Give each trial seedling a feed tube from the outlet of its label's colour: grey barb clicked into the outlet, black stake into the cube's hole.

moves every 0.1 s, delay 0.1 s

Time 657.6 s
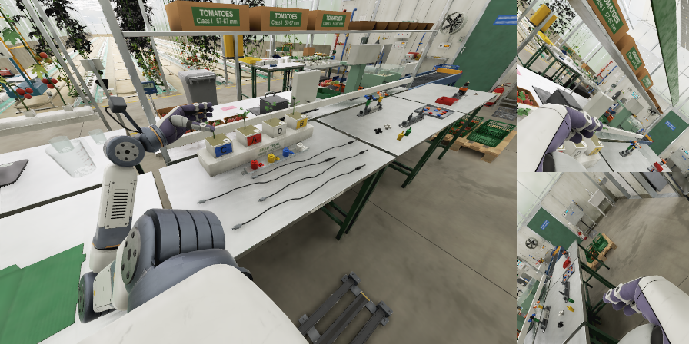C539 R612551291495512599599513504096t515488623i521606624m504606625r487607622l472604602e606606191 L464549373597505524523516404096t515512623i521394624m504394625r487393622l472396602e414617286 E557539

hold
R500498500 L500498500
R500493500e500492500 L500493500e500492500
R500485500e500484500 L500485500e500484499
R500477500e500478500 L500478500e500478500
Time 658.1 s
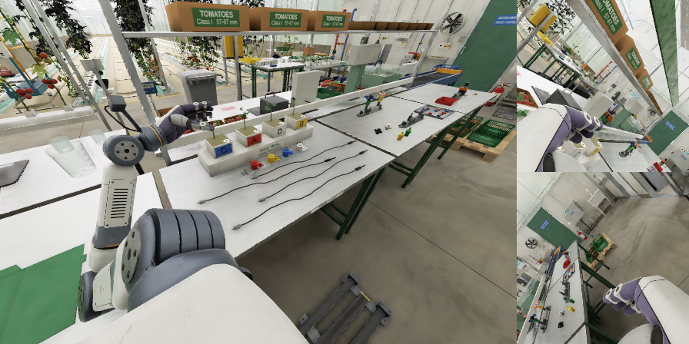C539 R612551291495512599599513504096t515488623i521606624m504606625r487607622l472604602e606606192 L464549373597505524523516404096t515512623i521394624m504394625r487393622l472396602e414617287 E557539

R500472500e502474503 L500472500e498475503
R500472500e502474503 L500472500e498474503
R500476500e501476501 L500475500e499476501
R500479500e499479499 L500479500e500478499
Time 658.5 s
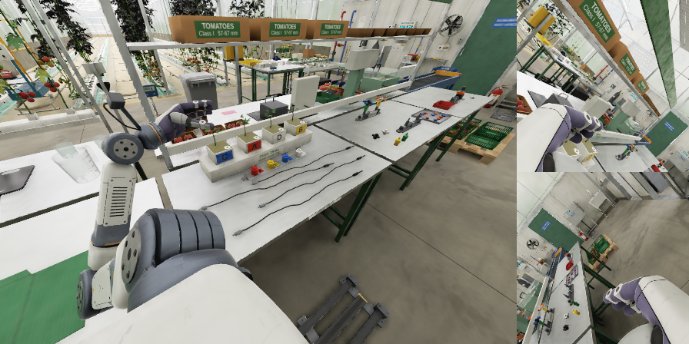C539 R612549291495512599599513504096t515488623i521606624m504606625r487607622l472604602e606606192 L464547373597505524523516404096t515512623i521394624m504394625r487393622l472396602e413617288 E557539

R500478500e500478500 L500478500e500478500
R500478500e500478500 L500478500e500478500
R500478500e500478500 L500478500e500478500
R500479500e500479500 L500479500e501479499
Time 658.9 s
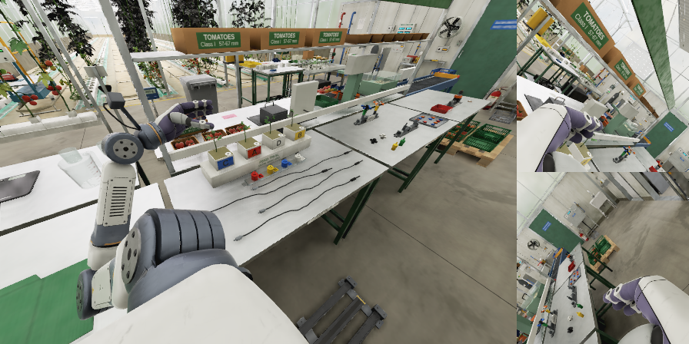C539 R612549291495512599599513504096t515488623i521606624m504606625r487607622l472604602e606605192 L464547373597505524523516404096t515512623i521394624m504394625r487393622l472396602e413617288 E557539

R500478500e500478500 L500478500e501478500
R500481500e498480498 L500481500e502480498
R500488500e497485496 L500488500e504485496
hold
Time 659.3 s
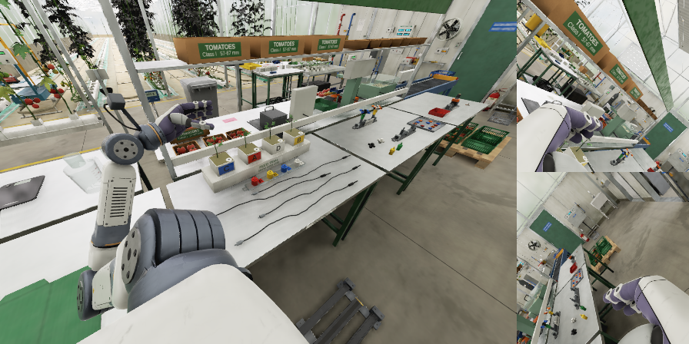C539 R612550291495512599599513504096t515488623i521606624m504606625r487607622l472604602e606606192 L464548373597505524523516404096t515512623i521394624m504394625r487393622l472396602e413617287 E557539

hold
R500500500
hold
L500499500
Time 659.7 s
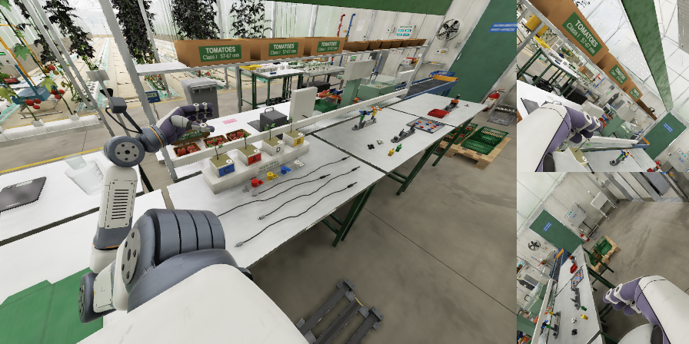C539 R612551291495512599599513504096t515488623i521606624m504606625r487607622l472604602e605606191 L464549373597505524523516404096t515512623i521394624m504394625r487393622l472396602e414617286 E557539

hold
B501500502
B503500508
B506500515
B509500521
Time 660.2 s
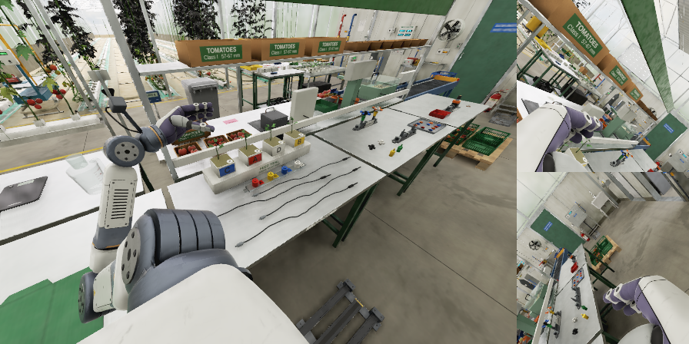C539 R612551291495512599599513504096t515488623i521606624m504606625r487607622l472604602e606606192 L464549373597505524523516404096t515512623i521394624m504394625r487393622l472396602e414617287 E557539

B512500527
B515499534
B519499540
B522499545
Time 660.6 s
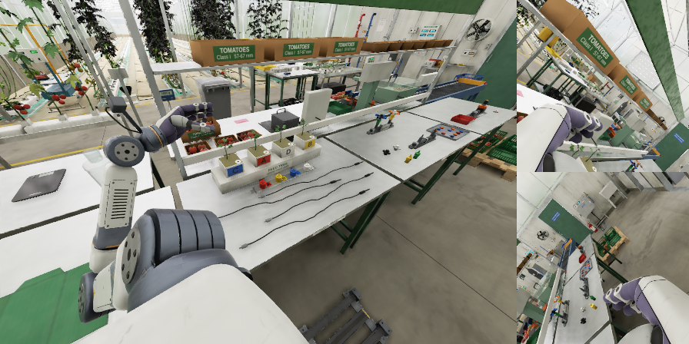C539 R612551291495512599599513504096t515488623i521606624m504606625r487607622l472604602e606606191 L464549373597505524523516404096t515512623i521394624m504394625r487393622l472396602e414617286 E557539

B524497551
B528496557
B531494561
B534492566
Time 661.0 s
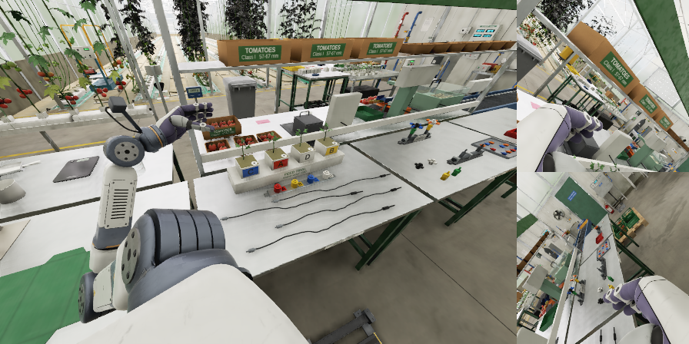C539 R612551291495512599599513504096t515488623i521606624m504606625r487607622l472604602e606606192 L464549373597505524523516404096t515512623i521394624m504394625r487393622l472396602e414617287 E557539

B537490571
B540487575
B542483578
B543480580
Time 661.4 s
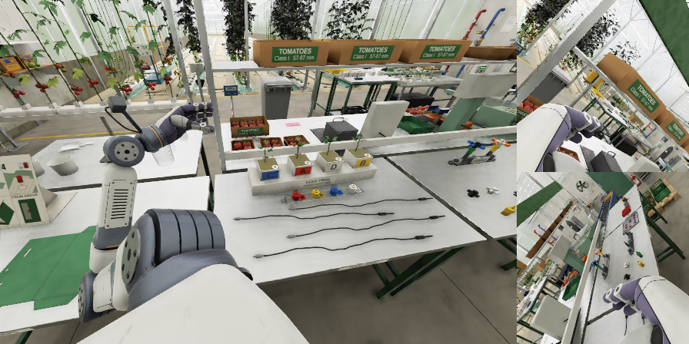C539 R612551291495512599599513504096t515488623i521606624m504606625r487607622l472604602e606606191 L464549373597505524523516404096t515512623i521394624m504394625r487393622l472396602e415617287 E557539

B543477581
B544473585
B543469587
B541466587
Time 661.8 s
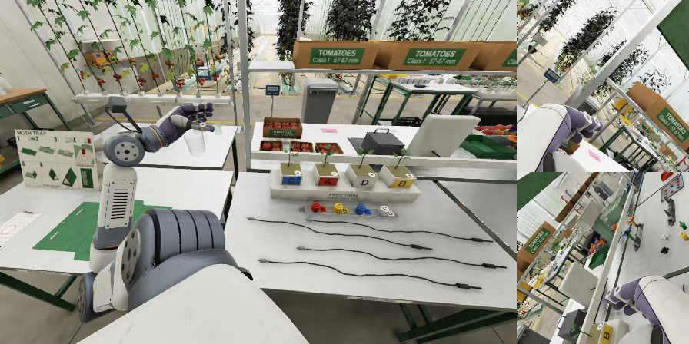C539 R612551291495512599599513504096t515488623i521606624m504606625r487607622l472604602e606606191 L464549373597505524523516404096t515512623i521394624m504394625r487393622l472396602e414617287 E557539

B540464586
B537462586
B534459587
B531458585
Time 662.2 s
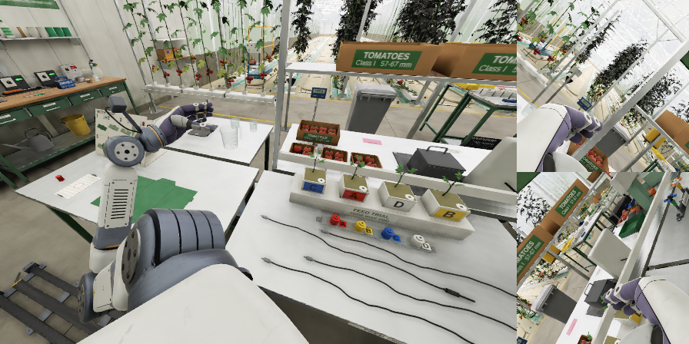C539 R612551291495512599599513504096t515488623i521606624m504606625r487607622l472604602e606606191 L464549373597505524523516404096t515512623i521394624m504394625r487393622l472396602e414617286 E557539

B527458583
B523458582
B520459579
B516460575
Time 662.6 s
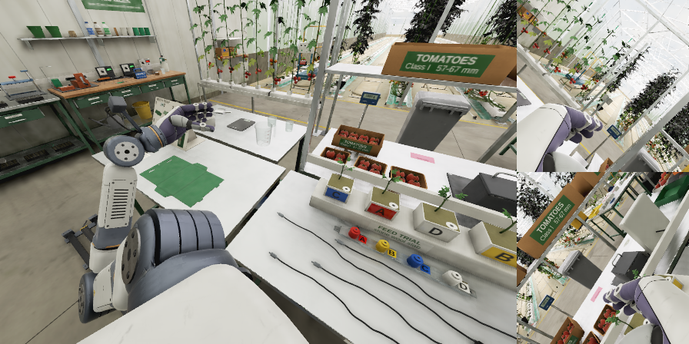C539 R612551291495512599599513504096t515488623i521606624m504606625r487607622l472604602e605606192 L464549373597505524523516404096t515512623i521394624m504394625r487393622l472396602e414617287 E557539

B512462571
B510465568
B508468565
B505471560
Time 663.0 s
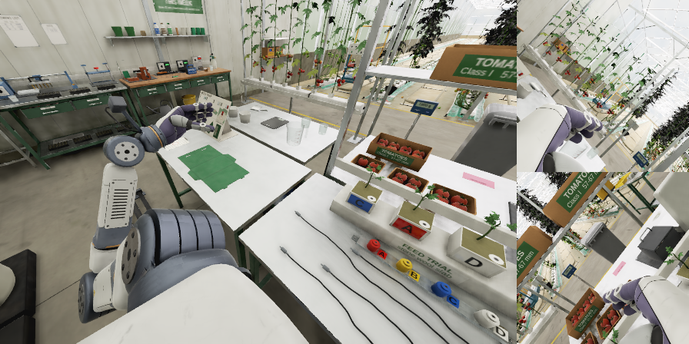C539 R612551291495512599599513504096t515488623i521606624m504606625r487607622l472604602e605606192 L464549373597505524523516404096t515512623i521394624m504394625r487393622l472396602e414617287 E557539

B503474554
B502477549
B500480544
B500483537
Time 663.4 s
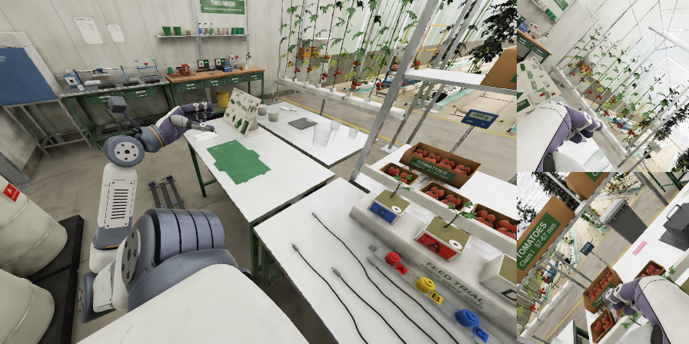C539 R612551291495512599599513504096t515488623i521606624m504606625r487607622l472604602e606606192 L464549373597505524523516404096t515512623i521394624m504394625r487393622l472396602e414617287 E557539

B500487530
B499490525
B499492519
B500495512
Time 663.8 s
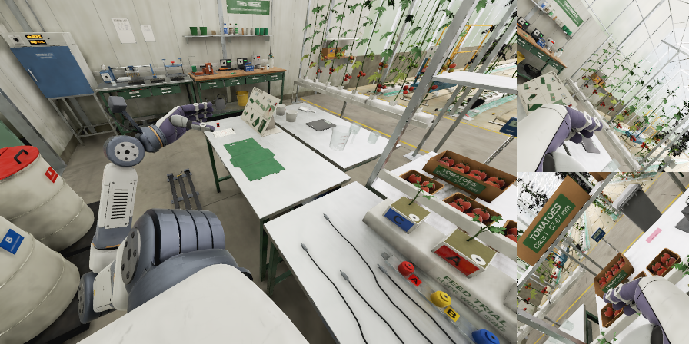C539 R612551291495512599599513504096t515488623i521606624m504606625r487607622l472604602e605606192 L464549373597505524523516404096t515512623i521394624m504394625r487393622l472396602e414617287 E557539

hold
hold
hold
hold
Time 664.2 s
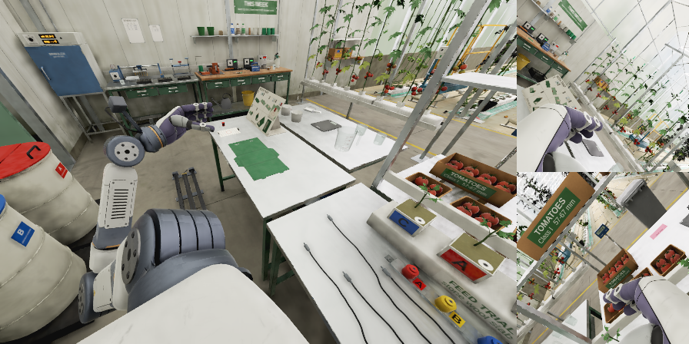C539 R612551291495512599599513504096t515488623i521606624m504606625r487607622l472604602e605606192 L464549373597505524523516404096t515512623i521394624m504394625r487393622l472396602e414617287 E557539

hold
hold
hold
hold
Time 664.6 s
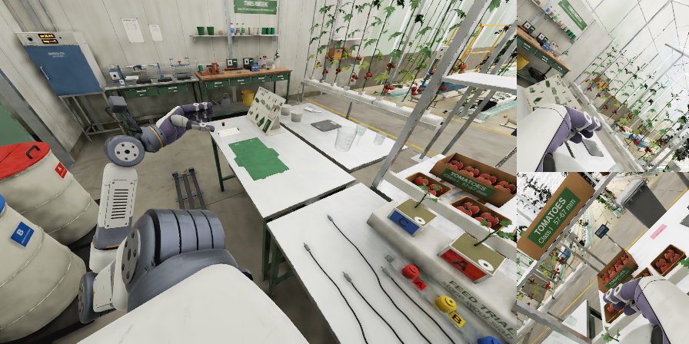C539 R612551291495512599599513504096t515488623i521606624m504606625r487607622l472604602e606606191 L464549373597505524523516404096t515512623i521394624m504394625r487393622l472396602e414617287 E557539

hold
E499500
E485503
E458509
E424517
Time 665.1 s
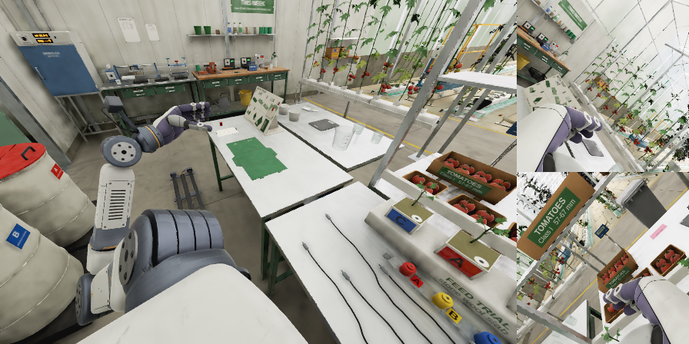C540 R610551294492512599599513507096t515488623i521606624m504606625r487607622l472604602e607606194 L460549372596505527526516405096t515512623i521394624m504394625r487393622l472396602e413617284 E555540

E392525
E369530
E359532
E364530
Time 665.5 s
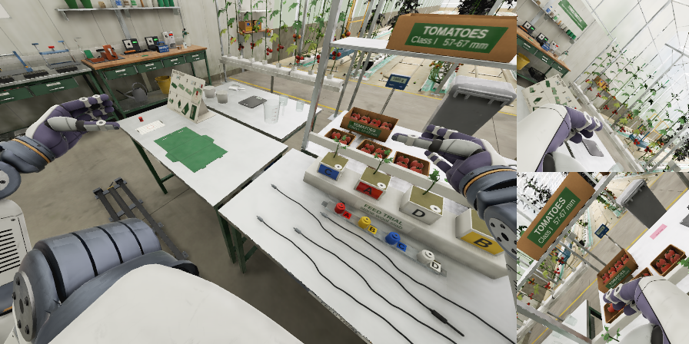C546 R572549336450512586586513549096t515488623i521606624m504606625r487607622l472604602e612604245 L403547341575505566565516425096t515512623i521394624m504394625r487393622l472396602e398615241 E530545

E384526
E417519
hold
hold
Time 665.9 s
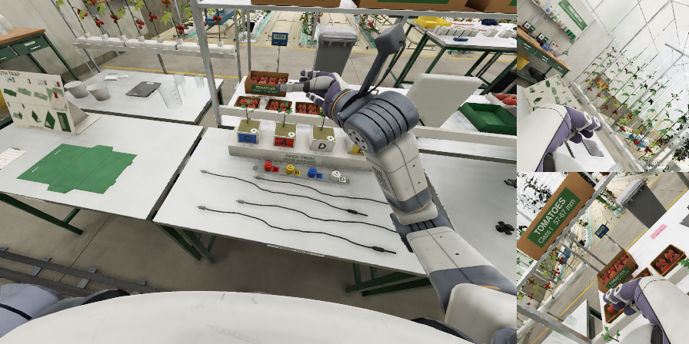C552 R516547358416512553554513583096t515488623i521606624m504606625r487607622l472604602e594602295 L364545285537505593592516463096t515512623i521394624m504394625r487393622l472396602e405613195 E503551

hold
hold
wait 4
Li498500500m500513500r500505501
Li496500500m500539491r500528499l501515506
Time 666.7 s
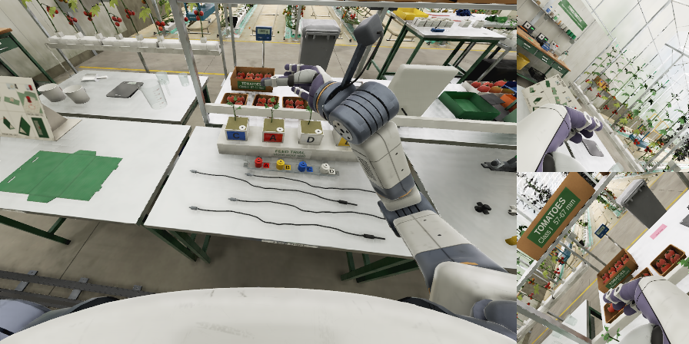C552 R511547359414512549551513585096t515488623i521606624m504606625r487607622l472604602e591602299 L362545280533505594593516467096t515512623i521394624m504394625r487393622l472396602e407613191 E500552

Li495500500m501557468r501560478l505546502
Lm502547453r502560452l507564478
Li498500500m502524459r504536447l506549454
Ll503521458
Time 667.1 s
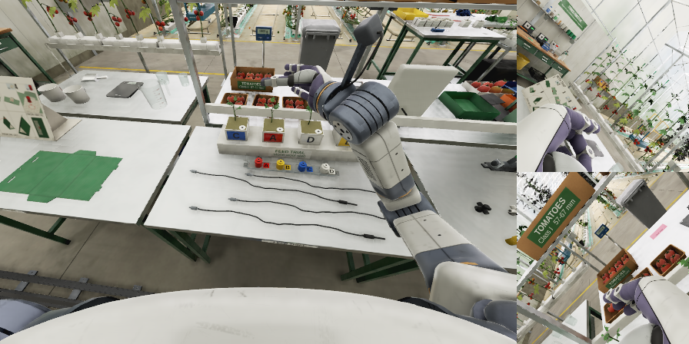C552 R511547359414512549551513585096t515488623i521606624m504606625r487607622l472604602e591602299 L362545280533505594593516467072t515512623i516396624m505454588r490458589l477453595e407613191 E500552

Ll500500478
Ll500498493
Lr500500499
Ri498500500m500487500r500495501 Ll501500497
Ri496500500m500461491r500472499l501485506
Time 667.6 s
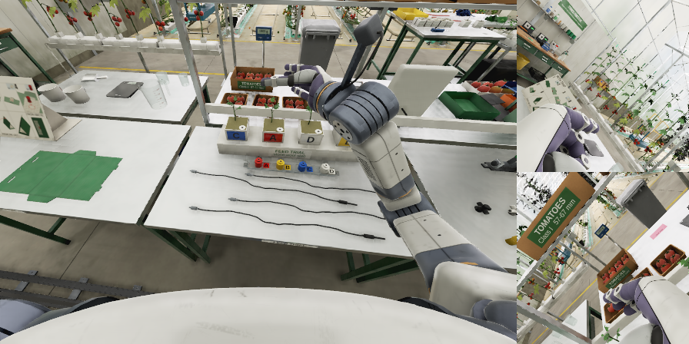C552 R511547359414512549551513585096t515488623i521606624m504606625r487607622l472604602e591602299 L362545280533505594593516467072t515512623i516395624m506456575r490460567l478461561e407613191 E500552

Ri495500500m501443468r501440477l505454502
Rm502452453r502441452l507436478
Ri498500500m502476459r504464447l506451454
Rm501494478r502491466l504479458
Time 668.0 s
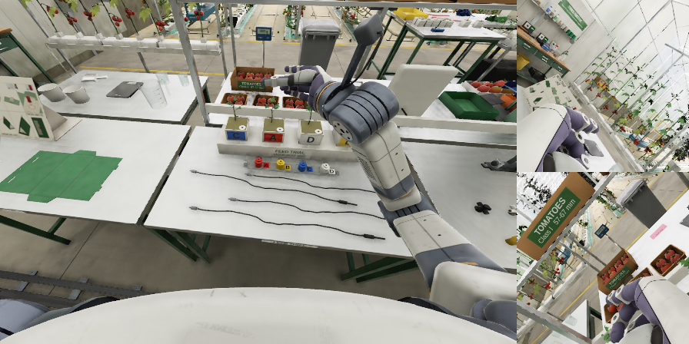C552 R511547359414512549551513585074t515488623i516605624m505550597r488549601l474559604e591602299 L362545280533505594593516467072t515512623i516395624m506456575r490460566l479461559e407613191 E500552

Rl501499476
Rr500501497l501501495
R504501498500500499500t500509501i499491501r500500499l501501497 L499504503499500499500t500491501i499509501
R515502493499499496500t500512501i499489501r500500499 L496514510497500498500t500488501i499511501
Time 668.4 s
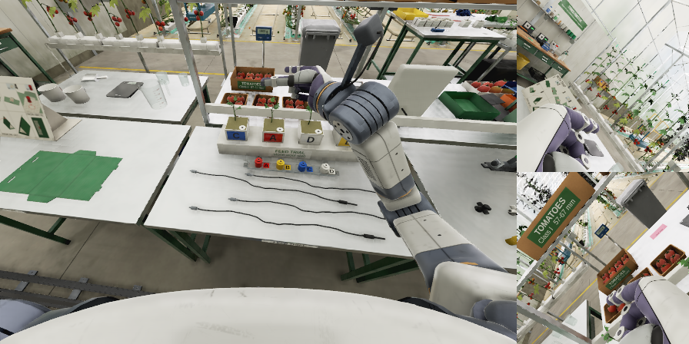C552 R511547359414512549551513585072t515488623i516605624m506544575r490540567l479538562e591602299 L362545280533505594593516467072t515512623i516395624m506456575r490460566l479461559e407613191 E500552

R529503487497499493500t500513501i500487501 L493526518494501496500t500487501i500513501
R542505482496498490500t500510497i500487491 L491537526491501494500t500490497i500513491
R548506479495498488500t500511491i500487486e551481472 L491543532489501493500t500489491i500513486
R551507477495498486500t501513483i501488483 L492546534489501493500t501486483i501512483
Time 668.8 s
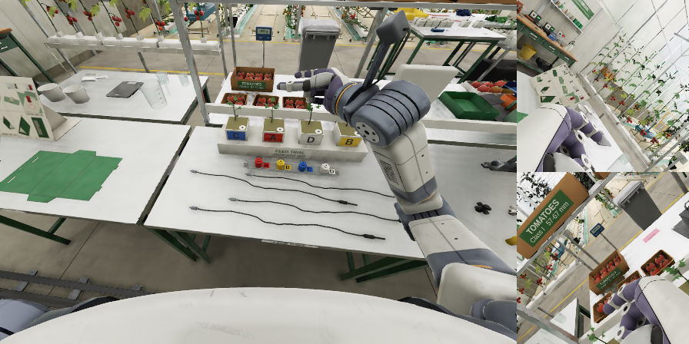C552 R521548354415521548551511585049t515502624i515589624m506544575r490540566l479539560e601599295 L359554286534510594593509465050t515498624i515411624m506456575r490460566l479461559e407612191 E500552

R552507477495498486500t500510485i501490489 L496547535488502494500i501510490
R552509478495497486500t501511490i502490496 L503546535488504495500t501489490i502511496
R552510479495497486500t500511496i501490499 L511546536488505496500t500490496i501510499
R551511479495497485500t501511499i500495500 L516544536489506496500t501490499i501505500
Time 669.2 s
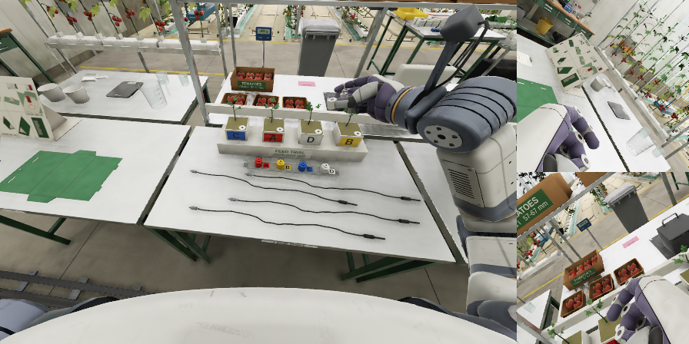C552 R542552346419540543550507586027t516516607i516574608m506544575r490540566l479539560e622591279 L358573300538521590592495462027t517483608i516426608m506456575r490460566l479461559e403611193 E500552

R551512480494498484500t500502500i500496500 L518543536488506497500t500497500i500504500
R550513481494498484500t500499500i500498500e519489451 L520541536488507498500i500502500
R550514482494497484500t500498500e506505463 L524540535489508498500
R550516483494497484500t500503500e499515471 L530538534489509499500t500498500
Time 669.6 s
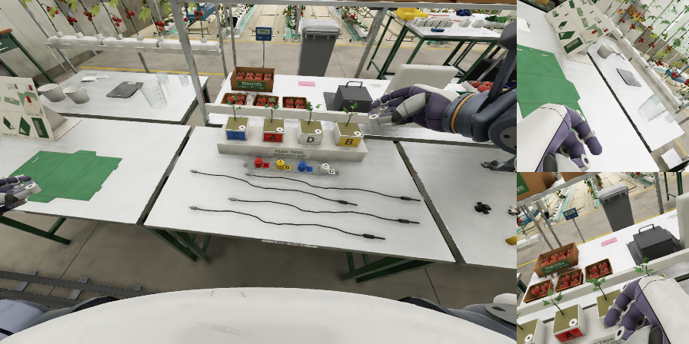C552 R563558338428559537548503587017t517524607i517568608m506544575r490540566l479539560e634582257 L365591314547532582588484455017t517476607i517433608m506456575r490460566l479461559e397610197 E500552

R550518485494497483500t501504500 L534536533489510501500t500499499i500502499m500500499
R550520486494498483500t500502499i500497499m500500499r500500499l500500499 L536534533489510502500t501497498i501504498m500500498r500500498l500500499
R549522487494498483500t500501500i500499500r501500500 L537533531490510501500t500500499i500501500m500500499r500500499l500500501
R548524489493497482500t500501499i500498499r500501500 L539532530490510501500t500497500i500502500l500500499
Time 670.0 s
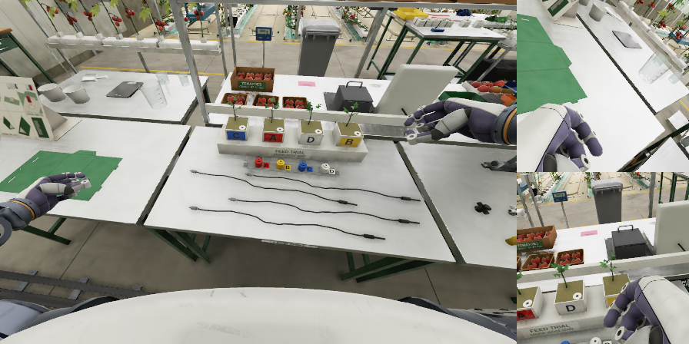C552 R583565331443576529545499589014t517526606i517567608m506544575r490540566l479539560e634589247 L378606327557543570582477447014t517475606i518435607m506456574r490460566l479461559e391609205 E500552

R547526490493497481500t501501500i500501500r500500501 L541531529490511502500t500499501i499498501m500500501r500500501l500500501
R545527492493497480500 L543528528490512504500e481493533
R544529494493497480500m500500501 L546526526491514506500i500498500
R541530496493497481500 L548525525491514506500i500499500
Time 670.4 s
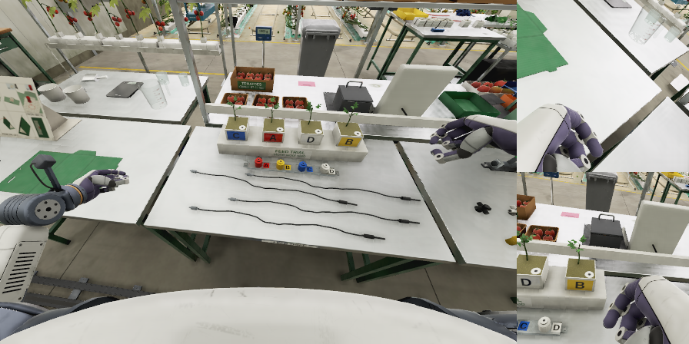C552 R603576327463590520541496591012t518527606i517566607m506544574r490540566l479539559e632593240 L394619338566553554574471439013t517473606i517434608m506456574r490460566l478461560e384608216 E500552

R538531497493498481500 L549525524491514506500
R536533499494498481500 L550524522492514506500
R534534501494497481500 L549522521492514507500
R533537503493497481500 L549520518493515509500
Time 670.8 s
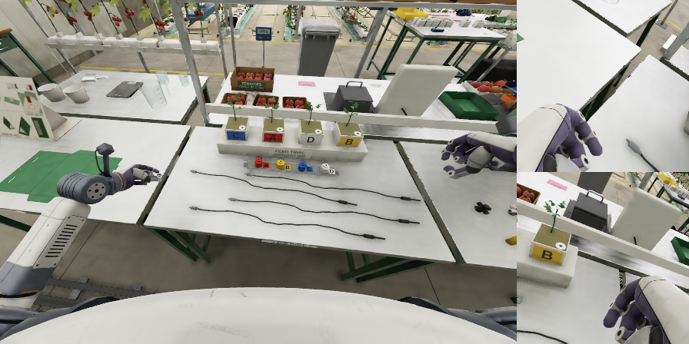C552 R619588326487599511536495593013t518527606i517567607m506543575r490540566l479539559e631594234 L414629348569564533563469429013t517473606i517433608m506456574r490460566l478461560e380607233 E500552

R531537505493497481500 L549518516493516511500
R529539507493497481500 L550518514494516512500
R526540509494497481500e503492493 L549516514494516512500
R524542511494497481500 L548516512495516512500
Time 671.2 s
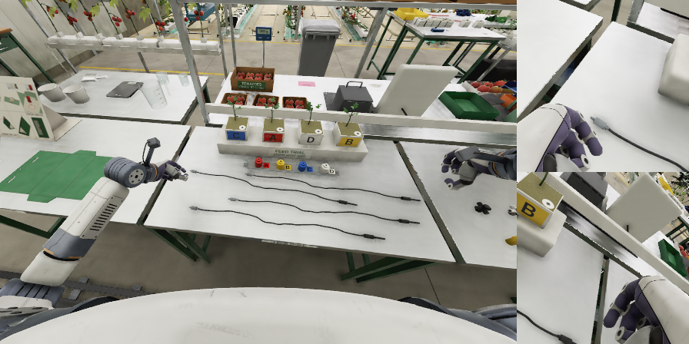C552 R633603327513599501531495595013t518527606i517567607m506543575r490540566l479539559e631593230 L433637354564576512551469420013t517473606i517433608m506456574r490460566l478461560e385611252 E500552

R522544513494497481500 L545514511495516513500
R520545514494497481500 L540512509497515514500
R517545516494497482500 L535510508498514515500
R514544517495497483500 L533509506498514515500
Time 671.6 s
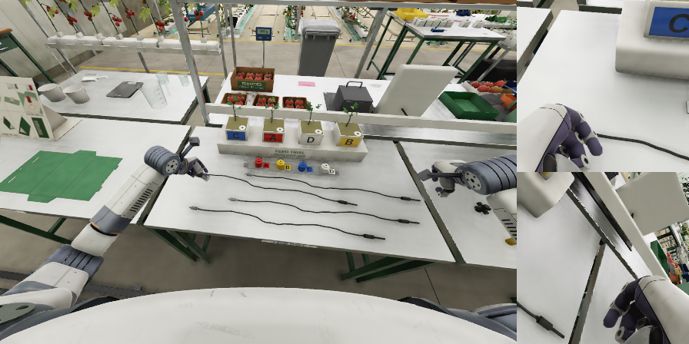C552 R643621332538592493525496597013t518527606i517567607m506543575r490540566l479539559e633590231 L450644358550586494538472412013t517473606i517433608m506456574r490460566l478461560e394614268 E500552

R513543518495498484500 L532509506498514515500
R511543519495498484500 L531508506498513515500
R509541518495498485500 L530507506499513515500
R507535516496497487500 L527506506501513516500
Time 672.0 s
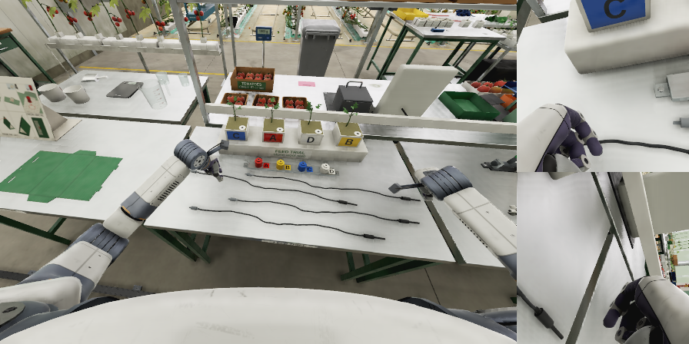C552 R650637338559580488522499598013t518527606i517567607m506543575r490540566l479539559e632593239 L462648360529594483526476407013t517473606i517433608m506456574r490460566l478461560e404614280 E500552

R505525512498498491500 L524505505502512517500
R502513506 L522504505502511517500
L520503505502511517500
R500500500500500500500 L519503505503511517500
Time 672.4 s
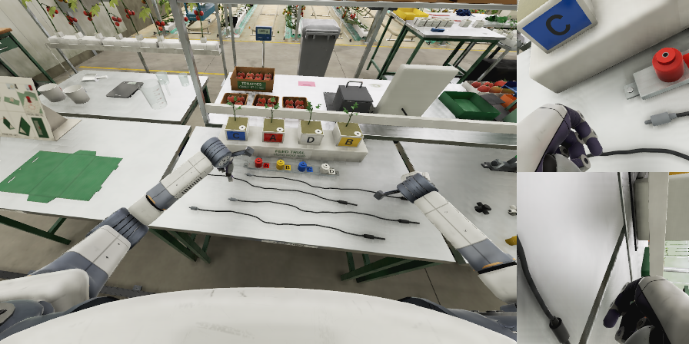C552 R652648343569571486519500598013t518527606i517567607m506543575r490540566l479539559e627600245 L471650362504598482515481403013t517473606i517433608m506456574r490460566l478461560e414612290 E500552

L518502506503511517500
L516501506503510518500
L515500506504510518500
L514499506505509518500
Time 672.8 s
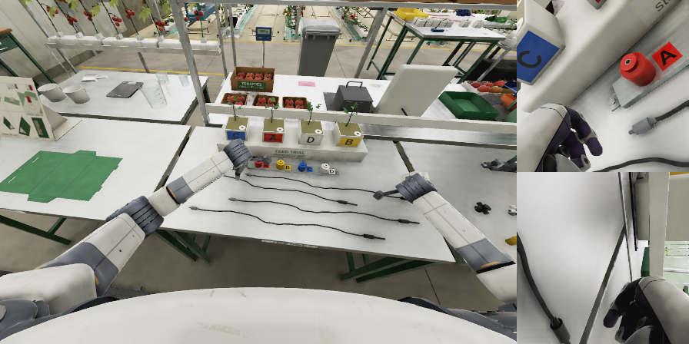C552 R652648343569571486519500598013t518527606i517567607m506543575r490540566l479539559e627601245 L477651365478597486504487401013t517473606i517433608m506456574r490460566l478461560e423609297 E500552

L513498506506508518500
L512497507507508518500
L512498506507508518500
L511497507506508517500e518491511
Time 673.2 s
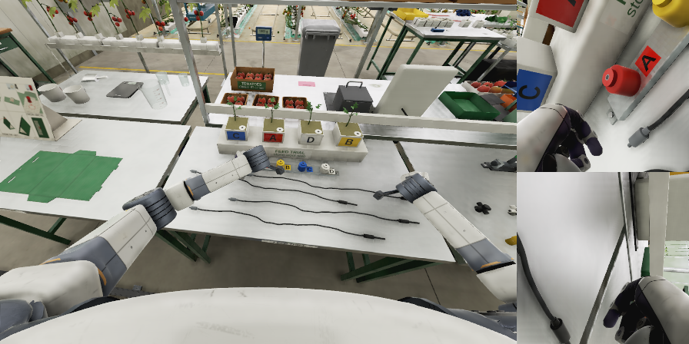C552 R652648343569571486519500598013t518527606i517567607m506543575r490540566l479539559e627601245 L482650368453588497495494400013t517473606i517433608m506456574r490460566l478461560e431606302 E500552

L509498506505507516500e517491509
L507498506505506513500
L505499503503504509500
hold
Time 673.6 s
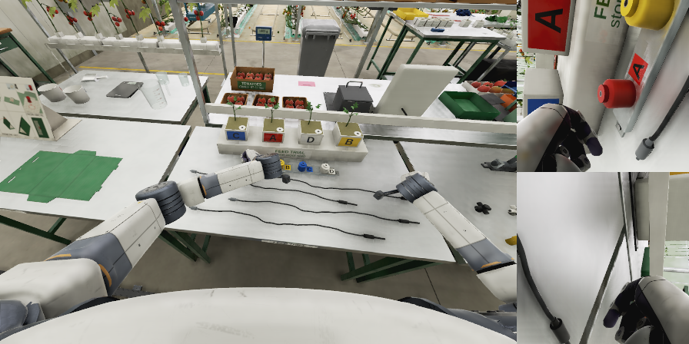C552 R652648343569571486519500598013t518527606i517567607m506543575r490540566l479539559e627600245 L485648371435576509486499401013t517473606i517433608m506456574r490460566l478461560e438603305 E500552

hold
hold
L500500499499500499500t499509501i499490500
L500501498498500498500t498516509i498481512
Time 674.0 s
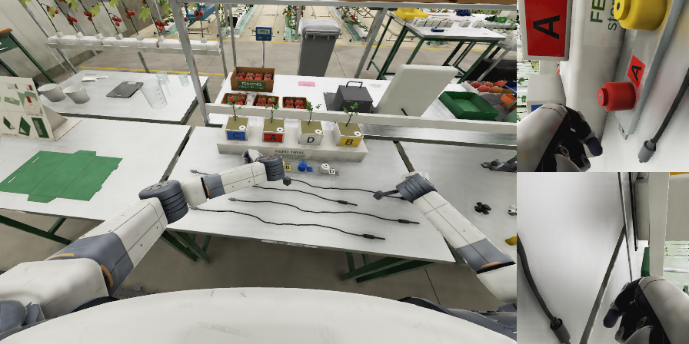C552 R652648343569571486519500598013t518527606i517567607m506543575r490540566l479539559e627601245 L485648371433573511484500401013t517473606i517433608m506456574r490460566l478461560e439603306 E500552

L501502498497500498500t498519515i498482516
L501503497496500498500t499515514
L501503496495500497500i500495505
L501502496494500496500
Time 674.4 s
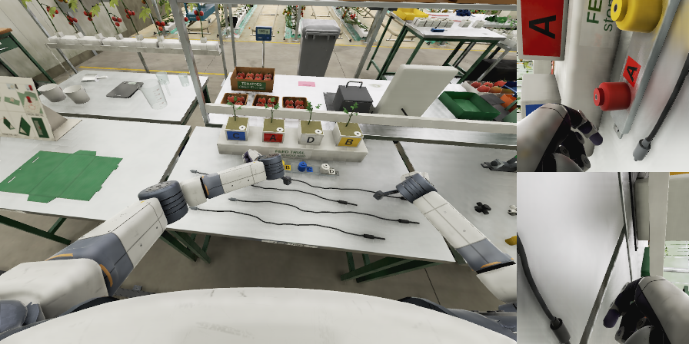C552 R652648343569571486519500598013t518527606i517567607m506543575r490540566l479539559e627601245 L486649370435576507484496401044t515494622i515413623m506456574r490460566l478461560e439603305 E500552

L501502496494500496500t500501501
L502502495494500496500
L501503495494500496500
L501503496494500496500
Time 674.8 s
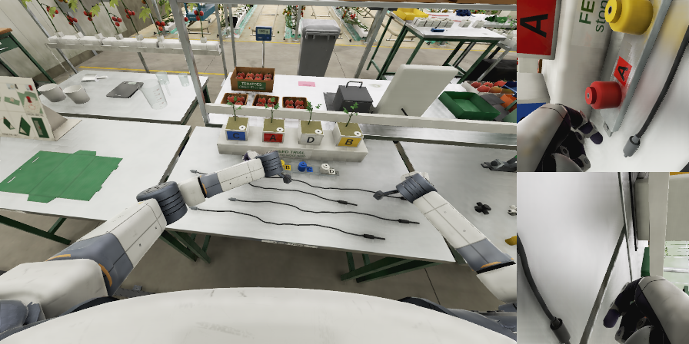C552 R652648343569571486519500598013t518527606i517567607m506543575r490540566l479539559e627601245 L486650368439579501483489402047t515495623i515411624m506456574r490460566l478461560e438604305 E500552

L501502497494500497500
L501502497495499497500
L501501498
L501503498498500499500
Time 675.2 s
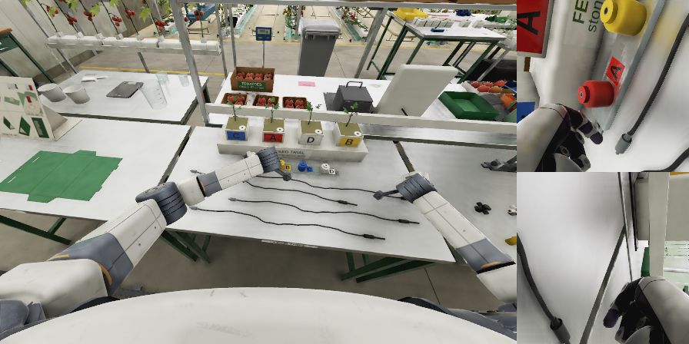C552 R652648343569571486519500598013t518527606i517567607m506543575r490540566l479539559e627601245 L487651367443582495483482403047t515495623i515411624m506456574r490460566l478461560e438604305 E500552

L500507499
L500513499
L499515498
L499513495
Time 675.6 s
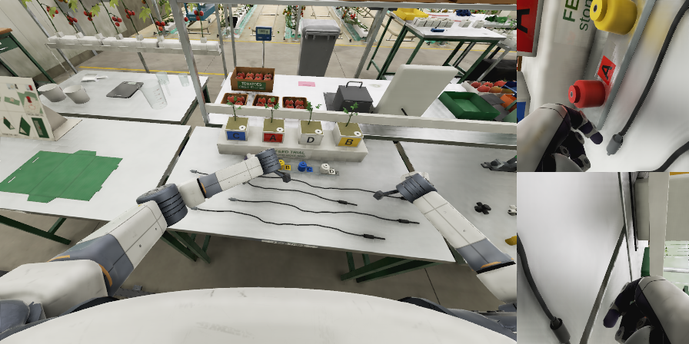C552 R652648343569571486519500598013t518527606i517567607m506543575r490540566l479539559e627601245 L487654366443582494483481403047t515495623i515411624m506456574r490460566l478461560e438605304 E500552

L498508491
L498503487t500499498i500503495
L498498490t501492492i502512484
L499493497t500489484i501512485
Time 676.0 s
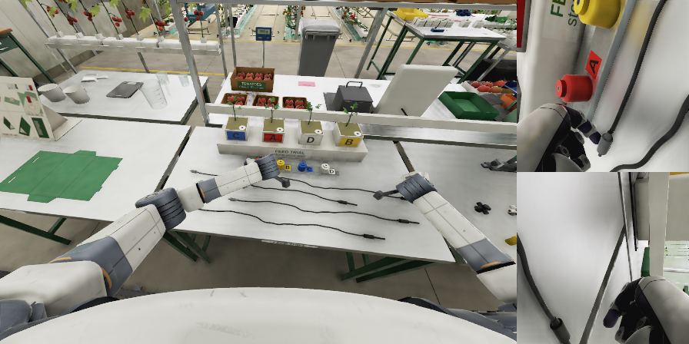C552 R652648343569571486519500598013t518527606i517567607m506543575r490540566l479539559e627601245 L486657362443582494483481403045t515495622i515414621m506456574r490460566l478461560e437607302 E500552

L499490503t500489485i501510489
L500490504t500491490i501509497
L500493504502499501500t501491497i501505500
L500496503504499502500t501495499i501505500
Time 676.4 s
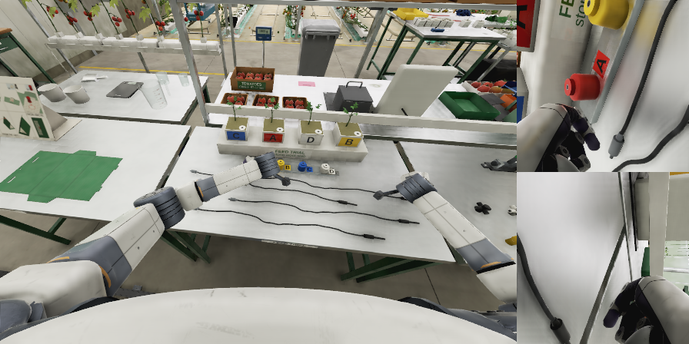C552 R652648343569571486519500598013t518527606i517567607m506543575r490540566l479539559e627601245 L486653363443582494483481403024t516481607i517428608m506456574r490460566l478461560e436606302 E500552

L499499504506498504500i500504500e503497503
L499500505507498505500i500504500
L499499507508497506500
L499500506508497505500t500497500
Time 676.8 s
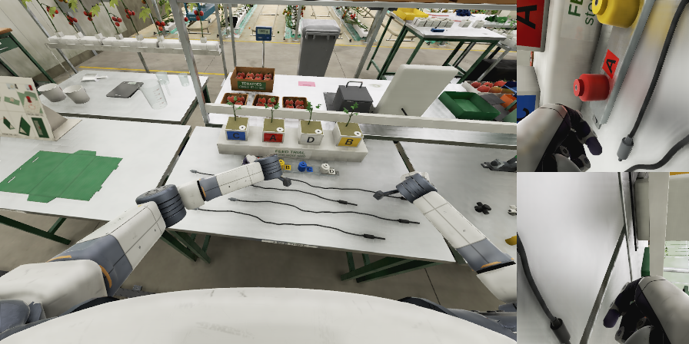C552 R652648343569571486519500598013t518527606i517567607m506543575r490540566l479539559e627600245 L486653365439579499487489402018t517477606i517433608m506456574r490460566l478461560e437605304 E500552

L499500506508498505500t500496500
L499501505507498504500t500499500i500502499l501500499
L499500504505498503500t500498500i500500499l501500500
L500500503503499502500i500502499l500500499
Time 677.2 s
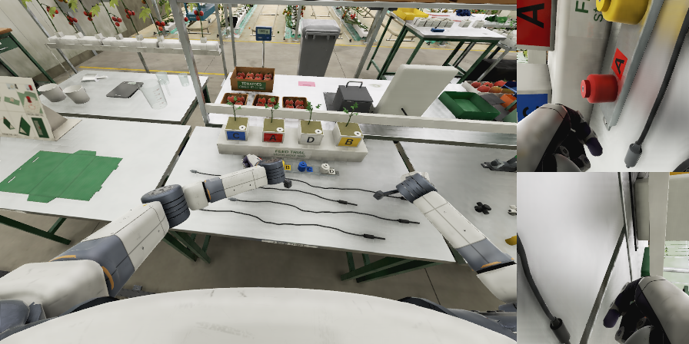C552 R652648343569571486519500598013t518527606i517567607m506543575r490540566l479539559e627600245 L485652368434575505491498400014t517474606i517434607m506456574r490460566l479461560e440605304 E500552

L499500502502500502500t501496499i501504499m500500497r500500498l500500498
Lt501500500i500501500m499500500r500499500l500501500
L500500500i499498501m500500501r500500501l500500501
Lt500501501i499497501r500500501
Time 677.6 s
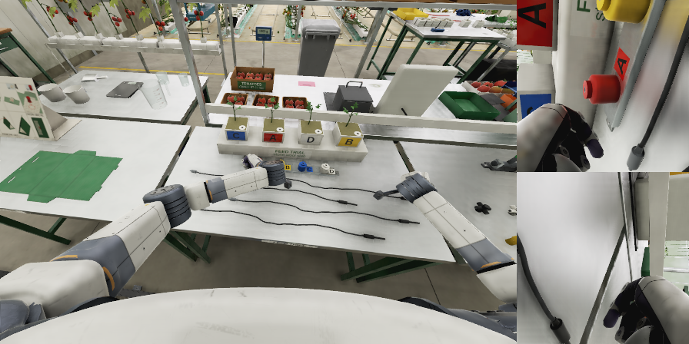C552 R652648343569571486519500598013t518527606i517567607m506543575r490540566l479539559e627600245 L485652368432573506491500400011t518472606i518436607m506456573r490460565l479461559e441605304 E500552

hold
R501507500t500501500i500499500m500500499r500500499 L501503500500498500500t499499500i500502500
R502519500t500504499i501497499m500500498r500500498l500500499 L504509499500495500500t500496499i501505499m500500498r500500498l500500498
R502527500t500501500i500499500m500500499r500500499l501500500 L505513499500494500500t500498499i500501499m500500499r500500499l501500500
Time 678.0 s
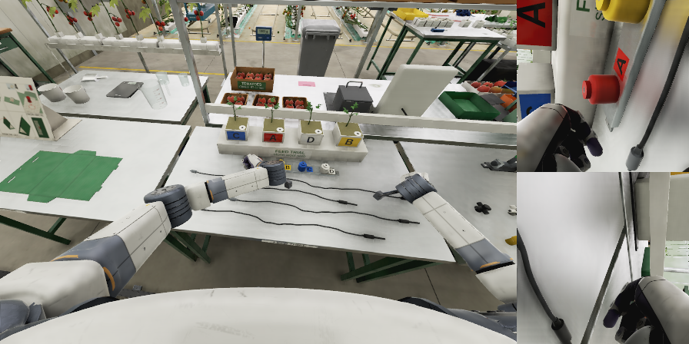C552 R652650343569571486519500598012t518528606i518566607m506543574r490540566l479539559e627601245 L485653368432573505493500400012t517472606i517434608m506456574r490460566l478461560e442605304 E500552

R502527500t500503499i500497499m500500499r500500499l500500499 L505513500500495500500t500499500i500499500m499500500r500500501
R502523500t500499500i499500500m500500501r500500501l500500501 L502511500m500500501r500500501
R501518500t500502499i500497499m500500499r500500499l500500499 L501511500i500499501
R499512500t500499501i500501501m500500501r500500501l500500501 L499511500
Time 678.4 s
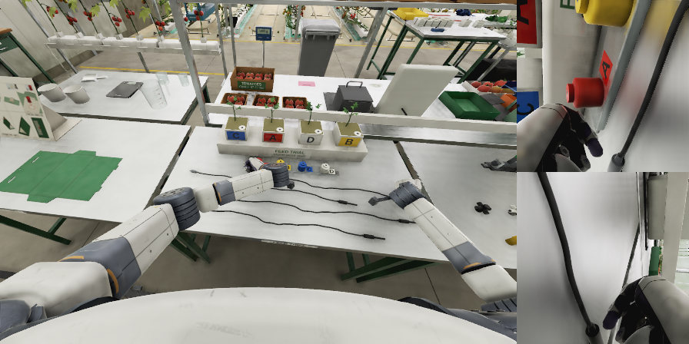C552 R653660343569571486519500598009t518530605i518564607m506543573r490540565l479539559e623605245 L486658368432573501498500400010t517471606i518435607m506457574r490460566l479461560e447607303 E500552

R499506500 L500512500
L500510500
Rt500498501 L501505500
hold
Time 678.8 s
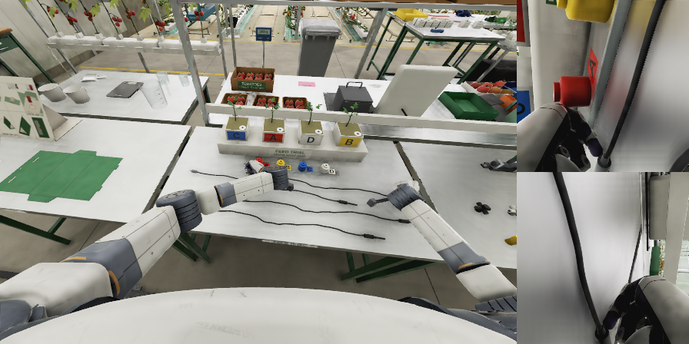C552 R653661344569571487519500598008t517530605i518564607m506543574r490540566l478539559e623607246 L487662368432573501498501400010t516471606i517435608m506457574r490460566l479461560e449608302 E500552

Rt500497502i499501502 Lt501501500
Li500501500
Lt502501500
R500502500i499502501 L501502500t502501501
R500501500t501504501i500496501 L501501500t502496501i501505500
R500501500t501504500 Lt501496501
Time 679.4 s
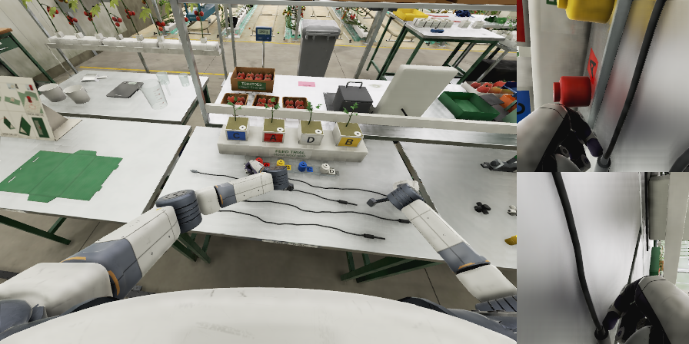C552 R653661344569571487519500598010t517529607i518564608m506543574r490540566l478539560e623607246 L487661368432573502498501400011t516471606i517435608m506457574r490460566l479461560e449608302 E500552

Rt501505500i501495500 Lt501496500
R500502499i501494499 Lt501497500i500505501
Rt500502499i501494499
Rt500501500i500499500 Lt501498500i500505500
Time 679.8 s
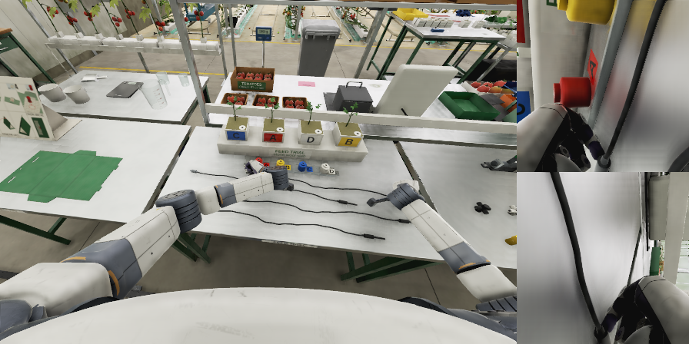C552 R653661344569571487519500598004t517533607i518560608m506543574r490540566l478539560e622606246 L487661368432573501498500400005t517468606i518440608m506457574r490460566l479461560e448608302 E500552

Rt500500499i500498499 Lt501500499i500502499
Rt501502498i501497498m500500498r500500498l501501498 Lt501497498i501504498m500500499r500500498l500500499
Rt501504497i501494497m500500497r500500497 Lt501494497i501506497m500500497r500500497l500500497
Ri501495497m500500497l501500497 Li501507497
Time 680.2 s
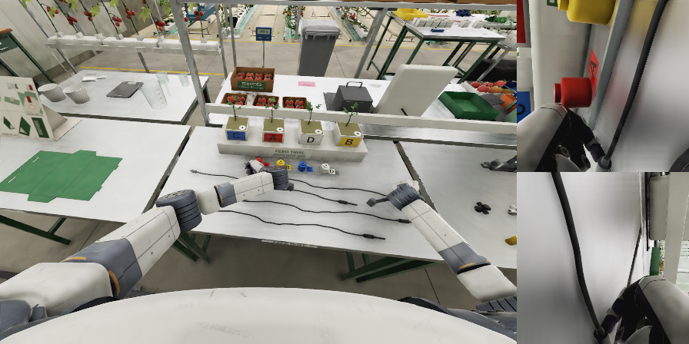C552 R653661344569571487519500598003t517533606i518559608m506543573r490540566l479539559e623606246 L487661368432573501498500400004t517468606i518442608m506457574r490460566l479461560e449608302 E500552

Rt500505498i501493497m500500497r500500497l500500498 L500501500m500500497r500500497l501500497
R500498500m500500497r500500497l500500498 L500499500t501494497m500500497r500500497l501500497
R500496500m500500497r500500497l500500498 L500496500m500500497
R500493500t500504498i501494497m500500497r500500497l501501498 L500493500t501495498i501506497m500500497r500500497l500500498
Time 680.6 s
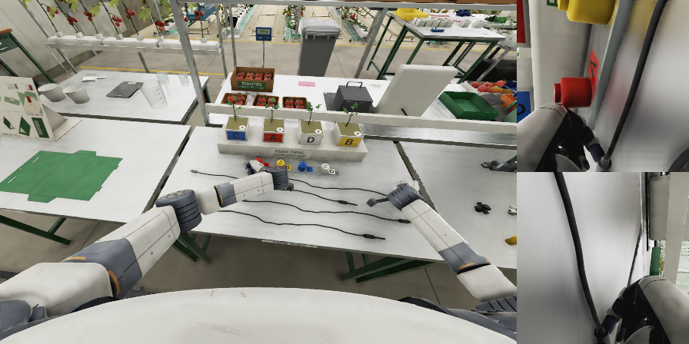C552 R653661343569571487519500598002t518534606i518558608m506543569r490540562l479540556e623606246 L487661368432573501498500400003t517467606i518442608m507456570r490460562l479461556e448608302 E500552

R500492500t500502499i501496498m500500497r500500497l501501498 L500492500t501497499i501505498m500500497r500500497l500500498
Rr500501498l500501498 L499495500i501504498m500500497r500499498l500499498
Rm500501499 Lm500499498l500499499
R500500500r499502500 Lm500499500r499498500l500499500
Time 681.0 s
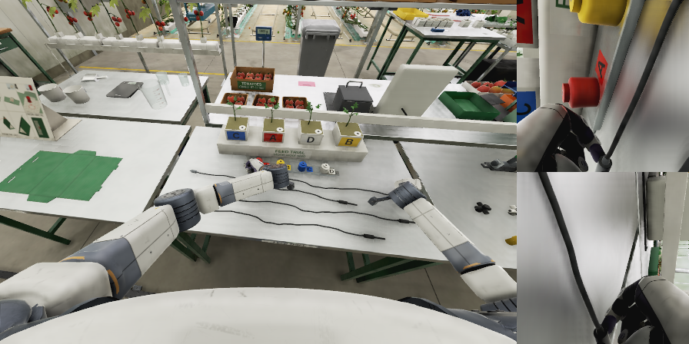C552 R653658343569571487519500598002t518533606i518558608m506543566r490540559l479541553e623605246 L487659368432573501498500400003t517467607i518442608m507456566r491460559l479460553e448607302 E500552

Rm500500501l500500501 Lm500500501
hold
R499494499502501502500t500504498i501494497m500500501 L502494499500499498500t501495497i501506497l500500501
R498484498504502506500t500507497i501492496m500501499r500500499l500500499 L505483499501498493500t501492496i502509496m500500499l500499500e493496504
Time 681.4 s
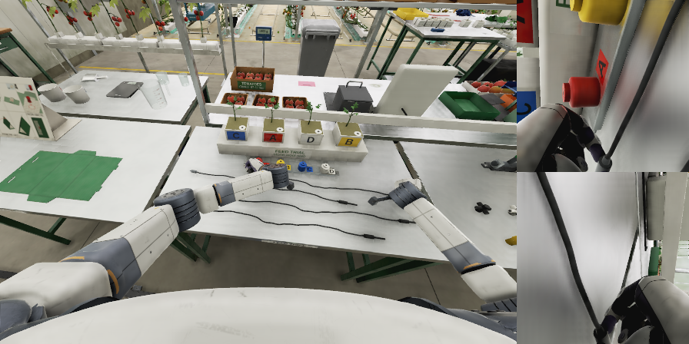C552 R652658343569571486519500598002t518533606i519558608m506544566r490542559l478541554e623605245 L486659368432573501498500400003t518467607i519442608m507456566r490459559l479459553e447607302 E500552

R495473496506504510500i501491495m500501498r500501498 L509473498503497489500t501491496i502509495m500499498r500499498l500499499e490495505
R491466494508505513500t501508496m500501497l500501498 L513469496504497487500l500499498e491495504
R488468493510505515500i502490495r500501498 L516472495504496485500m500499498r500499498
R488476492510506515500 L515479495503496484500i500509495m500500498
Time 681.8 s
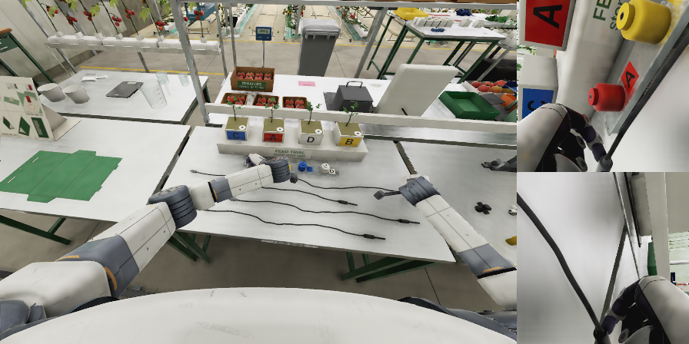C552 R650649342559580489524495597003t518534606i518558608m506545565r490542558l478541552e627601242 L490650367442581502502504400003t518467606i520442608m507455565r490458558l478458552e444606304 E500552

R488485492510506516500m500500499e503495483 L516487496504495483500
R487488492511506517500e501498482 L517490496504495482500
R486489492511506517500 L518492495504495482500
R484490490511506517500 L519493494505495482500
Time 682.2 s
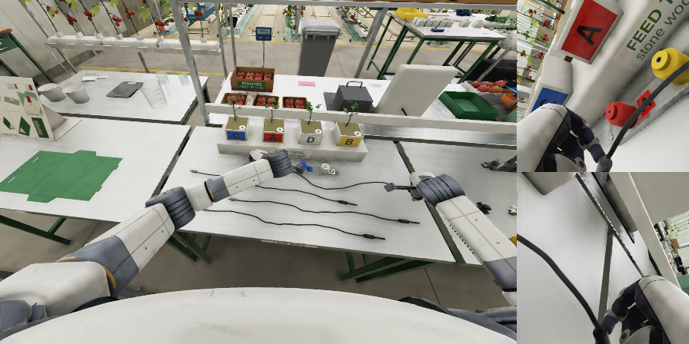C552 R644642339540592498533488594003t518533606i518558608m506545563r490543556l478542552e629598235 L497644366462592504509508401003t518467607i518442608m507455563r490457557l478458552e443607302 E500552

R483491489511506517500 L520494494505495481500
R483492489511506517500 L521495493505495481500
R483492490511506517500 L521495494505495481500
R483493490510506516500 L521495494505495482500
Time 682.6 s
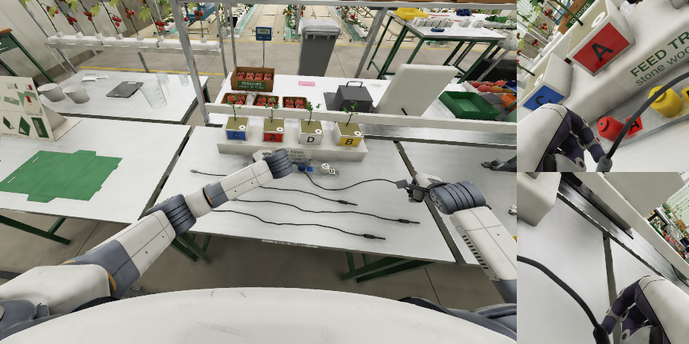C552 R637638336517598510544483588003t518533606i518558608m506545563r490543556l478542552e625602226 L506641364487599509519511402003t518467607i518442608m507455563r490457557l478458552e443611299 E500552

R483495489510506516500 L520495494504496482500e501509490
R482495489511506517500 L520495494504496481500e501509489
R481496489511506517500 L519496494505495481500e501511487
R480497488511506517500 L519497495505495481500
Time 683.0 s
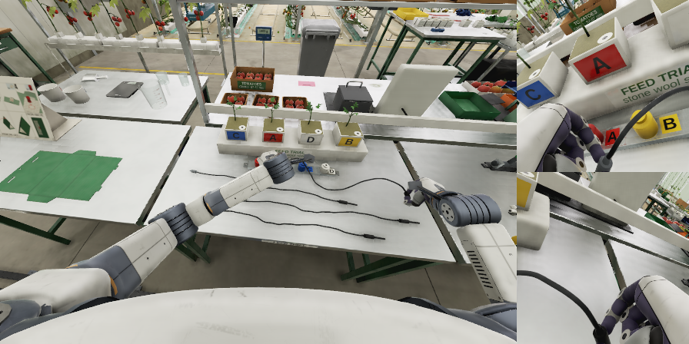C552 R629636332496597524555482581003t518533606i518558608m506545563r490543556l478542552e618608218 L515639361511598515528511405003t518467607i518442608m507455563r490457557l478458552e444616294 E500552

R478498487511506517500 L518498496505495481500
R477498487511506517500 L517498498505495481500
R476500487511506517500 L516499498505495481500
R476501487511506517500 L515499500505495482500
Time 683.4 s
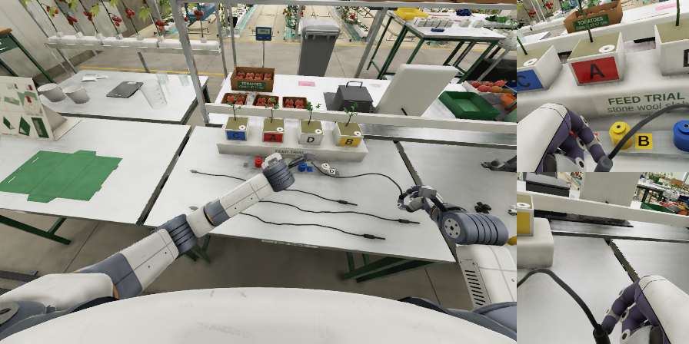C552 R620635327476589539566485574003t518533606i518558608m506545563r490543556l478542552e607614209 L524638360535591523537510408003t518467607i518442608m507455563r490457557l478458552e445621288 E500552

R476502487511506517500 L517502504504496483500
R476502487511506517500 L523504511504496484500e512503494
R476503486511506517500 L525507520504496485500e513497504
R475504487510506516500 L522509528504496486500e509489515
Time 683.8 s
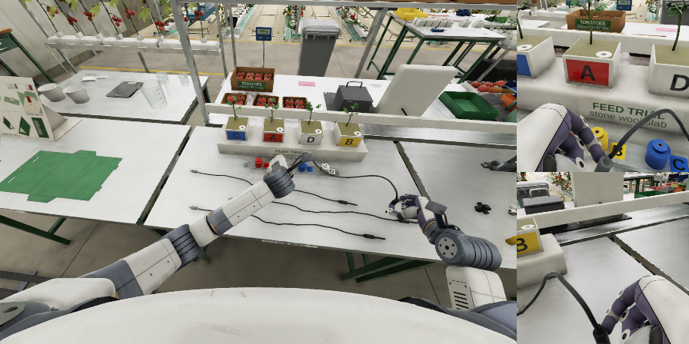C552 R610634322461574554575491566003t518533606i518558608m506545563r490543556l478542552e593619201 L532638363553579531545505411003t518467607i518442608m507455563r490457557l478458552e448624283 E500552

R478504489509505514500 L516512531503497487500t501489494i502511493r500499499l500500499e504486519
R483502492507504511500 L512510529503497489500t501487493i502513492e504485519
R490501495505502507500 L508508521502498492500t501485492i503514491e504489514
R496500498 L504503510t502484491i503516490
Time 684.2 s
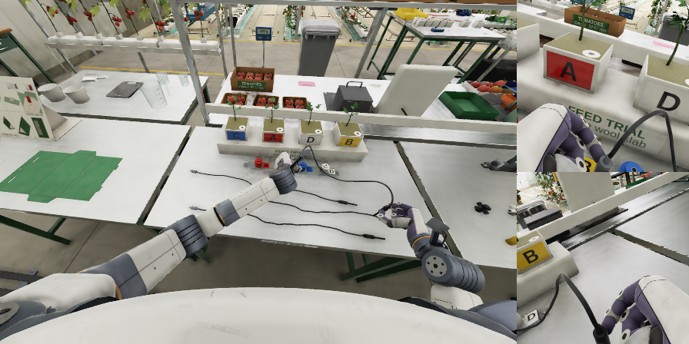C552 R601635318452559565580499560003t518533606i518558608m506545563r490543556l478542552e580621193 L540642374565566538550501413003t518466607i519443608m507455563r490457556l478458551e451619289 E500552

L501501503t503486493i497514491
Lt504490496i500511493m500499499r500500499
Lt503492496i502509494
hold
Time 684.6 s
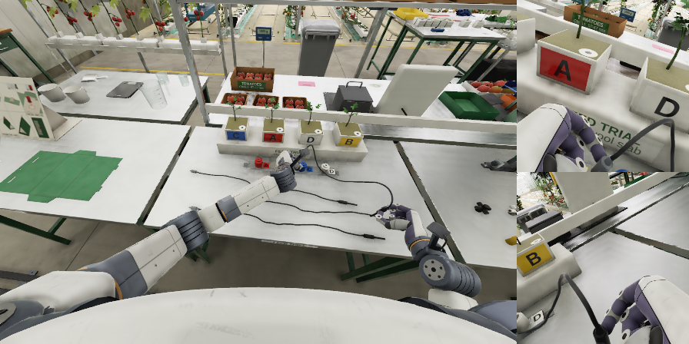C552 R600635318451556567581500559003t518533606i518558608m506545563r490543556l478542552e578620192 L541642377567564539550500414002t517466606i519443609m507455563r490457556l478458551e452618291 E500552

hold
hold
hold
Rt500508497i502490494l500500499
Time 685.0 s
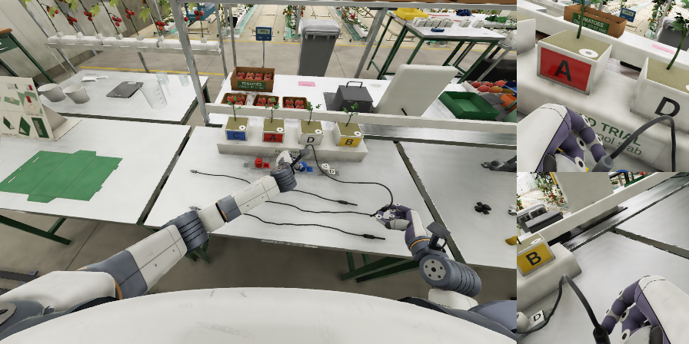C552 R600635318451556567581500559003t518533606i518558608m506545563r490543556l478542552e578620192 L541642377566564539550500414003t518466606i519443609m507454562r490457555l478458551e452618291 E500552

hold
hold
hold
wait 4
L504501502502500497500e501499501
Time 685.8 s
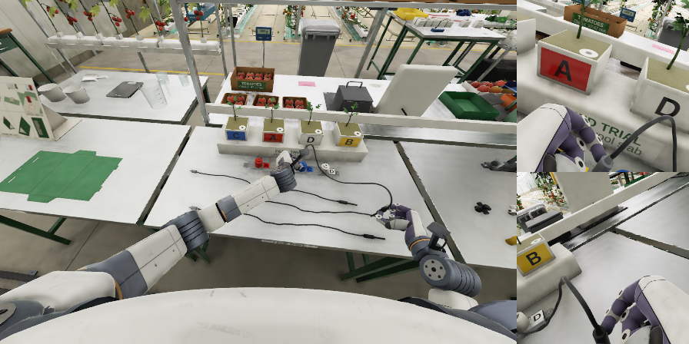C552 R600635318451556567581500559003t518533607i519558608m506545563r490543556l478542551e578620192 L541642377566564539550500414003t518466606i519443609m507454562r490457555l478458551e452618291 E500552

L508501504504500493500e502499502
L512502506506500489500t501493497i501508495m500501501e503498502
L515503507507500487500e506498502
L514503507507500488500e507497503
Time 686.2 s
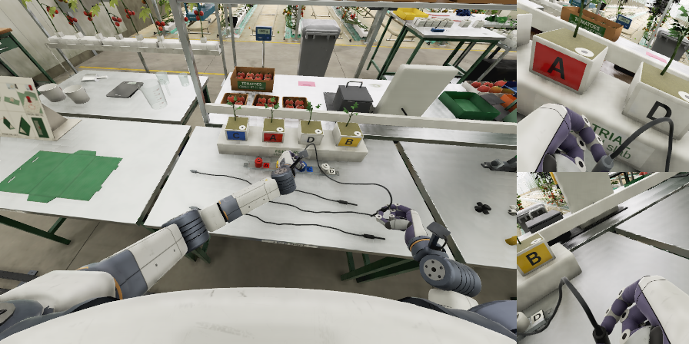C552 R600635318451556567581500559003t518533607i519558608m506545563r490543556l478542551e578620192 L544643379573554543550500414002t518466606i519443608m507455562r490457555l478458551e452617292 E500552

L513503506506500489500e508496504
L511503505504500493500e508494505
L509505504e508494504
L505504502500500499500
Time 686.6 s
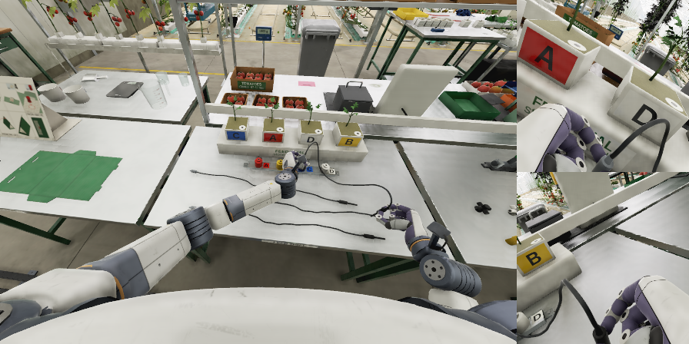C552 R600635318451556567581500559003t518533607i519558608m506545563r490543556l478542551e578620192 L549643381578541546550500414002t518466606i519443608m507455563r490457555l478458551e455616293 E500552

hold
hold
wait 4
L499502501t501494498
L498503501i501507496e498497504
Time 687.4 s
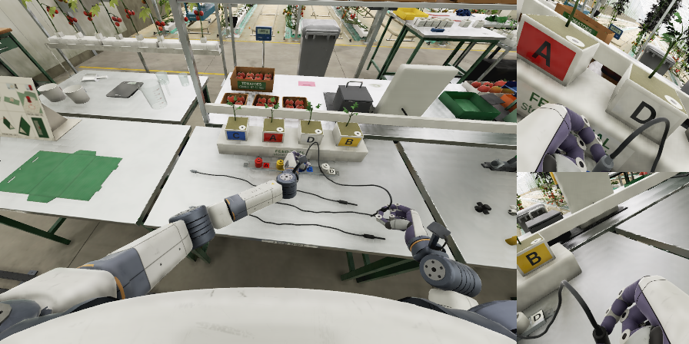C552 R600635318451556567581500559003t518533607i519558608m506545563r490543556l478542551e578620192 L550644382579541546550500414002t518466606i519443608m507455563r490457555l478458551e457615294 E500552

L499503501t501495498e498496504
Li501506496
L500503500
L500504499e499497503
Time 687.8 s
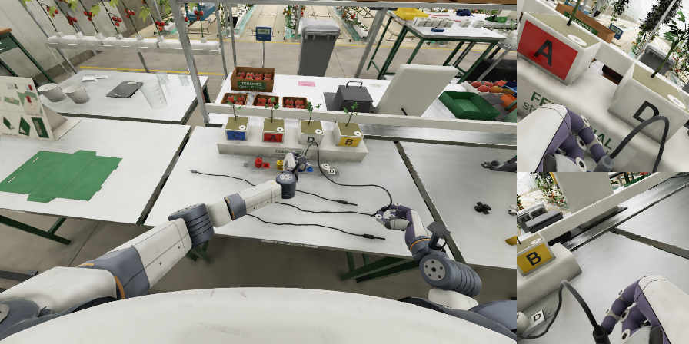C552 R600635318451556567581500559003t518533607i519558608m506545563r490543556l478542551e579620192 L550645382579541546551500414003t518467607i519443608m507455563r490457555l478458551e456614295 E500552

L500505499e499496505
L500504500e499495505
L500504501e500498502
Lt500493497i501507496e500499501
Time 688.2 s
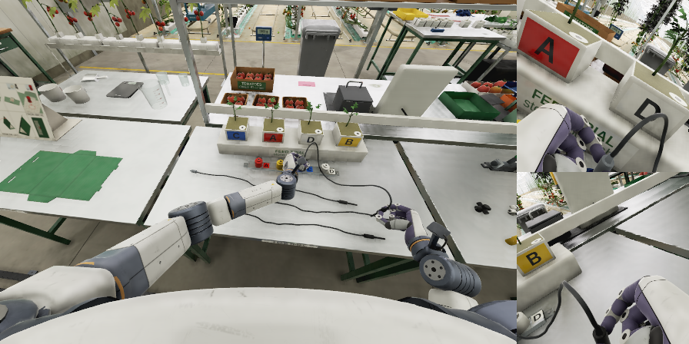C552 R600635318451556567581500559003t518533607i519558608m506545563r490543556l478542551e579620193 L550646382579541546550500414003t519467607i519443608m507455563r490457555l478458551e456613296 E500552

Lt500492497i501508496
Lt500491496i502509495
Lt500490495i502510495
L501504500t500484492i502515491r500500501l501500501
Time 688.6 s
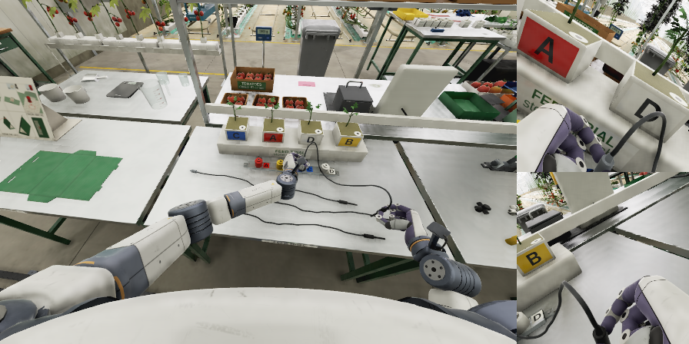C552 R600635318451556567581500559003t518533607i519558608m506545563r490543556l478542551e579620193 L550646382579541546550500414003t519467607i519443608m507455563r490457555l478458551e456612297 E500552

L501506500t501481489i502517488e502498501
L501508501t501480489i502518488e502497503
L501510501e502497503
L501510500e502498501
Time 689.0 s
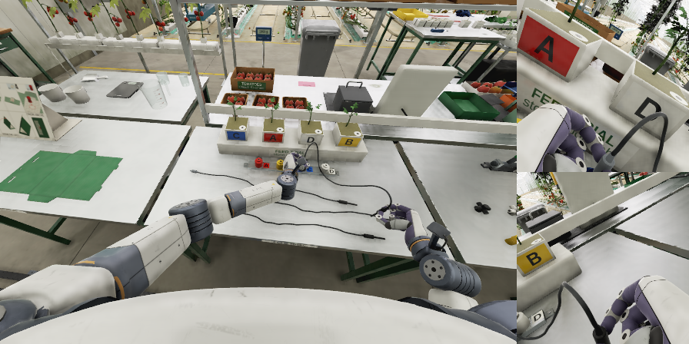C552 R600635318451556567581500559003t518533607i519558608m506545563r490543556l478542551e579620193 L550647383579541546551500414002t520466606i519443607m507455563r490457556l478458551e457611298 E500552

L500509499
hold
hold
L501509498t499480488i504519487l500500499
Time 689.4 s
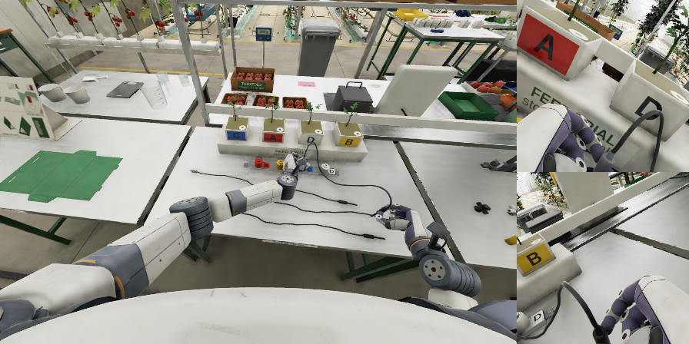C552 R600635318451556567581500559003t518533607i519558608m506545563r490543556l478542551e579620193 L550647383579541546550500414002t521465606i519443608m507455563r490457556l478458551e457610299 E500552

Lt499479487i504520486
L501510497
L501511497
hold
hold
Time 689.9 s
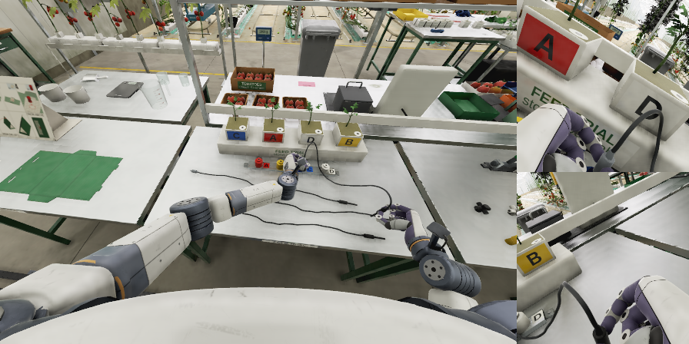C552 R600635318451556567581500559003t518533607i519558608m506545563r490543556l478542551e579620193 L551647383579541546550501414001t521465606i519443608m507455563r490457556l478458550e457611299 E500552

R501501501 L501506498
L501502498t499484491i503516491
L501502498t500494497i501506497
Lt500501500i500499500
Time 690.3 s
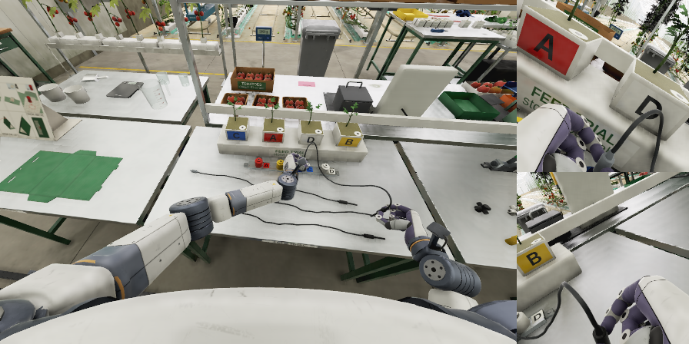C552 R600635318451556567581500559003t518533607i519558608m506545563r490543556l478542551e579620193 L550647382579541546550500414001t521465606i519443608m507455563r490457556l478458550e457611298 E500552

Lt501504501i500497500
Lt501506501i500496500
Lt498506501i499494499m500501505r500502503l500501503
Lt497502500i499494500m500502507r500501503
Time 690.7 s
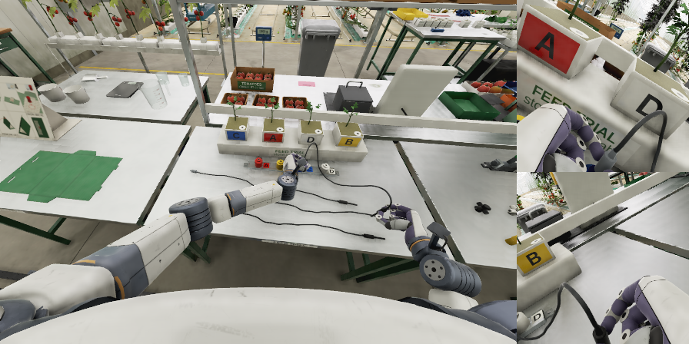C552 R600635318451556567581500559003t518533607i519558608m506545563r490543556l478542551e579620192 L550648382579541546550500414006t522469607i519440608m507455563r490457556l478458550e456611298 E500552

Li499497500m500501509r500502506l501502506
Lt498499499r500501503l501501503
Li500501500m500499504l500500502
L500499500r500500502l501501503
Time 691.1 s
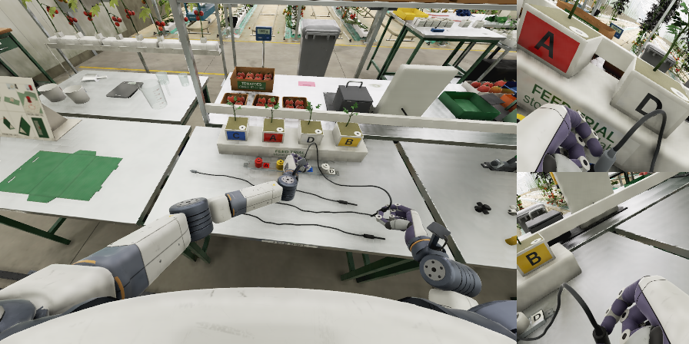C552 R600635318451556567581500559003t518533607i519558608m506545563r490543556l478542551e579620192 L550648382579541546550500414010t519471607i518435608m507457572r490459562l479460556e457611298 E500552

L499495500499500503500t499500500
L497489499496500507500m500500501l501501503
L495483499494500511500r500500502e490482518
L493482498493500513500e489474524
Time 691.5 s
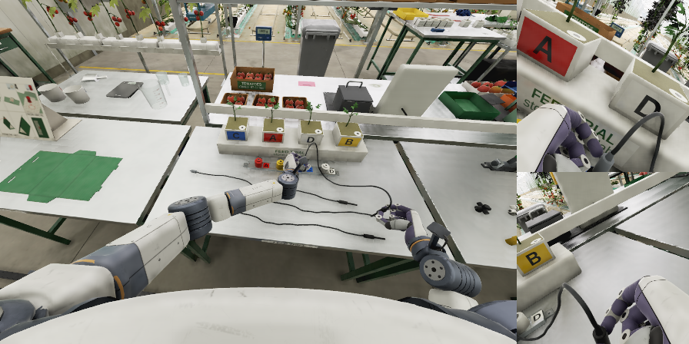C552 R600635318451556567581500559003t518533607i519558608m506545563r490543556l478542551e578620192 L550646381577545545551500414010t518471606i518435608m507456573r490459564l479461558e455610299 E500552

L494484499494500512500e493476520
L496489498495500509500r500501501e497484512
L498494499497500505500
hold
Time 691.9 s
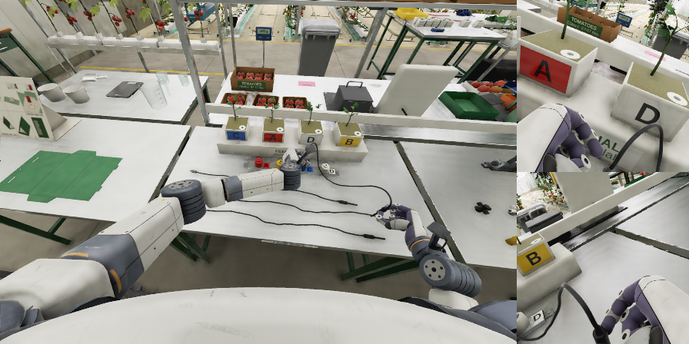C552 R600635318451556567581500559003t518533607i519558608m506545563r490543556l478542551e579620192 L548640380569560541551500414010t517471606i518435608m507456574r490459565l479461559e452601306 E500552

L500500500
hold
hold
Lt500501501i499499502
Lt501507509i498491511
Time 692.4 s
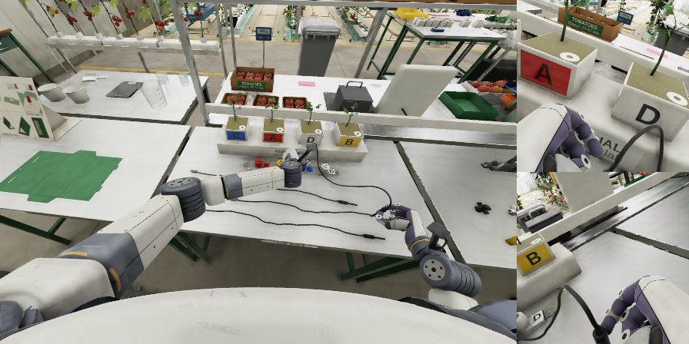C552 R600635318451556567581500559003t518533607i519558608m506545563r490543556l478542551e578620192 L547640380568562540551500414010t517471606i518435608m507456574r490460566l479461559e452601307 E500552

Lt501522517i497476517
Lt500532517i498467514
Lt498533508i500473506
Lt497521500i501483498
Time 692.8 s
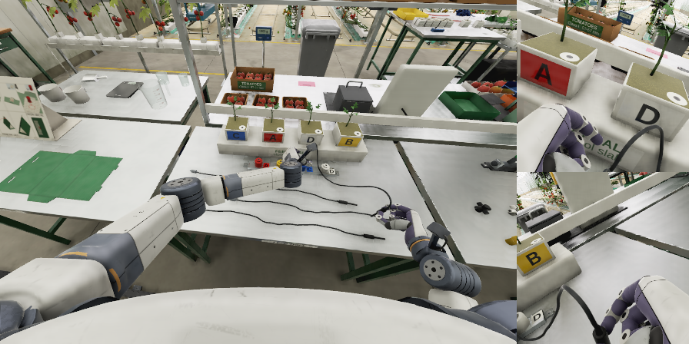C552 R600635318451556567581500559003t518533607i519558608m506545563r490543556l478542551e578620192 L547640380568561540551500414051t518497625i514405626m507456574r490460566l479461559e452601307 E500552

Lt498510497
hold
hold
hold
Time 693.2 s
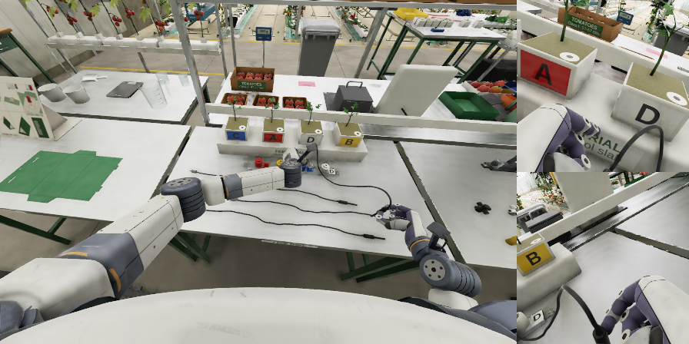C552 R600635318451556567581500559003t518533607i519558608m506545563r490543556l478542551e578620192 L547640380568561540551500414069t516511623i515399625m507456574r490460566l479461559e452601307 E500552

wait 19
L500500501t500492502i500503500
L500500502t500481502i500511500
hold
Lt500487500
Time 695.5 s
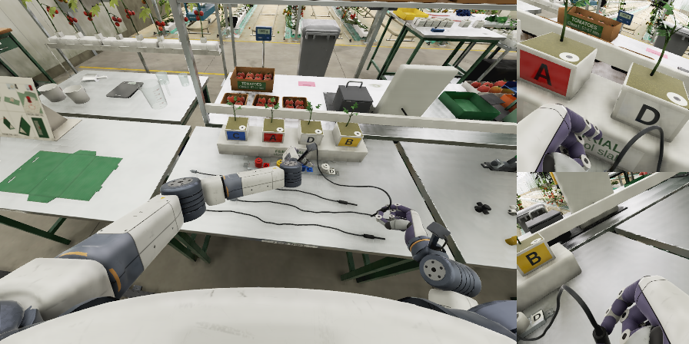C552 R600635318451556567581500559003t518533607i519558608m506545563r490543556l478542551e578620192 L547640381568561540551500414054t516500625i515407627m507456574r490460566l479461559e452601307 E500552

Lt500489500i500508499
Lt500487500i500512500
L500501501t500488500i500513500
Lt500490500i500512500
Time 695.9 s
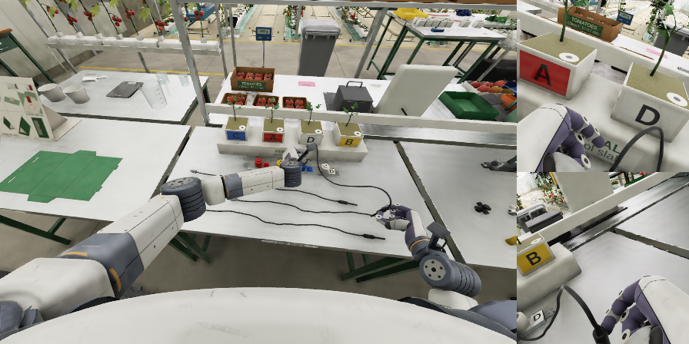C552 R600635318451556567581500559003t518533607i519558608m506545563r490543556l478542551e578620192 L547640381568561540551500414033t516485625i515419625m507456574r490460566l479461559e452601307 E500552

Lt500492500i500512500
Lt500492500i500512500
Lt500501500i500502500
Lt500494498i501507498m500500499r500500499l500499499
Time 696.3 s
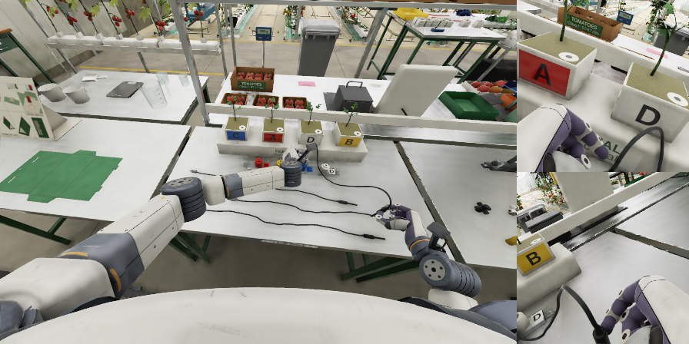C552 R600635318451556567581500559003t518533607i519558608m506545563r490543556l478542551e578620192 L547640381568561540551500414015t515475625i515433625m507456574r490460566l479461559e453601307 E500552

L500500501t500499500i500502500m499500500r500500501l500499500
Lt500491498i500509498m500500499r500500499l500500499
Lt500488497i501512497m500500497r500500497l500500498
Lt500499500i499500500m500500501r499500500l500500501
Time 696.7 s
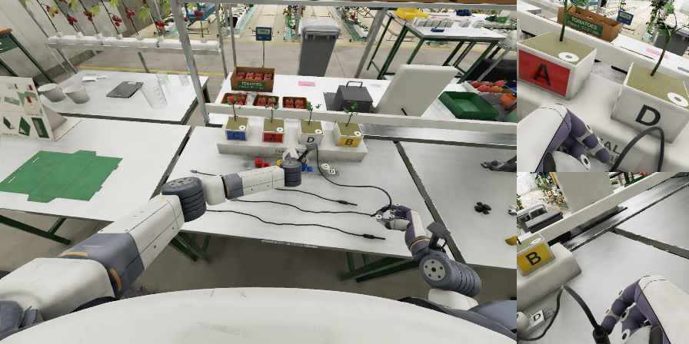C552 R600635318451556567581500559003t518533607i519558608m506545563r490543556l478542551e578620192 L547640381568561540551500414008t515470624i516438624m506456573r490460565l479461559e453601307 E500552

Lt500497500i500502500m499500500r500499500l501500500
Lt500498500i500501500m500500498r500499498l500499498
Lt500494499i501505499r500500497
Lt500493498i501506498m500500497r500500497
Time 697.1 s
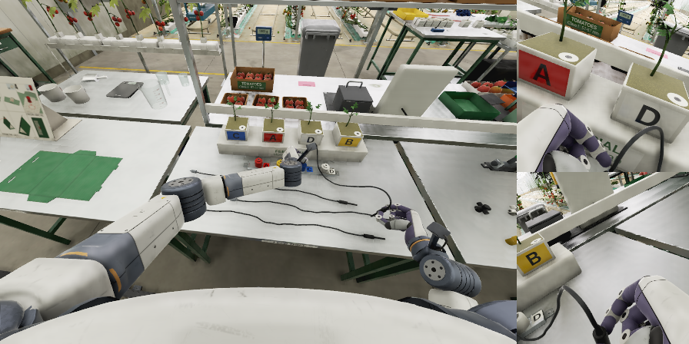C552 R600635318451556567581500559003t518533607i519558608m506545563r490543556l478542551e578620192 L547640381568561540551500414001t516466623i516443623m506456571r490459563l479460557e453601307 E500552

Lt500495499i500503499m500500497r500500497l500500498
Lt500495499i500504499m500500497l500499498
Lt500497499i500502500m500500497r500500497
Lt500496499i500503500m500500497r500499497l501499498
Lt500495499m500500497l500499498
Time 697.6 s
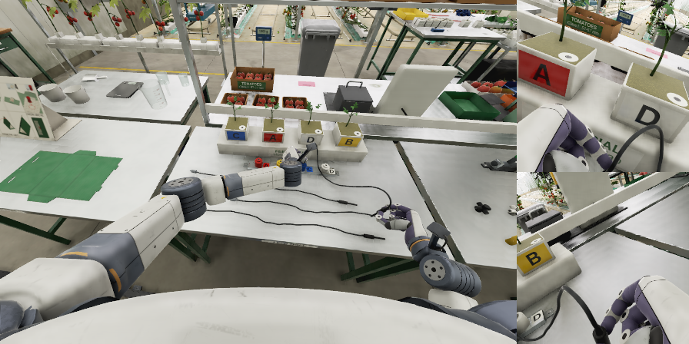C552 R600635318451556567581500559003t518533607i519558608m506545563r490543556l478542551e578620192 L547640381568561540551500414000t516464623i516445623m506456567r490459559l478459554e453601307 E500552

Li500504499m500500497
Lt500494499i501504499m500499498r499499498l500500498
L500501501i501505499m500499498
Rt500507497i502490493l501500500 Lt500496499i500503499r499499499
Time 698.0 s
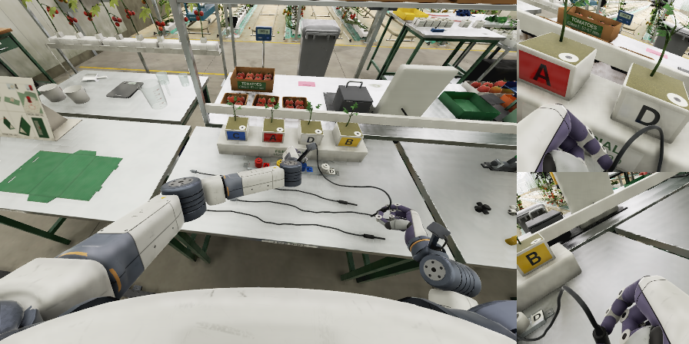C552 R600635318451556567581500559003t518533607i519558608m506545563r490543556l478542551e578620192 L547640381568561540551500414000t516463623i517445624m507456564r490458557l478458552e453601307 E500552

Li500503499r500499500
Lt500493498i501505498
Lt500490497i501508497
Lt500489497i501509497
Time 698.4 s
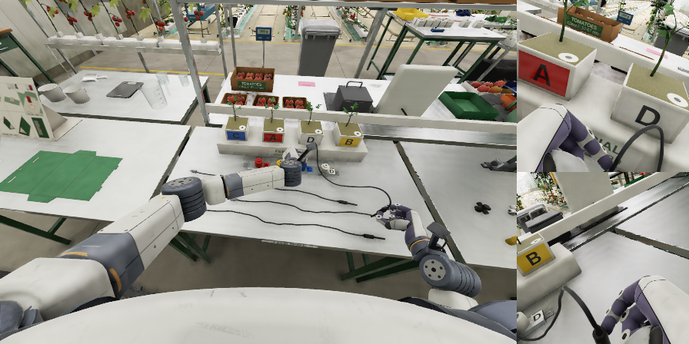C552 R600635318451556567581500559003t518533607i519557608m506545563r490543556l478542551e578620192 L547640382568561540551500414000t516463623i517446624m507455563r490457556l478458551e453601307 E500552

Lt501488496i502511496
Lt501486495i502512495
Li503513495
Li502513495r500499499
hold
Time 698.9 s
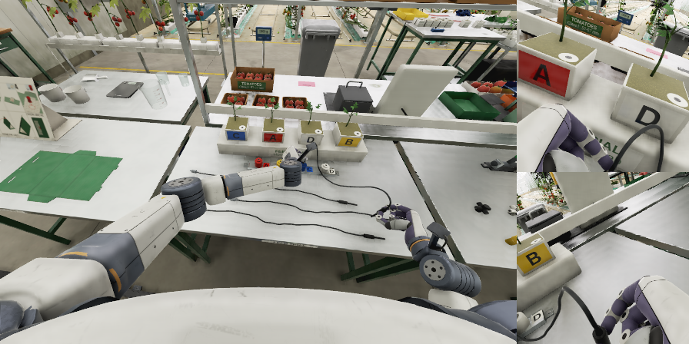C552 R600635318451556567581500559003t518533607i519557608m506545563r490543556l478542551e579620192 L547640382568561540551500414000t517463624i518446624m507455563r490457556l478458551e453601307 E500552

Lt499490497i500508497
Lt500488496i501510496
L500501500t500486495i502512495
L499502498t501485495i503513495
L499503496
Li502513495
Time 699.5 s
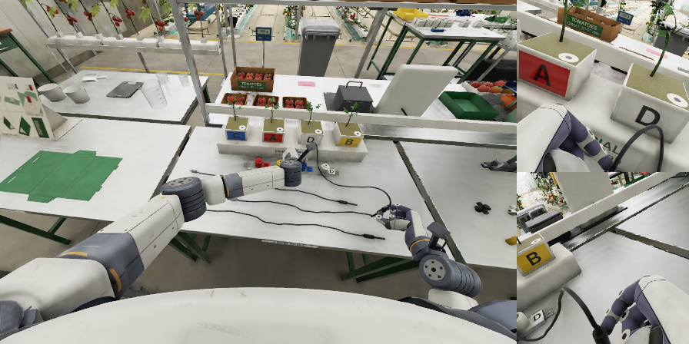C552 R600635318451556567581500559003t518533607i519557608m506545563r490543556l478542551e578620192 L547640381568561540551500414000t516463624i517446624m507455563r490457556l478458551e453601307 E500552

Lt500485494i501514494
Lt500484494
hold
hold
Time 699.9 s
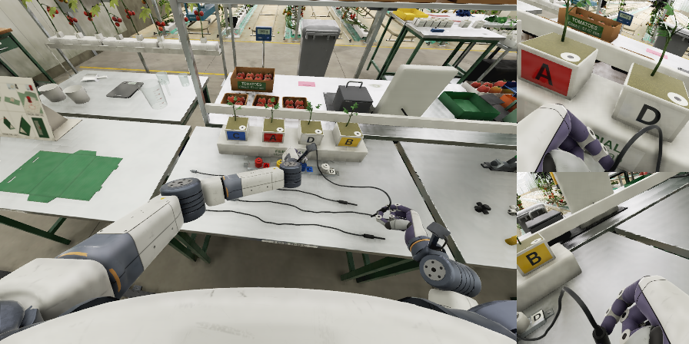C552 R600635318451556567581500559003t518533607i519557608m506545563r490543556l478542551e579620193 L547640381568561540551501414000t517463624i518446624m507455563r490457556l478459551e452601307 E500552

L501503499t501477490i503521490
L501504498t501476489i503522489
L501506499t501475489i503523489
L501509499
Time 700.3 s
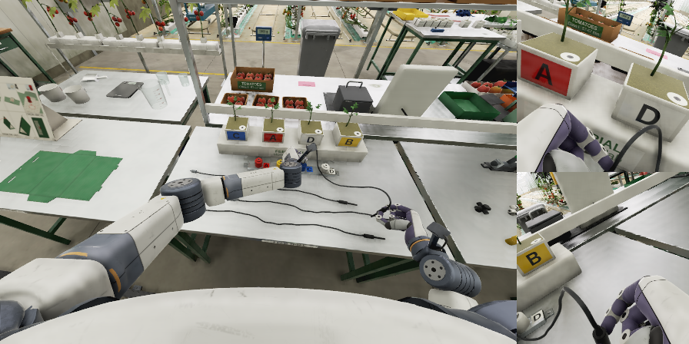C552 R600635318451556567581500559003t518533607i519557608m506545563r490543556l478542551e579620193 L547640380568561540551501414000t516462624i516446624m507455563r490457556l478458551e452601307 E500552

L501510500
L500511500
L499511500i503523488
L499511500t501474489
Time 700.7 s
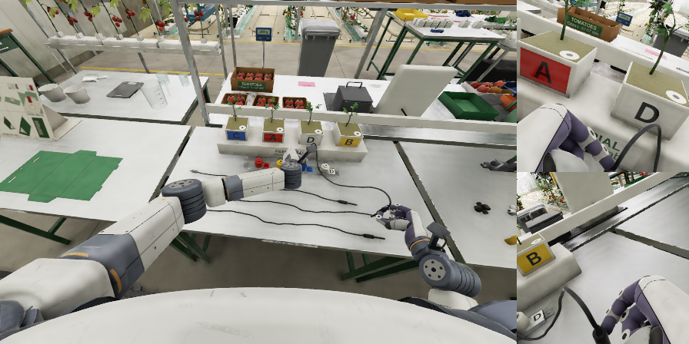C552 R600635318451556567581500559003t518533607i519557608m506545563r490543556l478542551e579620193 L548641381568560541550501414000t517463624i518447625m507455563r490457556l478458551e453602307 E500552

hold
hold
L499511502
L498513502
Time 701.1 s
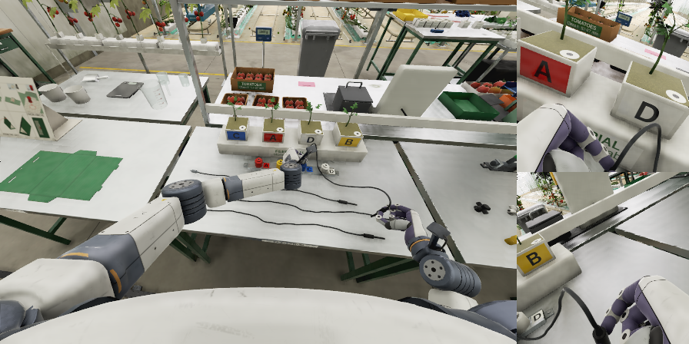C552 R600635318451556567581500559003t518533607i519557608m506545563r490543556l478542551e579620193 L548641381569560541550501414000t517462624i518447625m507455563r490457556l478458551e453602307 E500552

L498514502
L498515501
hold
hold
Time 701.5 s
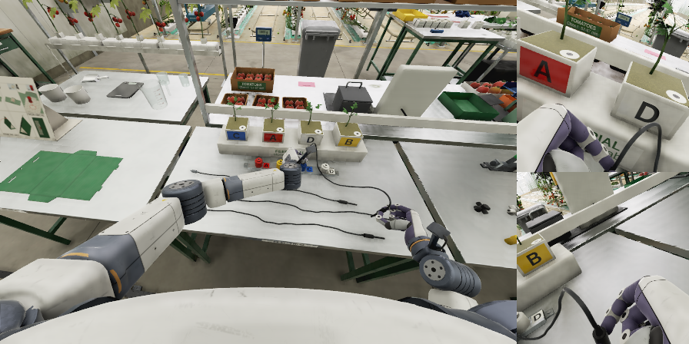C552 R600635318451556567581500559003t518533607i519557608m506545563r490543556l478542551e579620193 L548641381569560541550501414000t517462624i518447625m507455563r490457556l478458551e453602307 E500552

hold
L498515502
L497516502
L497517502
L497518502
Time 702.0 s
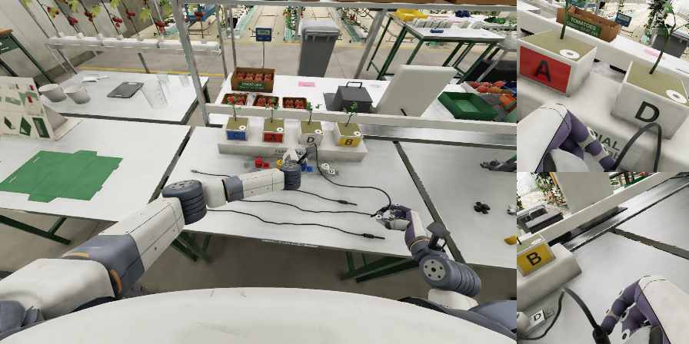C552 R600635318451556567581500559003t518533607i519557608m506545563r490543556l478542551e579620193 L548641381569560541550501414000t517462624i518447625m507455563r490457556l478458551e453602307 E500552

hold
hold
L498519502
L498520502
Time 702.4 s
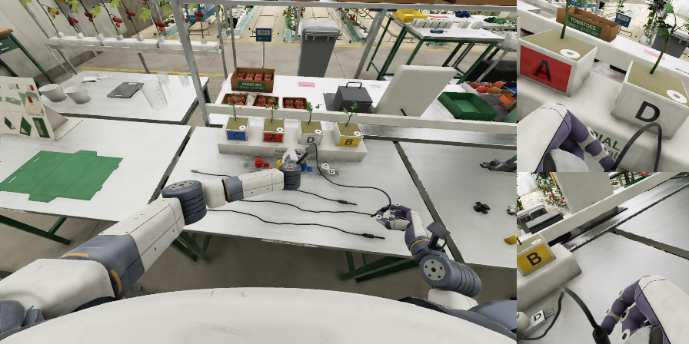C552 R600635318451556567581500559003t518533607i519557608m506545563r490543556l478542551e579620194 L548641381569560541550501413000t517462624i518447625m507455563r490457556l478458551e453602307 E500552

hold
L497521502t501477490i503521490
Lt500482493i502516493r500500501
Lt499487496i501511496m500500502r500501502l500500501
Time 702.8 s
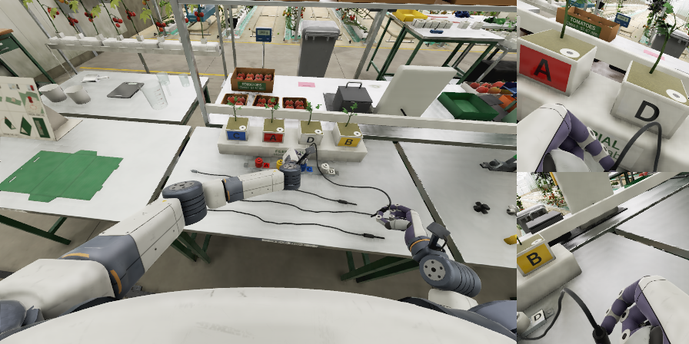C552 R600635318451556567581500559003t518533607i519557608m506545563r490543556l478542551e579620194 L548641381569559541550501413000t518463624i517447624m507455563r490457556l478458551e453603307 E500552

Lt498493498i499505498m500501503r500501503l501501502
Lt495494498i496505498m500501504r500502503l501501503
Lm500501504r500501503l501501503
hold
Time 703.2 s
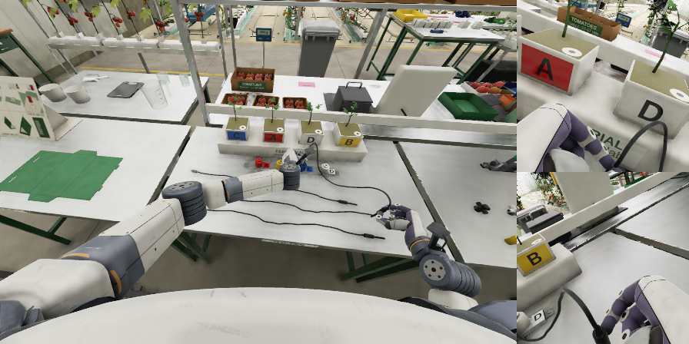C552 R600635318451556567581500559003t518533607i519557608m506545563r490543556l478542551e579620193 L547642381569559541550501414000t521462624i518445625m507456566r490458559l479460553e453603306 E500552

Lm500500503r500501502l500501502
L500517500
L501517499
hold
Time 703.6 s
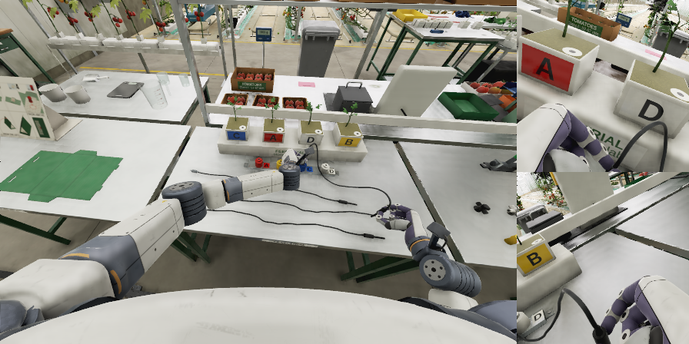C552 R600635318451556567581500559003t518533607i519557608m506545563r490543556l478542551e579620193 L547643381569560541550501414000t521463624i517446625m507456570r490459561l478461555e453603306 E500552

hold
hold
L501510501
L501504501r500500501e500496503
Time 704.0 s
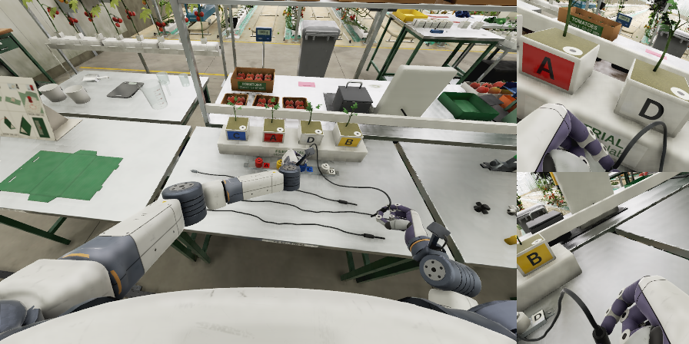C552 R600635318451556567581500559003t518533607i519557608m506545563r490543556l478542551e579620193 L547643381569560541550502414000t521463624i517446625m507456570r490459561l478461556e453603306 E500552

L501498502
L501494502
L501494501
Lt499492498i501506498r500500499
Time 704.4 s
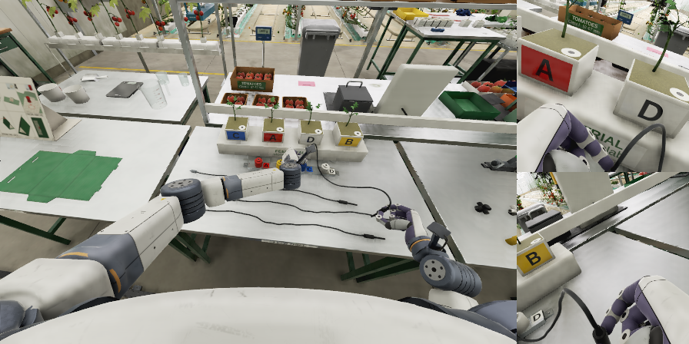C552 R600635318451556567581500559003t518533607i519557608m506545563r490543556l478542551e578620192 L547641380568562540551500414000t516464624i516446625m507456570r490459562l478461556e452601306 E500552

Lt500490497i501507497m500500498r500499498l500499499
Lm500500497r500500497l501499498
Lt501491497r500500497
Li501507498m500500497r500499497l501499498
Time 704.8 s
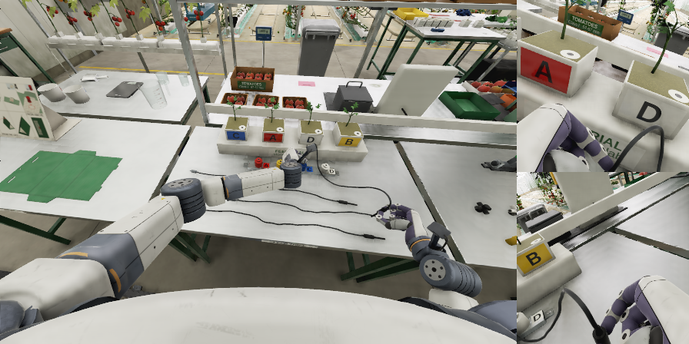C552 R600635318451556567581500559003t518533607i519557608m506545563r490543556l478542551e578620192 L547641380568562540551500414000t514463624i516446624m507456568r490459560l479460554e452601306 E500552

L499499500m500500497l500499498
L499498500m500500497r499499498
Lm500499498r499499498l500499498
Lm500499498
hold
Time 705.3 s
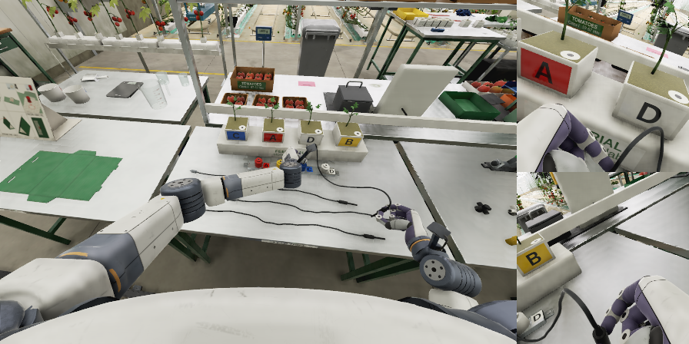C552 R600635318451556567581500559003t518533607i519557608m506545563r490543556l478542551e578620192 L547640380568562540551500414000t514463624i516447625m507455564r490458557l478458551e452601307 E500552

Lr500499499
hold
Lt502492498i501504499
Lt501504501i499490502m500500501r500500501
Lt501522503i498475504m500501505r500502502l500501501
Lt499539501i498462502m500503506r500501503l501502504
Lt501541499i498460497m500503507r500501505l501502506
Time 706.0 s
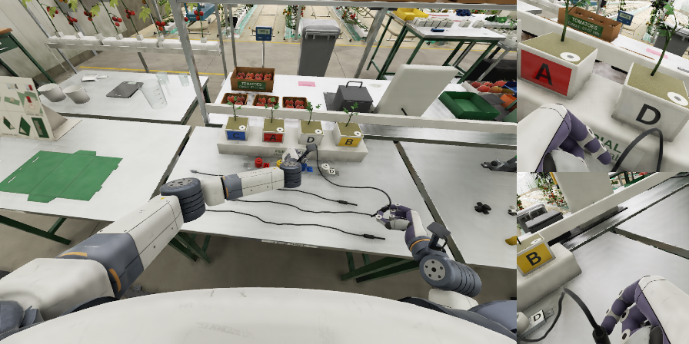C552 R600635318451556567581500559003t518533607i519557608m506545563r490543556l478542551e579620192 L547640381568561540551501414016t514474626i515431628m507456566r490458557l478459551e452601307 E500552

Lt501528497i500473496m499500507r500501504l501502507
Lt502516497i501483496
Li501493498r500502504
hold
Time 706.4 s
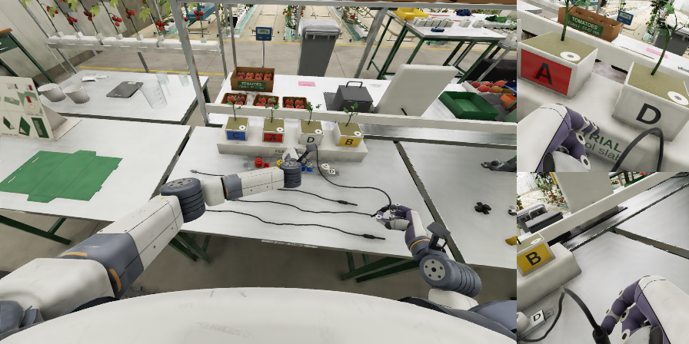C552 R600635318451556567581500559003t518533607i519557608m506545563r490543556l478542551e578620192 L547640380568561540551500414069t515510624i515396624m506457574r490459562l479461558e452601307 E500552

Lr500500502l500500501
R495497503t499507497i501491495 L494500497t499485501i500511501r500499502
R485490508499499500500t499506497i501492495e505502505 L483498490t499484500i500512501
R472482515499497499500e507506512 L471495486t500485498i500512500
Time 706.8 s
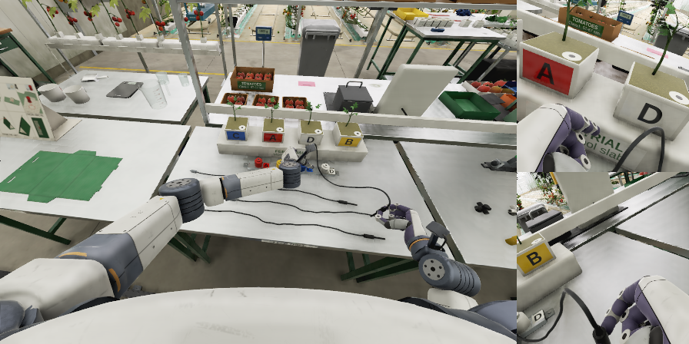C552 R598634318451556567581500559003t517533607i518558608m506545563r490543556l478542551e578621193 L545640380568562540551500414061t515505624i515402625m506456574r490460565l479461560e451601307 E500552

R461475521498495498500t500505498e502513522 L464493484t500490492i500511490
R456472524498495498500i502493496e493521533 L458490487500501500500t501488485i500513484
R455471525498495498500 L452487492500502500500t501490486i501511484
R455472525498494498500t500506497i502492495e502518542 L447484497500503499500t501489489i501510490e443488496
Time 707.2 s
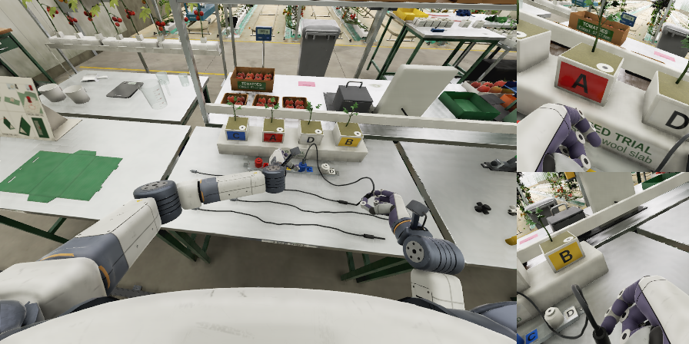C552 R583625326448559562577500564003t517533607i519558608m506545563r490543556l478542551e578625201 L531637374568562540550501414034t516487614i515420614m506456574r490460566l479461560e436602306 E500552

R454473527498494498500t500505498i501493496r500501499e511514547 L444482499500503499500t501490496i502510497e441483494
R454477528498495498500i501492495e506514552 L444482499500503499500t501492498i501507499e443481491
R454481530499496499500t500507497 L444482499t500497499i500505500e445481486
R453485533499496499500t500508496i501490494e493511558 L443481499500503500500i500504500e446478483
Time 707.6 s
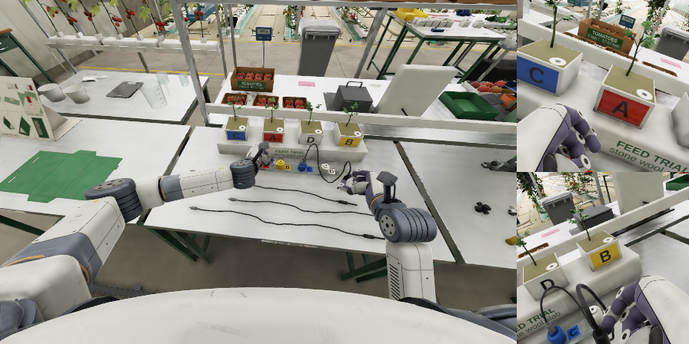C552 R565615336446562557572499569003t517533607i519557608m506545563r490544556l478542551e579632219 L509630372570561537547500412019t517477607i517430608m506456574r490460566l479461560e413597303 E500552

R452489535499496499500t500507497i501492495e496506557 L442481499500503500500e448476480
R453493536499496499500t500506498e500501556 L443482499500503499500t500498500e450475477
R454495537499497499500t500504498i501494496e496498554 L444482499500502499500t501496500i500501500e454473474
R455496537499497499500e496495554 L443482499500502499500t501500500i500502499e456471472
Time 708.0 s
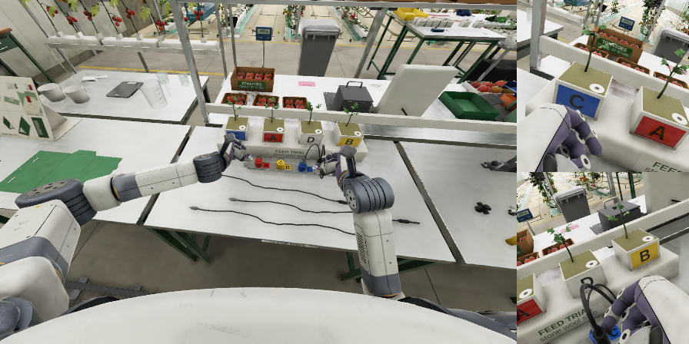C552 R546611350444563554569499573003t517533607i519557608m506545563r490544556l478542551e576635242 L486622371572560535544500410016t516476606i517433608m506456574r490460566l479461560e393588294 E500552

R455495537499497499500e495492553 L443482498500503500500t501497499i501505498m500500499r500500499l500500499e460470470
R454496537499497499500t500505498i501493496e497487553 L443481499500503500500t500499500i500502499m501500500r500501500l501500500e463469468
R453495537499497499500t500504498e497483553 L443481499500503500500t500494499i501505499m500500498r500500498l500499498e467469467
R454496537499497499500t500505498e494481551 L443482499500502499500t500500501i500498501m500500501r500500501l500500501e472469466
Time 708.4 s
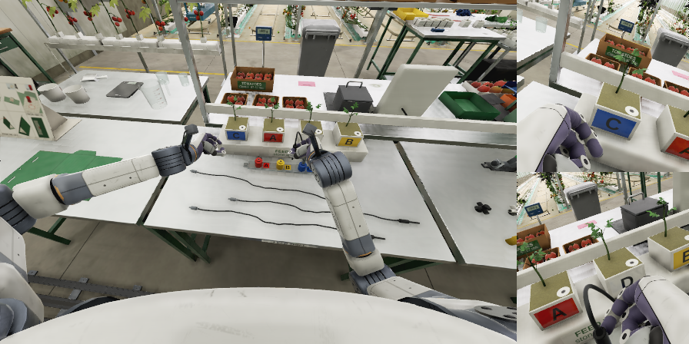C552 R527609364443565551566499575003t517533607i518558608m506545563r490544556l478542551e574632263 L464615370573560533541500409012t517473606i518436607m506457573r490460566l479461559e377576282 E500552

R455496537499496500500t501506497i502492495e494477551 L443482499501502499500e475469466
R455496537499497500500t501507497i502491495e497471551 L445482499501502499500t500502501r500500501l500500501
R455496538499497499500t501509496i502490494e498465553 L446483498500503500500
R459498539499497499500t500510495i502489493e496463549 L455486499
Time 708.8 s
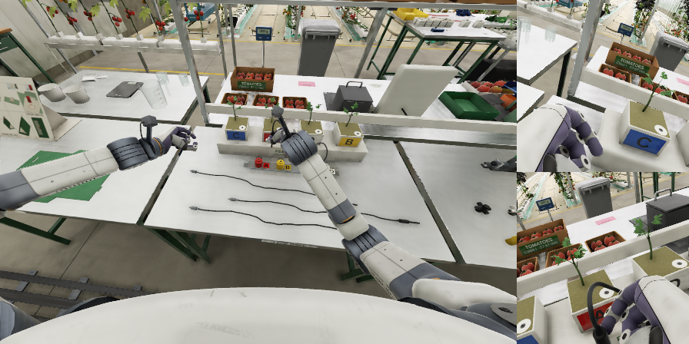C552 R509608379442566547563500578003t518533607i519557608m506545563r490544556l478542551e572623284 L442608369575559531538500408013t517473607i518434607m506457574r490460566l478461560e367564269 E500552

R466500538499497500500t500511495i502488493e488470538 L469490500500501500500
R473503539499497500500e480478527 L483495500
R479505539e476482521
R484506537499498500500
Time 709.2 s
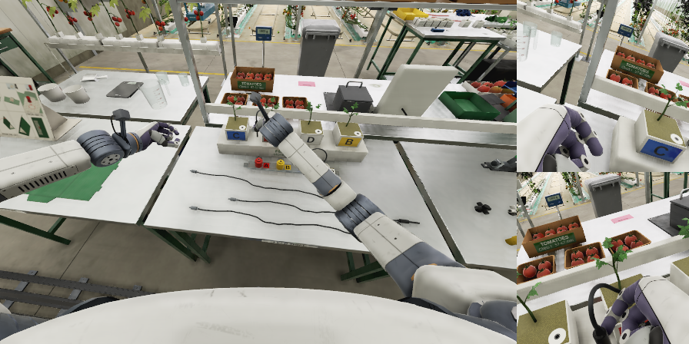C552 R496608394441568544560500580003t517533607i518557608m506545563r490544556l478542551e567610300 L430604369575559530537500407013t517473607i518434607m506457574r490460566l478461560e363556262 E500552

R488506532499498500500 L501500500
R492505523t501512494
R496503511
hold
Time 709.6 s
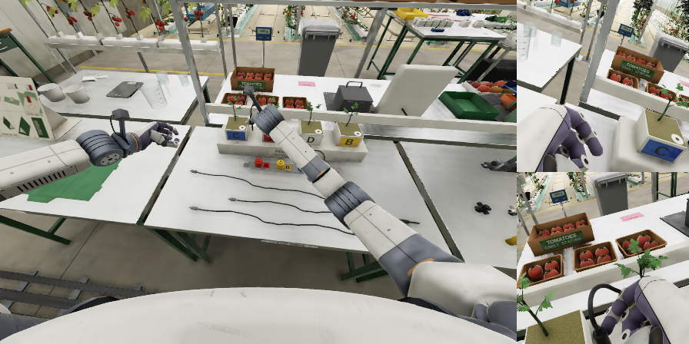C552 R491611405440568542558501581003t517533607i518557608m506545563r490544556l478542551e559604306 L430604369575559530537500407013t517473607i518434607m506457574r490460566l478461560e363556262 E500552

hold
hold
hold
L500501500
L500502500
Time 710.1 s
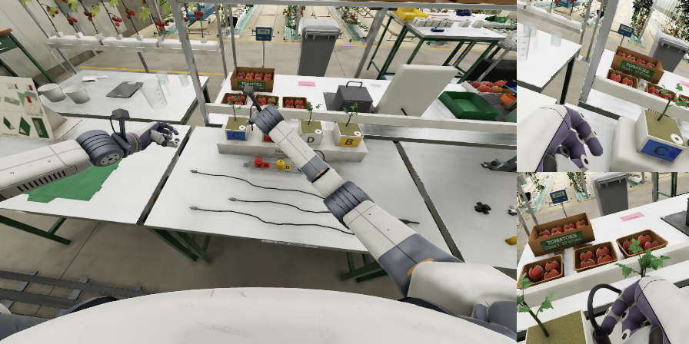C552 R491611406440568543558501581003t517533607i518557608m506545563r490544556l478542551e559604306 L430604369575559530537500407013t517473607i518434607m506457574r490460566l478461560e363556262 E500552

hold
hold
hold
hold
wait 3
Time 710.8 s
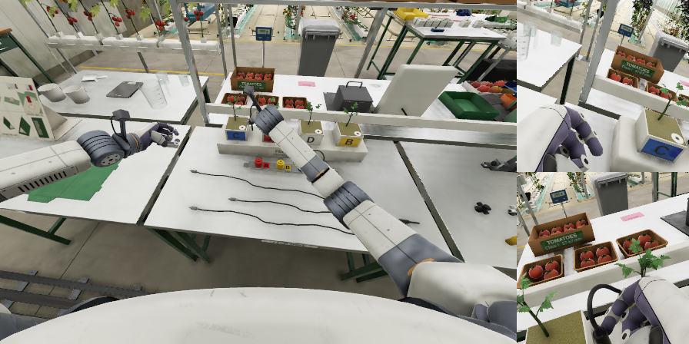C552 R491611406440568543558501581003t517533607i518557608m506545563r490544556l478542551e559604306 L430605369575559530537500407013t517473607i518434607m506457574r490460566l478461560e363556262 E500552

hold
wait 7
R492501507502500501500
R484502514504500502500
R478502518505500503500
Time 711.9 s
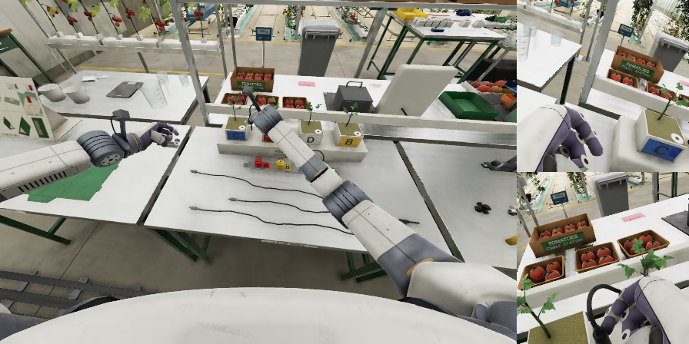C552 R489611407440567544558500581003t517533607i518557608m506545563r490544556l478542551e558604306 L430605369575559530537500407013t517473607i518434607m506457574r490460566l478461560e363556263 E500552

R478503518505500503500
R481505516504500503500e486489508
R486505512503500502500e493487509
R493504506e498491506
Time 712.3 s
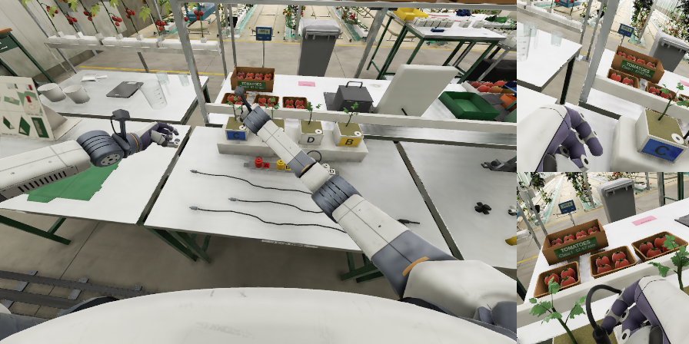C552 R481612414437562547558497581003t517533607i518557608m506545563r490544556l478542551e550601308 L430605369575559530537500407013t517473607i518434607m506457574r490460566l478461560e364556262 E500552

hold
hold
hold
hold
hold
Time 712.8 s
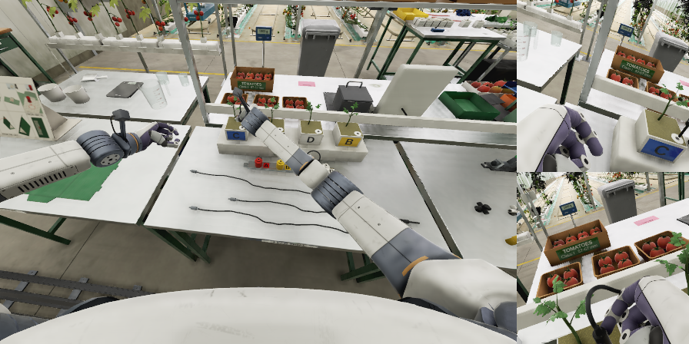C552 R479613415437561548558497581003t517533607i518557608m506545563r490544556l478542551e549598310 L430605369575559530537500407013t517473607i518434607m506457574r490460566l478461560e363556262 E500552

hold
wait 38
R500502500
R499504500e503497502
R499506500e504496503
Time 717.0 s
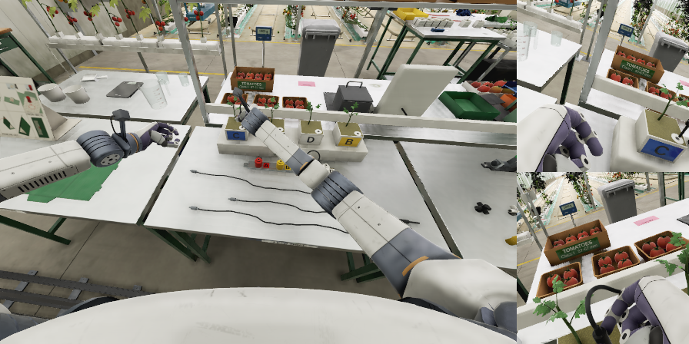C552 R479613415437561548558497581003t517533607i518557608m506545563r490544556l478542551e549598310 L430605369575559530537500407013t517473607i518434607m506457574r490460566l478461560e363556262 E500552

R500506500e504496503
R500508500e502500500
R500509500e500502499
R500507500e499502499
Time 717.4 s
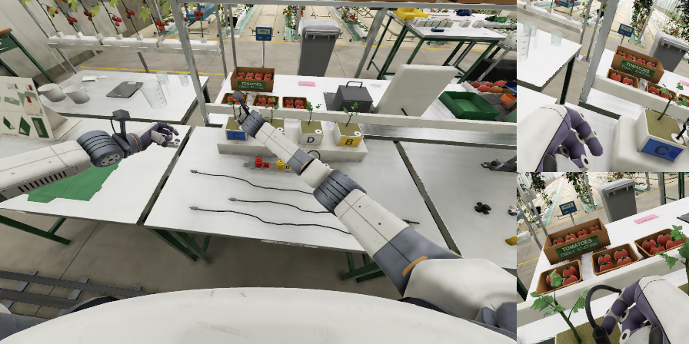C552 R479615415437561548558497581003t517533607i518557608m506545563r490544556l478542551e551597311 L430605369575559530537500407013t517473607i518434607m506457574r490460566l478461560e363556262 E500552

R500503500
hold
hold
hold
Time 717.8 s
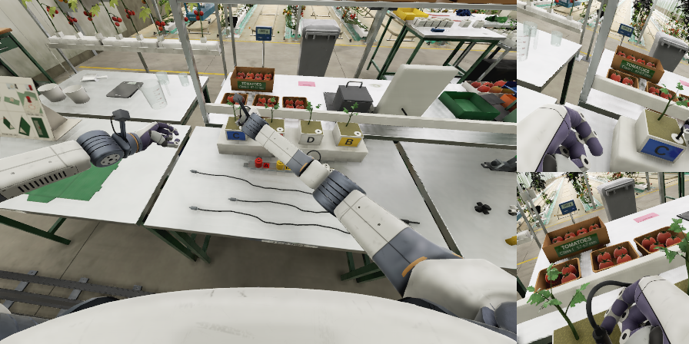C552 R479617415437561548558497581003t517533607i518557608m506545563r490544556l478542551e551598310 L430605369575559530537500407013t517473607i518434607m506457574r490460566l478461560e363556262 E500552

hold
hold
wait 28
R501505500
R502511500t502517490i503484490r500499500
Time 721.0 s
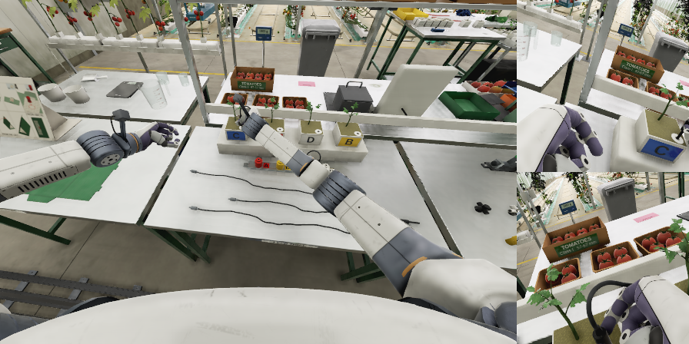C552 R479617415437561548558497581003t517533607i518557608m506545563r490544556l478542551e551598310 L430605369575559530537500407013t517473607i518434607m506457574r490460566l478461560e363556262 E500552

R502515500t503521487i504480487
R501517500i504480486
R500515500
Rr500501500
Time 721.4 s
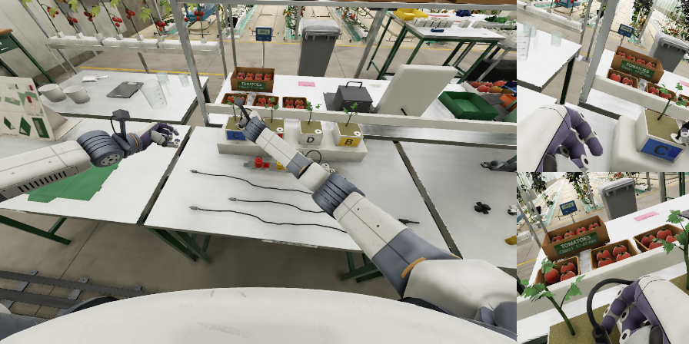C552 R479621415436560548558496581003t519533607i519557608m506545563r490543556l478542551e550599310 L430604369575559530537500407013t517473607i518434607m506457574r490460566l478461560e363557263 E500552

hold
hold
R500515501
R500519501
R500523500e499502498
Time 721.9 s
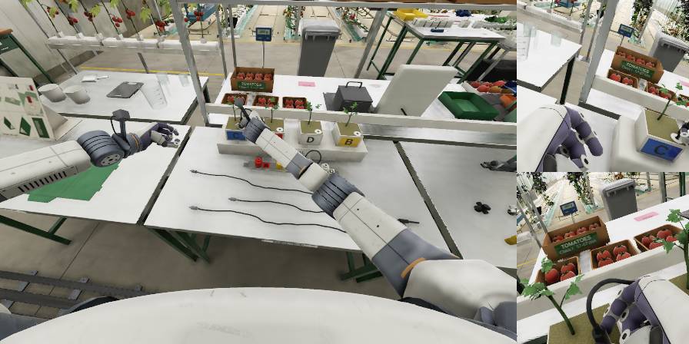C552 R479621415436560548558496581002t520534606i519557608m506545563r490543556l478542551e550600310 L430604369575559530537500407013t517473607i518434607m506457574r490460566l478461560e363557263 E500552

R501525500e501502499
R502521500e501502499
hold
hold
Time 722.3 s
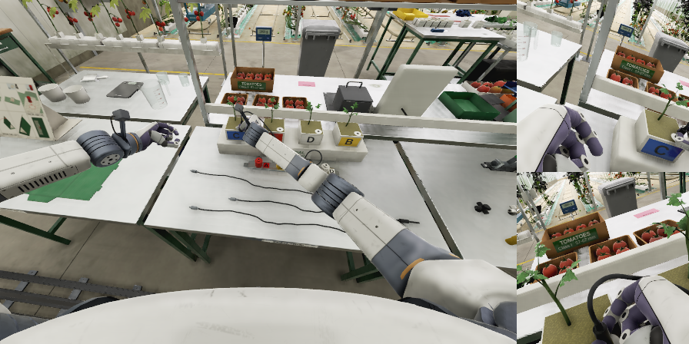C552 R479625415436560548558496581001t521535605i519557608m506545563r490543556l478542551e550599310 L430604369575559530537500407013t517473607i518434607m506457574r490460566l478461560e363556263 E500552

hold
hold
R502511500
R502513500
hold
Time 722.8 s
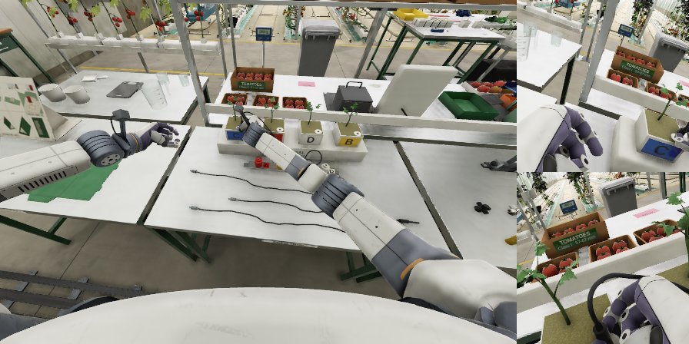C552 R479626415436560548558496581001t521535605i519557608m506545563r490543556l478542551e550600310 L430604369575559530537500407013t517473607i518434607m506457574r490460566l478461560e363556263 E500552

hold
hold
R502507500t499516492i503483489 L488501497
R502502500t499511495i502488493 L475501493
R502501500t500504498i501495498 L466502490
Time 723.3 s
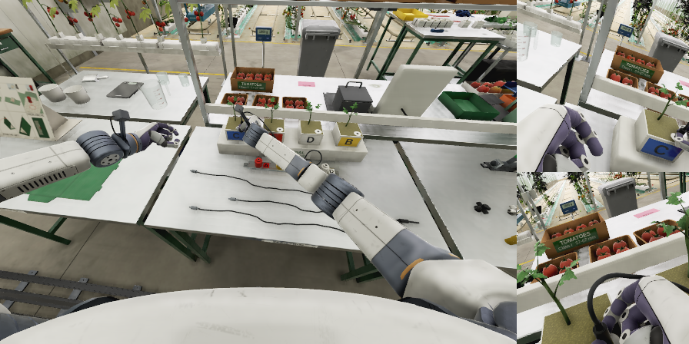C552 R479626415436560548558496581001t521535605i519557608m506545563r490543556l478542551e550600310 L429604368575559530537500407013t517473607i518434607m506457574r490460566l478461560e363556262 E500552

Rt500499500i500501500 L467503489
Rt500497500i499503500 L469504489
Rt500495500i499505500 L474508492500502503500
Rt497491500i498509499m500499505r500498503l500498504 L481512496500504509500e500504493
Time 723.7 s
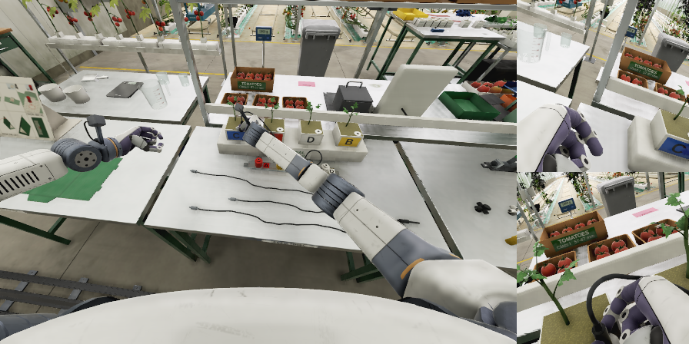C552 R479626415437561548558497581004t521533606i519559609m506545563r490543556l478542551e550600309 L416605364575559530537500407013t517473607i518434607m506457574r490460566l478461560e361554253 E500552

R506498496t496491501i498507499m500499506r500499503l500499503 L490515500500505514500e501504500
R516494488t497498501i499504499m500500506r500498506l501498506 L496513502500506518500
R526492480m500500506r500499503l500499503 L501512503500506519500
R530492475m500500505l500500503e540513488 L504511504501506520500
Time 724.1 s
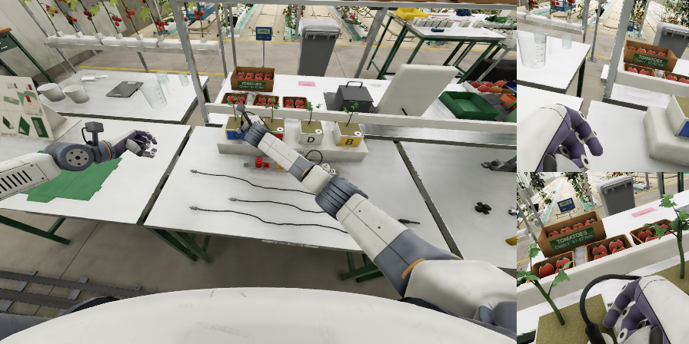C552 R482625413437561548558497581016t518524606i517567608m506544568r490542560l478540554e554601308 L410611362566571525531505405013t517473607i518434607m506457574r490460566l478461560e361555252 E500552

R530494469498499497500m500499504r500500502l500500502e542510488 L506514505501506520500
R528497463496498491500e540506489 L506515506500506519500
R527500456494497486500m500500501e539503489 L506517506500506520500
R527502452492496484500r500500502l501500501e537500489 L508517506500506520500
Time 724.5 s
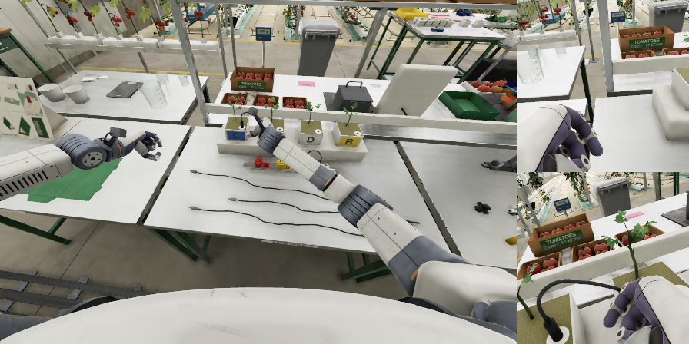C552 R494622401440565546558496582013t518527606i518567608m506543574r490541563l478540558e570606304 L411617364547586521520513403013t517473607i518434607m506457574r490460566l478461560e362555258 E500552

R528503451492496483500e534498489 L509517506500506520500
R529505451492496483500l500500501e533496489 L509518507500506520500
R531507454491496483500r500499501 L509518507500506519500
R534508456491496482500r500499501 L509519507500506519500
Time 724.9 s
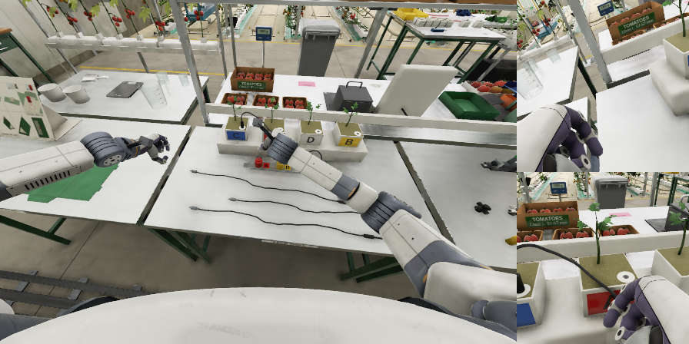C552 R506624382454581537553491585013t518527606i518567608m506544574r490541565l479540559e584606299 L413624367523596517508516402013t517473607i518434607m506457574r490460566l478461560e364556266 E500552

R535510462491495482500 L509519506500506519500
R534511468491495481500 L509519506501507520500
R534511474491496481500e521488496 L509519506501507520500
R536512478491496481500e520487497 L509519506500506520500
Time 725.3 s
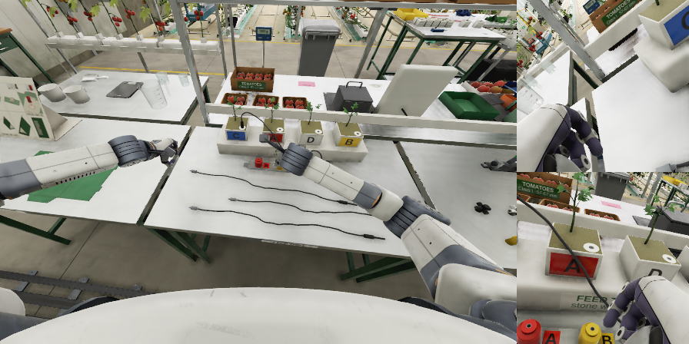C552 R521628366474593525545489589013t518527606i518567608m506544574r490540566l478539559e596603295 L416632369499599516495516402013t517473607i518434607m506457574r490460566l478461560e368559275 E500552

R538513481491496481500e520488495 L509520506500506520500
R539515483491496481500e519489494 L509519506500506519500
R539516483491496481500e518489493 L509519506500506519500
R540516483491496481500e518490492 L509520505500506520500
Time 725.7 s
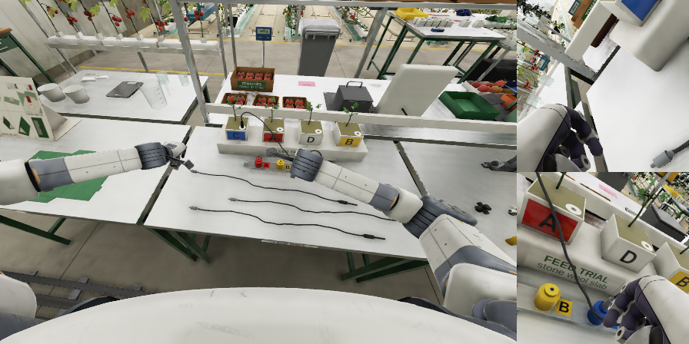C552 R537633357498599513537488592013t518527606i518567608m506544574r490540566l478539559e604598293 L418639372474595518482513403013t517473607i518434607m506457574r490460566l478461560e374562284 E500552

R539516484491496482500e516491491 L509520505501506520500
R540516484491496482500e516491491 L509521506501506519500
R540517484492496481500e515491491 L508519506500506518500
R540517483492496481500 L507518505500506517500
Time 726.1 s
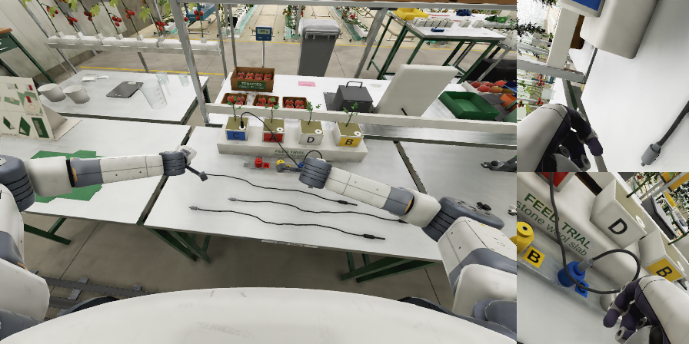C552 R554640351523597502529491595013t518527606i518567608m506544574r490540566l478539559e611595290 L421647374451585521471507405013t517473607i518434607m506457574r490460566l478461560e382566293 E500552

R540517483491496481500 L506513504500504513500
R540517483491496482500 L504509502500503508500
R539517483492497482500 L501504501500501504500
R538516484492497483500 L500502499
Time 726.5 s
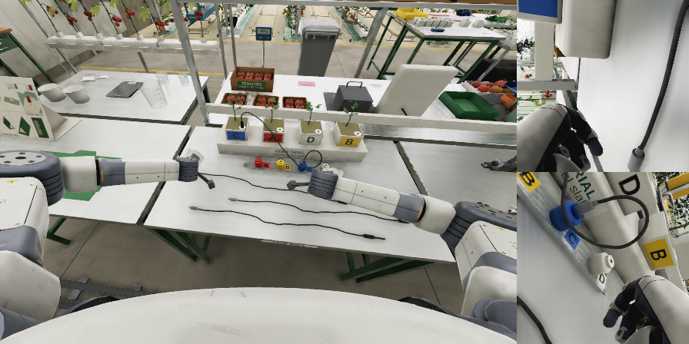C552 R571647344548588494522495597013t518527606i518567608m506544574r490540566l478539559e616592285 L423652376437574524465500407013t517473607i518434607m506457574r490460566l478461560e389570299 E500552

R531513487493497486500
R522509491495498490500 L500500500
R511506494498499494500
R505502498
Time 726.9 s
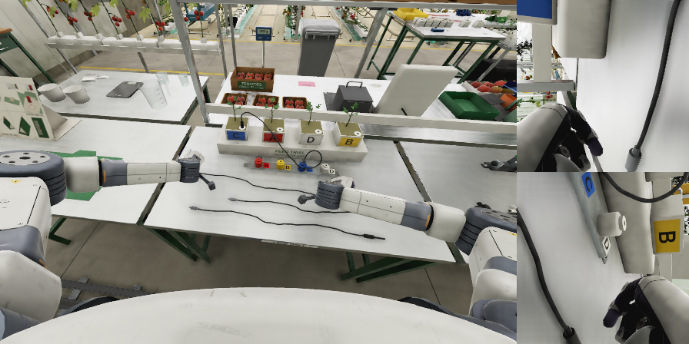C552 R584651338565576488518500598013t518527606i518567608m506544574r490540566l478539559e619591282 L423652376436573524464500407013t517473607i518434607m506457574r490460566l478461560e389570299 E500552

hold
hold
R500502500t500501500i500499500 L500501500t500499500i500501500
R501509501500501500500t500502499i500498499e497501503 L501507500500495500500t500498499
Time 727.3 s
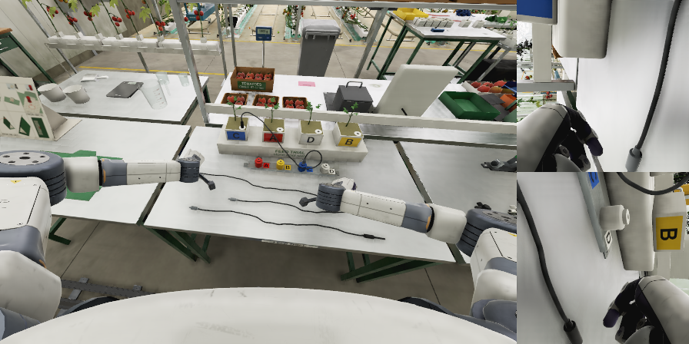C552 R586652338566574488518500598013t518527606i518567608m506544574r490540566l478539559e620591281 L423652376437573524464500407013t517473607i518434607m506457574r490460566l478461560e389570299 E500552

R501517501500503500500t500504499i500496499m500500498r500500498l501500499 L501513500500491500500t500495499i500504499m500500498r500500498l501500498
R501519502500503500500t500501500i500499500m499500500r499500500l501500500 L502516500500490500500t500499500i500501500m501500500r499500500l501500500e516510510
R501517501t500503499i500498499m500500499r500500499l501500499 L501515500500492500500m500500501r500500501
R501513500t500499501i500501501m500500501r500500501l500500501 L501514500r500500501l500500501
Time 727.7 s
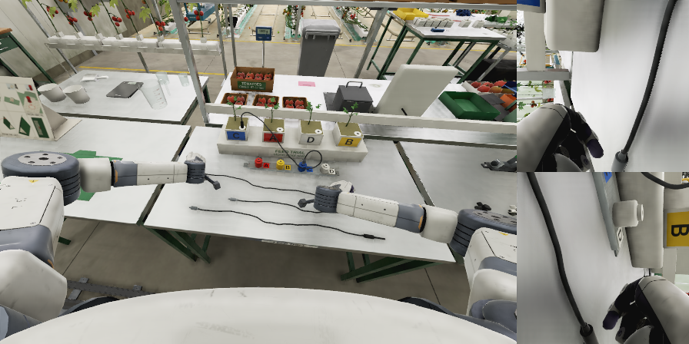C552 R586658338566574486521500598009t518530606i518565607m506544573r490540565l479539559e618593282 L423657376434573517475500403009t517470606i518436607m507457573r490460565l479461559e393573301 E500552

R500511499m500500501r500500501 L500514499
R499507499 L500509500
L500504500500500500500
hold
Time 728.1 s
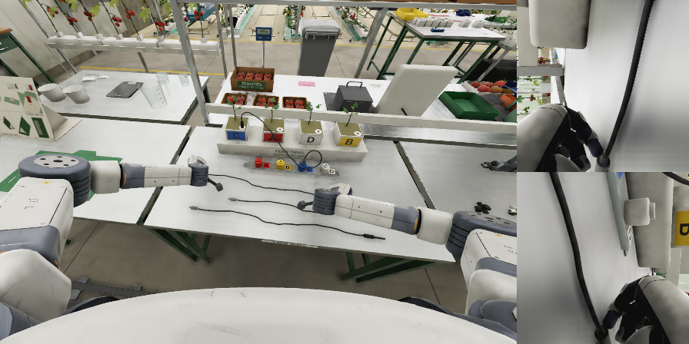C552 R587661338566574486521500598010t517529606i518565608m506543574r490540566l479539559e617595282 L423661376434573516477500403010t517471606i518435607m506457575r490460566l479461560e396576303 E500552

hold
Rt500505500i500495500 Lt500495500i500505500
hold
hold
Ri501495500 Li501505500
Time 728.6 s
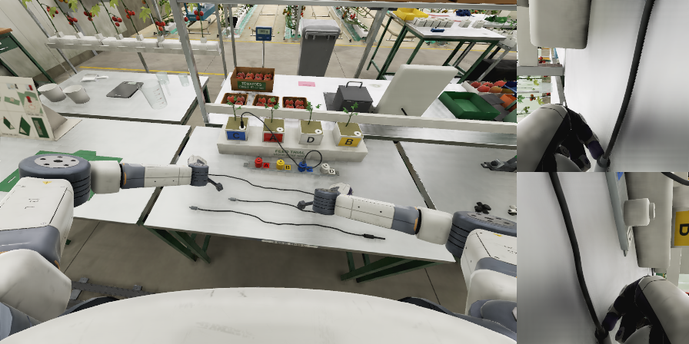C552 R586661338566574486521500598004t517533606i518562608m506543574r490540566l479539560e617595282 L423661376434573516477500403005t517467606i518439608m506457574r490460566l479461560e396576303 E500552

hold
Rt500497500i500497500 Lt501503500i500501500
Rt501499499i500499499 Lt501500499i500501499m500500499r500500499l500500499
Rt501502498i501497498m500500497r500501498l500500498 Lt501496498i501503498m500500497r500500497l500500497
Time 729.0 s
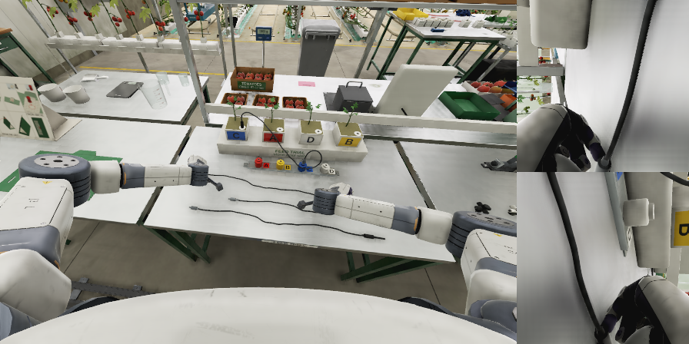C552 R586661338566574487521499598004t517532606i518560608m506543574r490540566l479539560e617595282 L423661376434573516477500403004t517468606i518441608m506457574r490460566l479461560e396576303 E500552

Rt501505497i501495497r500500497 Lt501495497i501505497l501500497
Rm500500497l501500497 Lm500500497r500500497
R500500500t500505498i500494498m500500497r500500497 L500499500t500495498i500506498m500500497r500500497l501499498
R500497500t500505499m500500497r500500497l501501498 L500496500t500497499i500504499m500500497l501500498
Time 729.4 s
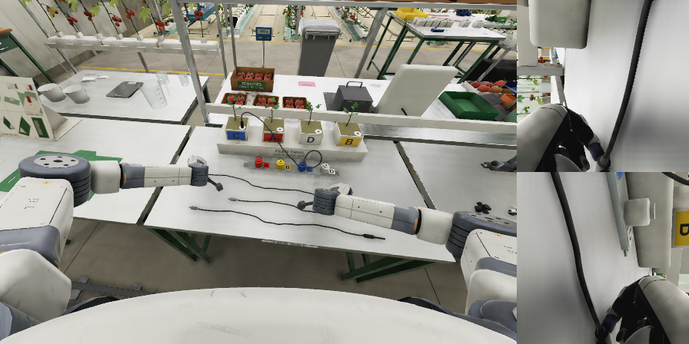C552 R586661338566574486521500598002t518534605i518559607m506544571r490540563l479539557e617595282 L423661376434573516477500403003t518466605i519441607m506457571r490460563l479461557e396576303 E500552

R500494500i501494498m500500497l501500498 L500493501t500498500m500500497r500500497l500500498
R500492500t500503499i501496499m500500497r500500497l500500498 L501492501t500499500i501503499m500500497l500500498
R500493500t500501499i500498499m500500497l500500498 L501494500r500499498
R500496500500501500500m500501498r500501498 L500497500m500499498l500499499
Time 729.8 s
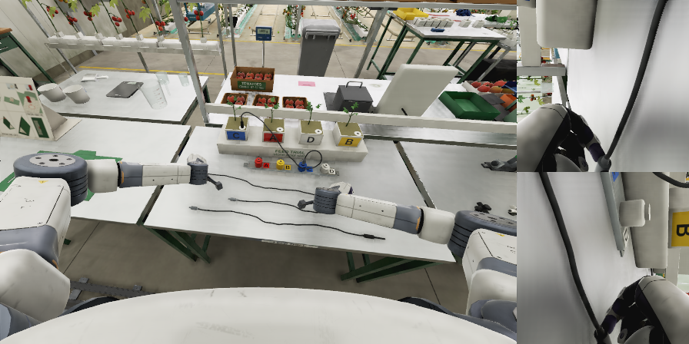C552 R586659338566574486520500598002t518534606i518559608m506544567r490540560l479540555e618594282 L423659376434573516477500403003t518467606i518442608m506457567r490460560l479460554e395575303 E500552

Rl500501499 Lm500499500r500498500
Rm500500501r500502500
L500500500
R500499500t500502499i500497498l500500501 L501498499t500497498l500500501
R500490500503502503500t500505498i501494497 L504489498501498496500t500495497i500506497
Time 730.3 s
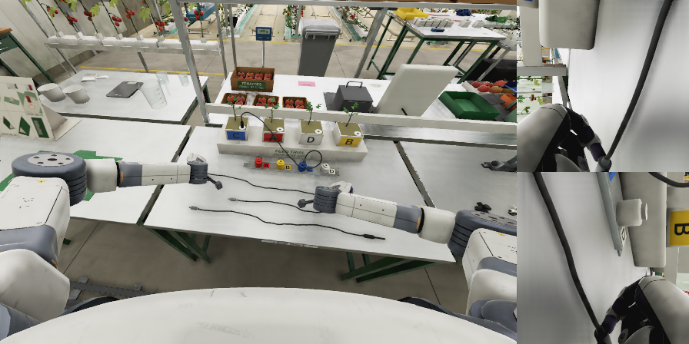C552 R586659338566574486521500598002t518534606i518559608m506544566r490542559l479541553e618594282 L423658376434573516477500403003t518467606i519442608m506456567r490458559l479459553e395575302 E500552

R499479499507504506500t501507497i502492496m500501498r499500499l500500499 L509478498502496491500t501493496i501508496m500500498r499500498l500499499
R497469499511507509500r499501498l500501498 L514470497503495487500m500500497l500499498e489486496
R494466498512509511500t501508497i502491496m500501497r500501497e511488494 L519470495503494486500t501492496i502509495r500499497
R495471498513510512500r500501498l500501498e510490494 L520476494503494484500m500500498r500499498l500500498
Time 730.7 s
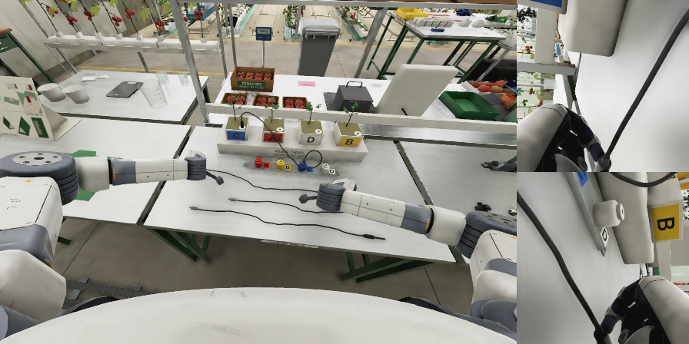C552 R585652338559580489526494596003t518534606i519558608m506545565r490542558l478541553e620591280 L427651375441579515481505402003t518466606i518442608m506456565r490458558l478459553e392572301 E500552

R495481498514509512500 L521483495503493483500
R496488498514509512500t501509496i501491495 L522489494503493482500
R495490498514510512500i501492495 L525491493503492481500
R495491498514510512500 L527494492503492481500
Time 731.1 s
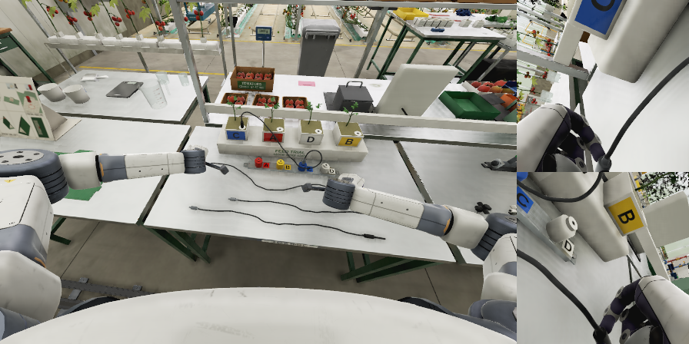C552 R583643337544590498540482590003t518534606i519558608m506545563r490543556l478542551e624589277 L436644373459590514492512401003t518466606i519442608m506456563r490457556l478459551e389570299 E500552

R495492498514510512500t501508496 L527494493503492481500
R494492498514509512500 L528496492503493481500e500508497
R494492498514509512500 L528495493504493481500e501507498
R493492497514509512500 L528496492504493481500e501510497
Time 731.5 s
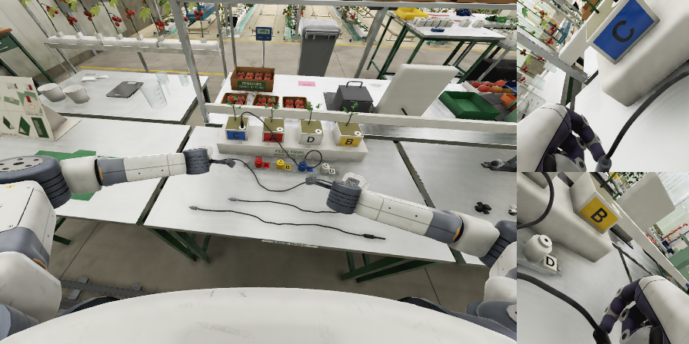C552 R580640337529595511556474579002t518534606i520558608m506545563r490543556l478542551e626589273 L448642370483597516507517402003t518466606i519442608m506456563r490457556l478459551e389573298 E500552

R493493497514510513500 L528495492504492481500e502511498
R493494497514510513500 L527496491503492481500
R493495498514509512500 L528495492504493481500
R493496497514509512500 L528497492504493481500
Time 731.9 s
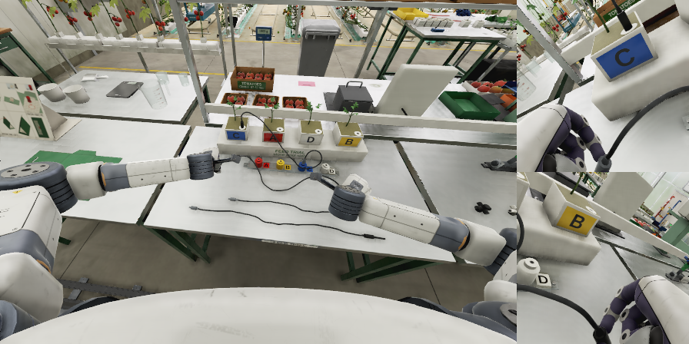C552 R577637337514595527570471565002t518534606i520558608m506545563r490543556l478542551e626591270 L460640367506598521522519404003t518466606i519442608m506456563r490457556l478459551e389577297 E500552

R492496497514509512500 L527497492504493481500
R491497497514510512500 L525497494503492481500
R490498497514510512500e495509497 L524498496503492481500e506515497
R490499497514510512500 L523500498504493481500e507515497
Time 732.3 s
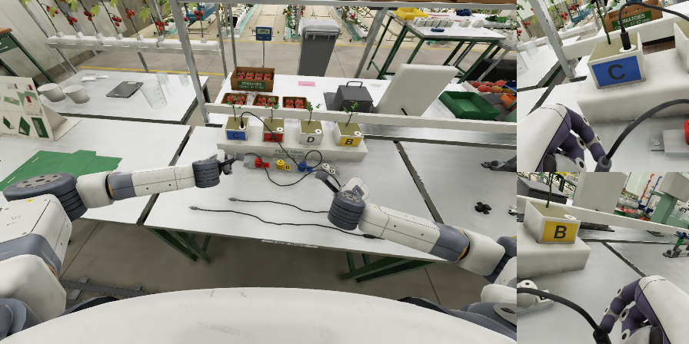C552 R573635336503590544582473550002t518534606i520558608m506545563r490543556l478542551e626594267 L471638365529592528537516408003t518466606i519442608m506456563r490457556l478459551e391584295 E500552

R490500497514509512500 L521501501504493481500
R489501497514509512500 L523503506503493482500
R489501497514509512500 L527504513503493484500
R489502497514509513500e488522488 L526508523503494485500
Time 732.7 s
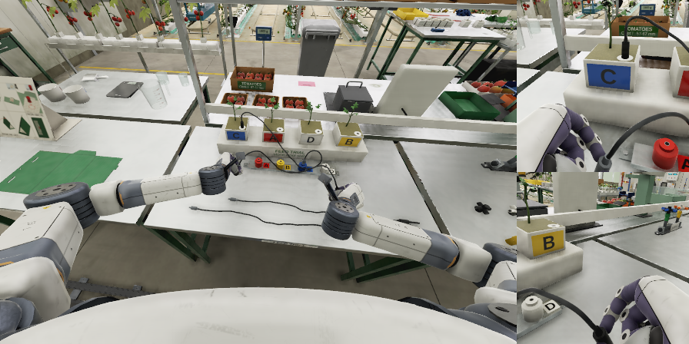C552 R569634335495580560592480534002t518534606i520558608m506545563r490543556l478542551e623599265 L481638366548580536549510413003t518466606i519442608m506456563r490457556l478459551e395591294 E500552

R490503498514509513500e484527482 L521511530503494486500
R489503498513509512500e481530479 L515512532503495487500t500491496i501510495m500499499
R489502497513509511500e480527480 L511511526502496489500t501489495i502512494
R491502497511507509500e483521483 L506506516t501487493i502513492
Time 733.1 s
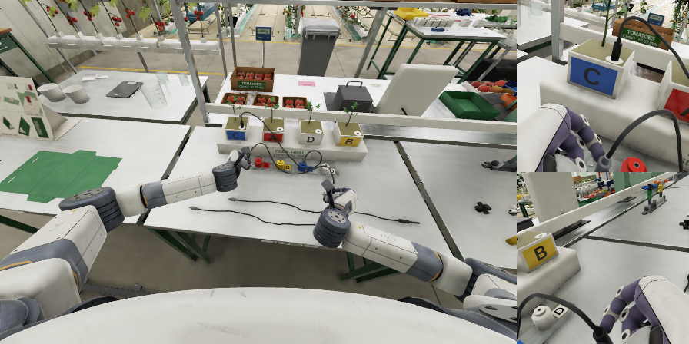C552 R564635335491566575598492519002t518534606i520558608m506545563r490543556l478542551e617609259 L490641376559568543557502418003t518466606i518442608m506455563r490457556l478459551e404598296 E500552

R495501498508505506500e488514488 L502502506501499498500t502485492i503515490
R498501499504503503500e493508493 Lt501490495i499510493r500499499l500499500
R499500500 Lt502493498i495508495
Lt503493498
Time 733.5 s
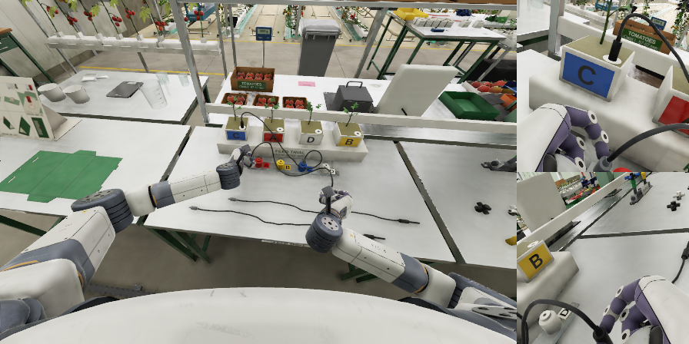C552 R562635334491556582599500511002t518534606i520558608m506545563r490543556l478542551e612615254 L492643381562564545559501419002t516465605i521442608m506455562r490457556l478459551e407600297 E500552

Lt503492497i501509495
Lt502492496
hold
hold
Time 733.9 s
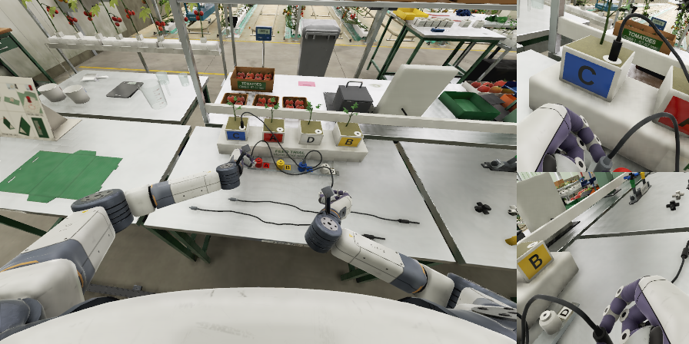C552 R562635335491556582599500511002t518534606i520558608m506545563r490543556l478542551e612616254 L492643381562564546559501419003t518466607i518442608m506455562r490456556l478458551e407600297 E500552

hold
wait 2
L506500504502500497500
L511501508505500495500
L516501511508500493500e515512499
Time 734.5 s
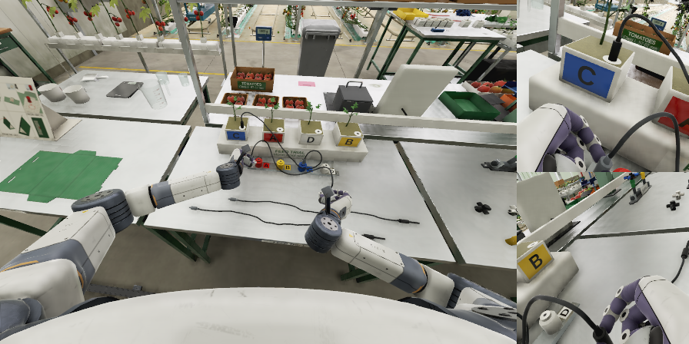C552 R562635335491556582599500511002t518534606i520558608m506545563r490543556l478542551e612616254 L493643381563563546559501419003t518466607i518442608m506455562r490456556l478458551e408601297 E500552

L516501512509500492500t500493497i501508496e516513498
Rt502508497m500500499r500500499 L515503509506500494500e516513497
L510505507503500497500e514511497
L505504503
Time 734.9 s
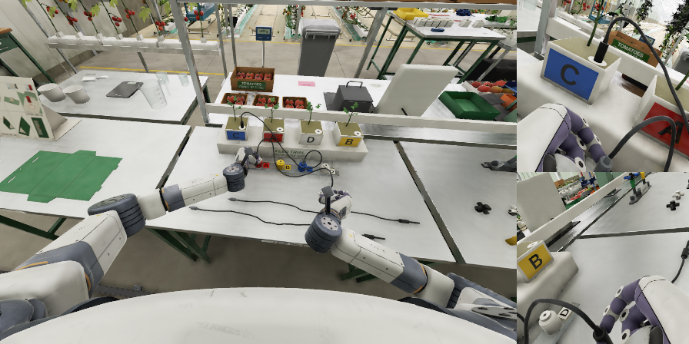C552 R562635335491556582599500511002t518534606i520558608m506545563r490543556l478542551e612615254 L499643386568552552559503419003t518466607i518442608m506455562r490456556l478458551e413606296 E500552

hold
L500500500
hold
hold
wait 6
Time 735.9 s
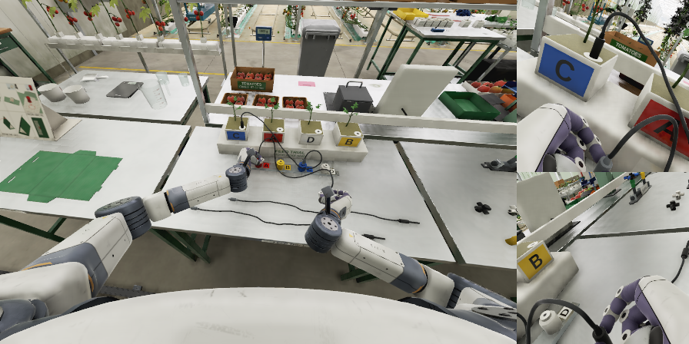C552 R562635335491556582599500511002t519534606i520558608m506545562r490543556l478542551e612616254 L500644387568551552559504419003t518466607i518442608m506455562r490456556l478458551e416607295 E500552

L500501501t500494497i502507496
L499503502
L500504501i501506496
L500505500t500495498
L500505500
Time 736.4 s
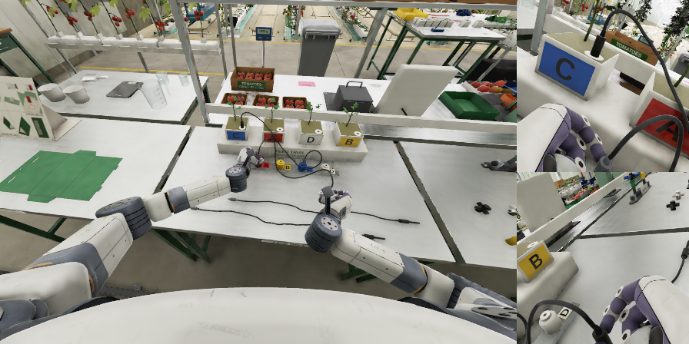C552 R562635335491556582599500511002t519534606i520558608m506545562r490543556l478542551e612615254 L500645387568551552559504419003t518466606i519442608m506455562r490456556l478458551e416608295 E500552

L499505500
hold
Lt499493497i501507496
Lt499492497
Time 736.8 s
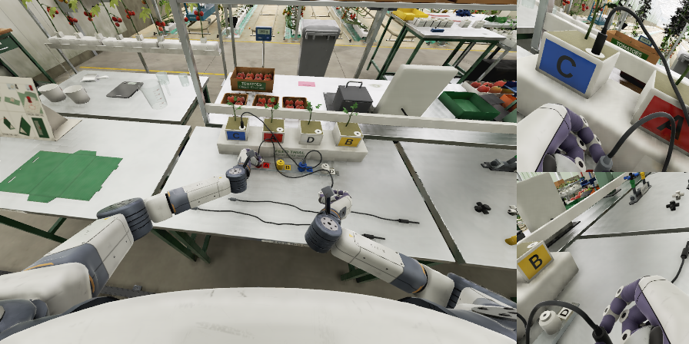C552 R562635335491556582599500511002t519534606i520558608m506545562r490543556l478542551e612616254 L500646387568551552559504419003t519467607i518443607m506455562r490456556l478458551e416608295 E500552

Lt500491496i502509495
Lt500490495
Lt500489495i502511494
hold
hold
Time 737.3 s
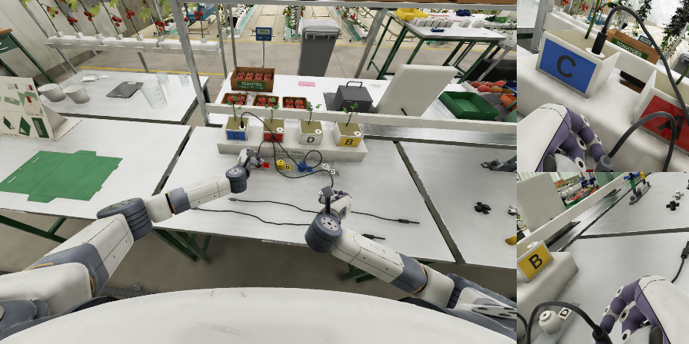C552 R562635335491556582599500511002t519534606i520558608m506545562r490543556l478542551e612616254 L500646387568551552559504419003t519467606i519443607m506455562r490456556l478458551e416608295 E500552

hold
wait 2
L500504500t500487493i503512493
L500506500t500482489i503517489m500500501e504507495
L500508500t500481489i504517489e505510493
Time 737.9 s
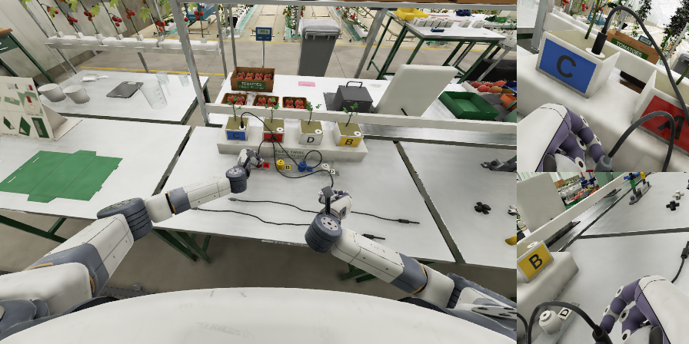C552 R562635335491556582599500511002t519534606i520558608m506545562r490543556l478542551e612616254 L500646387568551552559504419003t519467606i518443607m506455562r490456556l478458551e416608295 E500552

L500509500t500480489i504518489e505510492
L500508500i503518488
hold
hold
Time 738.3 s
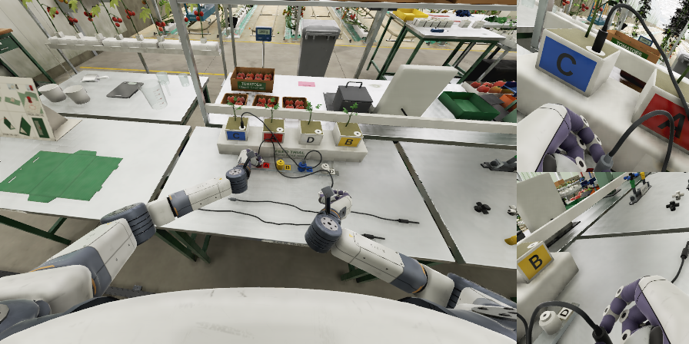C552 R562635335491556583599500511002t519534606i520558608m506545562r490543556l478542551e612616255 L500647388569551552559504419003t519466607i519443607m506455563r490456556l478458551e418611293 E500552

hold
hold
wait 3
L500504500
L500502500t499485492i502514492
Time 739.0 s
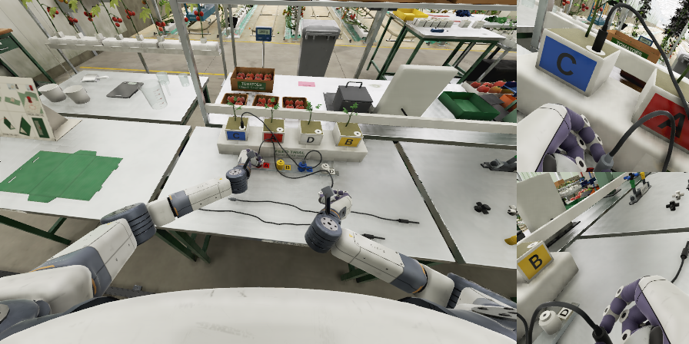C552 R562635335491556583599500511002t519534606i520558608m506545562r490543556l478542551e612616255 L500647388568551552559504419002t520466606i519443607m506455563r490456556l478458551e418611293 E500552

L500501500t500495498i501505498
Lt500501500i500499500
Lt500503500i499497500
Lt500505500i499495500
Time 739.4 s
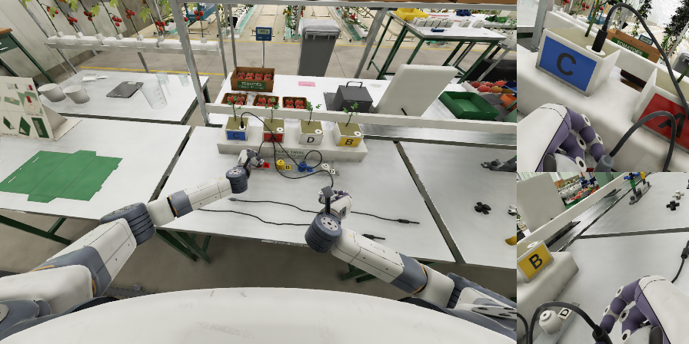C552 R562635335491556582599500511002t519534606i520558608m506545562r490543556l478542551e612616254 L500647387568551552559504419003t520467607i520442608m506455563r490456556l478458551e418611293 E500552

Lt499506500i499493500m500501505r500502504l501502503
Lt498503500i499495500m500500506r500503506l501503504
Lt498500500i499498500m500500506r500502507l500502504
Lm500500505r500501505l501502503
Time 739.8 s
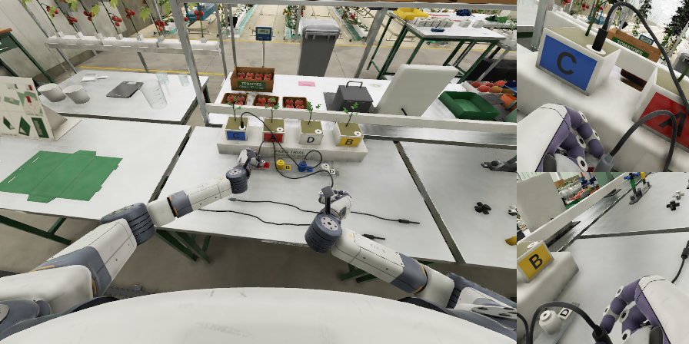C552 R562635335491556582599500511002t519534606i520558608m506545562r490543556l478542551e612615254 L500647387568551552559504419012t519472607i518435608m506455567r490458559l478460553e418611293 E500552

Lm500501504r500501505l501502503
L499499500m500500502r500500502l501501503
L497492499497499502500m500500502r500500502
L495484497494498505500
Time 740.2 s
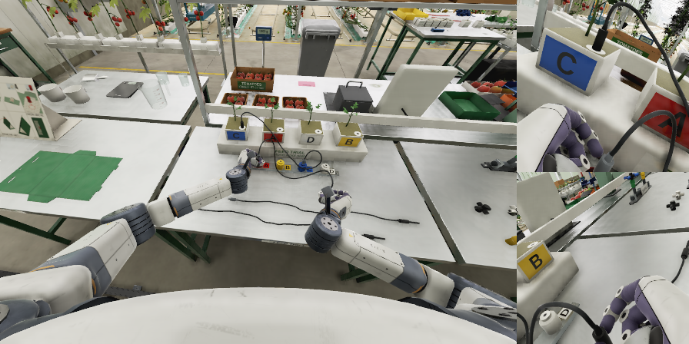C552 R562635335491556582599500511002t519534606i520558608m506545562r490543556l478542551e612615254 L500647387568551552559504419011t518471607i518435608m506456572r490460565l479462557e418611293 E500552

L495479496493498506500l500499501
L496481496493499506500m500501501
L497488498l500499501e495488509
L499495499498500502500l500500501
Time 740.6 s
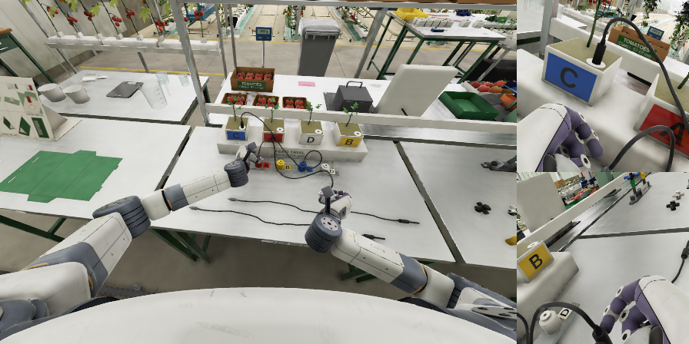C552 R562635335491556582599500511002t519534606i520558608m506545562r490543556l478542551e612616254 L498641386563560549561501421010t518471607i518435608m506456573r490460566l479461559e415606296 E500552

hold
hold
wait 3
Lt500503504i499496506
Lt500513514i497484515
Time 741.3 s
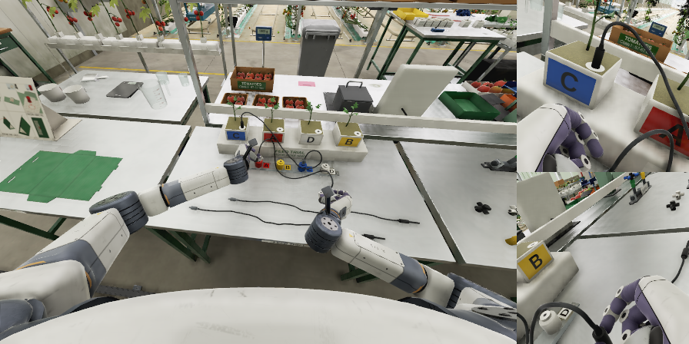C552 R562635335491556582599500511002t519534606i520558608m506545562r490543556l478542551e612615254 L498639385562562548561501421010t518471607i518435608m506457574r490460566l478461559e414604297 E500552

Lt501527517i497469516
Lt499533513i499465509
Lt499529504
Lt497516499i501489498
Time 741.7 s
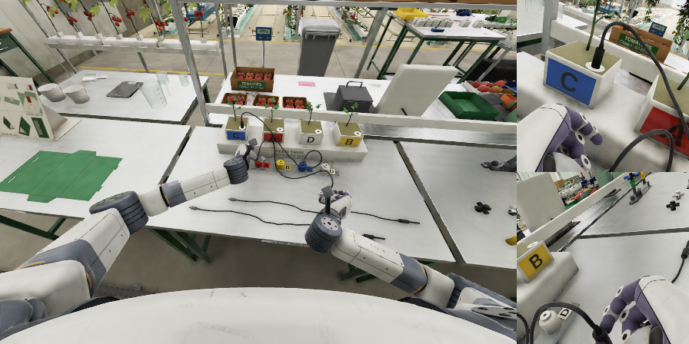C552 R562635335491556582599500511002t519534606i520558608m506545562r490543556l478542551e612615254 L498639385562562548561501421050t518495624i514405625m506457574r490460566l478461559e414604297 E500552

Lt498507498
hold
hold
Li500497499
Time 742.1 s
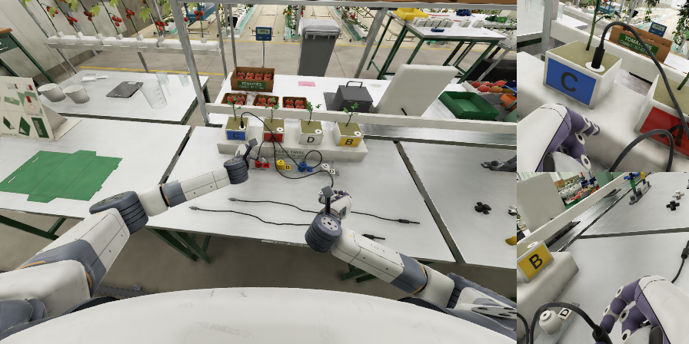C552 R562635335491556582599500511002t519534606i520558608m506545562r490543556l478542551e612615254 L498639385562562548561501421070t515512623i515397625m506457574r490460566l478461559e414604297 E500552

hold
hold
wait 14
Lt500492501i500505501
Lt500483501i500512501
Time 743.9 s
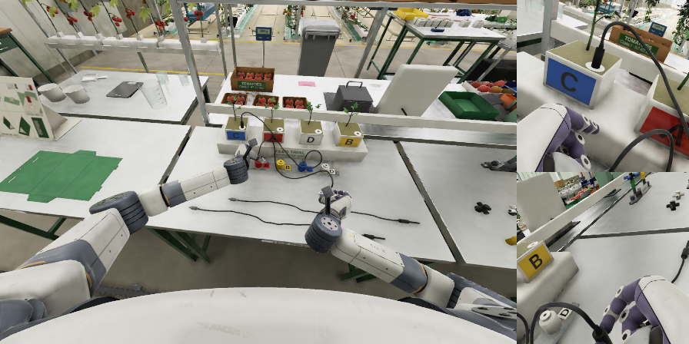C552 R562635335491556582599500511002t519534606i520558608m506545562r490543556l478542551e612615254 L498639385562562548561501421071t515512623i515396624m506457574r490460566l478461559e414604297 E500552

L500501501t500484501i500512501
Lt500487500i500508499
Lt500486500i500509499
Lt500486500i500511500
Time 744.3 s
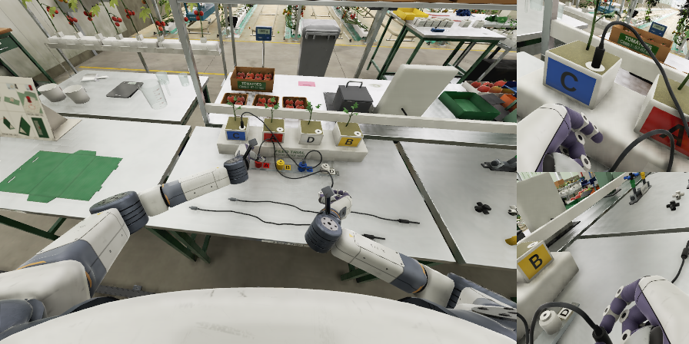C552 R562635335491556582599500511002t519534606i520558608m506545562r490543556l478542551e612615254 L498640386562562548561501421046t515494624i515409625m506457574r490460566l478461559e414604297 E500552

Lt500486500i500513500
Lt500490500i500513500
Lt500492500i500512500
Lt500492500i500512500
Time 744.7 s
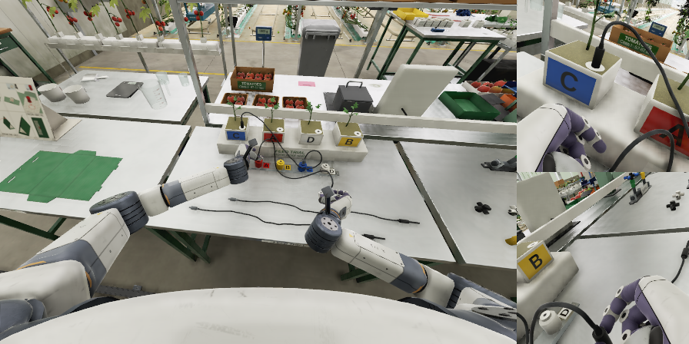C552 R562635335491556582599500511002t519534606i520558608m506545562r490543556l478542551e612615254 L498640385562562548561501421023t515478624i515425625m506457574r490460566l478461559e414604297 E500552

Lt500501500i500502500
Lt501494499i501507499m500500499r500500499l500500499
Lt500501500i500502500m500500501r500500501l501500500
Lt500493499i500508499m500500499r500500499l501500499
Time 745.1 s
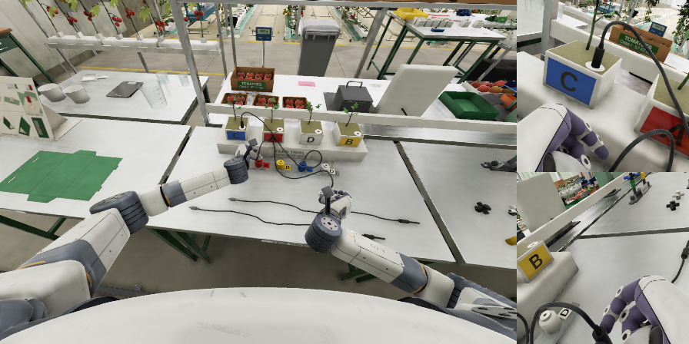C552 R562635335491556582599500511002t519534606i520558608m506545562r490543556l478542551e612615254 L498640385562562548561501421014t515474624i516433625m506457573r490460565l478461559e414604297 E500552

Lt499499500i499501500m500500501r500500501l500500501
Lt500496499i500504499r500500499l500499500
Lt500500501i500499501r500500501l500500501
Lt501497499i501504499m500500499r500500499l501500500
Lt501491498i502510497m500500497r500500497l500500498
Lt500501500i500499500m500499500r499500500l501500500
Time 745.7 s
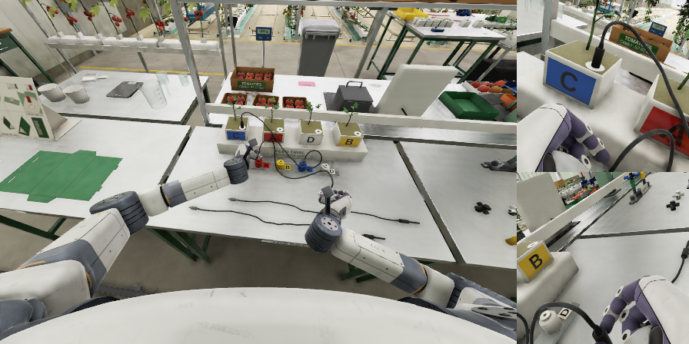C552 R562635335491556582599500511002t519534606i520558608m506545562r490543556l478542551e612615254 L498640385562562548561501421008t515470624i516437625m506457574r490460566l479461560e414604297 E500552

Li499495501m500500501r500500501l500500501
hold
Li499497501
hold
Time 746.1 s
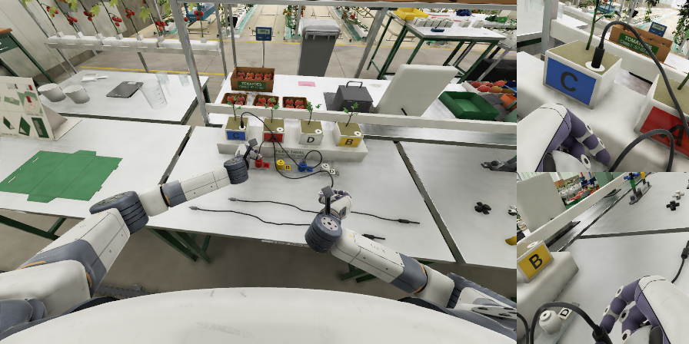C552 R562635335491556582599500511002t519534606i520558608m506545562r490543556l478542551e612615254 L498640385562562548561501421009t515470624i516436625m506457574r490460566l479461560e414604297 E500552

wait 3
L500500501
hold
hold
L501500500
hold
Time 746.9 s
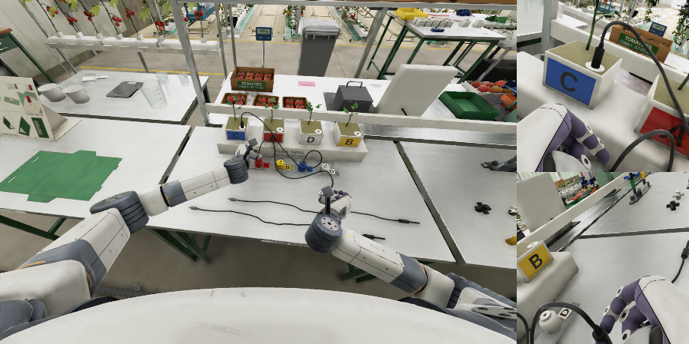C552 R562635335491556582599500511002t519534606i520558608m506545562r490543556l478542551e612615254 L498640386562562548561501421010t515471624i515436626m506457574r490460566l479461560e414604297 E500552

hold
L500501500
Lt500496500i500505500
hold
Lt500496500i501506500
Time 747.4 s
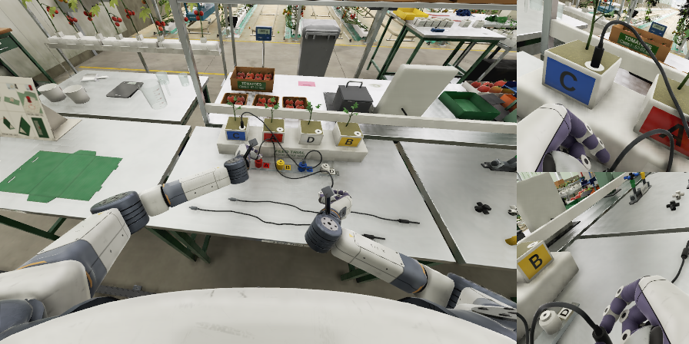C552 R562635335491556582599500511002t519534606i520558608m506545562r490543556l478542551e612615254 L498640386562562548561501421009t515470624i515436626m506457574r490460566l479461560e414604297 E500552

Lt500497500i501506500
Lt500497500i501506500
Lt500497501i501506500
Lt500497500i501506499
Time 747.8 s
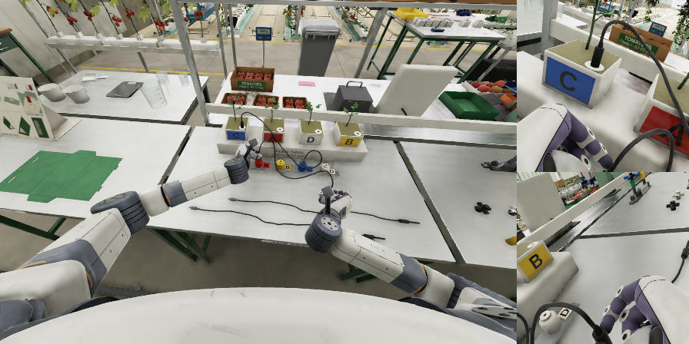C552 R562635335491556582599500511002t519534606i520558608m506545562r490543556l478542551e612615254 L498640386562562548561501421001t515466624i516444626m506457574r490460566l479461560e414604297 E500552

Lt500499500i500503499
Lt500493498i501509497m500500499r500500499l500500499
Lt501489497i502512496m500500497r500500497l501500497
Li502512496
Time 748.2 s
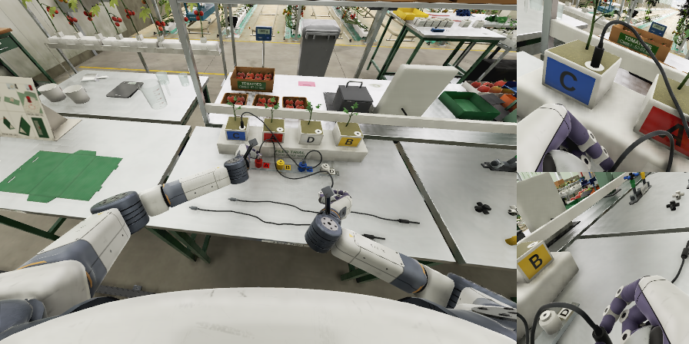C552 R562635335491556582599500511002t519534606i520558608m506545562r490543556l478542551e612615254 L498640386562562548561501421000t515465625i516446626m506457574r490460566l479461560e414604297 E500552

Lt501489497i502512496m500500497r500500497
Lm500500497r500500497l501500497
Lt500491497i501510497m500500497
Lm500500497r500500497
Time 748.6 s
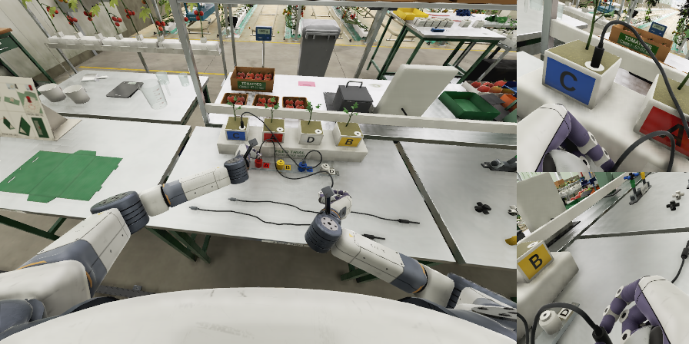C552 R562635335491556582599500511002t519534606i520558608m506545562r490543556l478542551e612616254 L498640386562562548561501421000t516465625i517448626m506457569r490460562l480461556e414604297 E500552

Lt500490497m500500497r500500497l500500498
Lm500500497
hold
Lm500499498r499499499l500499499
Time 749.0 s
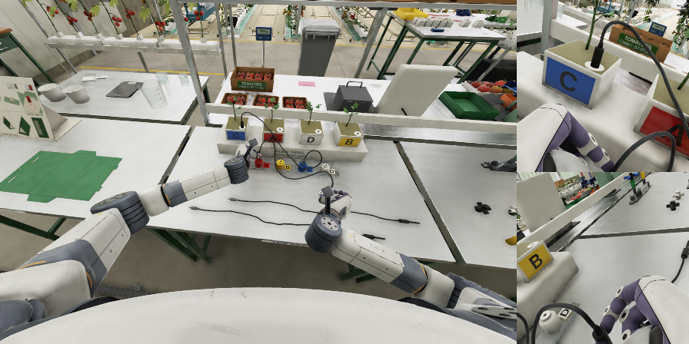C552 R562635335491556582599500511002t519534606i520558608m506545562r490543556l478542551e612616254 L498640386562562548561501421000t515465625i517448626m507457566r491460559l479461553e414604297 E500552

L499501499
L499502498
Lm500499499r500499499l500499499
Lt501488496i502511496
Lt500486496i502513495r500499499l500499499
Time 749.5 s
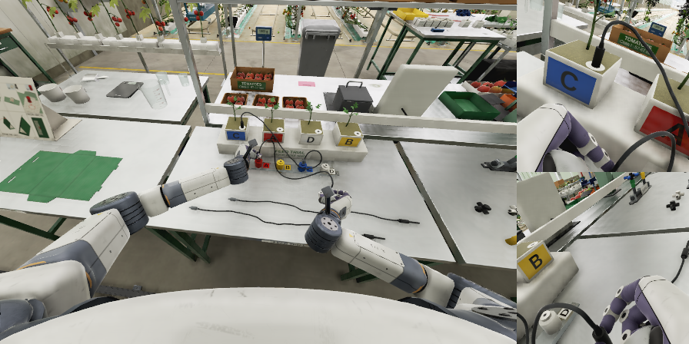C552 R562635335491556582599500511002t519534606i520558608m506545562r490543556l478542551e612615254 L498640385562562548561501421000t515465625i517448626m506455564r490459558l479460553e414605297 E500552

Lt501484495i503515494m500500499r500499499l500499499
Lt501483494i503516493
Lt501481494i503518493r500499499
Lt500487496i500513495r500499499
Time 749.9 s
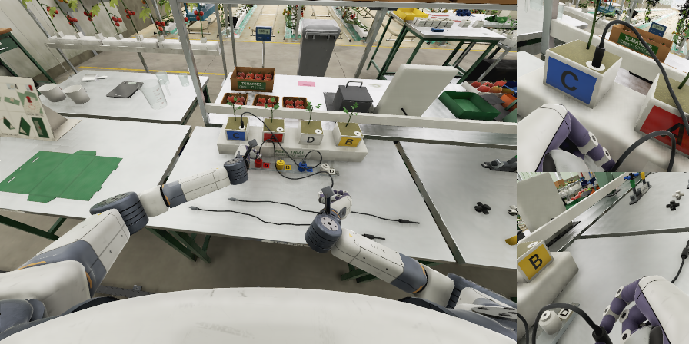C552 R562635335491556582599500511002t519534606i520558608m506545562r490543556l478542551e612616254 L498640385562562548561501421000t516464625i519448626m506455563r490458557l478458551e414605297 E500552

Lt500485495i500515494
L499503500t501480493i502519492
L499505501t502475491i504523490
L499507501t503472489i505525488
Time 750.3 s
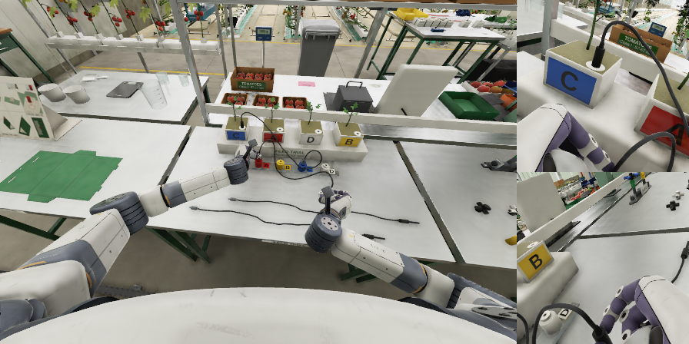C552 R562635335491556582599500511002t519534606i520558608m506545562r490543556l478542551e612616254 L498640385562561548561501421000t515465625i517449625m507455563r490457556l478458551e414605297 E500552

L499508501t502470488i504527486
L499511500t503468487i506528485
L499511500
L499511500i505528485
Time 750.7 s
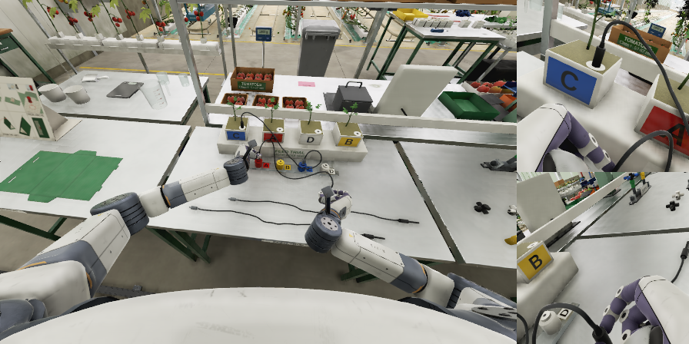C552 R562635335491556583599500511002t519534606i520558608m506545562r490543556l478542551e612616255 L498640386563561549561501420000t516465625i517450625m507455563r490457556l478458551e414605297 E500552

hold
hold
hold
hold
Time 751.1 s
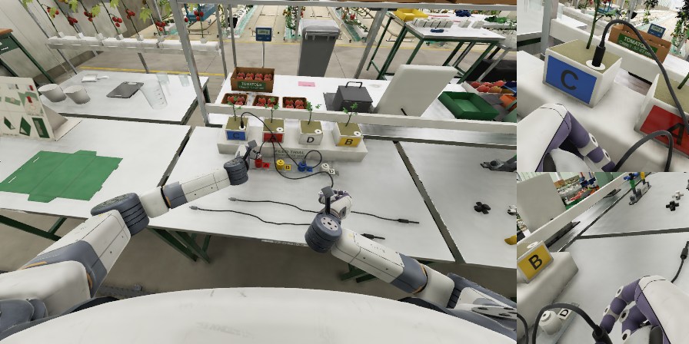C552 R562635335491556583599500511002t519534606i520558608m506545562r490543556l478542551e612616255 L498641386563561549561501420000t516465625i517450625m507455563r490457556l478458551e414605297 E500552

L497510500
hold
hold
hold
hold
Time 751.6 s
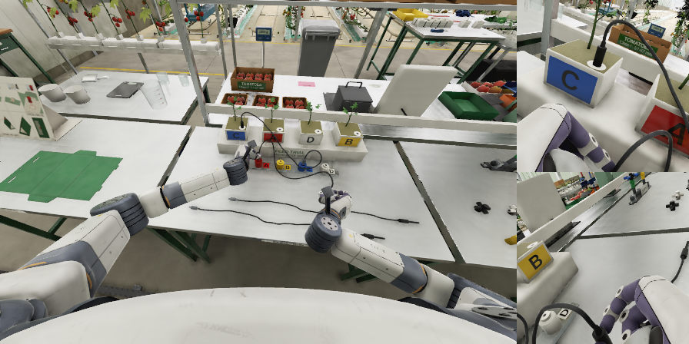C552 R562635335491556583599500511002t519534606i520558608m506545562r490543556l478542551e612616255 L497641386563561549561501420000t516465625i517450625m507455563r490457556l478458551e414605297 E500552

hold
L497512501
L497514501
L497515501
L498515500
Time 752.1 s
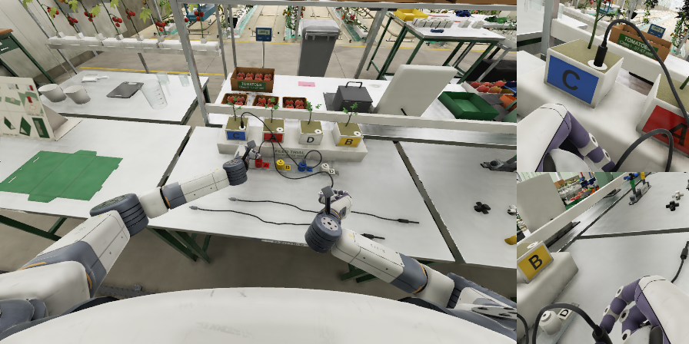C552 R562635335491556583599500511002t519534606i520558608m506545562r490543556l478542551e612616255 L497641386563560549561501420000t519465625i517450625m507455563r490457556l478458551e414606297 E500552

L499515500
hold
hold
hold
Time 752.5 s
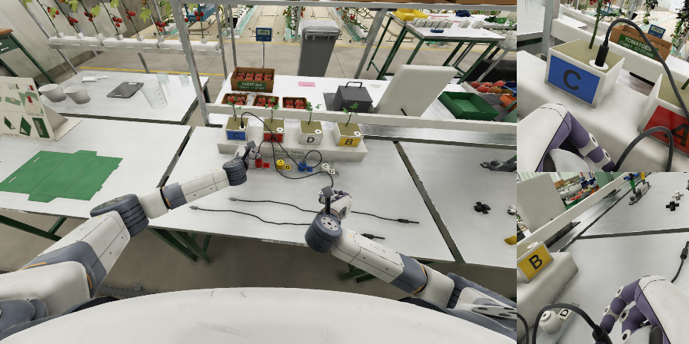C552 R562635335491556583599500511002t519534606i520558608m506545562r490543556l478542551e612616255 L497641387563560549561501420000t520465625i517450625m507455563r490457556l478458551e414606297 E500552

hold
Rt502509496i500492496 L500514498
hold
L500514498
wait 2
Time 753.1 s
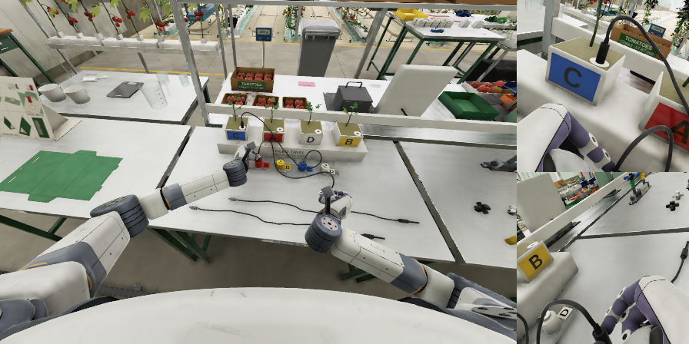C552 R562635335491556583599500511002t520534606i518558608m506545562r490543556l478542551e612616255 L497642386563560549561501420000t520465625i517450625m507455563r490457556l478458551e414606296 E500552

hold
L501506499t499471487i505527486
L502502500t498472488i504525487
L502498501t498473489i504525488
L503495501i505524488
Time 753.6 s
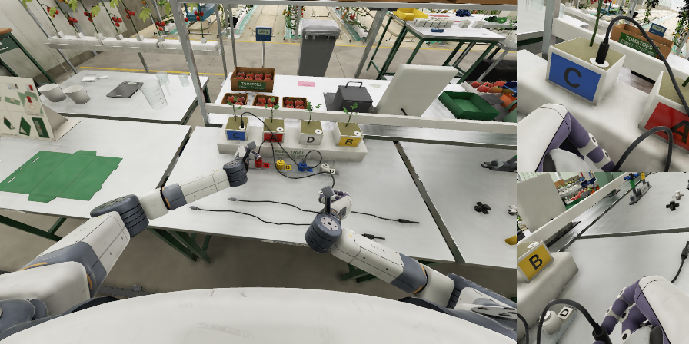C552 R562635335491556583599500511002t520534607i518558608m506545562r490543556l478542551e612616254 L497642385562561549561501421000t519465625i517450625m507455563r490457556l478458551e414606296 E500552

L502495500t499474490i504524489e500495504
L502496500t499481494i503517493
Lt500485495i502514494
Rt500508496
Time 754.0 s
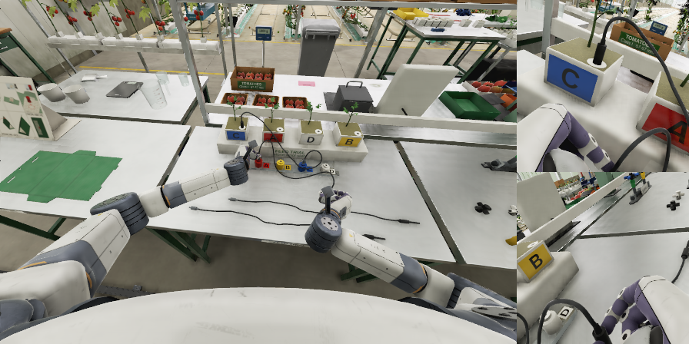C552 R562635334491556582599500511002t520534607i518558608m506545562r490543556l478542551e612615254 L498641385562562548561500421000t515465625i517449625m507455563r490457556l478458551e414605297 E500552

hold
hold
hold
L499496500
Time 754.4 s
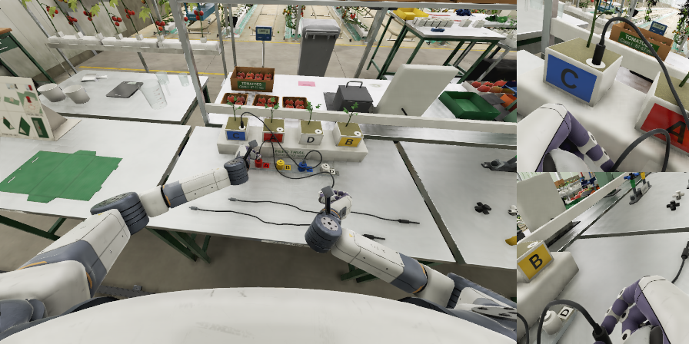C552 R562635334491556582599500511002t520534606i518558608m506545562r490543556l478542551e612615254 L498641385562562548561500421000t514464625i516448626m507455563r490457556l478458551e414605297 E500552

hold
hold
L499497499
hold
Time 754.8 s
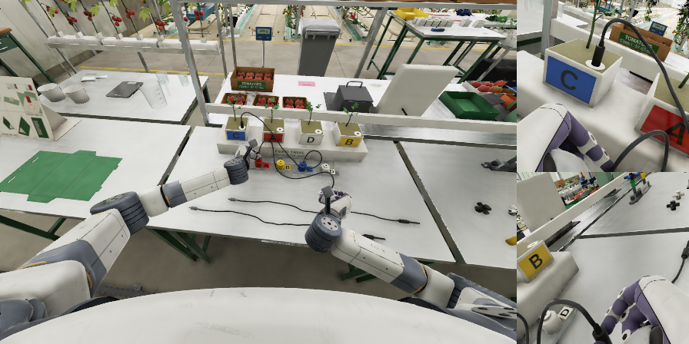C552 R562635334491556582599500511002t520534606i518558608m506545562r490543556l478542551e612615254 L498640385562562548561500421000t512464625i517449625m507455563r490457556l478458551e414605297 E500552

Li503513495
Lt504487496i502510496
Lt503496499i500498500m500500501
Rt499508496 Lt503515502i498474504m500501504r500501502
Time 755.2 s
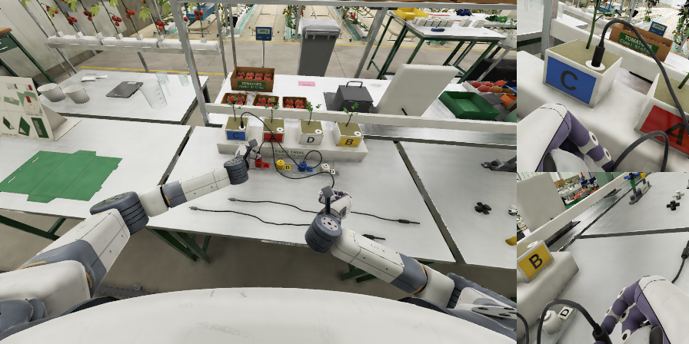C552 R562635334491556582599500511002t520534606i518558608m506545562r490543556l478542551e612615254 L498640385562562548561500421000t512464625i518450625m507455563r490457556l478458551e414605297 E500552

Lt503531502i497460502m500500506l501502502
Lt502545498i498452498m500500506r500503506l501503504
Lt501535496i499468496m500500503r500502507l500502504
Lt500521496i500482496m500501505l500501503
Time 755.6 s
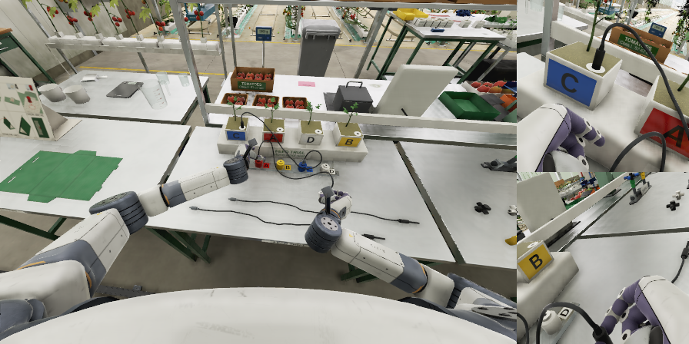C552 R562635335491556582599500511002t519534606i518558608m506545562r490543556l478542551e612616254 L498639385562561548561501421053t515498626i515406627m507455569r490460560l479461554e414604297 E500552

Lm500501505r500500504l500500502
Li500497499
Lt500501500r500500502l500500502
R499497502500499500500t500507497i502493496 L497500498t500489501i500508501l500500503
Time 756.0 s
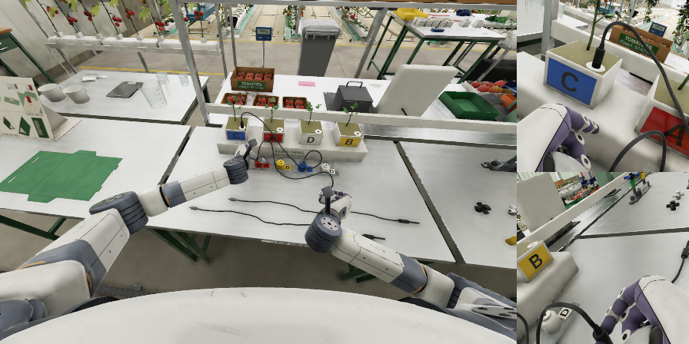C552 R562635335491556582599500511002t519534606i518558608m506545562r490543556l478542551e612616254 L498640385562562548561501421071t515512623i515395624m506456574r490460565l478461557e414604297 E500552

R496488507499495500500t499506497e498503497 L488498491i500511501
R492476514498490500500i501494496e496505495 L477495484t500486501i500513501
R488464520498485499500t500505497e498501504 L470491479500501500500i500513492
R486458526498483499500e504492519 L469484479500503499500i500513486
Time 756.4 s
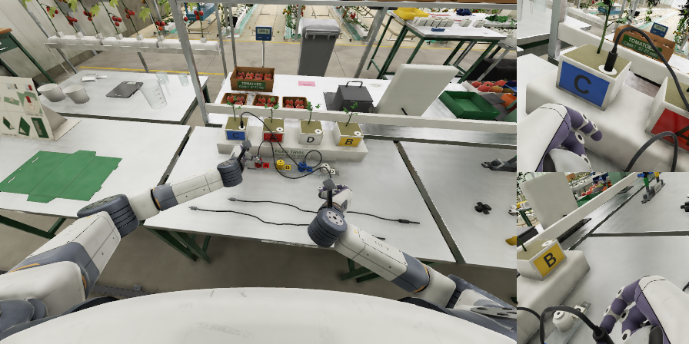C552 R559629338484558580598500520002t517534606i519558608m506545562r490543556l478542551e611616253 L492638381562562548561501421053t515500624i515408625m506456574r490460566l478461559e409604295 E500552

R485459533498482499500i501494497e506486530 L469473482500508499500i501512483
R484465540498482499500t501506497e503485534 L468462485500513499500t500501497i501510489
R482473545498483499500t501508497i502492496e497487535 L468455487500516499500t501496494i502510495
R480480548498485499500t501509496i502491495e492490536 L468452486501517498500t501490486i501510499
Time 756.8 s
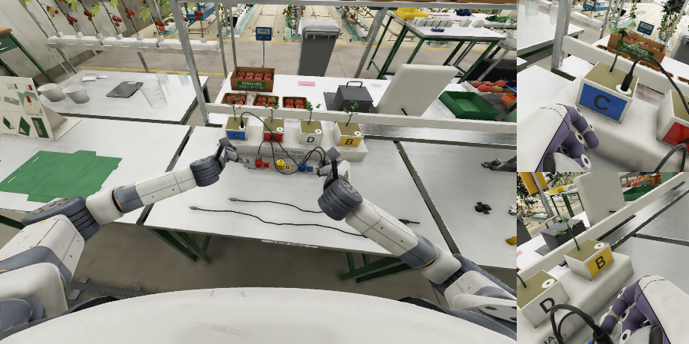C552 R552614352466560572590499543002t518534606i518558608m506545562r490543556l478542551e612612263 L479627373568561540551500414041t515496624i516424608m506456574r490460566l478461559e392596288 E500552

R481486550498487499500t501510495i502490494e489491535 L469452487501516498500t501488483i501505500
R482491551498487499500t501511495i502489494e488491534 L472456488500515499500t500490487i500504500
R482494553498487499500e487489533 L478464491500512499500t500491493
R482496552499488499500e485489532 L485475494500508499500t501490498i500502500
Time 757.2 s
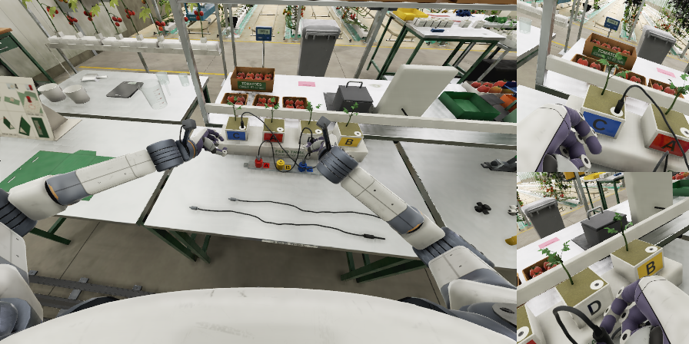C552 R544608371454563563581499559002t518534606i520558608m506545562r490543556l478542551e608608277 L468608367576560525532500405024t516483607i517432608m506456574r490460566l478461559e376577281 E500552

R484499547499490500500 L492488497500504499500t500499499i500502499
R485502543499493500500 Lt500503500i500501500
R486505540499495500500 L500500500t500498500
R487507538500496500500 Lt500498500
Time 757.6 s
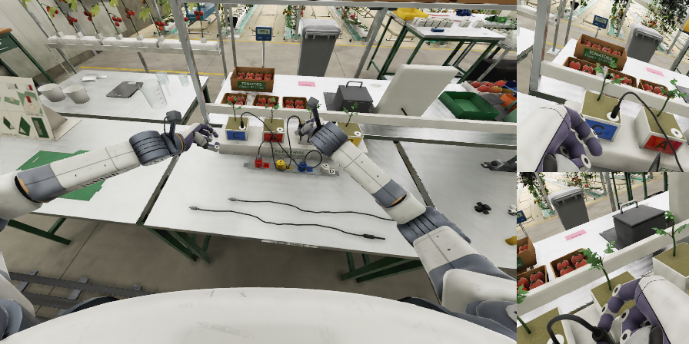C552 R537608389447564555572500569001t517535606i521558608m506545562r490543556l478542551e601605289 L465604366578559522527500404020t516480606i517434607m507456574r490460566l478461559e372570278 E500552

R489508533500497500500
R491507525500498499500e487494515 Lt501497500
R495505513 Lt501496499i501504499m500500499r500499499l501500499
R498503504500500500500t503509495 Lt501497500i500501500m499500500r500499500l501500500
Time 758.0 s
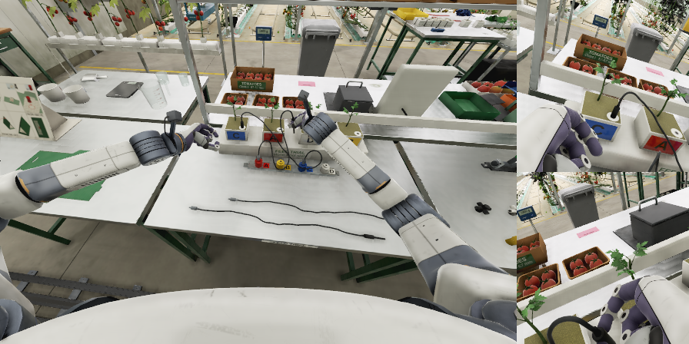C552 R532610401445565553569500572001t517535606i521558608m506545562r490543556l478542551e594603296 L465604366578559522527500404016t517476606i517434607m507456574r490460566l478461559e372570278 E500552

R500501500t503506497i499493495 Lt500496499i500504499m500500499r500500499l501500499
Rt502503499i498495497 Lt500499501i499498501m500500501r500500501l500500501
hold
Lm500500501
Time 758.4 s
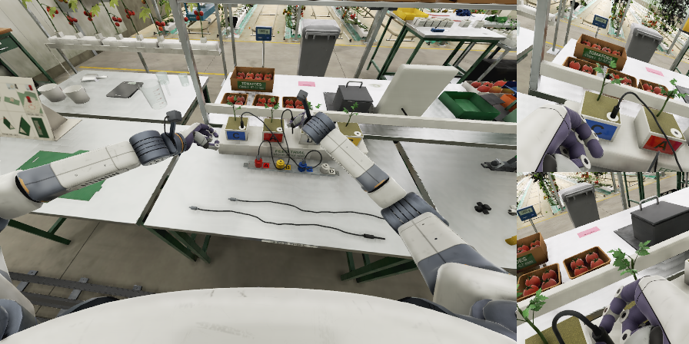C552 R532610402445564553569500572002t518534606i519558608m506545562r490543556l478542551e593602297 L465604366578559522527500404011t517472606i518435607m506457574r490460566l479461559e372570278 E500552

hold
L500502500
L500503500
hold
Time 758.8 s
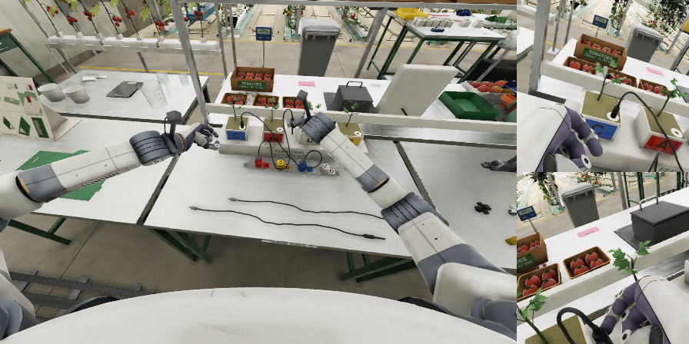C552 R532610401445564553569500572002t519534606i518558608m506545562r490543556l478542551e594603297 L465604366578559522527500404012t517472607i517434608m506457575r490460566l479461560e372570278 E500552

hold
hold
R496501505503500502500
R491502510506500503500
R487503515509500505500
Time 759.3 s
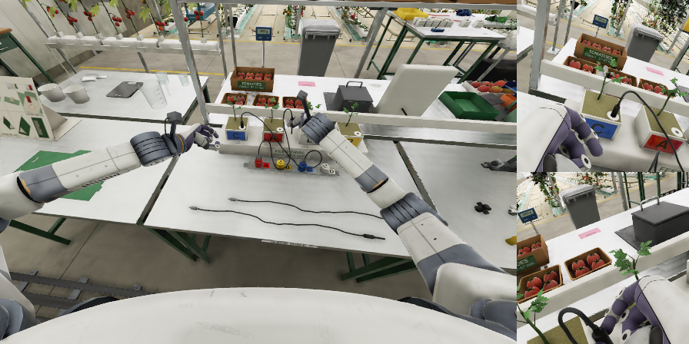C552 R531610403444562554569499572002t519534606i518558608m506545562r490543556l478542551e593603297 L465605366578559522527500404012t517472607i517434608m506457575r490460566l479461560e372571278 E500552

R485503517510500506500 L500500500
R484504516510500506500
R486503514509500505500t501505498
R489504511507500504500
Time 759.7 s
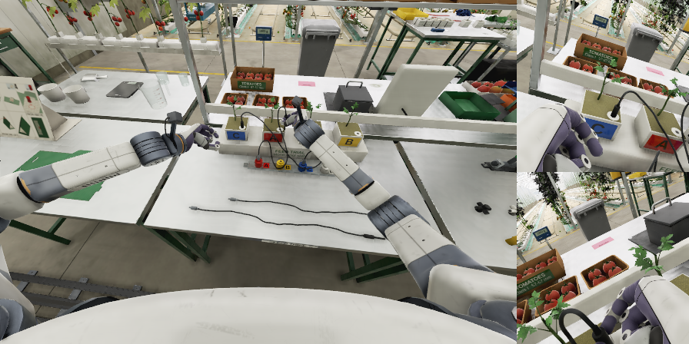C552 R525611409439551561569495572002t519534606i518558608m506545562r490543556l478542551e587607297 L465605366578559522527500404012t517472607i517434608m506457575r490460566l479461560e372571278 E500552

R492505508t500505498
R495504505
hold
R500500500
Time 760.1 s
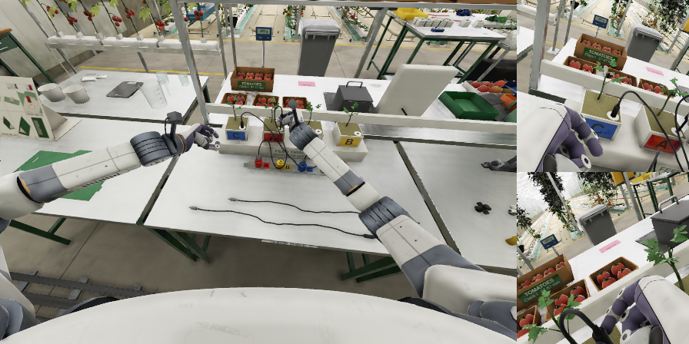C552 R522612412438546564569494572003t518534606i518558608m506545562r490543556l478542551e582609298 L465605366578559522527500404012t517472607i517434608m506457575r490460566l479461560e372571278 E500552

hold
hold
R500502500
R500503500
R500505500
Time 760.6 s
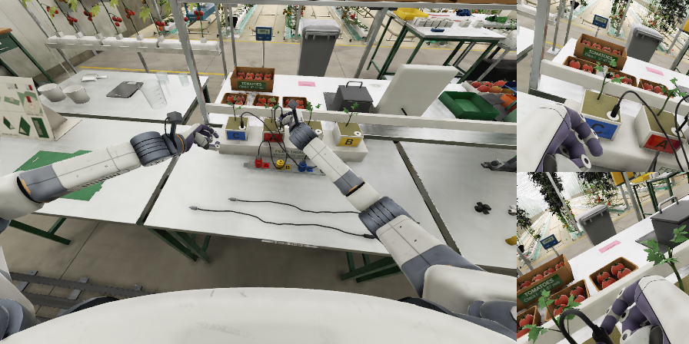C552 R522613412438546564569494572003t518534606i518558608m506545562r490543556l478542551e582609298 L465605366578559522527500404012t517472607i517434608m506457575r490460566l479461560e372571278 E500552

R500507500
R499509500
R500511500i501495497
R500510500t500506497i501494496
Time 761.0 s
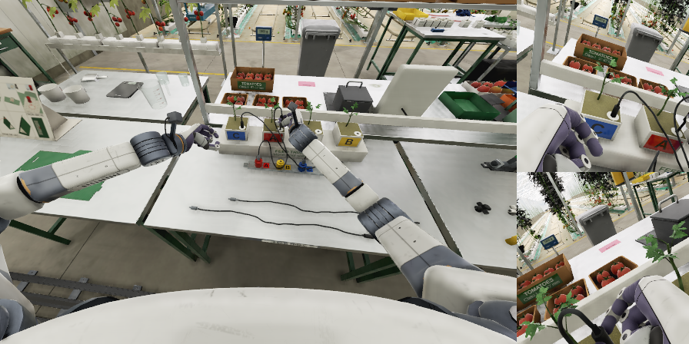C552 R522614412438546564569494572003t519534606i519558608m506545562r490543556l478542551e581610297 L465605366578559522527500404012t517472607i517434608m506457575r490460566l479461560e372571278 E500552

Rt500505498i501495497
hold
hold
hold
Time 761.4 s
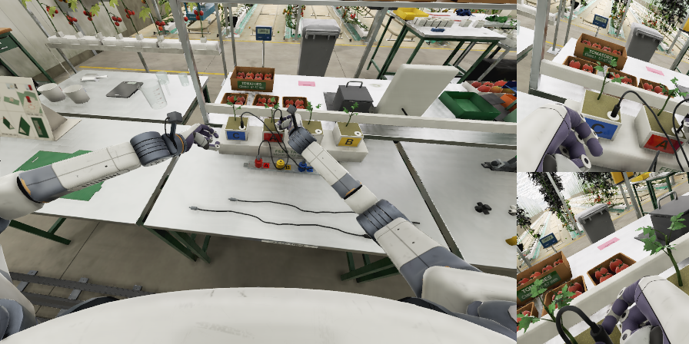C552 R522617412438546564569494572003t519534606i518558608m506545562r490543556l478542551e581610296 L465605366578559522527500404012t517472607i517434608m506457575r490460566l479461560e372571278 E500552

hold
hold
R501506501t499507497i501493496m500500501e501499500
R501511501t500509496i502491495e500501499
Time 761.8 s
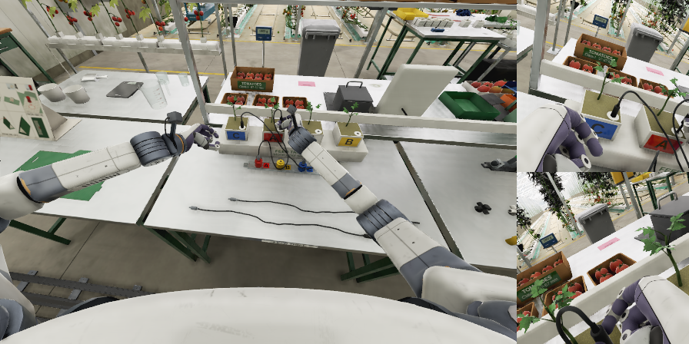C552 R522617412438546564569494572003t519534606i519558608m506545562r490543556l478542551e581610296 L465605366578559522527500404012t517472607i517434608m506457575r490460566l479461560e372571278 E500552

R501514501t500510496e498503498
R500516500t500511495i502490494e497505497
R501519500t499513494i502488493e497505496
R501518501t499515492i502486491
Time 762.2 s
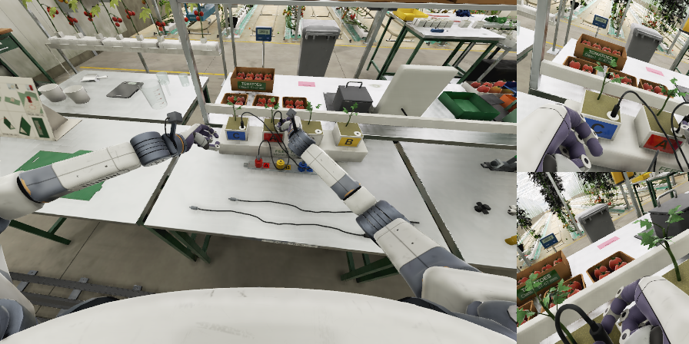C552 R522620413438546564569494572002t520534606i519558607m506545563r490543556l478542551e580611296 L465605366578559522527500404012t517472607i517434608m506457575r490460566l479461560e372571278 E500552

R501522501t499517491i501485491m500500499
R501523501t499519489i499484490
R501521501t499520488i502481488
Rt499520488i503481488
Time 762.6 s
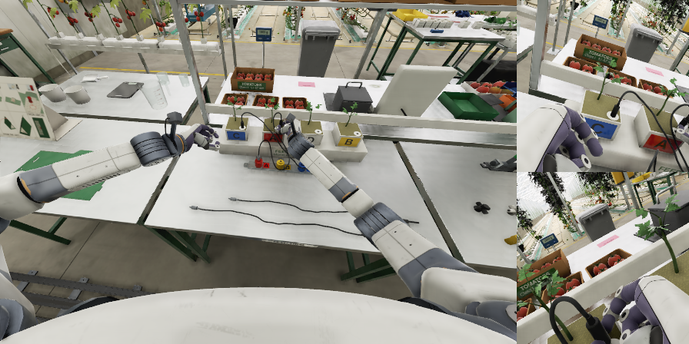C552 R522624413438545564569493572001t521535606i519558607m506545563r490543556l478542551e579612296 L466604366578559522527500404012t517472607i517434608m506457575r490460566l479461560e372571279 E500552

Rt499519489
hold
hold
R502506501
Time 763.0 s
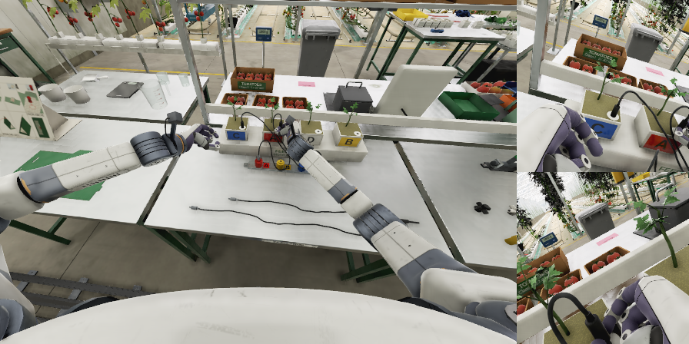C552 R522626413438545564569493572001t521536605i519558607m506545562r490543556l478542551e579613295 L466605366578559522527500404012t517472607i517434608m506457575r490460566l479461560e372571278 E500552

R502502501t499514492i503486491
Rt500505498i501495498
Rt500499500i500501500
Rt500497501i500503500
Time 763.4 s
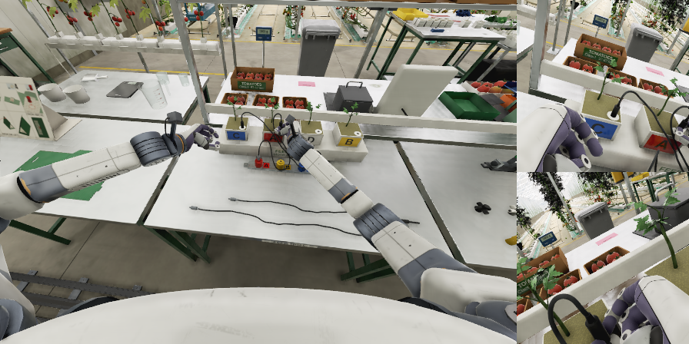C552 R522625412438546564569494572002t521534606i519558608m506545562r490543556l478542551e579613295 L466605366578559522527500404012t517472607i517434608m506457575r490460566l479461560e372571278 E500552

R501503501t500497500i500504500
hold
Rt500498499
hold
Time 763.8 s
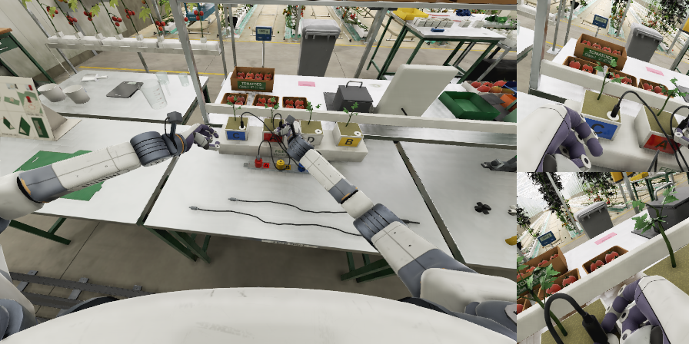C552 R522626412438546564569494572007t522531606i519562608m506545562r490543556l478542551e579613294 L465605366578559522527500404012t517472607i517434608m506457575r490460566l479461560e372571278 E500552

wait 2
R499499500t500501500i500501500m500500501r500500501
R499494500499501501500t498501501m500499504r500499502l500499501
R499488500499501502500i499501500
R499484500498502502500l500499501
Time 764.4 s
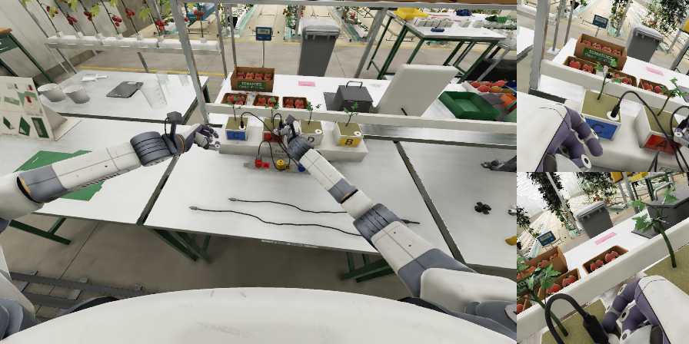C552 R522625412438546564570495571008t521531606i519562608m506545564r490543556l478542551e579613295 L465605366578559522527500404012t517472607i517434608m506457575r490460566l479461560e372571278 E500552

R499483500498502502500m500500502r500500502l500500502
R498483500498501502500m500500503r500498503l500500503e503493506
R498486500498501502500t499500500i500501500m500500505r500498503l501500503e504493506
R500492500t498500500m500500505r500498504l501500503e502496504
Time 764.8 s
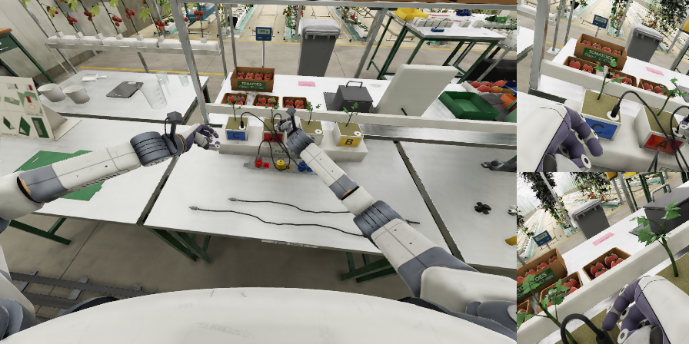C552 R521619412438546564571498570007t520531606i518563608m506544567r490542559l477541553e579611296 L465605366578559522527500404012t517472607i517434608m506457575r490460566l479461560e372571278 E500552

Rm500499504r500499503l501498504
R500499500t499499500m500500502
Rm500500502r500500502l501499503
Rr500500502
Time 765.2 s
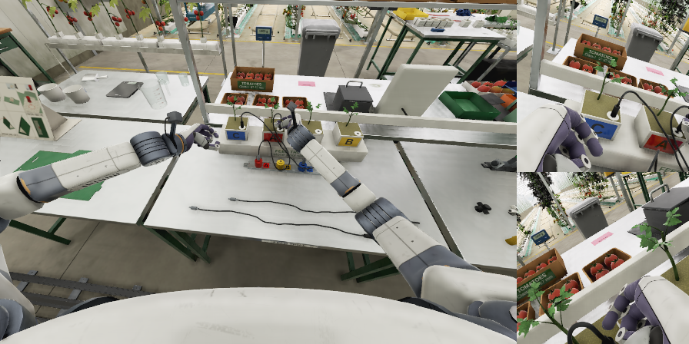C552 R521617412438546564572500569008t518530606i518564608m506543573r490539563l479539558e580610297 L465604366578559522527500404012t517472607i517434608m506457575r490460566l479461560e372571278 E500552

Rt499505500i500495500r500501503
R500500499m500500501l500500501
Ri501495500
Rt500502500i500496500
R500500500
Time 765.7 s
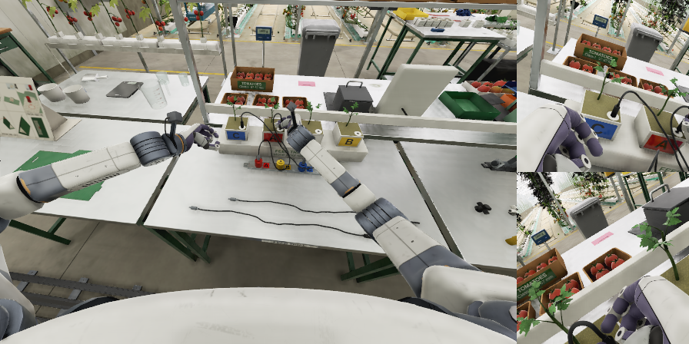C552 R521616412438546564572500570001t517535606i518560608m506543574r490540566l479539560e580610297 L465605366578559522527500404012t517472607i517434608m506457575r490460566l479461560e372571278 E500552

R500501500t500498500i500499500
R499502500t501502498i501495497m500500499r500500499l500500499
R499503500t501509494i502489493m500500497r500500497l500500497
R500504500t502516490i503484489l501500497
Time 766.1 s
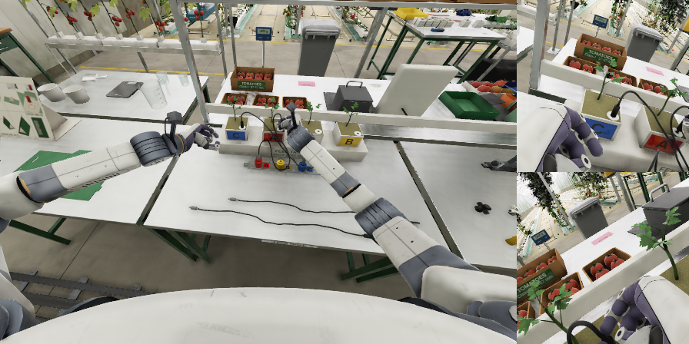C552 R521617412438546564572500570000t518536606i519556607m506543574r490540566l479539559e580610297 L465605366578559522527500404012t517472607i517434608m506457575r490460566l479461560e372571278 E500552

R500507500t502516491i503484490m500500497r500500497
R500510499m500500497r500500497l501501498
R501513499i503485491m500500497l500500498
R501517500t501515492m500500497r500500497l500500498
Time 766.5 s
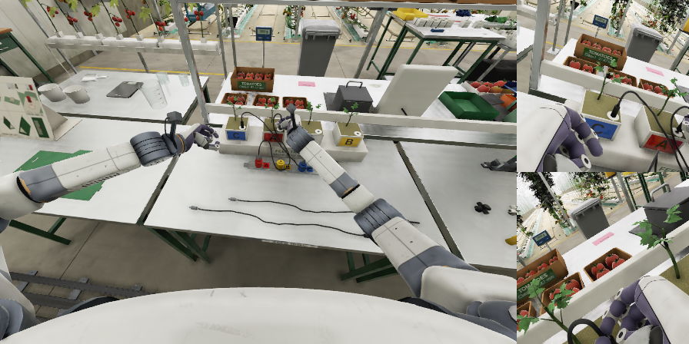C552 R521617413438545564572499570000t519539604i520554606m506543570r490540562l479540556e579611297 L465604366578559522527500404012t517472607i517434608m506457575r490460566l479461560e372571278 E500552

R501521500i503484490m500500497r500500497l500500498
R501521500m500500497l500501498
Rt502515491m500500497r500501497l500501498
hold
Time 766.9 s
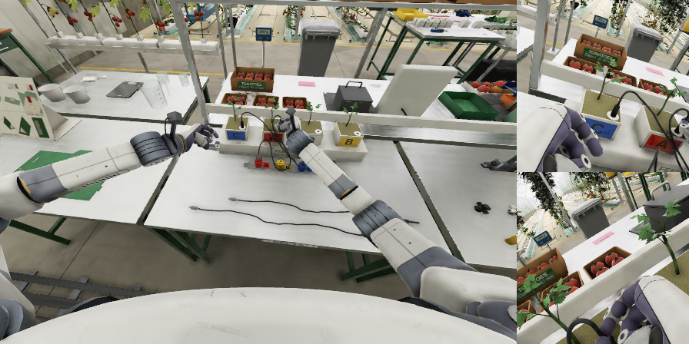C552 R521620413438545564572499570000t518539604i519554606m506543566r490540559l479540553e578611297 L465604366578559522527500404012t517472607i517434608m506457575r490460566l479461560e372571278 E500552

Rm500501498l500501498
hold
R502514500t501514493i503485492r499501499 L498501502
R502508500t501511495i502488494m500501499l500501499 L487501499
R502502500t501509496i502489495 L473501495
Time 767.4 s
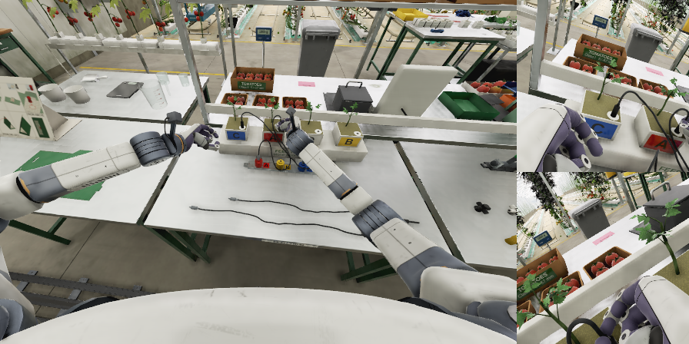C552 R521620413438545564571499570000t518539604i519554606m506544563r490541557l478541551e578611297 L465604366578559522527500404012t517472607i517434608m506457575r490460566l479461560e372571278 E500552

R501501500t500505498i501494497m500500502r500500502l500499501 L458503490
Rt499496501i499505500m500498507r500499504l501498505 L452505486500501501500
Rt499490502i498512501m500500508r500499508l501498507 L463509484500502506500
R502501498t499489503i498513501m500500506l500499504 L481513486500503512500
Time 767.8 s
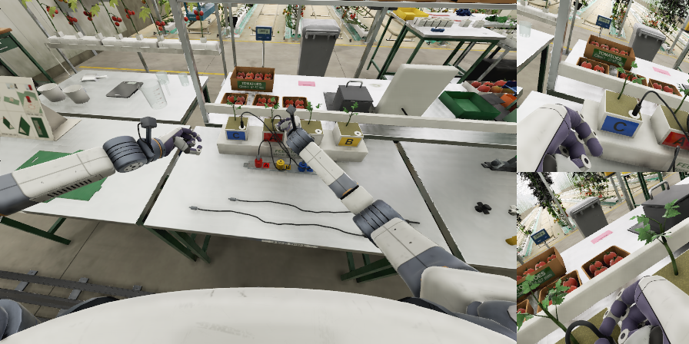C552 R521619412438546564572500570000t518537605i519556607m506543567r490541559l478540554e579611296 L449606361577560521526500404012t517472607i517434608m506457575r490460566l479461560e366565267 E500552

R509499492t499490503i498510501m500501504e513500494 L497515490499503517500
R518495484t500496500i500503500m500499504r500500502l500500502e523501488 L504514493499503520500
R523493476t500500499r500500502e530502482 L509514493499504520500e505498515
R525492470e532502479 L511515492499504520500
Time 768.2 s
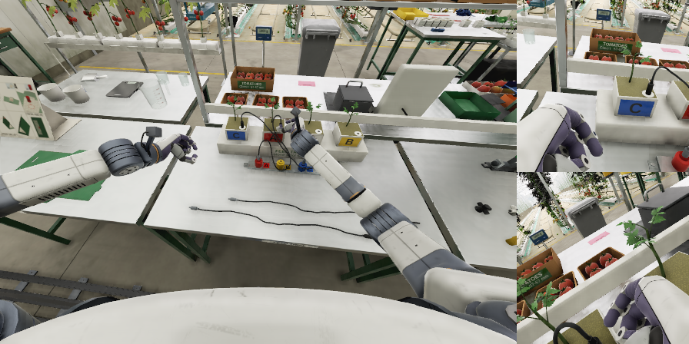C552 R526618408438546564572500569014t517526607i517567608m506544573r490541565l478540558e583611294 L447612356562576518521505402012t517472607i517434608m506457575r490460566l479461560e365563264 E500552

R526494465497498495500 L513517492499504520500
R526497462494496489500l501499501 L514519492499504521500
R526500458493495485500 L515519492499504521500
R527503455492495483500e541482479 L516519492499503521500
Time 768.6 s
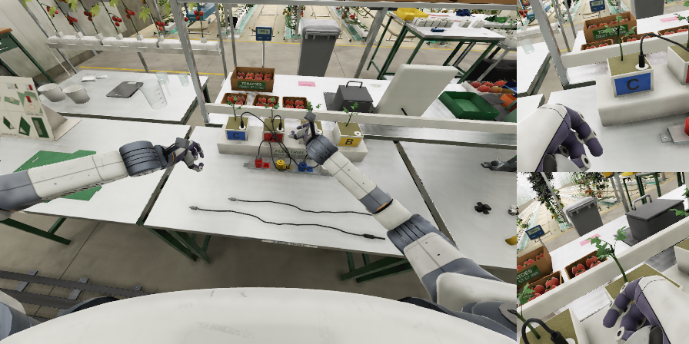C552 R536617394441555560570497571012t517527607i518567608m506543574r490541566l479539559e597610286 L451620353540591513514508401012t517472607i517434608m506457575r490460566l479461560e368564272 E500552

R527503454491495482500e540478480 L516519492499503521500
R527503455491494482500e538476480 L516520492499504520500
R528505456491494483500e536476479 L516520492499504520500
R530507459491494483500 L516521492499504520500
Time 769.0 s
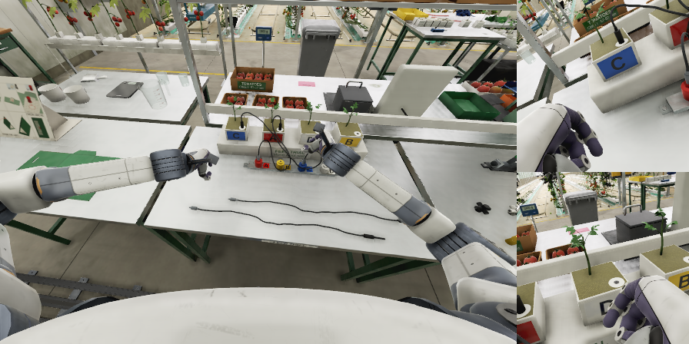C552 R548619376453573549563489577012t517527607i518567608m506543574r490540566l479539560e613603278 L456628350514599510506509401012t517472607i517434608m506457575r490460566l479461560e375568284 E500552

R532508463490495482500 L516521492499504521500
R534509466490495482500 L516521492499504521500
R534511470491494482500 L516521491499503521500e536508531
R535513472491494483500 L516521491499503520500
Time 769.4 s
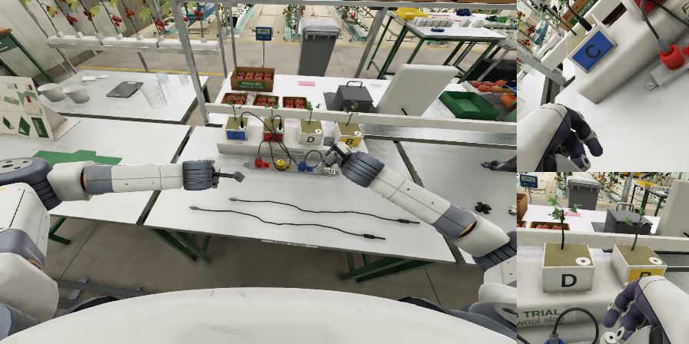C552 R561622361470588537554484582012t517527607i518567608m506543574r490540566l479539560e625593270 L461636347486599509499509400012t517472607i517434608m506457575r490460566l479461560e386572296 E500552

R537514475491495483500 L516520492499504520500
R538514477491495483500 L515522492498504520500
R539515478491495482500 L515522491499504521500
R540516479491495483500 L515522491499504520500
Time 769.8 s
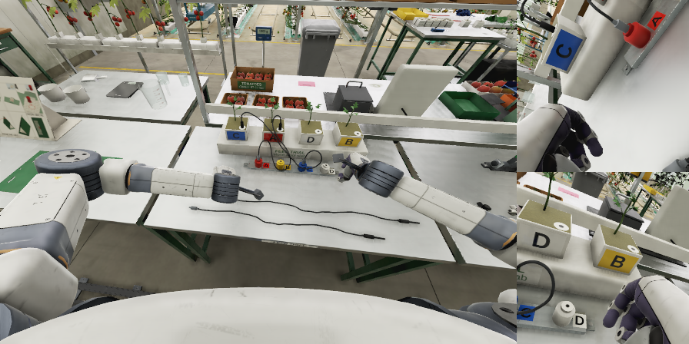C552 R577628350490596524544482588012t517527607i518567608m506543574r490540566l479539560e633583262 L466644344460591508492505400012t517472607i517434608m506457575r490460566l479461560e402576307 E500552

R540516479491495483500 L515521492499503519500
R540516479491495483500 L512518493499503516500e538509511
R539517478491495483500 L509513495500502512500e528506507
R540517478492495482500 L505507497500502507500
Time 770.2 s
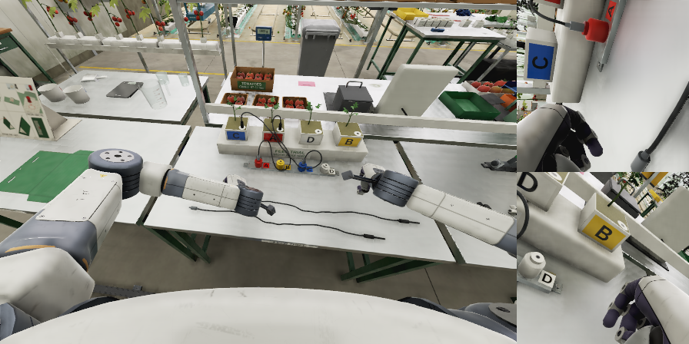C552 R594635342512598513533484593012t517527607i518567608m506543574r490540566l479539560e638574255 L471651341439579509486501401012t517472607i517434608m506457575r490460566l479461560e418582312 E500552

R539517478492494482500 L502503498
R538516478491495483500 L500501499500500501500
R539517478491495483500 L500501500
R540518478491495483500
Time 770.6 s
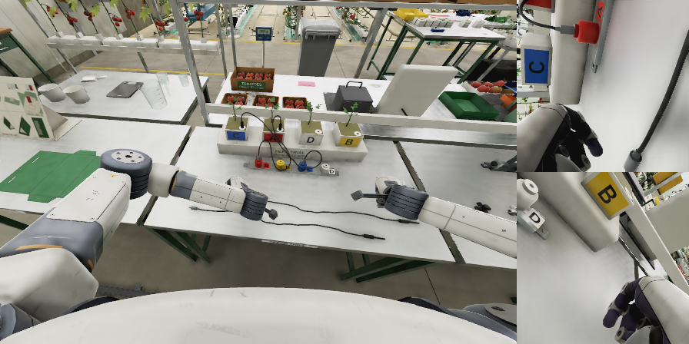C552 R611641333535594503523488597012t517527607i518567608m506543574r490540566l479539560e640568250 L472653340435576510485500401012t517472607i517434608m506457575r490460566l479461560e422583314 E500552

R540519478491495483500
R539517478492495483500
R537517479492495483500
R534515480493496485500
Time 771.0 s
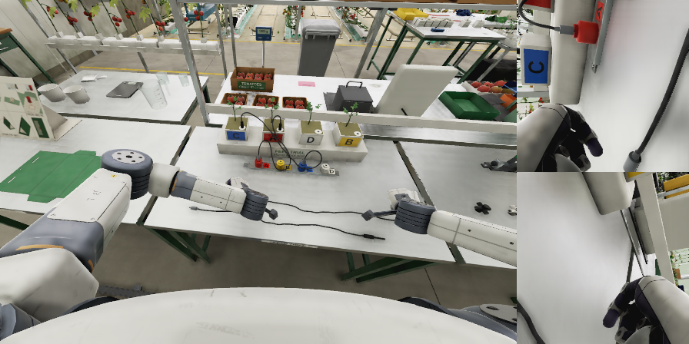C552 R628648324556583497514495599012t517527607i518567608m506543574r490540566l479539560e641564247 L472653340435576510486500401012t517472607i517434608m506457575r490460566l479461560e423583313 E500552

R525512486494497489500
R516507491496498493500
R507503496
hold
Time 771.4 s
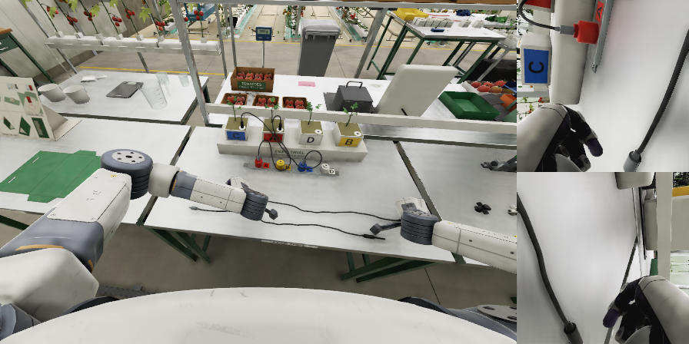C552 R637652318567574493509500600012t517527607i518567608m506543574r490540566l479539560e641563246 L472653340435576510486500401012t517472607i517434608m506457575r490460566l479461560e422583313 E500552

R500500500
hold
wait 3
Re500503497
hold
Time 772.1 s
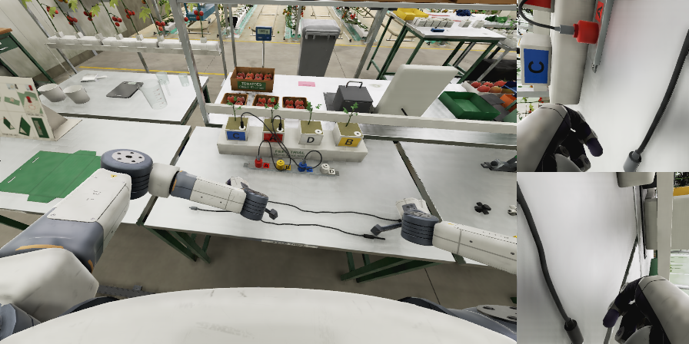C552 R638652318568573493509500600012t517527607i518567608m506543574r490540566l479539560e641563245 L472653340435576510486500401012t517472607i517434608m506457575r490460566l479461560e423583313 E500552

Re499507494
hold
Re499509491 L500500500
R500500501e499510490
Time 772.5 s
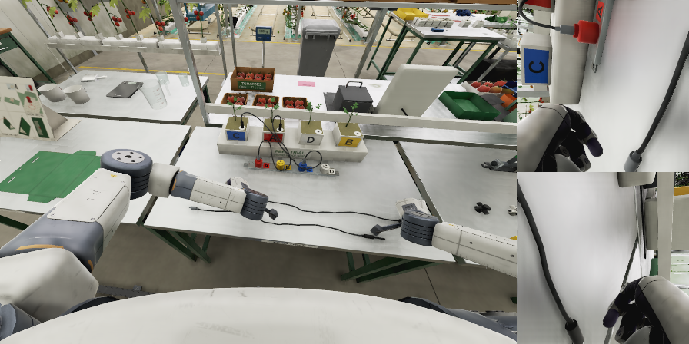C552 R638652318567573493509501600012t517527607i518567608m506543574r490540566l479539560e641565243 L472653340435576510486500401012t517472607i517434608m506457575r490460566l479461560e422583313 E500552

Re498513488
Re497514488
Re496517485
Re494521482
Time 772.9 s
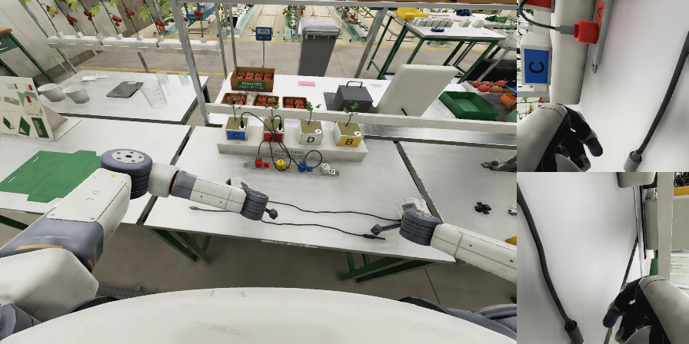C552 R637652318567574493509500600012t517527607i518567608m506543574r490540566l479539560e641569239 L472652340435576510486500401012t517472607i517434608m506457575r490460566l479461560e422583313 E500552

Re492526478
Re488532475
Re484536474
Re480538474
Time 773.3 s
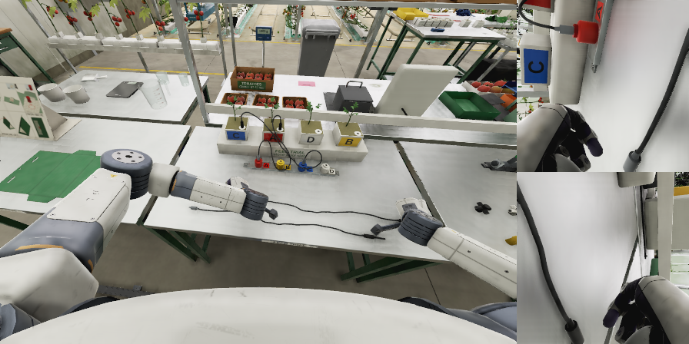C552 R637652318567574493509501600012t517527607i518567608m506543574r490540566l479539560e638579231 L472652340435576510486500401012t517472607i517434608m506457575r490460566l479461560e422583313 E500552

Re477540476
Re473541478
R500500500e469542480
Re466540484
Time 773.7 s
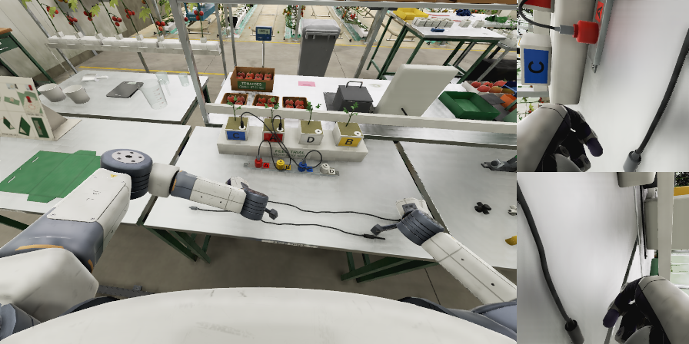C552 R637652318567574493509501600012t517527607i518567608m506543574r490540566l479539560e629595221 L472653340435576510486500401012t517472607i517434608m506457575r490460566l479461560e422583313 E500552

Re464539487
Re461538491
Re460537494
Re458535498
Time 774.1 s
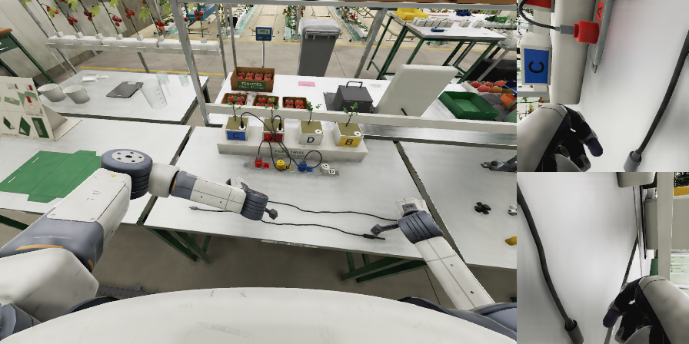C552 R638652318567574493509500600012t517527607i518567608m506543574r490540566l479539560e615611216 L472653340435576510486500401012t517472607i517434608m506457575r490460566l479461560e422583313 E500552

Re458531501
Re470520502
hold
hold
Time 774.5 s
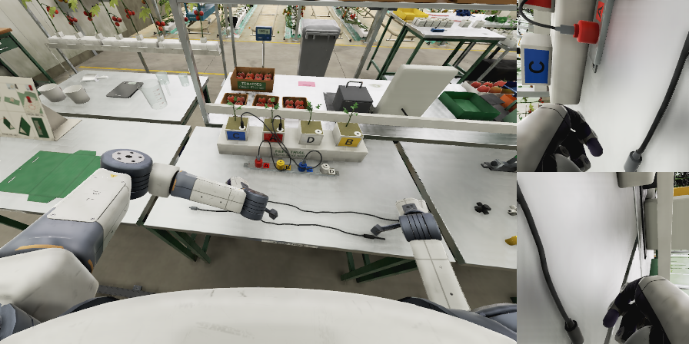C552 R638652318568573493509500600012t517527607i518567608m506543574r490540566l479539560e600622216 L472653340435576510486500401012t517472607i517434608m506457575r490460566l479461560e423583313 E500552

R501502500t500501500i500499500 L501501500t500499500i500501500
R501509501500501499500t500502499i500498499m500500499r500500499 L501508499
R501517501t500504498i500496498m500500498r500500497l500501498 L500516499500499500500
R501519501501502499500t500501500i500499500m500501500r500500499l500501500 L500518499
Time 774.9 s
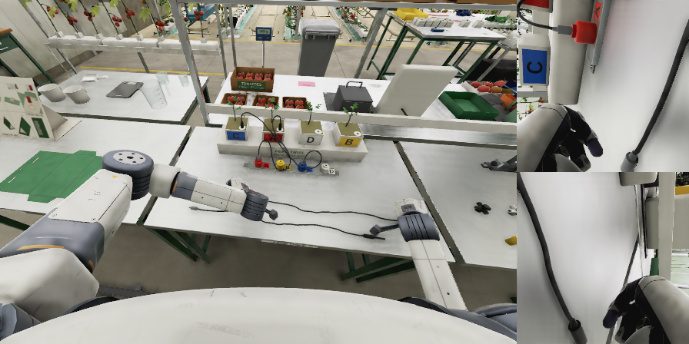C552 R638654319568573493510500599011t517529606i518566607m506543574r490540566l479539560e598623216 L472655340435576510486500401011t517472607i517434608m506457575r490460566l479461560e423584313 E500552

R501516501t500502499i500497499m500500499r500500499l500500499 L500515500500499500500
R501513501t500499501i500501501m500500501r500500502l500500501 L501513499
R501511500 L500511500
Rt500498501r500500501 L500507500
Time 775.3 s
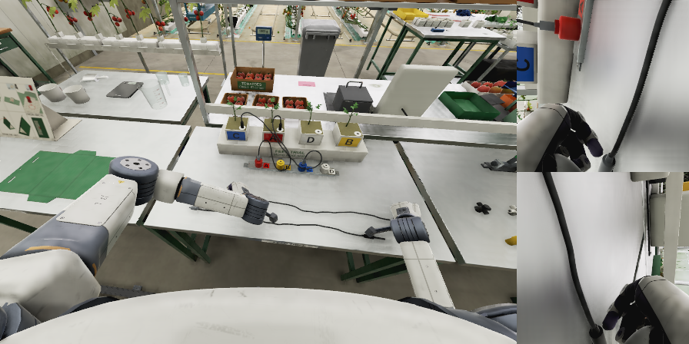C552 R638660319568573492512499599008t517530606i518564607m507543573r490540565l479539559e595625217 L472661340435576509487500401011t517471607i517435608m506457575r490460566l479461560e424588312 E500552

R499503500
hold
Rt500504501i500496501 Lt501496500i501505500
hold
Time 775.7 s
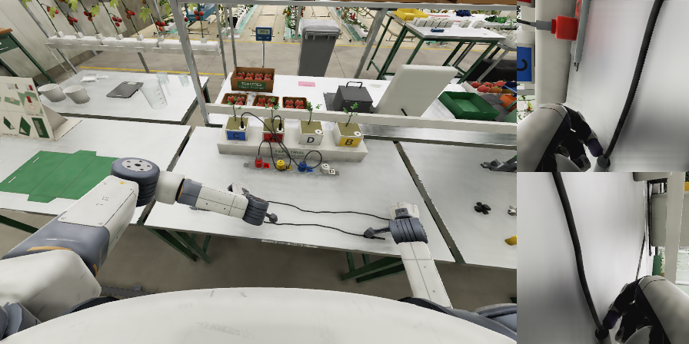C552 R638661319568573493511499599010t517529606i518565607m506543574r490540566l478539559e595625217 L472662340435576509487501401011t517471606i517435608m506457575r490460566l479461560e425589312 E500552

Rt501504500i501495500 L500501500i501505500
Rt501503500i501495500 Lt500498500i500505500
Ri501495500 Lt500498500i500505500
Ri500495500 Lt500498500i501505500
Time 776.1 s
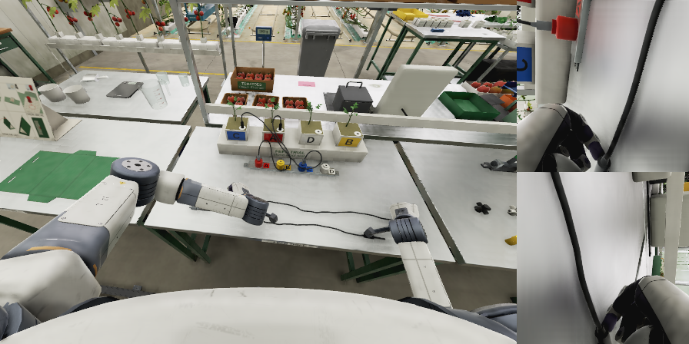C552 R638661319568573493511499599003t517534607i518560608m507543574r490540566l478539559e595625217 L472662340435576509487501401004t517467606i518440608m506457575r490460566l479461560e425589312 E500552

Rt500499499i500499499 Lt500501499i500501499r500500499
Rt501501498i501497498m500500498r500500498l501500498 Lt501499498i501503498m500500498r500500498l500500499
Rt501504497i501495497m500500497r500500497 Lt501496497i501505497m500500497r500500497l501500497
Rm500500497l501500497 Lt501495498m500500497r500500497
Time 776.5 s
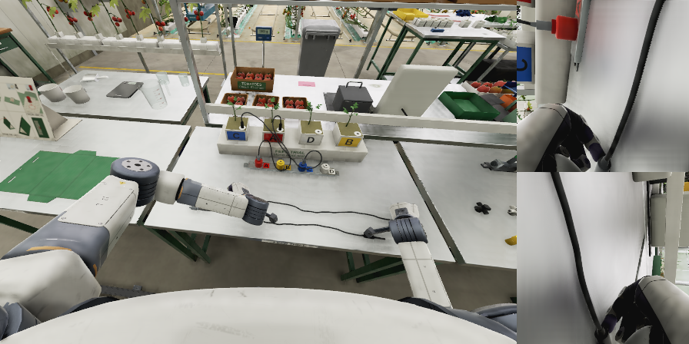C552 R638661319568573493511499599003t517533606i518559607m507543573r490540565l479539559e595625217 L472662340435576509487501401004t518467606i519442607m506457574r490460565l479461559e425589312 E500552

R500501499t501505498i501494498m500500497r500500497 Lt500495498i501506498m500500497r500500497
R501499499m500500497r500500497l500500498 L500498500t500495498m500500497r500500497l500500497
R501496499m500500497l500500498 L500495500m500500497
R501493500m500500497r500500497l500500498 L500493500t500496498m500500497r499500497
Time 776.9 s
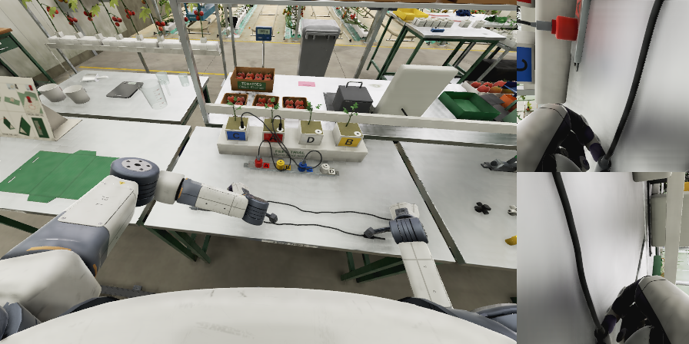C552 R638661319568573493511499599002t518534606i519559608m507543569r490540562l479540556e595625217 L472661340435576509487500401002t518466606i519442608m506456570r491460562l479461556e425589312 E500552

R500492500t500503499i500497499m500500497l500501498 L500492500t500498499i500504498m500500497r499500497l500499498
Rt500502499r500501498l500501498 Li500503498m500500497r500499498
Rm500501499 Lm500499498
R500500500r500502499 Lm500499500r500498500
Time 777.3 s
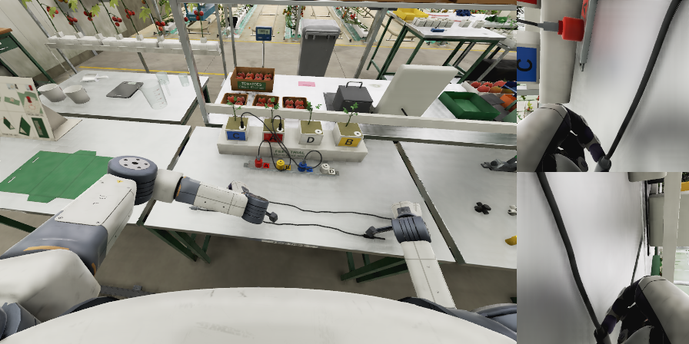C552 R638659319568573493511499599002t518534606i518559608m507544566r490541559l478541553e596625217 L472659340435576509487500401003t518466606i518442608m507456566r490459559l479460553e424588312 E500552

Rm500501501r500501500l500500501 Lt500499499
hold
R500494500500500503500t500504498i501495497m500500501 L503494500500499498500t500496498i501505497l500500501e500495503
R501483500501501507500t500507497i501492496m500500499l501500499 L509484502501498494500t500493497i501508496m500500499r500500499l500499500e498491504
R503472501503501512500t500508496m500500498r500501498l500501498 L516475503502497490500i502509496m500500498r500500498l500499499e497490504
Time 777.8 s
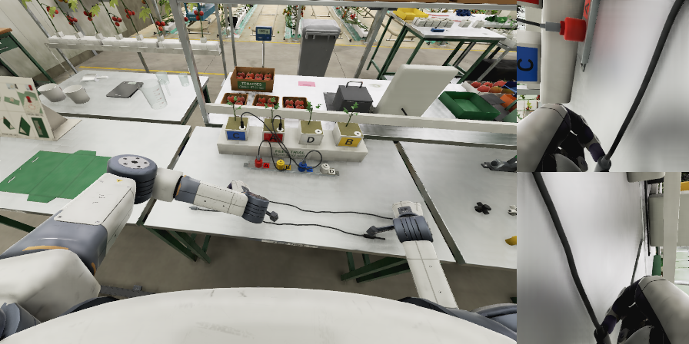C552 R638657319566574493512500599003t518534606i518559608m507544567r490542559l478541554e596624217 L473657340437577508488501401003t518466606i518442608m507455566r490458559l479460554e424587312 E500552

R504465501504502515500i502491495m500500497 L521471504502496487500t501492497m500500497r500499498l500499498e498492503
R503467501505502518500t501509496 L524473504502495486500r500499498e499495502
R503476501505502519500m500501498r499501498l500500499 L527478505502495485500t501492496i501509495e503499501
R503485501505501519500 L531485505503495483500e507502501
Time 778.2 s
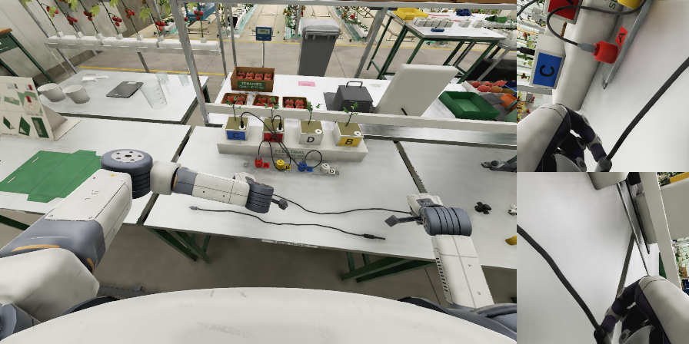C552 R639645319549587496514497599002t517534606i519558608m507544564r490543557l478542552e603621218 L482647342451587508494506400003t518466606i519442608m507455563r490457557l478459552e423583314 E500552

R504489501505501519500 L537490506503495482500e512505501
R504490501505502520500 L540493507503495481500e514508500
R505490501505502520500 L541494507504495480500e516510498
R504490502505502520500 L542495507504494480500e516511498
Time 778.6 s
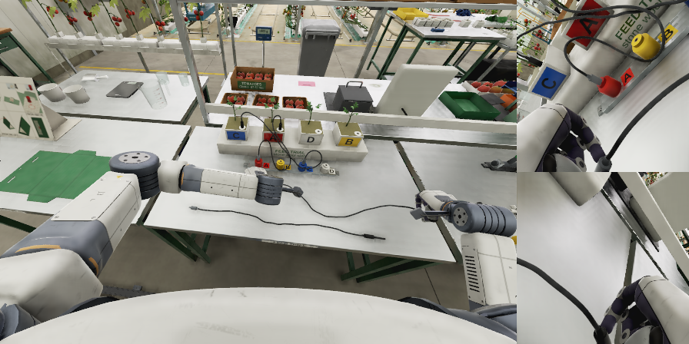C552 R639641320524597501518495598003t517534606i519558608m507545563r489543556l478541551e607618219 L497643344473596509503510401003t518466606i518442608m507455563r490457557l478459552e428585314 E500552

R504491501505502520500 L541495507504494480500
R504493501505502520500 L541495507503495481500
R505493501505502519500 L542495507503495480500l500499499
R504494502505502519500 L542495507504494480500e520511496
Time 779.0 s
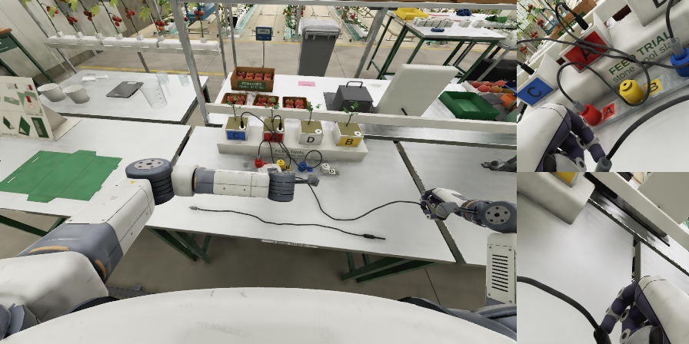C552 R640638321497600507522494597003t517534606i519558608m507545563r489543556l478541551e609618221 L515641348499599513514513402003t518466606i518442608m507455563r490457557l478459552e435590313 E500552

R504495502505502520500 L541496506504494480500t501491495i502510494
R504496501505502520500 L542496506504494480500t501492496i502509495m500499499
R505496501505502519500 L541496506503495481500t500491495i502510494
R504498501505502519500 L541496507504495481500e522510493
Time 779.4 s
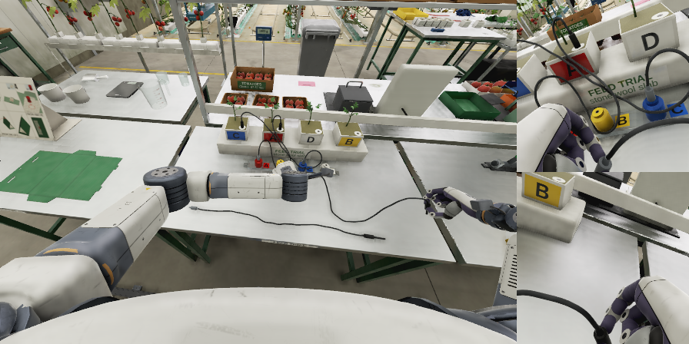C552 R640635321470595514526494596003t517534606i519558608m507545563r489543556l478541551e609618225 L533639351524595519526513404003t518466606i518442608m507455563r490457556l478458551e443595311 E500552

R505499502505502519500 L539497508504494480500t500489494i502511493e522510492
R504500502505502520500 L537499509504494480500t501491495i502510494r499500499e521511491
R504501502505502520500 L533500510503494481500t501489495i502512493e519512490
R504502502505502520500 L531502514503495482500t502487494i503513492e519510490
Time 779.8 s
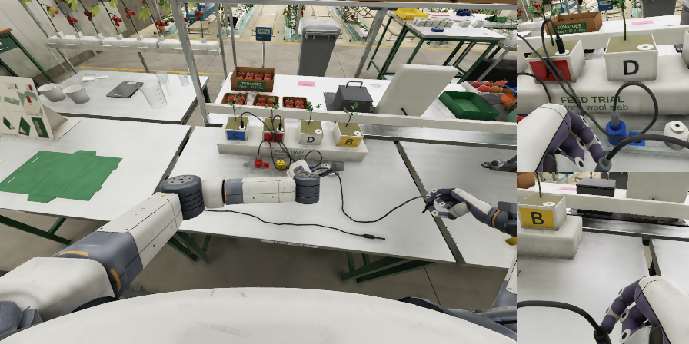C552 R641634322447582521530495595003t517534606i519558608m507545563r489543556l478541551e609619229 L549638354546585526536509407003t518466606i518442608m507454562r490457556l478458551e452599308 E500552

R504503502505502519500 L530504519503496484500t501485492i503515490e522507491
R504503502505502519500 L525506522503496486500t502484491i504516489e521504492
R503504502504502519500 L517506521502497490500t502482490i504518488
R503503502504502516500 L510506520502498492500
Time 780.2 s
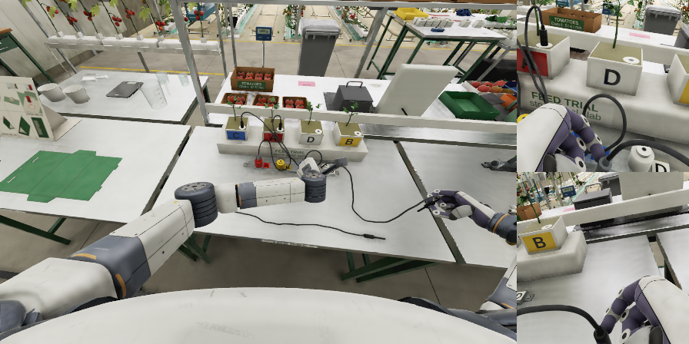C552 R642635324428563527533498594003t517534606i519558608m507545563r489543556l478541551e609620234 L560639362561572533543504410003t518466606i518442608m507454562r489457556l478458551e461602304 E500552

R501502501503501512500 L508507519501498493500
R501501500502501507500 L506506515501498494500t502484491i504516489
Li503515490
R500500500500500501500 Lt501486492i503514491
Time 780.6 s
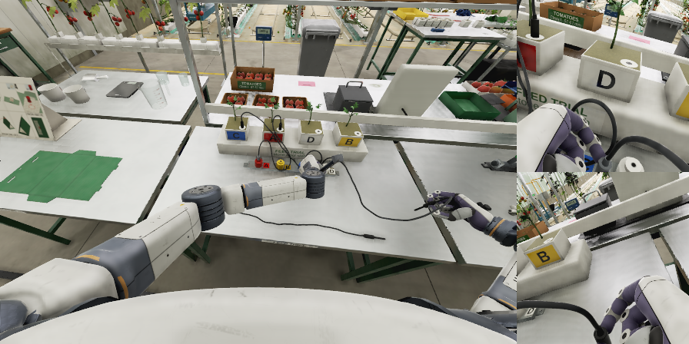C552 R642635324419551531535499594003t517534606i519558608m507545563r489543556l478541551e609620238 L564641369566566535545502411003t518466607i518442608m507454562r489457556l478458551e465603303 E500552

Lt501491495i502510494r500499499
Lt501492496i502509495r500499500
hold
hold
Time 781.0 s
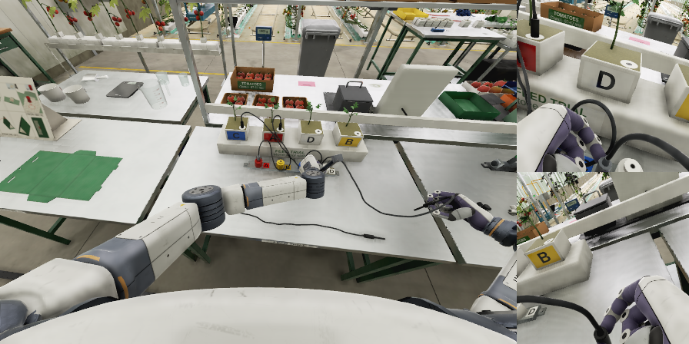C552 R642635324419550531535500594003t517534606i519558608m507545563r489543556l478541551e609620238 L564641369566566535545502411003t518466606i519442608m507454562r490457555l478458551e466603302 E500552

hold
L500499500
hold
hold
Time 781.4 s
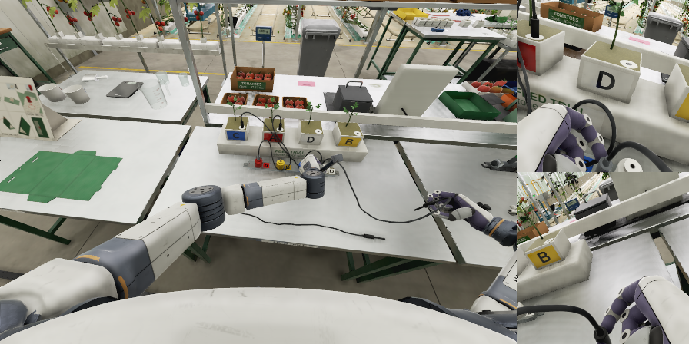C552 R642635324419550530535500594003t517534606i519558608m507545563r489543556l478541551e609620238 L564641369566566535545502411003t518466606i520442609m507454562r490456556l478458551e466603303 E500552

hold
hold
hold
R500500501 L499500501
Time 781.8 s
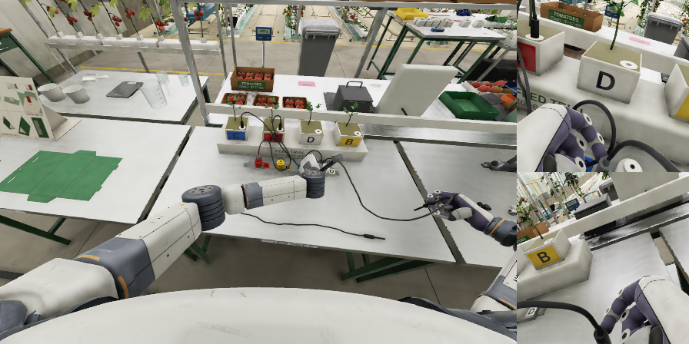C552 R642635324419550530535500594003t517534606i519558608m507545563r489543556l478541551e609620238 L564641369566566535545502411003t518466606i520442609m507454562r490456556l478458551e466603303 E500552

R498500503 L498500502 B500500498
R496500506500499500500 L495500503500499500500 B500500495
R494500508500498500500 L492500503500498500500 B500500492
R493500511500497500500 L488500504500497500500 B500500489
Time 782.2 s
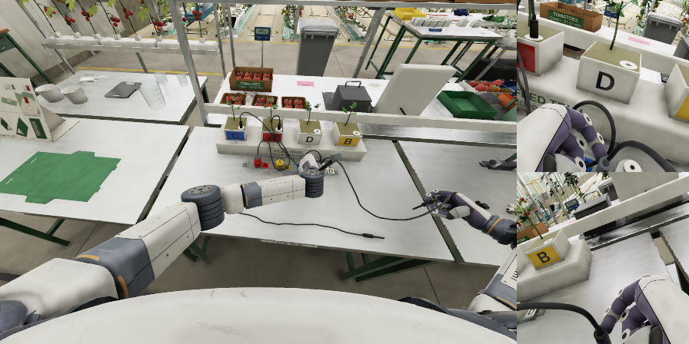C552 R641635326419550530534500594003t517534606i519558608m507545563r489543556l478541551e609620239 L563641370566566536546502411003t518466606i520442609m507454562r490456556l478458551e465603303 E500552

R490500514500497500500 L486500505500497500500 B500500487
R488500516500497500500 L484500506500497500500e488499504 B500500485
R486500518500497500500 L481501507500497500500 B500500482
R485499520500496500500 L479500508500496500500 B500500480
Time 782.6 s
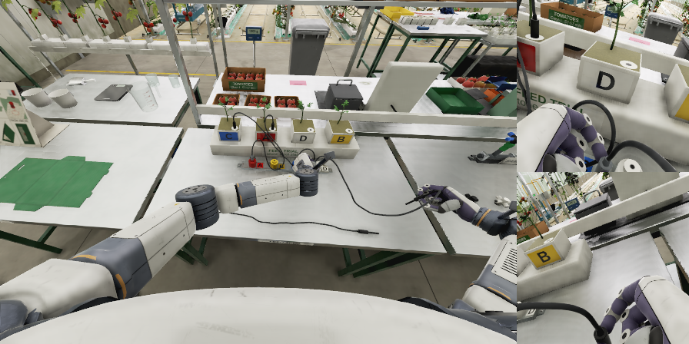C552 R637635331418550526530500595003t517534606i519558608m507545563r489543556l478541551e608620243 L556641372564566539550502413003t518466606i520442609m507454562r490456556l478458551e461603303 E500552

R483500521500496500500 L477500508500495500500 B500500479
R482500522500496500500t501508497 L476500508500495500500 B500500478
R481500522500495500500 L474500508500495500500t502492497i500509494e482501502 B500500477
R480500523500495500500 L473500507500495500500e481500503 B500500477
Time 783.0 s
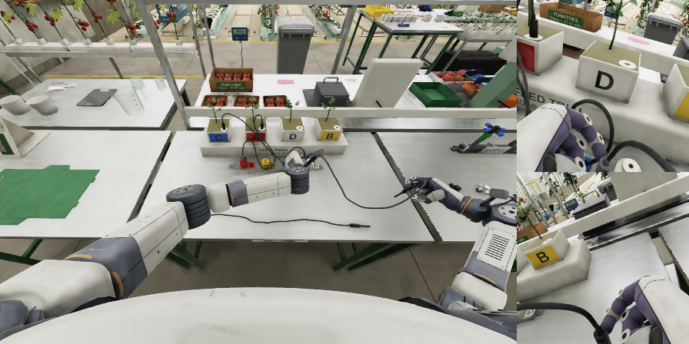C552 R630635339416550522525500597003t517534606i519558608m507545563r489543556l478541551e607620248 L547641375562566543555502417003t518466606i520442609m507454562r490456556l478458551e455604303 E500552

R479500523500495500500 L473500507500495500500 B500500477
R478500522500495500500 L474500507500495500500 B500500476
R479500520500495500500 L475500506500495500500 B500500477
R480500520500496500500 L476500505500496500500 B500500478
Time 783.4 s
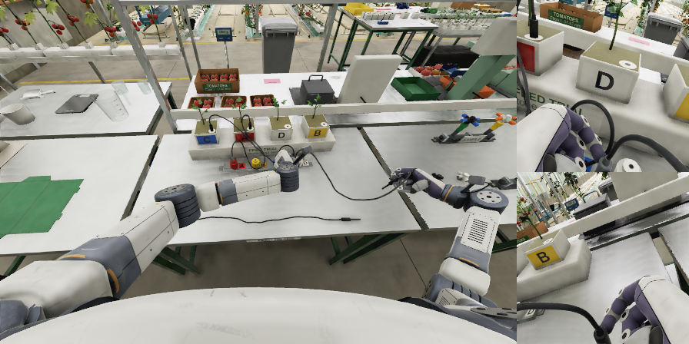C552 R621635348415551515518500598003t518534606i519558608m507545563r489543556l478541551e606620255 L536641378559566547561502421003t519467607i519443608m507454562r490456556l478458551e447605304 E500552

R481500519500496500500 L476500505500496500500e483500500 B500500479
R482499517500496500500 L478500504500496500500e485499500 B500500481
R483500515500496500500 L480500503500496500500e487499500 B500500483
R485500513500497500500 L482500503500497500500 B500500485
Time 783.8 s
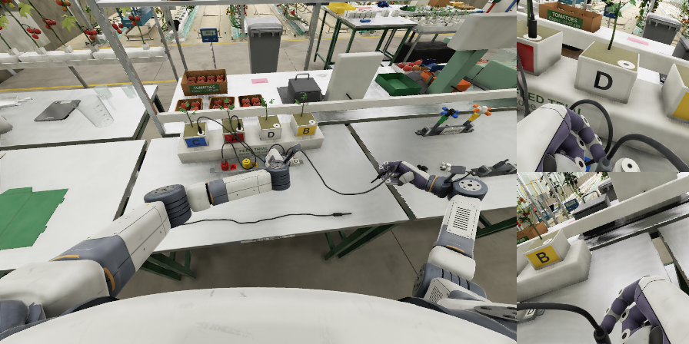C552 R614635355414550510512500599003t518534606i519558608m507545563r489543556l478541551e604620261 L527641380556566550565502424003t519467607i519443608m507454562r490456556l478458551e441605304 E500552

R488500511500498500500 L485500502500497500500 B500500487
R490500509500498500500 L487500502 B500500489
R492500506 L491500501500498500500 B500500492
R495500504500499500500 L494500501 B500500494
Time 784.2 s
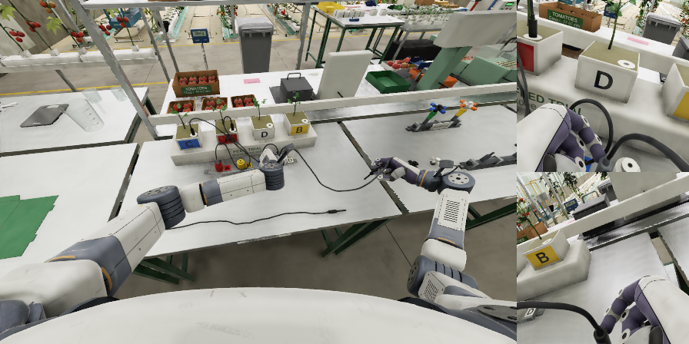C552 R609635359414550507509500600003t518534606i519558608m507545563r489543556l478541551e603619264 L521641381554566552568502427003t519467607i519443608m507454562r490456556l478458551e437606303 E500552

R497500502
hold
hold
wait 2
L500501505501499498500
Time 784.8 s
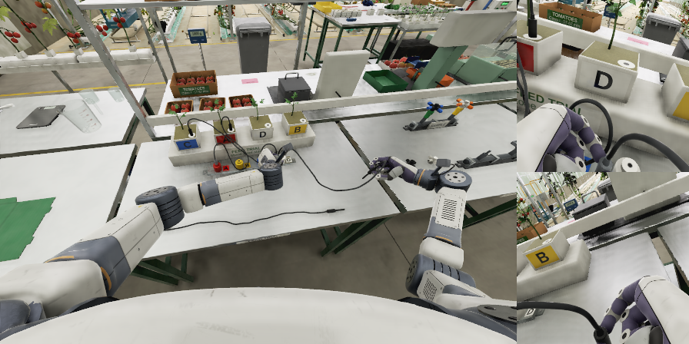C552 R608635359414550507508500600003t518534606i519558608m507545563r489543556l478541551e603619265 L520641381554566553569502427003t519467607i519443608m507454562r490456556l478458551e437606303 E500552

L500503510501499497500
L499504513502498496500t499490495i501509495
L499503512502498496500
L500502508501499497500
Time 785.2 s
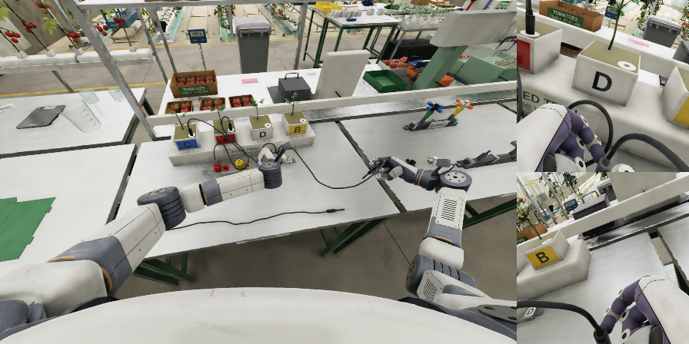C552 R608635359414550507508500600003t518534606i519558608m507545563r489543556l478541551e603619265 L520642385555562555570501429003t518467607i518442608m507454562r490456556l478458551e438606303 E500552

hold
hold
hold
hold
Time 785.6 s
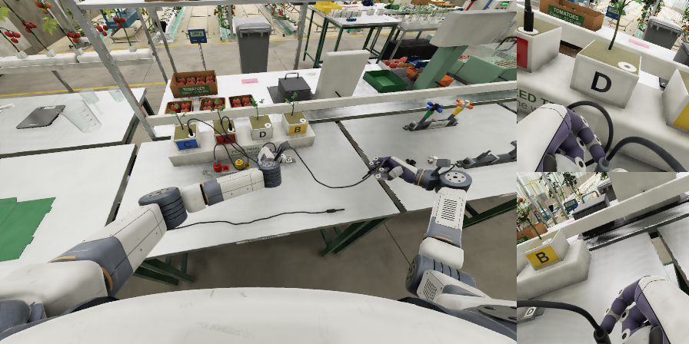C552 R608635359414550507508500600003t518534606i519558608m507545563r489543556l478541551e603619265 L520642386556561556570500429003t517467607i518442609m507454562r490456556l478458551e438606303 E500552

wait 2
L505500506
L510501511
L514500515t501491496i502509495
L514501514t501492496
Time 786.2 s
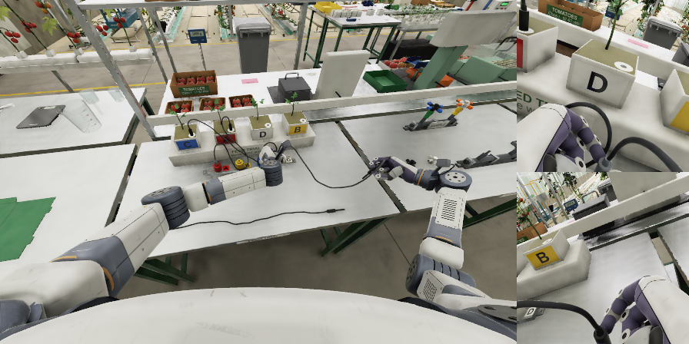C552 R608635359414550507508500600003t518534606i519558608m507545563r489543556l478541551e603619265 L522642388556561556570500429003t517467607i518442609m507454562r490456556l478458551e441606303 E500552

L511503512
L508505508
hold
hold
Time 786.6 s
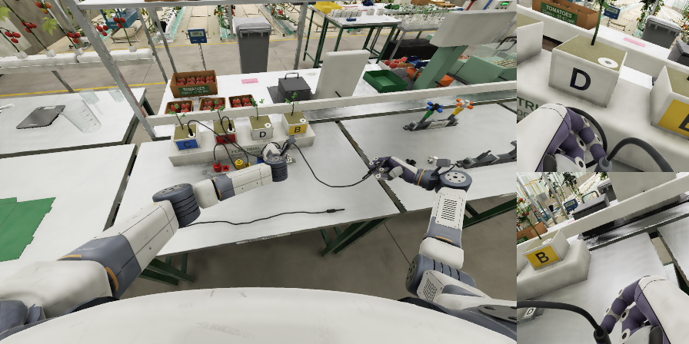C552 R608635359414550507508500600003t518534606i519558608m507545563r489543556l478541551e602619265 L526644393556561556570500429003t517467607i519442609m507454562r490456556l478458551e448605304 E500552

L501500500
hold
hold
hold
hold
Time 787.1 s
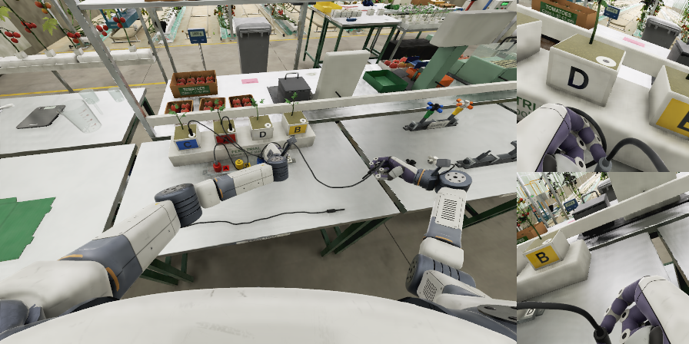C552 R608635359414550507508500600003t518534606i519558608m507545563r489543556l478541551e603619265 L527644393556561556570500429003t517467607i519442609m507454562r490456556l478458551e449605304 E500552

hold
L500501500i501508496e500497502
L500503500t501493497e500498502
L500504501i501507496
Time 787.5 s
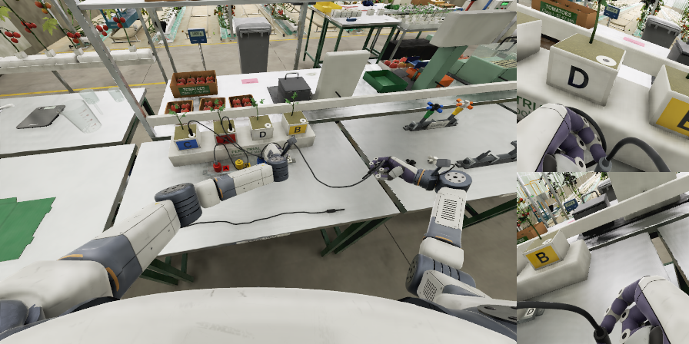C552 R608635359414550507508500600003t518534606i519558608m507545563r489543556l478541551e603619265 L527644393556561556570500429003t517467607i518442609m507454562r490456556l478458551e449604305 E500552

L500505501
L501504500t501494497
L500505500
hold
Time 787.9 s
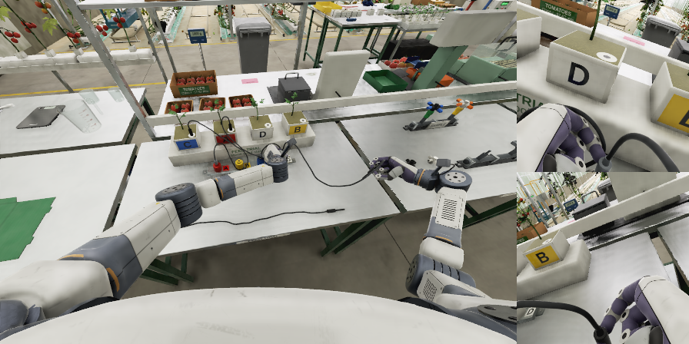C552 R608635359414550507508500600003t518534606i519558608m507545563r489543556l478541551e603619265 L527645393556561556570500429003t518467607i518442608m507454562r490456556l478458551e449604305 E500552

Lt500493497i501508496
Lt500492496i502509495
Lt500490496i502510495
Lt500489495i502511494
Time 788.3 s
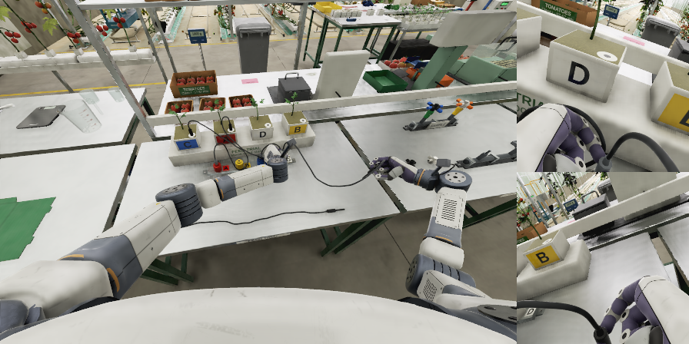C552 R608635359414550507508500600003t518534606i519558608m507545563r489543556l478541551e603619265 L527646394556561556570500429003t518467607i518442608m507454562r490456556l478458551e449604305 E500552

L500504500t501484491i503515490m500501501r500501501l501501501
L500506500t502480488i504519487
L500507500
L500509500r500500499
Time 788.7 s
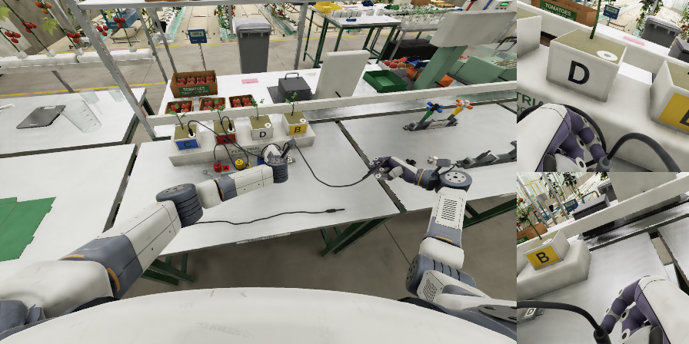C552 R608635359414550507508500600003t518534606i519558608m507545563r489543556l478541551e603619265 L527646394556561556570500429003t518466606i519442608m507455563r490457557l478459551e449605305 E500552

L500509500
hold
hold
L500509500t502478487i504521486m500499499l500500499
L500510500t502478486i504521485
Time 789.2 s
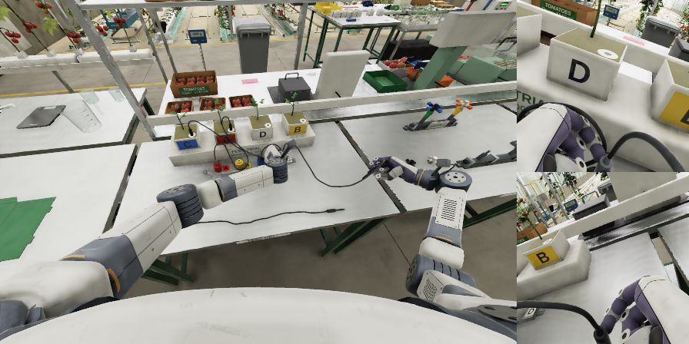C552 R608635359414550507508500600003t518534606i519558608m507545563r489543556l478541551e603619265 L527647394556561556570501429003t519466606i519442608m507455563r490457556l478459551e450605305 E500552

hold
Lr500499500
hold
hold
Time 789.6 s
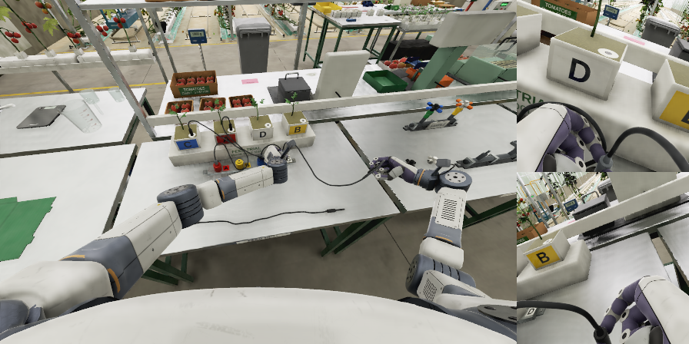C552 R608635359414550507508500600003t518534606i519558608m507545563r489543556l478541551e603619265 L527647394556561556570501429003t520466606i519442608m507455562r490457556l478459550e450605305 E500552

L500505500
L500502500t500479487i504520486
Lt500484491i503515491m500501503r500501502l500501501
L501502500t498495497i500503497m500501506r500501503l501502505
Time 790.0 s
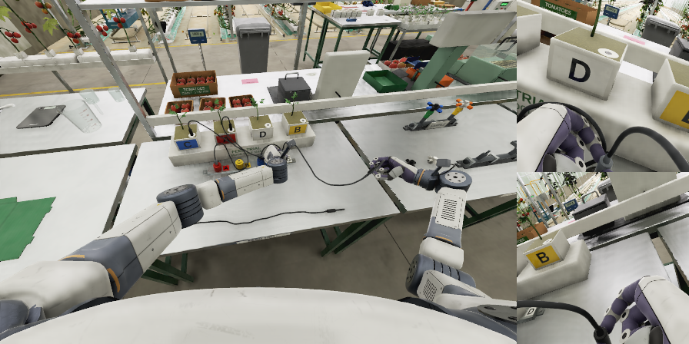C552 R608635359414550507508500600003t518534606i519558608m507545563r489543556l478541551e603619265 L527647394556561556570500429003t520466606i519442608m507454562r490457556l478459550e450605304 E500552

Lt498504501i499494500m500502509r500502508l501503506
Lt498505501i499493499m500501506r500501505l501501507
Lt498506502i499493500
Lt499503500i499495500m500500502r500500502
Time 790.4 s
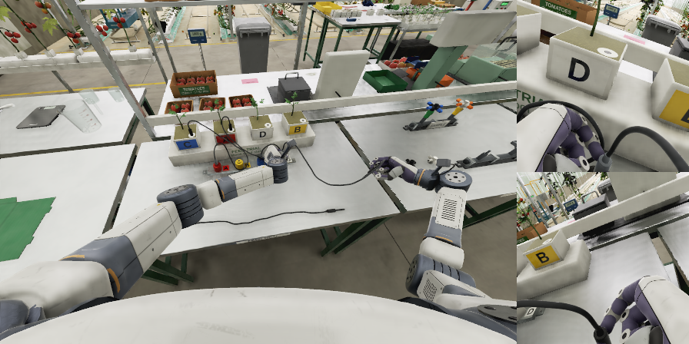C552 R608635359414550507508500600003t518534606i519558608m507545563r489543556l478541551e603619265 L527647394556561556570500429006t518469607i518438607m507457571r490459562l479462556e450605304 E500552

Lt500500499m500500503r500500502l500500502
Lr500500502
hold
L499499500r500501501
L498492498i500501501
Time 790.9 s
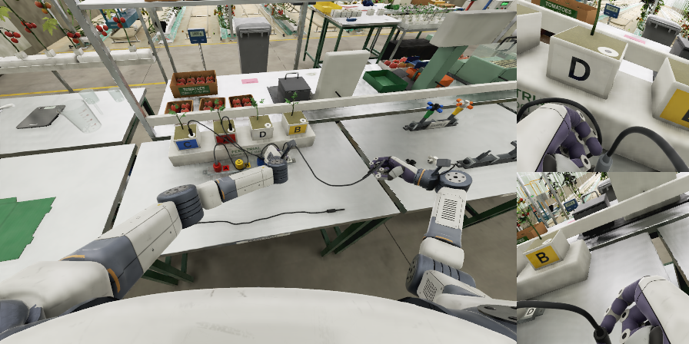C552 R608635359414550507508500600003t518534606i519558608m507545563r489543556l478541551e603619265 L527647393556561556570500429011t518471606i517433607m507457574r490459565l478461560e450605304 E500552

L496485497r500501501
L496481496i500502500e489494505
L496482497
L497488498
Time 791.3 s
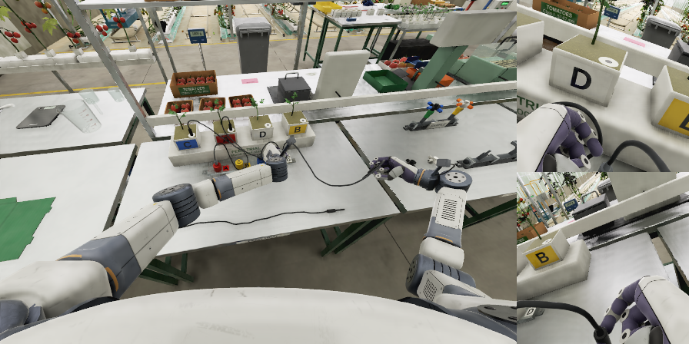C552 R608635359414550507508500600003t518534606i519558608m507545563r489543556l478541551e603619265 L526643392556561556570500429010t518471606i517434608m507457574r490460566l478461560e447604305 E500552

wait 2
Li500501500
hold
Lt500501501i500499502
Lt500507509i498491511
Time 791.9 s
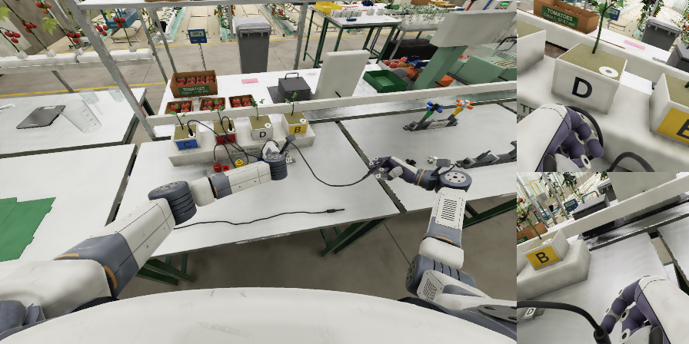C552 R608635359414550507508500600003t518534606i519558608m507545563r489543556l478541551e603619265 L525640392556561556570500429009t518470606i518436608m507457574r490460566l478461560e445603305 E500552

Lt501522517i497475517
Lt500532517i498467514
Lt498533508i500472505
Lt497521500i501483498
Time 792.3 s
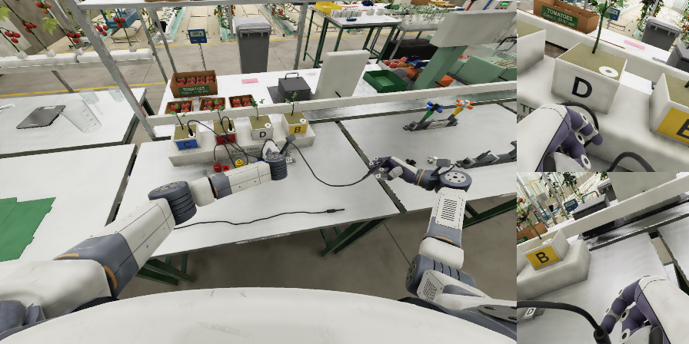C552 R608635359414550507508500600003t518534606i519558608m507545563r489543556l478541551e602619265 L525640392556561556570500429050t518496625i514406626m507457574r490460566l478461560e445603305 E500552

Lt498511497i501492498
Li500496499
hold
Lt499501500
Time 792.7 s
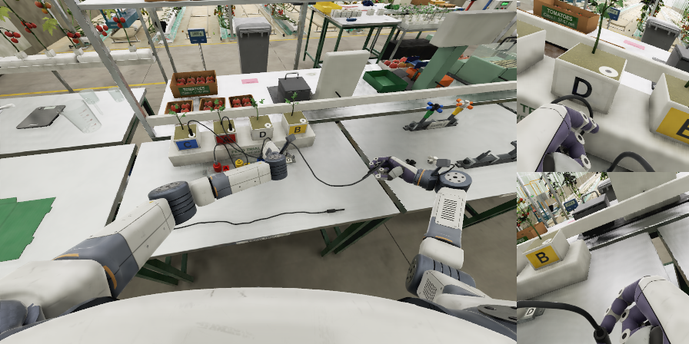C552 R608635359414550507508500600003t518534606i519558608m507545563r489543556l478541551e603619265 L525640392556561556570500429072t516512623i515395624m507457574r490460566l478461560e445603305 E500552

hold
hold
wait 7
Rt502507497i502490494
hold
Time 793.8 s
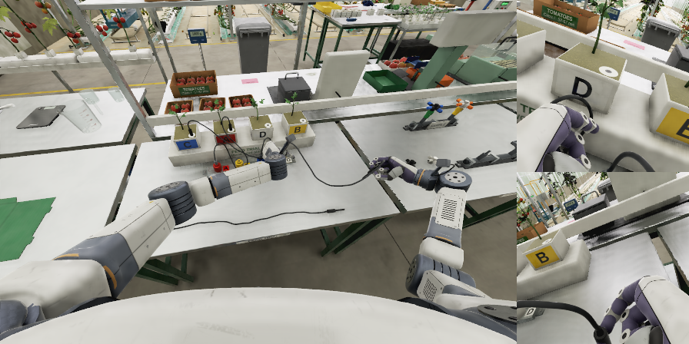C552 R608635359414550507508500600003t518534606i519558608m507545563r489543556l478541551e603619265 L525640392556561556570500429072t515513623i515395624m507457574r490460566l478461560e445603305 E500552

hold
hold
hold
hold
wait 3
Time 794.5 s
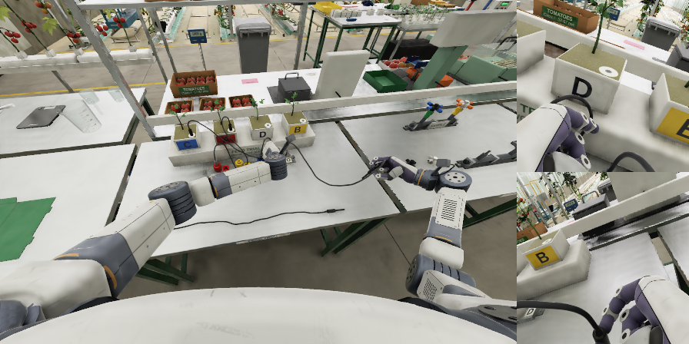C552 R608635359414550507508500600003t519534607i520558608m507545563r489543556l478541551e603619265 L525640392556561556570500429072t515513623i515395624m507457574r490460566l478461560e445603305 E500552

hold
Lt500499501i500502501
Lt500488502i500517502
L500500501
Lt500485501i500513500
Lt500489500i500508499
Lt500491500i500510500
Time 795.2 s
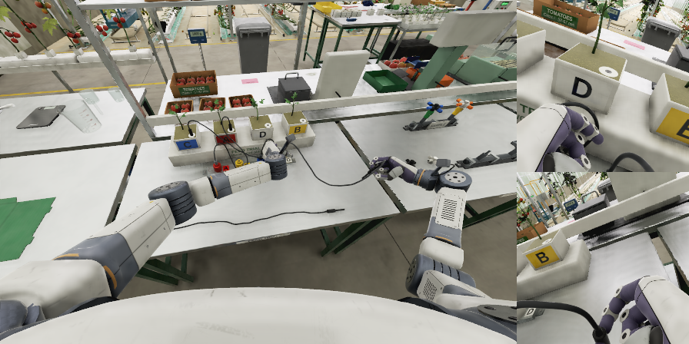C552 R608635359414550507508500600003t519534607i520558608m507545563r489543556l478541551e603619265 L525640392556561556570500429051t515500625i515412626m507457574r490460566l478461560e445603305 E500552

Lt500489500i500512500
Lt500489500i500512500
Lt500491500i500512500
Lt500491500i500511500
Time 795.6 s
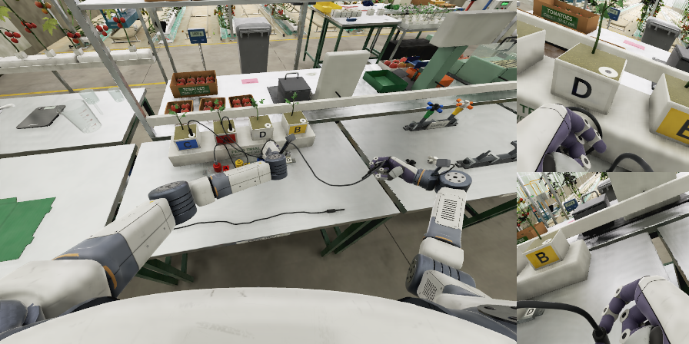C552 R608635359414550507508500600003t519534607i520558608m507545563r489543556l478541551e603619265 L525640392556561556570500429032t515487625i515425625m507457574r490460566l478461560e445603305 E500552

Lt500491500i500505500
Lt500490500i500504500
Lt500498499i500504499
Lt501494498i502511498m500500499r500500499l501500498
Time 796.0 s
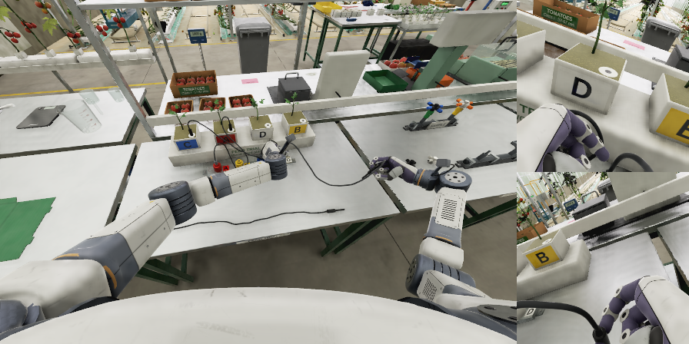C552 R608635359414550507508500600003t519534607i520558608m507545563r489543556l478541551e603619265 L525640392556561556570500429016t515476625i515434626m507457574r490460566l478461560e445603305 E500552

Lt500497499i500502499m500500501r500500501l501500500
Lt501490498i501506498m500500499r500500499l500500499
Lt500498501i499495501m500500501r500500501l500500501
Lt500499500i500501500r500500499l500499500
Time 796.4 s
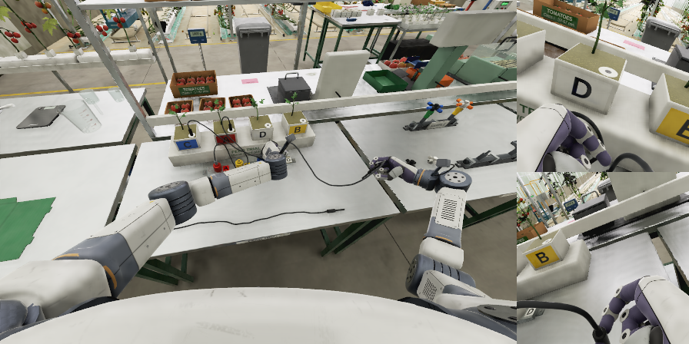C552 R608635359414550507508500600003t519534607i520558608m507545563r489543556l478541551e603619265 L525640392556561556570500429008t515471623i516440624m507457574r490460566l479461559e445603305 E500552

Lt500495499i501507499m500500498r500500498l500499498
Lt499501501i499497501m499500500r500500501l501500500
L500501500t500502501r500500501l500500501
hold
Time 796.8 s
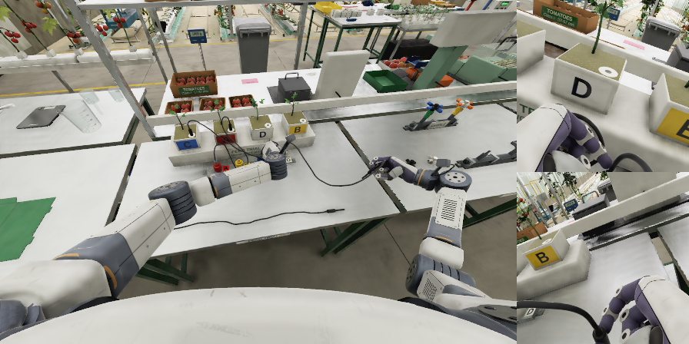C552 R608635359414550507508500600003t519534607i520558608m507545563r489543556l478541551e603619265 L525640392556561556570500429002t515467623i516444624m506457573r490460564l479460558e445603305 E500552

Lm500500501
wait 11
Lt500498500i500501500
L499501500t500495500i501505500
Lt500495500
Lt500495500i501505500
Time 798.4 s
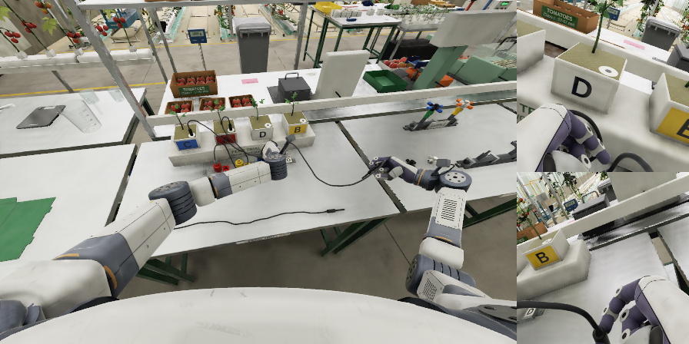C552 R608635359414550507508500600003t519534607i520558608m507545563r489543556l478541551e603619265 L525640392556561556570500429007t515469624i515438625m506456575r490460566l478461560e445603305 E500552

Lt499496500i500505500
L500500501t499500500i500505500
L500500501i500505500
Lt500501500i501505500
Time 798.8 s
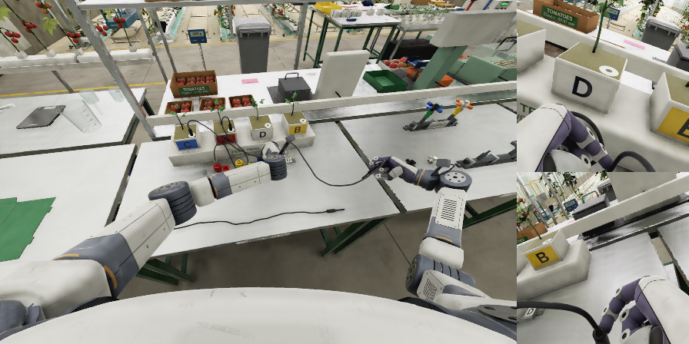C552 R608635359414550507508500600003t519534607i520558608m507545563r489543556l478541551e602619265 L525640392556561556570500429000t515465625i516444626m506456575r490460566l478461560e445604305 E500552

hold
Lt500493498i501506498m500500499l500500499
Lt500489497i501509497m500500497r500500497l501500497
hold
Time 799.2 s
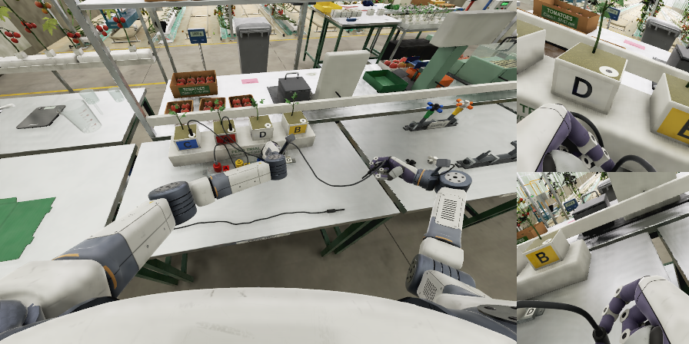C552 R608635359414550507508500600003t519534607i520558608m507545563r489543556l478541551e603619265 L525640392556561556570500429000t515467625i517448626m506456575r490460566l478461560e445603305 E500552

Lm500500497r500500497
Lm500500497r500500497l500500498
Lt501490497m500500497r500500497l500500498
Rt502508497i500491494 Lm500500497l500500498
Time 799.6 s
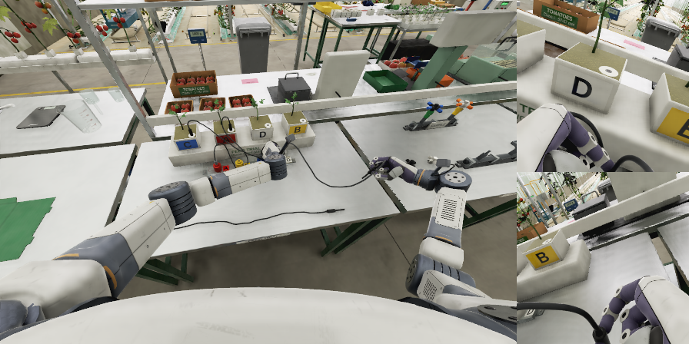C552 R608635359414550507508500600003t519534607i520558608m507545563r489543556l478541551e603619265 L525640392556561556570500429000t515465625i517448626m506456570r490460562l479460556e445603305 E500552

Lm500500497r500500497l501499498
hold
Lm500500497r500499498l500499498
L500501499
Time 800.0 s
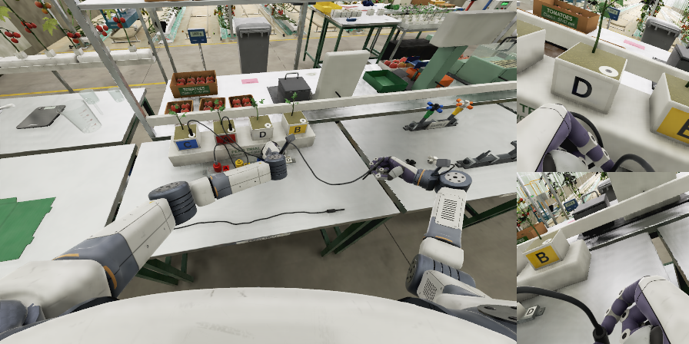C552 R608635359414550507508500600003t520533607i519557607m507545563r489543556l478541551e603619265 L525640392556561556570500429000t515465625i517448626m506456567r490460559l479460554e445603305 E500552

L500502499
Lm500499498r499499499l500499498
Lt501489497i502509497
Lt501487497i502511496r500499498
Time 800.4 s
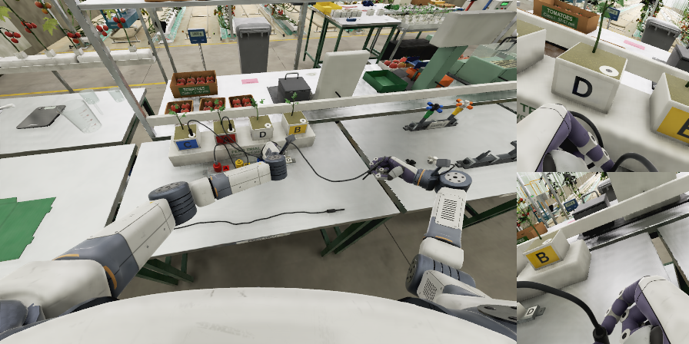C552 R608635359414550507508500600003t520533607i519557607m507545563r489543556l478541551e603619265 L525640392556561556570500429000t515465625i517448626m506456564r490459558l478459552e445604305 E500552

Lt501485496i502512495r500499499
Rt499509496i501492495 Lt501484495i502515494m500500499r500499499
Lt501482494i503517493r500499499
L499502500t501481493i503519492
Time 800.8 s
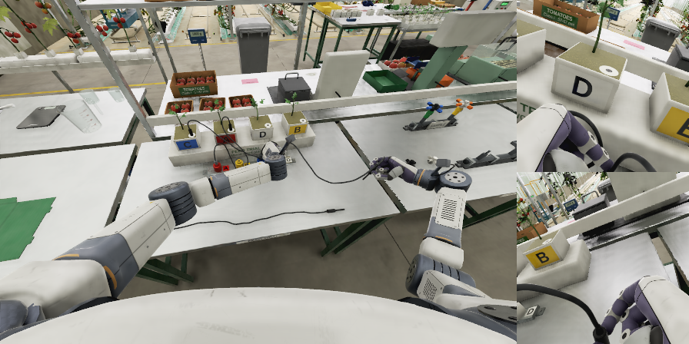C552 R608635359414550507508500600003t520533607i518557607m507545563r489543556l478541551e603619265 L525640392556561556570500429000t515464625i516448626m506455563r490458557l478458551e445604305 E500552

hold
hold
Lt501481493
Lt502475490i502524488
L500502500t502472488i502527486
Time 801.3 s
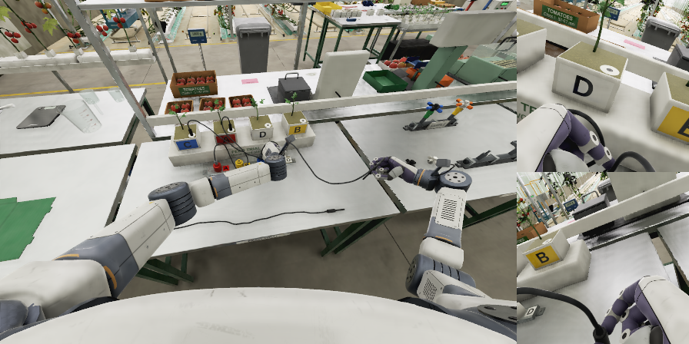C552 R608635359414550507508500600003t520533607i518558607m507545563r489543556l478541551e602619265 L525640392556561556570500429000t517464625i520448626m506455563r490457556l478458551e445604305 E500552

L499503500
L499506500
L499508500
L499510500499500501500
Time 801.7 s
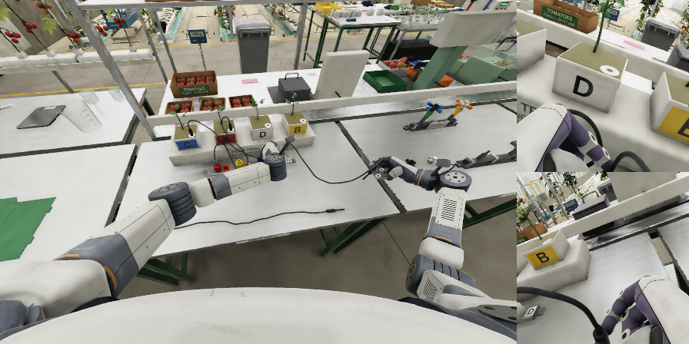C552 R608635359414550507508500600003t520533607i518558607m507545563r489543556l478541551e603619265 L525640392557561556570500429000t516463624i517449626m506455563r490457556l478458551e445604305 E500552

L499511500
hold
hold
hold
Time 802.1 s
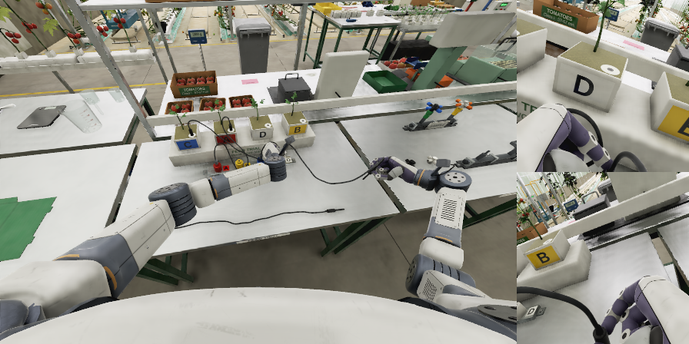C552 R608635360414550507508500600003t520533607i518558607m507545563r489543556l478541551e603619266 L525641392557561556570501429000t517463624i517449626m506455563r490457556l478458551e445604306 E500552

hold
Rt499509496i502492496 L499512501
L499513502
L500515501
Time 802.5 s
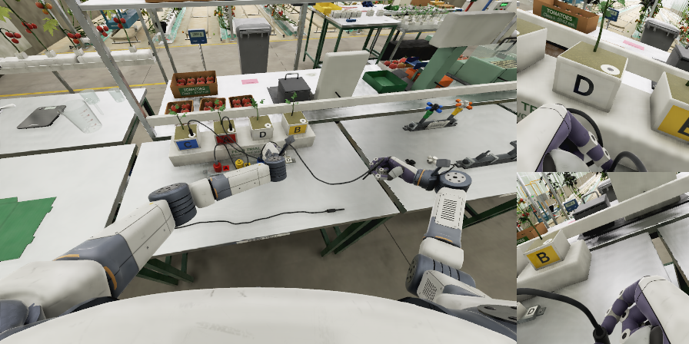C552 R608635360414550507508500600003t519533607i519558608m507545563r489543556l478541551e603619266 L525641392557561556570501429000t517463624i517449626m506455563r490457556l478458551e445604306 E500552

L500516501
hold
hold
hold
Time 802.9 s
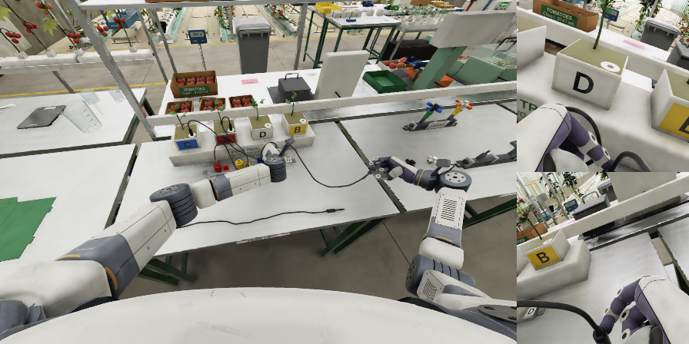C552 R608635360414550507508500600003t518534607i519558608m507545563r489543556l478541551e603619265 L525642392557560556570501429000t518463624i518449626m506455563r490457556l478458551e446605305 E500552

hold
hold
hold
L499507500
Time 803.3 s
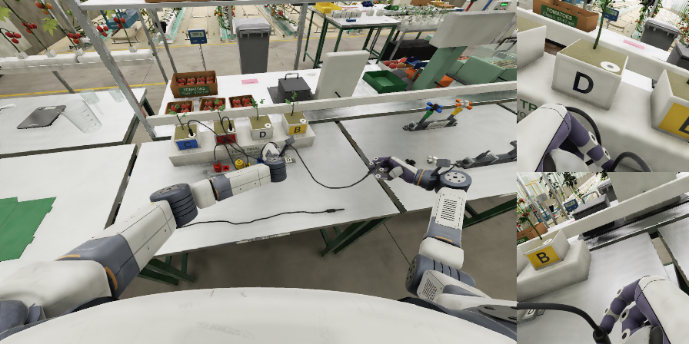C552 R608635360414550507508500600003t518534607i519558608m507545563r489543556l478541551e603619266 L525642392557561556570501429000t518463624i518449626m506455563r490457556l478458551e446605305 E500552

L499503500t501475490i504525488
L499499500t501476490i504524488
L499496500i504523489
L499496500t501477491
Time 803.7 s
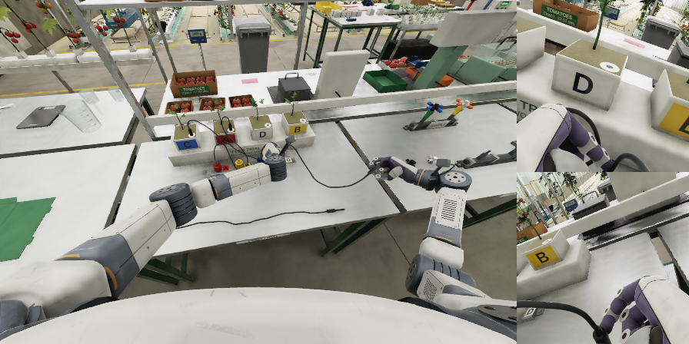C552 R608635359414550507508500600003t518534607i519558608m507545563r489543556l478541551e602619265 L525642392556562555570500429000t517463625i517449626m506455563r490457556l478458551e445604304 E500552

Li504522490
L499497500
Lt502478491
hold
hold
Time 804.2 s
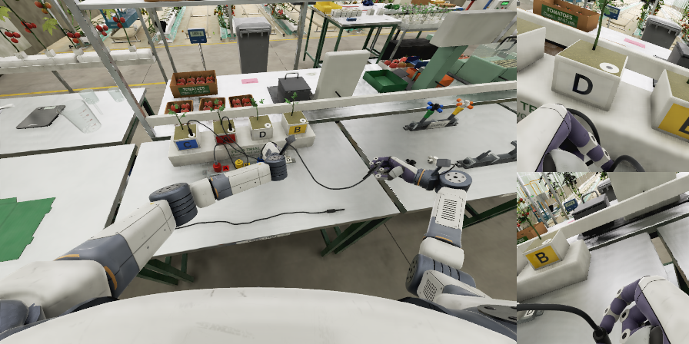C552 R608635359414550507508500600003t518534607i519558608m507545563r489543556l478541551e602619265 L525641392556562555570500429000t516464625i517449626m506455563r490457556l478458551e445604305 E500552

hold
Lt501481493i503519492
Lt500489497i500505498m500500501
Lt499513503i498484503m500501504r500501502l500500501
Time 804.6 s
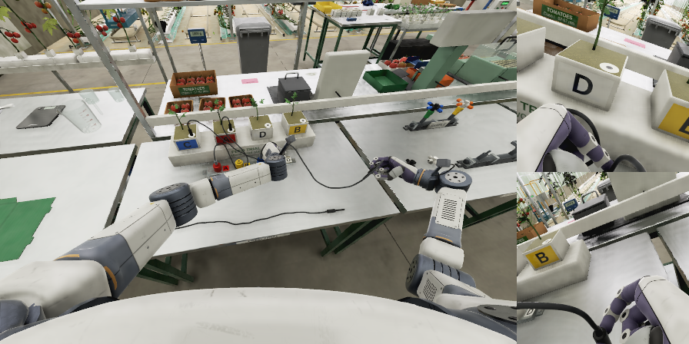C552 R608635359414550507508500600003t518534607i519558608m507545563r489543556l478541551e602619265 L525641392556562555570500429000t515464625i517448626m506455563r490457556l478458551e445604305 E500552

Lt499532502i497461502m500501509r500501504
Lt499538500i497449497m500501509r500502507l501502505
Lt501532498i499461496r500501505l501502506
Lt501523496i501479496m500500503l500501504
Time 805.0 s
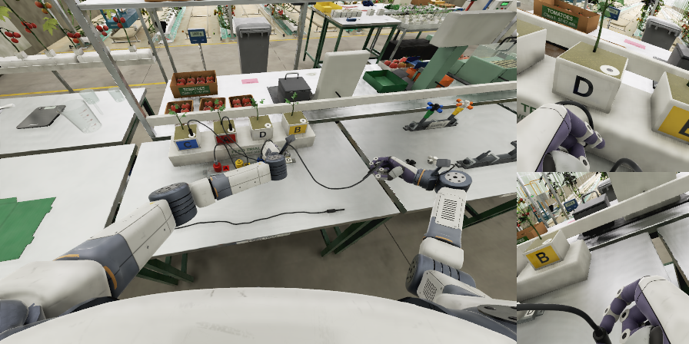C552 R608635359414550507508500600003t518534607i519558608m507545563r489543556l478541551e603619265 L525641392556562555570500429047t514495627i514408627m506457572r490459561l479460554e445604305 E500552

Li502489497m500500502r500500502l500500502
Li501496499r500500502l500500502
hold
Li500501500r500500502
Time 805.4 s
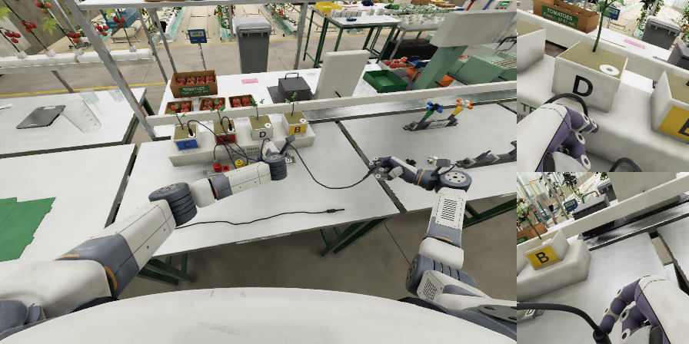C552 R608635359414550507508500600003t518534607i519558608m507545563r489543556l478541551e602619265 L525641392556562555570500429072t515511623i515393623m506457574r490459564l479460558e445604305 E500552

hold
Ll500501501
Li500497499
hold
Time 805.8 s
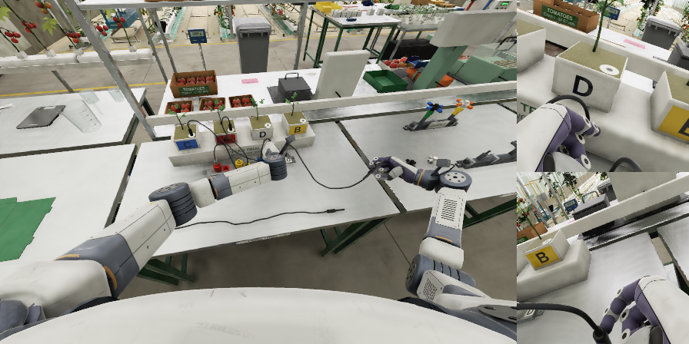C552 R608635359414550507508500600003t518534607i519558608m507545563r489543556l478541551e602619265 L525641392556562555570500429069t515512623i515399625m506457574r490459566l478461559e445604305 E500552

hold
hold
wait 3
R490491503500502499500 L492498492t500486501i500509501e487500500
R479482506499505498500t501507497i500493496 L483496484t500484500i500512501e475502498
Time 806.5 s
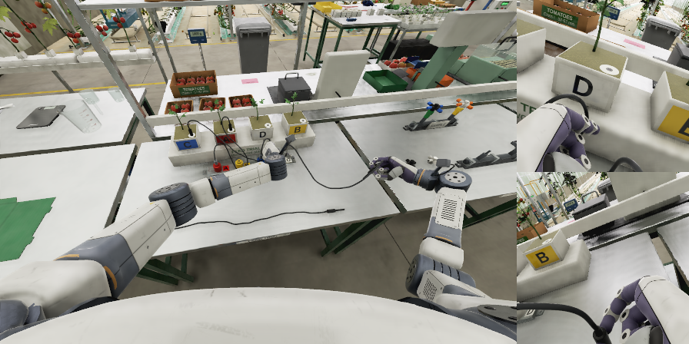C552 R608635359414550507508500600003t518534607i519558608m507545563r489543556l478541551e603619265 L525641392556562555570500429071t515512623i515396624m506457574r490459566l478461560e445604305 E500552

R467471509499508497500 L474494478t500486498i500511500e466504495
R461465510499510497500t501506497i500494496 L470492477t500490493e464504492
R456463513499511496500i501494497 L465487480500503500500t501489486i500507489e455500492
R455466515498511496500 L462482484500506499500t501490485i501511482e448494492
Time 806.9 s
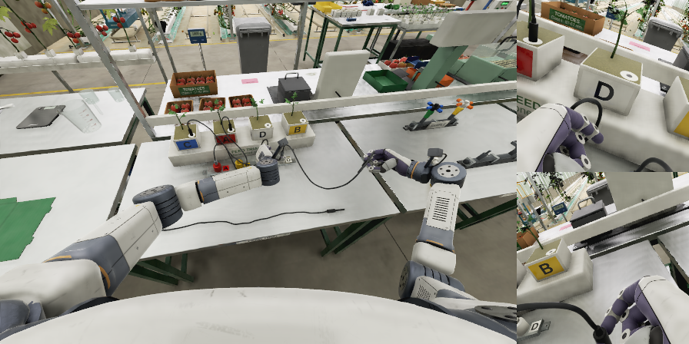C552 R597626363417554515518501598003t518534607i518558608m507545563r489543556l478541551e598623261 L516638384556562555570500429046t515494622i515410625m506457574r490459566l478461560e433605303 E500552

R454470518499510497500t501507497 L458477487500508499500t501489489i501510484e443487491
R451475521499509498500t501508496i502492495 L454474488501509499500t501488495i501508491e441481489
R450482524499507498500t501505498i501495497 L454473489501509499500i501510498
R450488526499507498500 L455474489500509499500t500496499i500507499
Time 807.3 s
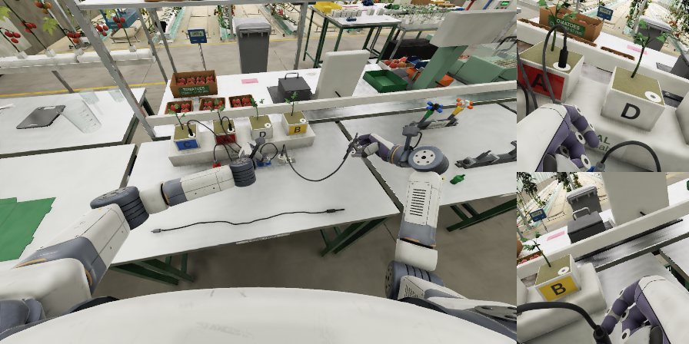C552 R578614370422558525531501595003t518534607i518558608m507545563r489543556l478541551e591626264 L500630378562561550563500422026t517480607i517423608m506457574r490459566l478461560e412601299 E500552

R450492529499507498500 L455473489500509499500i500505500
R450494529499507498500 L455474489500510500500t500501500i500504500e448468477
R449494529499506497500e473496526 L454473488501510499500e450464475
R449494529500506497500e481493525 L454474488500509499500t500497500
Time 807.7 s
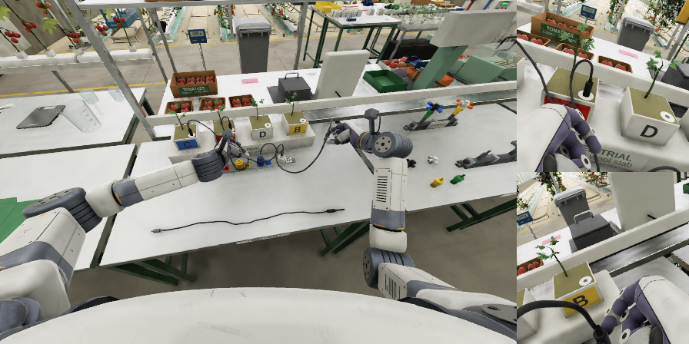C552 R559610381427560531540502592003t518534607i518558608m507545563r489543556l478541551e580626273 L482619373568560542553500415017t517476606i517431608m506457574r490459566l478461560e391591291 E500552

R450495529499507497500e491489526 L456475489500508499500t500499499i500502499
R453496530499507498500e495485527 L460476490500508500500t500495498i501505498m500500498r500500499l501500499
R458498530499506498500e492484528 L468481492500507500500t500499499i500502499m500499500r500501500l501500500
R463501530500505499500t500506497i501494497e492483527 L478487495500505499500t501495499i501504498m500500498r500500498l500499498
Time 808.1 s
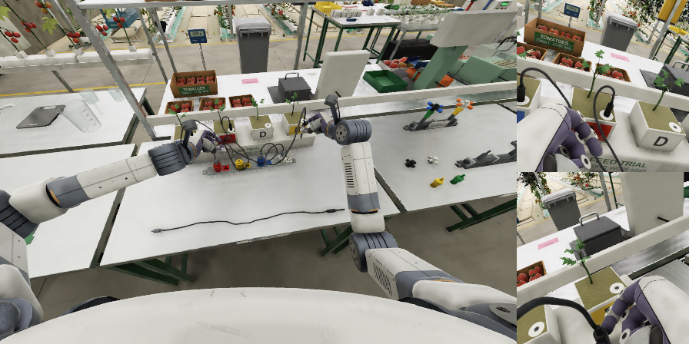C552 R539608392432564537548501588003t518534607i518558608m507545563r489543556l478541551e575622284 L465609368573559534543500410014t517474606i518435607m506457574r490459566l479461559e375577279 E500552

R468504531500504499500t500507496i501493496e495480527 L489494498t500500501i499497501m500500501r500500501l500500501
R472506533500503499500t500506497i501494497e498477527 Lm500500501
R478507530500503499500t500507497i501493496e497478525 Ll500500501
R483506524t501509496i502492495e496482520
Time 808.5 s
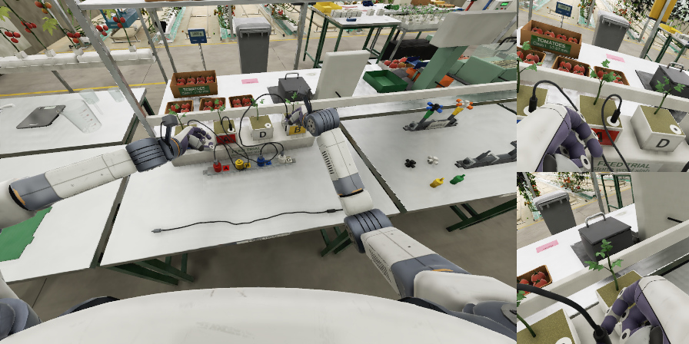C552 R525609405435565540553500585003t518534606i518558608m507545563r489543556l478541551e572615295 L460606366575559531539500408011t517472606i517435607m506457573r490460566l479461559e371572274 E500552

R490504514i502491495e497489512
R497501505500501500500t501511495i502490494e499496505
Rt500507497i501493496
Rt500505498i501495497
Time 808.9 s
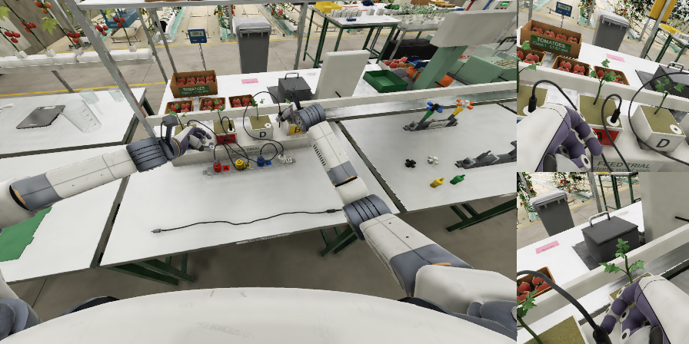C552 R520611411437565541555500584003t518534607i519558608m507545563r489543556l478541551e571610300 L460606366575559531539500408013t517472606i517433608m506456574r490460566l479461559e371572274 E500552

hold
L500500500
hold
hold
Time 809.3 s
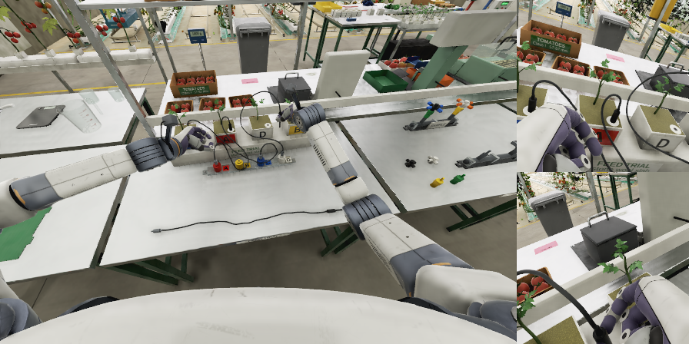C552 R520610411437565542555500583003t518534607i519558608m507545563r489543556l478541551e571610300 L460606366575559531539500408013t517472606i517433608m506456574r490460566l479461559e370572274 E500552

hold
hold
hold
hold
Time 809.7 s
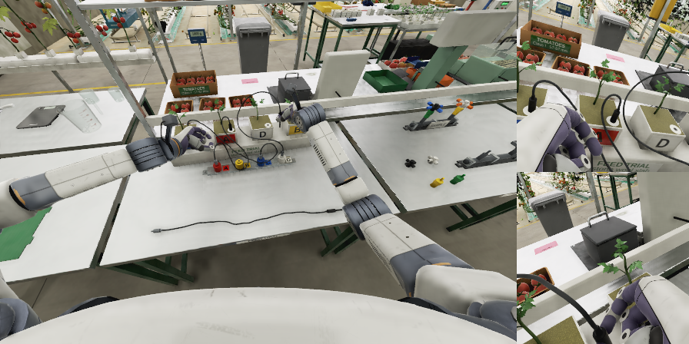C552 R520610411437565542555500583003t518534607i519558608m507545563r489543556l478541551e571610300 L460606366575559531539500408013t517472606i517433608m506456574r490460566l479461559e370572274 E500552

hold
R492501505501500501500e499496504
R483502511503500503500e496492508
R477502516504500504500e489492509
R477503516505500505500
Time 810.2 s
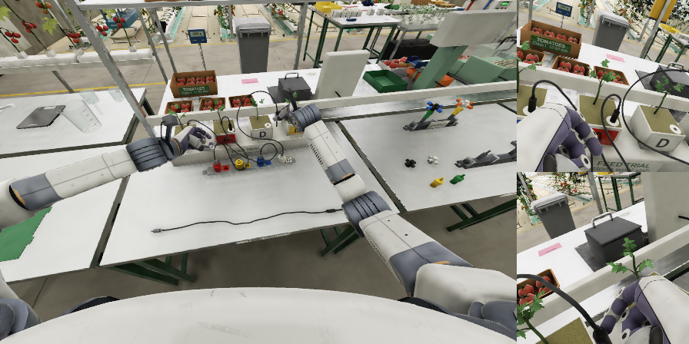C552 R516611414435563543555499583003t518534607i519558608m507545563r489543556l478541551e570608302 L460606366575559531539500408013t517472606i517433608m506456574r490460566l479461559e370572274 E500552

R480504514504500504500
R486505510
R493503505501500501500
hold
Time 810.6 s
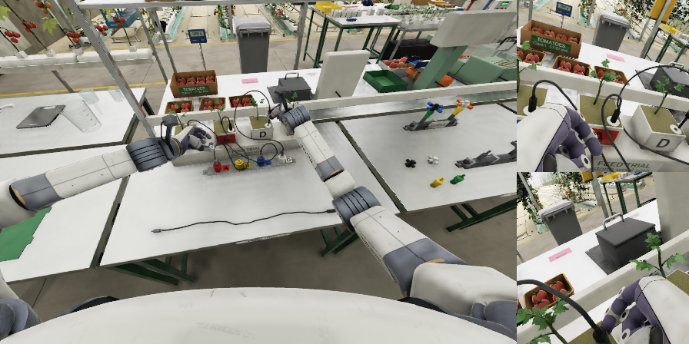C552 R509612419433558546555498584003t518534607i519558608m507545563r489543556l478541551e564607304 L460606366575559531539500408013t517472606i517433608m506456574r490460566l479461559e371572274 E500552

R500501500
hold
hold
R500501501
R500503501
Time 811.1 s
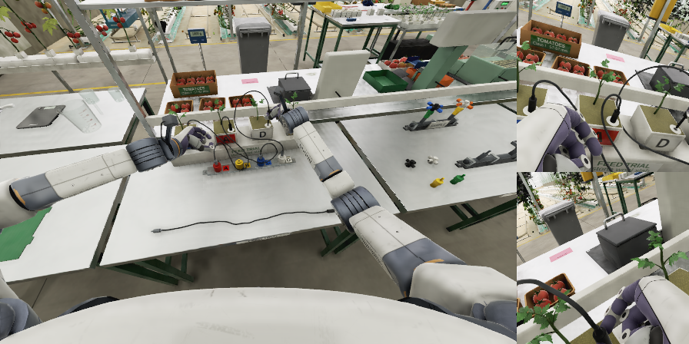C552 R509613419432558546555498584003t518534607i519558608m507545563r489543556l478541551e563607304 L460606366575559531539500408013t517472606i517433608m506456574r490460566l479461559e370572274 E500552

R500505500
R500507500
R500509500
R500509500
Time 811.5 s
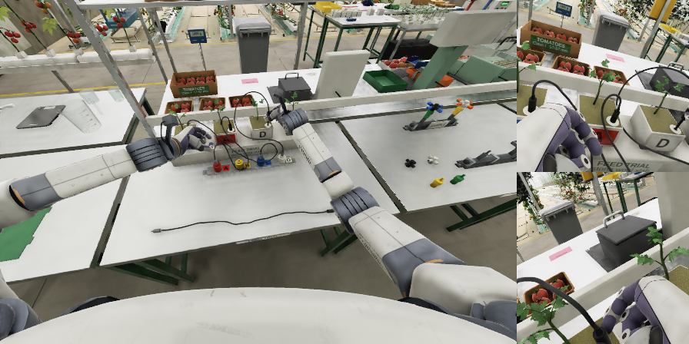C552 R508615420432558546555498584003t518534607i519558608m507545563r489543556l478541551e563607304 L460606366575559531539500408013t517472606i517433608m506456574r490460566l479461559e370572274 E500552

R500506500
hold
hold
hold
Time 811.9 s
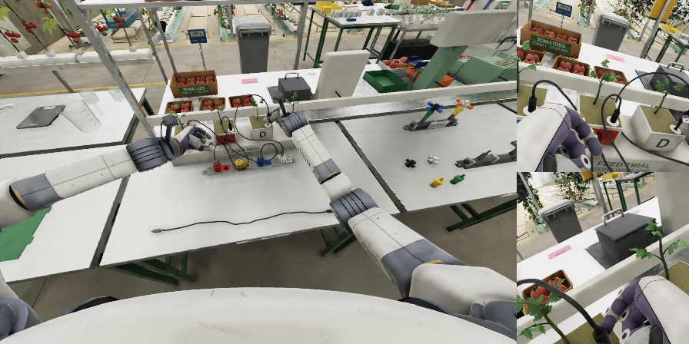C552 R508617419432558546555498584003t518534607i519558608m507545563r489543556l478541551e563608303 L460606366575559531539500408013t517472606i517433608m506456574r490460566l479461559e370572274 E500552

hold
R501504500t500508496i501492496
R501507500t500509495i501491495
R501510500t501510495i502490495
R500511500t501511495i502489494
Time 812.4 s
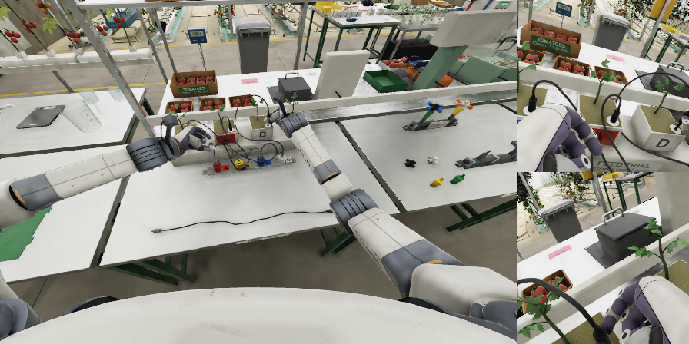C552 R509618420432557546555498584003t518534606i518558608m507545563r489543556l478541551e563608303 L460606366575559531539500408013t517472606i517433608m506456574r490460566l479461559e370572274 E500552

Rt501513494i503487493
Rt500515492i502486491
R500505501t501517490i504484490
Rt501519489i504483489
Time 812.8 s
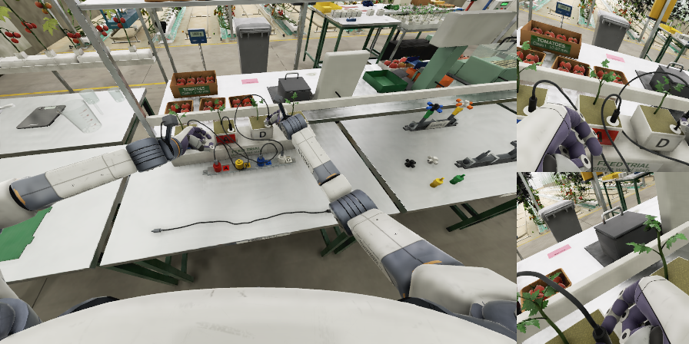C552 R509619420432557546555498584003t519534606i518558608m507545563r489543556l478541551e562608303 L460606366575559531539500408013t517472606i517433608m506456574r490460566l479461559e370572274 E500552

Rt501521487i504481487
Rt501521488
R500502500t501520488
Rt500511495i502490495
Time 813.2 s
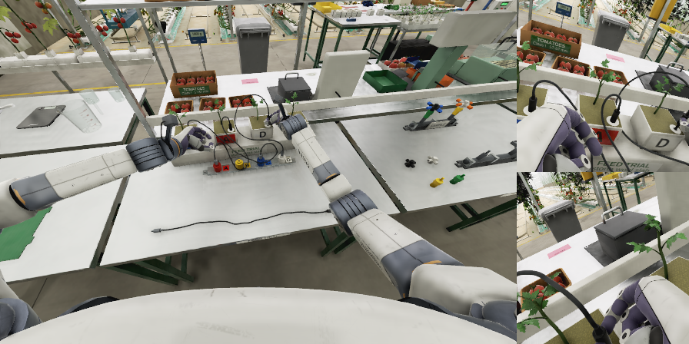C552 R509620420432557546555498584003t519534606i519558608m507545563r489543556l478541551e562608303 L460606366575559531539500408013t517472606i517433608m506456574r490460566l479461559e370572274 E500552

Rt500499500i499500500
Rt500498500i499502500
Rt500495501i499504500
hold
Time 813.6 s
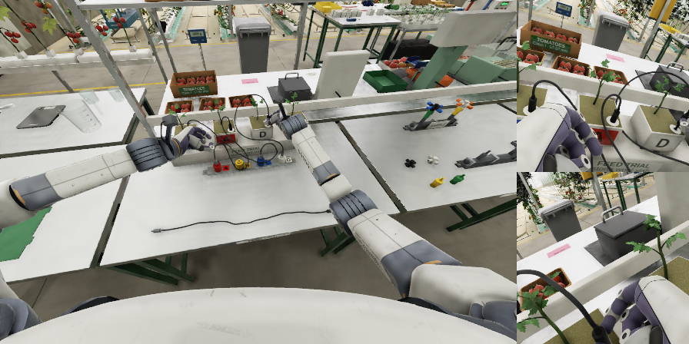C552 R509620419432558546555498584004t519533607i518559608m507545563r489543556l478541551e562608303 L460606366575559531539500408013t517472606i517433608m506456574r490460566l479461559e370572274 E500552

R500500501t500497500i500503500
Rt499501499i499503500m500499505r500500503l501499503
Ri499502500m500499506r500498506
Rm500500506r500499504l501498506
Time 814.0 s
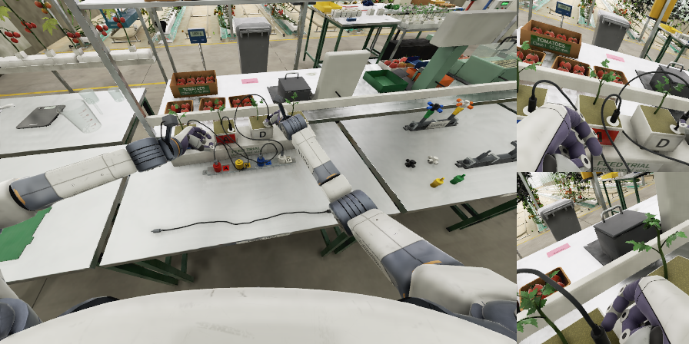C552 R509620420432558546555498584010t519529607i518563608m507545564r489543556l478541552e562608303 L460606366575559531539500408013t517472606i517433608m506456574r490460566l479461559e370572274 E500552

Rm500500506r500498505
R499497500m500499505r500499504l500500503
R499492500499501500500m500499504r501498503l500500502
R498487500499501501500r500499503l500500502
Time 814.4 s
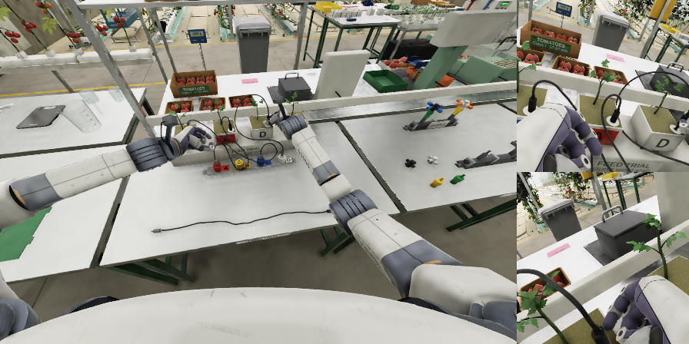C552 R509620419432558546555498584008t518530606i518564608m507544572r490541563l478539557e562608303 L460606366575559531539500408013t517472606i517433608m506456574r490460566l479461559e370572274 E500552

R498485500499501501500r500500502
R498488500l501500501
hold
hold
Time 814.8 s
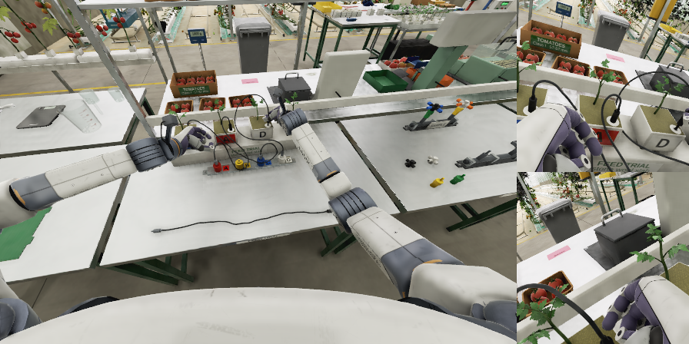C552 R508614420432558546556500583008t518530606i518564608m507544573r490540566l478539559e562607304 L460606366575559531539500408013t517472606i517433608m506456574r490460566l479461559e370572274 E500552

hold
Rt500505500i501495500m499500501
R499501499
Ri501495500m500500501
R499501500i500497500
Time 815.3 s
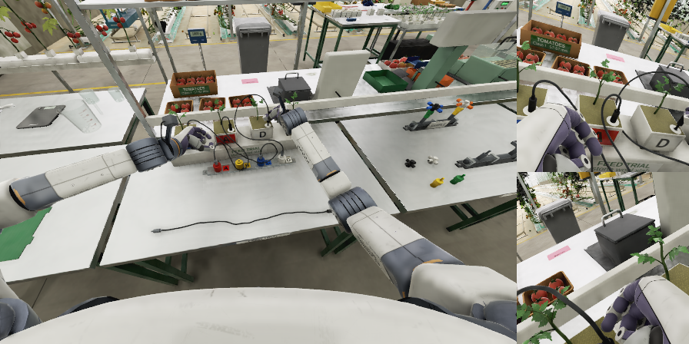C552 R508614419432558546556500583003t518534606i518560608m506543574r490540566l479539559e562607304 L460606366575559531539500408013t517472606i517433608m506456574r490460566l479461559e370572274 E500552

R500502500
R500502500t499501500i500495500
R500503500t500502500i501495500
R500503500i501495499
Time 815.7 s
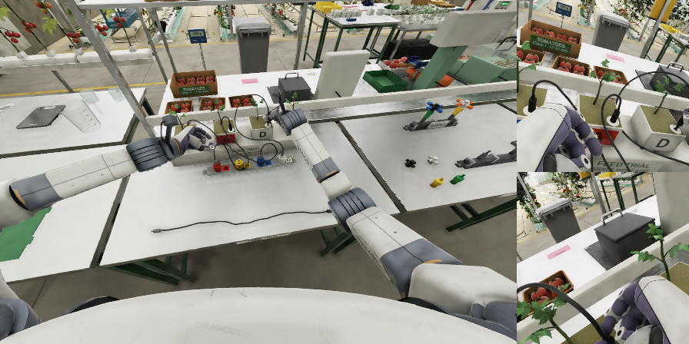C552 R508615419432558546556500583000t518536606i518557608m507543574r490540566l479539559e562607304 L460606366575559531539500408013t517472606i517433608m506456574r490460566l479461559e370572274 E500552

R500506500t500498500i501494499
R501509500t500503498i501495497m500500499
R501513500t501511494i502489493m500500497r500500497l500500498e502501499
R500517499t502518489i503484488
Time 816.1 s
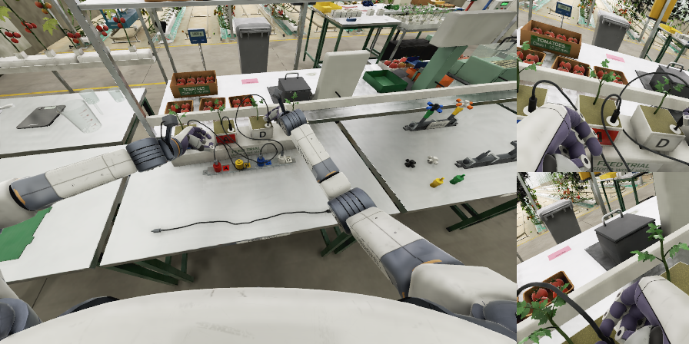C552 R508615420432557546556499583000t518535606i519553608m507543574r490540566l479539559e561607304 L460606366575559531539500408013t517472606i517433608m506456574r490460566l479461559e370572274 E500552

R501520499t502519489i503484489m500500497r500500497l501500497
R503523499m500500497r500500497
R503527500t501516491m500500497l501501498
R503530500m500500497r500500497l500500498
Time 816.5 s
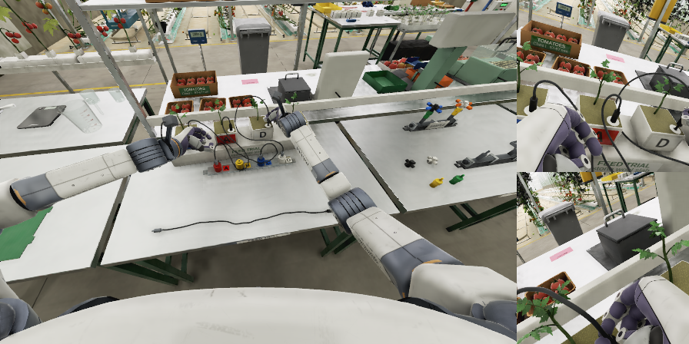C552 R507616421432556547556498583000t519538604i520552605m507544571r490540563l479539557e562607304 L460606366575559531539500408013t517472606i517433608m506456574r490460566l479461559e371572275 E500552

R504529499m500500497r500500497l500500498
Rm500500497l500500498
Rm500500497r500501497l500501498
Rm500500497l500501498
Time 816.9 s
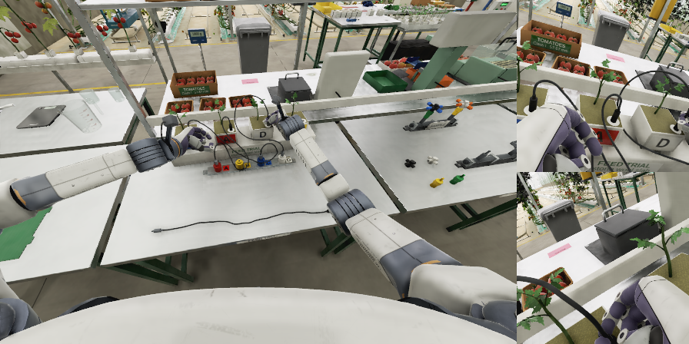C552 R507620420432557546555499583000t519538604i520552605m507544567r490540559l479540554e561608303 L460606366575559531539500408013t517472606i517433608m506456574r490460566l479461559e371572275 E500552

Rl500501498
R504511499t501513494i502487494m500501498r500501498 L494501499
R504505499t500510495i501489495l500501499 L482501494
R504502499t500509496i501491496m500501500r500501500 L467501487
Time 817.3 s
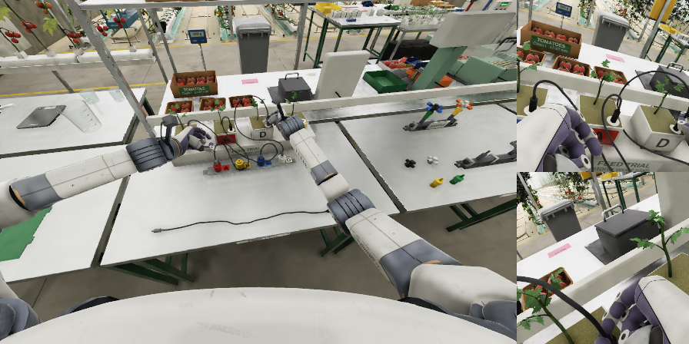C552 R507620420432557546555499583000t519538604i520552606m507544564r490541557l478541552e561608303 L459606366575559531539500408013t517472606i517433608m506456574r490460566l479461559e370572274 E500552

R503502499t500501500i500500499m500499504r500499502l501499503 L456502481
Rt499493502i498510501m500500506r500499505l500499503 L454504477500501502500
Rt499490502i497514501m500498508r500499508l501498507 L459508476499501506500
R508500496t499488502i498514501m500499507r500499507 L469511477497502511500
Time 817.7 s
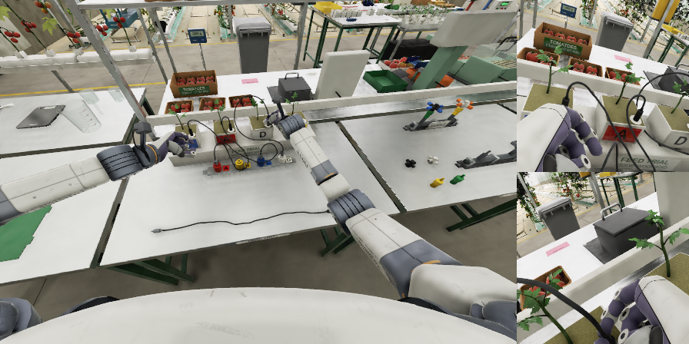C552 R507620420432558546556500583000t519537605i520555607m507544567r490541559l479541553e561608303 L444607358574559531539500408013t517472606i517433608m506456574r490460566l479461559e364565259 E500552

R517496490t499494500i498508500m500500505 L479513480496502515500
R525493484i499502500l500500502 L484514482495503519500
R530492479r500500501 L487515481495503520500
R533493475499499497500t500501500e537508483 L488517480495503520500
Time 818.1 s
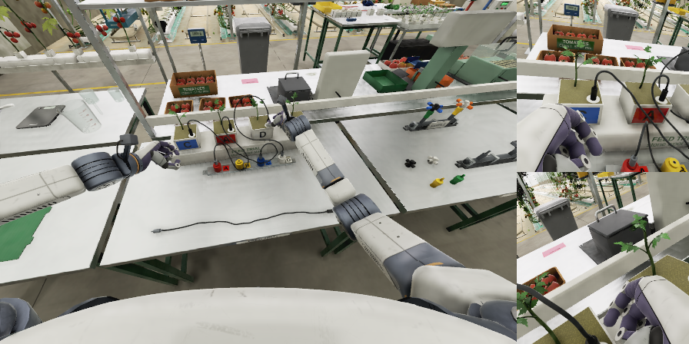C552 R513619416433558546556500583014t517527607i517568607m507543574r490540565l479539559e566611300 L433612350563574526536503407013t517472606i517433608m506456574r490460566l479461559e361559251 E500552

R536496470498497492500i500499500 L489518479495503520500
R537499467497495487500 L489518480495503520500
R538502463496494484500 L489519479495502520500
R539503462495493482500 L489520479495502520500
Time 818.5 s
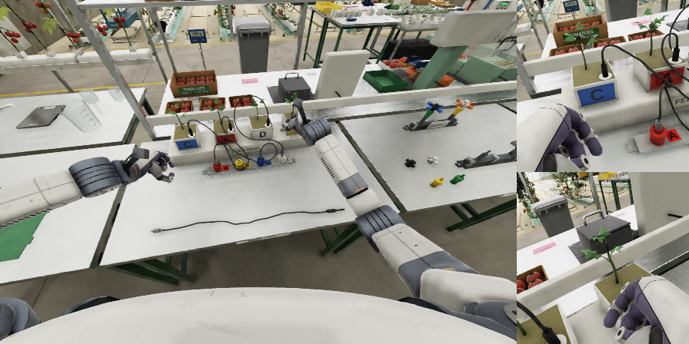C552 R527617405437565543554496584013t517527607i517567608m507544574r490540566l479539559e582613293 L427619341541589518531505405013t517472606i517433608m506456574r490460566l479461559e361558249 E500552

R539505461495493482500 L489519479495503520500
R538506460495493481500e544488477 L489520479495503520500
R535509458495494481500e542487475 L490520479495503520500
R530511461495494481500 L490520480495503520500
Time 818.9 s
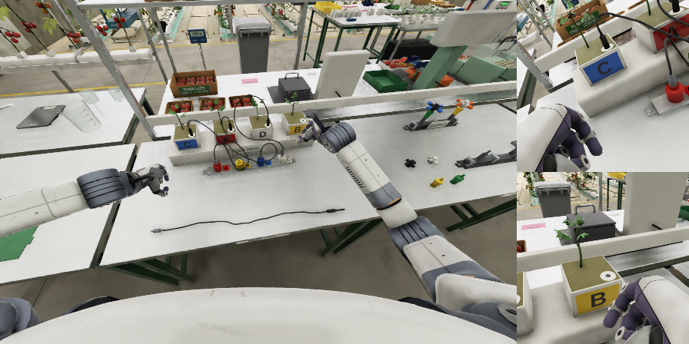C552 R543620389452581534544489589013t517527607i517567608m507544574r490540566l479539559e599610284 L422627332515598511526506404013t517472606i517433608m506456574r490460566l479461559e361559249 E500552

R522512466495493482500 L490520480495503520500
R517512471495493482500 L489521479495502520500
R513512473495493481500 L489521479495502520500
R512513474495494481500 L489521480495503520500e504511513
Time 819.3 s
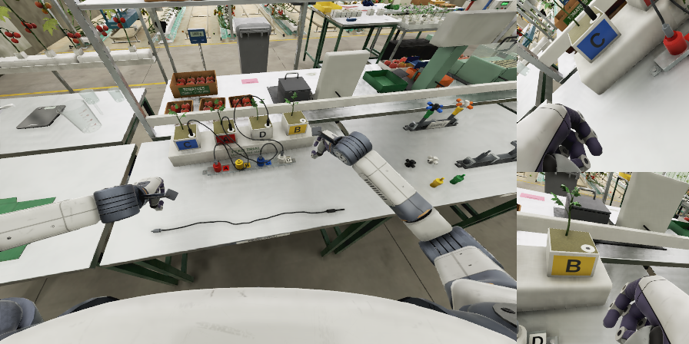C552 R554624375472593525533484593013t517527607i517567608m507544574r490540566l479539559e611606277 L417635324488599504521506402013t517472606i517433608m506456574r490460566l479461559e361563253 E500552

R510514474495494481500 L489521480495503519500e506511515
R509515474495494482500 L489521480495503520500e506515514
R508517473495493482500 L489522479495502520500e508520514
R508517472495493481500 L490521479495502519500e508520513
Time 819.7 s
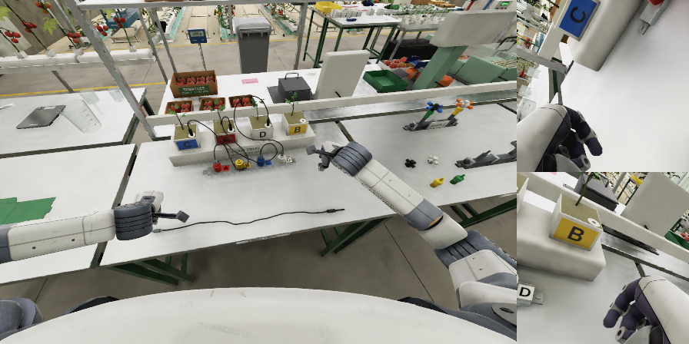C552 R559630364495598518520483596013t517527607i517567608m507544574r490540566l479539559e616603274 L411643315462593498516504401013t517472606i517433608m506456574r490460566l479461559e363568258 E500552

R507518472495494481500 L490519481495502518500
R507518473496494481500 L492516485496502514500
R507519472496494482500 L495511490498502510500
R507518472495494482500 L498506494499501505500
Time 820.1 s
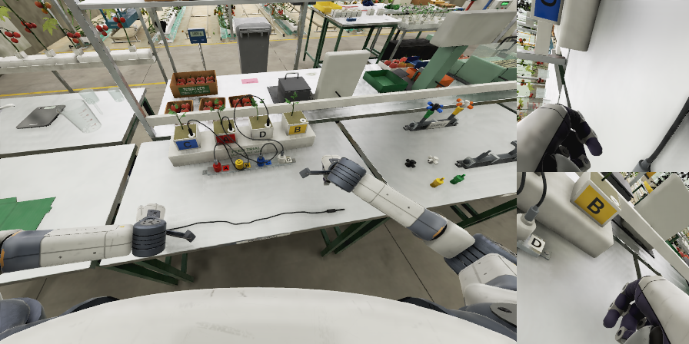C552 R564637353519597513508485599013t517527607i517567608m507544574r490540566l479539559e618602271 L407650307441581493512501401013t517472606i517433608m506456574r490460566l479461559e366575262 E500552

R507518472495494482500
R507518472495494481500
R507519472495493481500e501501496
R507518473495494482500e501501496
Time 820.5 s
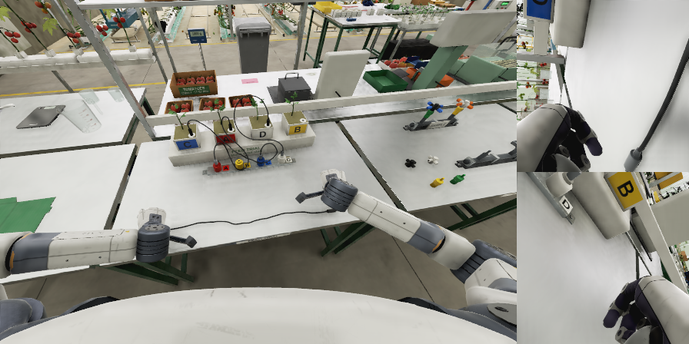C552 R568644341543590510496491599013t517527607i517567608m507544574r490540566l479539559e619602268 L406652306438578493511500401013t517472606i517433608m506456574r490460566l479461559e367577263 E500552

R507518474496494483500e500502495
R505515478497495485500
R504511485497497490500
R502506492498498494500
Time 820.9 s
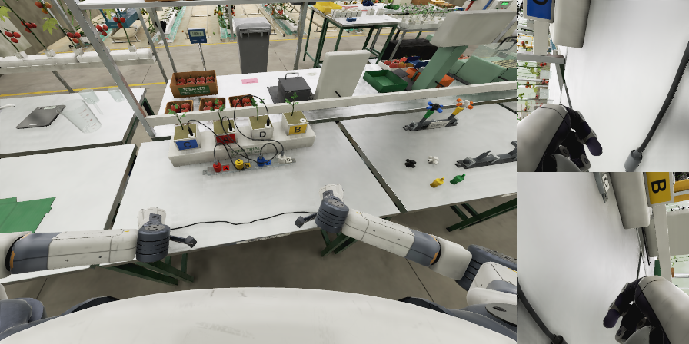C552 R571650331562578510486498599013t517527607i517567608m507544574r490540566l479539559e620603266 L406652306438578493511500401013t517472606i517433608m506456574r490460566l479461559e367577263 E500552

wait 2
R500500500
hold
R500501500 L500501500
R500509499500501500500t500502499i500497499m500500499r500500499l500500499 L500509501t500497499i500503499m500500499r500500499l500500499
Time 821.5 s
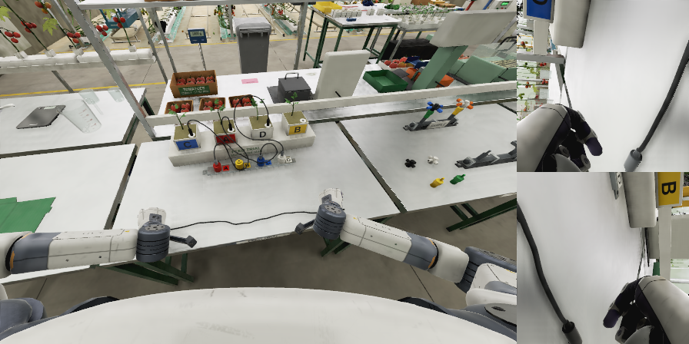C552 R572652329566575510484500599013t517527607i517567608m507544574r490540566l479539559e619604265 L406652306438578493511500401013t517472606i517433608m506456574r490460566l479461559e367577263 E500552

R500517499t500500499i500500501m499500500r499500500l500499500 L500517501500499500500t501500500i500501500m500500501r499500500l501500500
R500519499t500502499i500498499 L500519500t500498499i500502499m500500499r500500499
R500516500t500499500i500500501m500500501r500500501l500500501 L500516500t500501501i500500501m500500501r500500501l500500501
R500513500t500502500i500498499m501500500r500501500l501500500 L500513500t500499500i500502500m500500499r500500499l500500499
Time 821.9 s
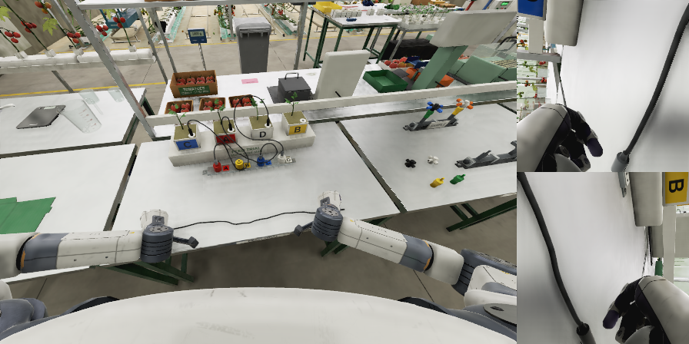C552 R572657328566575510485500599011t517528606i517566608m506544574r490540566l479539559e618606264 L406657306438578492512500401011t517471606i517435607m506457574r490460566l479461559e369579264 E500552

R500511500t501504499i501496499m500500497r500501498l501501498 L500511500t501496499i501504499m500500497r500500497l500500498
R500507500t500500501i500500501m500500501r500501500l501500500 L500507500t500500501i500501500m500500501r499500500l501500500
Ri500501501r500500501 Lt500501501i500499501r500500501l500500501
Rm500500502r500500501l500500501 Lm500500502
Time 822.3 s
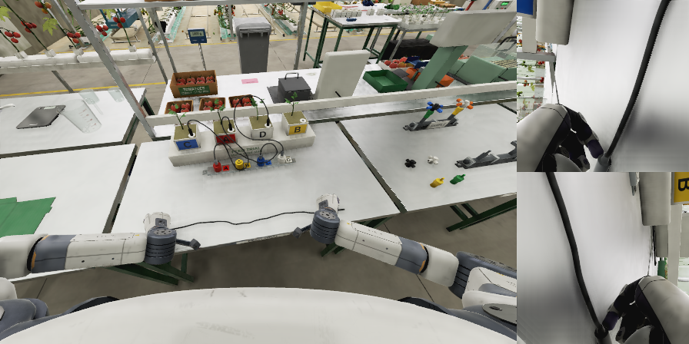C552 R572661329566575510485500599007t518531605i518563607m506543572r490541565l479539558e617607264 L406661306438578493512500401007t518469605i518437607m506457572r490460564l479461558e370582265 E500552

Rt500504500i500496500 Lt500497501i500504501
R500501500 Lt500496500
Li500505500
Rt500503500i500495500 Lt500497500i501506500
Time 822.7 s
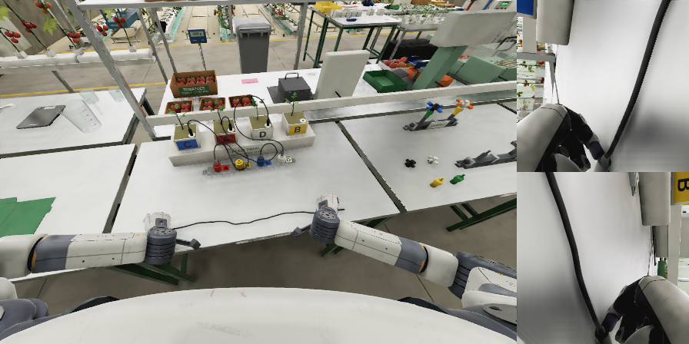C552 R572661329566575510485500599004t517533606i518561607m506543574r490540566l479539559e617607264 L406661306438578493512500401005t517467607i518439608m506457574r490460566l478461559e370582265 E500552

Rt500500501
Rt500499500i500499500 Lt500501499i500501499
Rt501501498i501498498m500500498r500500498l500500499 Lt501499498i501503498m500500499r500500499l500500499
Rt501504497i501496497m500500497r500500497l500500497 Lt501496497i501505497m500500497r500500497l501500497
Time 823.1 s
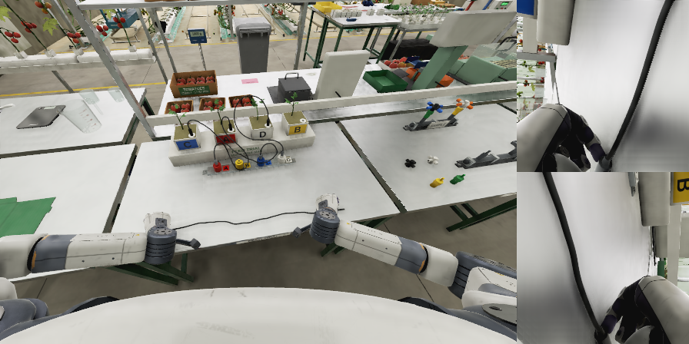C552 R572661329566575510485500599003t517533607i518559608m506543574r490540566l479539559e617607264 L406661306438578493512501401004t517467607i518441608m506457574r490460566l478461559e370582265 E500552

Rt501505497m500500497 Lt501495497i501505497
R500498500t501505498i501495498m500500497r500500497 L500498500t501494498i501506498m500500497r500500497
R500495500m500500497r500500497l501501498 L500495500t500494498m500500497r500500497l501500498
R500492500t500504499m500500497l501501498 L500492500t500496499i501504499m500500497l501500498
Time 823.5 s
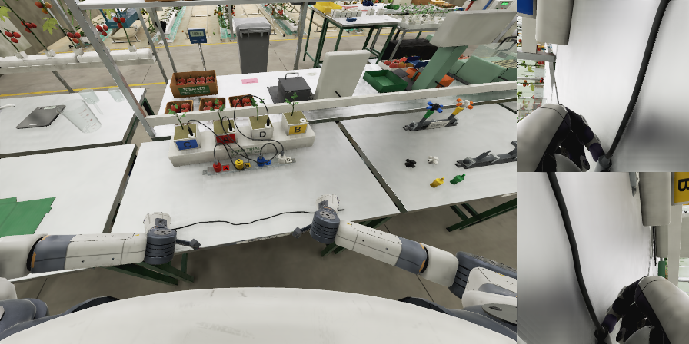C552 R572661328566575510485500599002t518534605i519559607m506543570r490540562l479539557e617607264 L406661306438578493512500401002t518466606i519442608m506457571r490460563l479461557e369582264 E500552

R500492500t500502499i500497499m500500497r500500497l501501498 L500492500t500498499i500503499m500500497r500500497l500500498
Ri500498500m500500497l500500498 Lm500500497r500499498l500499498
Rm500501498r500501498 Lm500499498
Rl500500499
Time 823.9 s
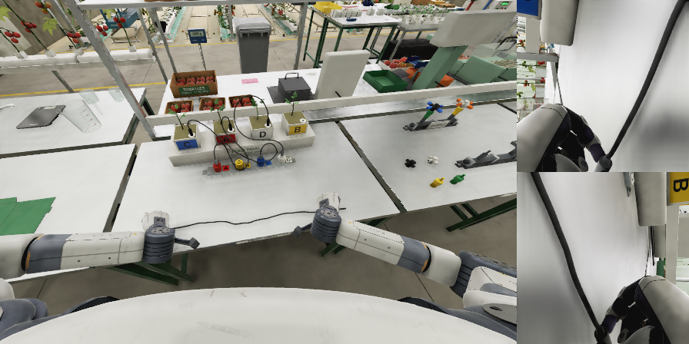C552 R572659329566575510485500599002t518534606i518559608m506544567r490540559l479540554e618606264 L406659306438578493512500401003t518467606i518442608m506456567r490459560l479460554e369580264 E500552

Rt500501500i500497499
hold
R500495501501502502500t500504498i501495497m500500501r500501500 L502494502501499498500t500496498i501505497m500500501
R500486502503504506500t501507497i502493496m500500499 L507484505503497495500t501493496i502508495m500500499r499499499
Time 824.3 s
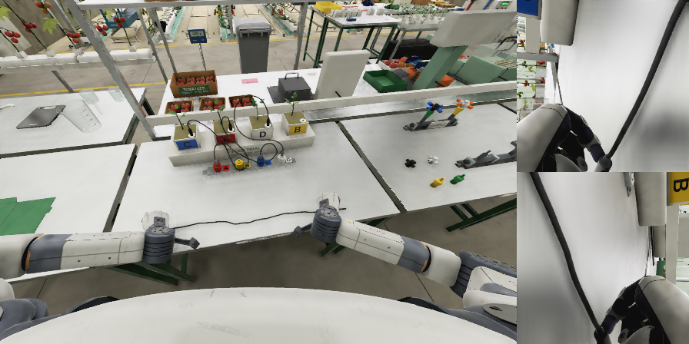C552 R572658329566575510485500599003t518534606i518559608m506544566r490541559l479540553e618606264 L406658306438578493512500401003t518467606i518442608m506456566r490459559l479460554e369580264 E500552

R500475504505506509500m500500498r500501498l500501499 L512474510505496491500t501492496m500500498r499499498l500499499
R499469507507507512500t501509497i501492496l500501498e508490501 L516470513506495489500t501491496i502509495l500499498e496487501
R498469509508509514500m500501498e507491502 L519472515507495487500m500499498r500499498e498489504
R498476510509509514500r499501499 L521479516508494486500
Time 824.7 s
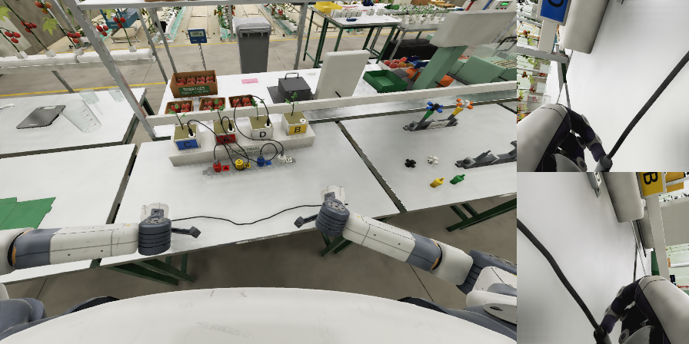C552 R571649331556582510494491599002t518534606i519559608m506544564r490542557l478541552e620604264 L411649310448586495518505402003t518466606i519442608m506456564r490458558l478459552e368577264 E500552

R498484510509509514500t501508496r499501499 L523486519509494485500r500499499
R499489509509509515500 L526490521509493484500
R499490509509510515500 L529492523509493483500
R498491509509509515500 L530493523510493482500
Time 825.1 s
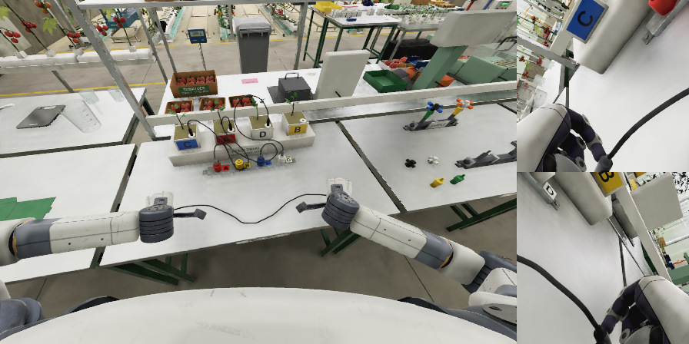C552 R570642335539591515510480597003t518534607i518559608m506545563r490543556l478541551e622603263 L422643318468595502529512405003t518466606i519442608m506455563r490457557l478459552e368576266 E500552

R498492511509509515500 L530494523510493482500
R498492511509509515500 L530495524510493482500
R498493511509510515500 L530495524510493483500e512511515
R497493511509510515500 L531495523510493483500e512511515
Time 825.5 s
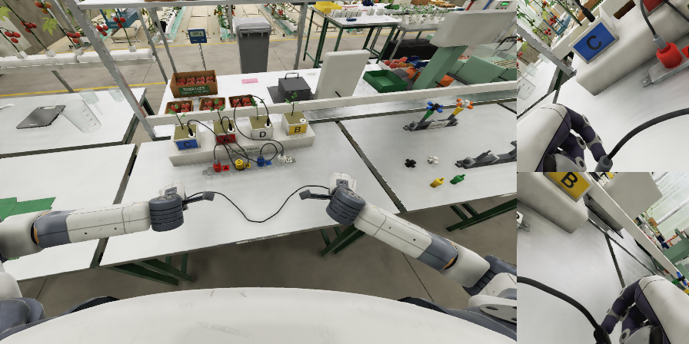C552 R568639339522595522528472592003t518534607i518559608m506545563r490543556l478541551e622603261 L435641328491599514542516411003t518466606i519442608m506455563r490457557l478459552e372581271 E500552

R497494512509509515500 L530495523510493483500
R497494512509509515500e498503497 L531496523510493482500
R497495512509509515500 L531496523510493482500
R497495511509509515500 L531495523509493483500
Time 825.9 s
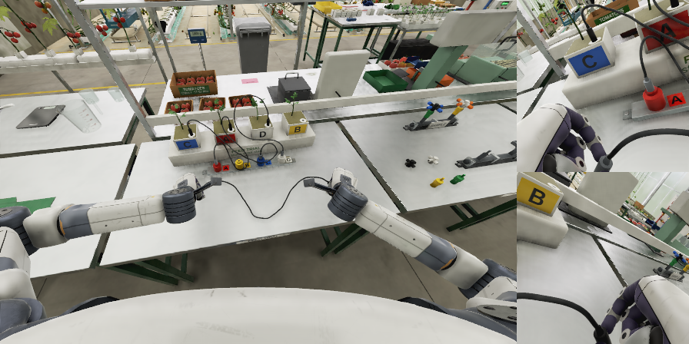C552 R566637344505595532545469584003t518534607i518559608m506545563r490543556l478541551e621605259 L448639338512595528554517418003t518466606i519442608m506455563r490457557l478459552e377586276 E500552

R497496511509510515500 L529496523509492483500
R496497513509510515500 L529497523510492483500
R496498514509509515500 L526499523510493483500e517516508
R495498514509509516500 L523500523510493483500e516514507
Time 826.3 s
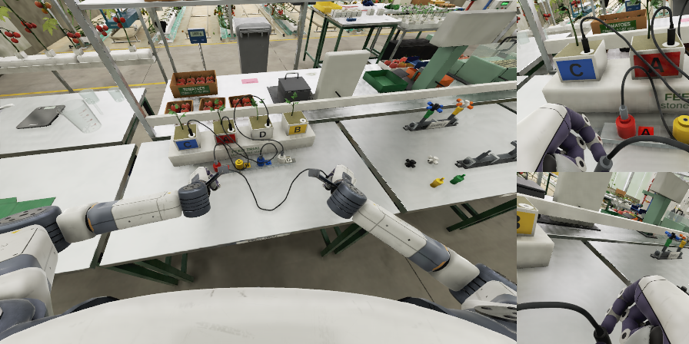C552 R564635349491590543562471573003t518534607i518559608m506545563r490543556l478541551e618609258 L460638348529586542566513426003t518466606i519442608m506455563r490457557l478459552e384593281 E500552

R496498514509509515500 L520501525509494484500
R496500514509510515500 L519504528508494486500
R495501515509509515500 L516506534507495487500
R495501515509509515500e485513500 L512510538507495487500t501489495i501511494m500500499r500499499e519512508
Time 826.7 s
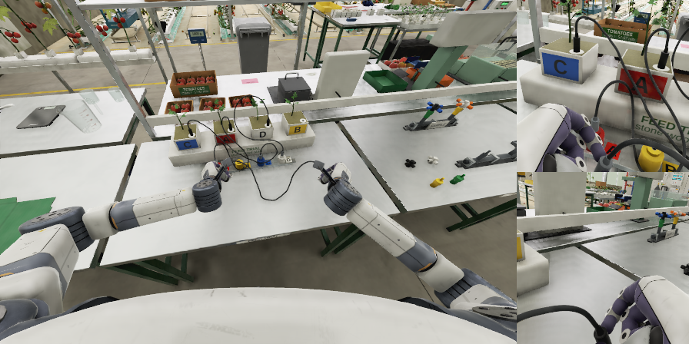C552 R562634356479581555576478561003t518534607i518559608m506545563r490543556l478541551e613614256 L469638360542573555574507433003t518466606i519442608m506455563r490457557l478459552e391599284 E500552

R495502515509509515500 L507512538507495488500t502488494i502513493
R494502515509510515500 L504511533506495490500t502486493i502514492
R494502515509510515500 L502508523504497493500t502484491i503516490
R494501514508509514500 L501504511t502482490i504517489
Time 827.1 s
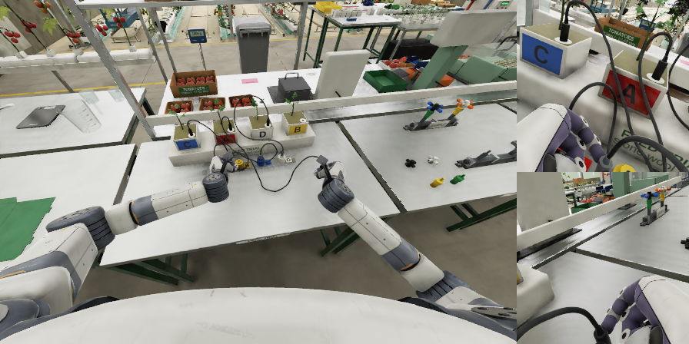C552 R559635362471568568587489548003t518534607i518559608m506545563r490543556l478541551e606619256 L472642374548561563579501439003t518466607i519442608m506455563r490457556l478459551e398604286 E500552

R496502512507508512500 L500501503501500499500t502483490i503516489l500499499
R496502509505506509500 Lt502487493i502512492r500500499
R498501505504504506500 Lt501491496i502509495m500500499
R499500502
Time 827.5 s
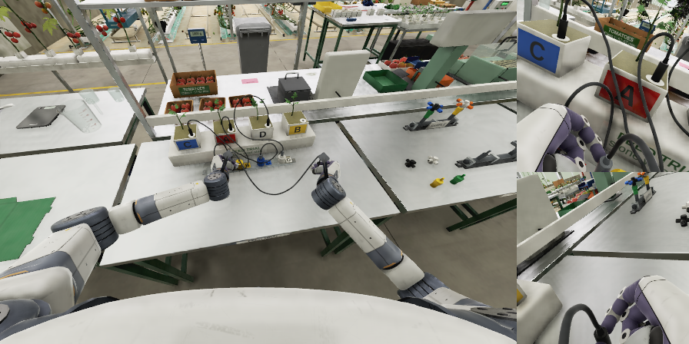C552 R558635367468557576592499539003t518534607i518559608m506545563r490543556l478541551e599625256 L472642376549559564579500439003t518466606i521442609m506455563r490457556l478458551e399605286 E500552

hold
Lm500500501
R500500500
hold
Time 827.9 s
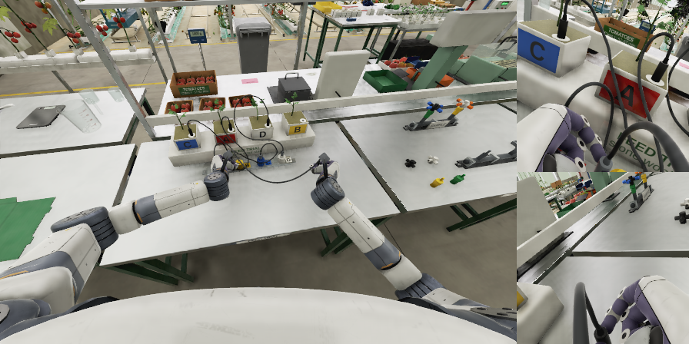C552 R557635367468556577592500538003t518534607i518559608m506545563r490543556l478541551e597625255 L472642376549559564579500439003t518466607i519442609m506455562r490457555l478458550e399605286 E500552

hold
hold
hold
hold
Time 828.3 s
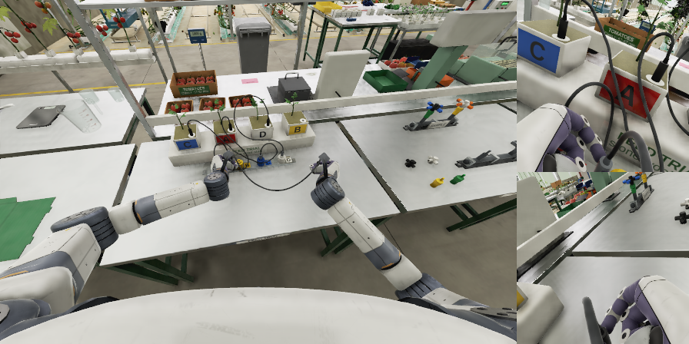C552 R557635367468556577592500538003t518534607i518559608m506545563r490543556l478541551e598625255 L472642376549559564579500439003t518466607i519442609m506455563r490457555l478458550e399605286 E500552

hold
hold
Rt500508496i502491495m500500499
hold
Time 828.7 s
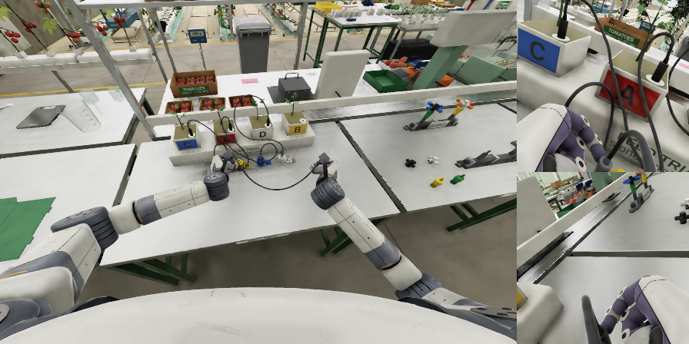C552 R557635367468556577592500538003t518534607i518559608m506545563r490543556l478541551e598625255 L472642376549559564579500439003t518466607i519442609m506455563r490457555l478458550e399605286 E500552

hold
hold
hold
hold
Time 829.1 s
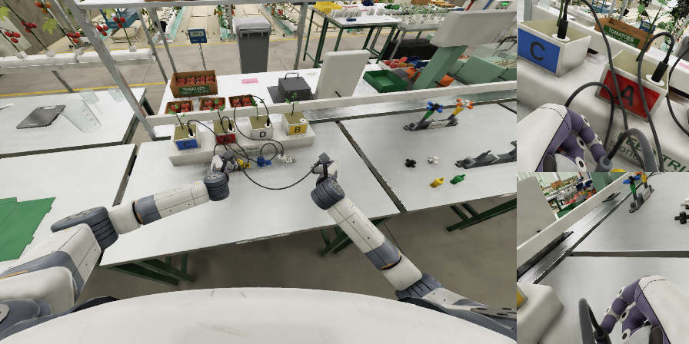C552 R557635367468556577592500538003t517534606i519559608m506545562r490543556l478541551e598625255 L472642376549559564579500439003t518466607i519442609m506455563r490457555l478458550e399605286 E500552

hold
hold
hold
hold
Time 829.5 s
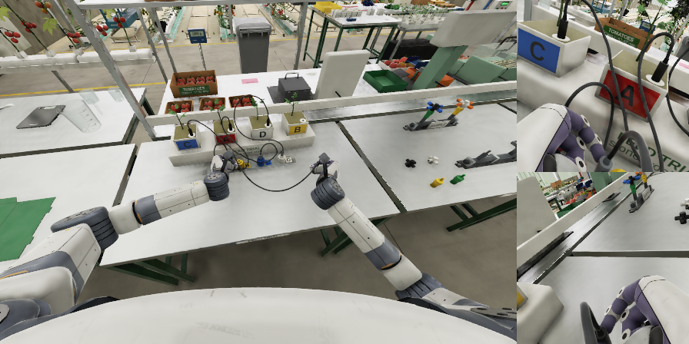C552 R557635367468556577592500538003t517534606i519559608m506545562r490543556l478541551e598625255 L472642376549559564579500439003t518466607i519442609m506455563r490457555l478458550e399605286 E500552

hold
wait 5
L504501506
L509501513
L512502517e515500512
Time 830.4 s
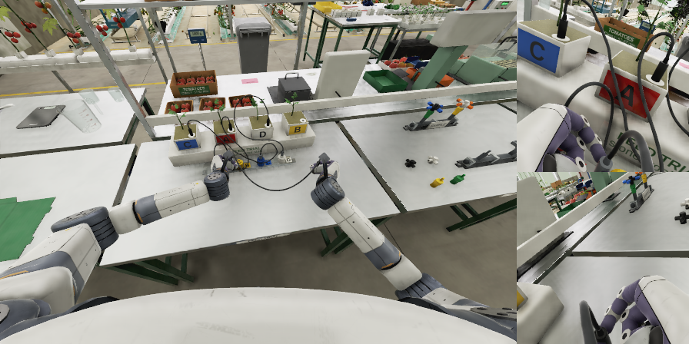C552 R557635367468556577592500538003t517534606i519559608m506545562r490543556l478541551e598625256 L472642377549559564579500439003t518466607i519442609m506455563r490457555l478458550e400605287 E500552

L512502517t502492496i501508495e515499512
L510504513e513500509
L507504509
L504503504
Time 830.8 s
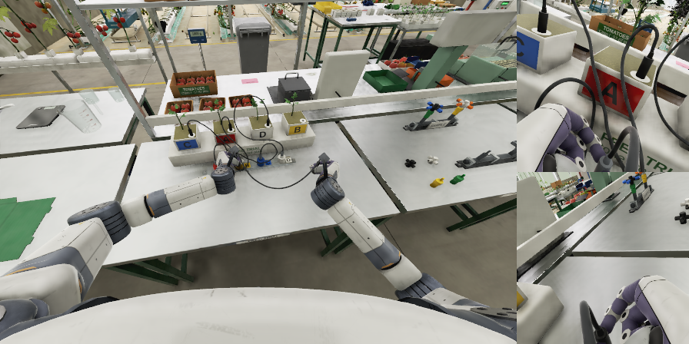C552 R557635367468556577592500538003t517534606i519559608m506545562r490543556l478541551e597625255 L476644383549559564579500439003t519466607i518442608m506455563r490457555l478458550e405605291 E500552

L501501502
hold
hold
hold
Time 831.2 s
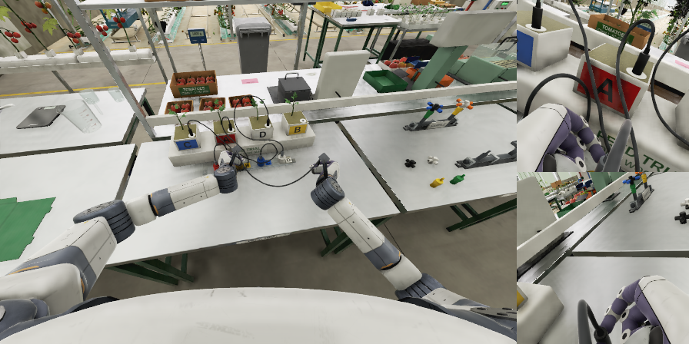C552 R557635367468556577592500538003t517534606i519559608m506545562r490543556l478541551e598625255 L477645384549559564579500439003t519467607i518442608m506455563r490457555l478458550e407606292 E500552

hold
Lt500493497
hold
hold
hold
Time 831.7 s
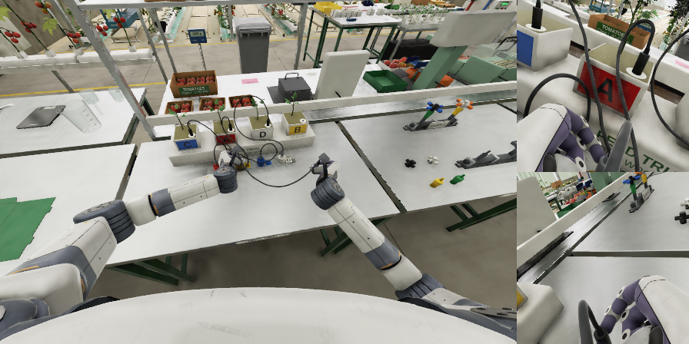C552 R557635367468556577592500538003t517534606i519559608m506545562r490543556l478541551e598625255 L478644384549559564579500439003t519467607i518443608m506455563r490457555l478458550e407606292 E500552

hold
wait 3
R511497503e510494502
R522495506
R531493508
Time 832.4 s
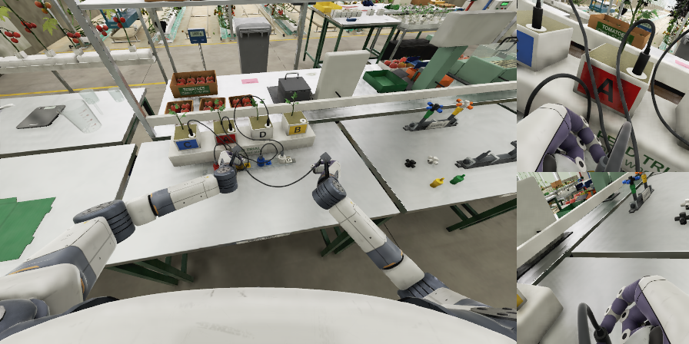C552 R560634368468556577592500538003t517534606i519559608m506545562r490543556l478541551e599625256 L478644384549559564579500439003t519467607i518443608m506455563r490457555l478458550e407606292 E500552

R532493508
R530493507
R525494506e517487500
R515497503e512491500
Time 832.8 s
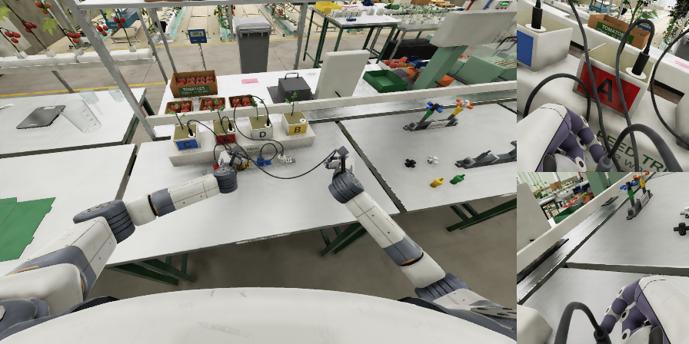C552 R572632371468556577592500538003t517534606i519559608m506545562r490543556l478541551e606620255 L477644384549559564579500439003t519467607i518443608m506455563r490457555l478458550e407606292 E500552

Re505496500
hold
hold
R500500500
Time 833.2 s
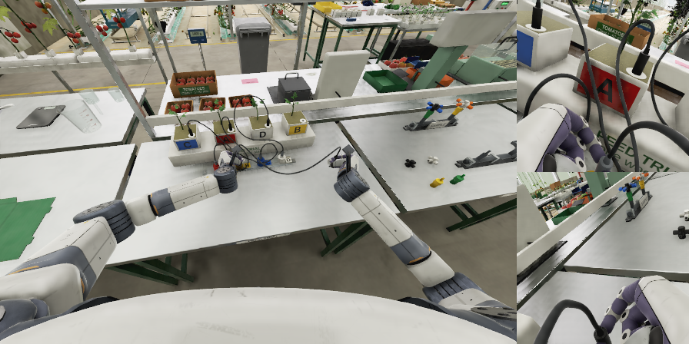C552 R574631372468556577592500538003t517534606i519559608m506545562r490543556l478541551e609618255 L477644384549559564579500439003t519467607i518443608m506455563r490457555l478458550e407606292 E500552

hold
Lt499492496
hold
hold
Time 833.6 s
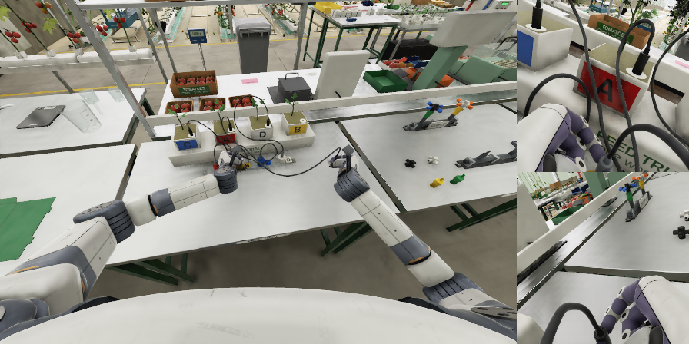C552 R574631372468556577592500538003t517534606i519559608m506545562r490543556l478541551e609618255 L477644384549559564579500439003t518467607i518443608m506455563r490457555l478458550e407606292 E500552

hold
hold
hold
hold
hold
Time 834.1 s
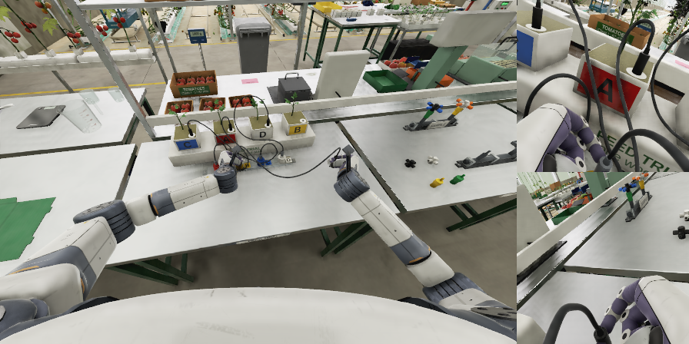C552 R574631372468556577592500538003t517534606i519559608m506545562r490543556l478541551e609618255 L477644384549559564579500439003t518467607i518442608m506455563r490457555l478458550e407606292 E500552

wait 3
L500501500t500493497i501507496
L500503500t500494497
L500505500i501506496
L500505500
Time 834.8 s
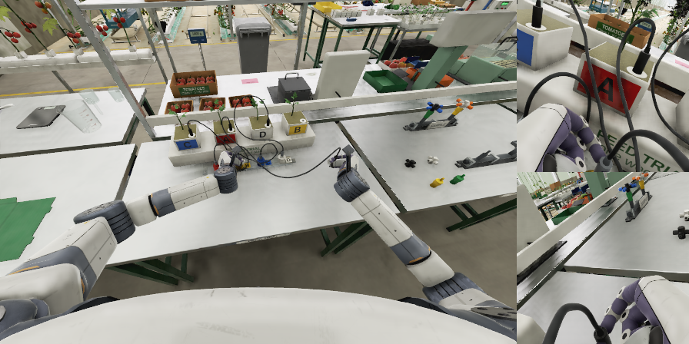C552 R574631372468556577592500538003t517534606i519559608m506545562r490543556l478541551e609618255 L478645384549559564579500439003t517467607i518442608m506455563r490457555l478458550e407606292 E500552

L500505500i501506497
hold
hold
Lt500493497i501508496
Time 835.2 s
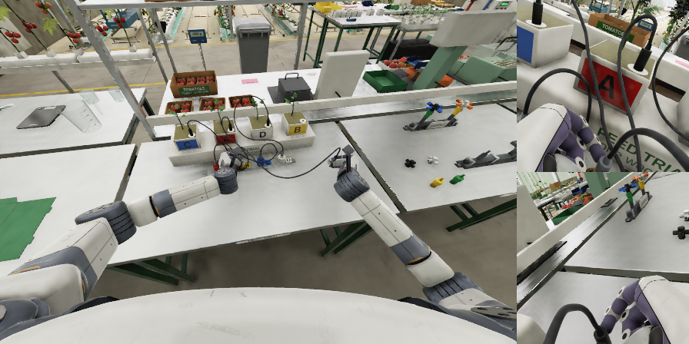C552 R574631372468556577592500538003t517534606i519559608m506545562r490543556l478541551e609618255 L478646384549559564579500439003t518467606i518442608m506455563r490457555l478458550e407607291 E500552

Lt501492496i502509495
Lt501491496
Lt501490495i502510494
Lt501489494i502511493
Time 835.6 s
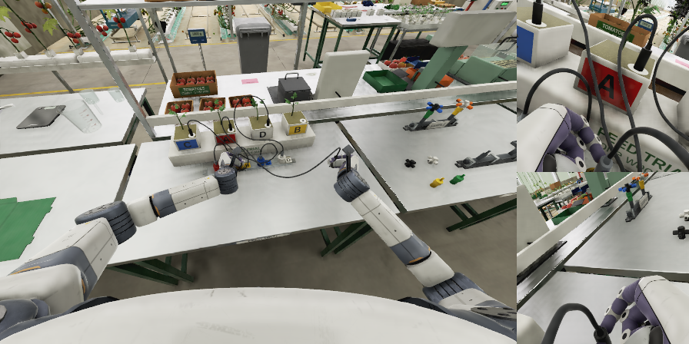C552 R574631372468556577592500538003t517534606i519559608m506545562r490543556l478541551e609618255 L478646384549559564579500439003t518467606i519442608m506455563r490457555l478458550e407607291 E500552

L500503500t501483491i503516490r500500501l500501501
L500505500t502481489i504518488
L500507499
L500509499t501480489
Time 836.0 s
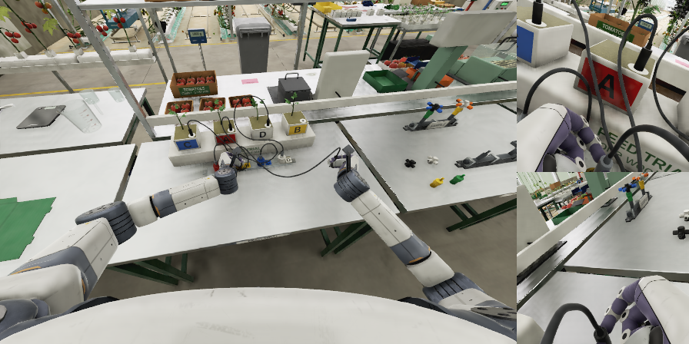C552 R574631372468556577592500538003t517534606i519559608m506545562r490543556l478541551e609618255 L477646385549558564579500439003t519466606i519442608m506455563r490457556l478459551e408607291 E500552

L500509499
hold
hold
L500507499
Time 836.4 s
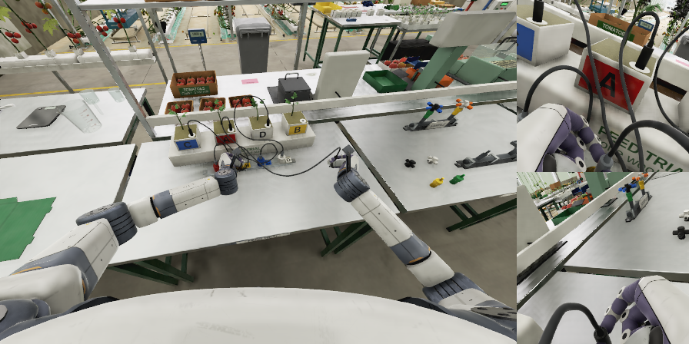C552 R574631372468556577592500538003t517534606i519559608m506545562r490543556l478541551e609618256 L477647385549558565579500439003t519466607i519442608m506455563r490457556l478459551e408607291 E500552

hold
Lt500479488i504520487
L500508499t500478487i504521486
L500509499t500478486
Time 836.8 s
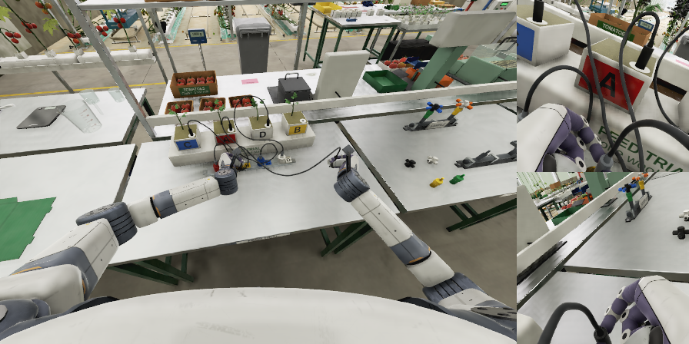C552 R574631372468556577592500538003t517534606i519559608m506545562r490543556l478541551e609618256 L477647385549558565579500439003t519466607i519442608m506455563r490457556l478459551e408607291 E500552

L500510500
Rt502508497
hold
hold
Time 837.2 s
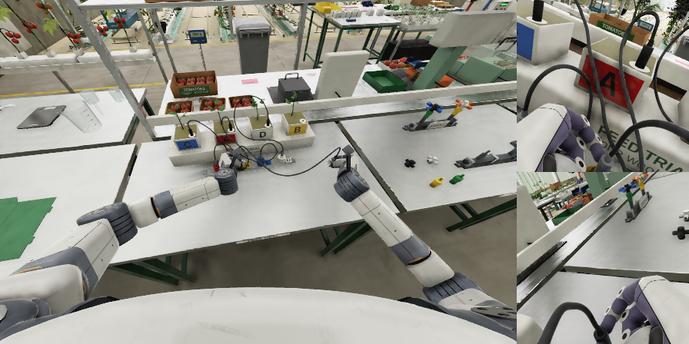C552 R574631372468555577592500538003t518534607i519559608m506545562r490543556l478541551e609618256 L477647385549558565579501439003t520466606i519442608m506455563r490457556l478459551e408607292 E500552

hold
hold
hold
hold
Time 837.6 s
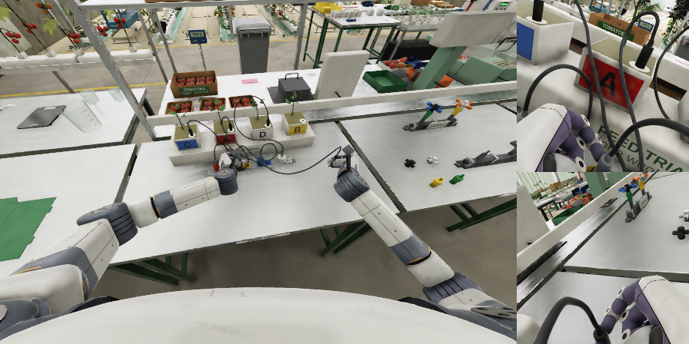C552 R574631372468555577592500538003t518534607i519558608m506545562r490543556l478541551e609618256 L478647385549558565579501439003t520466606i519442608m506455563r490457556l478459551e408607292 E500552

hold
hold
L500505499
L500502499t499484491i502516490
L500502500t500494497i501506497
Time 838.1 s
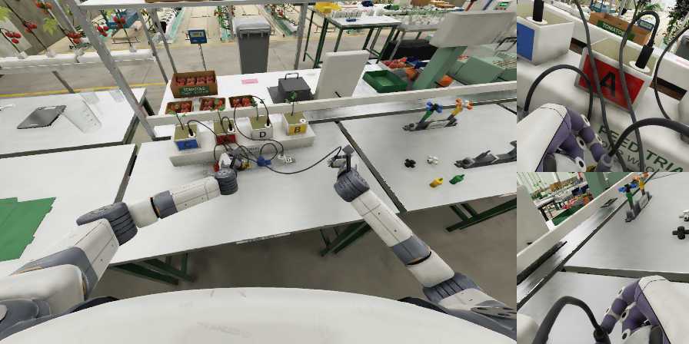C552 R574631372468556577592500538003t518534607i519558608m506545562r490543556l478541551e609618256 L477647385549559564579500439003t519466607i519442608m506455563r490457556l478459551e408607291 E500552

Lt500501500i500499500
Lt500504501i499497500
Lt500506501i499495500
Lt499506501i499493500m500501505r500502503l500500501
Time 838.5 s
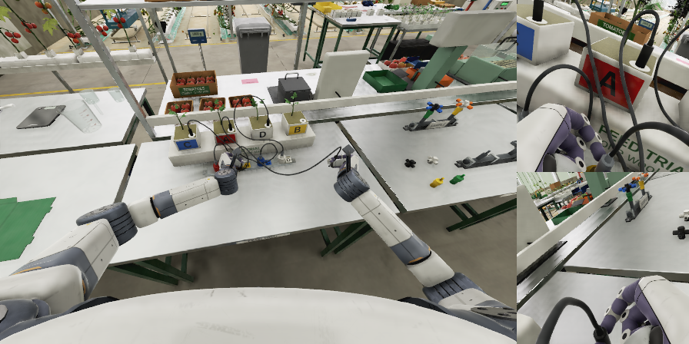C552 R574631372468556577592500538003t518534607i519558608m506545562r490543556l478541551e609618255 L477648384549559564579500439006t520468607i519440608m506455563r490457556l478459551e408607291 E500552

L500500500t499502499i499495499m500502507r500501503l501502505
Lt498499499i499498500m500502507r500502507l500501504
Lm500500506
Lm500500505r500500504l500500502
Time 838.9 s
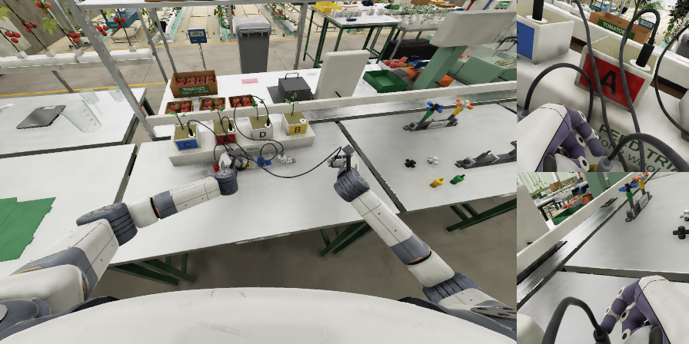C552 R574631372468556577592500538003t518534607i519558608m506545562r490543556l478541551e609618255 L477648384549559564579500439011t518471607i518435608m506457570r490459561l478460555e408607291 E500552

L499499500r500500502
L498492498499500501500r500500502l501500502e496494503
L497484497e493491504
L496480496498500501500l500500502e491490504
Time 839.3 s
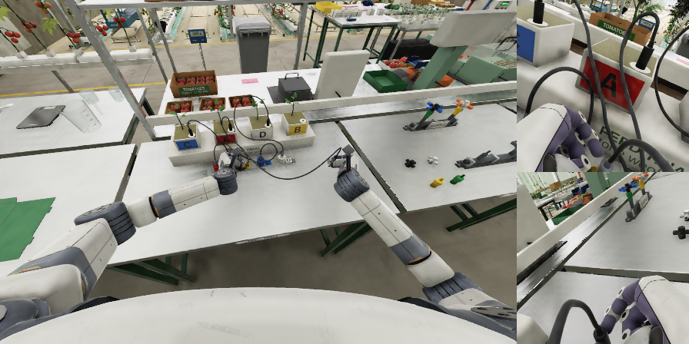C552 R574631372468556577592500538003t518534607i519558608m506545562r490543556l478541551e609618255 L477646383549560564579500439010t517471607i518435608m506457574r490459565l478460557e407607291 E500552

L496481496498500501500r500501501l500500501
L497487497
Ll501501501
hold
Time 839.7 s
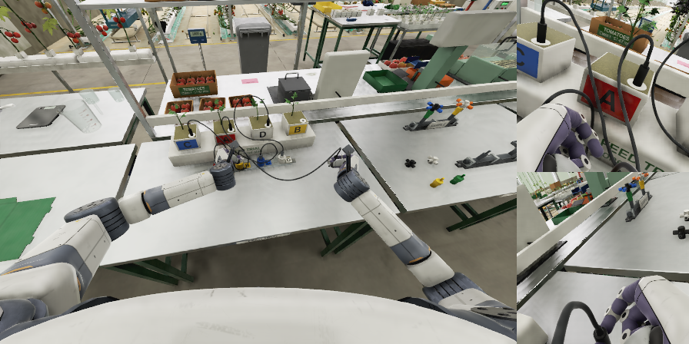C552 R574631372468556577592500538003t518534607i519558608m506545562r490543556l478541551e609618255 L476639382548561563579500439010t517471606i518435608m506457574r490460566l478460559e404603292 E500552

hold
hold
Lt500501501i499499502
Lt501507509i498491511
Lt501522517i497476517
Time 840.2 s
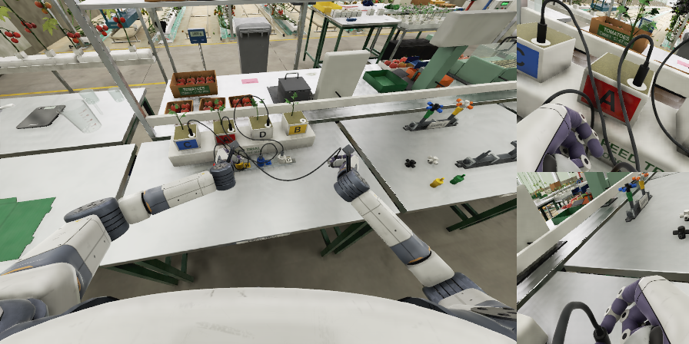C552 R574631372468556577592500538003t518534607i519558608m506545562r490543556l478541551e609618255 L476639382548561563579500439010t517471607i518435609m506457574r490460566l479461559e404603292 E500552

Lt500532516i498467513
Lt498533508i500473505
Li501482499
Rt500508496 Lt498511498
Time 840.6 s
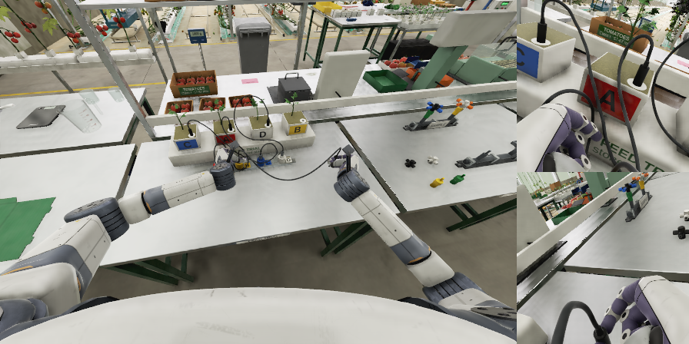C552 R574631372468556577592500538003t518534607i519558608m506545562r490543556l478541551e609618255 L476640382548561563579500439057t518501625i515402625m506457574r490460566l479461559e404603292 E500552

hold
hold
Lt499501500
hold
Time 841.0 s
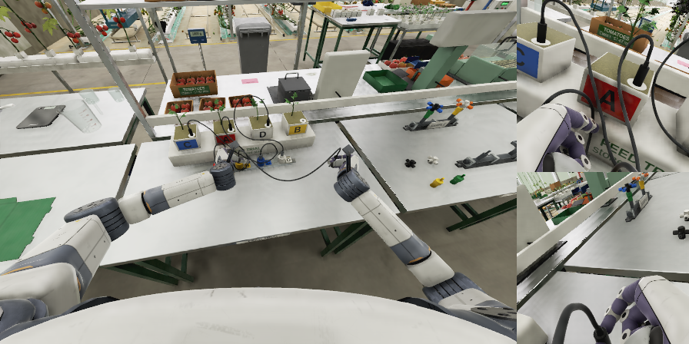C552 R574631372468556577592500538003t518534607i519558608m506545562r490543556l478541551e609618255 L476640382548561563579500439072t516512623i515394624m506457574r490460566l479461559e404603292 E500552

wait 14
Lt500497501i499506502
L501501500t500488502i499518502
L501501499t500489501i500516501
Lt500487501i500511500
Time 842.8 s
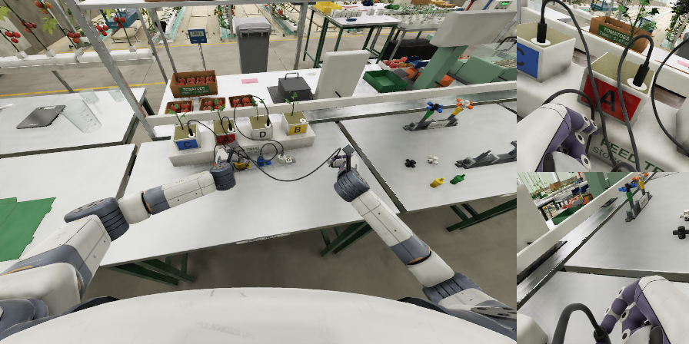C552 R574631372468556577592500538003t518534607i519558608m506545562r490543556l478541551e609618255 L476640382548561563579500439065t515509624i515401626m506457574r490460566l479461559e404604292 E500552

Lt500490499i500509499
Lt500489500i500512500
Lt500489500i500512500
Lt500488500i500512500
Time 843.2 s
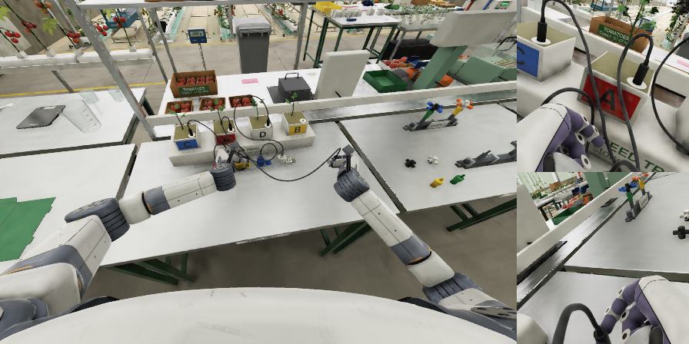C552 R574631372468556577592500538003t518534607i519558608m506545562r490543556l478541551e609618255 L476640382548561563579500439042t515494624i515418625m506457574r490460566l479461559e404604292 E500552

Lt500490500i500512500
Lt500491500i500511500
Lt500491500i500505500
Lt500490500i500504500
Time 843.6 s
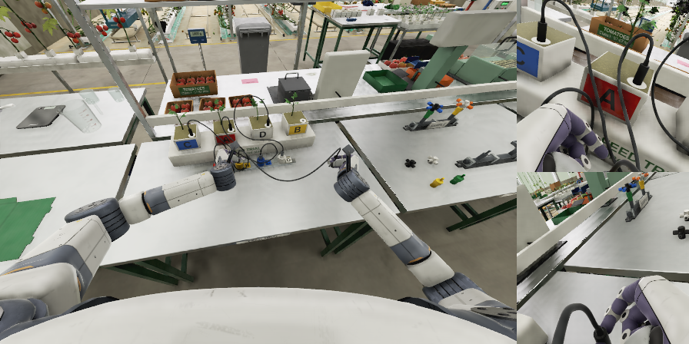C552 R574631372468556577592500538003t518534607i519558608m506545562r490543556l478541551e609618255 L476640382548561563579500439022t515481625i515432626m506457574r490460566l479461559e404604292 E500552

Lt500498499i500504499
L501500499t500494498i501510498m500500498r500499498l500500499
Lt500498499i500503499m499500500r500499500l500499500
Lt501491499i501506499m500500499r500500498l500500499
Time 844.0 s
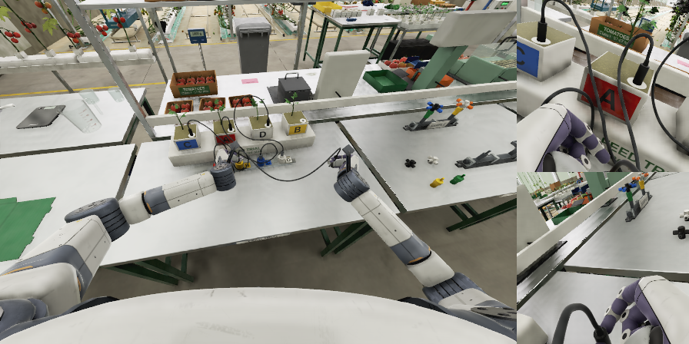C552 R574631372468556577592500538003t518534607i519558608m506545562r490543556l478541551e609618255 L476640382548561563579500439012t515474624i515438625m506457574r490460566l479461559e404604292 E500552

Lt500499501i499495501m500500501r500500501l500500501
Li500501500
Lt500496499i501507499m500500498r500500499l500500499
Lt499496501i500502501m500500501r500500501l501500500
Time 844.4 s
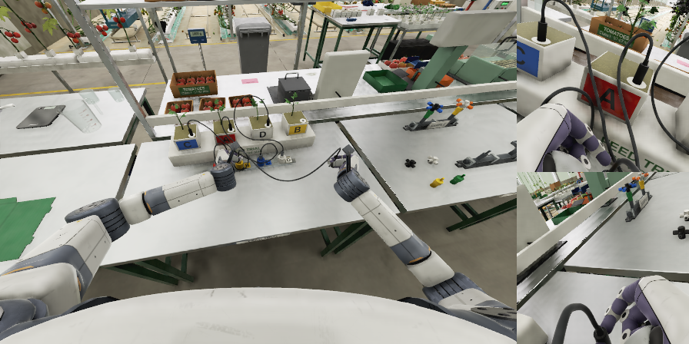C552 R574631372468556577592500538003t518534607i519558608m506545562r490543556l478541551e609618255 L476640382548561563579500439007t515470624i516439625m506457574r490460566l479461559e404604292 E500552

Li500501501
Lt500498501i500501501r500500501l500500501
Lt500495500i500504500
Lt500494499
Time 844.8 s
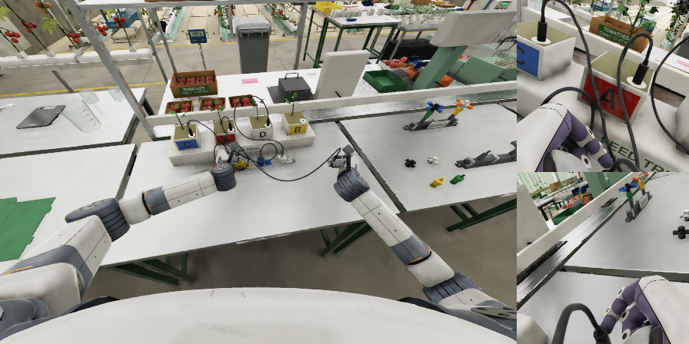C552 R574631372468556577592500538003t518534607i519558608m506545562r490543556l478541551e609618255 L476640382548561563579500439001t515466625i516443625m506457574r490460566l479461559e404604292 E500552

Lt500494500i500504500
Lt501496499i501504499
Lt501490497i502510497m500500497r500500498l500500498
Lt502483494i503517494r500500497l501500497
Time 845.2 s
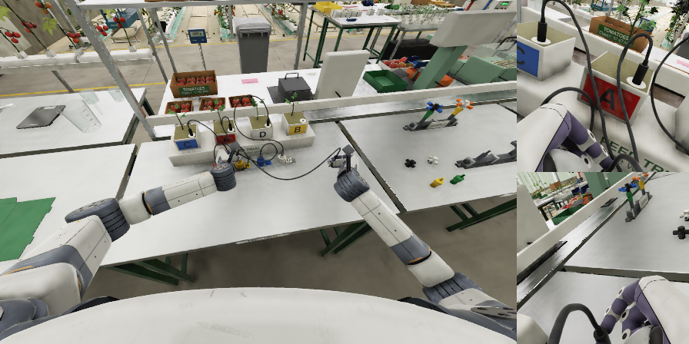C552 R574631372468556577592500538003t518534607i519558608m506545562r490543556l478541551e609618255 L476640382548561563579500439000t515463625i516445626m506457575r490460566l479461560e404604292 E500552

Lt502481493i503518493m500500497
Li503518493m500500497r500500497l501499497
Lm500500497r500500497
Li501518492m500500497l500500498
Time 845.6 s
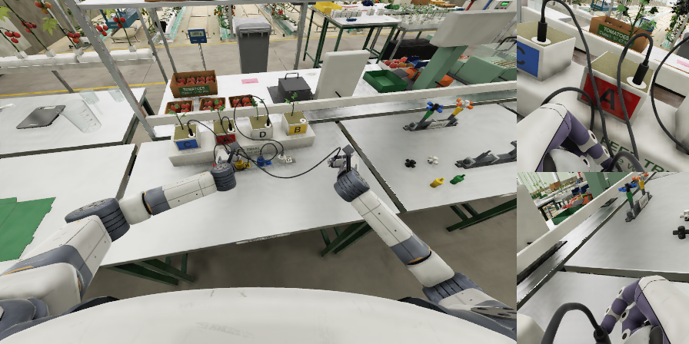C552 R574631372468556577592500538003t518534607i519558608m506545562r490543556l478541551e609618255 L476640382548561563579500439000t515461624i519447626m506457571r491460563l479461557e404604292 E500552

Lt501486495i498514494m500500497r500500497l500500498
Lt501491497i497508496m500500497l500500498
Lt503490497i500511496m500500497r499500497l500499498
Lt503488496i501513495m500500497l500499498
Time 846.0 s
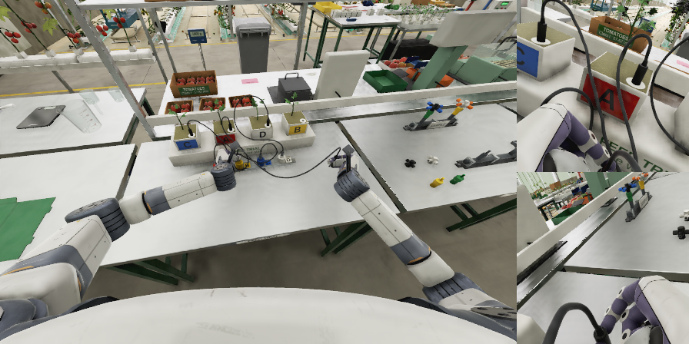C552 R574631372468556577592500538003t518534607i519558608m506545562r490543556l478541551e609618255 L476639382548561563579500439000t513460624i518448626m506457567r491460560l479460554e404604292 E500552

Lt503486495i502515494r500499498
L499502500t504483494i503517493m500499498l500499498
L498503501t504482493
L497504502r500499499
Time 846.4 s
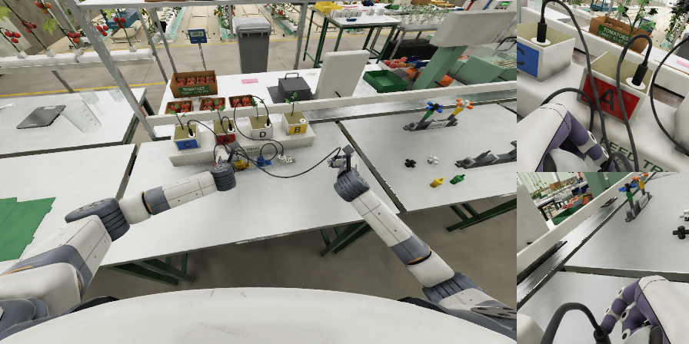C552 R574631372468556577592500538003t518534607i519558608m506545562r490543556l478541551e609618255 L476639382548561563579500439000t513461624i517448626m506456564r490459557l478459552e404604292 E500552

L498503502m500499499
hold
Lr499499499
hold
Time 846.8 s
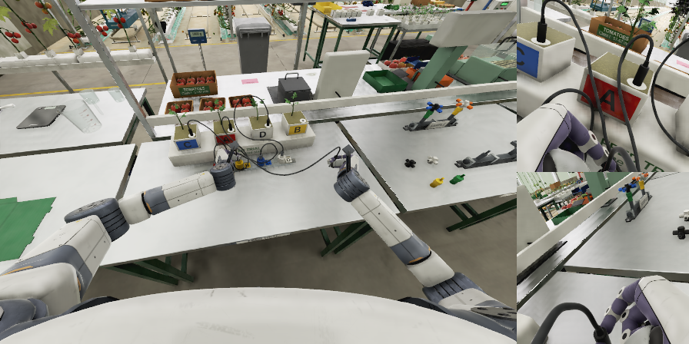C552 R574631372468556577592500538003t518534607i519558608m506545562r490543556l478541551e609618256 L476640382548561563579500439000t514460624i518449626m506455563r490458556l478458551e404604292 E500552

Lr499498499
hold
L499502501r500499500
L499501501t503483494
Lt502489496i500511495m500501502r500501501l500500501
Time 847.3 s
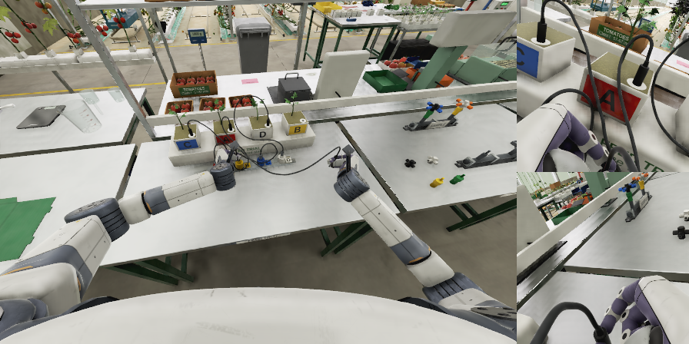C552 R574631372468556577592500538003t518534607i519558608m506545562r490543556l478541551e609618256 L476640382548561563579500439000t514460624i518449626m506455563r490457556l478458551e404604292 E500552

Lt501505499i498494499m500502507r500502505l501502505
L500501500t501518500i497480500m500501507r500501506l501503506
Lt501520500i498477500m500501509r500502508l501502507
Lt500518501i499480501
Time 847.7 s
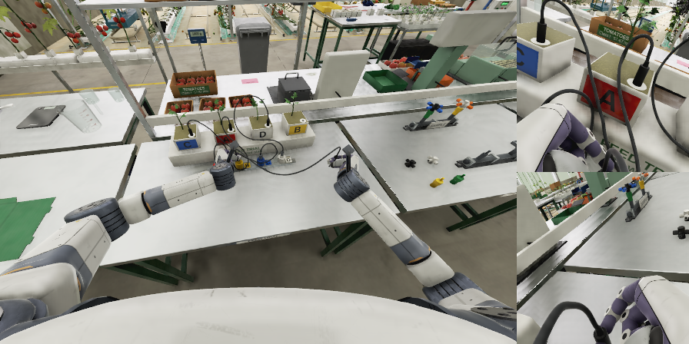C552 R574631372468556577592500538003t518534607i519558608m506545562r490543556l478541551e609618255 L476640382548561563579500439000t515465623i516444625m506457568r490458560l479460555e404604292 E500552

Lt500508500i500492500
Lt500502500r500500502l500500501
Li500501500l500500501
hold
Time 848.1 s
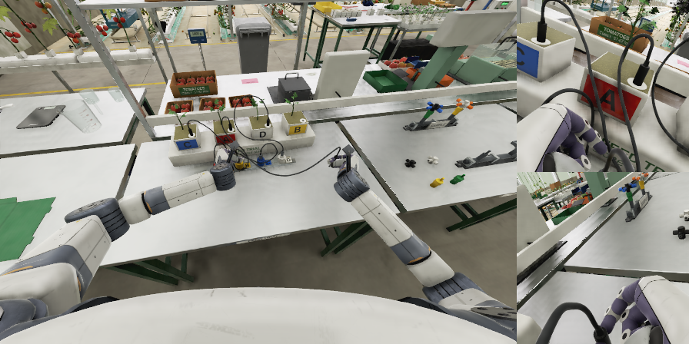C552 R574631372468556577592500538003t518534607i519558608m506545562r490543556l478541551e609618255 L476640382548561563579500439025t515481624i515425625m506457574r490460566l479461559e404604292 E500552

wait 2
L498500500t500491500i500505500
L497500499t500490500
L496501499t500494500i500505500
L497501499t500497500i500505500
Lt500498500i500505500
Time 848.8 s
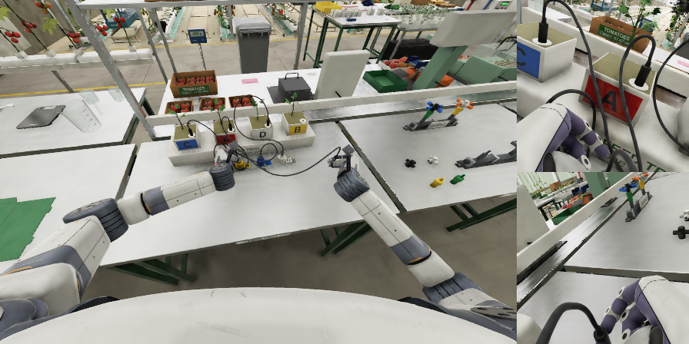C552 R574631372468556577592500538003t518534607i519558608m506545562r490543556l478541551e609618255 L475640382548561563579500439014t515473624i515430625m506457574r490460566l478461560e403604291 E500552

Lt500499500i500503500
Lt501493498i501507498m500500499r500500498l500500498
Lt500496500i500505500m500499501r500501500l501500500
Lr500501500
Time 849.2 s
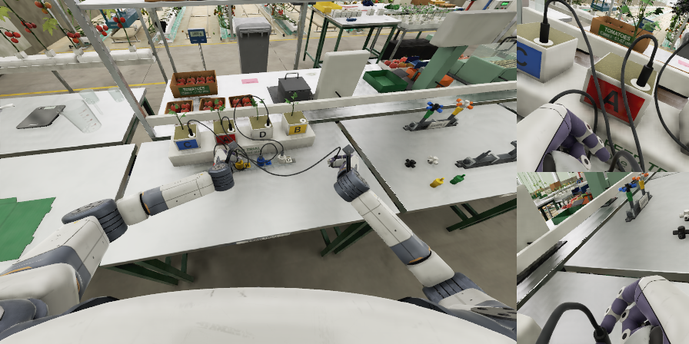C552 R574631372468556577592500538003t518534607i519558608m506545562r490543556l478541551e609618255 L475640382548561563579500439010t515471624i516435625m507457574r490460566l478461559e403604291 E500552

Lr500500501
Lt499498500i500505500
Lt500497500i501505500
Lt500501500i501506500
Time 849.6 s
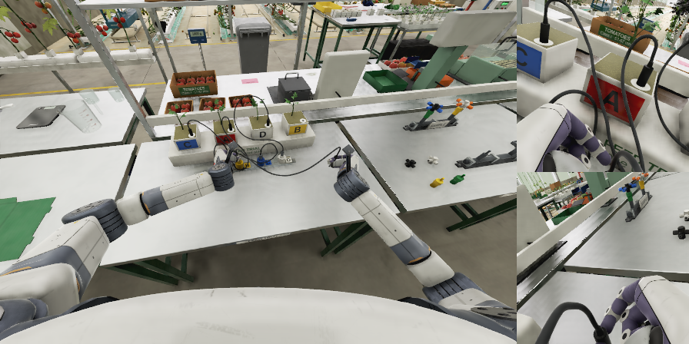C552 R574631372468556577592500538003t518534607i519558608m506545562r490543556l478541551e609618255 L475640382548561563579500439005t515468624i516440626m507456575r490460566l479461560e403604291 E500552

Li501505500
Li500505500
Lt500497500i500503499m500500499
Lt500490498i501509497m500501498r500500498l500500498
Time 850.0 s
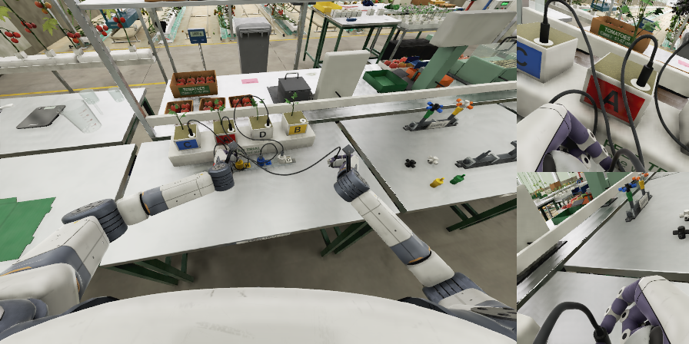C552 R574631372468556577592500538003t518534607i519558608m506545562r490543556l478541551e609618255 L475640382548561563579500439002t515468624i516446626m507456575r490460566l479461560e403604291 E500552

Lt501486496i502512494m500500497r500500497l500500497
Lt500488497i501508497m500500497
Lt500488497i501508497m500500497r500500497l501500497
L499500500m500500497r500500497
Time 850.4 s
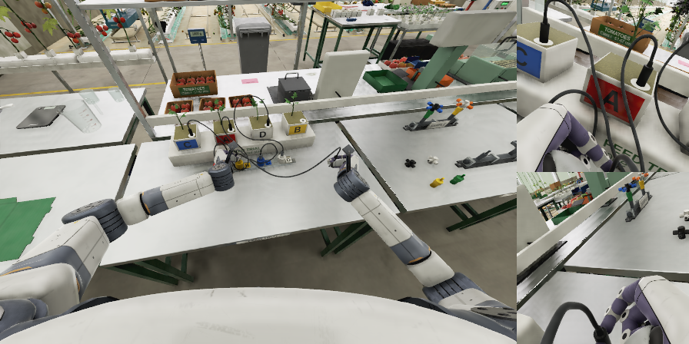C552 R574631372468556577592500538003t518534607i519558608m506545562r490543556l478541551e609618255 L475640382548561563579500439000t515466624i517449625m507456572r490460564l479461557e403604291 E500552

Lt501489498i502510497m500500497l501499498
Li502511496m500500497r500500497l500500498
Lt501488497m500500497l500500498
Lm500500497r500499497l500500498
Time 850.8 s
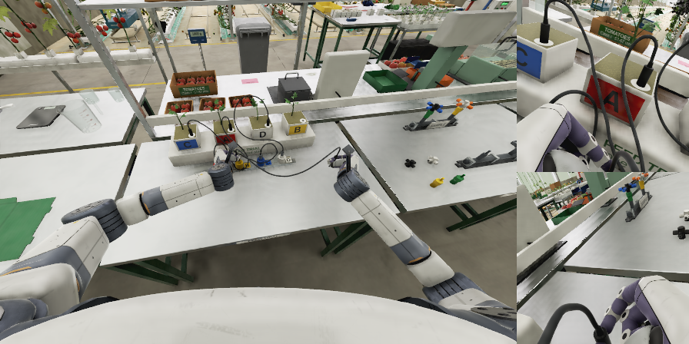C552 R574631372468556577592500538003t518534607i519558608m506545562r490543556l478541551e609618255 L474640382548561563579500439000t515465625i517448626m507456568r490460561l479460555e403604291 E500552

Li502512496m500500497l500499498
L501501501t501487496m500500497r500499498
L503502501i502513495m500499498r500499498l500499499
L504502501t501486495i502514495m500499498l500499499
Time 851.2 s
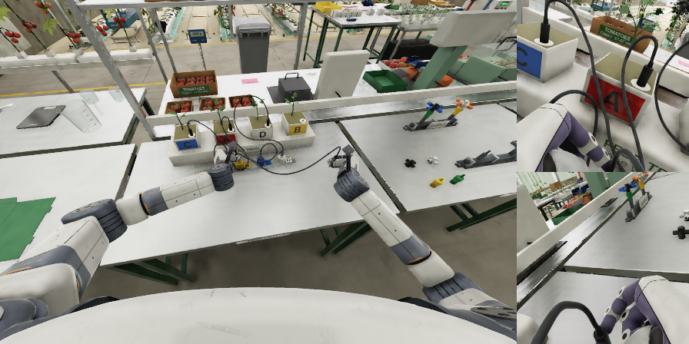C552 R574631372468556577592500538003t518534607i519558608m506545562r490543556l478541551e609618255 L475640382548561563579500439000t516465625i517448626m507456565r490459558l479460552e403604291 E500552

Lt501484495i502515494r499499499
L501502501t501483494i503517493r499498499l500499499
Lt501481493i503519492
hold
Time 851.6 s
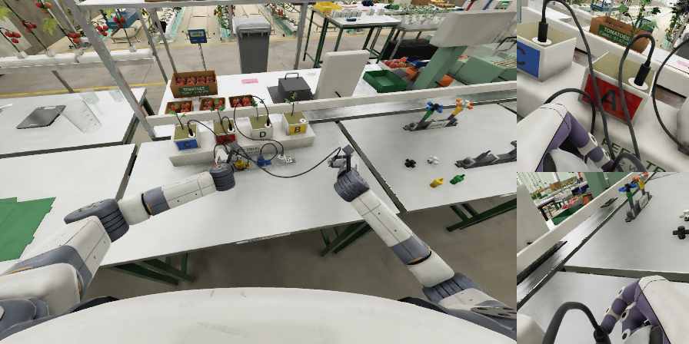C552 R574631372468556577592500538003t518534607i519558608m506545562r490543556l478541551e609618255 L475640382548561563579500439000t515464625i516448626m507455563r490458556l478459551e404604291 E500552

hold
Lt501481493
Lt502479492i504520491
Lt503472488i506527486
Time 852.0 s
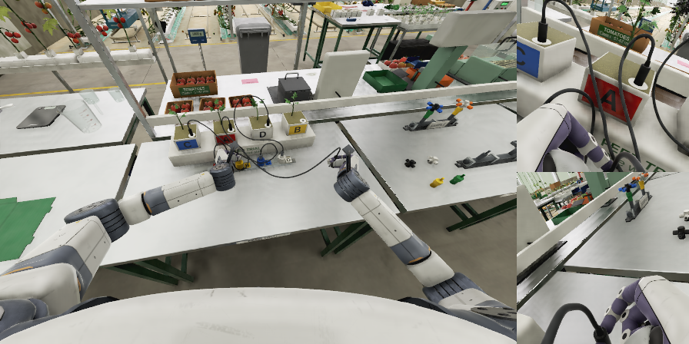C552 R574631372468556577592500538003t518534607i519558608m506545562r490543556l478541551e609618255 L475640382548561563579500439000t516464625i517449626m507455563r490457556l478458551e404604292 E500552

L501504501i506528486
L501505501t503472488
L500507500
L500509500
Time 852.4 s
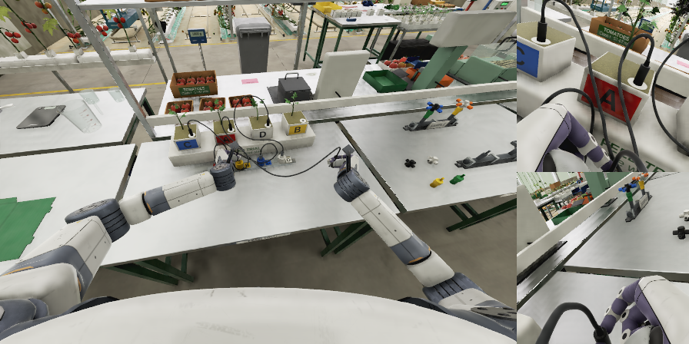C552 R574631372468556577592500538003t518534607i519558608m506545562r490543556l478541551e609618256 L476640383548561563579500439000t516464625i517449625m507455563r490457556l478458551e404604292 E500552

L500511500
hold
hold
L500512499498500501500
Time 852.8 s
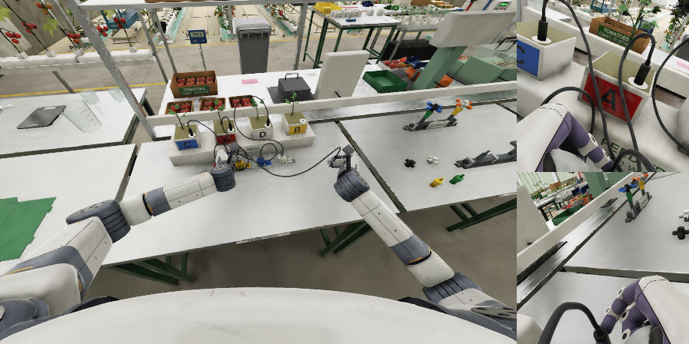C552 R574631372468555577592500538003t518534607i519558608m506545562r490543556l478541551e609618256 L476641383548560564579500439000t517464625i517449625m507455563r490457556l478458551e404605292 E500552

L500513499e501501501
L500515499e501501500
L500516499
hold
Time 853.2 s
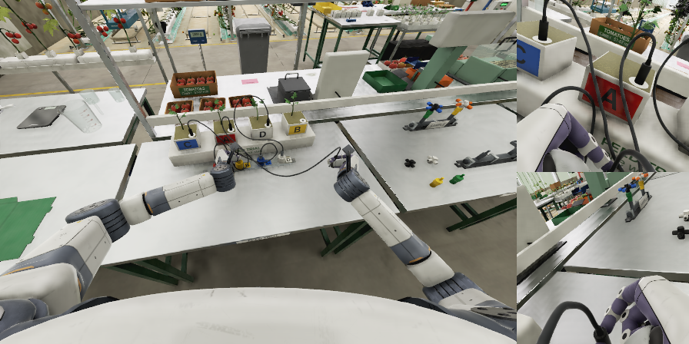C552 R574631372468555577592500538003t518534607i519558608m506545562r490543556l478541551e609618256 L475641383548560564579501439000t517464625i517449625m507455563r490457556l478458551e404604292 E500552

hold
hold
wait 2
L500516499
L500518499
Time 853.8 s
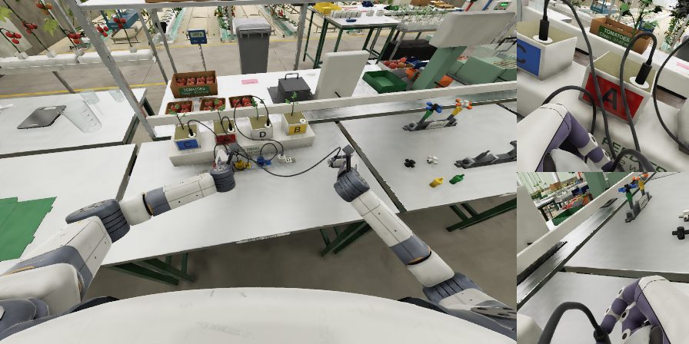C552 R574631372468555577592500538003t518534607i519558608m506545562r490543556l478541551e609618256 L475641383548560564580501439000t517464625i517449625m507455563r490457556l478458551e404604292 E500552

hold
hold
hold
hold
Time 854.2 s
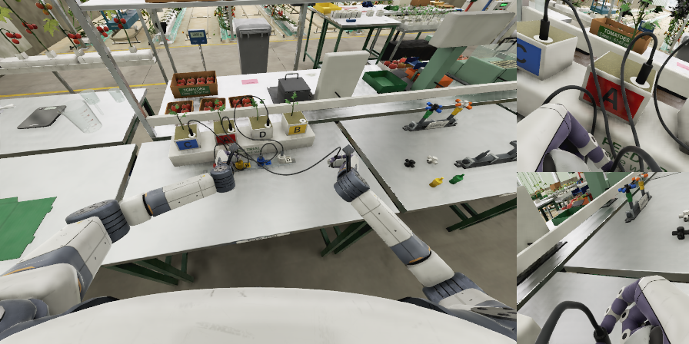C552 R574631372468555577592500538003t518534607i519558608m506545562r490543556l478541551e609618256 L475641383548560564580501439000t518464625i517449625m507455563r490457556l478458551e404605292 E500552

L501518499
L501519499
L501520499
L500521499
hold
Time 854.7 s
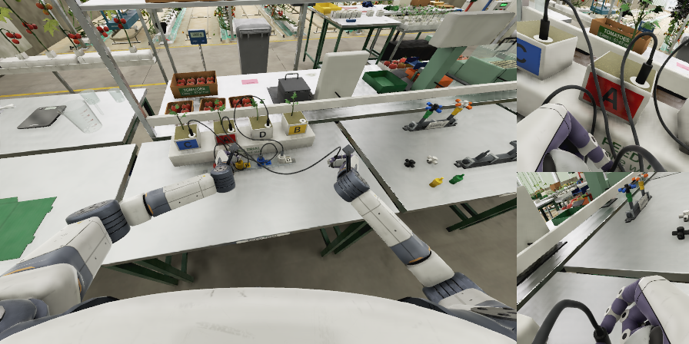C552 R574631372468555577592500538003t518534607i519558608m506545562r490543556l478541551e609618257 L475641383548560564580501439000t518464625i517449625m507455563r490457556l478458551e404605292 E500552

hold
hold
hold
hold
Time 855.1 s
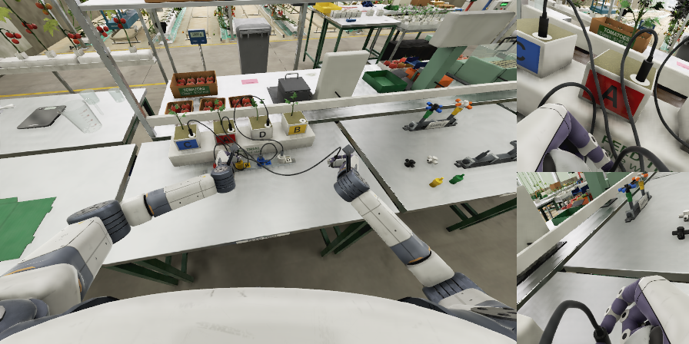C552 R574631372468555577592500538003t518534607i519558608m506545562r490543556l478541551e609618256 L475642383548560564579501439000t518464625i517449625m507455563r490457556l478458551e405605292 E500552

L500511498
L500505498t500473488i505525487
L500499499t500474489i505524488
L500495499t500475490i504523489
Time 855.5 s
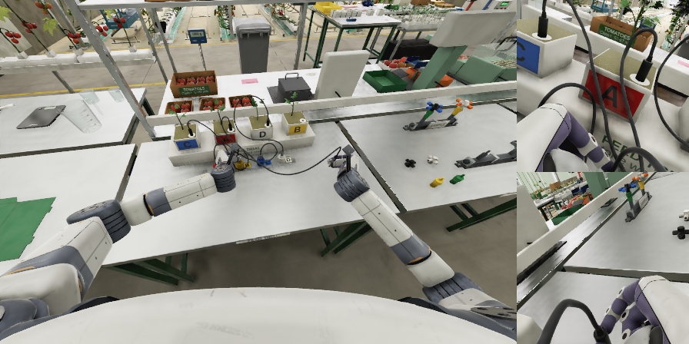C552 R574631372468556577592500538003t518534607i519558608m506545562r490543556l478541551e609618255 L475642382548561563580500439000t518464625i517449625m507455563r490457556l478458551e405605291 E500552

L500494499t500476490
Lt500477491i504522490
hold
L499497499
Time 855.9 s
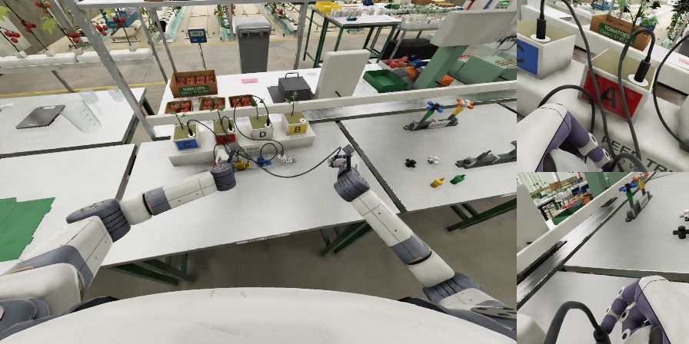C552 R574631372468556577592500538003t518534607i519558608m506545562r490543556l478541551e609618255 L476641382548562562579500439000t515463624i517450625m507455563r490457556l478458551e405604291 E500552

hold
hold
hold
Lt502482494i503517493
Lt501494499i500499500m500500502
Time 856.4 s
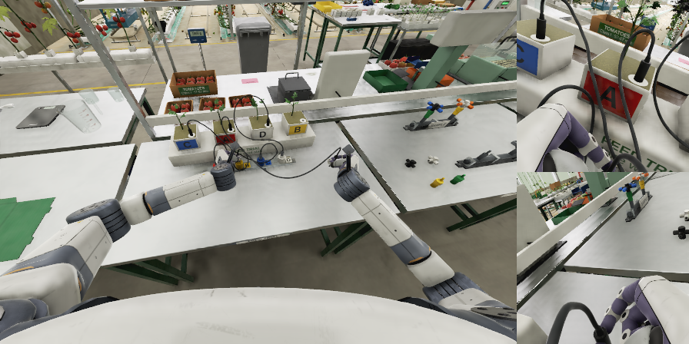C552 R574631372468556577592500538003t518534607i519558608m506545562r490543556l478541551e609618255 L476641382548562562579500439000t515463624i517450625m507455563r490457556l478458551e404604291 E500552

Lt500518503i498478504m500501505r500501502l500501501
Lt499533501i496456501m500501509r500501503l501501503
Lt499540499i497451499m500499507r501503507l501502506
Lt501531497i500466497m500500504r500502508l501502507
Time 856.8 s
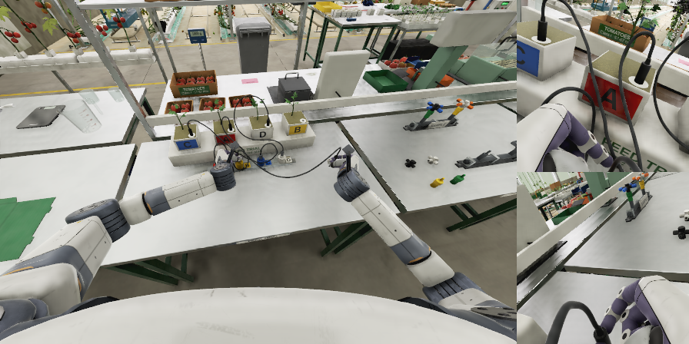C552 R574631372468556577592500538003t518534607i519558608m506545562r490543556l478541551e609618255 L476640382548562563579500439018t514477627i515433629m507456567r490458557l478459552e404604291 E500552

Lt502519497m500500502r500501506
Lt501511497i501491497m500501503l500500503
Lr500500502
Li500496499r500500501
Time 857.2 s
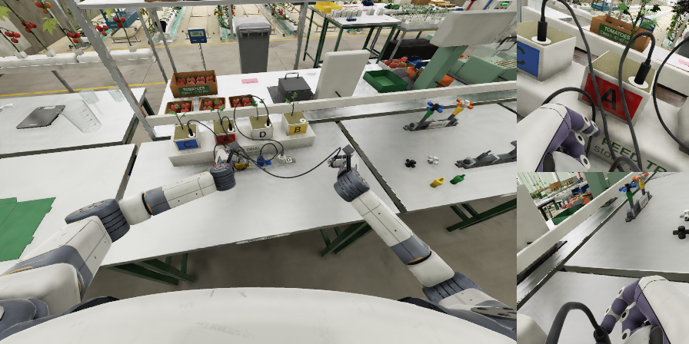C552 R574631372468556577592500538003t518534607i519558608m506545562r490543556l478541551e609618255 L476640382548562562579500439068t515510624i515399625m507456573r490460565l479461559e404604291 E500552

Lt500501500
hold
hold
R500488505499496499500 L492498490t500484502i500510502e490496496
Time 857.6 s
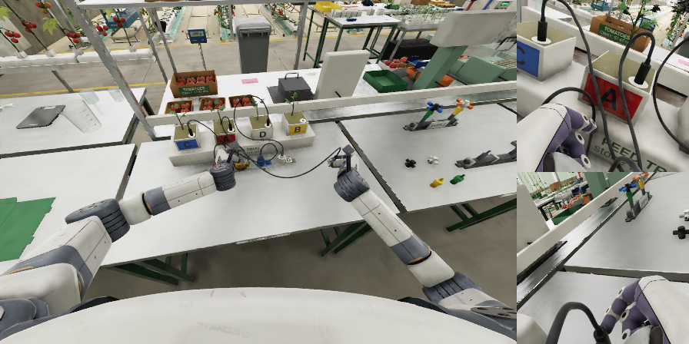C552 R574631372468556577592500538003t518534607i519558608m506545562r490543556l478541551e609618255 L476640382548562562579500439073t515513623i515394624m507456574r490460566l478461559e404604291 E500552

R500475511498493499500t500507497i501492496 L485496481t500488502i500511502e480495489
R501460519498489499500 L481493474501501500500t500487501i500513501e474494484
R500457525497487499500t500506497i501493496 L486490473501503499500t500492496i500511494e475494484
R501459535497485498500 L494485478502508497500t500491491i500510490e475489486
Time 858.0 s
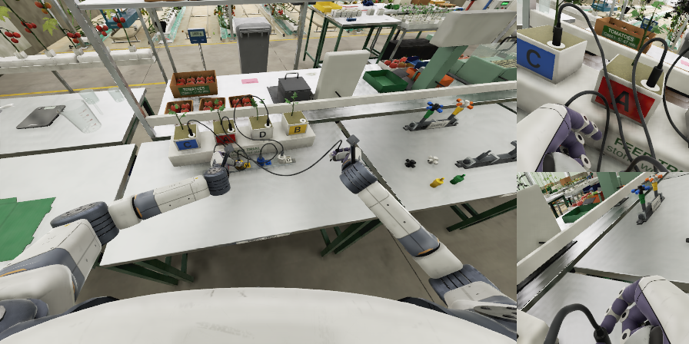C552 R574623376462557573589500546003t518534607i518559608m506545562r490543556l478541551e613613260 L471639376548561563579500439054t515500625i515406626m507456574r490460566l478461559e398603288 E500552

R499467544497485498500t500505497i501494496 L504483484502514496500t500489484i501512483
R497478551498486498500t500506497i501493496 L511480489503518495500t500491485i501510487
R494486553498487498500t501507496i502492495 L514478491504519494500t501489490i501510492
R490494550498490499500t501509496i502491495 L515476491504519494500t501488496i501510498
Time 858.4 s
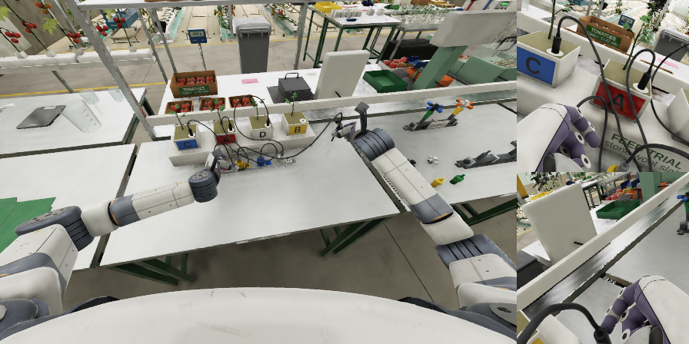C552 R573609391451561562578500563003t517534606i518558608m506545562r490543556l478541551e615603275 L472632368560557556568499427032t516486611i516422610m507456574r490460566l478461559e389598283 E500552

R486498544499493499500t501510495i502490494 L515477491504518494500i501505499
R480504539499495500500t501511495i502489494e475493534 L516476491504518494500t501497499i501505500
R478507535499497499500e474494530 L515478491504518495500i500503500
R479508529 L512482493503514496500
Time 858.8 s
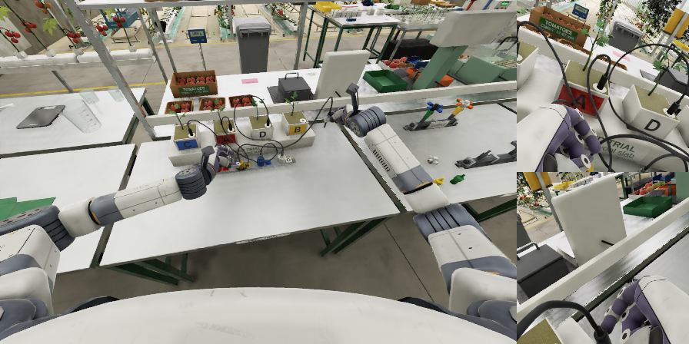C552 R567608409444563554570500571003t518534606i519558608m506545562r490543556l478541551e606599290 L479622364577549541548499412017t517475607i517431607m507456574r490460566l478461559e383593281 E500552

R482506523500499499500 L508487495502510497500t500498500
R489504513500499500500 L505493497501505498500t500496500
Rt501507497i500492495 Lt500498500i501503499
R501501500t501504498i499495497 Lt500498500i500501500
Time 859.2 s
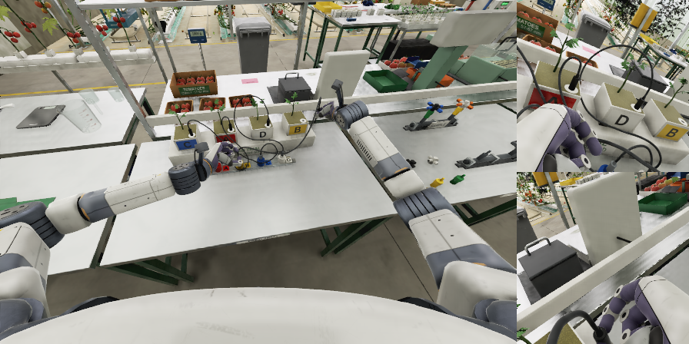C552 R560610419444564553568500573002t517534606i520558608m506545562r490543556l478541551e598597298 L483617362584544531534500406015t517475606i517433608m507456574r490460566l478461559e381589280 E500552

L500500500t500497499i500504499m500500499r500500499
Lt500499500i499499500m499500500r500500501
Lr500500501
Lm500500501
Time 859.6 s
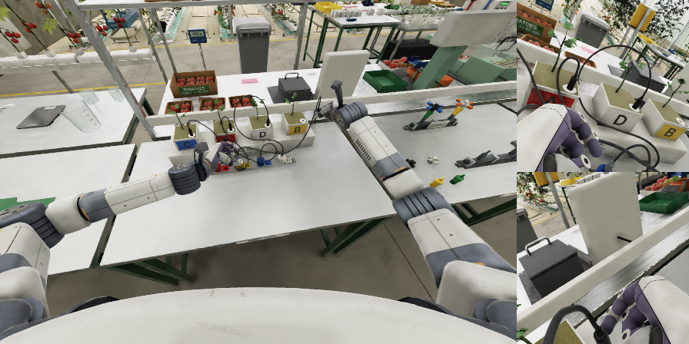C552 R560610419444564553568500573003t518534607i518558608m506545562r490543556l478541551e598598298 L483617362584544531534500406011t517472606i518436607m506456574r490460566l478461559e381589280 E500552

L500501500i500499500
hold
Lr500500499
hold
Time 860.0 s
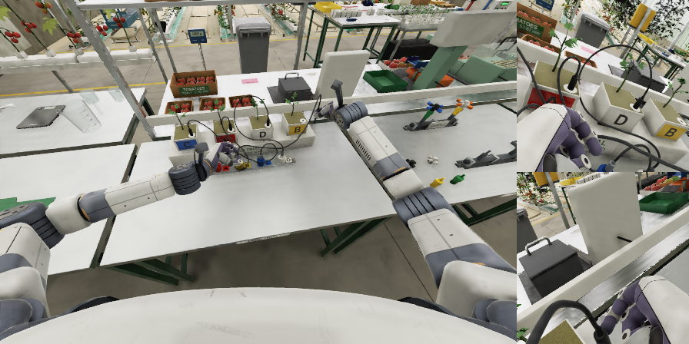C552 R560610419444564553569500573003t518534607i518558608m506545562r490543556l478541551e598598298 L483617362584544531534500406013t517473606i517434607m506456574r490460567l478461559e381589280 E500552

hold
hold
hold
hold
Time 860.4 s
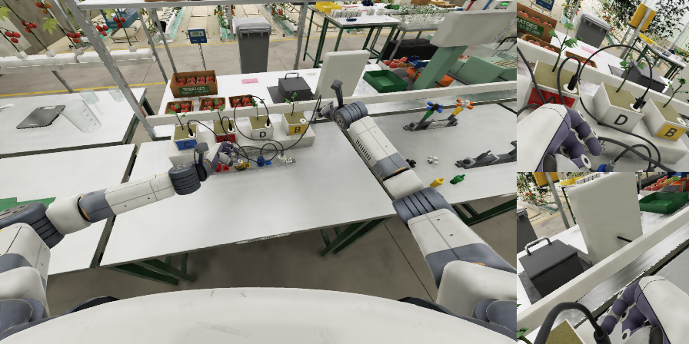C552 R560610419444564553569500573003t518534607i518558608m506545562r490543556l478541551e598598298 L483617362584544531534500406013t517473606i517433607m506456574r490460566l478461559e381589280 E500552

hold
hold
R493501507501500500500
R485501515502500500500
R479502520503500500500
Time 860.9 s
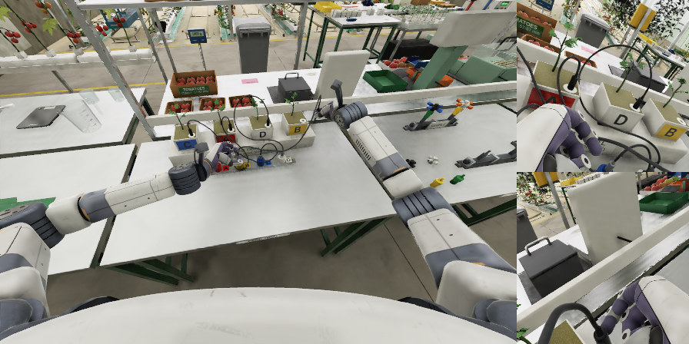C552 R560610420444564553569500573003t518534607i518558608m506545562r490543556l478541551e597598299 L483617362584544531534500406013t517473606i517433607m506456574r490460566l478461559e381589281 E500552

R479502520503500499500
R483504516
R488504512 L500500500
R494504506501501500500
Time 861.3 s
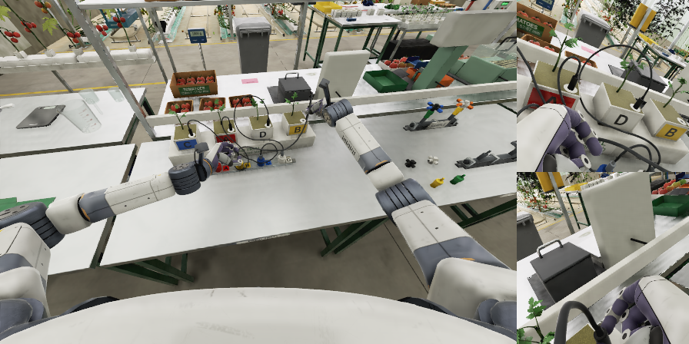C552 R552611427444562555568497573003t518534607i518558608m506545562r490543556l478541551e588597304 L483617362584544531534500406013t517473606i517433607m506456574r490460566l478461559e382589280 E500552

hold
hold
hold
hold
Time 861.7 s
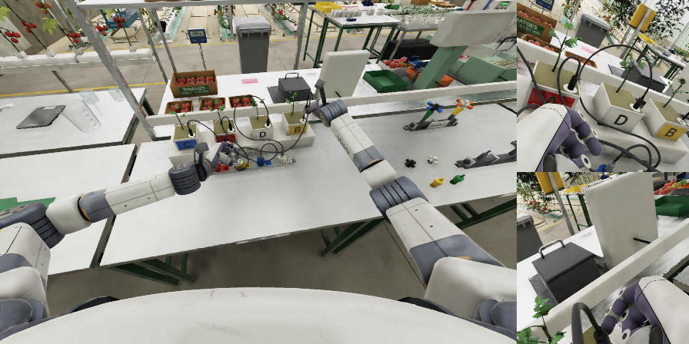C552 R550612429444561556569496572003t518534607i518558608m506545562r490543556l478541551e586597305 L483617362584544531534500406013t517473606i517433607m506456574r490460566l478461559e381589280 E500552

hold
hold
R501502501
R502504501
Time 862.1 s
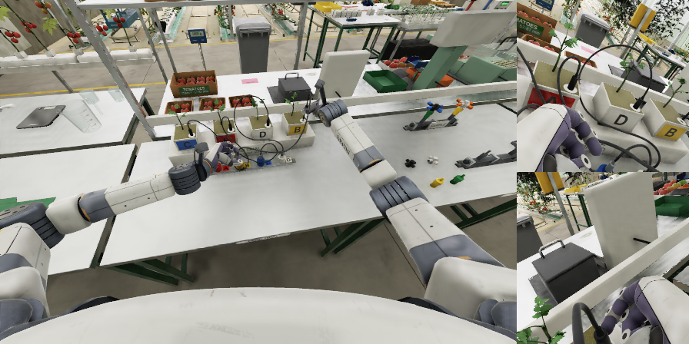C552 R550612429444561556569496572003t518534607i518558608m506545562r490543556l478541551e586597305 L483617362584544531534500406013t517473606i517433607m506456574r490460566l478461559e381589280 E500552

R501506500
R500507500
R500508500
R500511500t500505498i501494497
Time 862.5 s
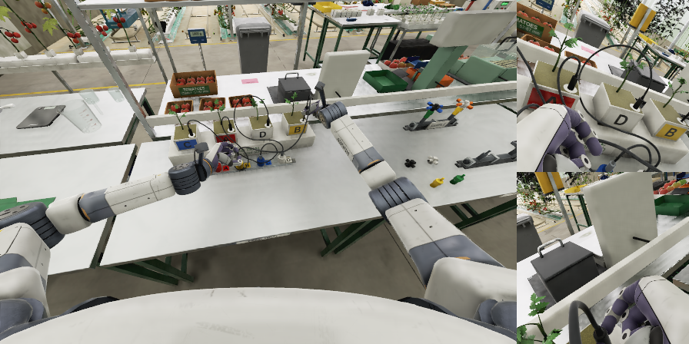C552 R551614429444561556569496572003t518534606i518558608m506545562r490543556l478541551e585597305 L483617362584544531534500406013t517473606i517433607m506456574r490460566l478461559e381589281 E500552

R500511500t499507497i501493496
Rt499508497
Rt500509496i502491495
Rt500510496i502490495
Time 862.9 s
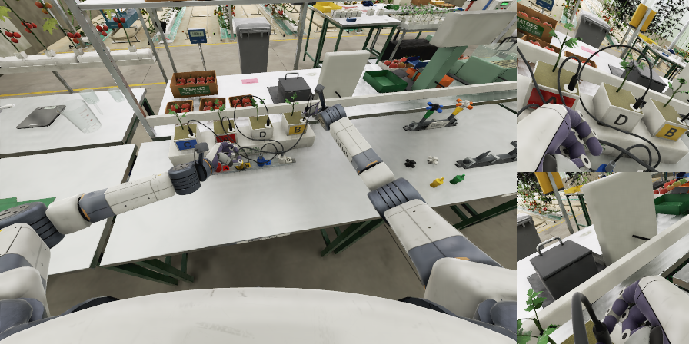C552 R551616429444561556569496572003t518534606i518558608m506545562r490543556l478541551e585598305 L483617362584544531534500406013t517473606i517433607m506456574r490460566l478461559e381589281 E500552

Rt500511495i502489494
hold
hold
R500500500
R500496500
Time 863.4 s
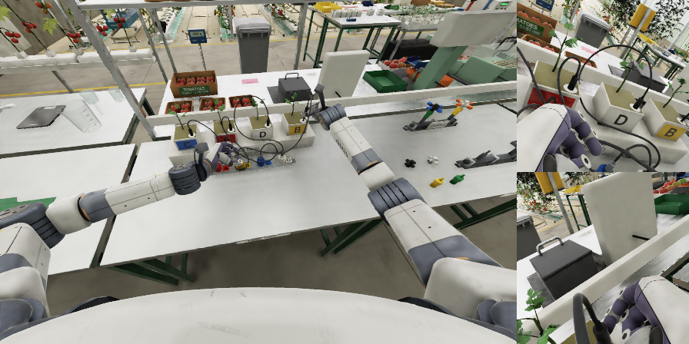C552 R551616429444561556569496572003t518534606i518558608m506545562r490543556l478541551e585598305 L483617362584544531534500406013t517473606i517433607m506456574r490460566l478461559e381589281 E500552

R500492500
R500490500t500507497i502492495
Rt500504498i501495497
R500497500
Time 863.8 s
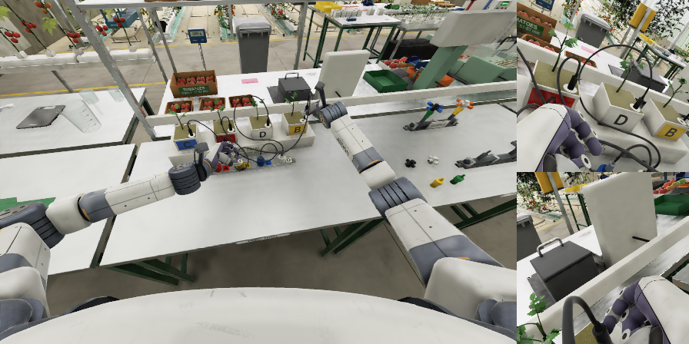C552 R551614429444562556569497572003t517534606i518558608m506545562r490543556l478541551e585597305 L483617362584544531534500406013t517473606i517433607m506456574r490460566l478461559e381589280 E500552

hold
hold
hold
hold
R498504500e502498500
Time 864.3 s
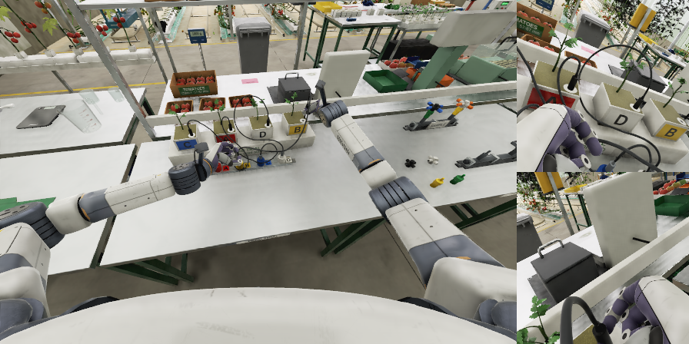C552 R551613429444562556569497572003t517534606i518558608m506545562r490543556l478541551e585597305 L483617362584544531534500406013t517473606i517433607m506456574r490460566l478461559e381589280 E500552

R497507500
R498507500
hold
R500503500
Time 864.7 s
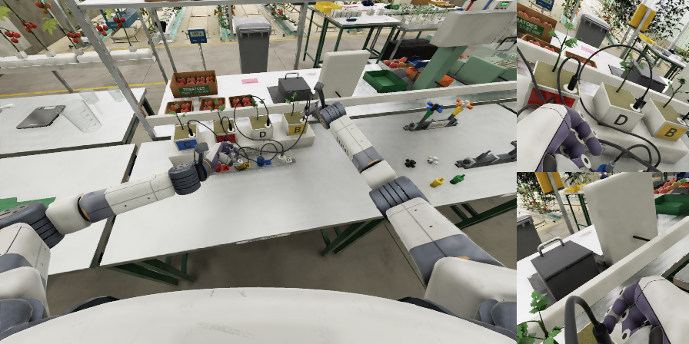C552 R550615429444561556569496572003t517534606i518558608m506545562r490543556l478541551e586597305 L483617362584544531534500406013t517473606i517433607m506456574r490460566l478461559e381589280 E500552

R500504500
R500506500
R500506500
R500506500t500506498i501493496
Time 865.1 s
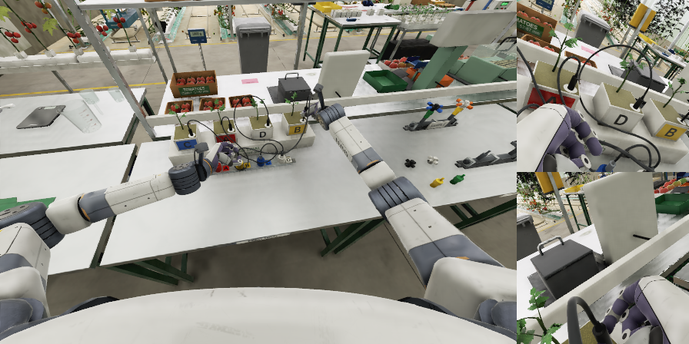C552 R550616429444561556569496572003t517534606i518558608m506545562r490543556l478541551e585597305 L483617362584544531534500406013t517473606i517433607m506456574r490460566l478461559e381589281 E500552

Rt500507498
Rt501508497i502491495
Rt501509496
Rt500510496i502490494
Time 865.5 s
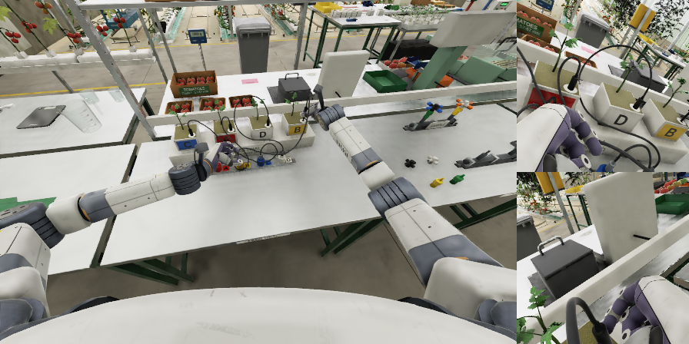C552 R550616429444561556569496572003t518534606i518558607m506545562r490543556l478541551e585598306 L483617362584544531534500406013t517473606i517433607m506456574r490460566l478461559e381589281 E500552

Rt500511495i502489494
R500504500
R500501500
R501498501
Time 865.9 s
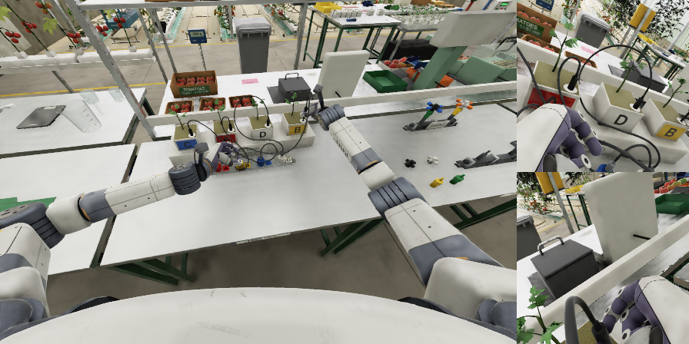C552 R550616429444561556569496572003t518534606i519558607m506545562r490543556l478541551e585598306 L483617362584544531534500406013t517473606i517433607m506456574r490460566l478461559e381589281 E500552

R501496501
R500495500t500507497i500492495
Rt501504499i500495497
R500498500
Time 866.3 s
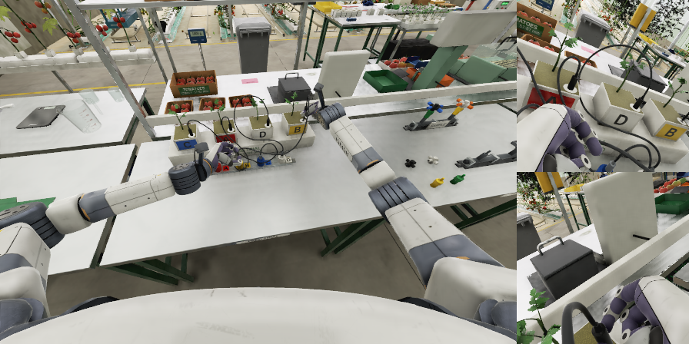C552 R550615429444562556569497572003t517534606i519558608m506545562r490543556l478541551e585597305 L483617362584544531534500406013t517473606i517433607m506456574r490460566l478461559e381589280 E500552

hold
hold
hold
R500501499
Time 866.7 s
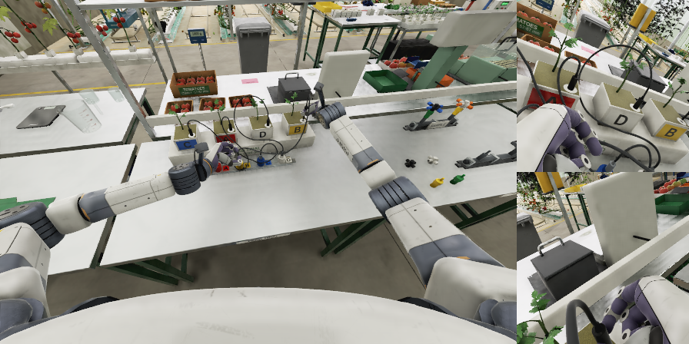C552 R550615429444562556569497572003t518534606i519558608m506545562r490543556l478541551e585597305 L483617362584544531534500406013t517473606i517433607m506456574r490460566l478461559e381589280 E500552

R500502498
R500504499
R500505500
R500506500
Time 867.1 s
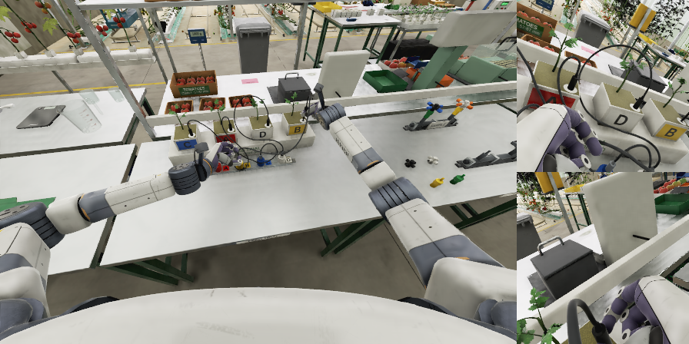C552 R550616429444561556569496572003t518534606i519558608m506545562r490543556l478541551e585598305 L483617362584544531534500406013t517473606i517433607m506456574r490460566l478461559e381589280 E500552

R500506500
R500506500t500506498i500494497
Rt500507497i500493496
Rt500508497i501492496
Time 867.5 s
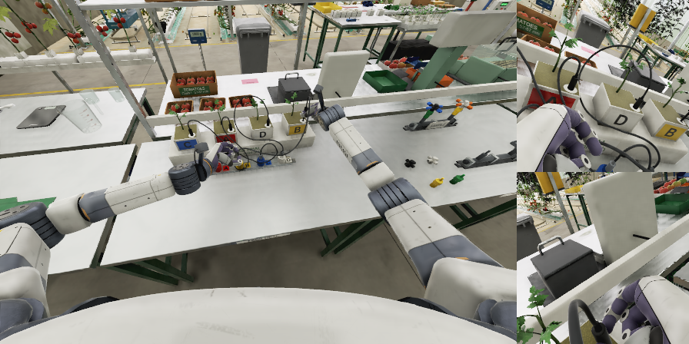C552 R550616429444561556569496572003t518534606i518558608m506545562r490543556l478541551e585598305 L483617362584544531534500406013t517473606i517433607m506456574r490460566l478461559e381589281 E500552

Rt501509496i502491495
R500505500t500510496i502490494
Rt500511496i502489494
hold
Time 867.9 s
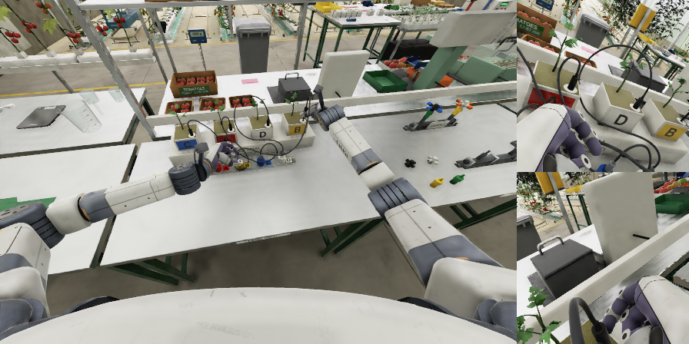C552 R550616429444561556569496572003t518534606i518558607m506545562r490543556l478541551e585598305 L483617362584544531534500406013t517473606i517433607m506456574r490460566l478461559e381589281 E500552

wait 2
R500503500
R500500500
R500497501
R500495501
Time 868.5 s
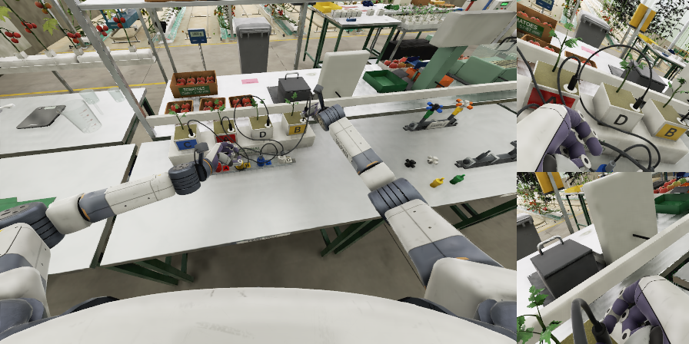C552 R550616429444561556569496572003t518534606i518559608m506545562r490543556l478541551e585598305 L483617362584544531534500406013t517473606i517433607m506456574r490460566l478461559e381589281 E500552

Rt501507497i502492495
Rt500504498i501494496
hold
hold
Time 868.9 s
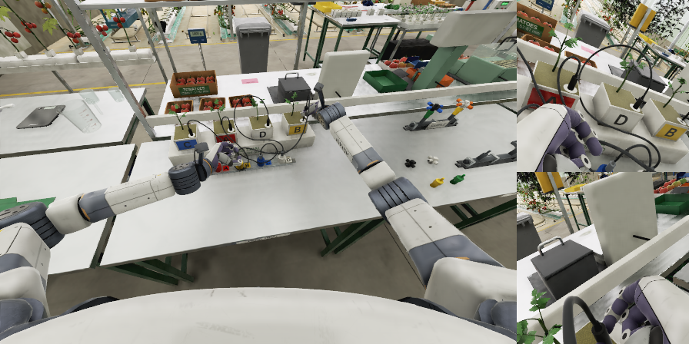C552 R550615429444562556569496572003t518534607i519559608m506545562r490543556l478541551e585597305 L483617362584544531534500406013t517473606i517433607m506456574r490460566l478461559e381589280 E500552

Ri501494497
hold
hold
hold
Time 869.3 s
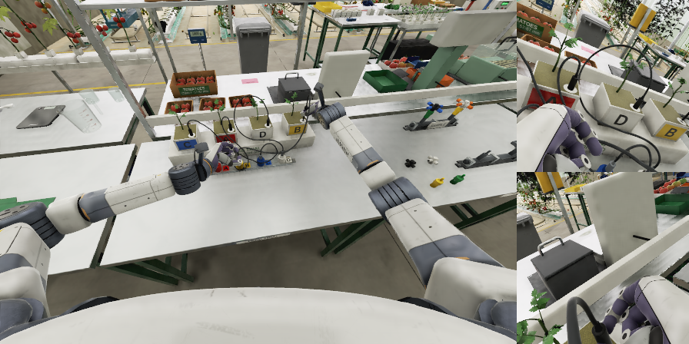C552 R550615429444562556569496572003t517534606i518558608m506545562r490543556l478541551e585597305 L483617362584544531534500406013t517473606i517433607m506456574r490460566l478461559e381589280 E500552

hold
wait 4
R500501499
R501502499
R501504500
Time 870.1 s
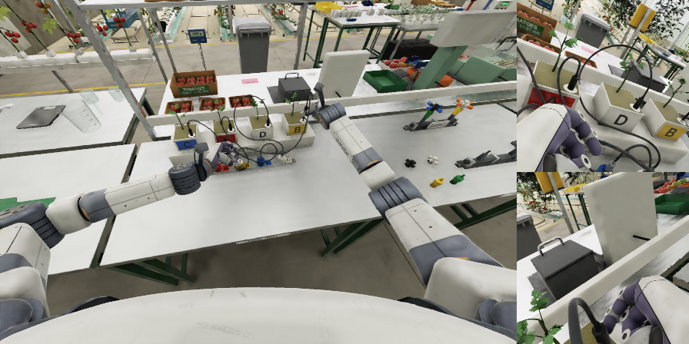C552 R550615428444561556569496572003t517534606i518558608m506545562r490543556l478541551e585598305 L483617362584544531534500406013t517473606i517433607m506456574r490460566l478461559e381589280 E500552

R501505500
R500506500
R500506500
hold
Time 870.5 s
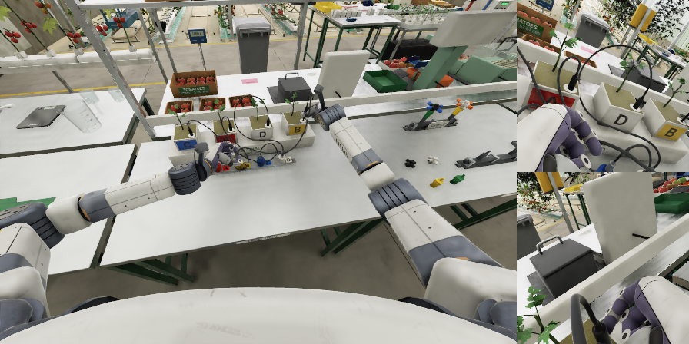C552 R550617428444562556569497572003t518534606i518558608m506545562r490543556l478541551e585598305 L483617362584544531534500406013t517473606i517433607m506456574r490460566l478461559e381589280 E500552

hold
R500500500
hold
hold
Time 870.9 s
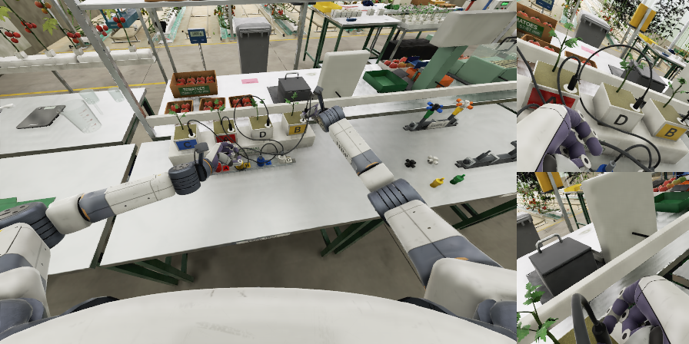C552 R550618428444561556569497572003t518534606i518558608m506545562r490543556l478541551e585598305 L483617362584544531534500406013t517473606i517433607m506456574r490460566l478461559e381589280 E500552

R500505501t501507497i502492495m500500501
R501509502t501509496i502490494
R501512502
R500511501t500510496
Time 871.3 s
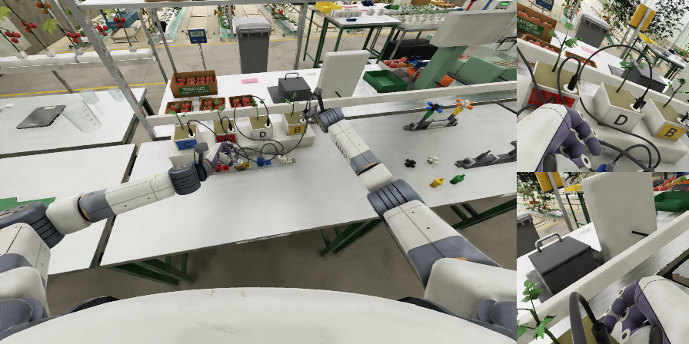C552 R550619429444562556569497572003t518534606i519558608m506545563r490543556l478541551e584599305 L483617362584544531534500406013t517473606i517433607m506456574r490460566l478461559e381589280 E500552

R500511500t500511495i502489494m500500499
Rt500513494i503488493
Rt500515492i503486491
Rt500517491i502484490
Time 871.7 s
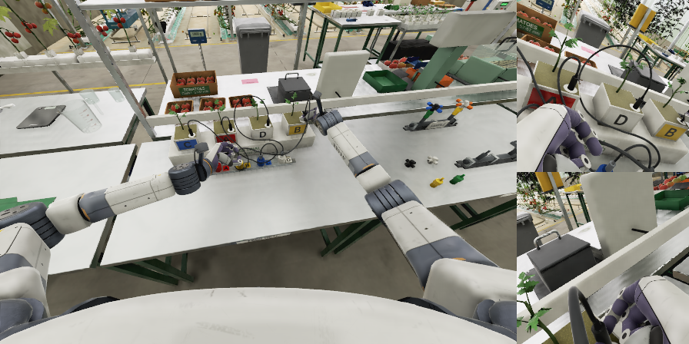C552 R550622429444561556569496572002t519534606i520558608m506545563r490543556l478541551e584600305 L483617362584544531534500406013t517473606i517433607m506456574r490460566l478461559e381589281 E500552

Rt500519489i498484489
Rt501521488i502482487
hold
hold
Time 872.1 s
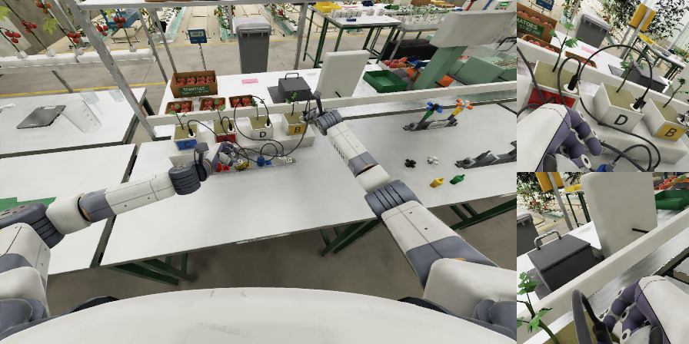C552 R550622429444561556569496572002t518534606i519557608m506545562r490543556l478541551e584599305 L483617362584544531534500406013t517473606i517433607m506456574r490460566l478461559e381589281 E500552

hold
hold
hold
hold
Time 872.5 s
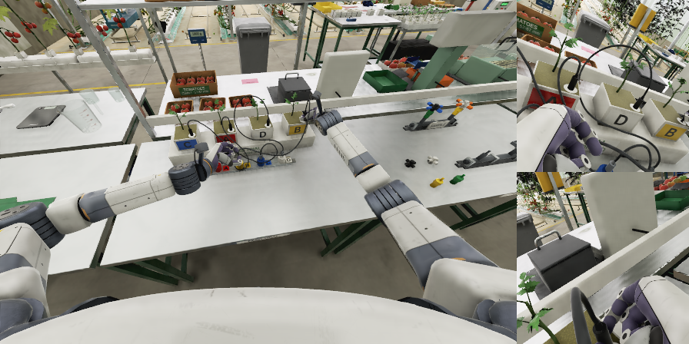C552 R550622429444561556569496572002t518534606i519558608m506545562r490543556l478541551e584599305 L483617362584544531534500406013t517473606i517433607m506456574r490460566l478461559e381589281 E500552

Rt501514493i503487492
Rt500503499i500497499
Rt500498500i500501500
Rt500496500i500503500
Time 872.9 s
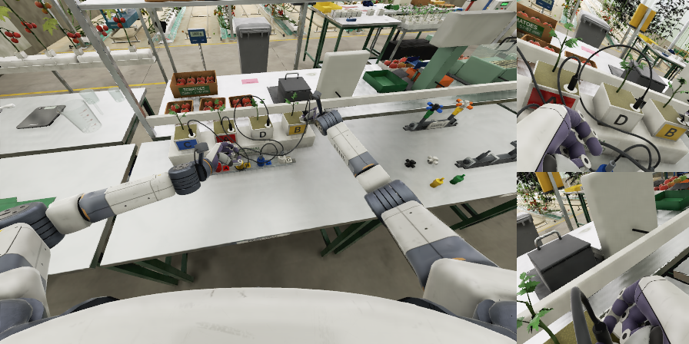C552 R550622429444561556569496572003t518534606i518558608m506545562r490543556l478541551e584600305 L483617362584544531534500406013t517473606i517433607m506456574r490460566l478461559e381589281 E500552

R501503500t500495501i500504500
hold
Rt500499500i500503500m500500501r500500501l500500501
Rt499501499m500499505r500499502
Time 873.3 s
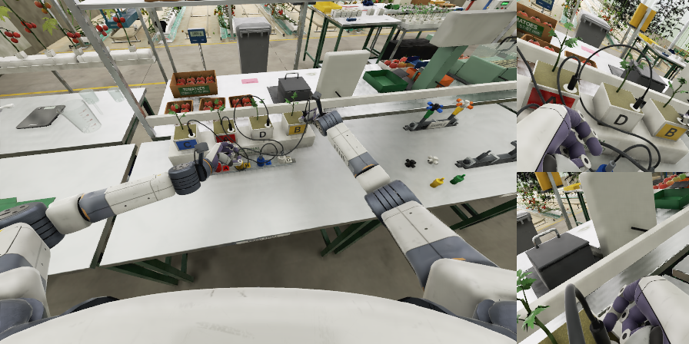C552 R550623429444562556569497572010t518529607i518562608m506545562r490543556l478541551e584600304 L483617362584544531534500406013t517473606i517433607m506456574r490460566l478461559e381589280 E500552

Rm500498507r500498506l501498505
Ri499501500m500498507r500499504l500499503
R500498500m500499507l501497504
R499491500499500501500r500500502l501498503
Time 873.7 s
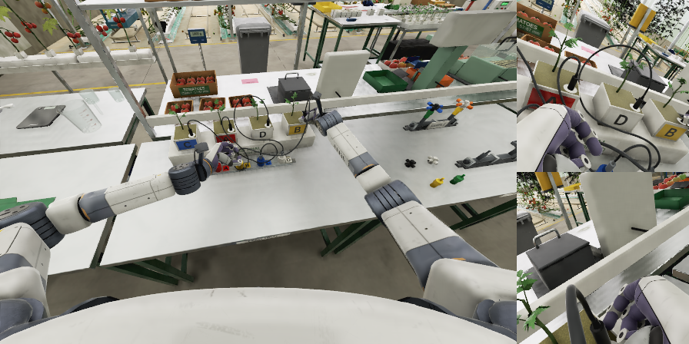C552 R550622429444562556569497572008t518530606i518563608m506543570r490541561l478540555e584600304 L483617362584544531534500406013t517473606i517433607m506456574r490460566l478461559e381589280 E500552

R499484500498501502500l501499503
R499481500498502502500r500500502
R499484500m500501501r500500502
R499491500499501501500r500500502l500500501
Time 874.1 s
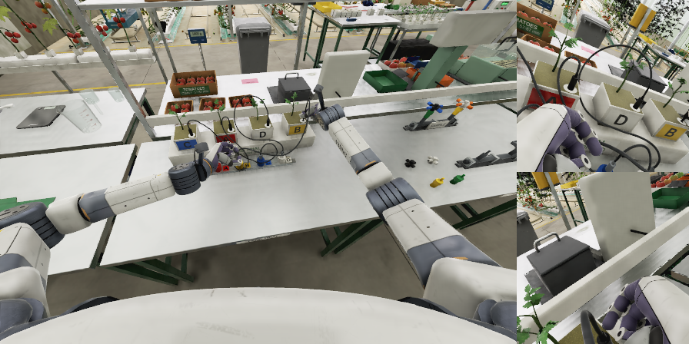C552 R550616429444561556570499571008t518530606i518564608m507543573r490541563l479539558e584598305 L483617362584544531534500406013t517473606i517433607m506456574r490460566l478461559e381589280 E500552

hold
Rl500500501
R500500500r500499501
Rt500502500i500498500
R499499499t500505500i501495500
R499499498
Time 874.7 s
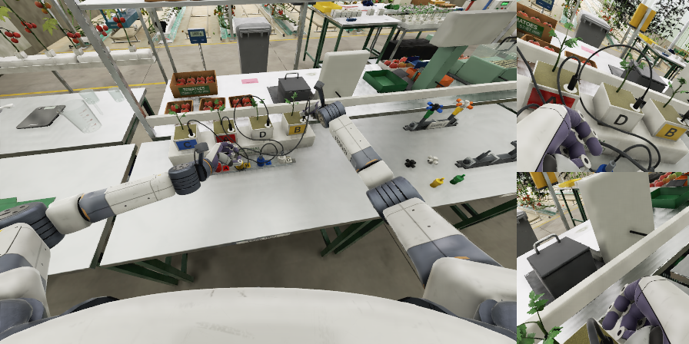C552 R550615429444561555571500571008t518530606i518564608m507544574r490540566l478539559e584597306 L483617362584544531534500406013t517473606i517433607m506456574r490460566l478461559e381589280 E500552

Ri501495500
Ri500497500
Rt500501500
R500501500t500498499i500499499
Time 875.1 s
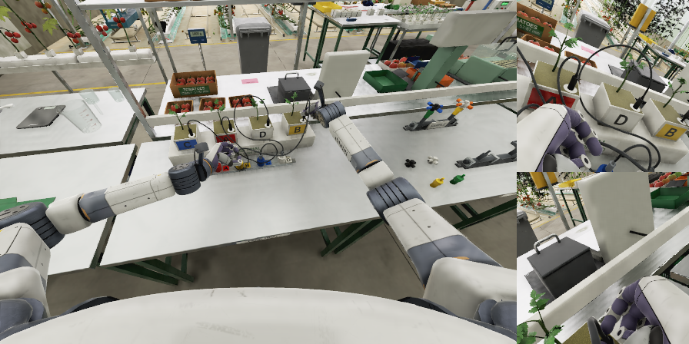C552 R550615428444562555571500571001t518535606i519558608m507544574r490540566l478539560e584598305 L483617362584544531534500406013t517473606i517433607m506456574r490460566l478461559e381589280 E500552

R500503500t500504497i501493497m500500498r500500499l501501499
R500504500t501511494i502487493m500500497r500500497l501501497
R499505500t502517490i503483489m500500497
R499507500t502517491i502484489m500500497r500500497
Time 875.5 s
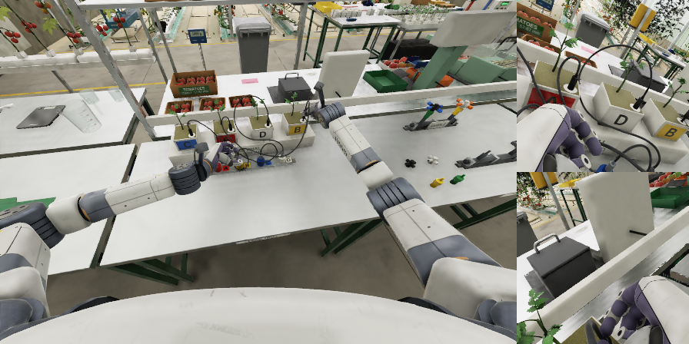C552 R550615428444561556571500571000t518536605i520555607m507544573r490540565l479539558e584598305 L483617362584544531534500406013t517473606i517433607m506456574r490460566l478461559e381589280 E500552

R500510500i499486491m500500497r500500497l500500498
R501515500i501484490m500500497l501500498e501502499
R502519500m500500497r500500497l501501498
R503523500m500500497r500501497l500501498
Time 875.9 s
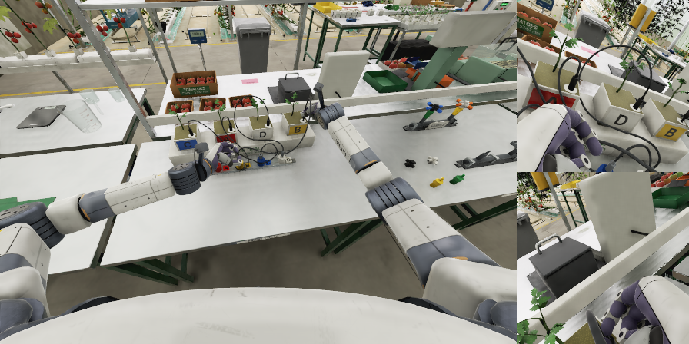C552 R549616429443560556570500571000t518538604i519554606m507544569r490540561l479540555e584598306 L483617362584544531534500406013t517473606i517433607m506456574r490460566l478461559e382589281 E500552

R502527500
R503530500m500500497r500501497l500500498
R503528500
Rm500500497r500501498l500501498
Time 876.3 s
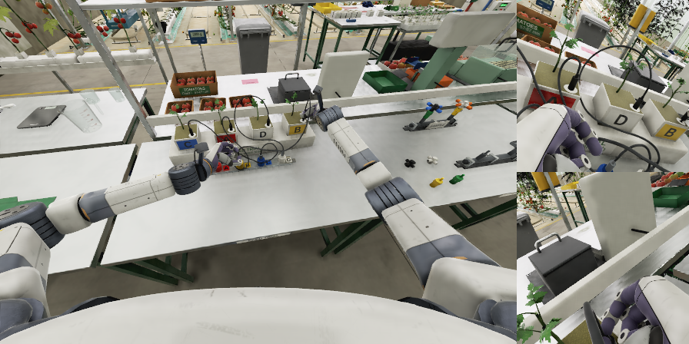C552 R550619430443560556570500571000t518538604i520553606m507544566r490541558l479541553e584598306 L483617362584544531534500406013t517473606i517433607m506456574r490460566l478461559e382589281 E500552

hold
R502515499
Rm500501499r500501499
hold
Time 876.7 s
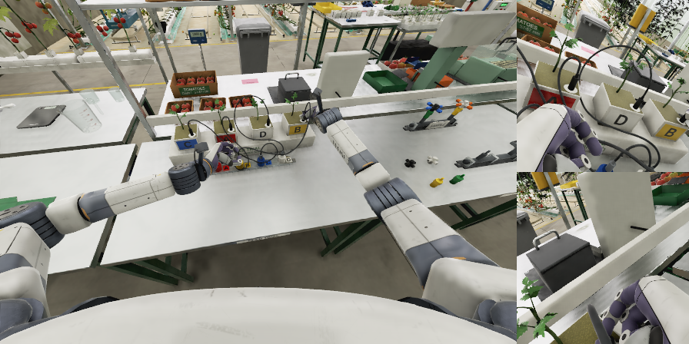C552 R550620430443560556570500571000t518538604i520553606m507544563r490542556l478541551e583599306 L483617362584544531534500406013t517473606i517433607m506456574r490460566l478461559e382589281 E500552

hold
R502516499
R502517499
R502518499
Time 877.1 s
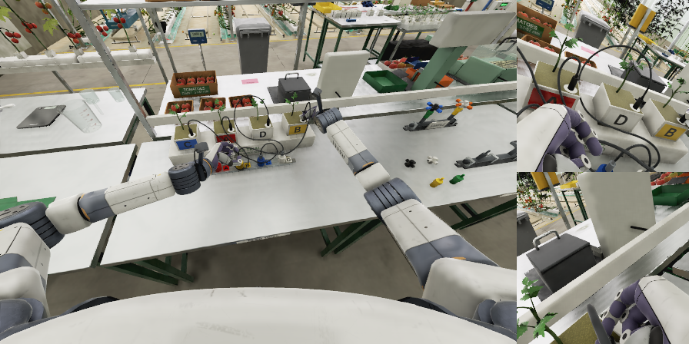C552 R549620430443560556570500571000t518538604i520553606m507545562r490543556l478542551e583599306 L483616362584544531534500406013t517473606i517433607m506456574r490460566l478461559e382589281 E500552

R502519499
hold
hold
R502510499t501513493i502486492 L488501498e490491493
R502503499t501512494i502487493 L474501494
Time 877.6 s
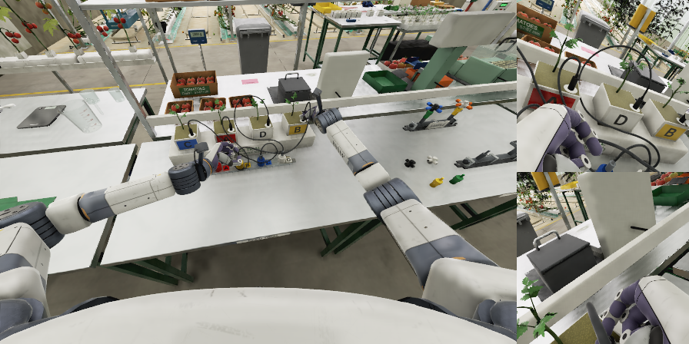C552 R549620430443560556570499571000t518538603i520553606m507545562r490543556l478542551e583599306 L483616362584544531534500406013t517473606i517433607m506456574r490460566l478461559e382589281 E500552

R502501499t501507497i501493496m500499503r500499502l500500501 L459501488
Rt500497502i499504500m500498507r500498506l501497503 L453502482
Rt499490503i498512501m500499507l501498507 L452504476500499500500
R503501498t499489504i498513502m500499508 L457508472499496501500
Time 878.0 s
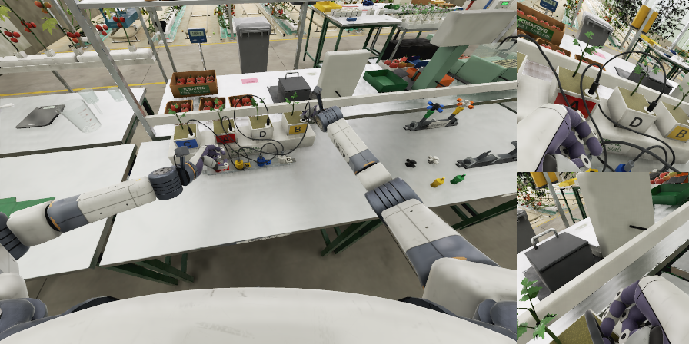C552 R550619429444561555570500571000t518538604i520554606m507544565r490541558l478541552e584598305 L469617356584544531534500406013t517473606i517433607m506456574r490460566l478461559e372583270 E500552

R509499492t499488503i498511501m500500506r500500502 L466511470498490502500e485487465
R517495484t500496500i499504501r500500502l500500502 L475512470498484503500e490491474
R524493477l500500502 L481514468497481504500
R528492473t500502499i500499500r500500502 L485516465497480504500
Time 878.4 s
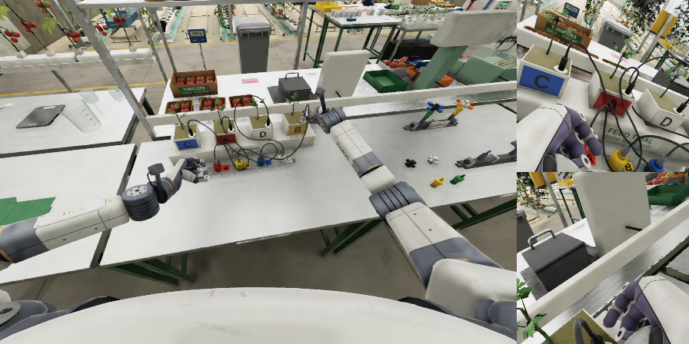C552 R553619426444562555571500571015t517526608i517567608m507543573r490541563l479539558e588600302 L455621345579547540546499411013t517473606i517433607m506456574r490460566l478461559e366578255 E500552

R531495470r500500502 L486518464497480504500
R533499467r500500502e538502469 L486519464497481504500
R536503465e540500465 L486519465497481504500
R539503464e539497462 L487518466497481504500
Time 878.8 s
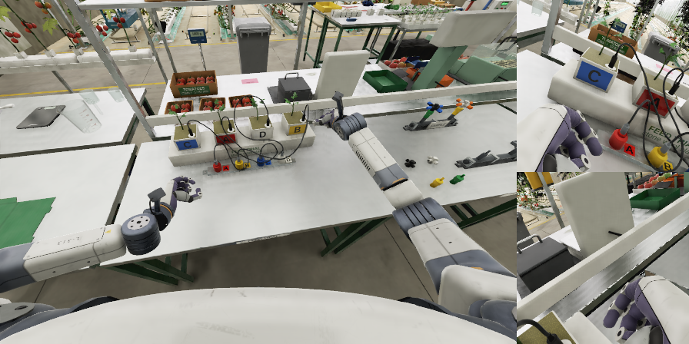C552 R565617414444562556571500571012t517527607i517567608m507543574r490540565l479539560e601602292 L448627332563553557568499426013t517473606i517433607m506456574r490460566l478461559e365580249 E500552

R540504462e538495460 L490514472498485503500
R540504462e536491459 L493510481498489502500
R539505463e534488459 L497507491499494501500
R538505465e531484461
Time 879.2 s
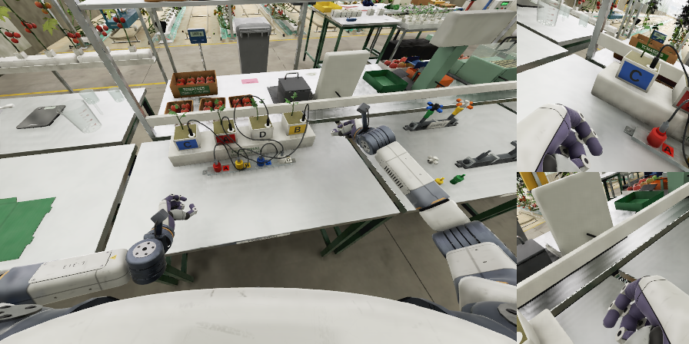C552 R581619399444561556571500571012t517528607i517567608m507543574r490541566l479539560e616600277 L443633321548557567581500442013t517473606i517433607m506456574r490460566l478461559e367585247 E500552

R530504472e525484468
R521502480 L500500500
R511502490
hold
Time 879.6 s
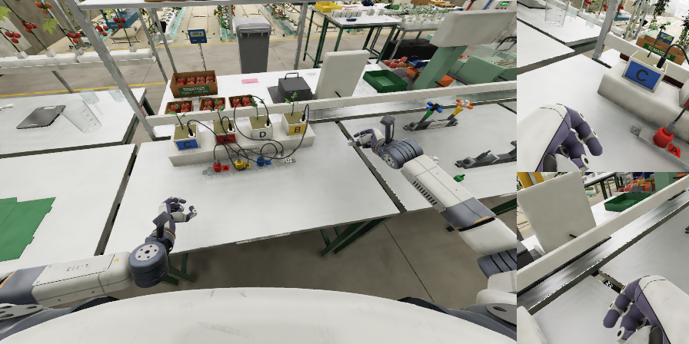C552 R593620388444561556570500571012t517528607i517567608m507543574r490541566l479539560e626594264 L442634320546557568583500444013t517473606i517433607m506456574r490460566l478461559e367587247 E500552

hold
hold
R500500500
hold
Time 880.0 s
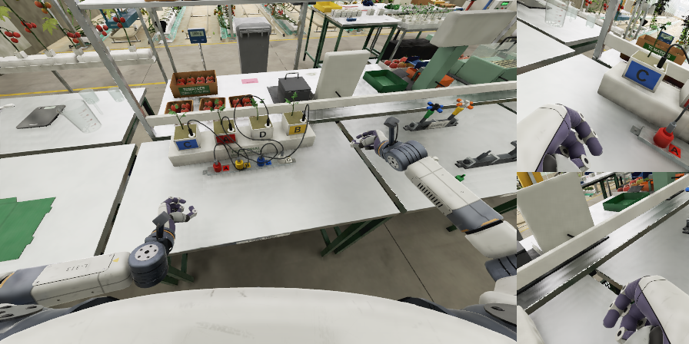C552 R594620387444562555570500571012t517528607i517567608m507543574r490541566l479539560e627594263 L442634320546557568583500444013t517473606i517433607m506456574r490460566l478461559e367586246 E500552

hold
L501500500
hold
hold
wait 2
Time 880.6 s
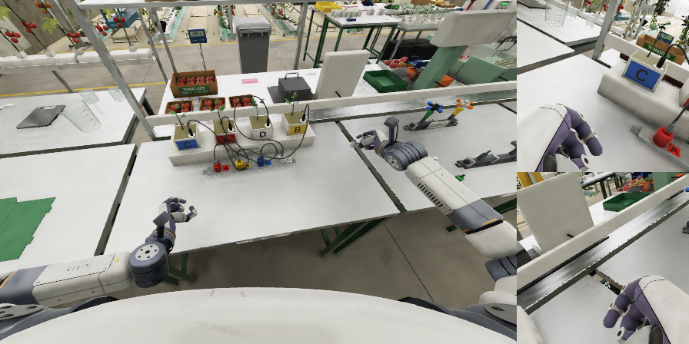C552 R594620387444562555570500571012t517528607i517567608m507543574r490541566l479539560e627594263 L443634320546557568583500444013t517473606i517433607m506456574r490460566l478461559e367587246 E500552

hold
hold
hold
hold
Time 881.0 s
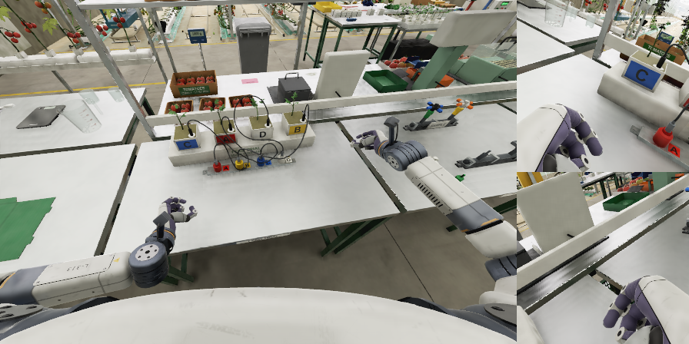C552 R594620387444562555570500571012t517528607i517567608m507543574r490541566l479539560e627594263 L443634320546557568583500444013t517473606i517433607m506456574r490460566l478461559e367587246 E500552

hold
hold
hold
hold
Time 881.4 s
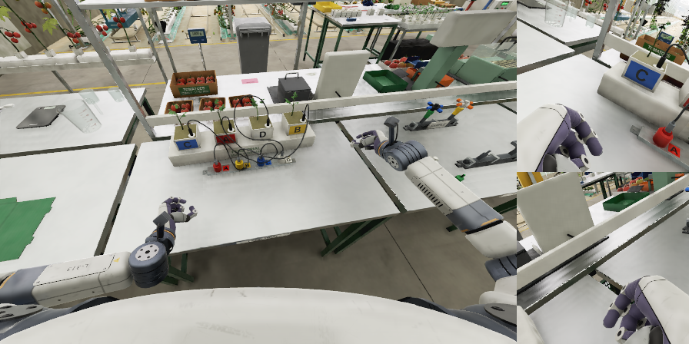C552 R594620387444562555570500571012t517528607i517567608m507543574r490541566l479539560e627594263 L443634320546557568583500444013t517473606i517433607m506456574r490460566l478461559e367587246 E500552

done
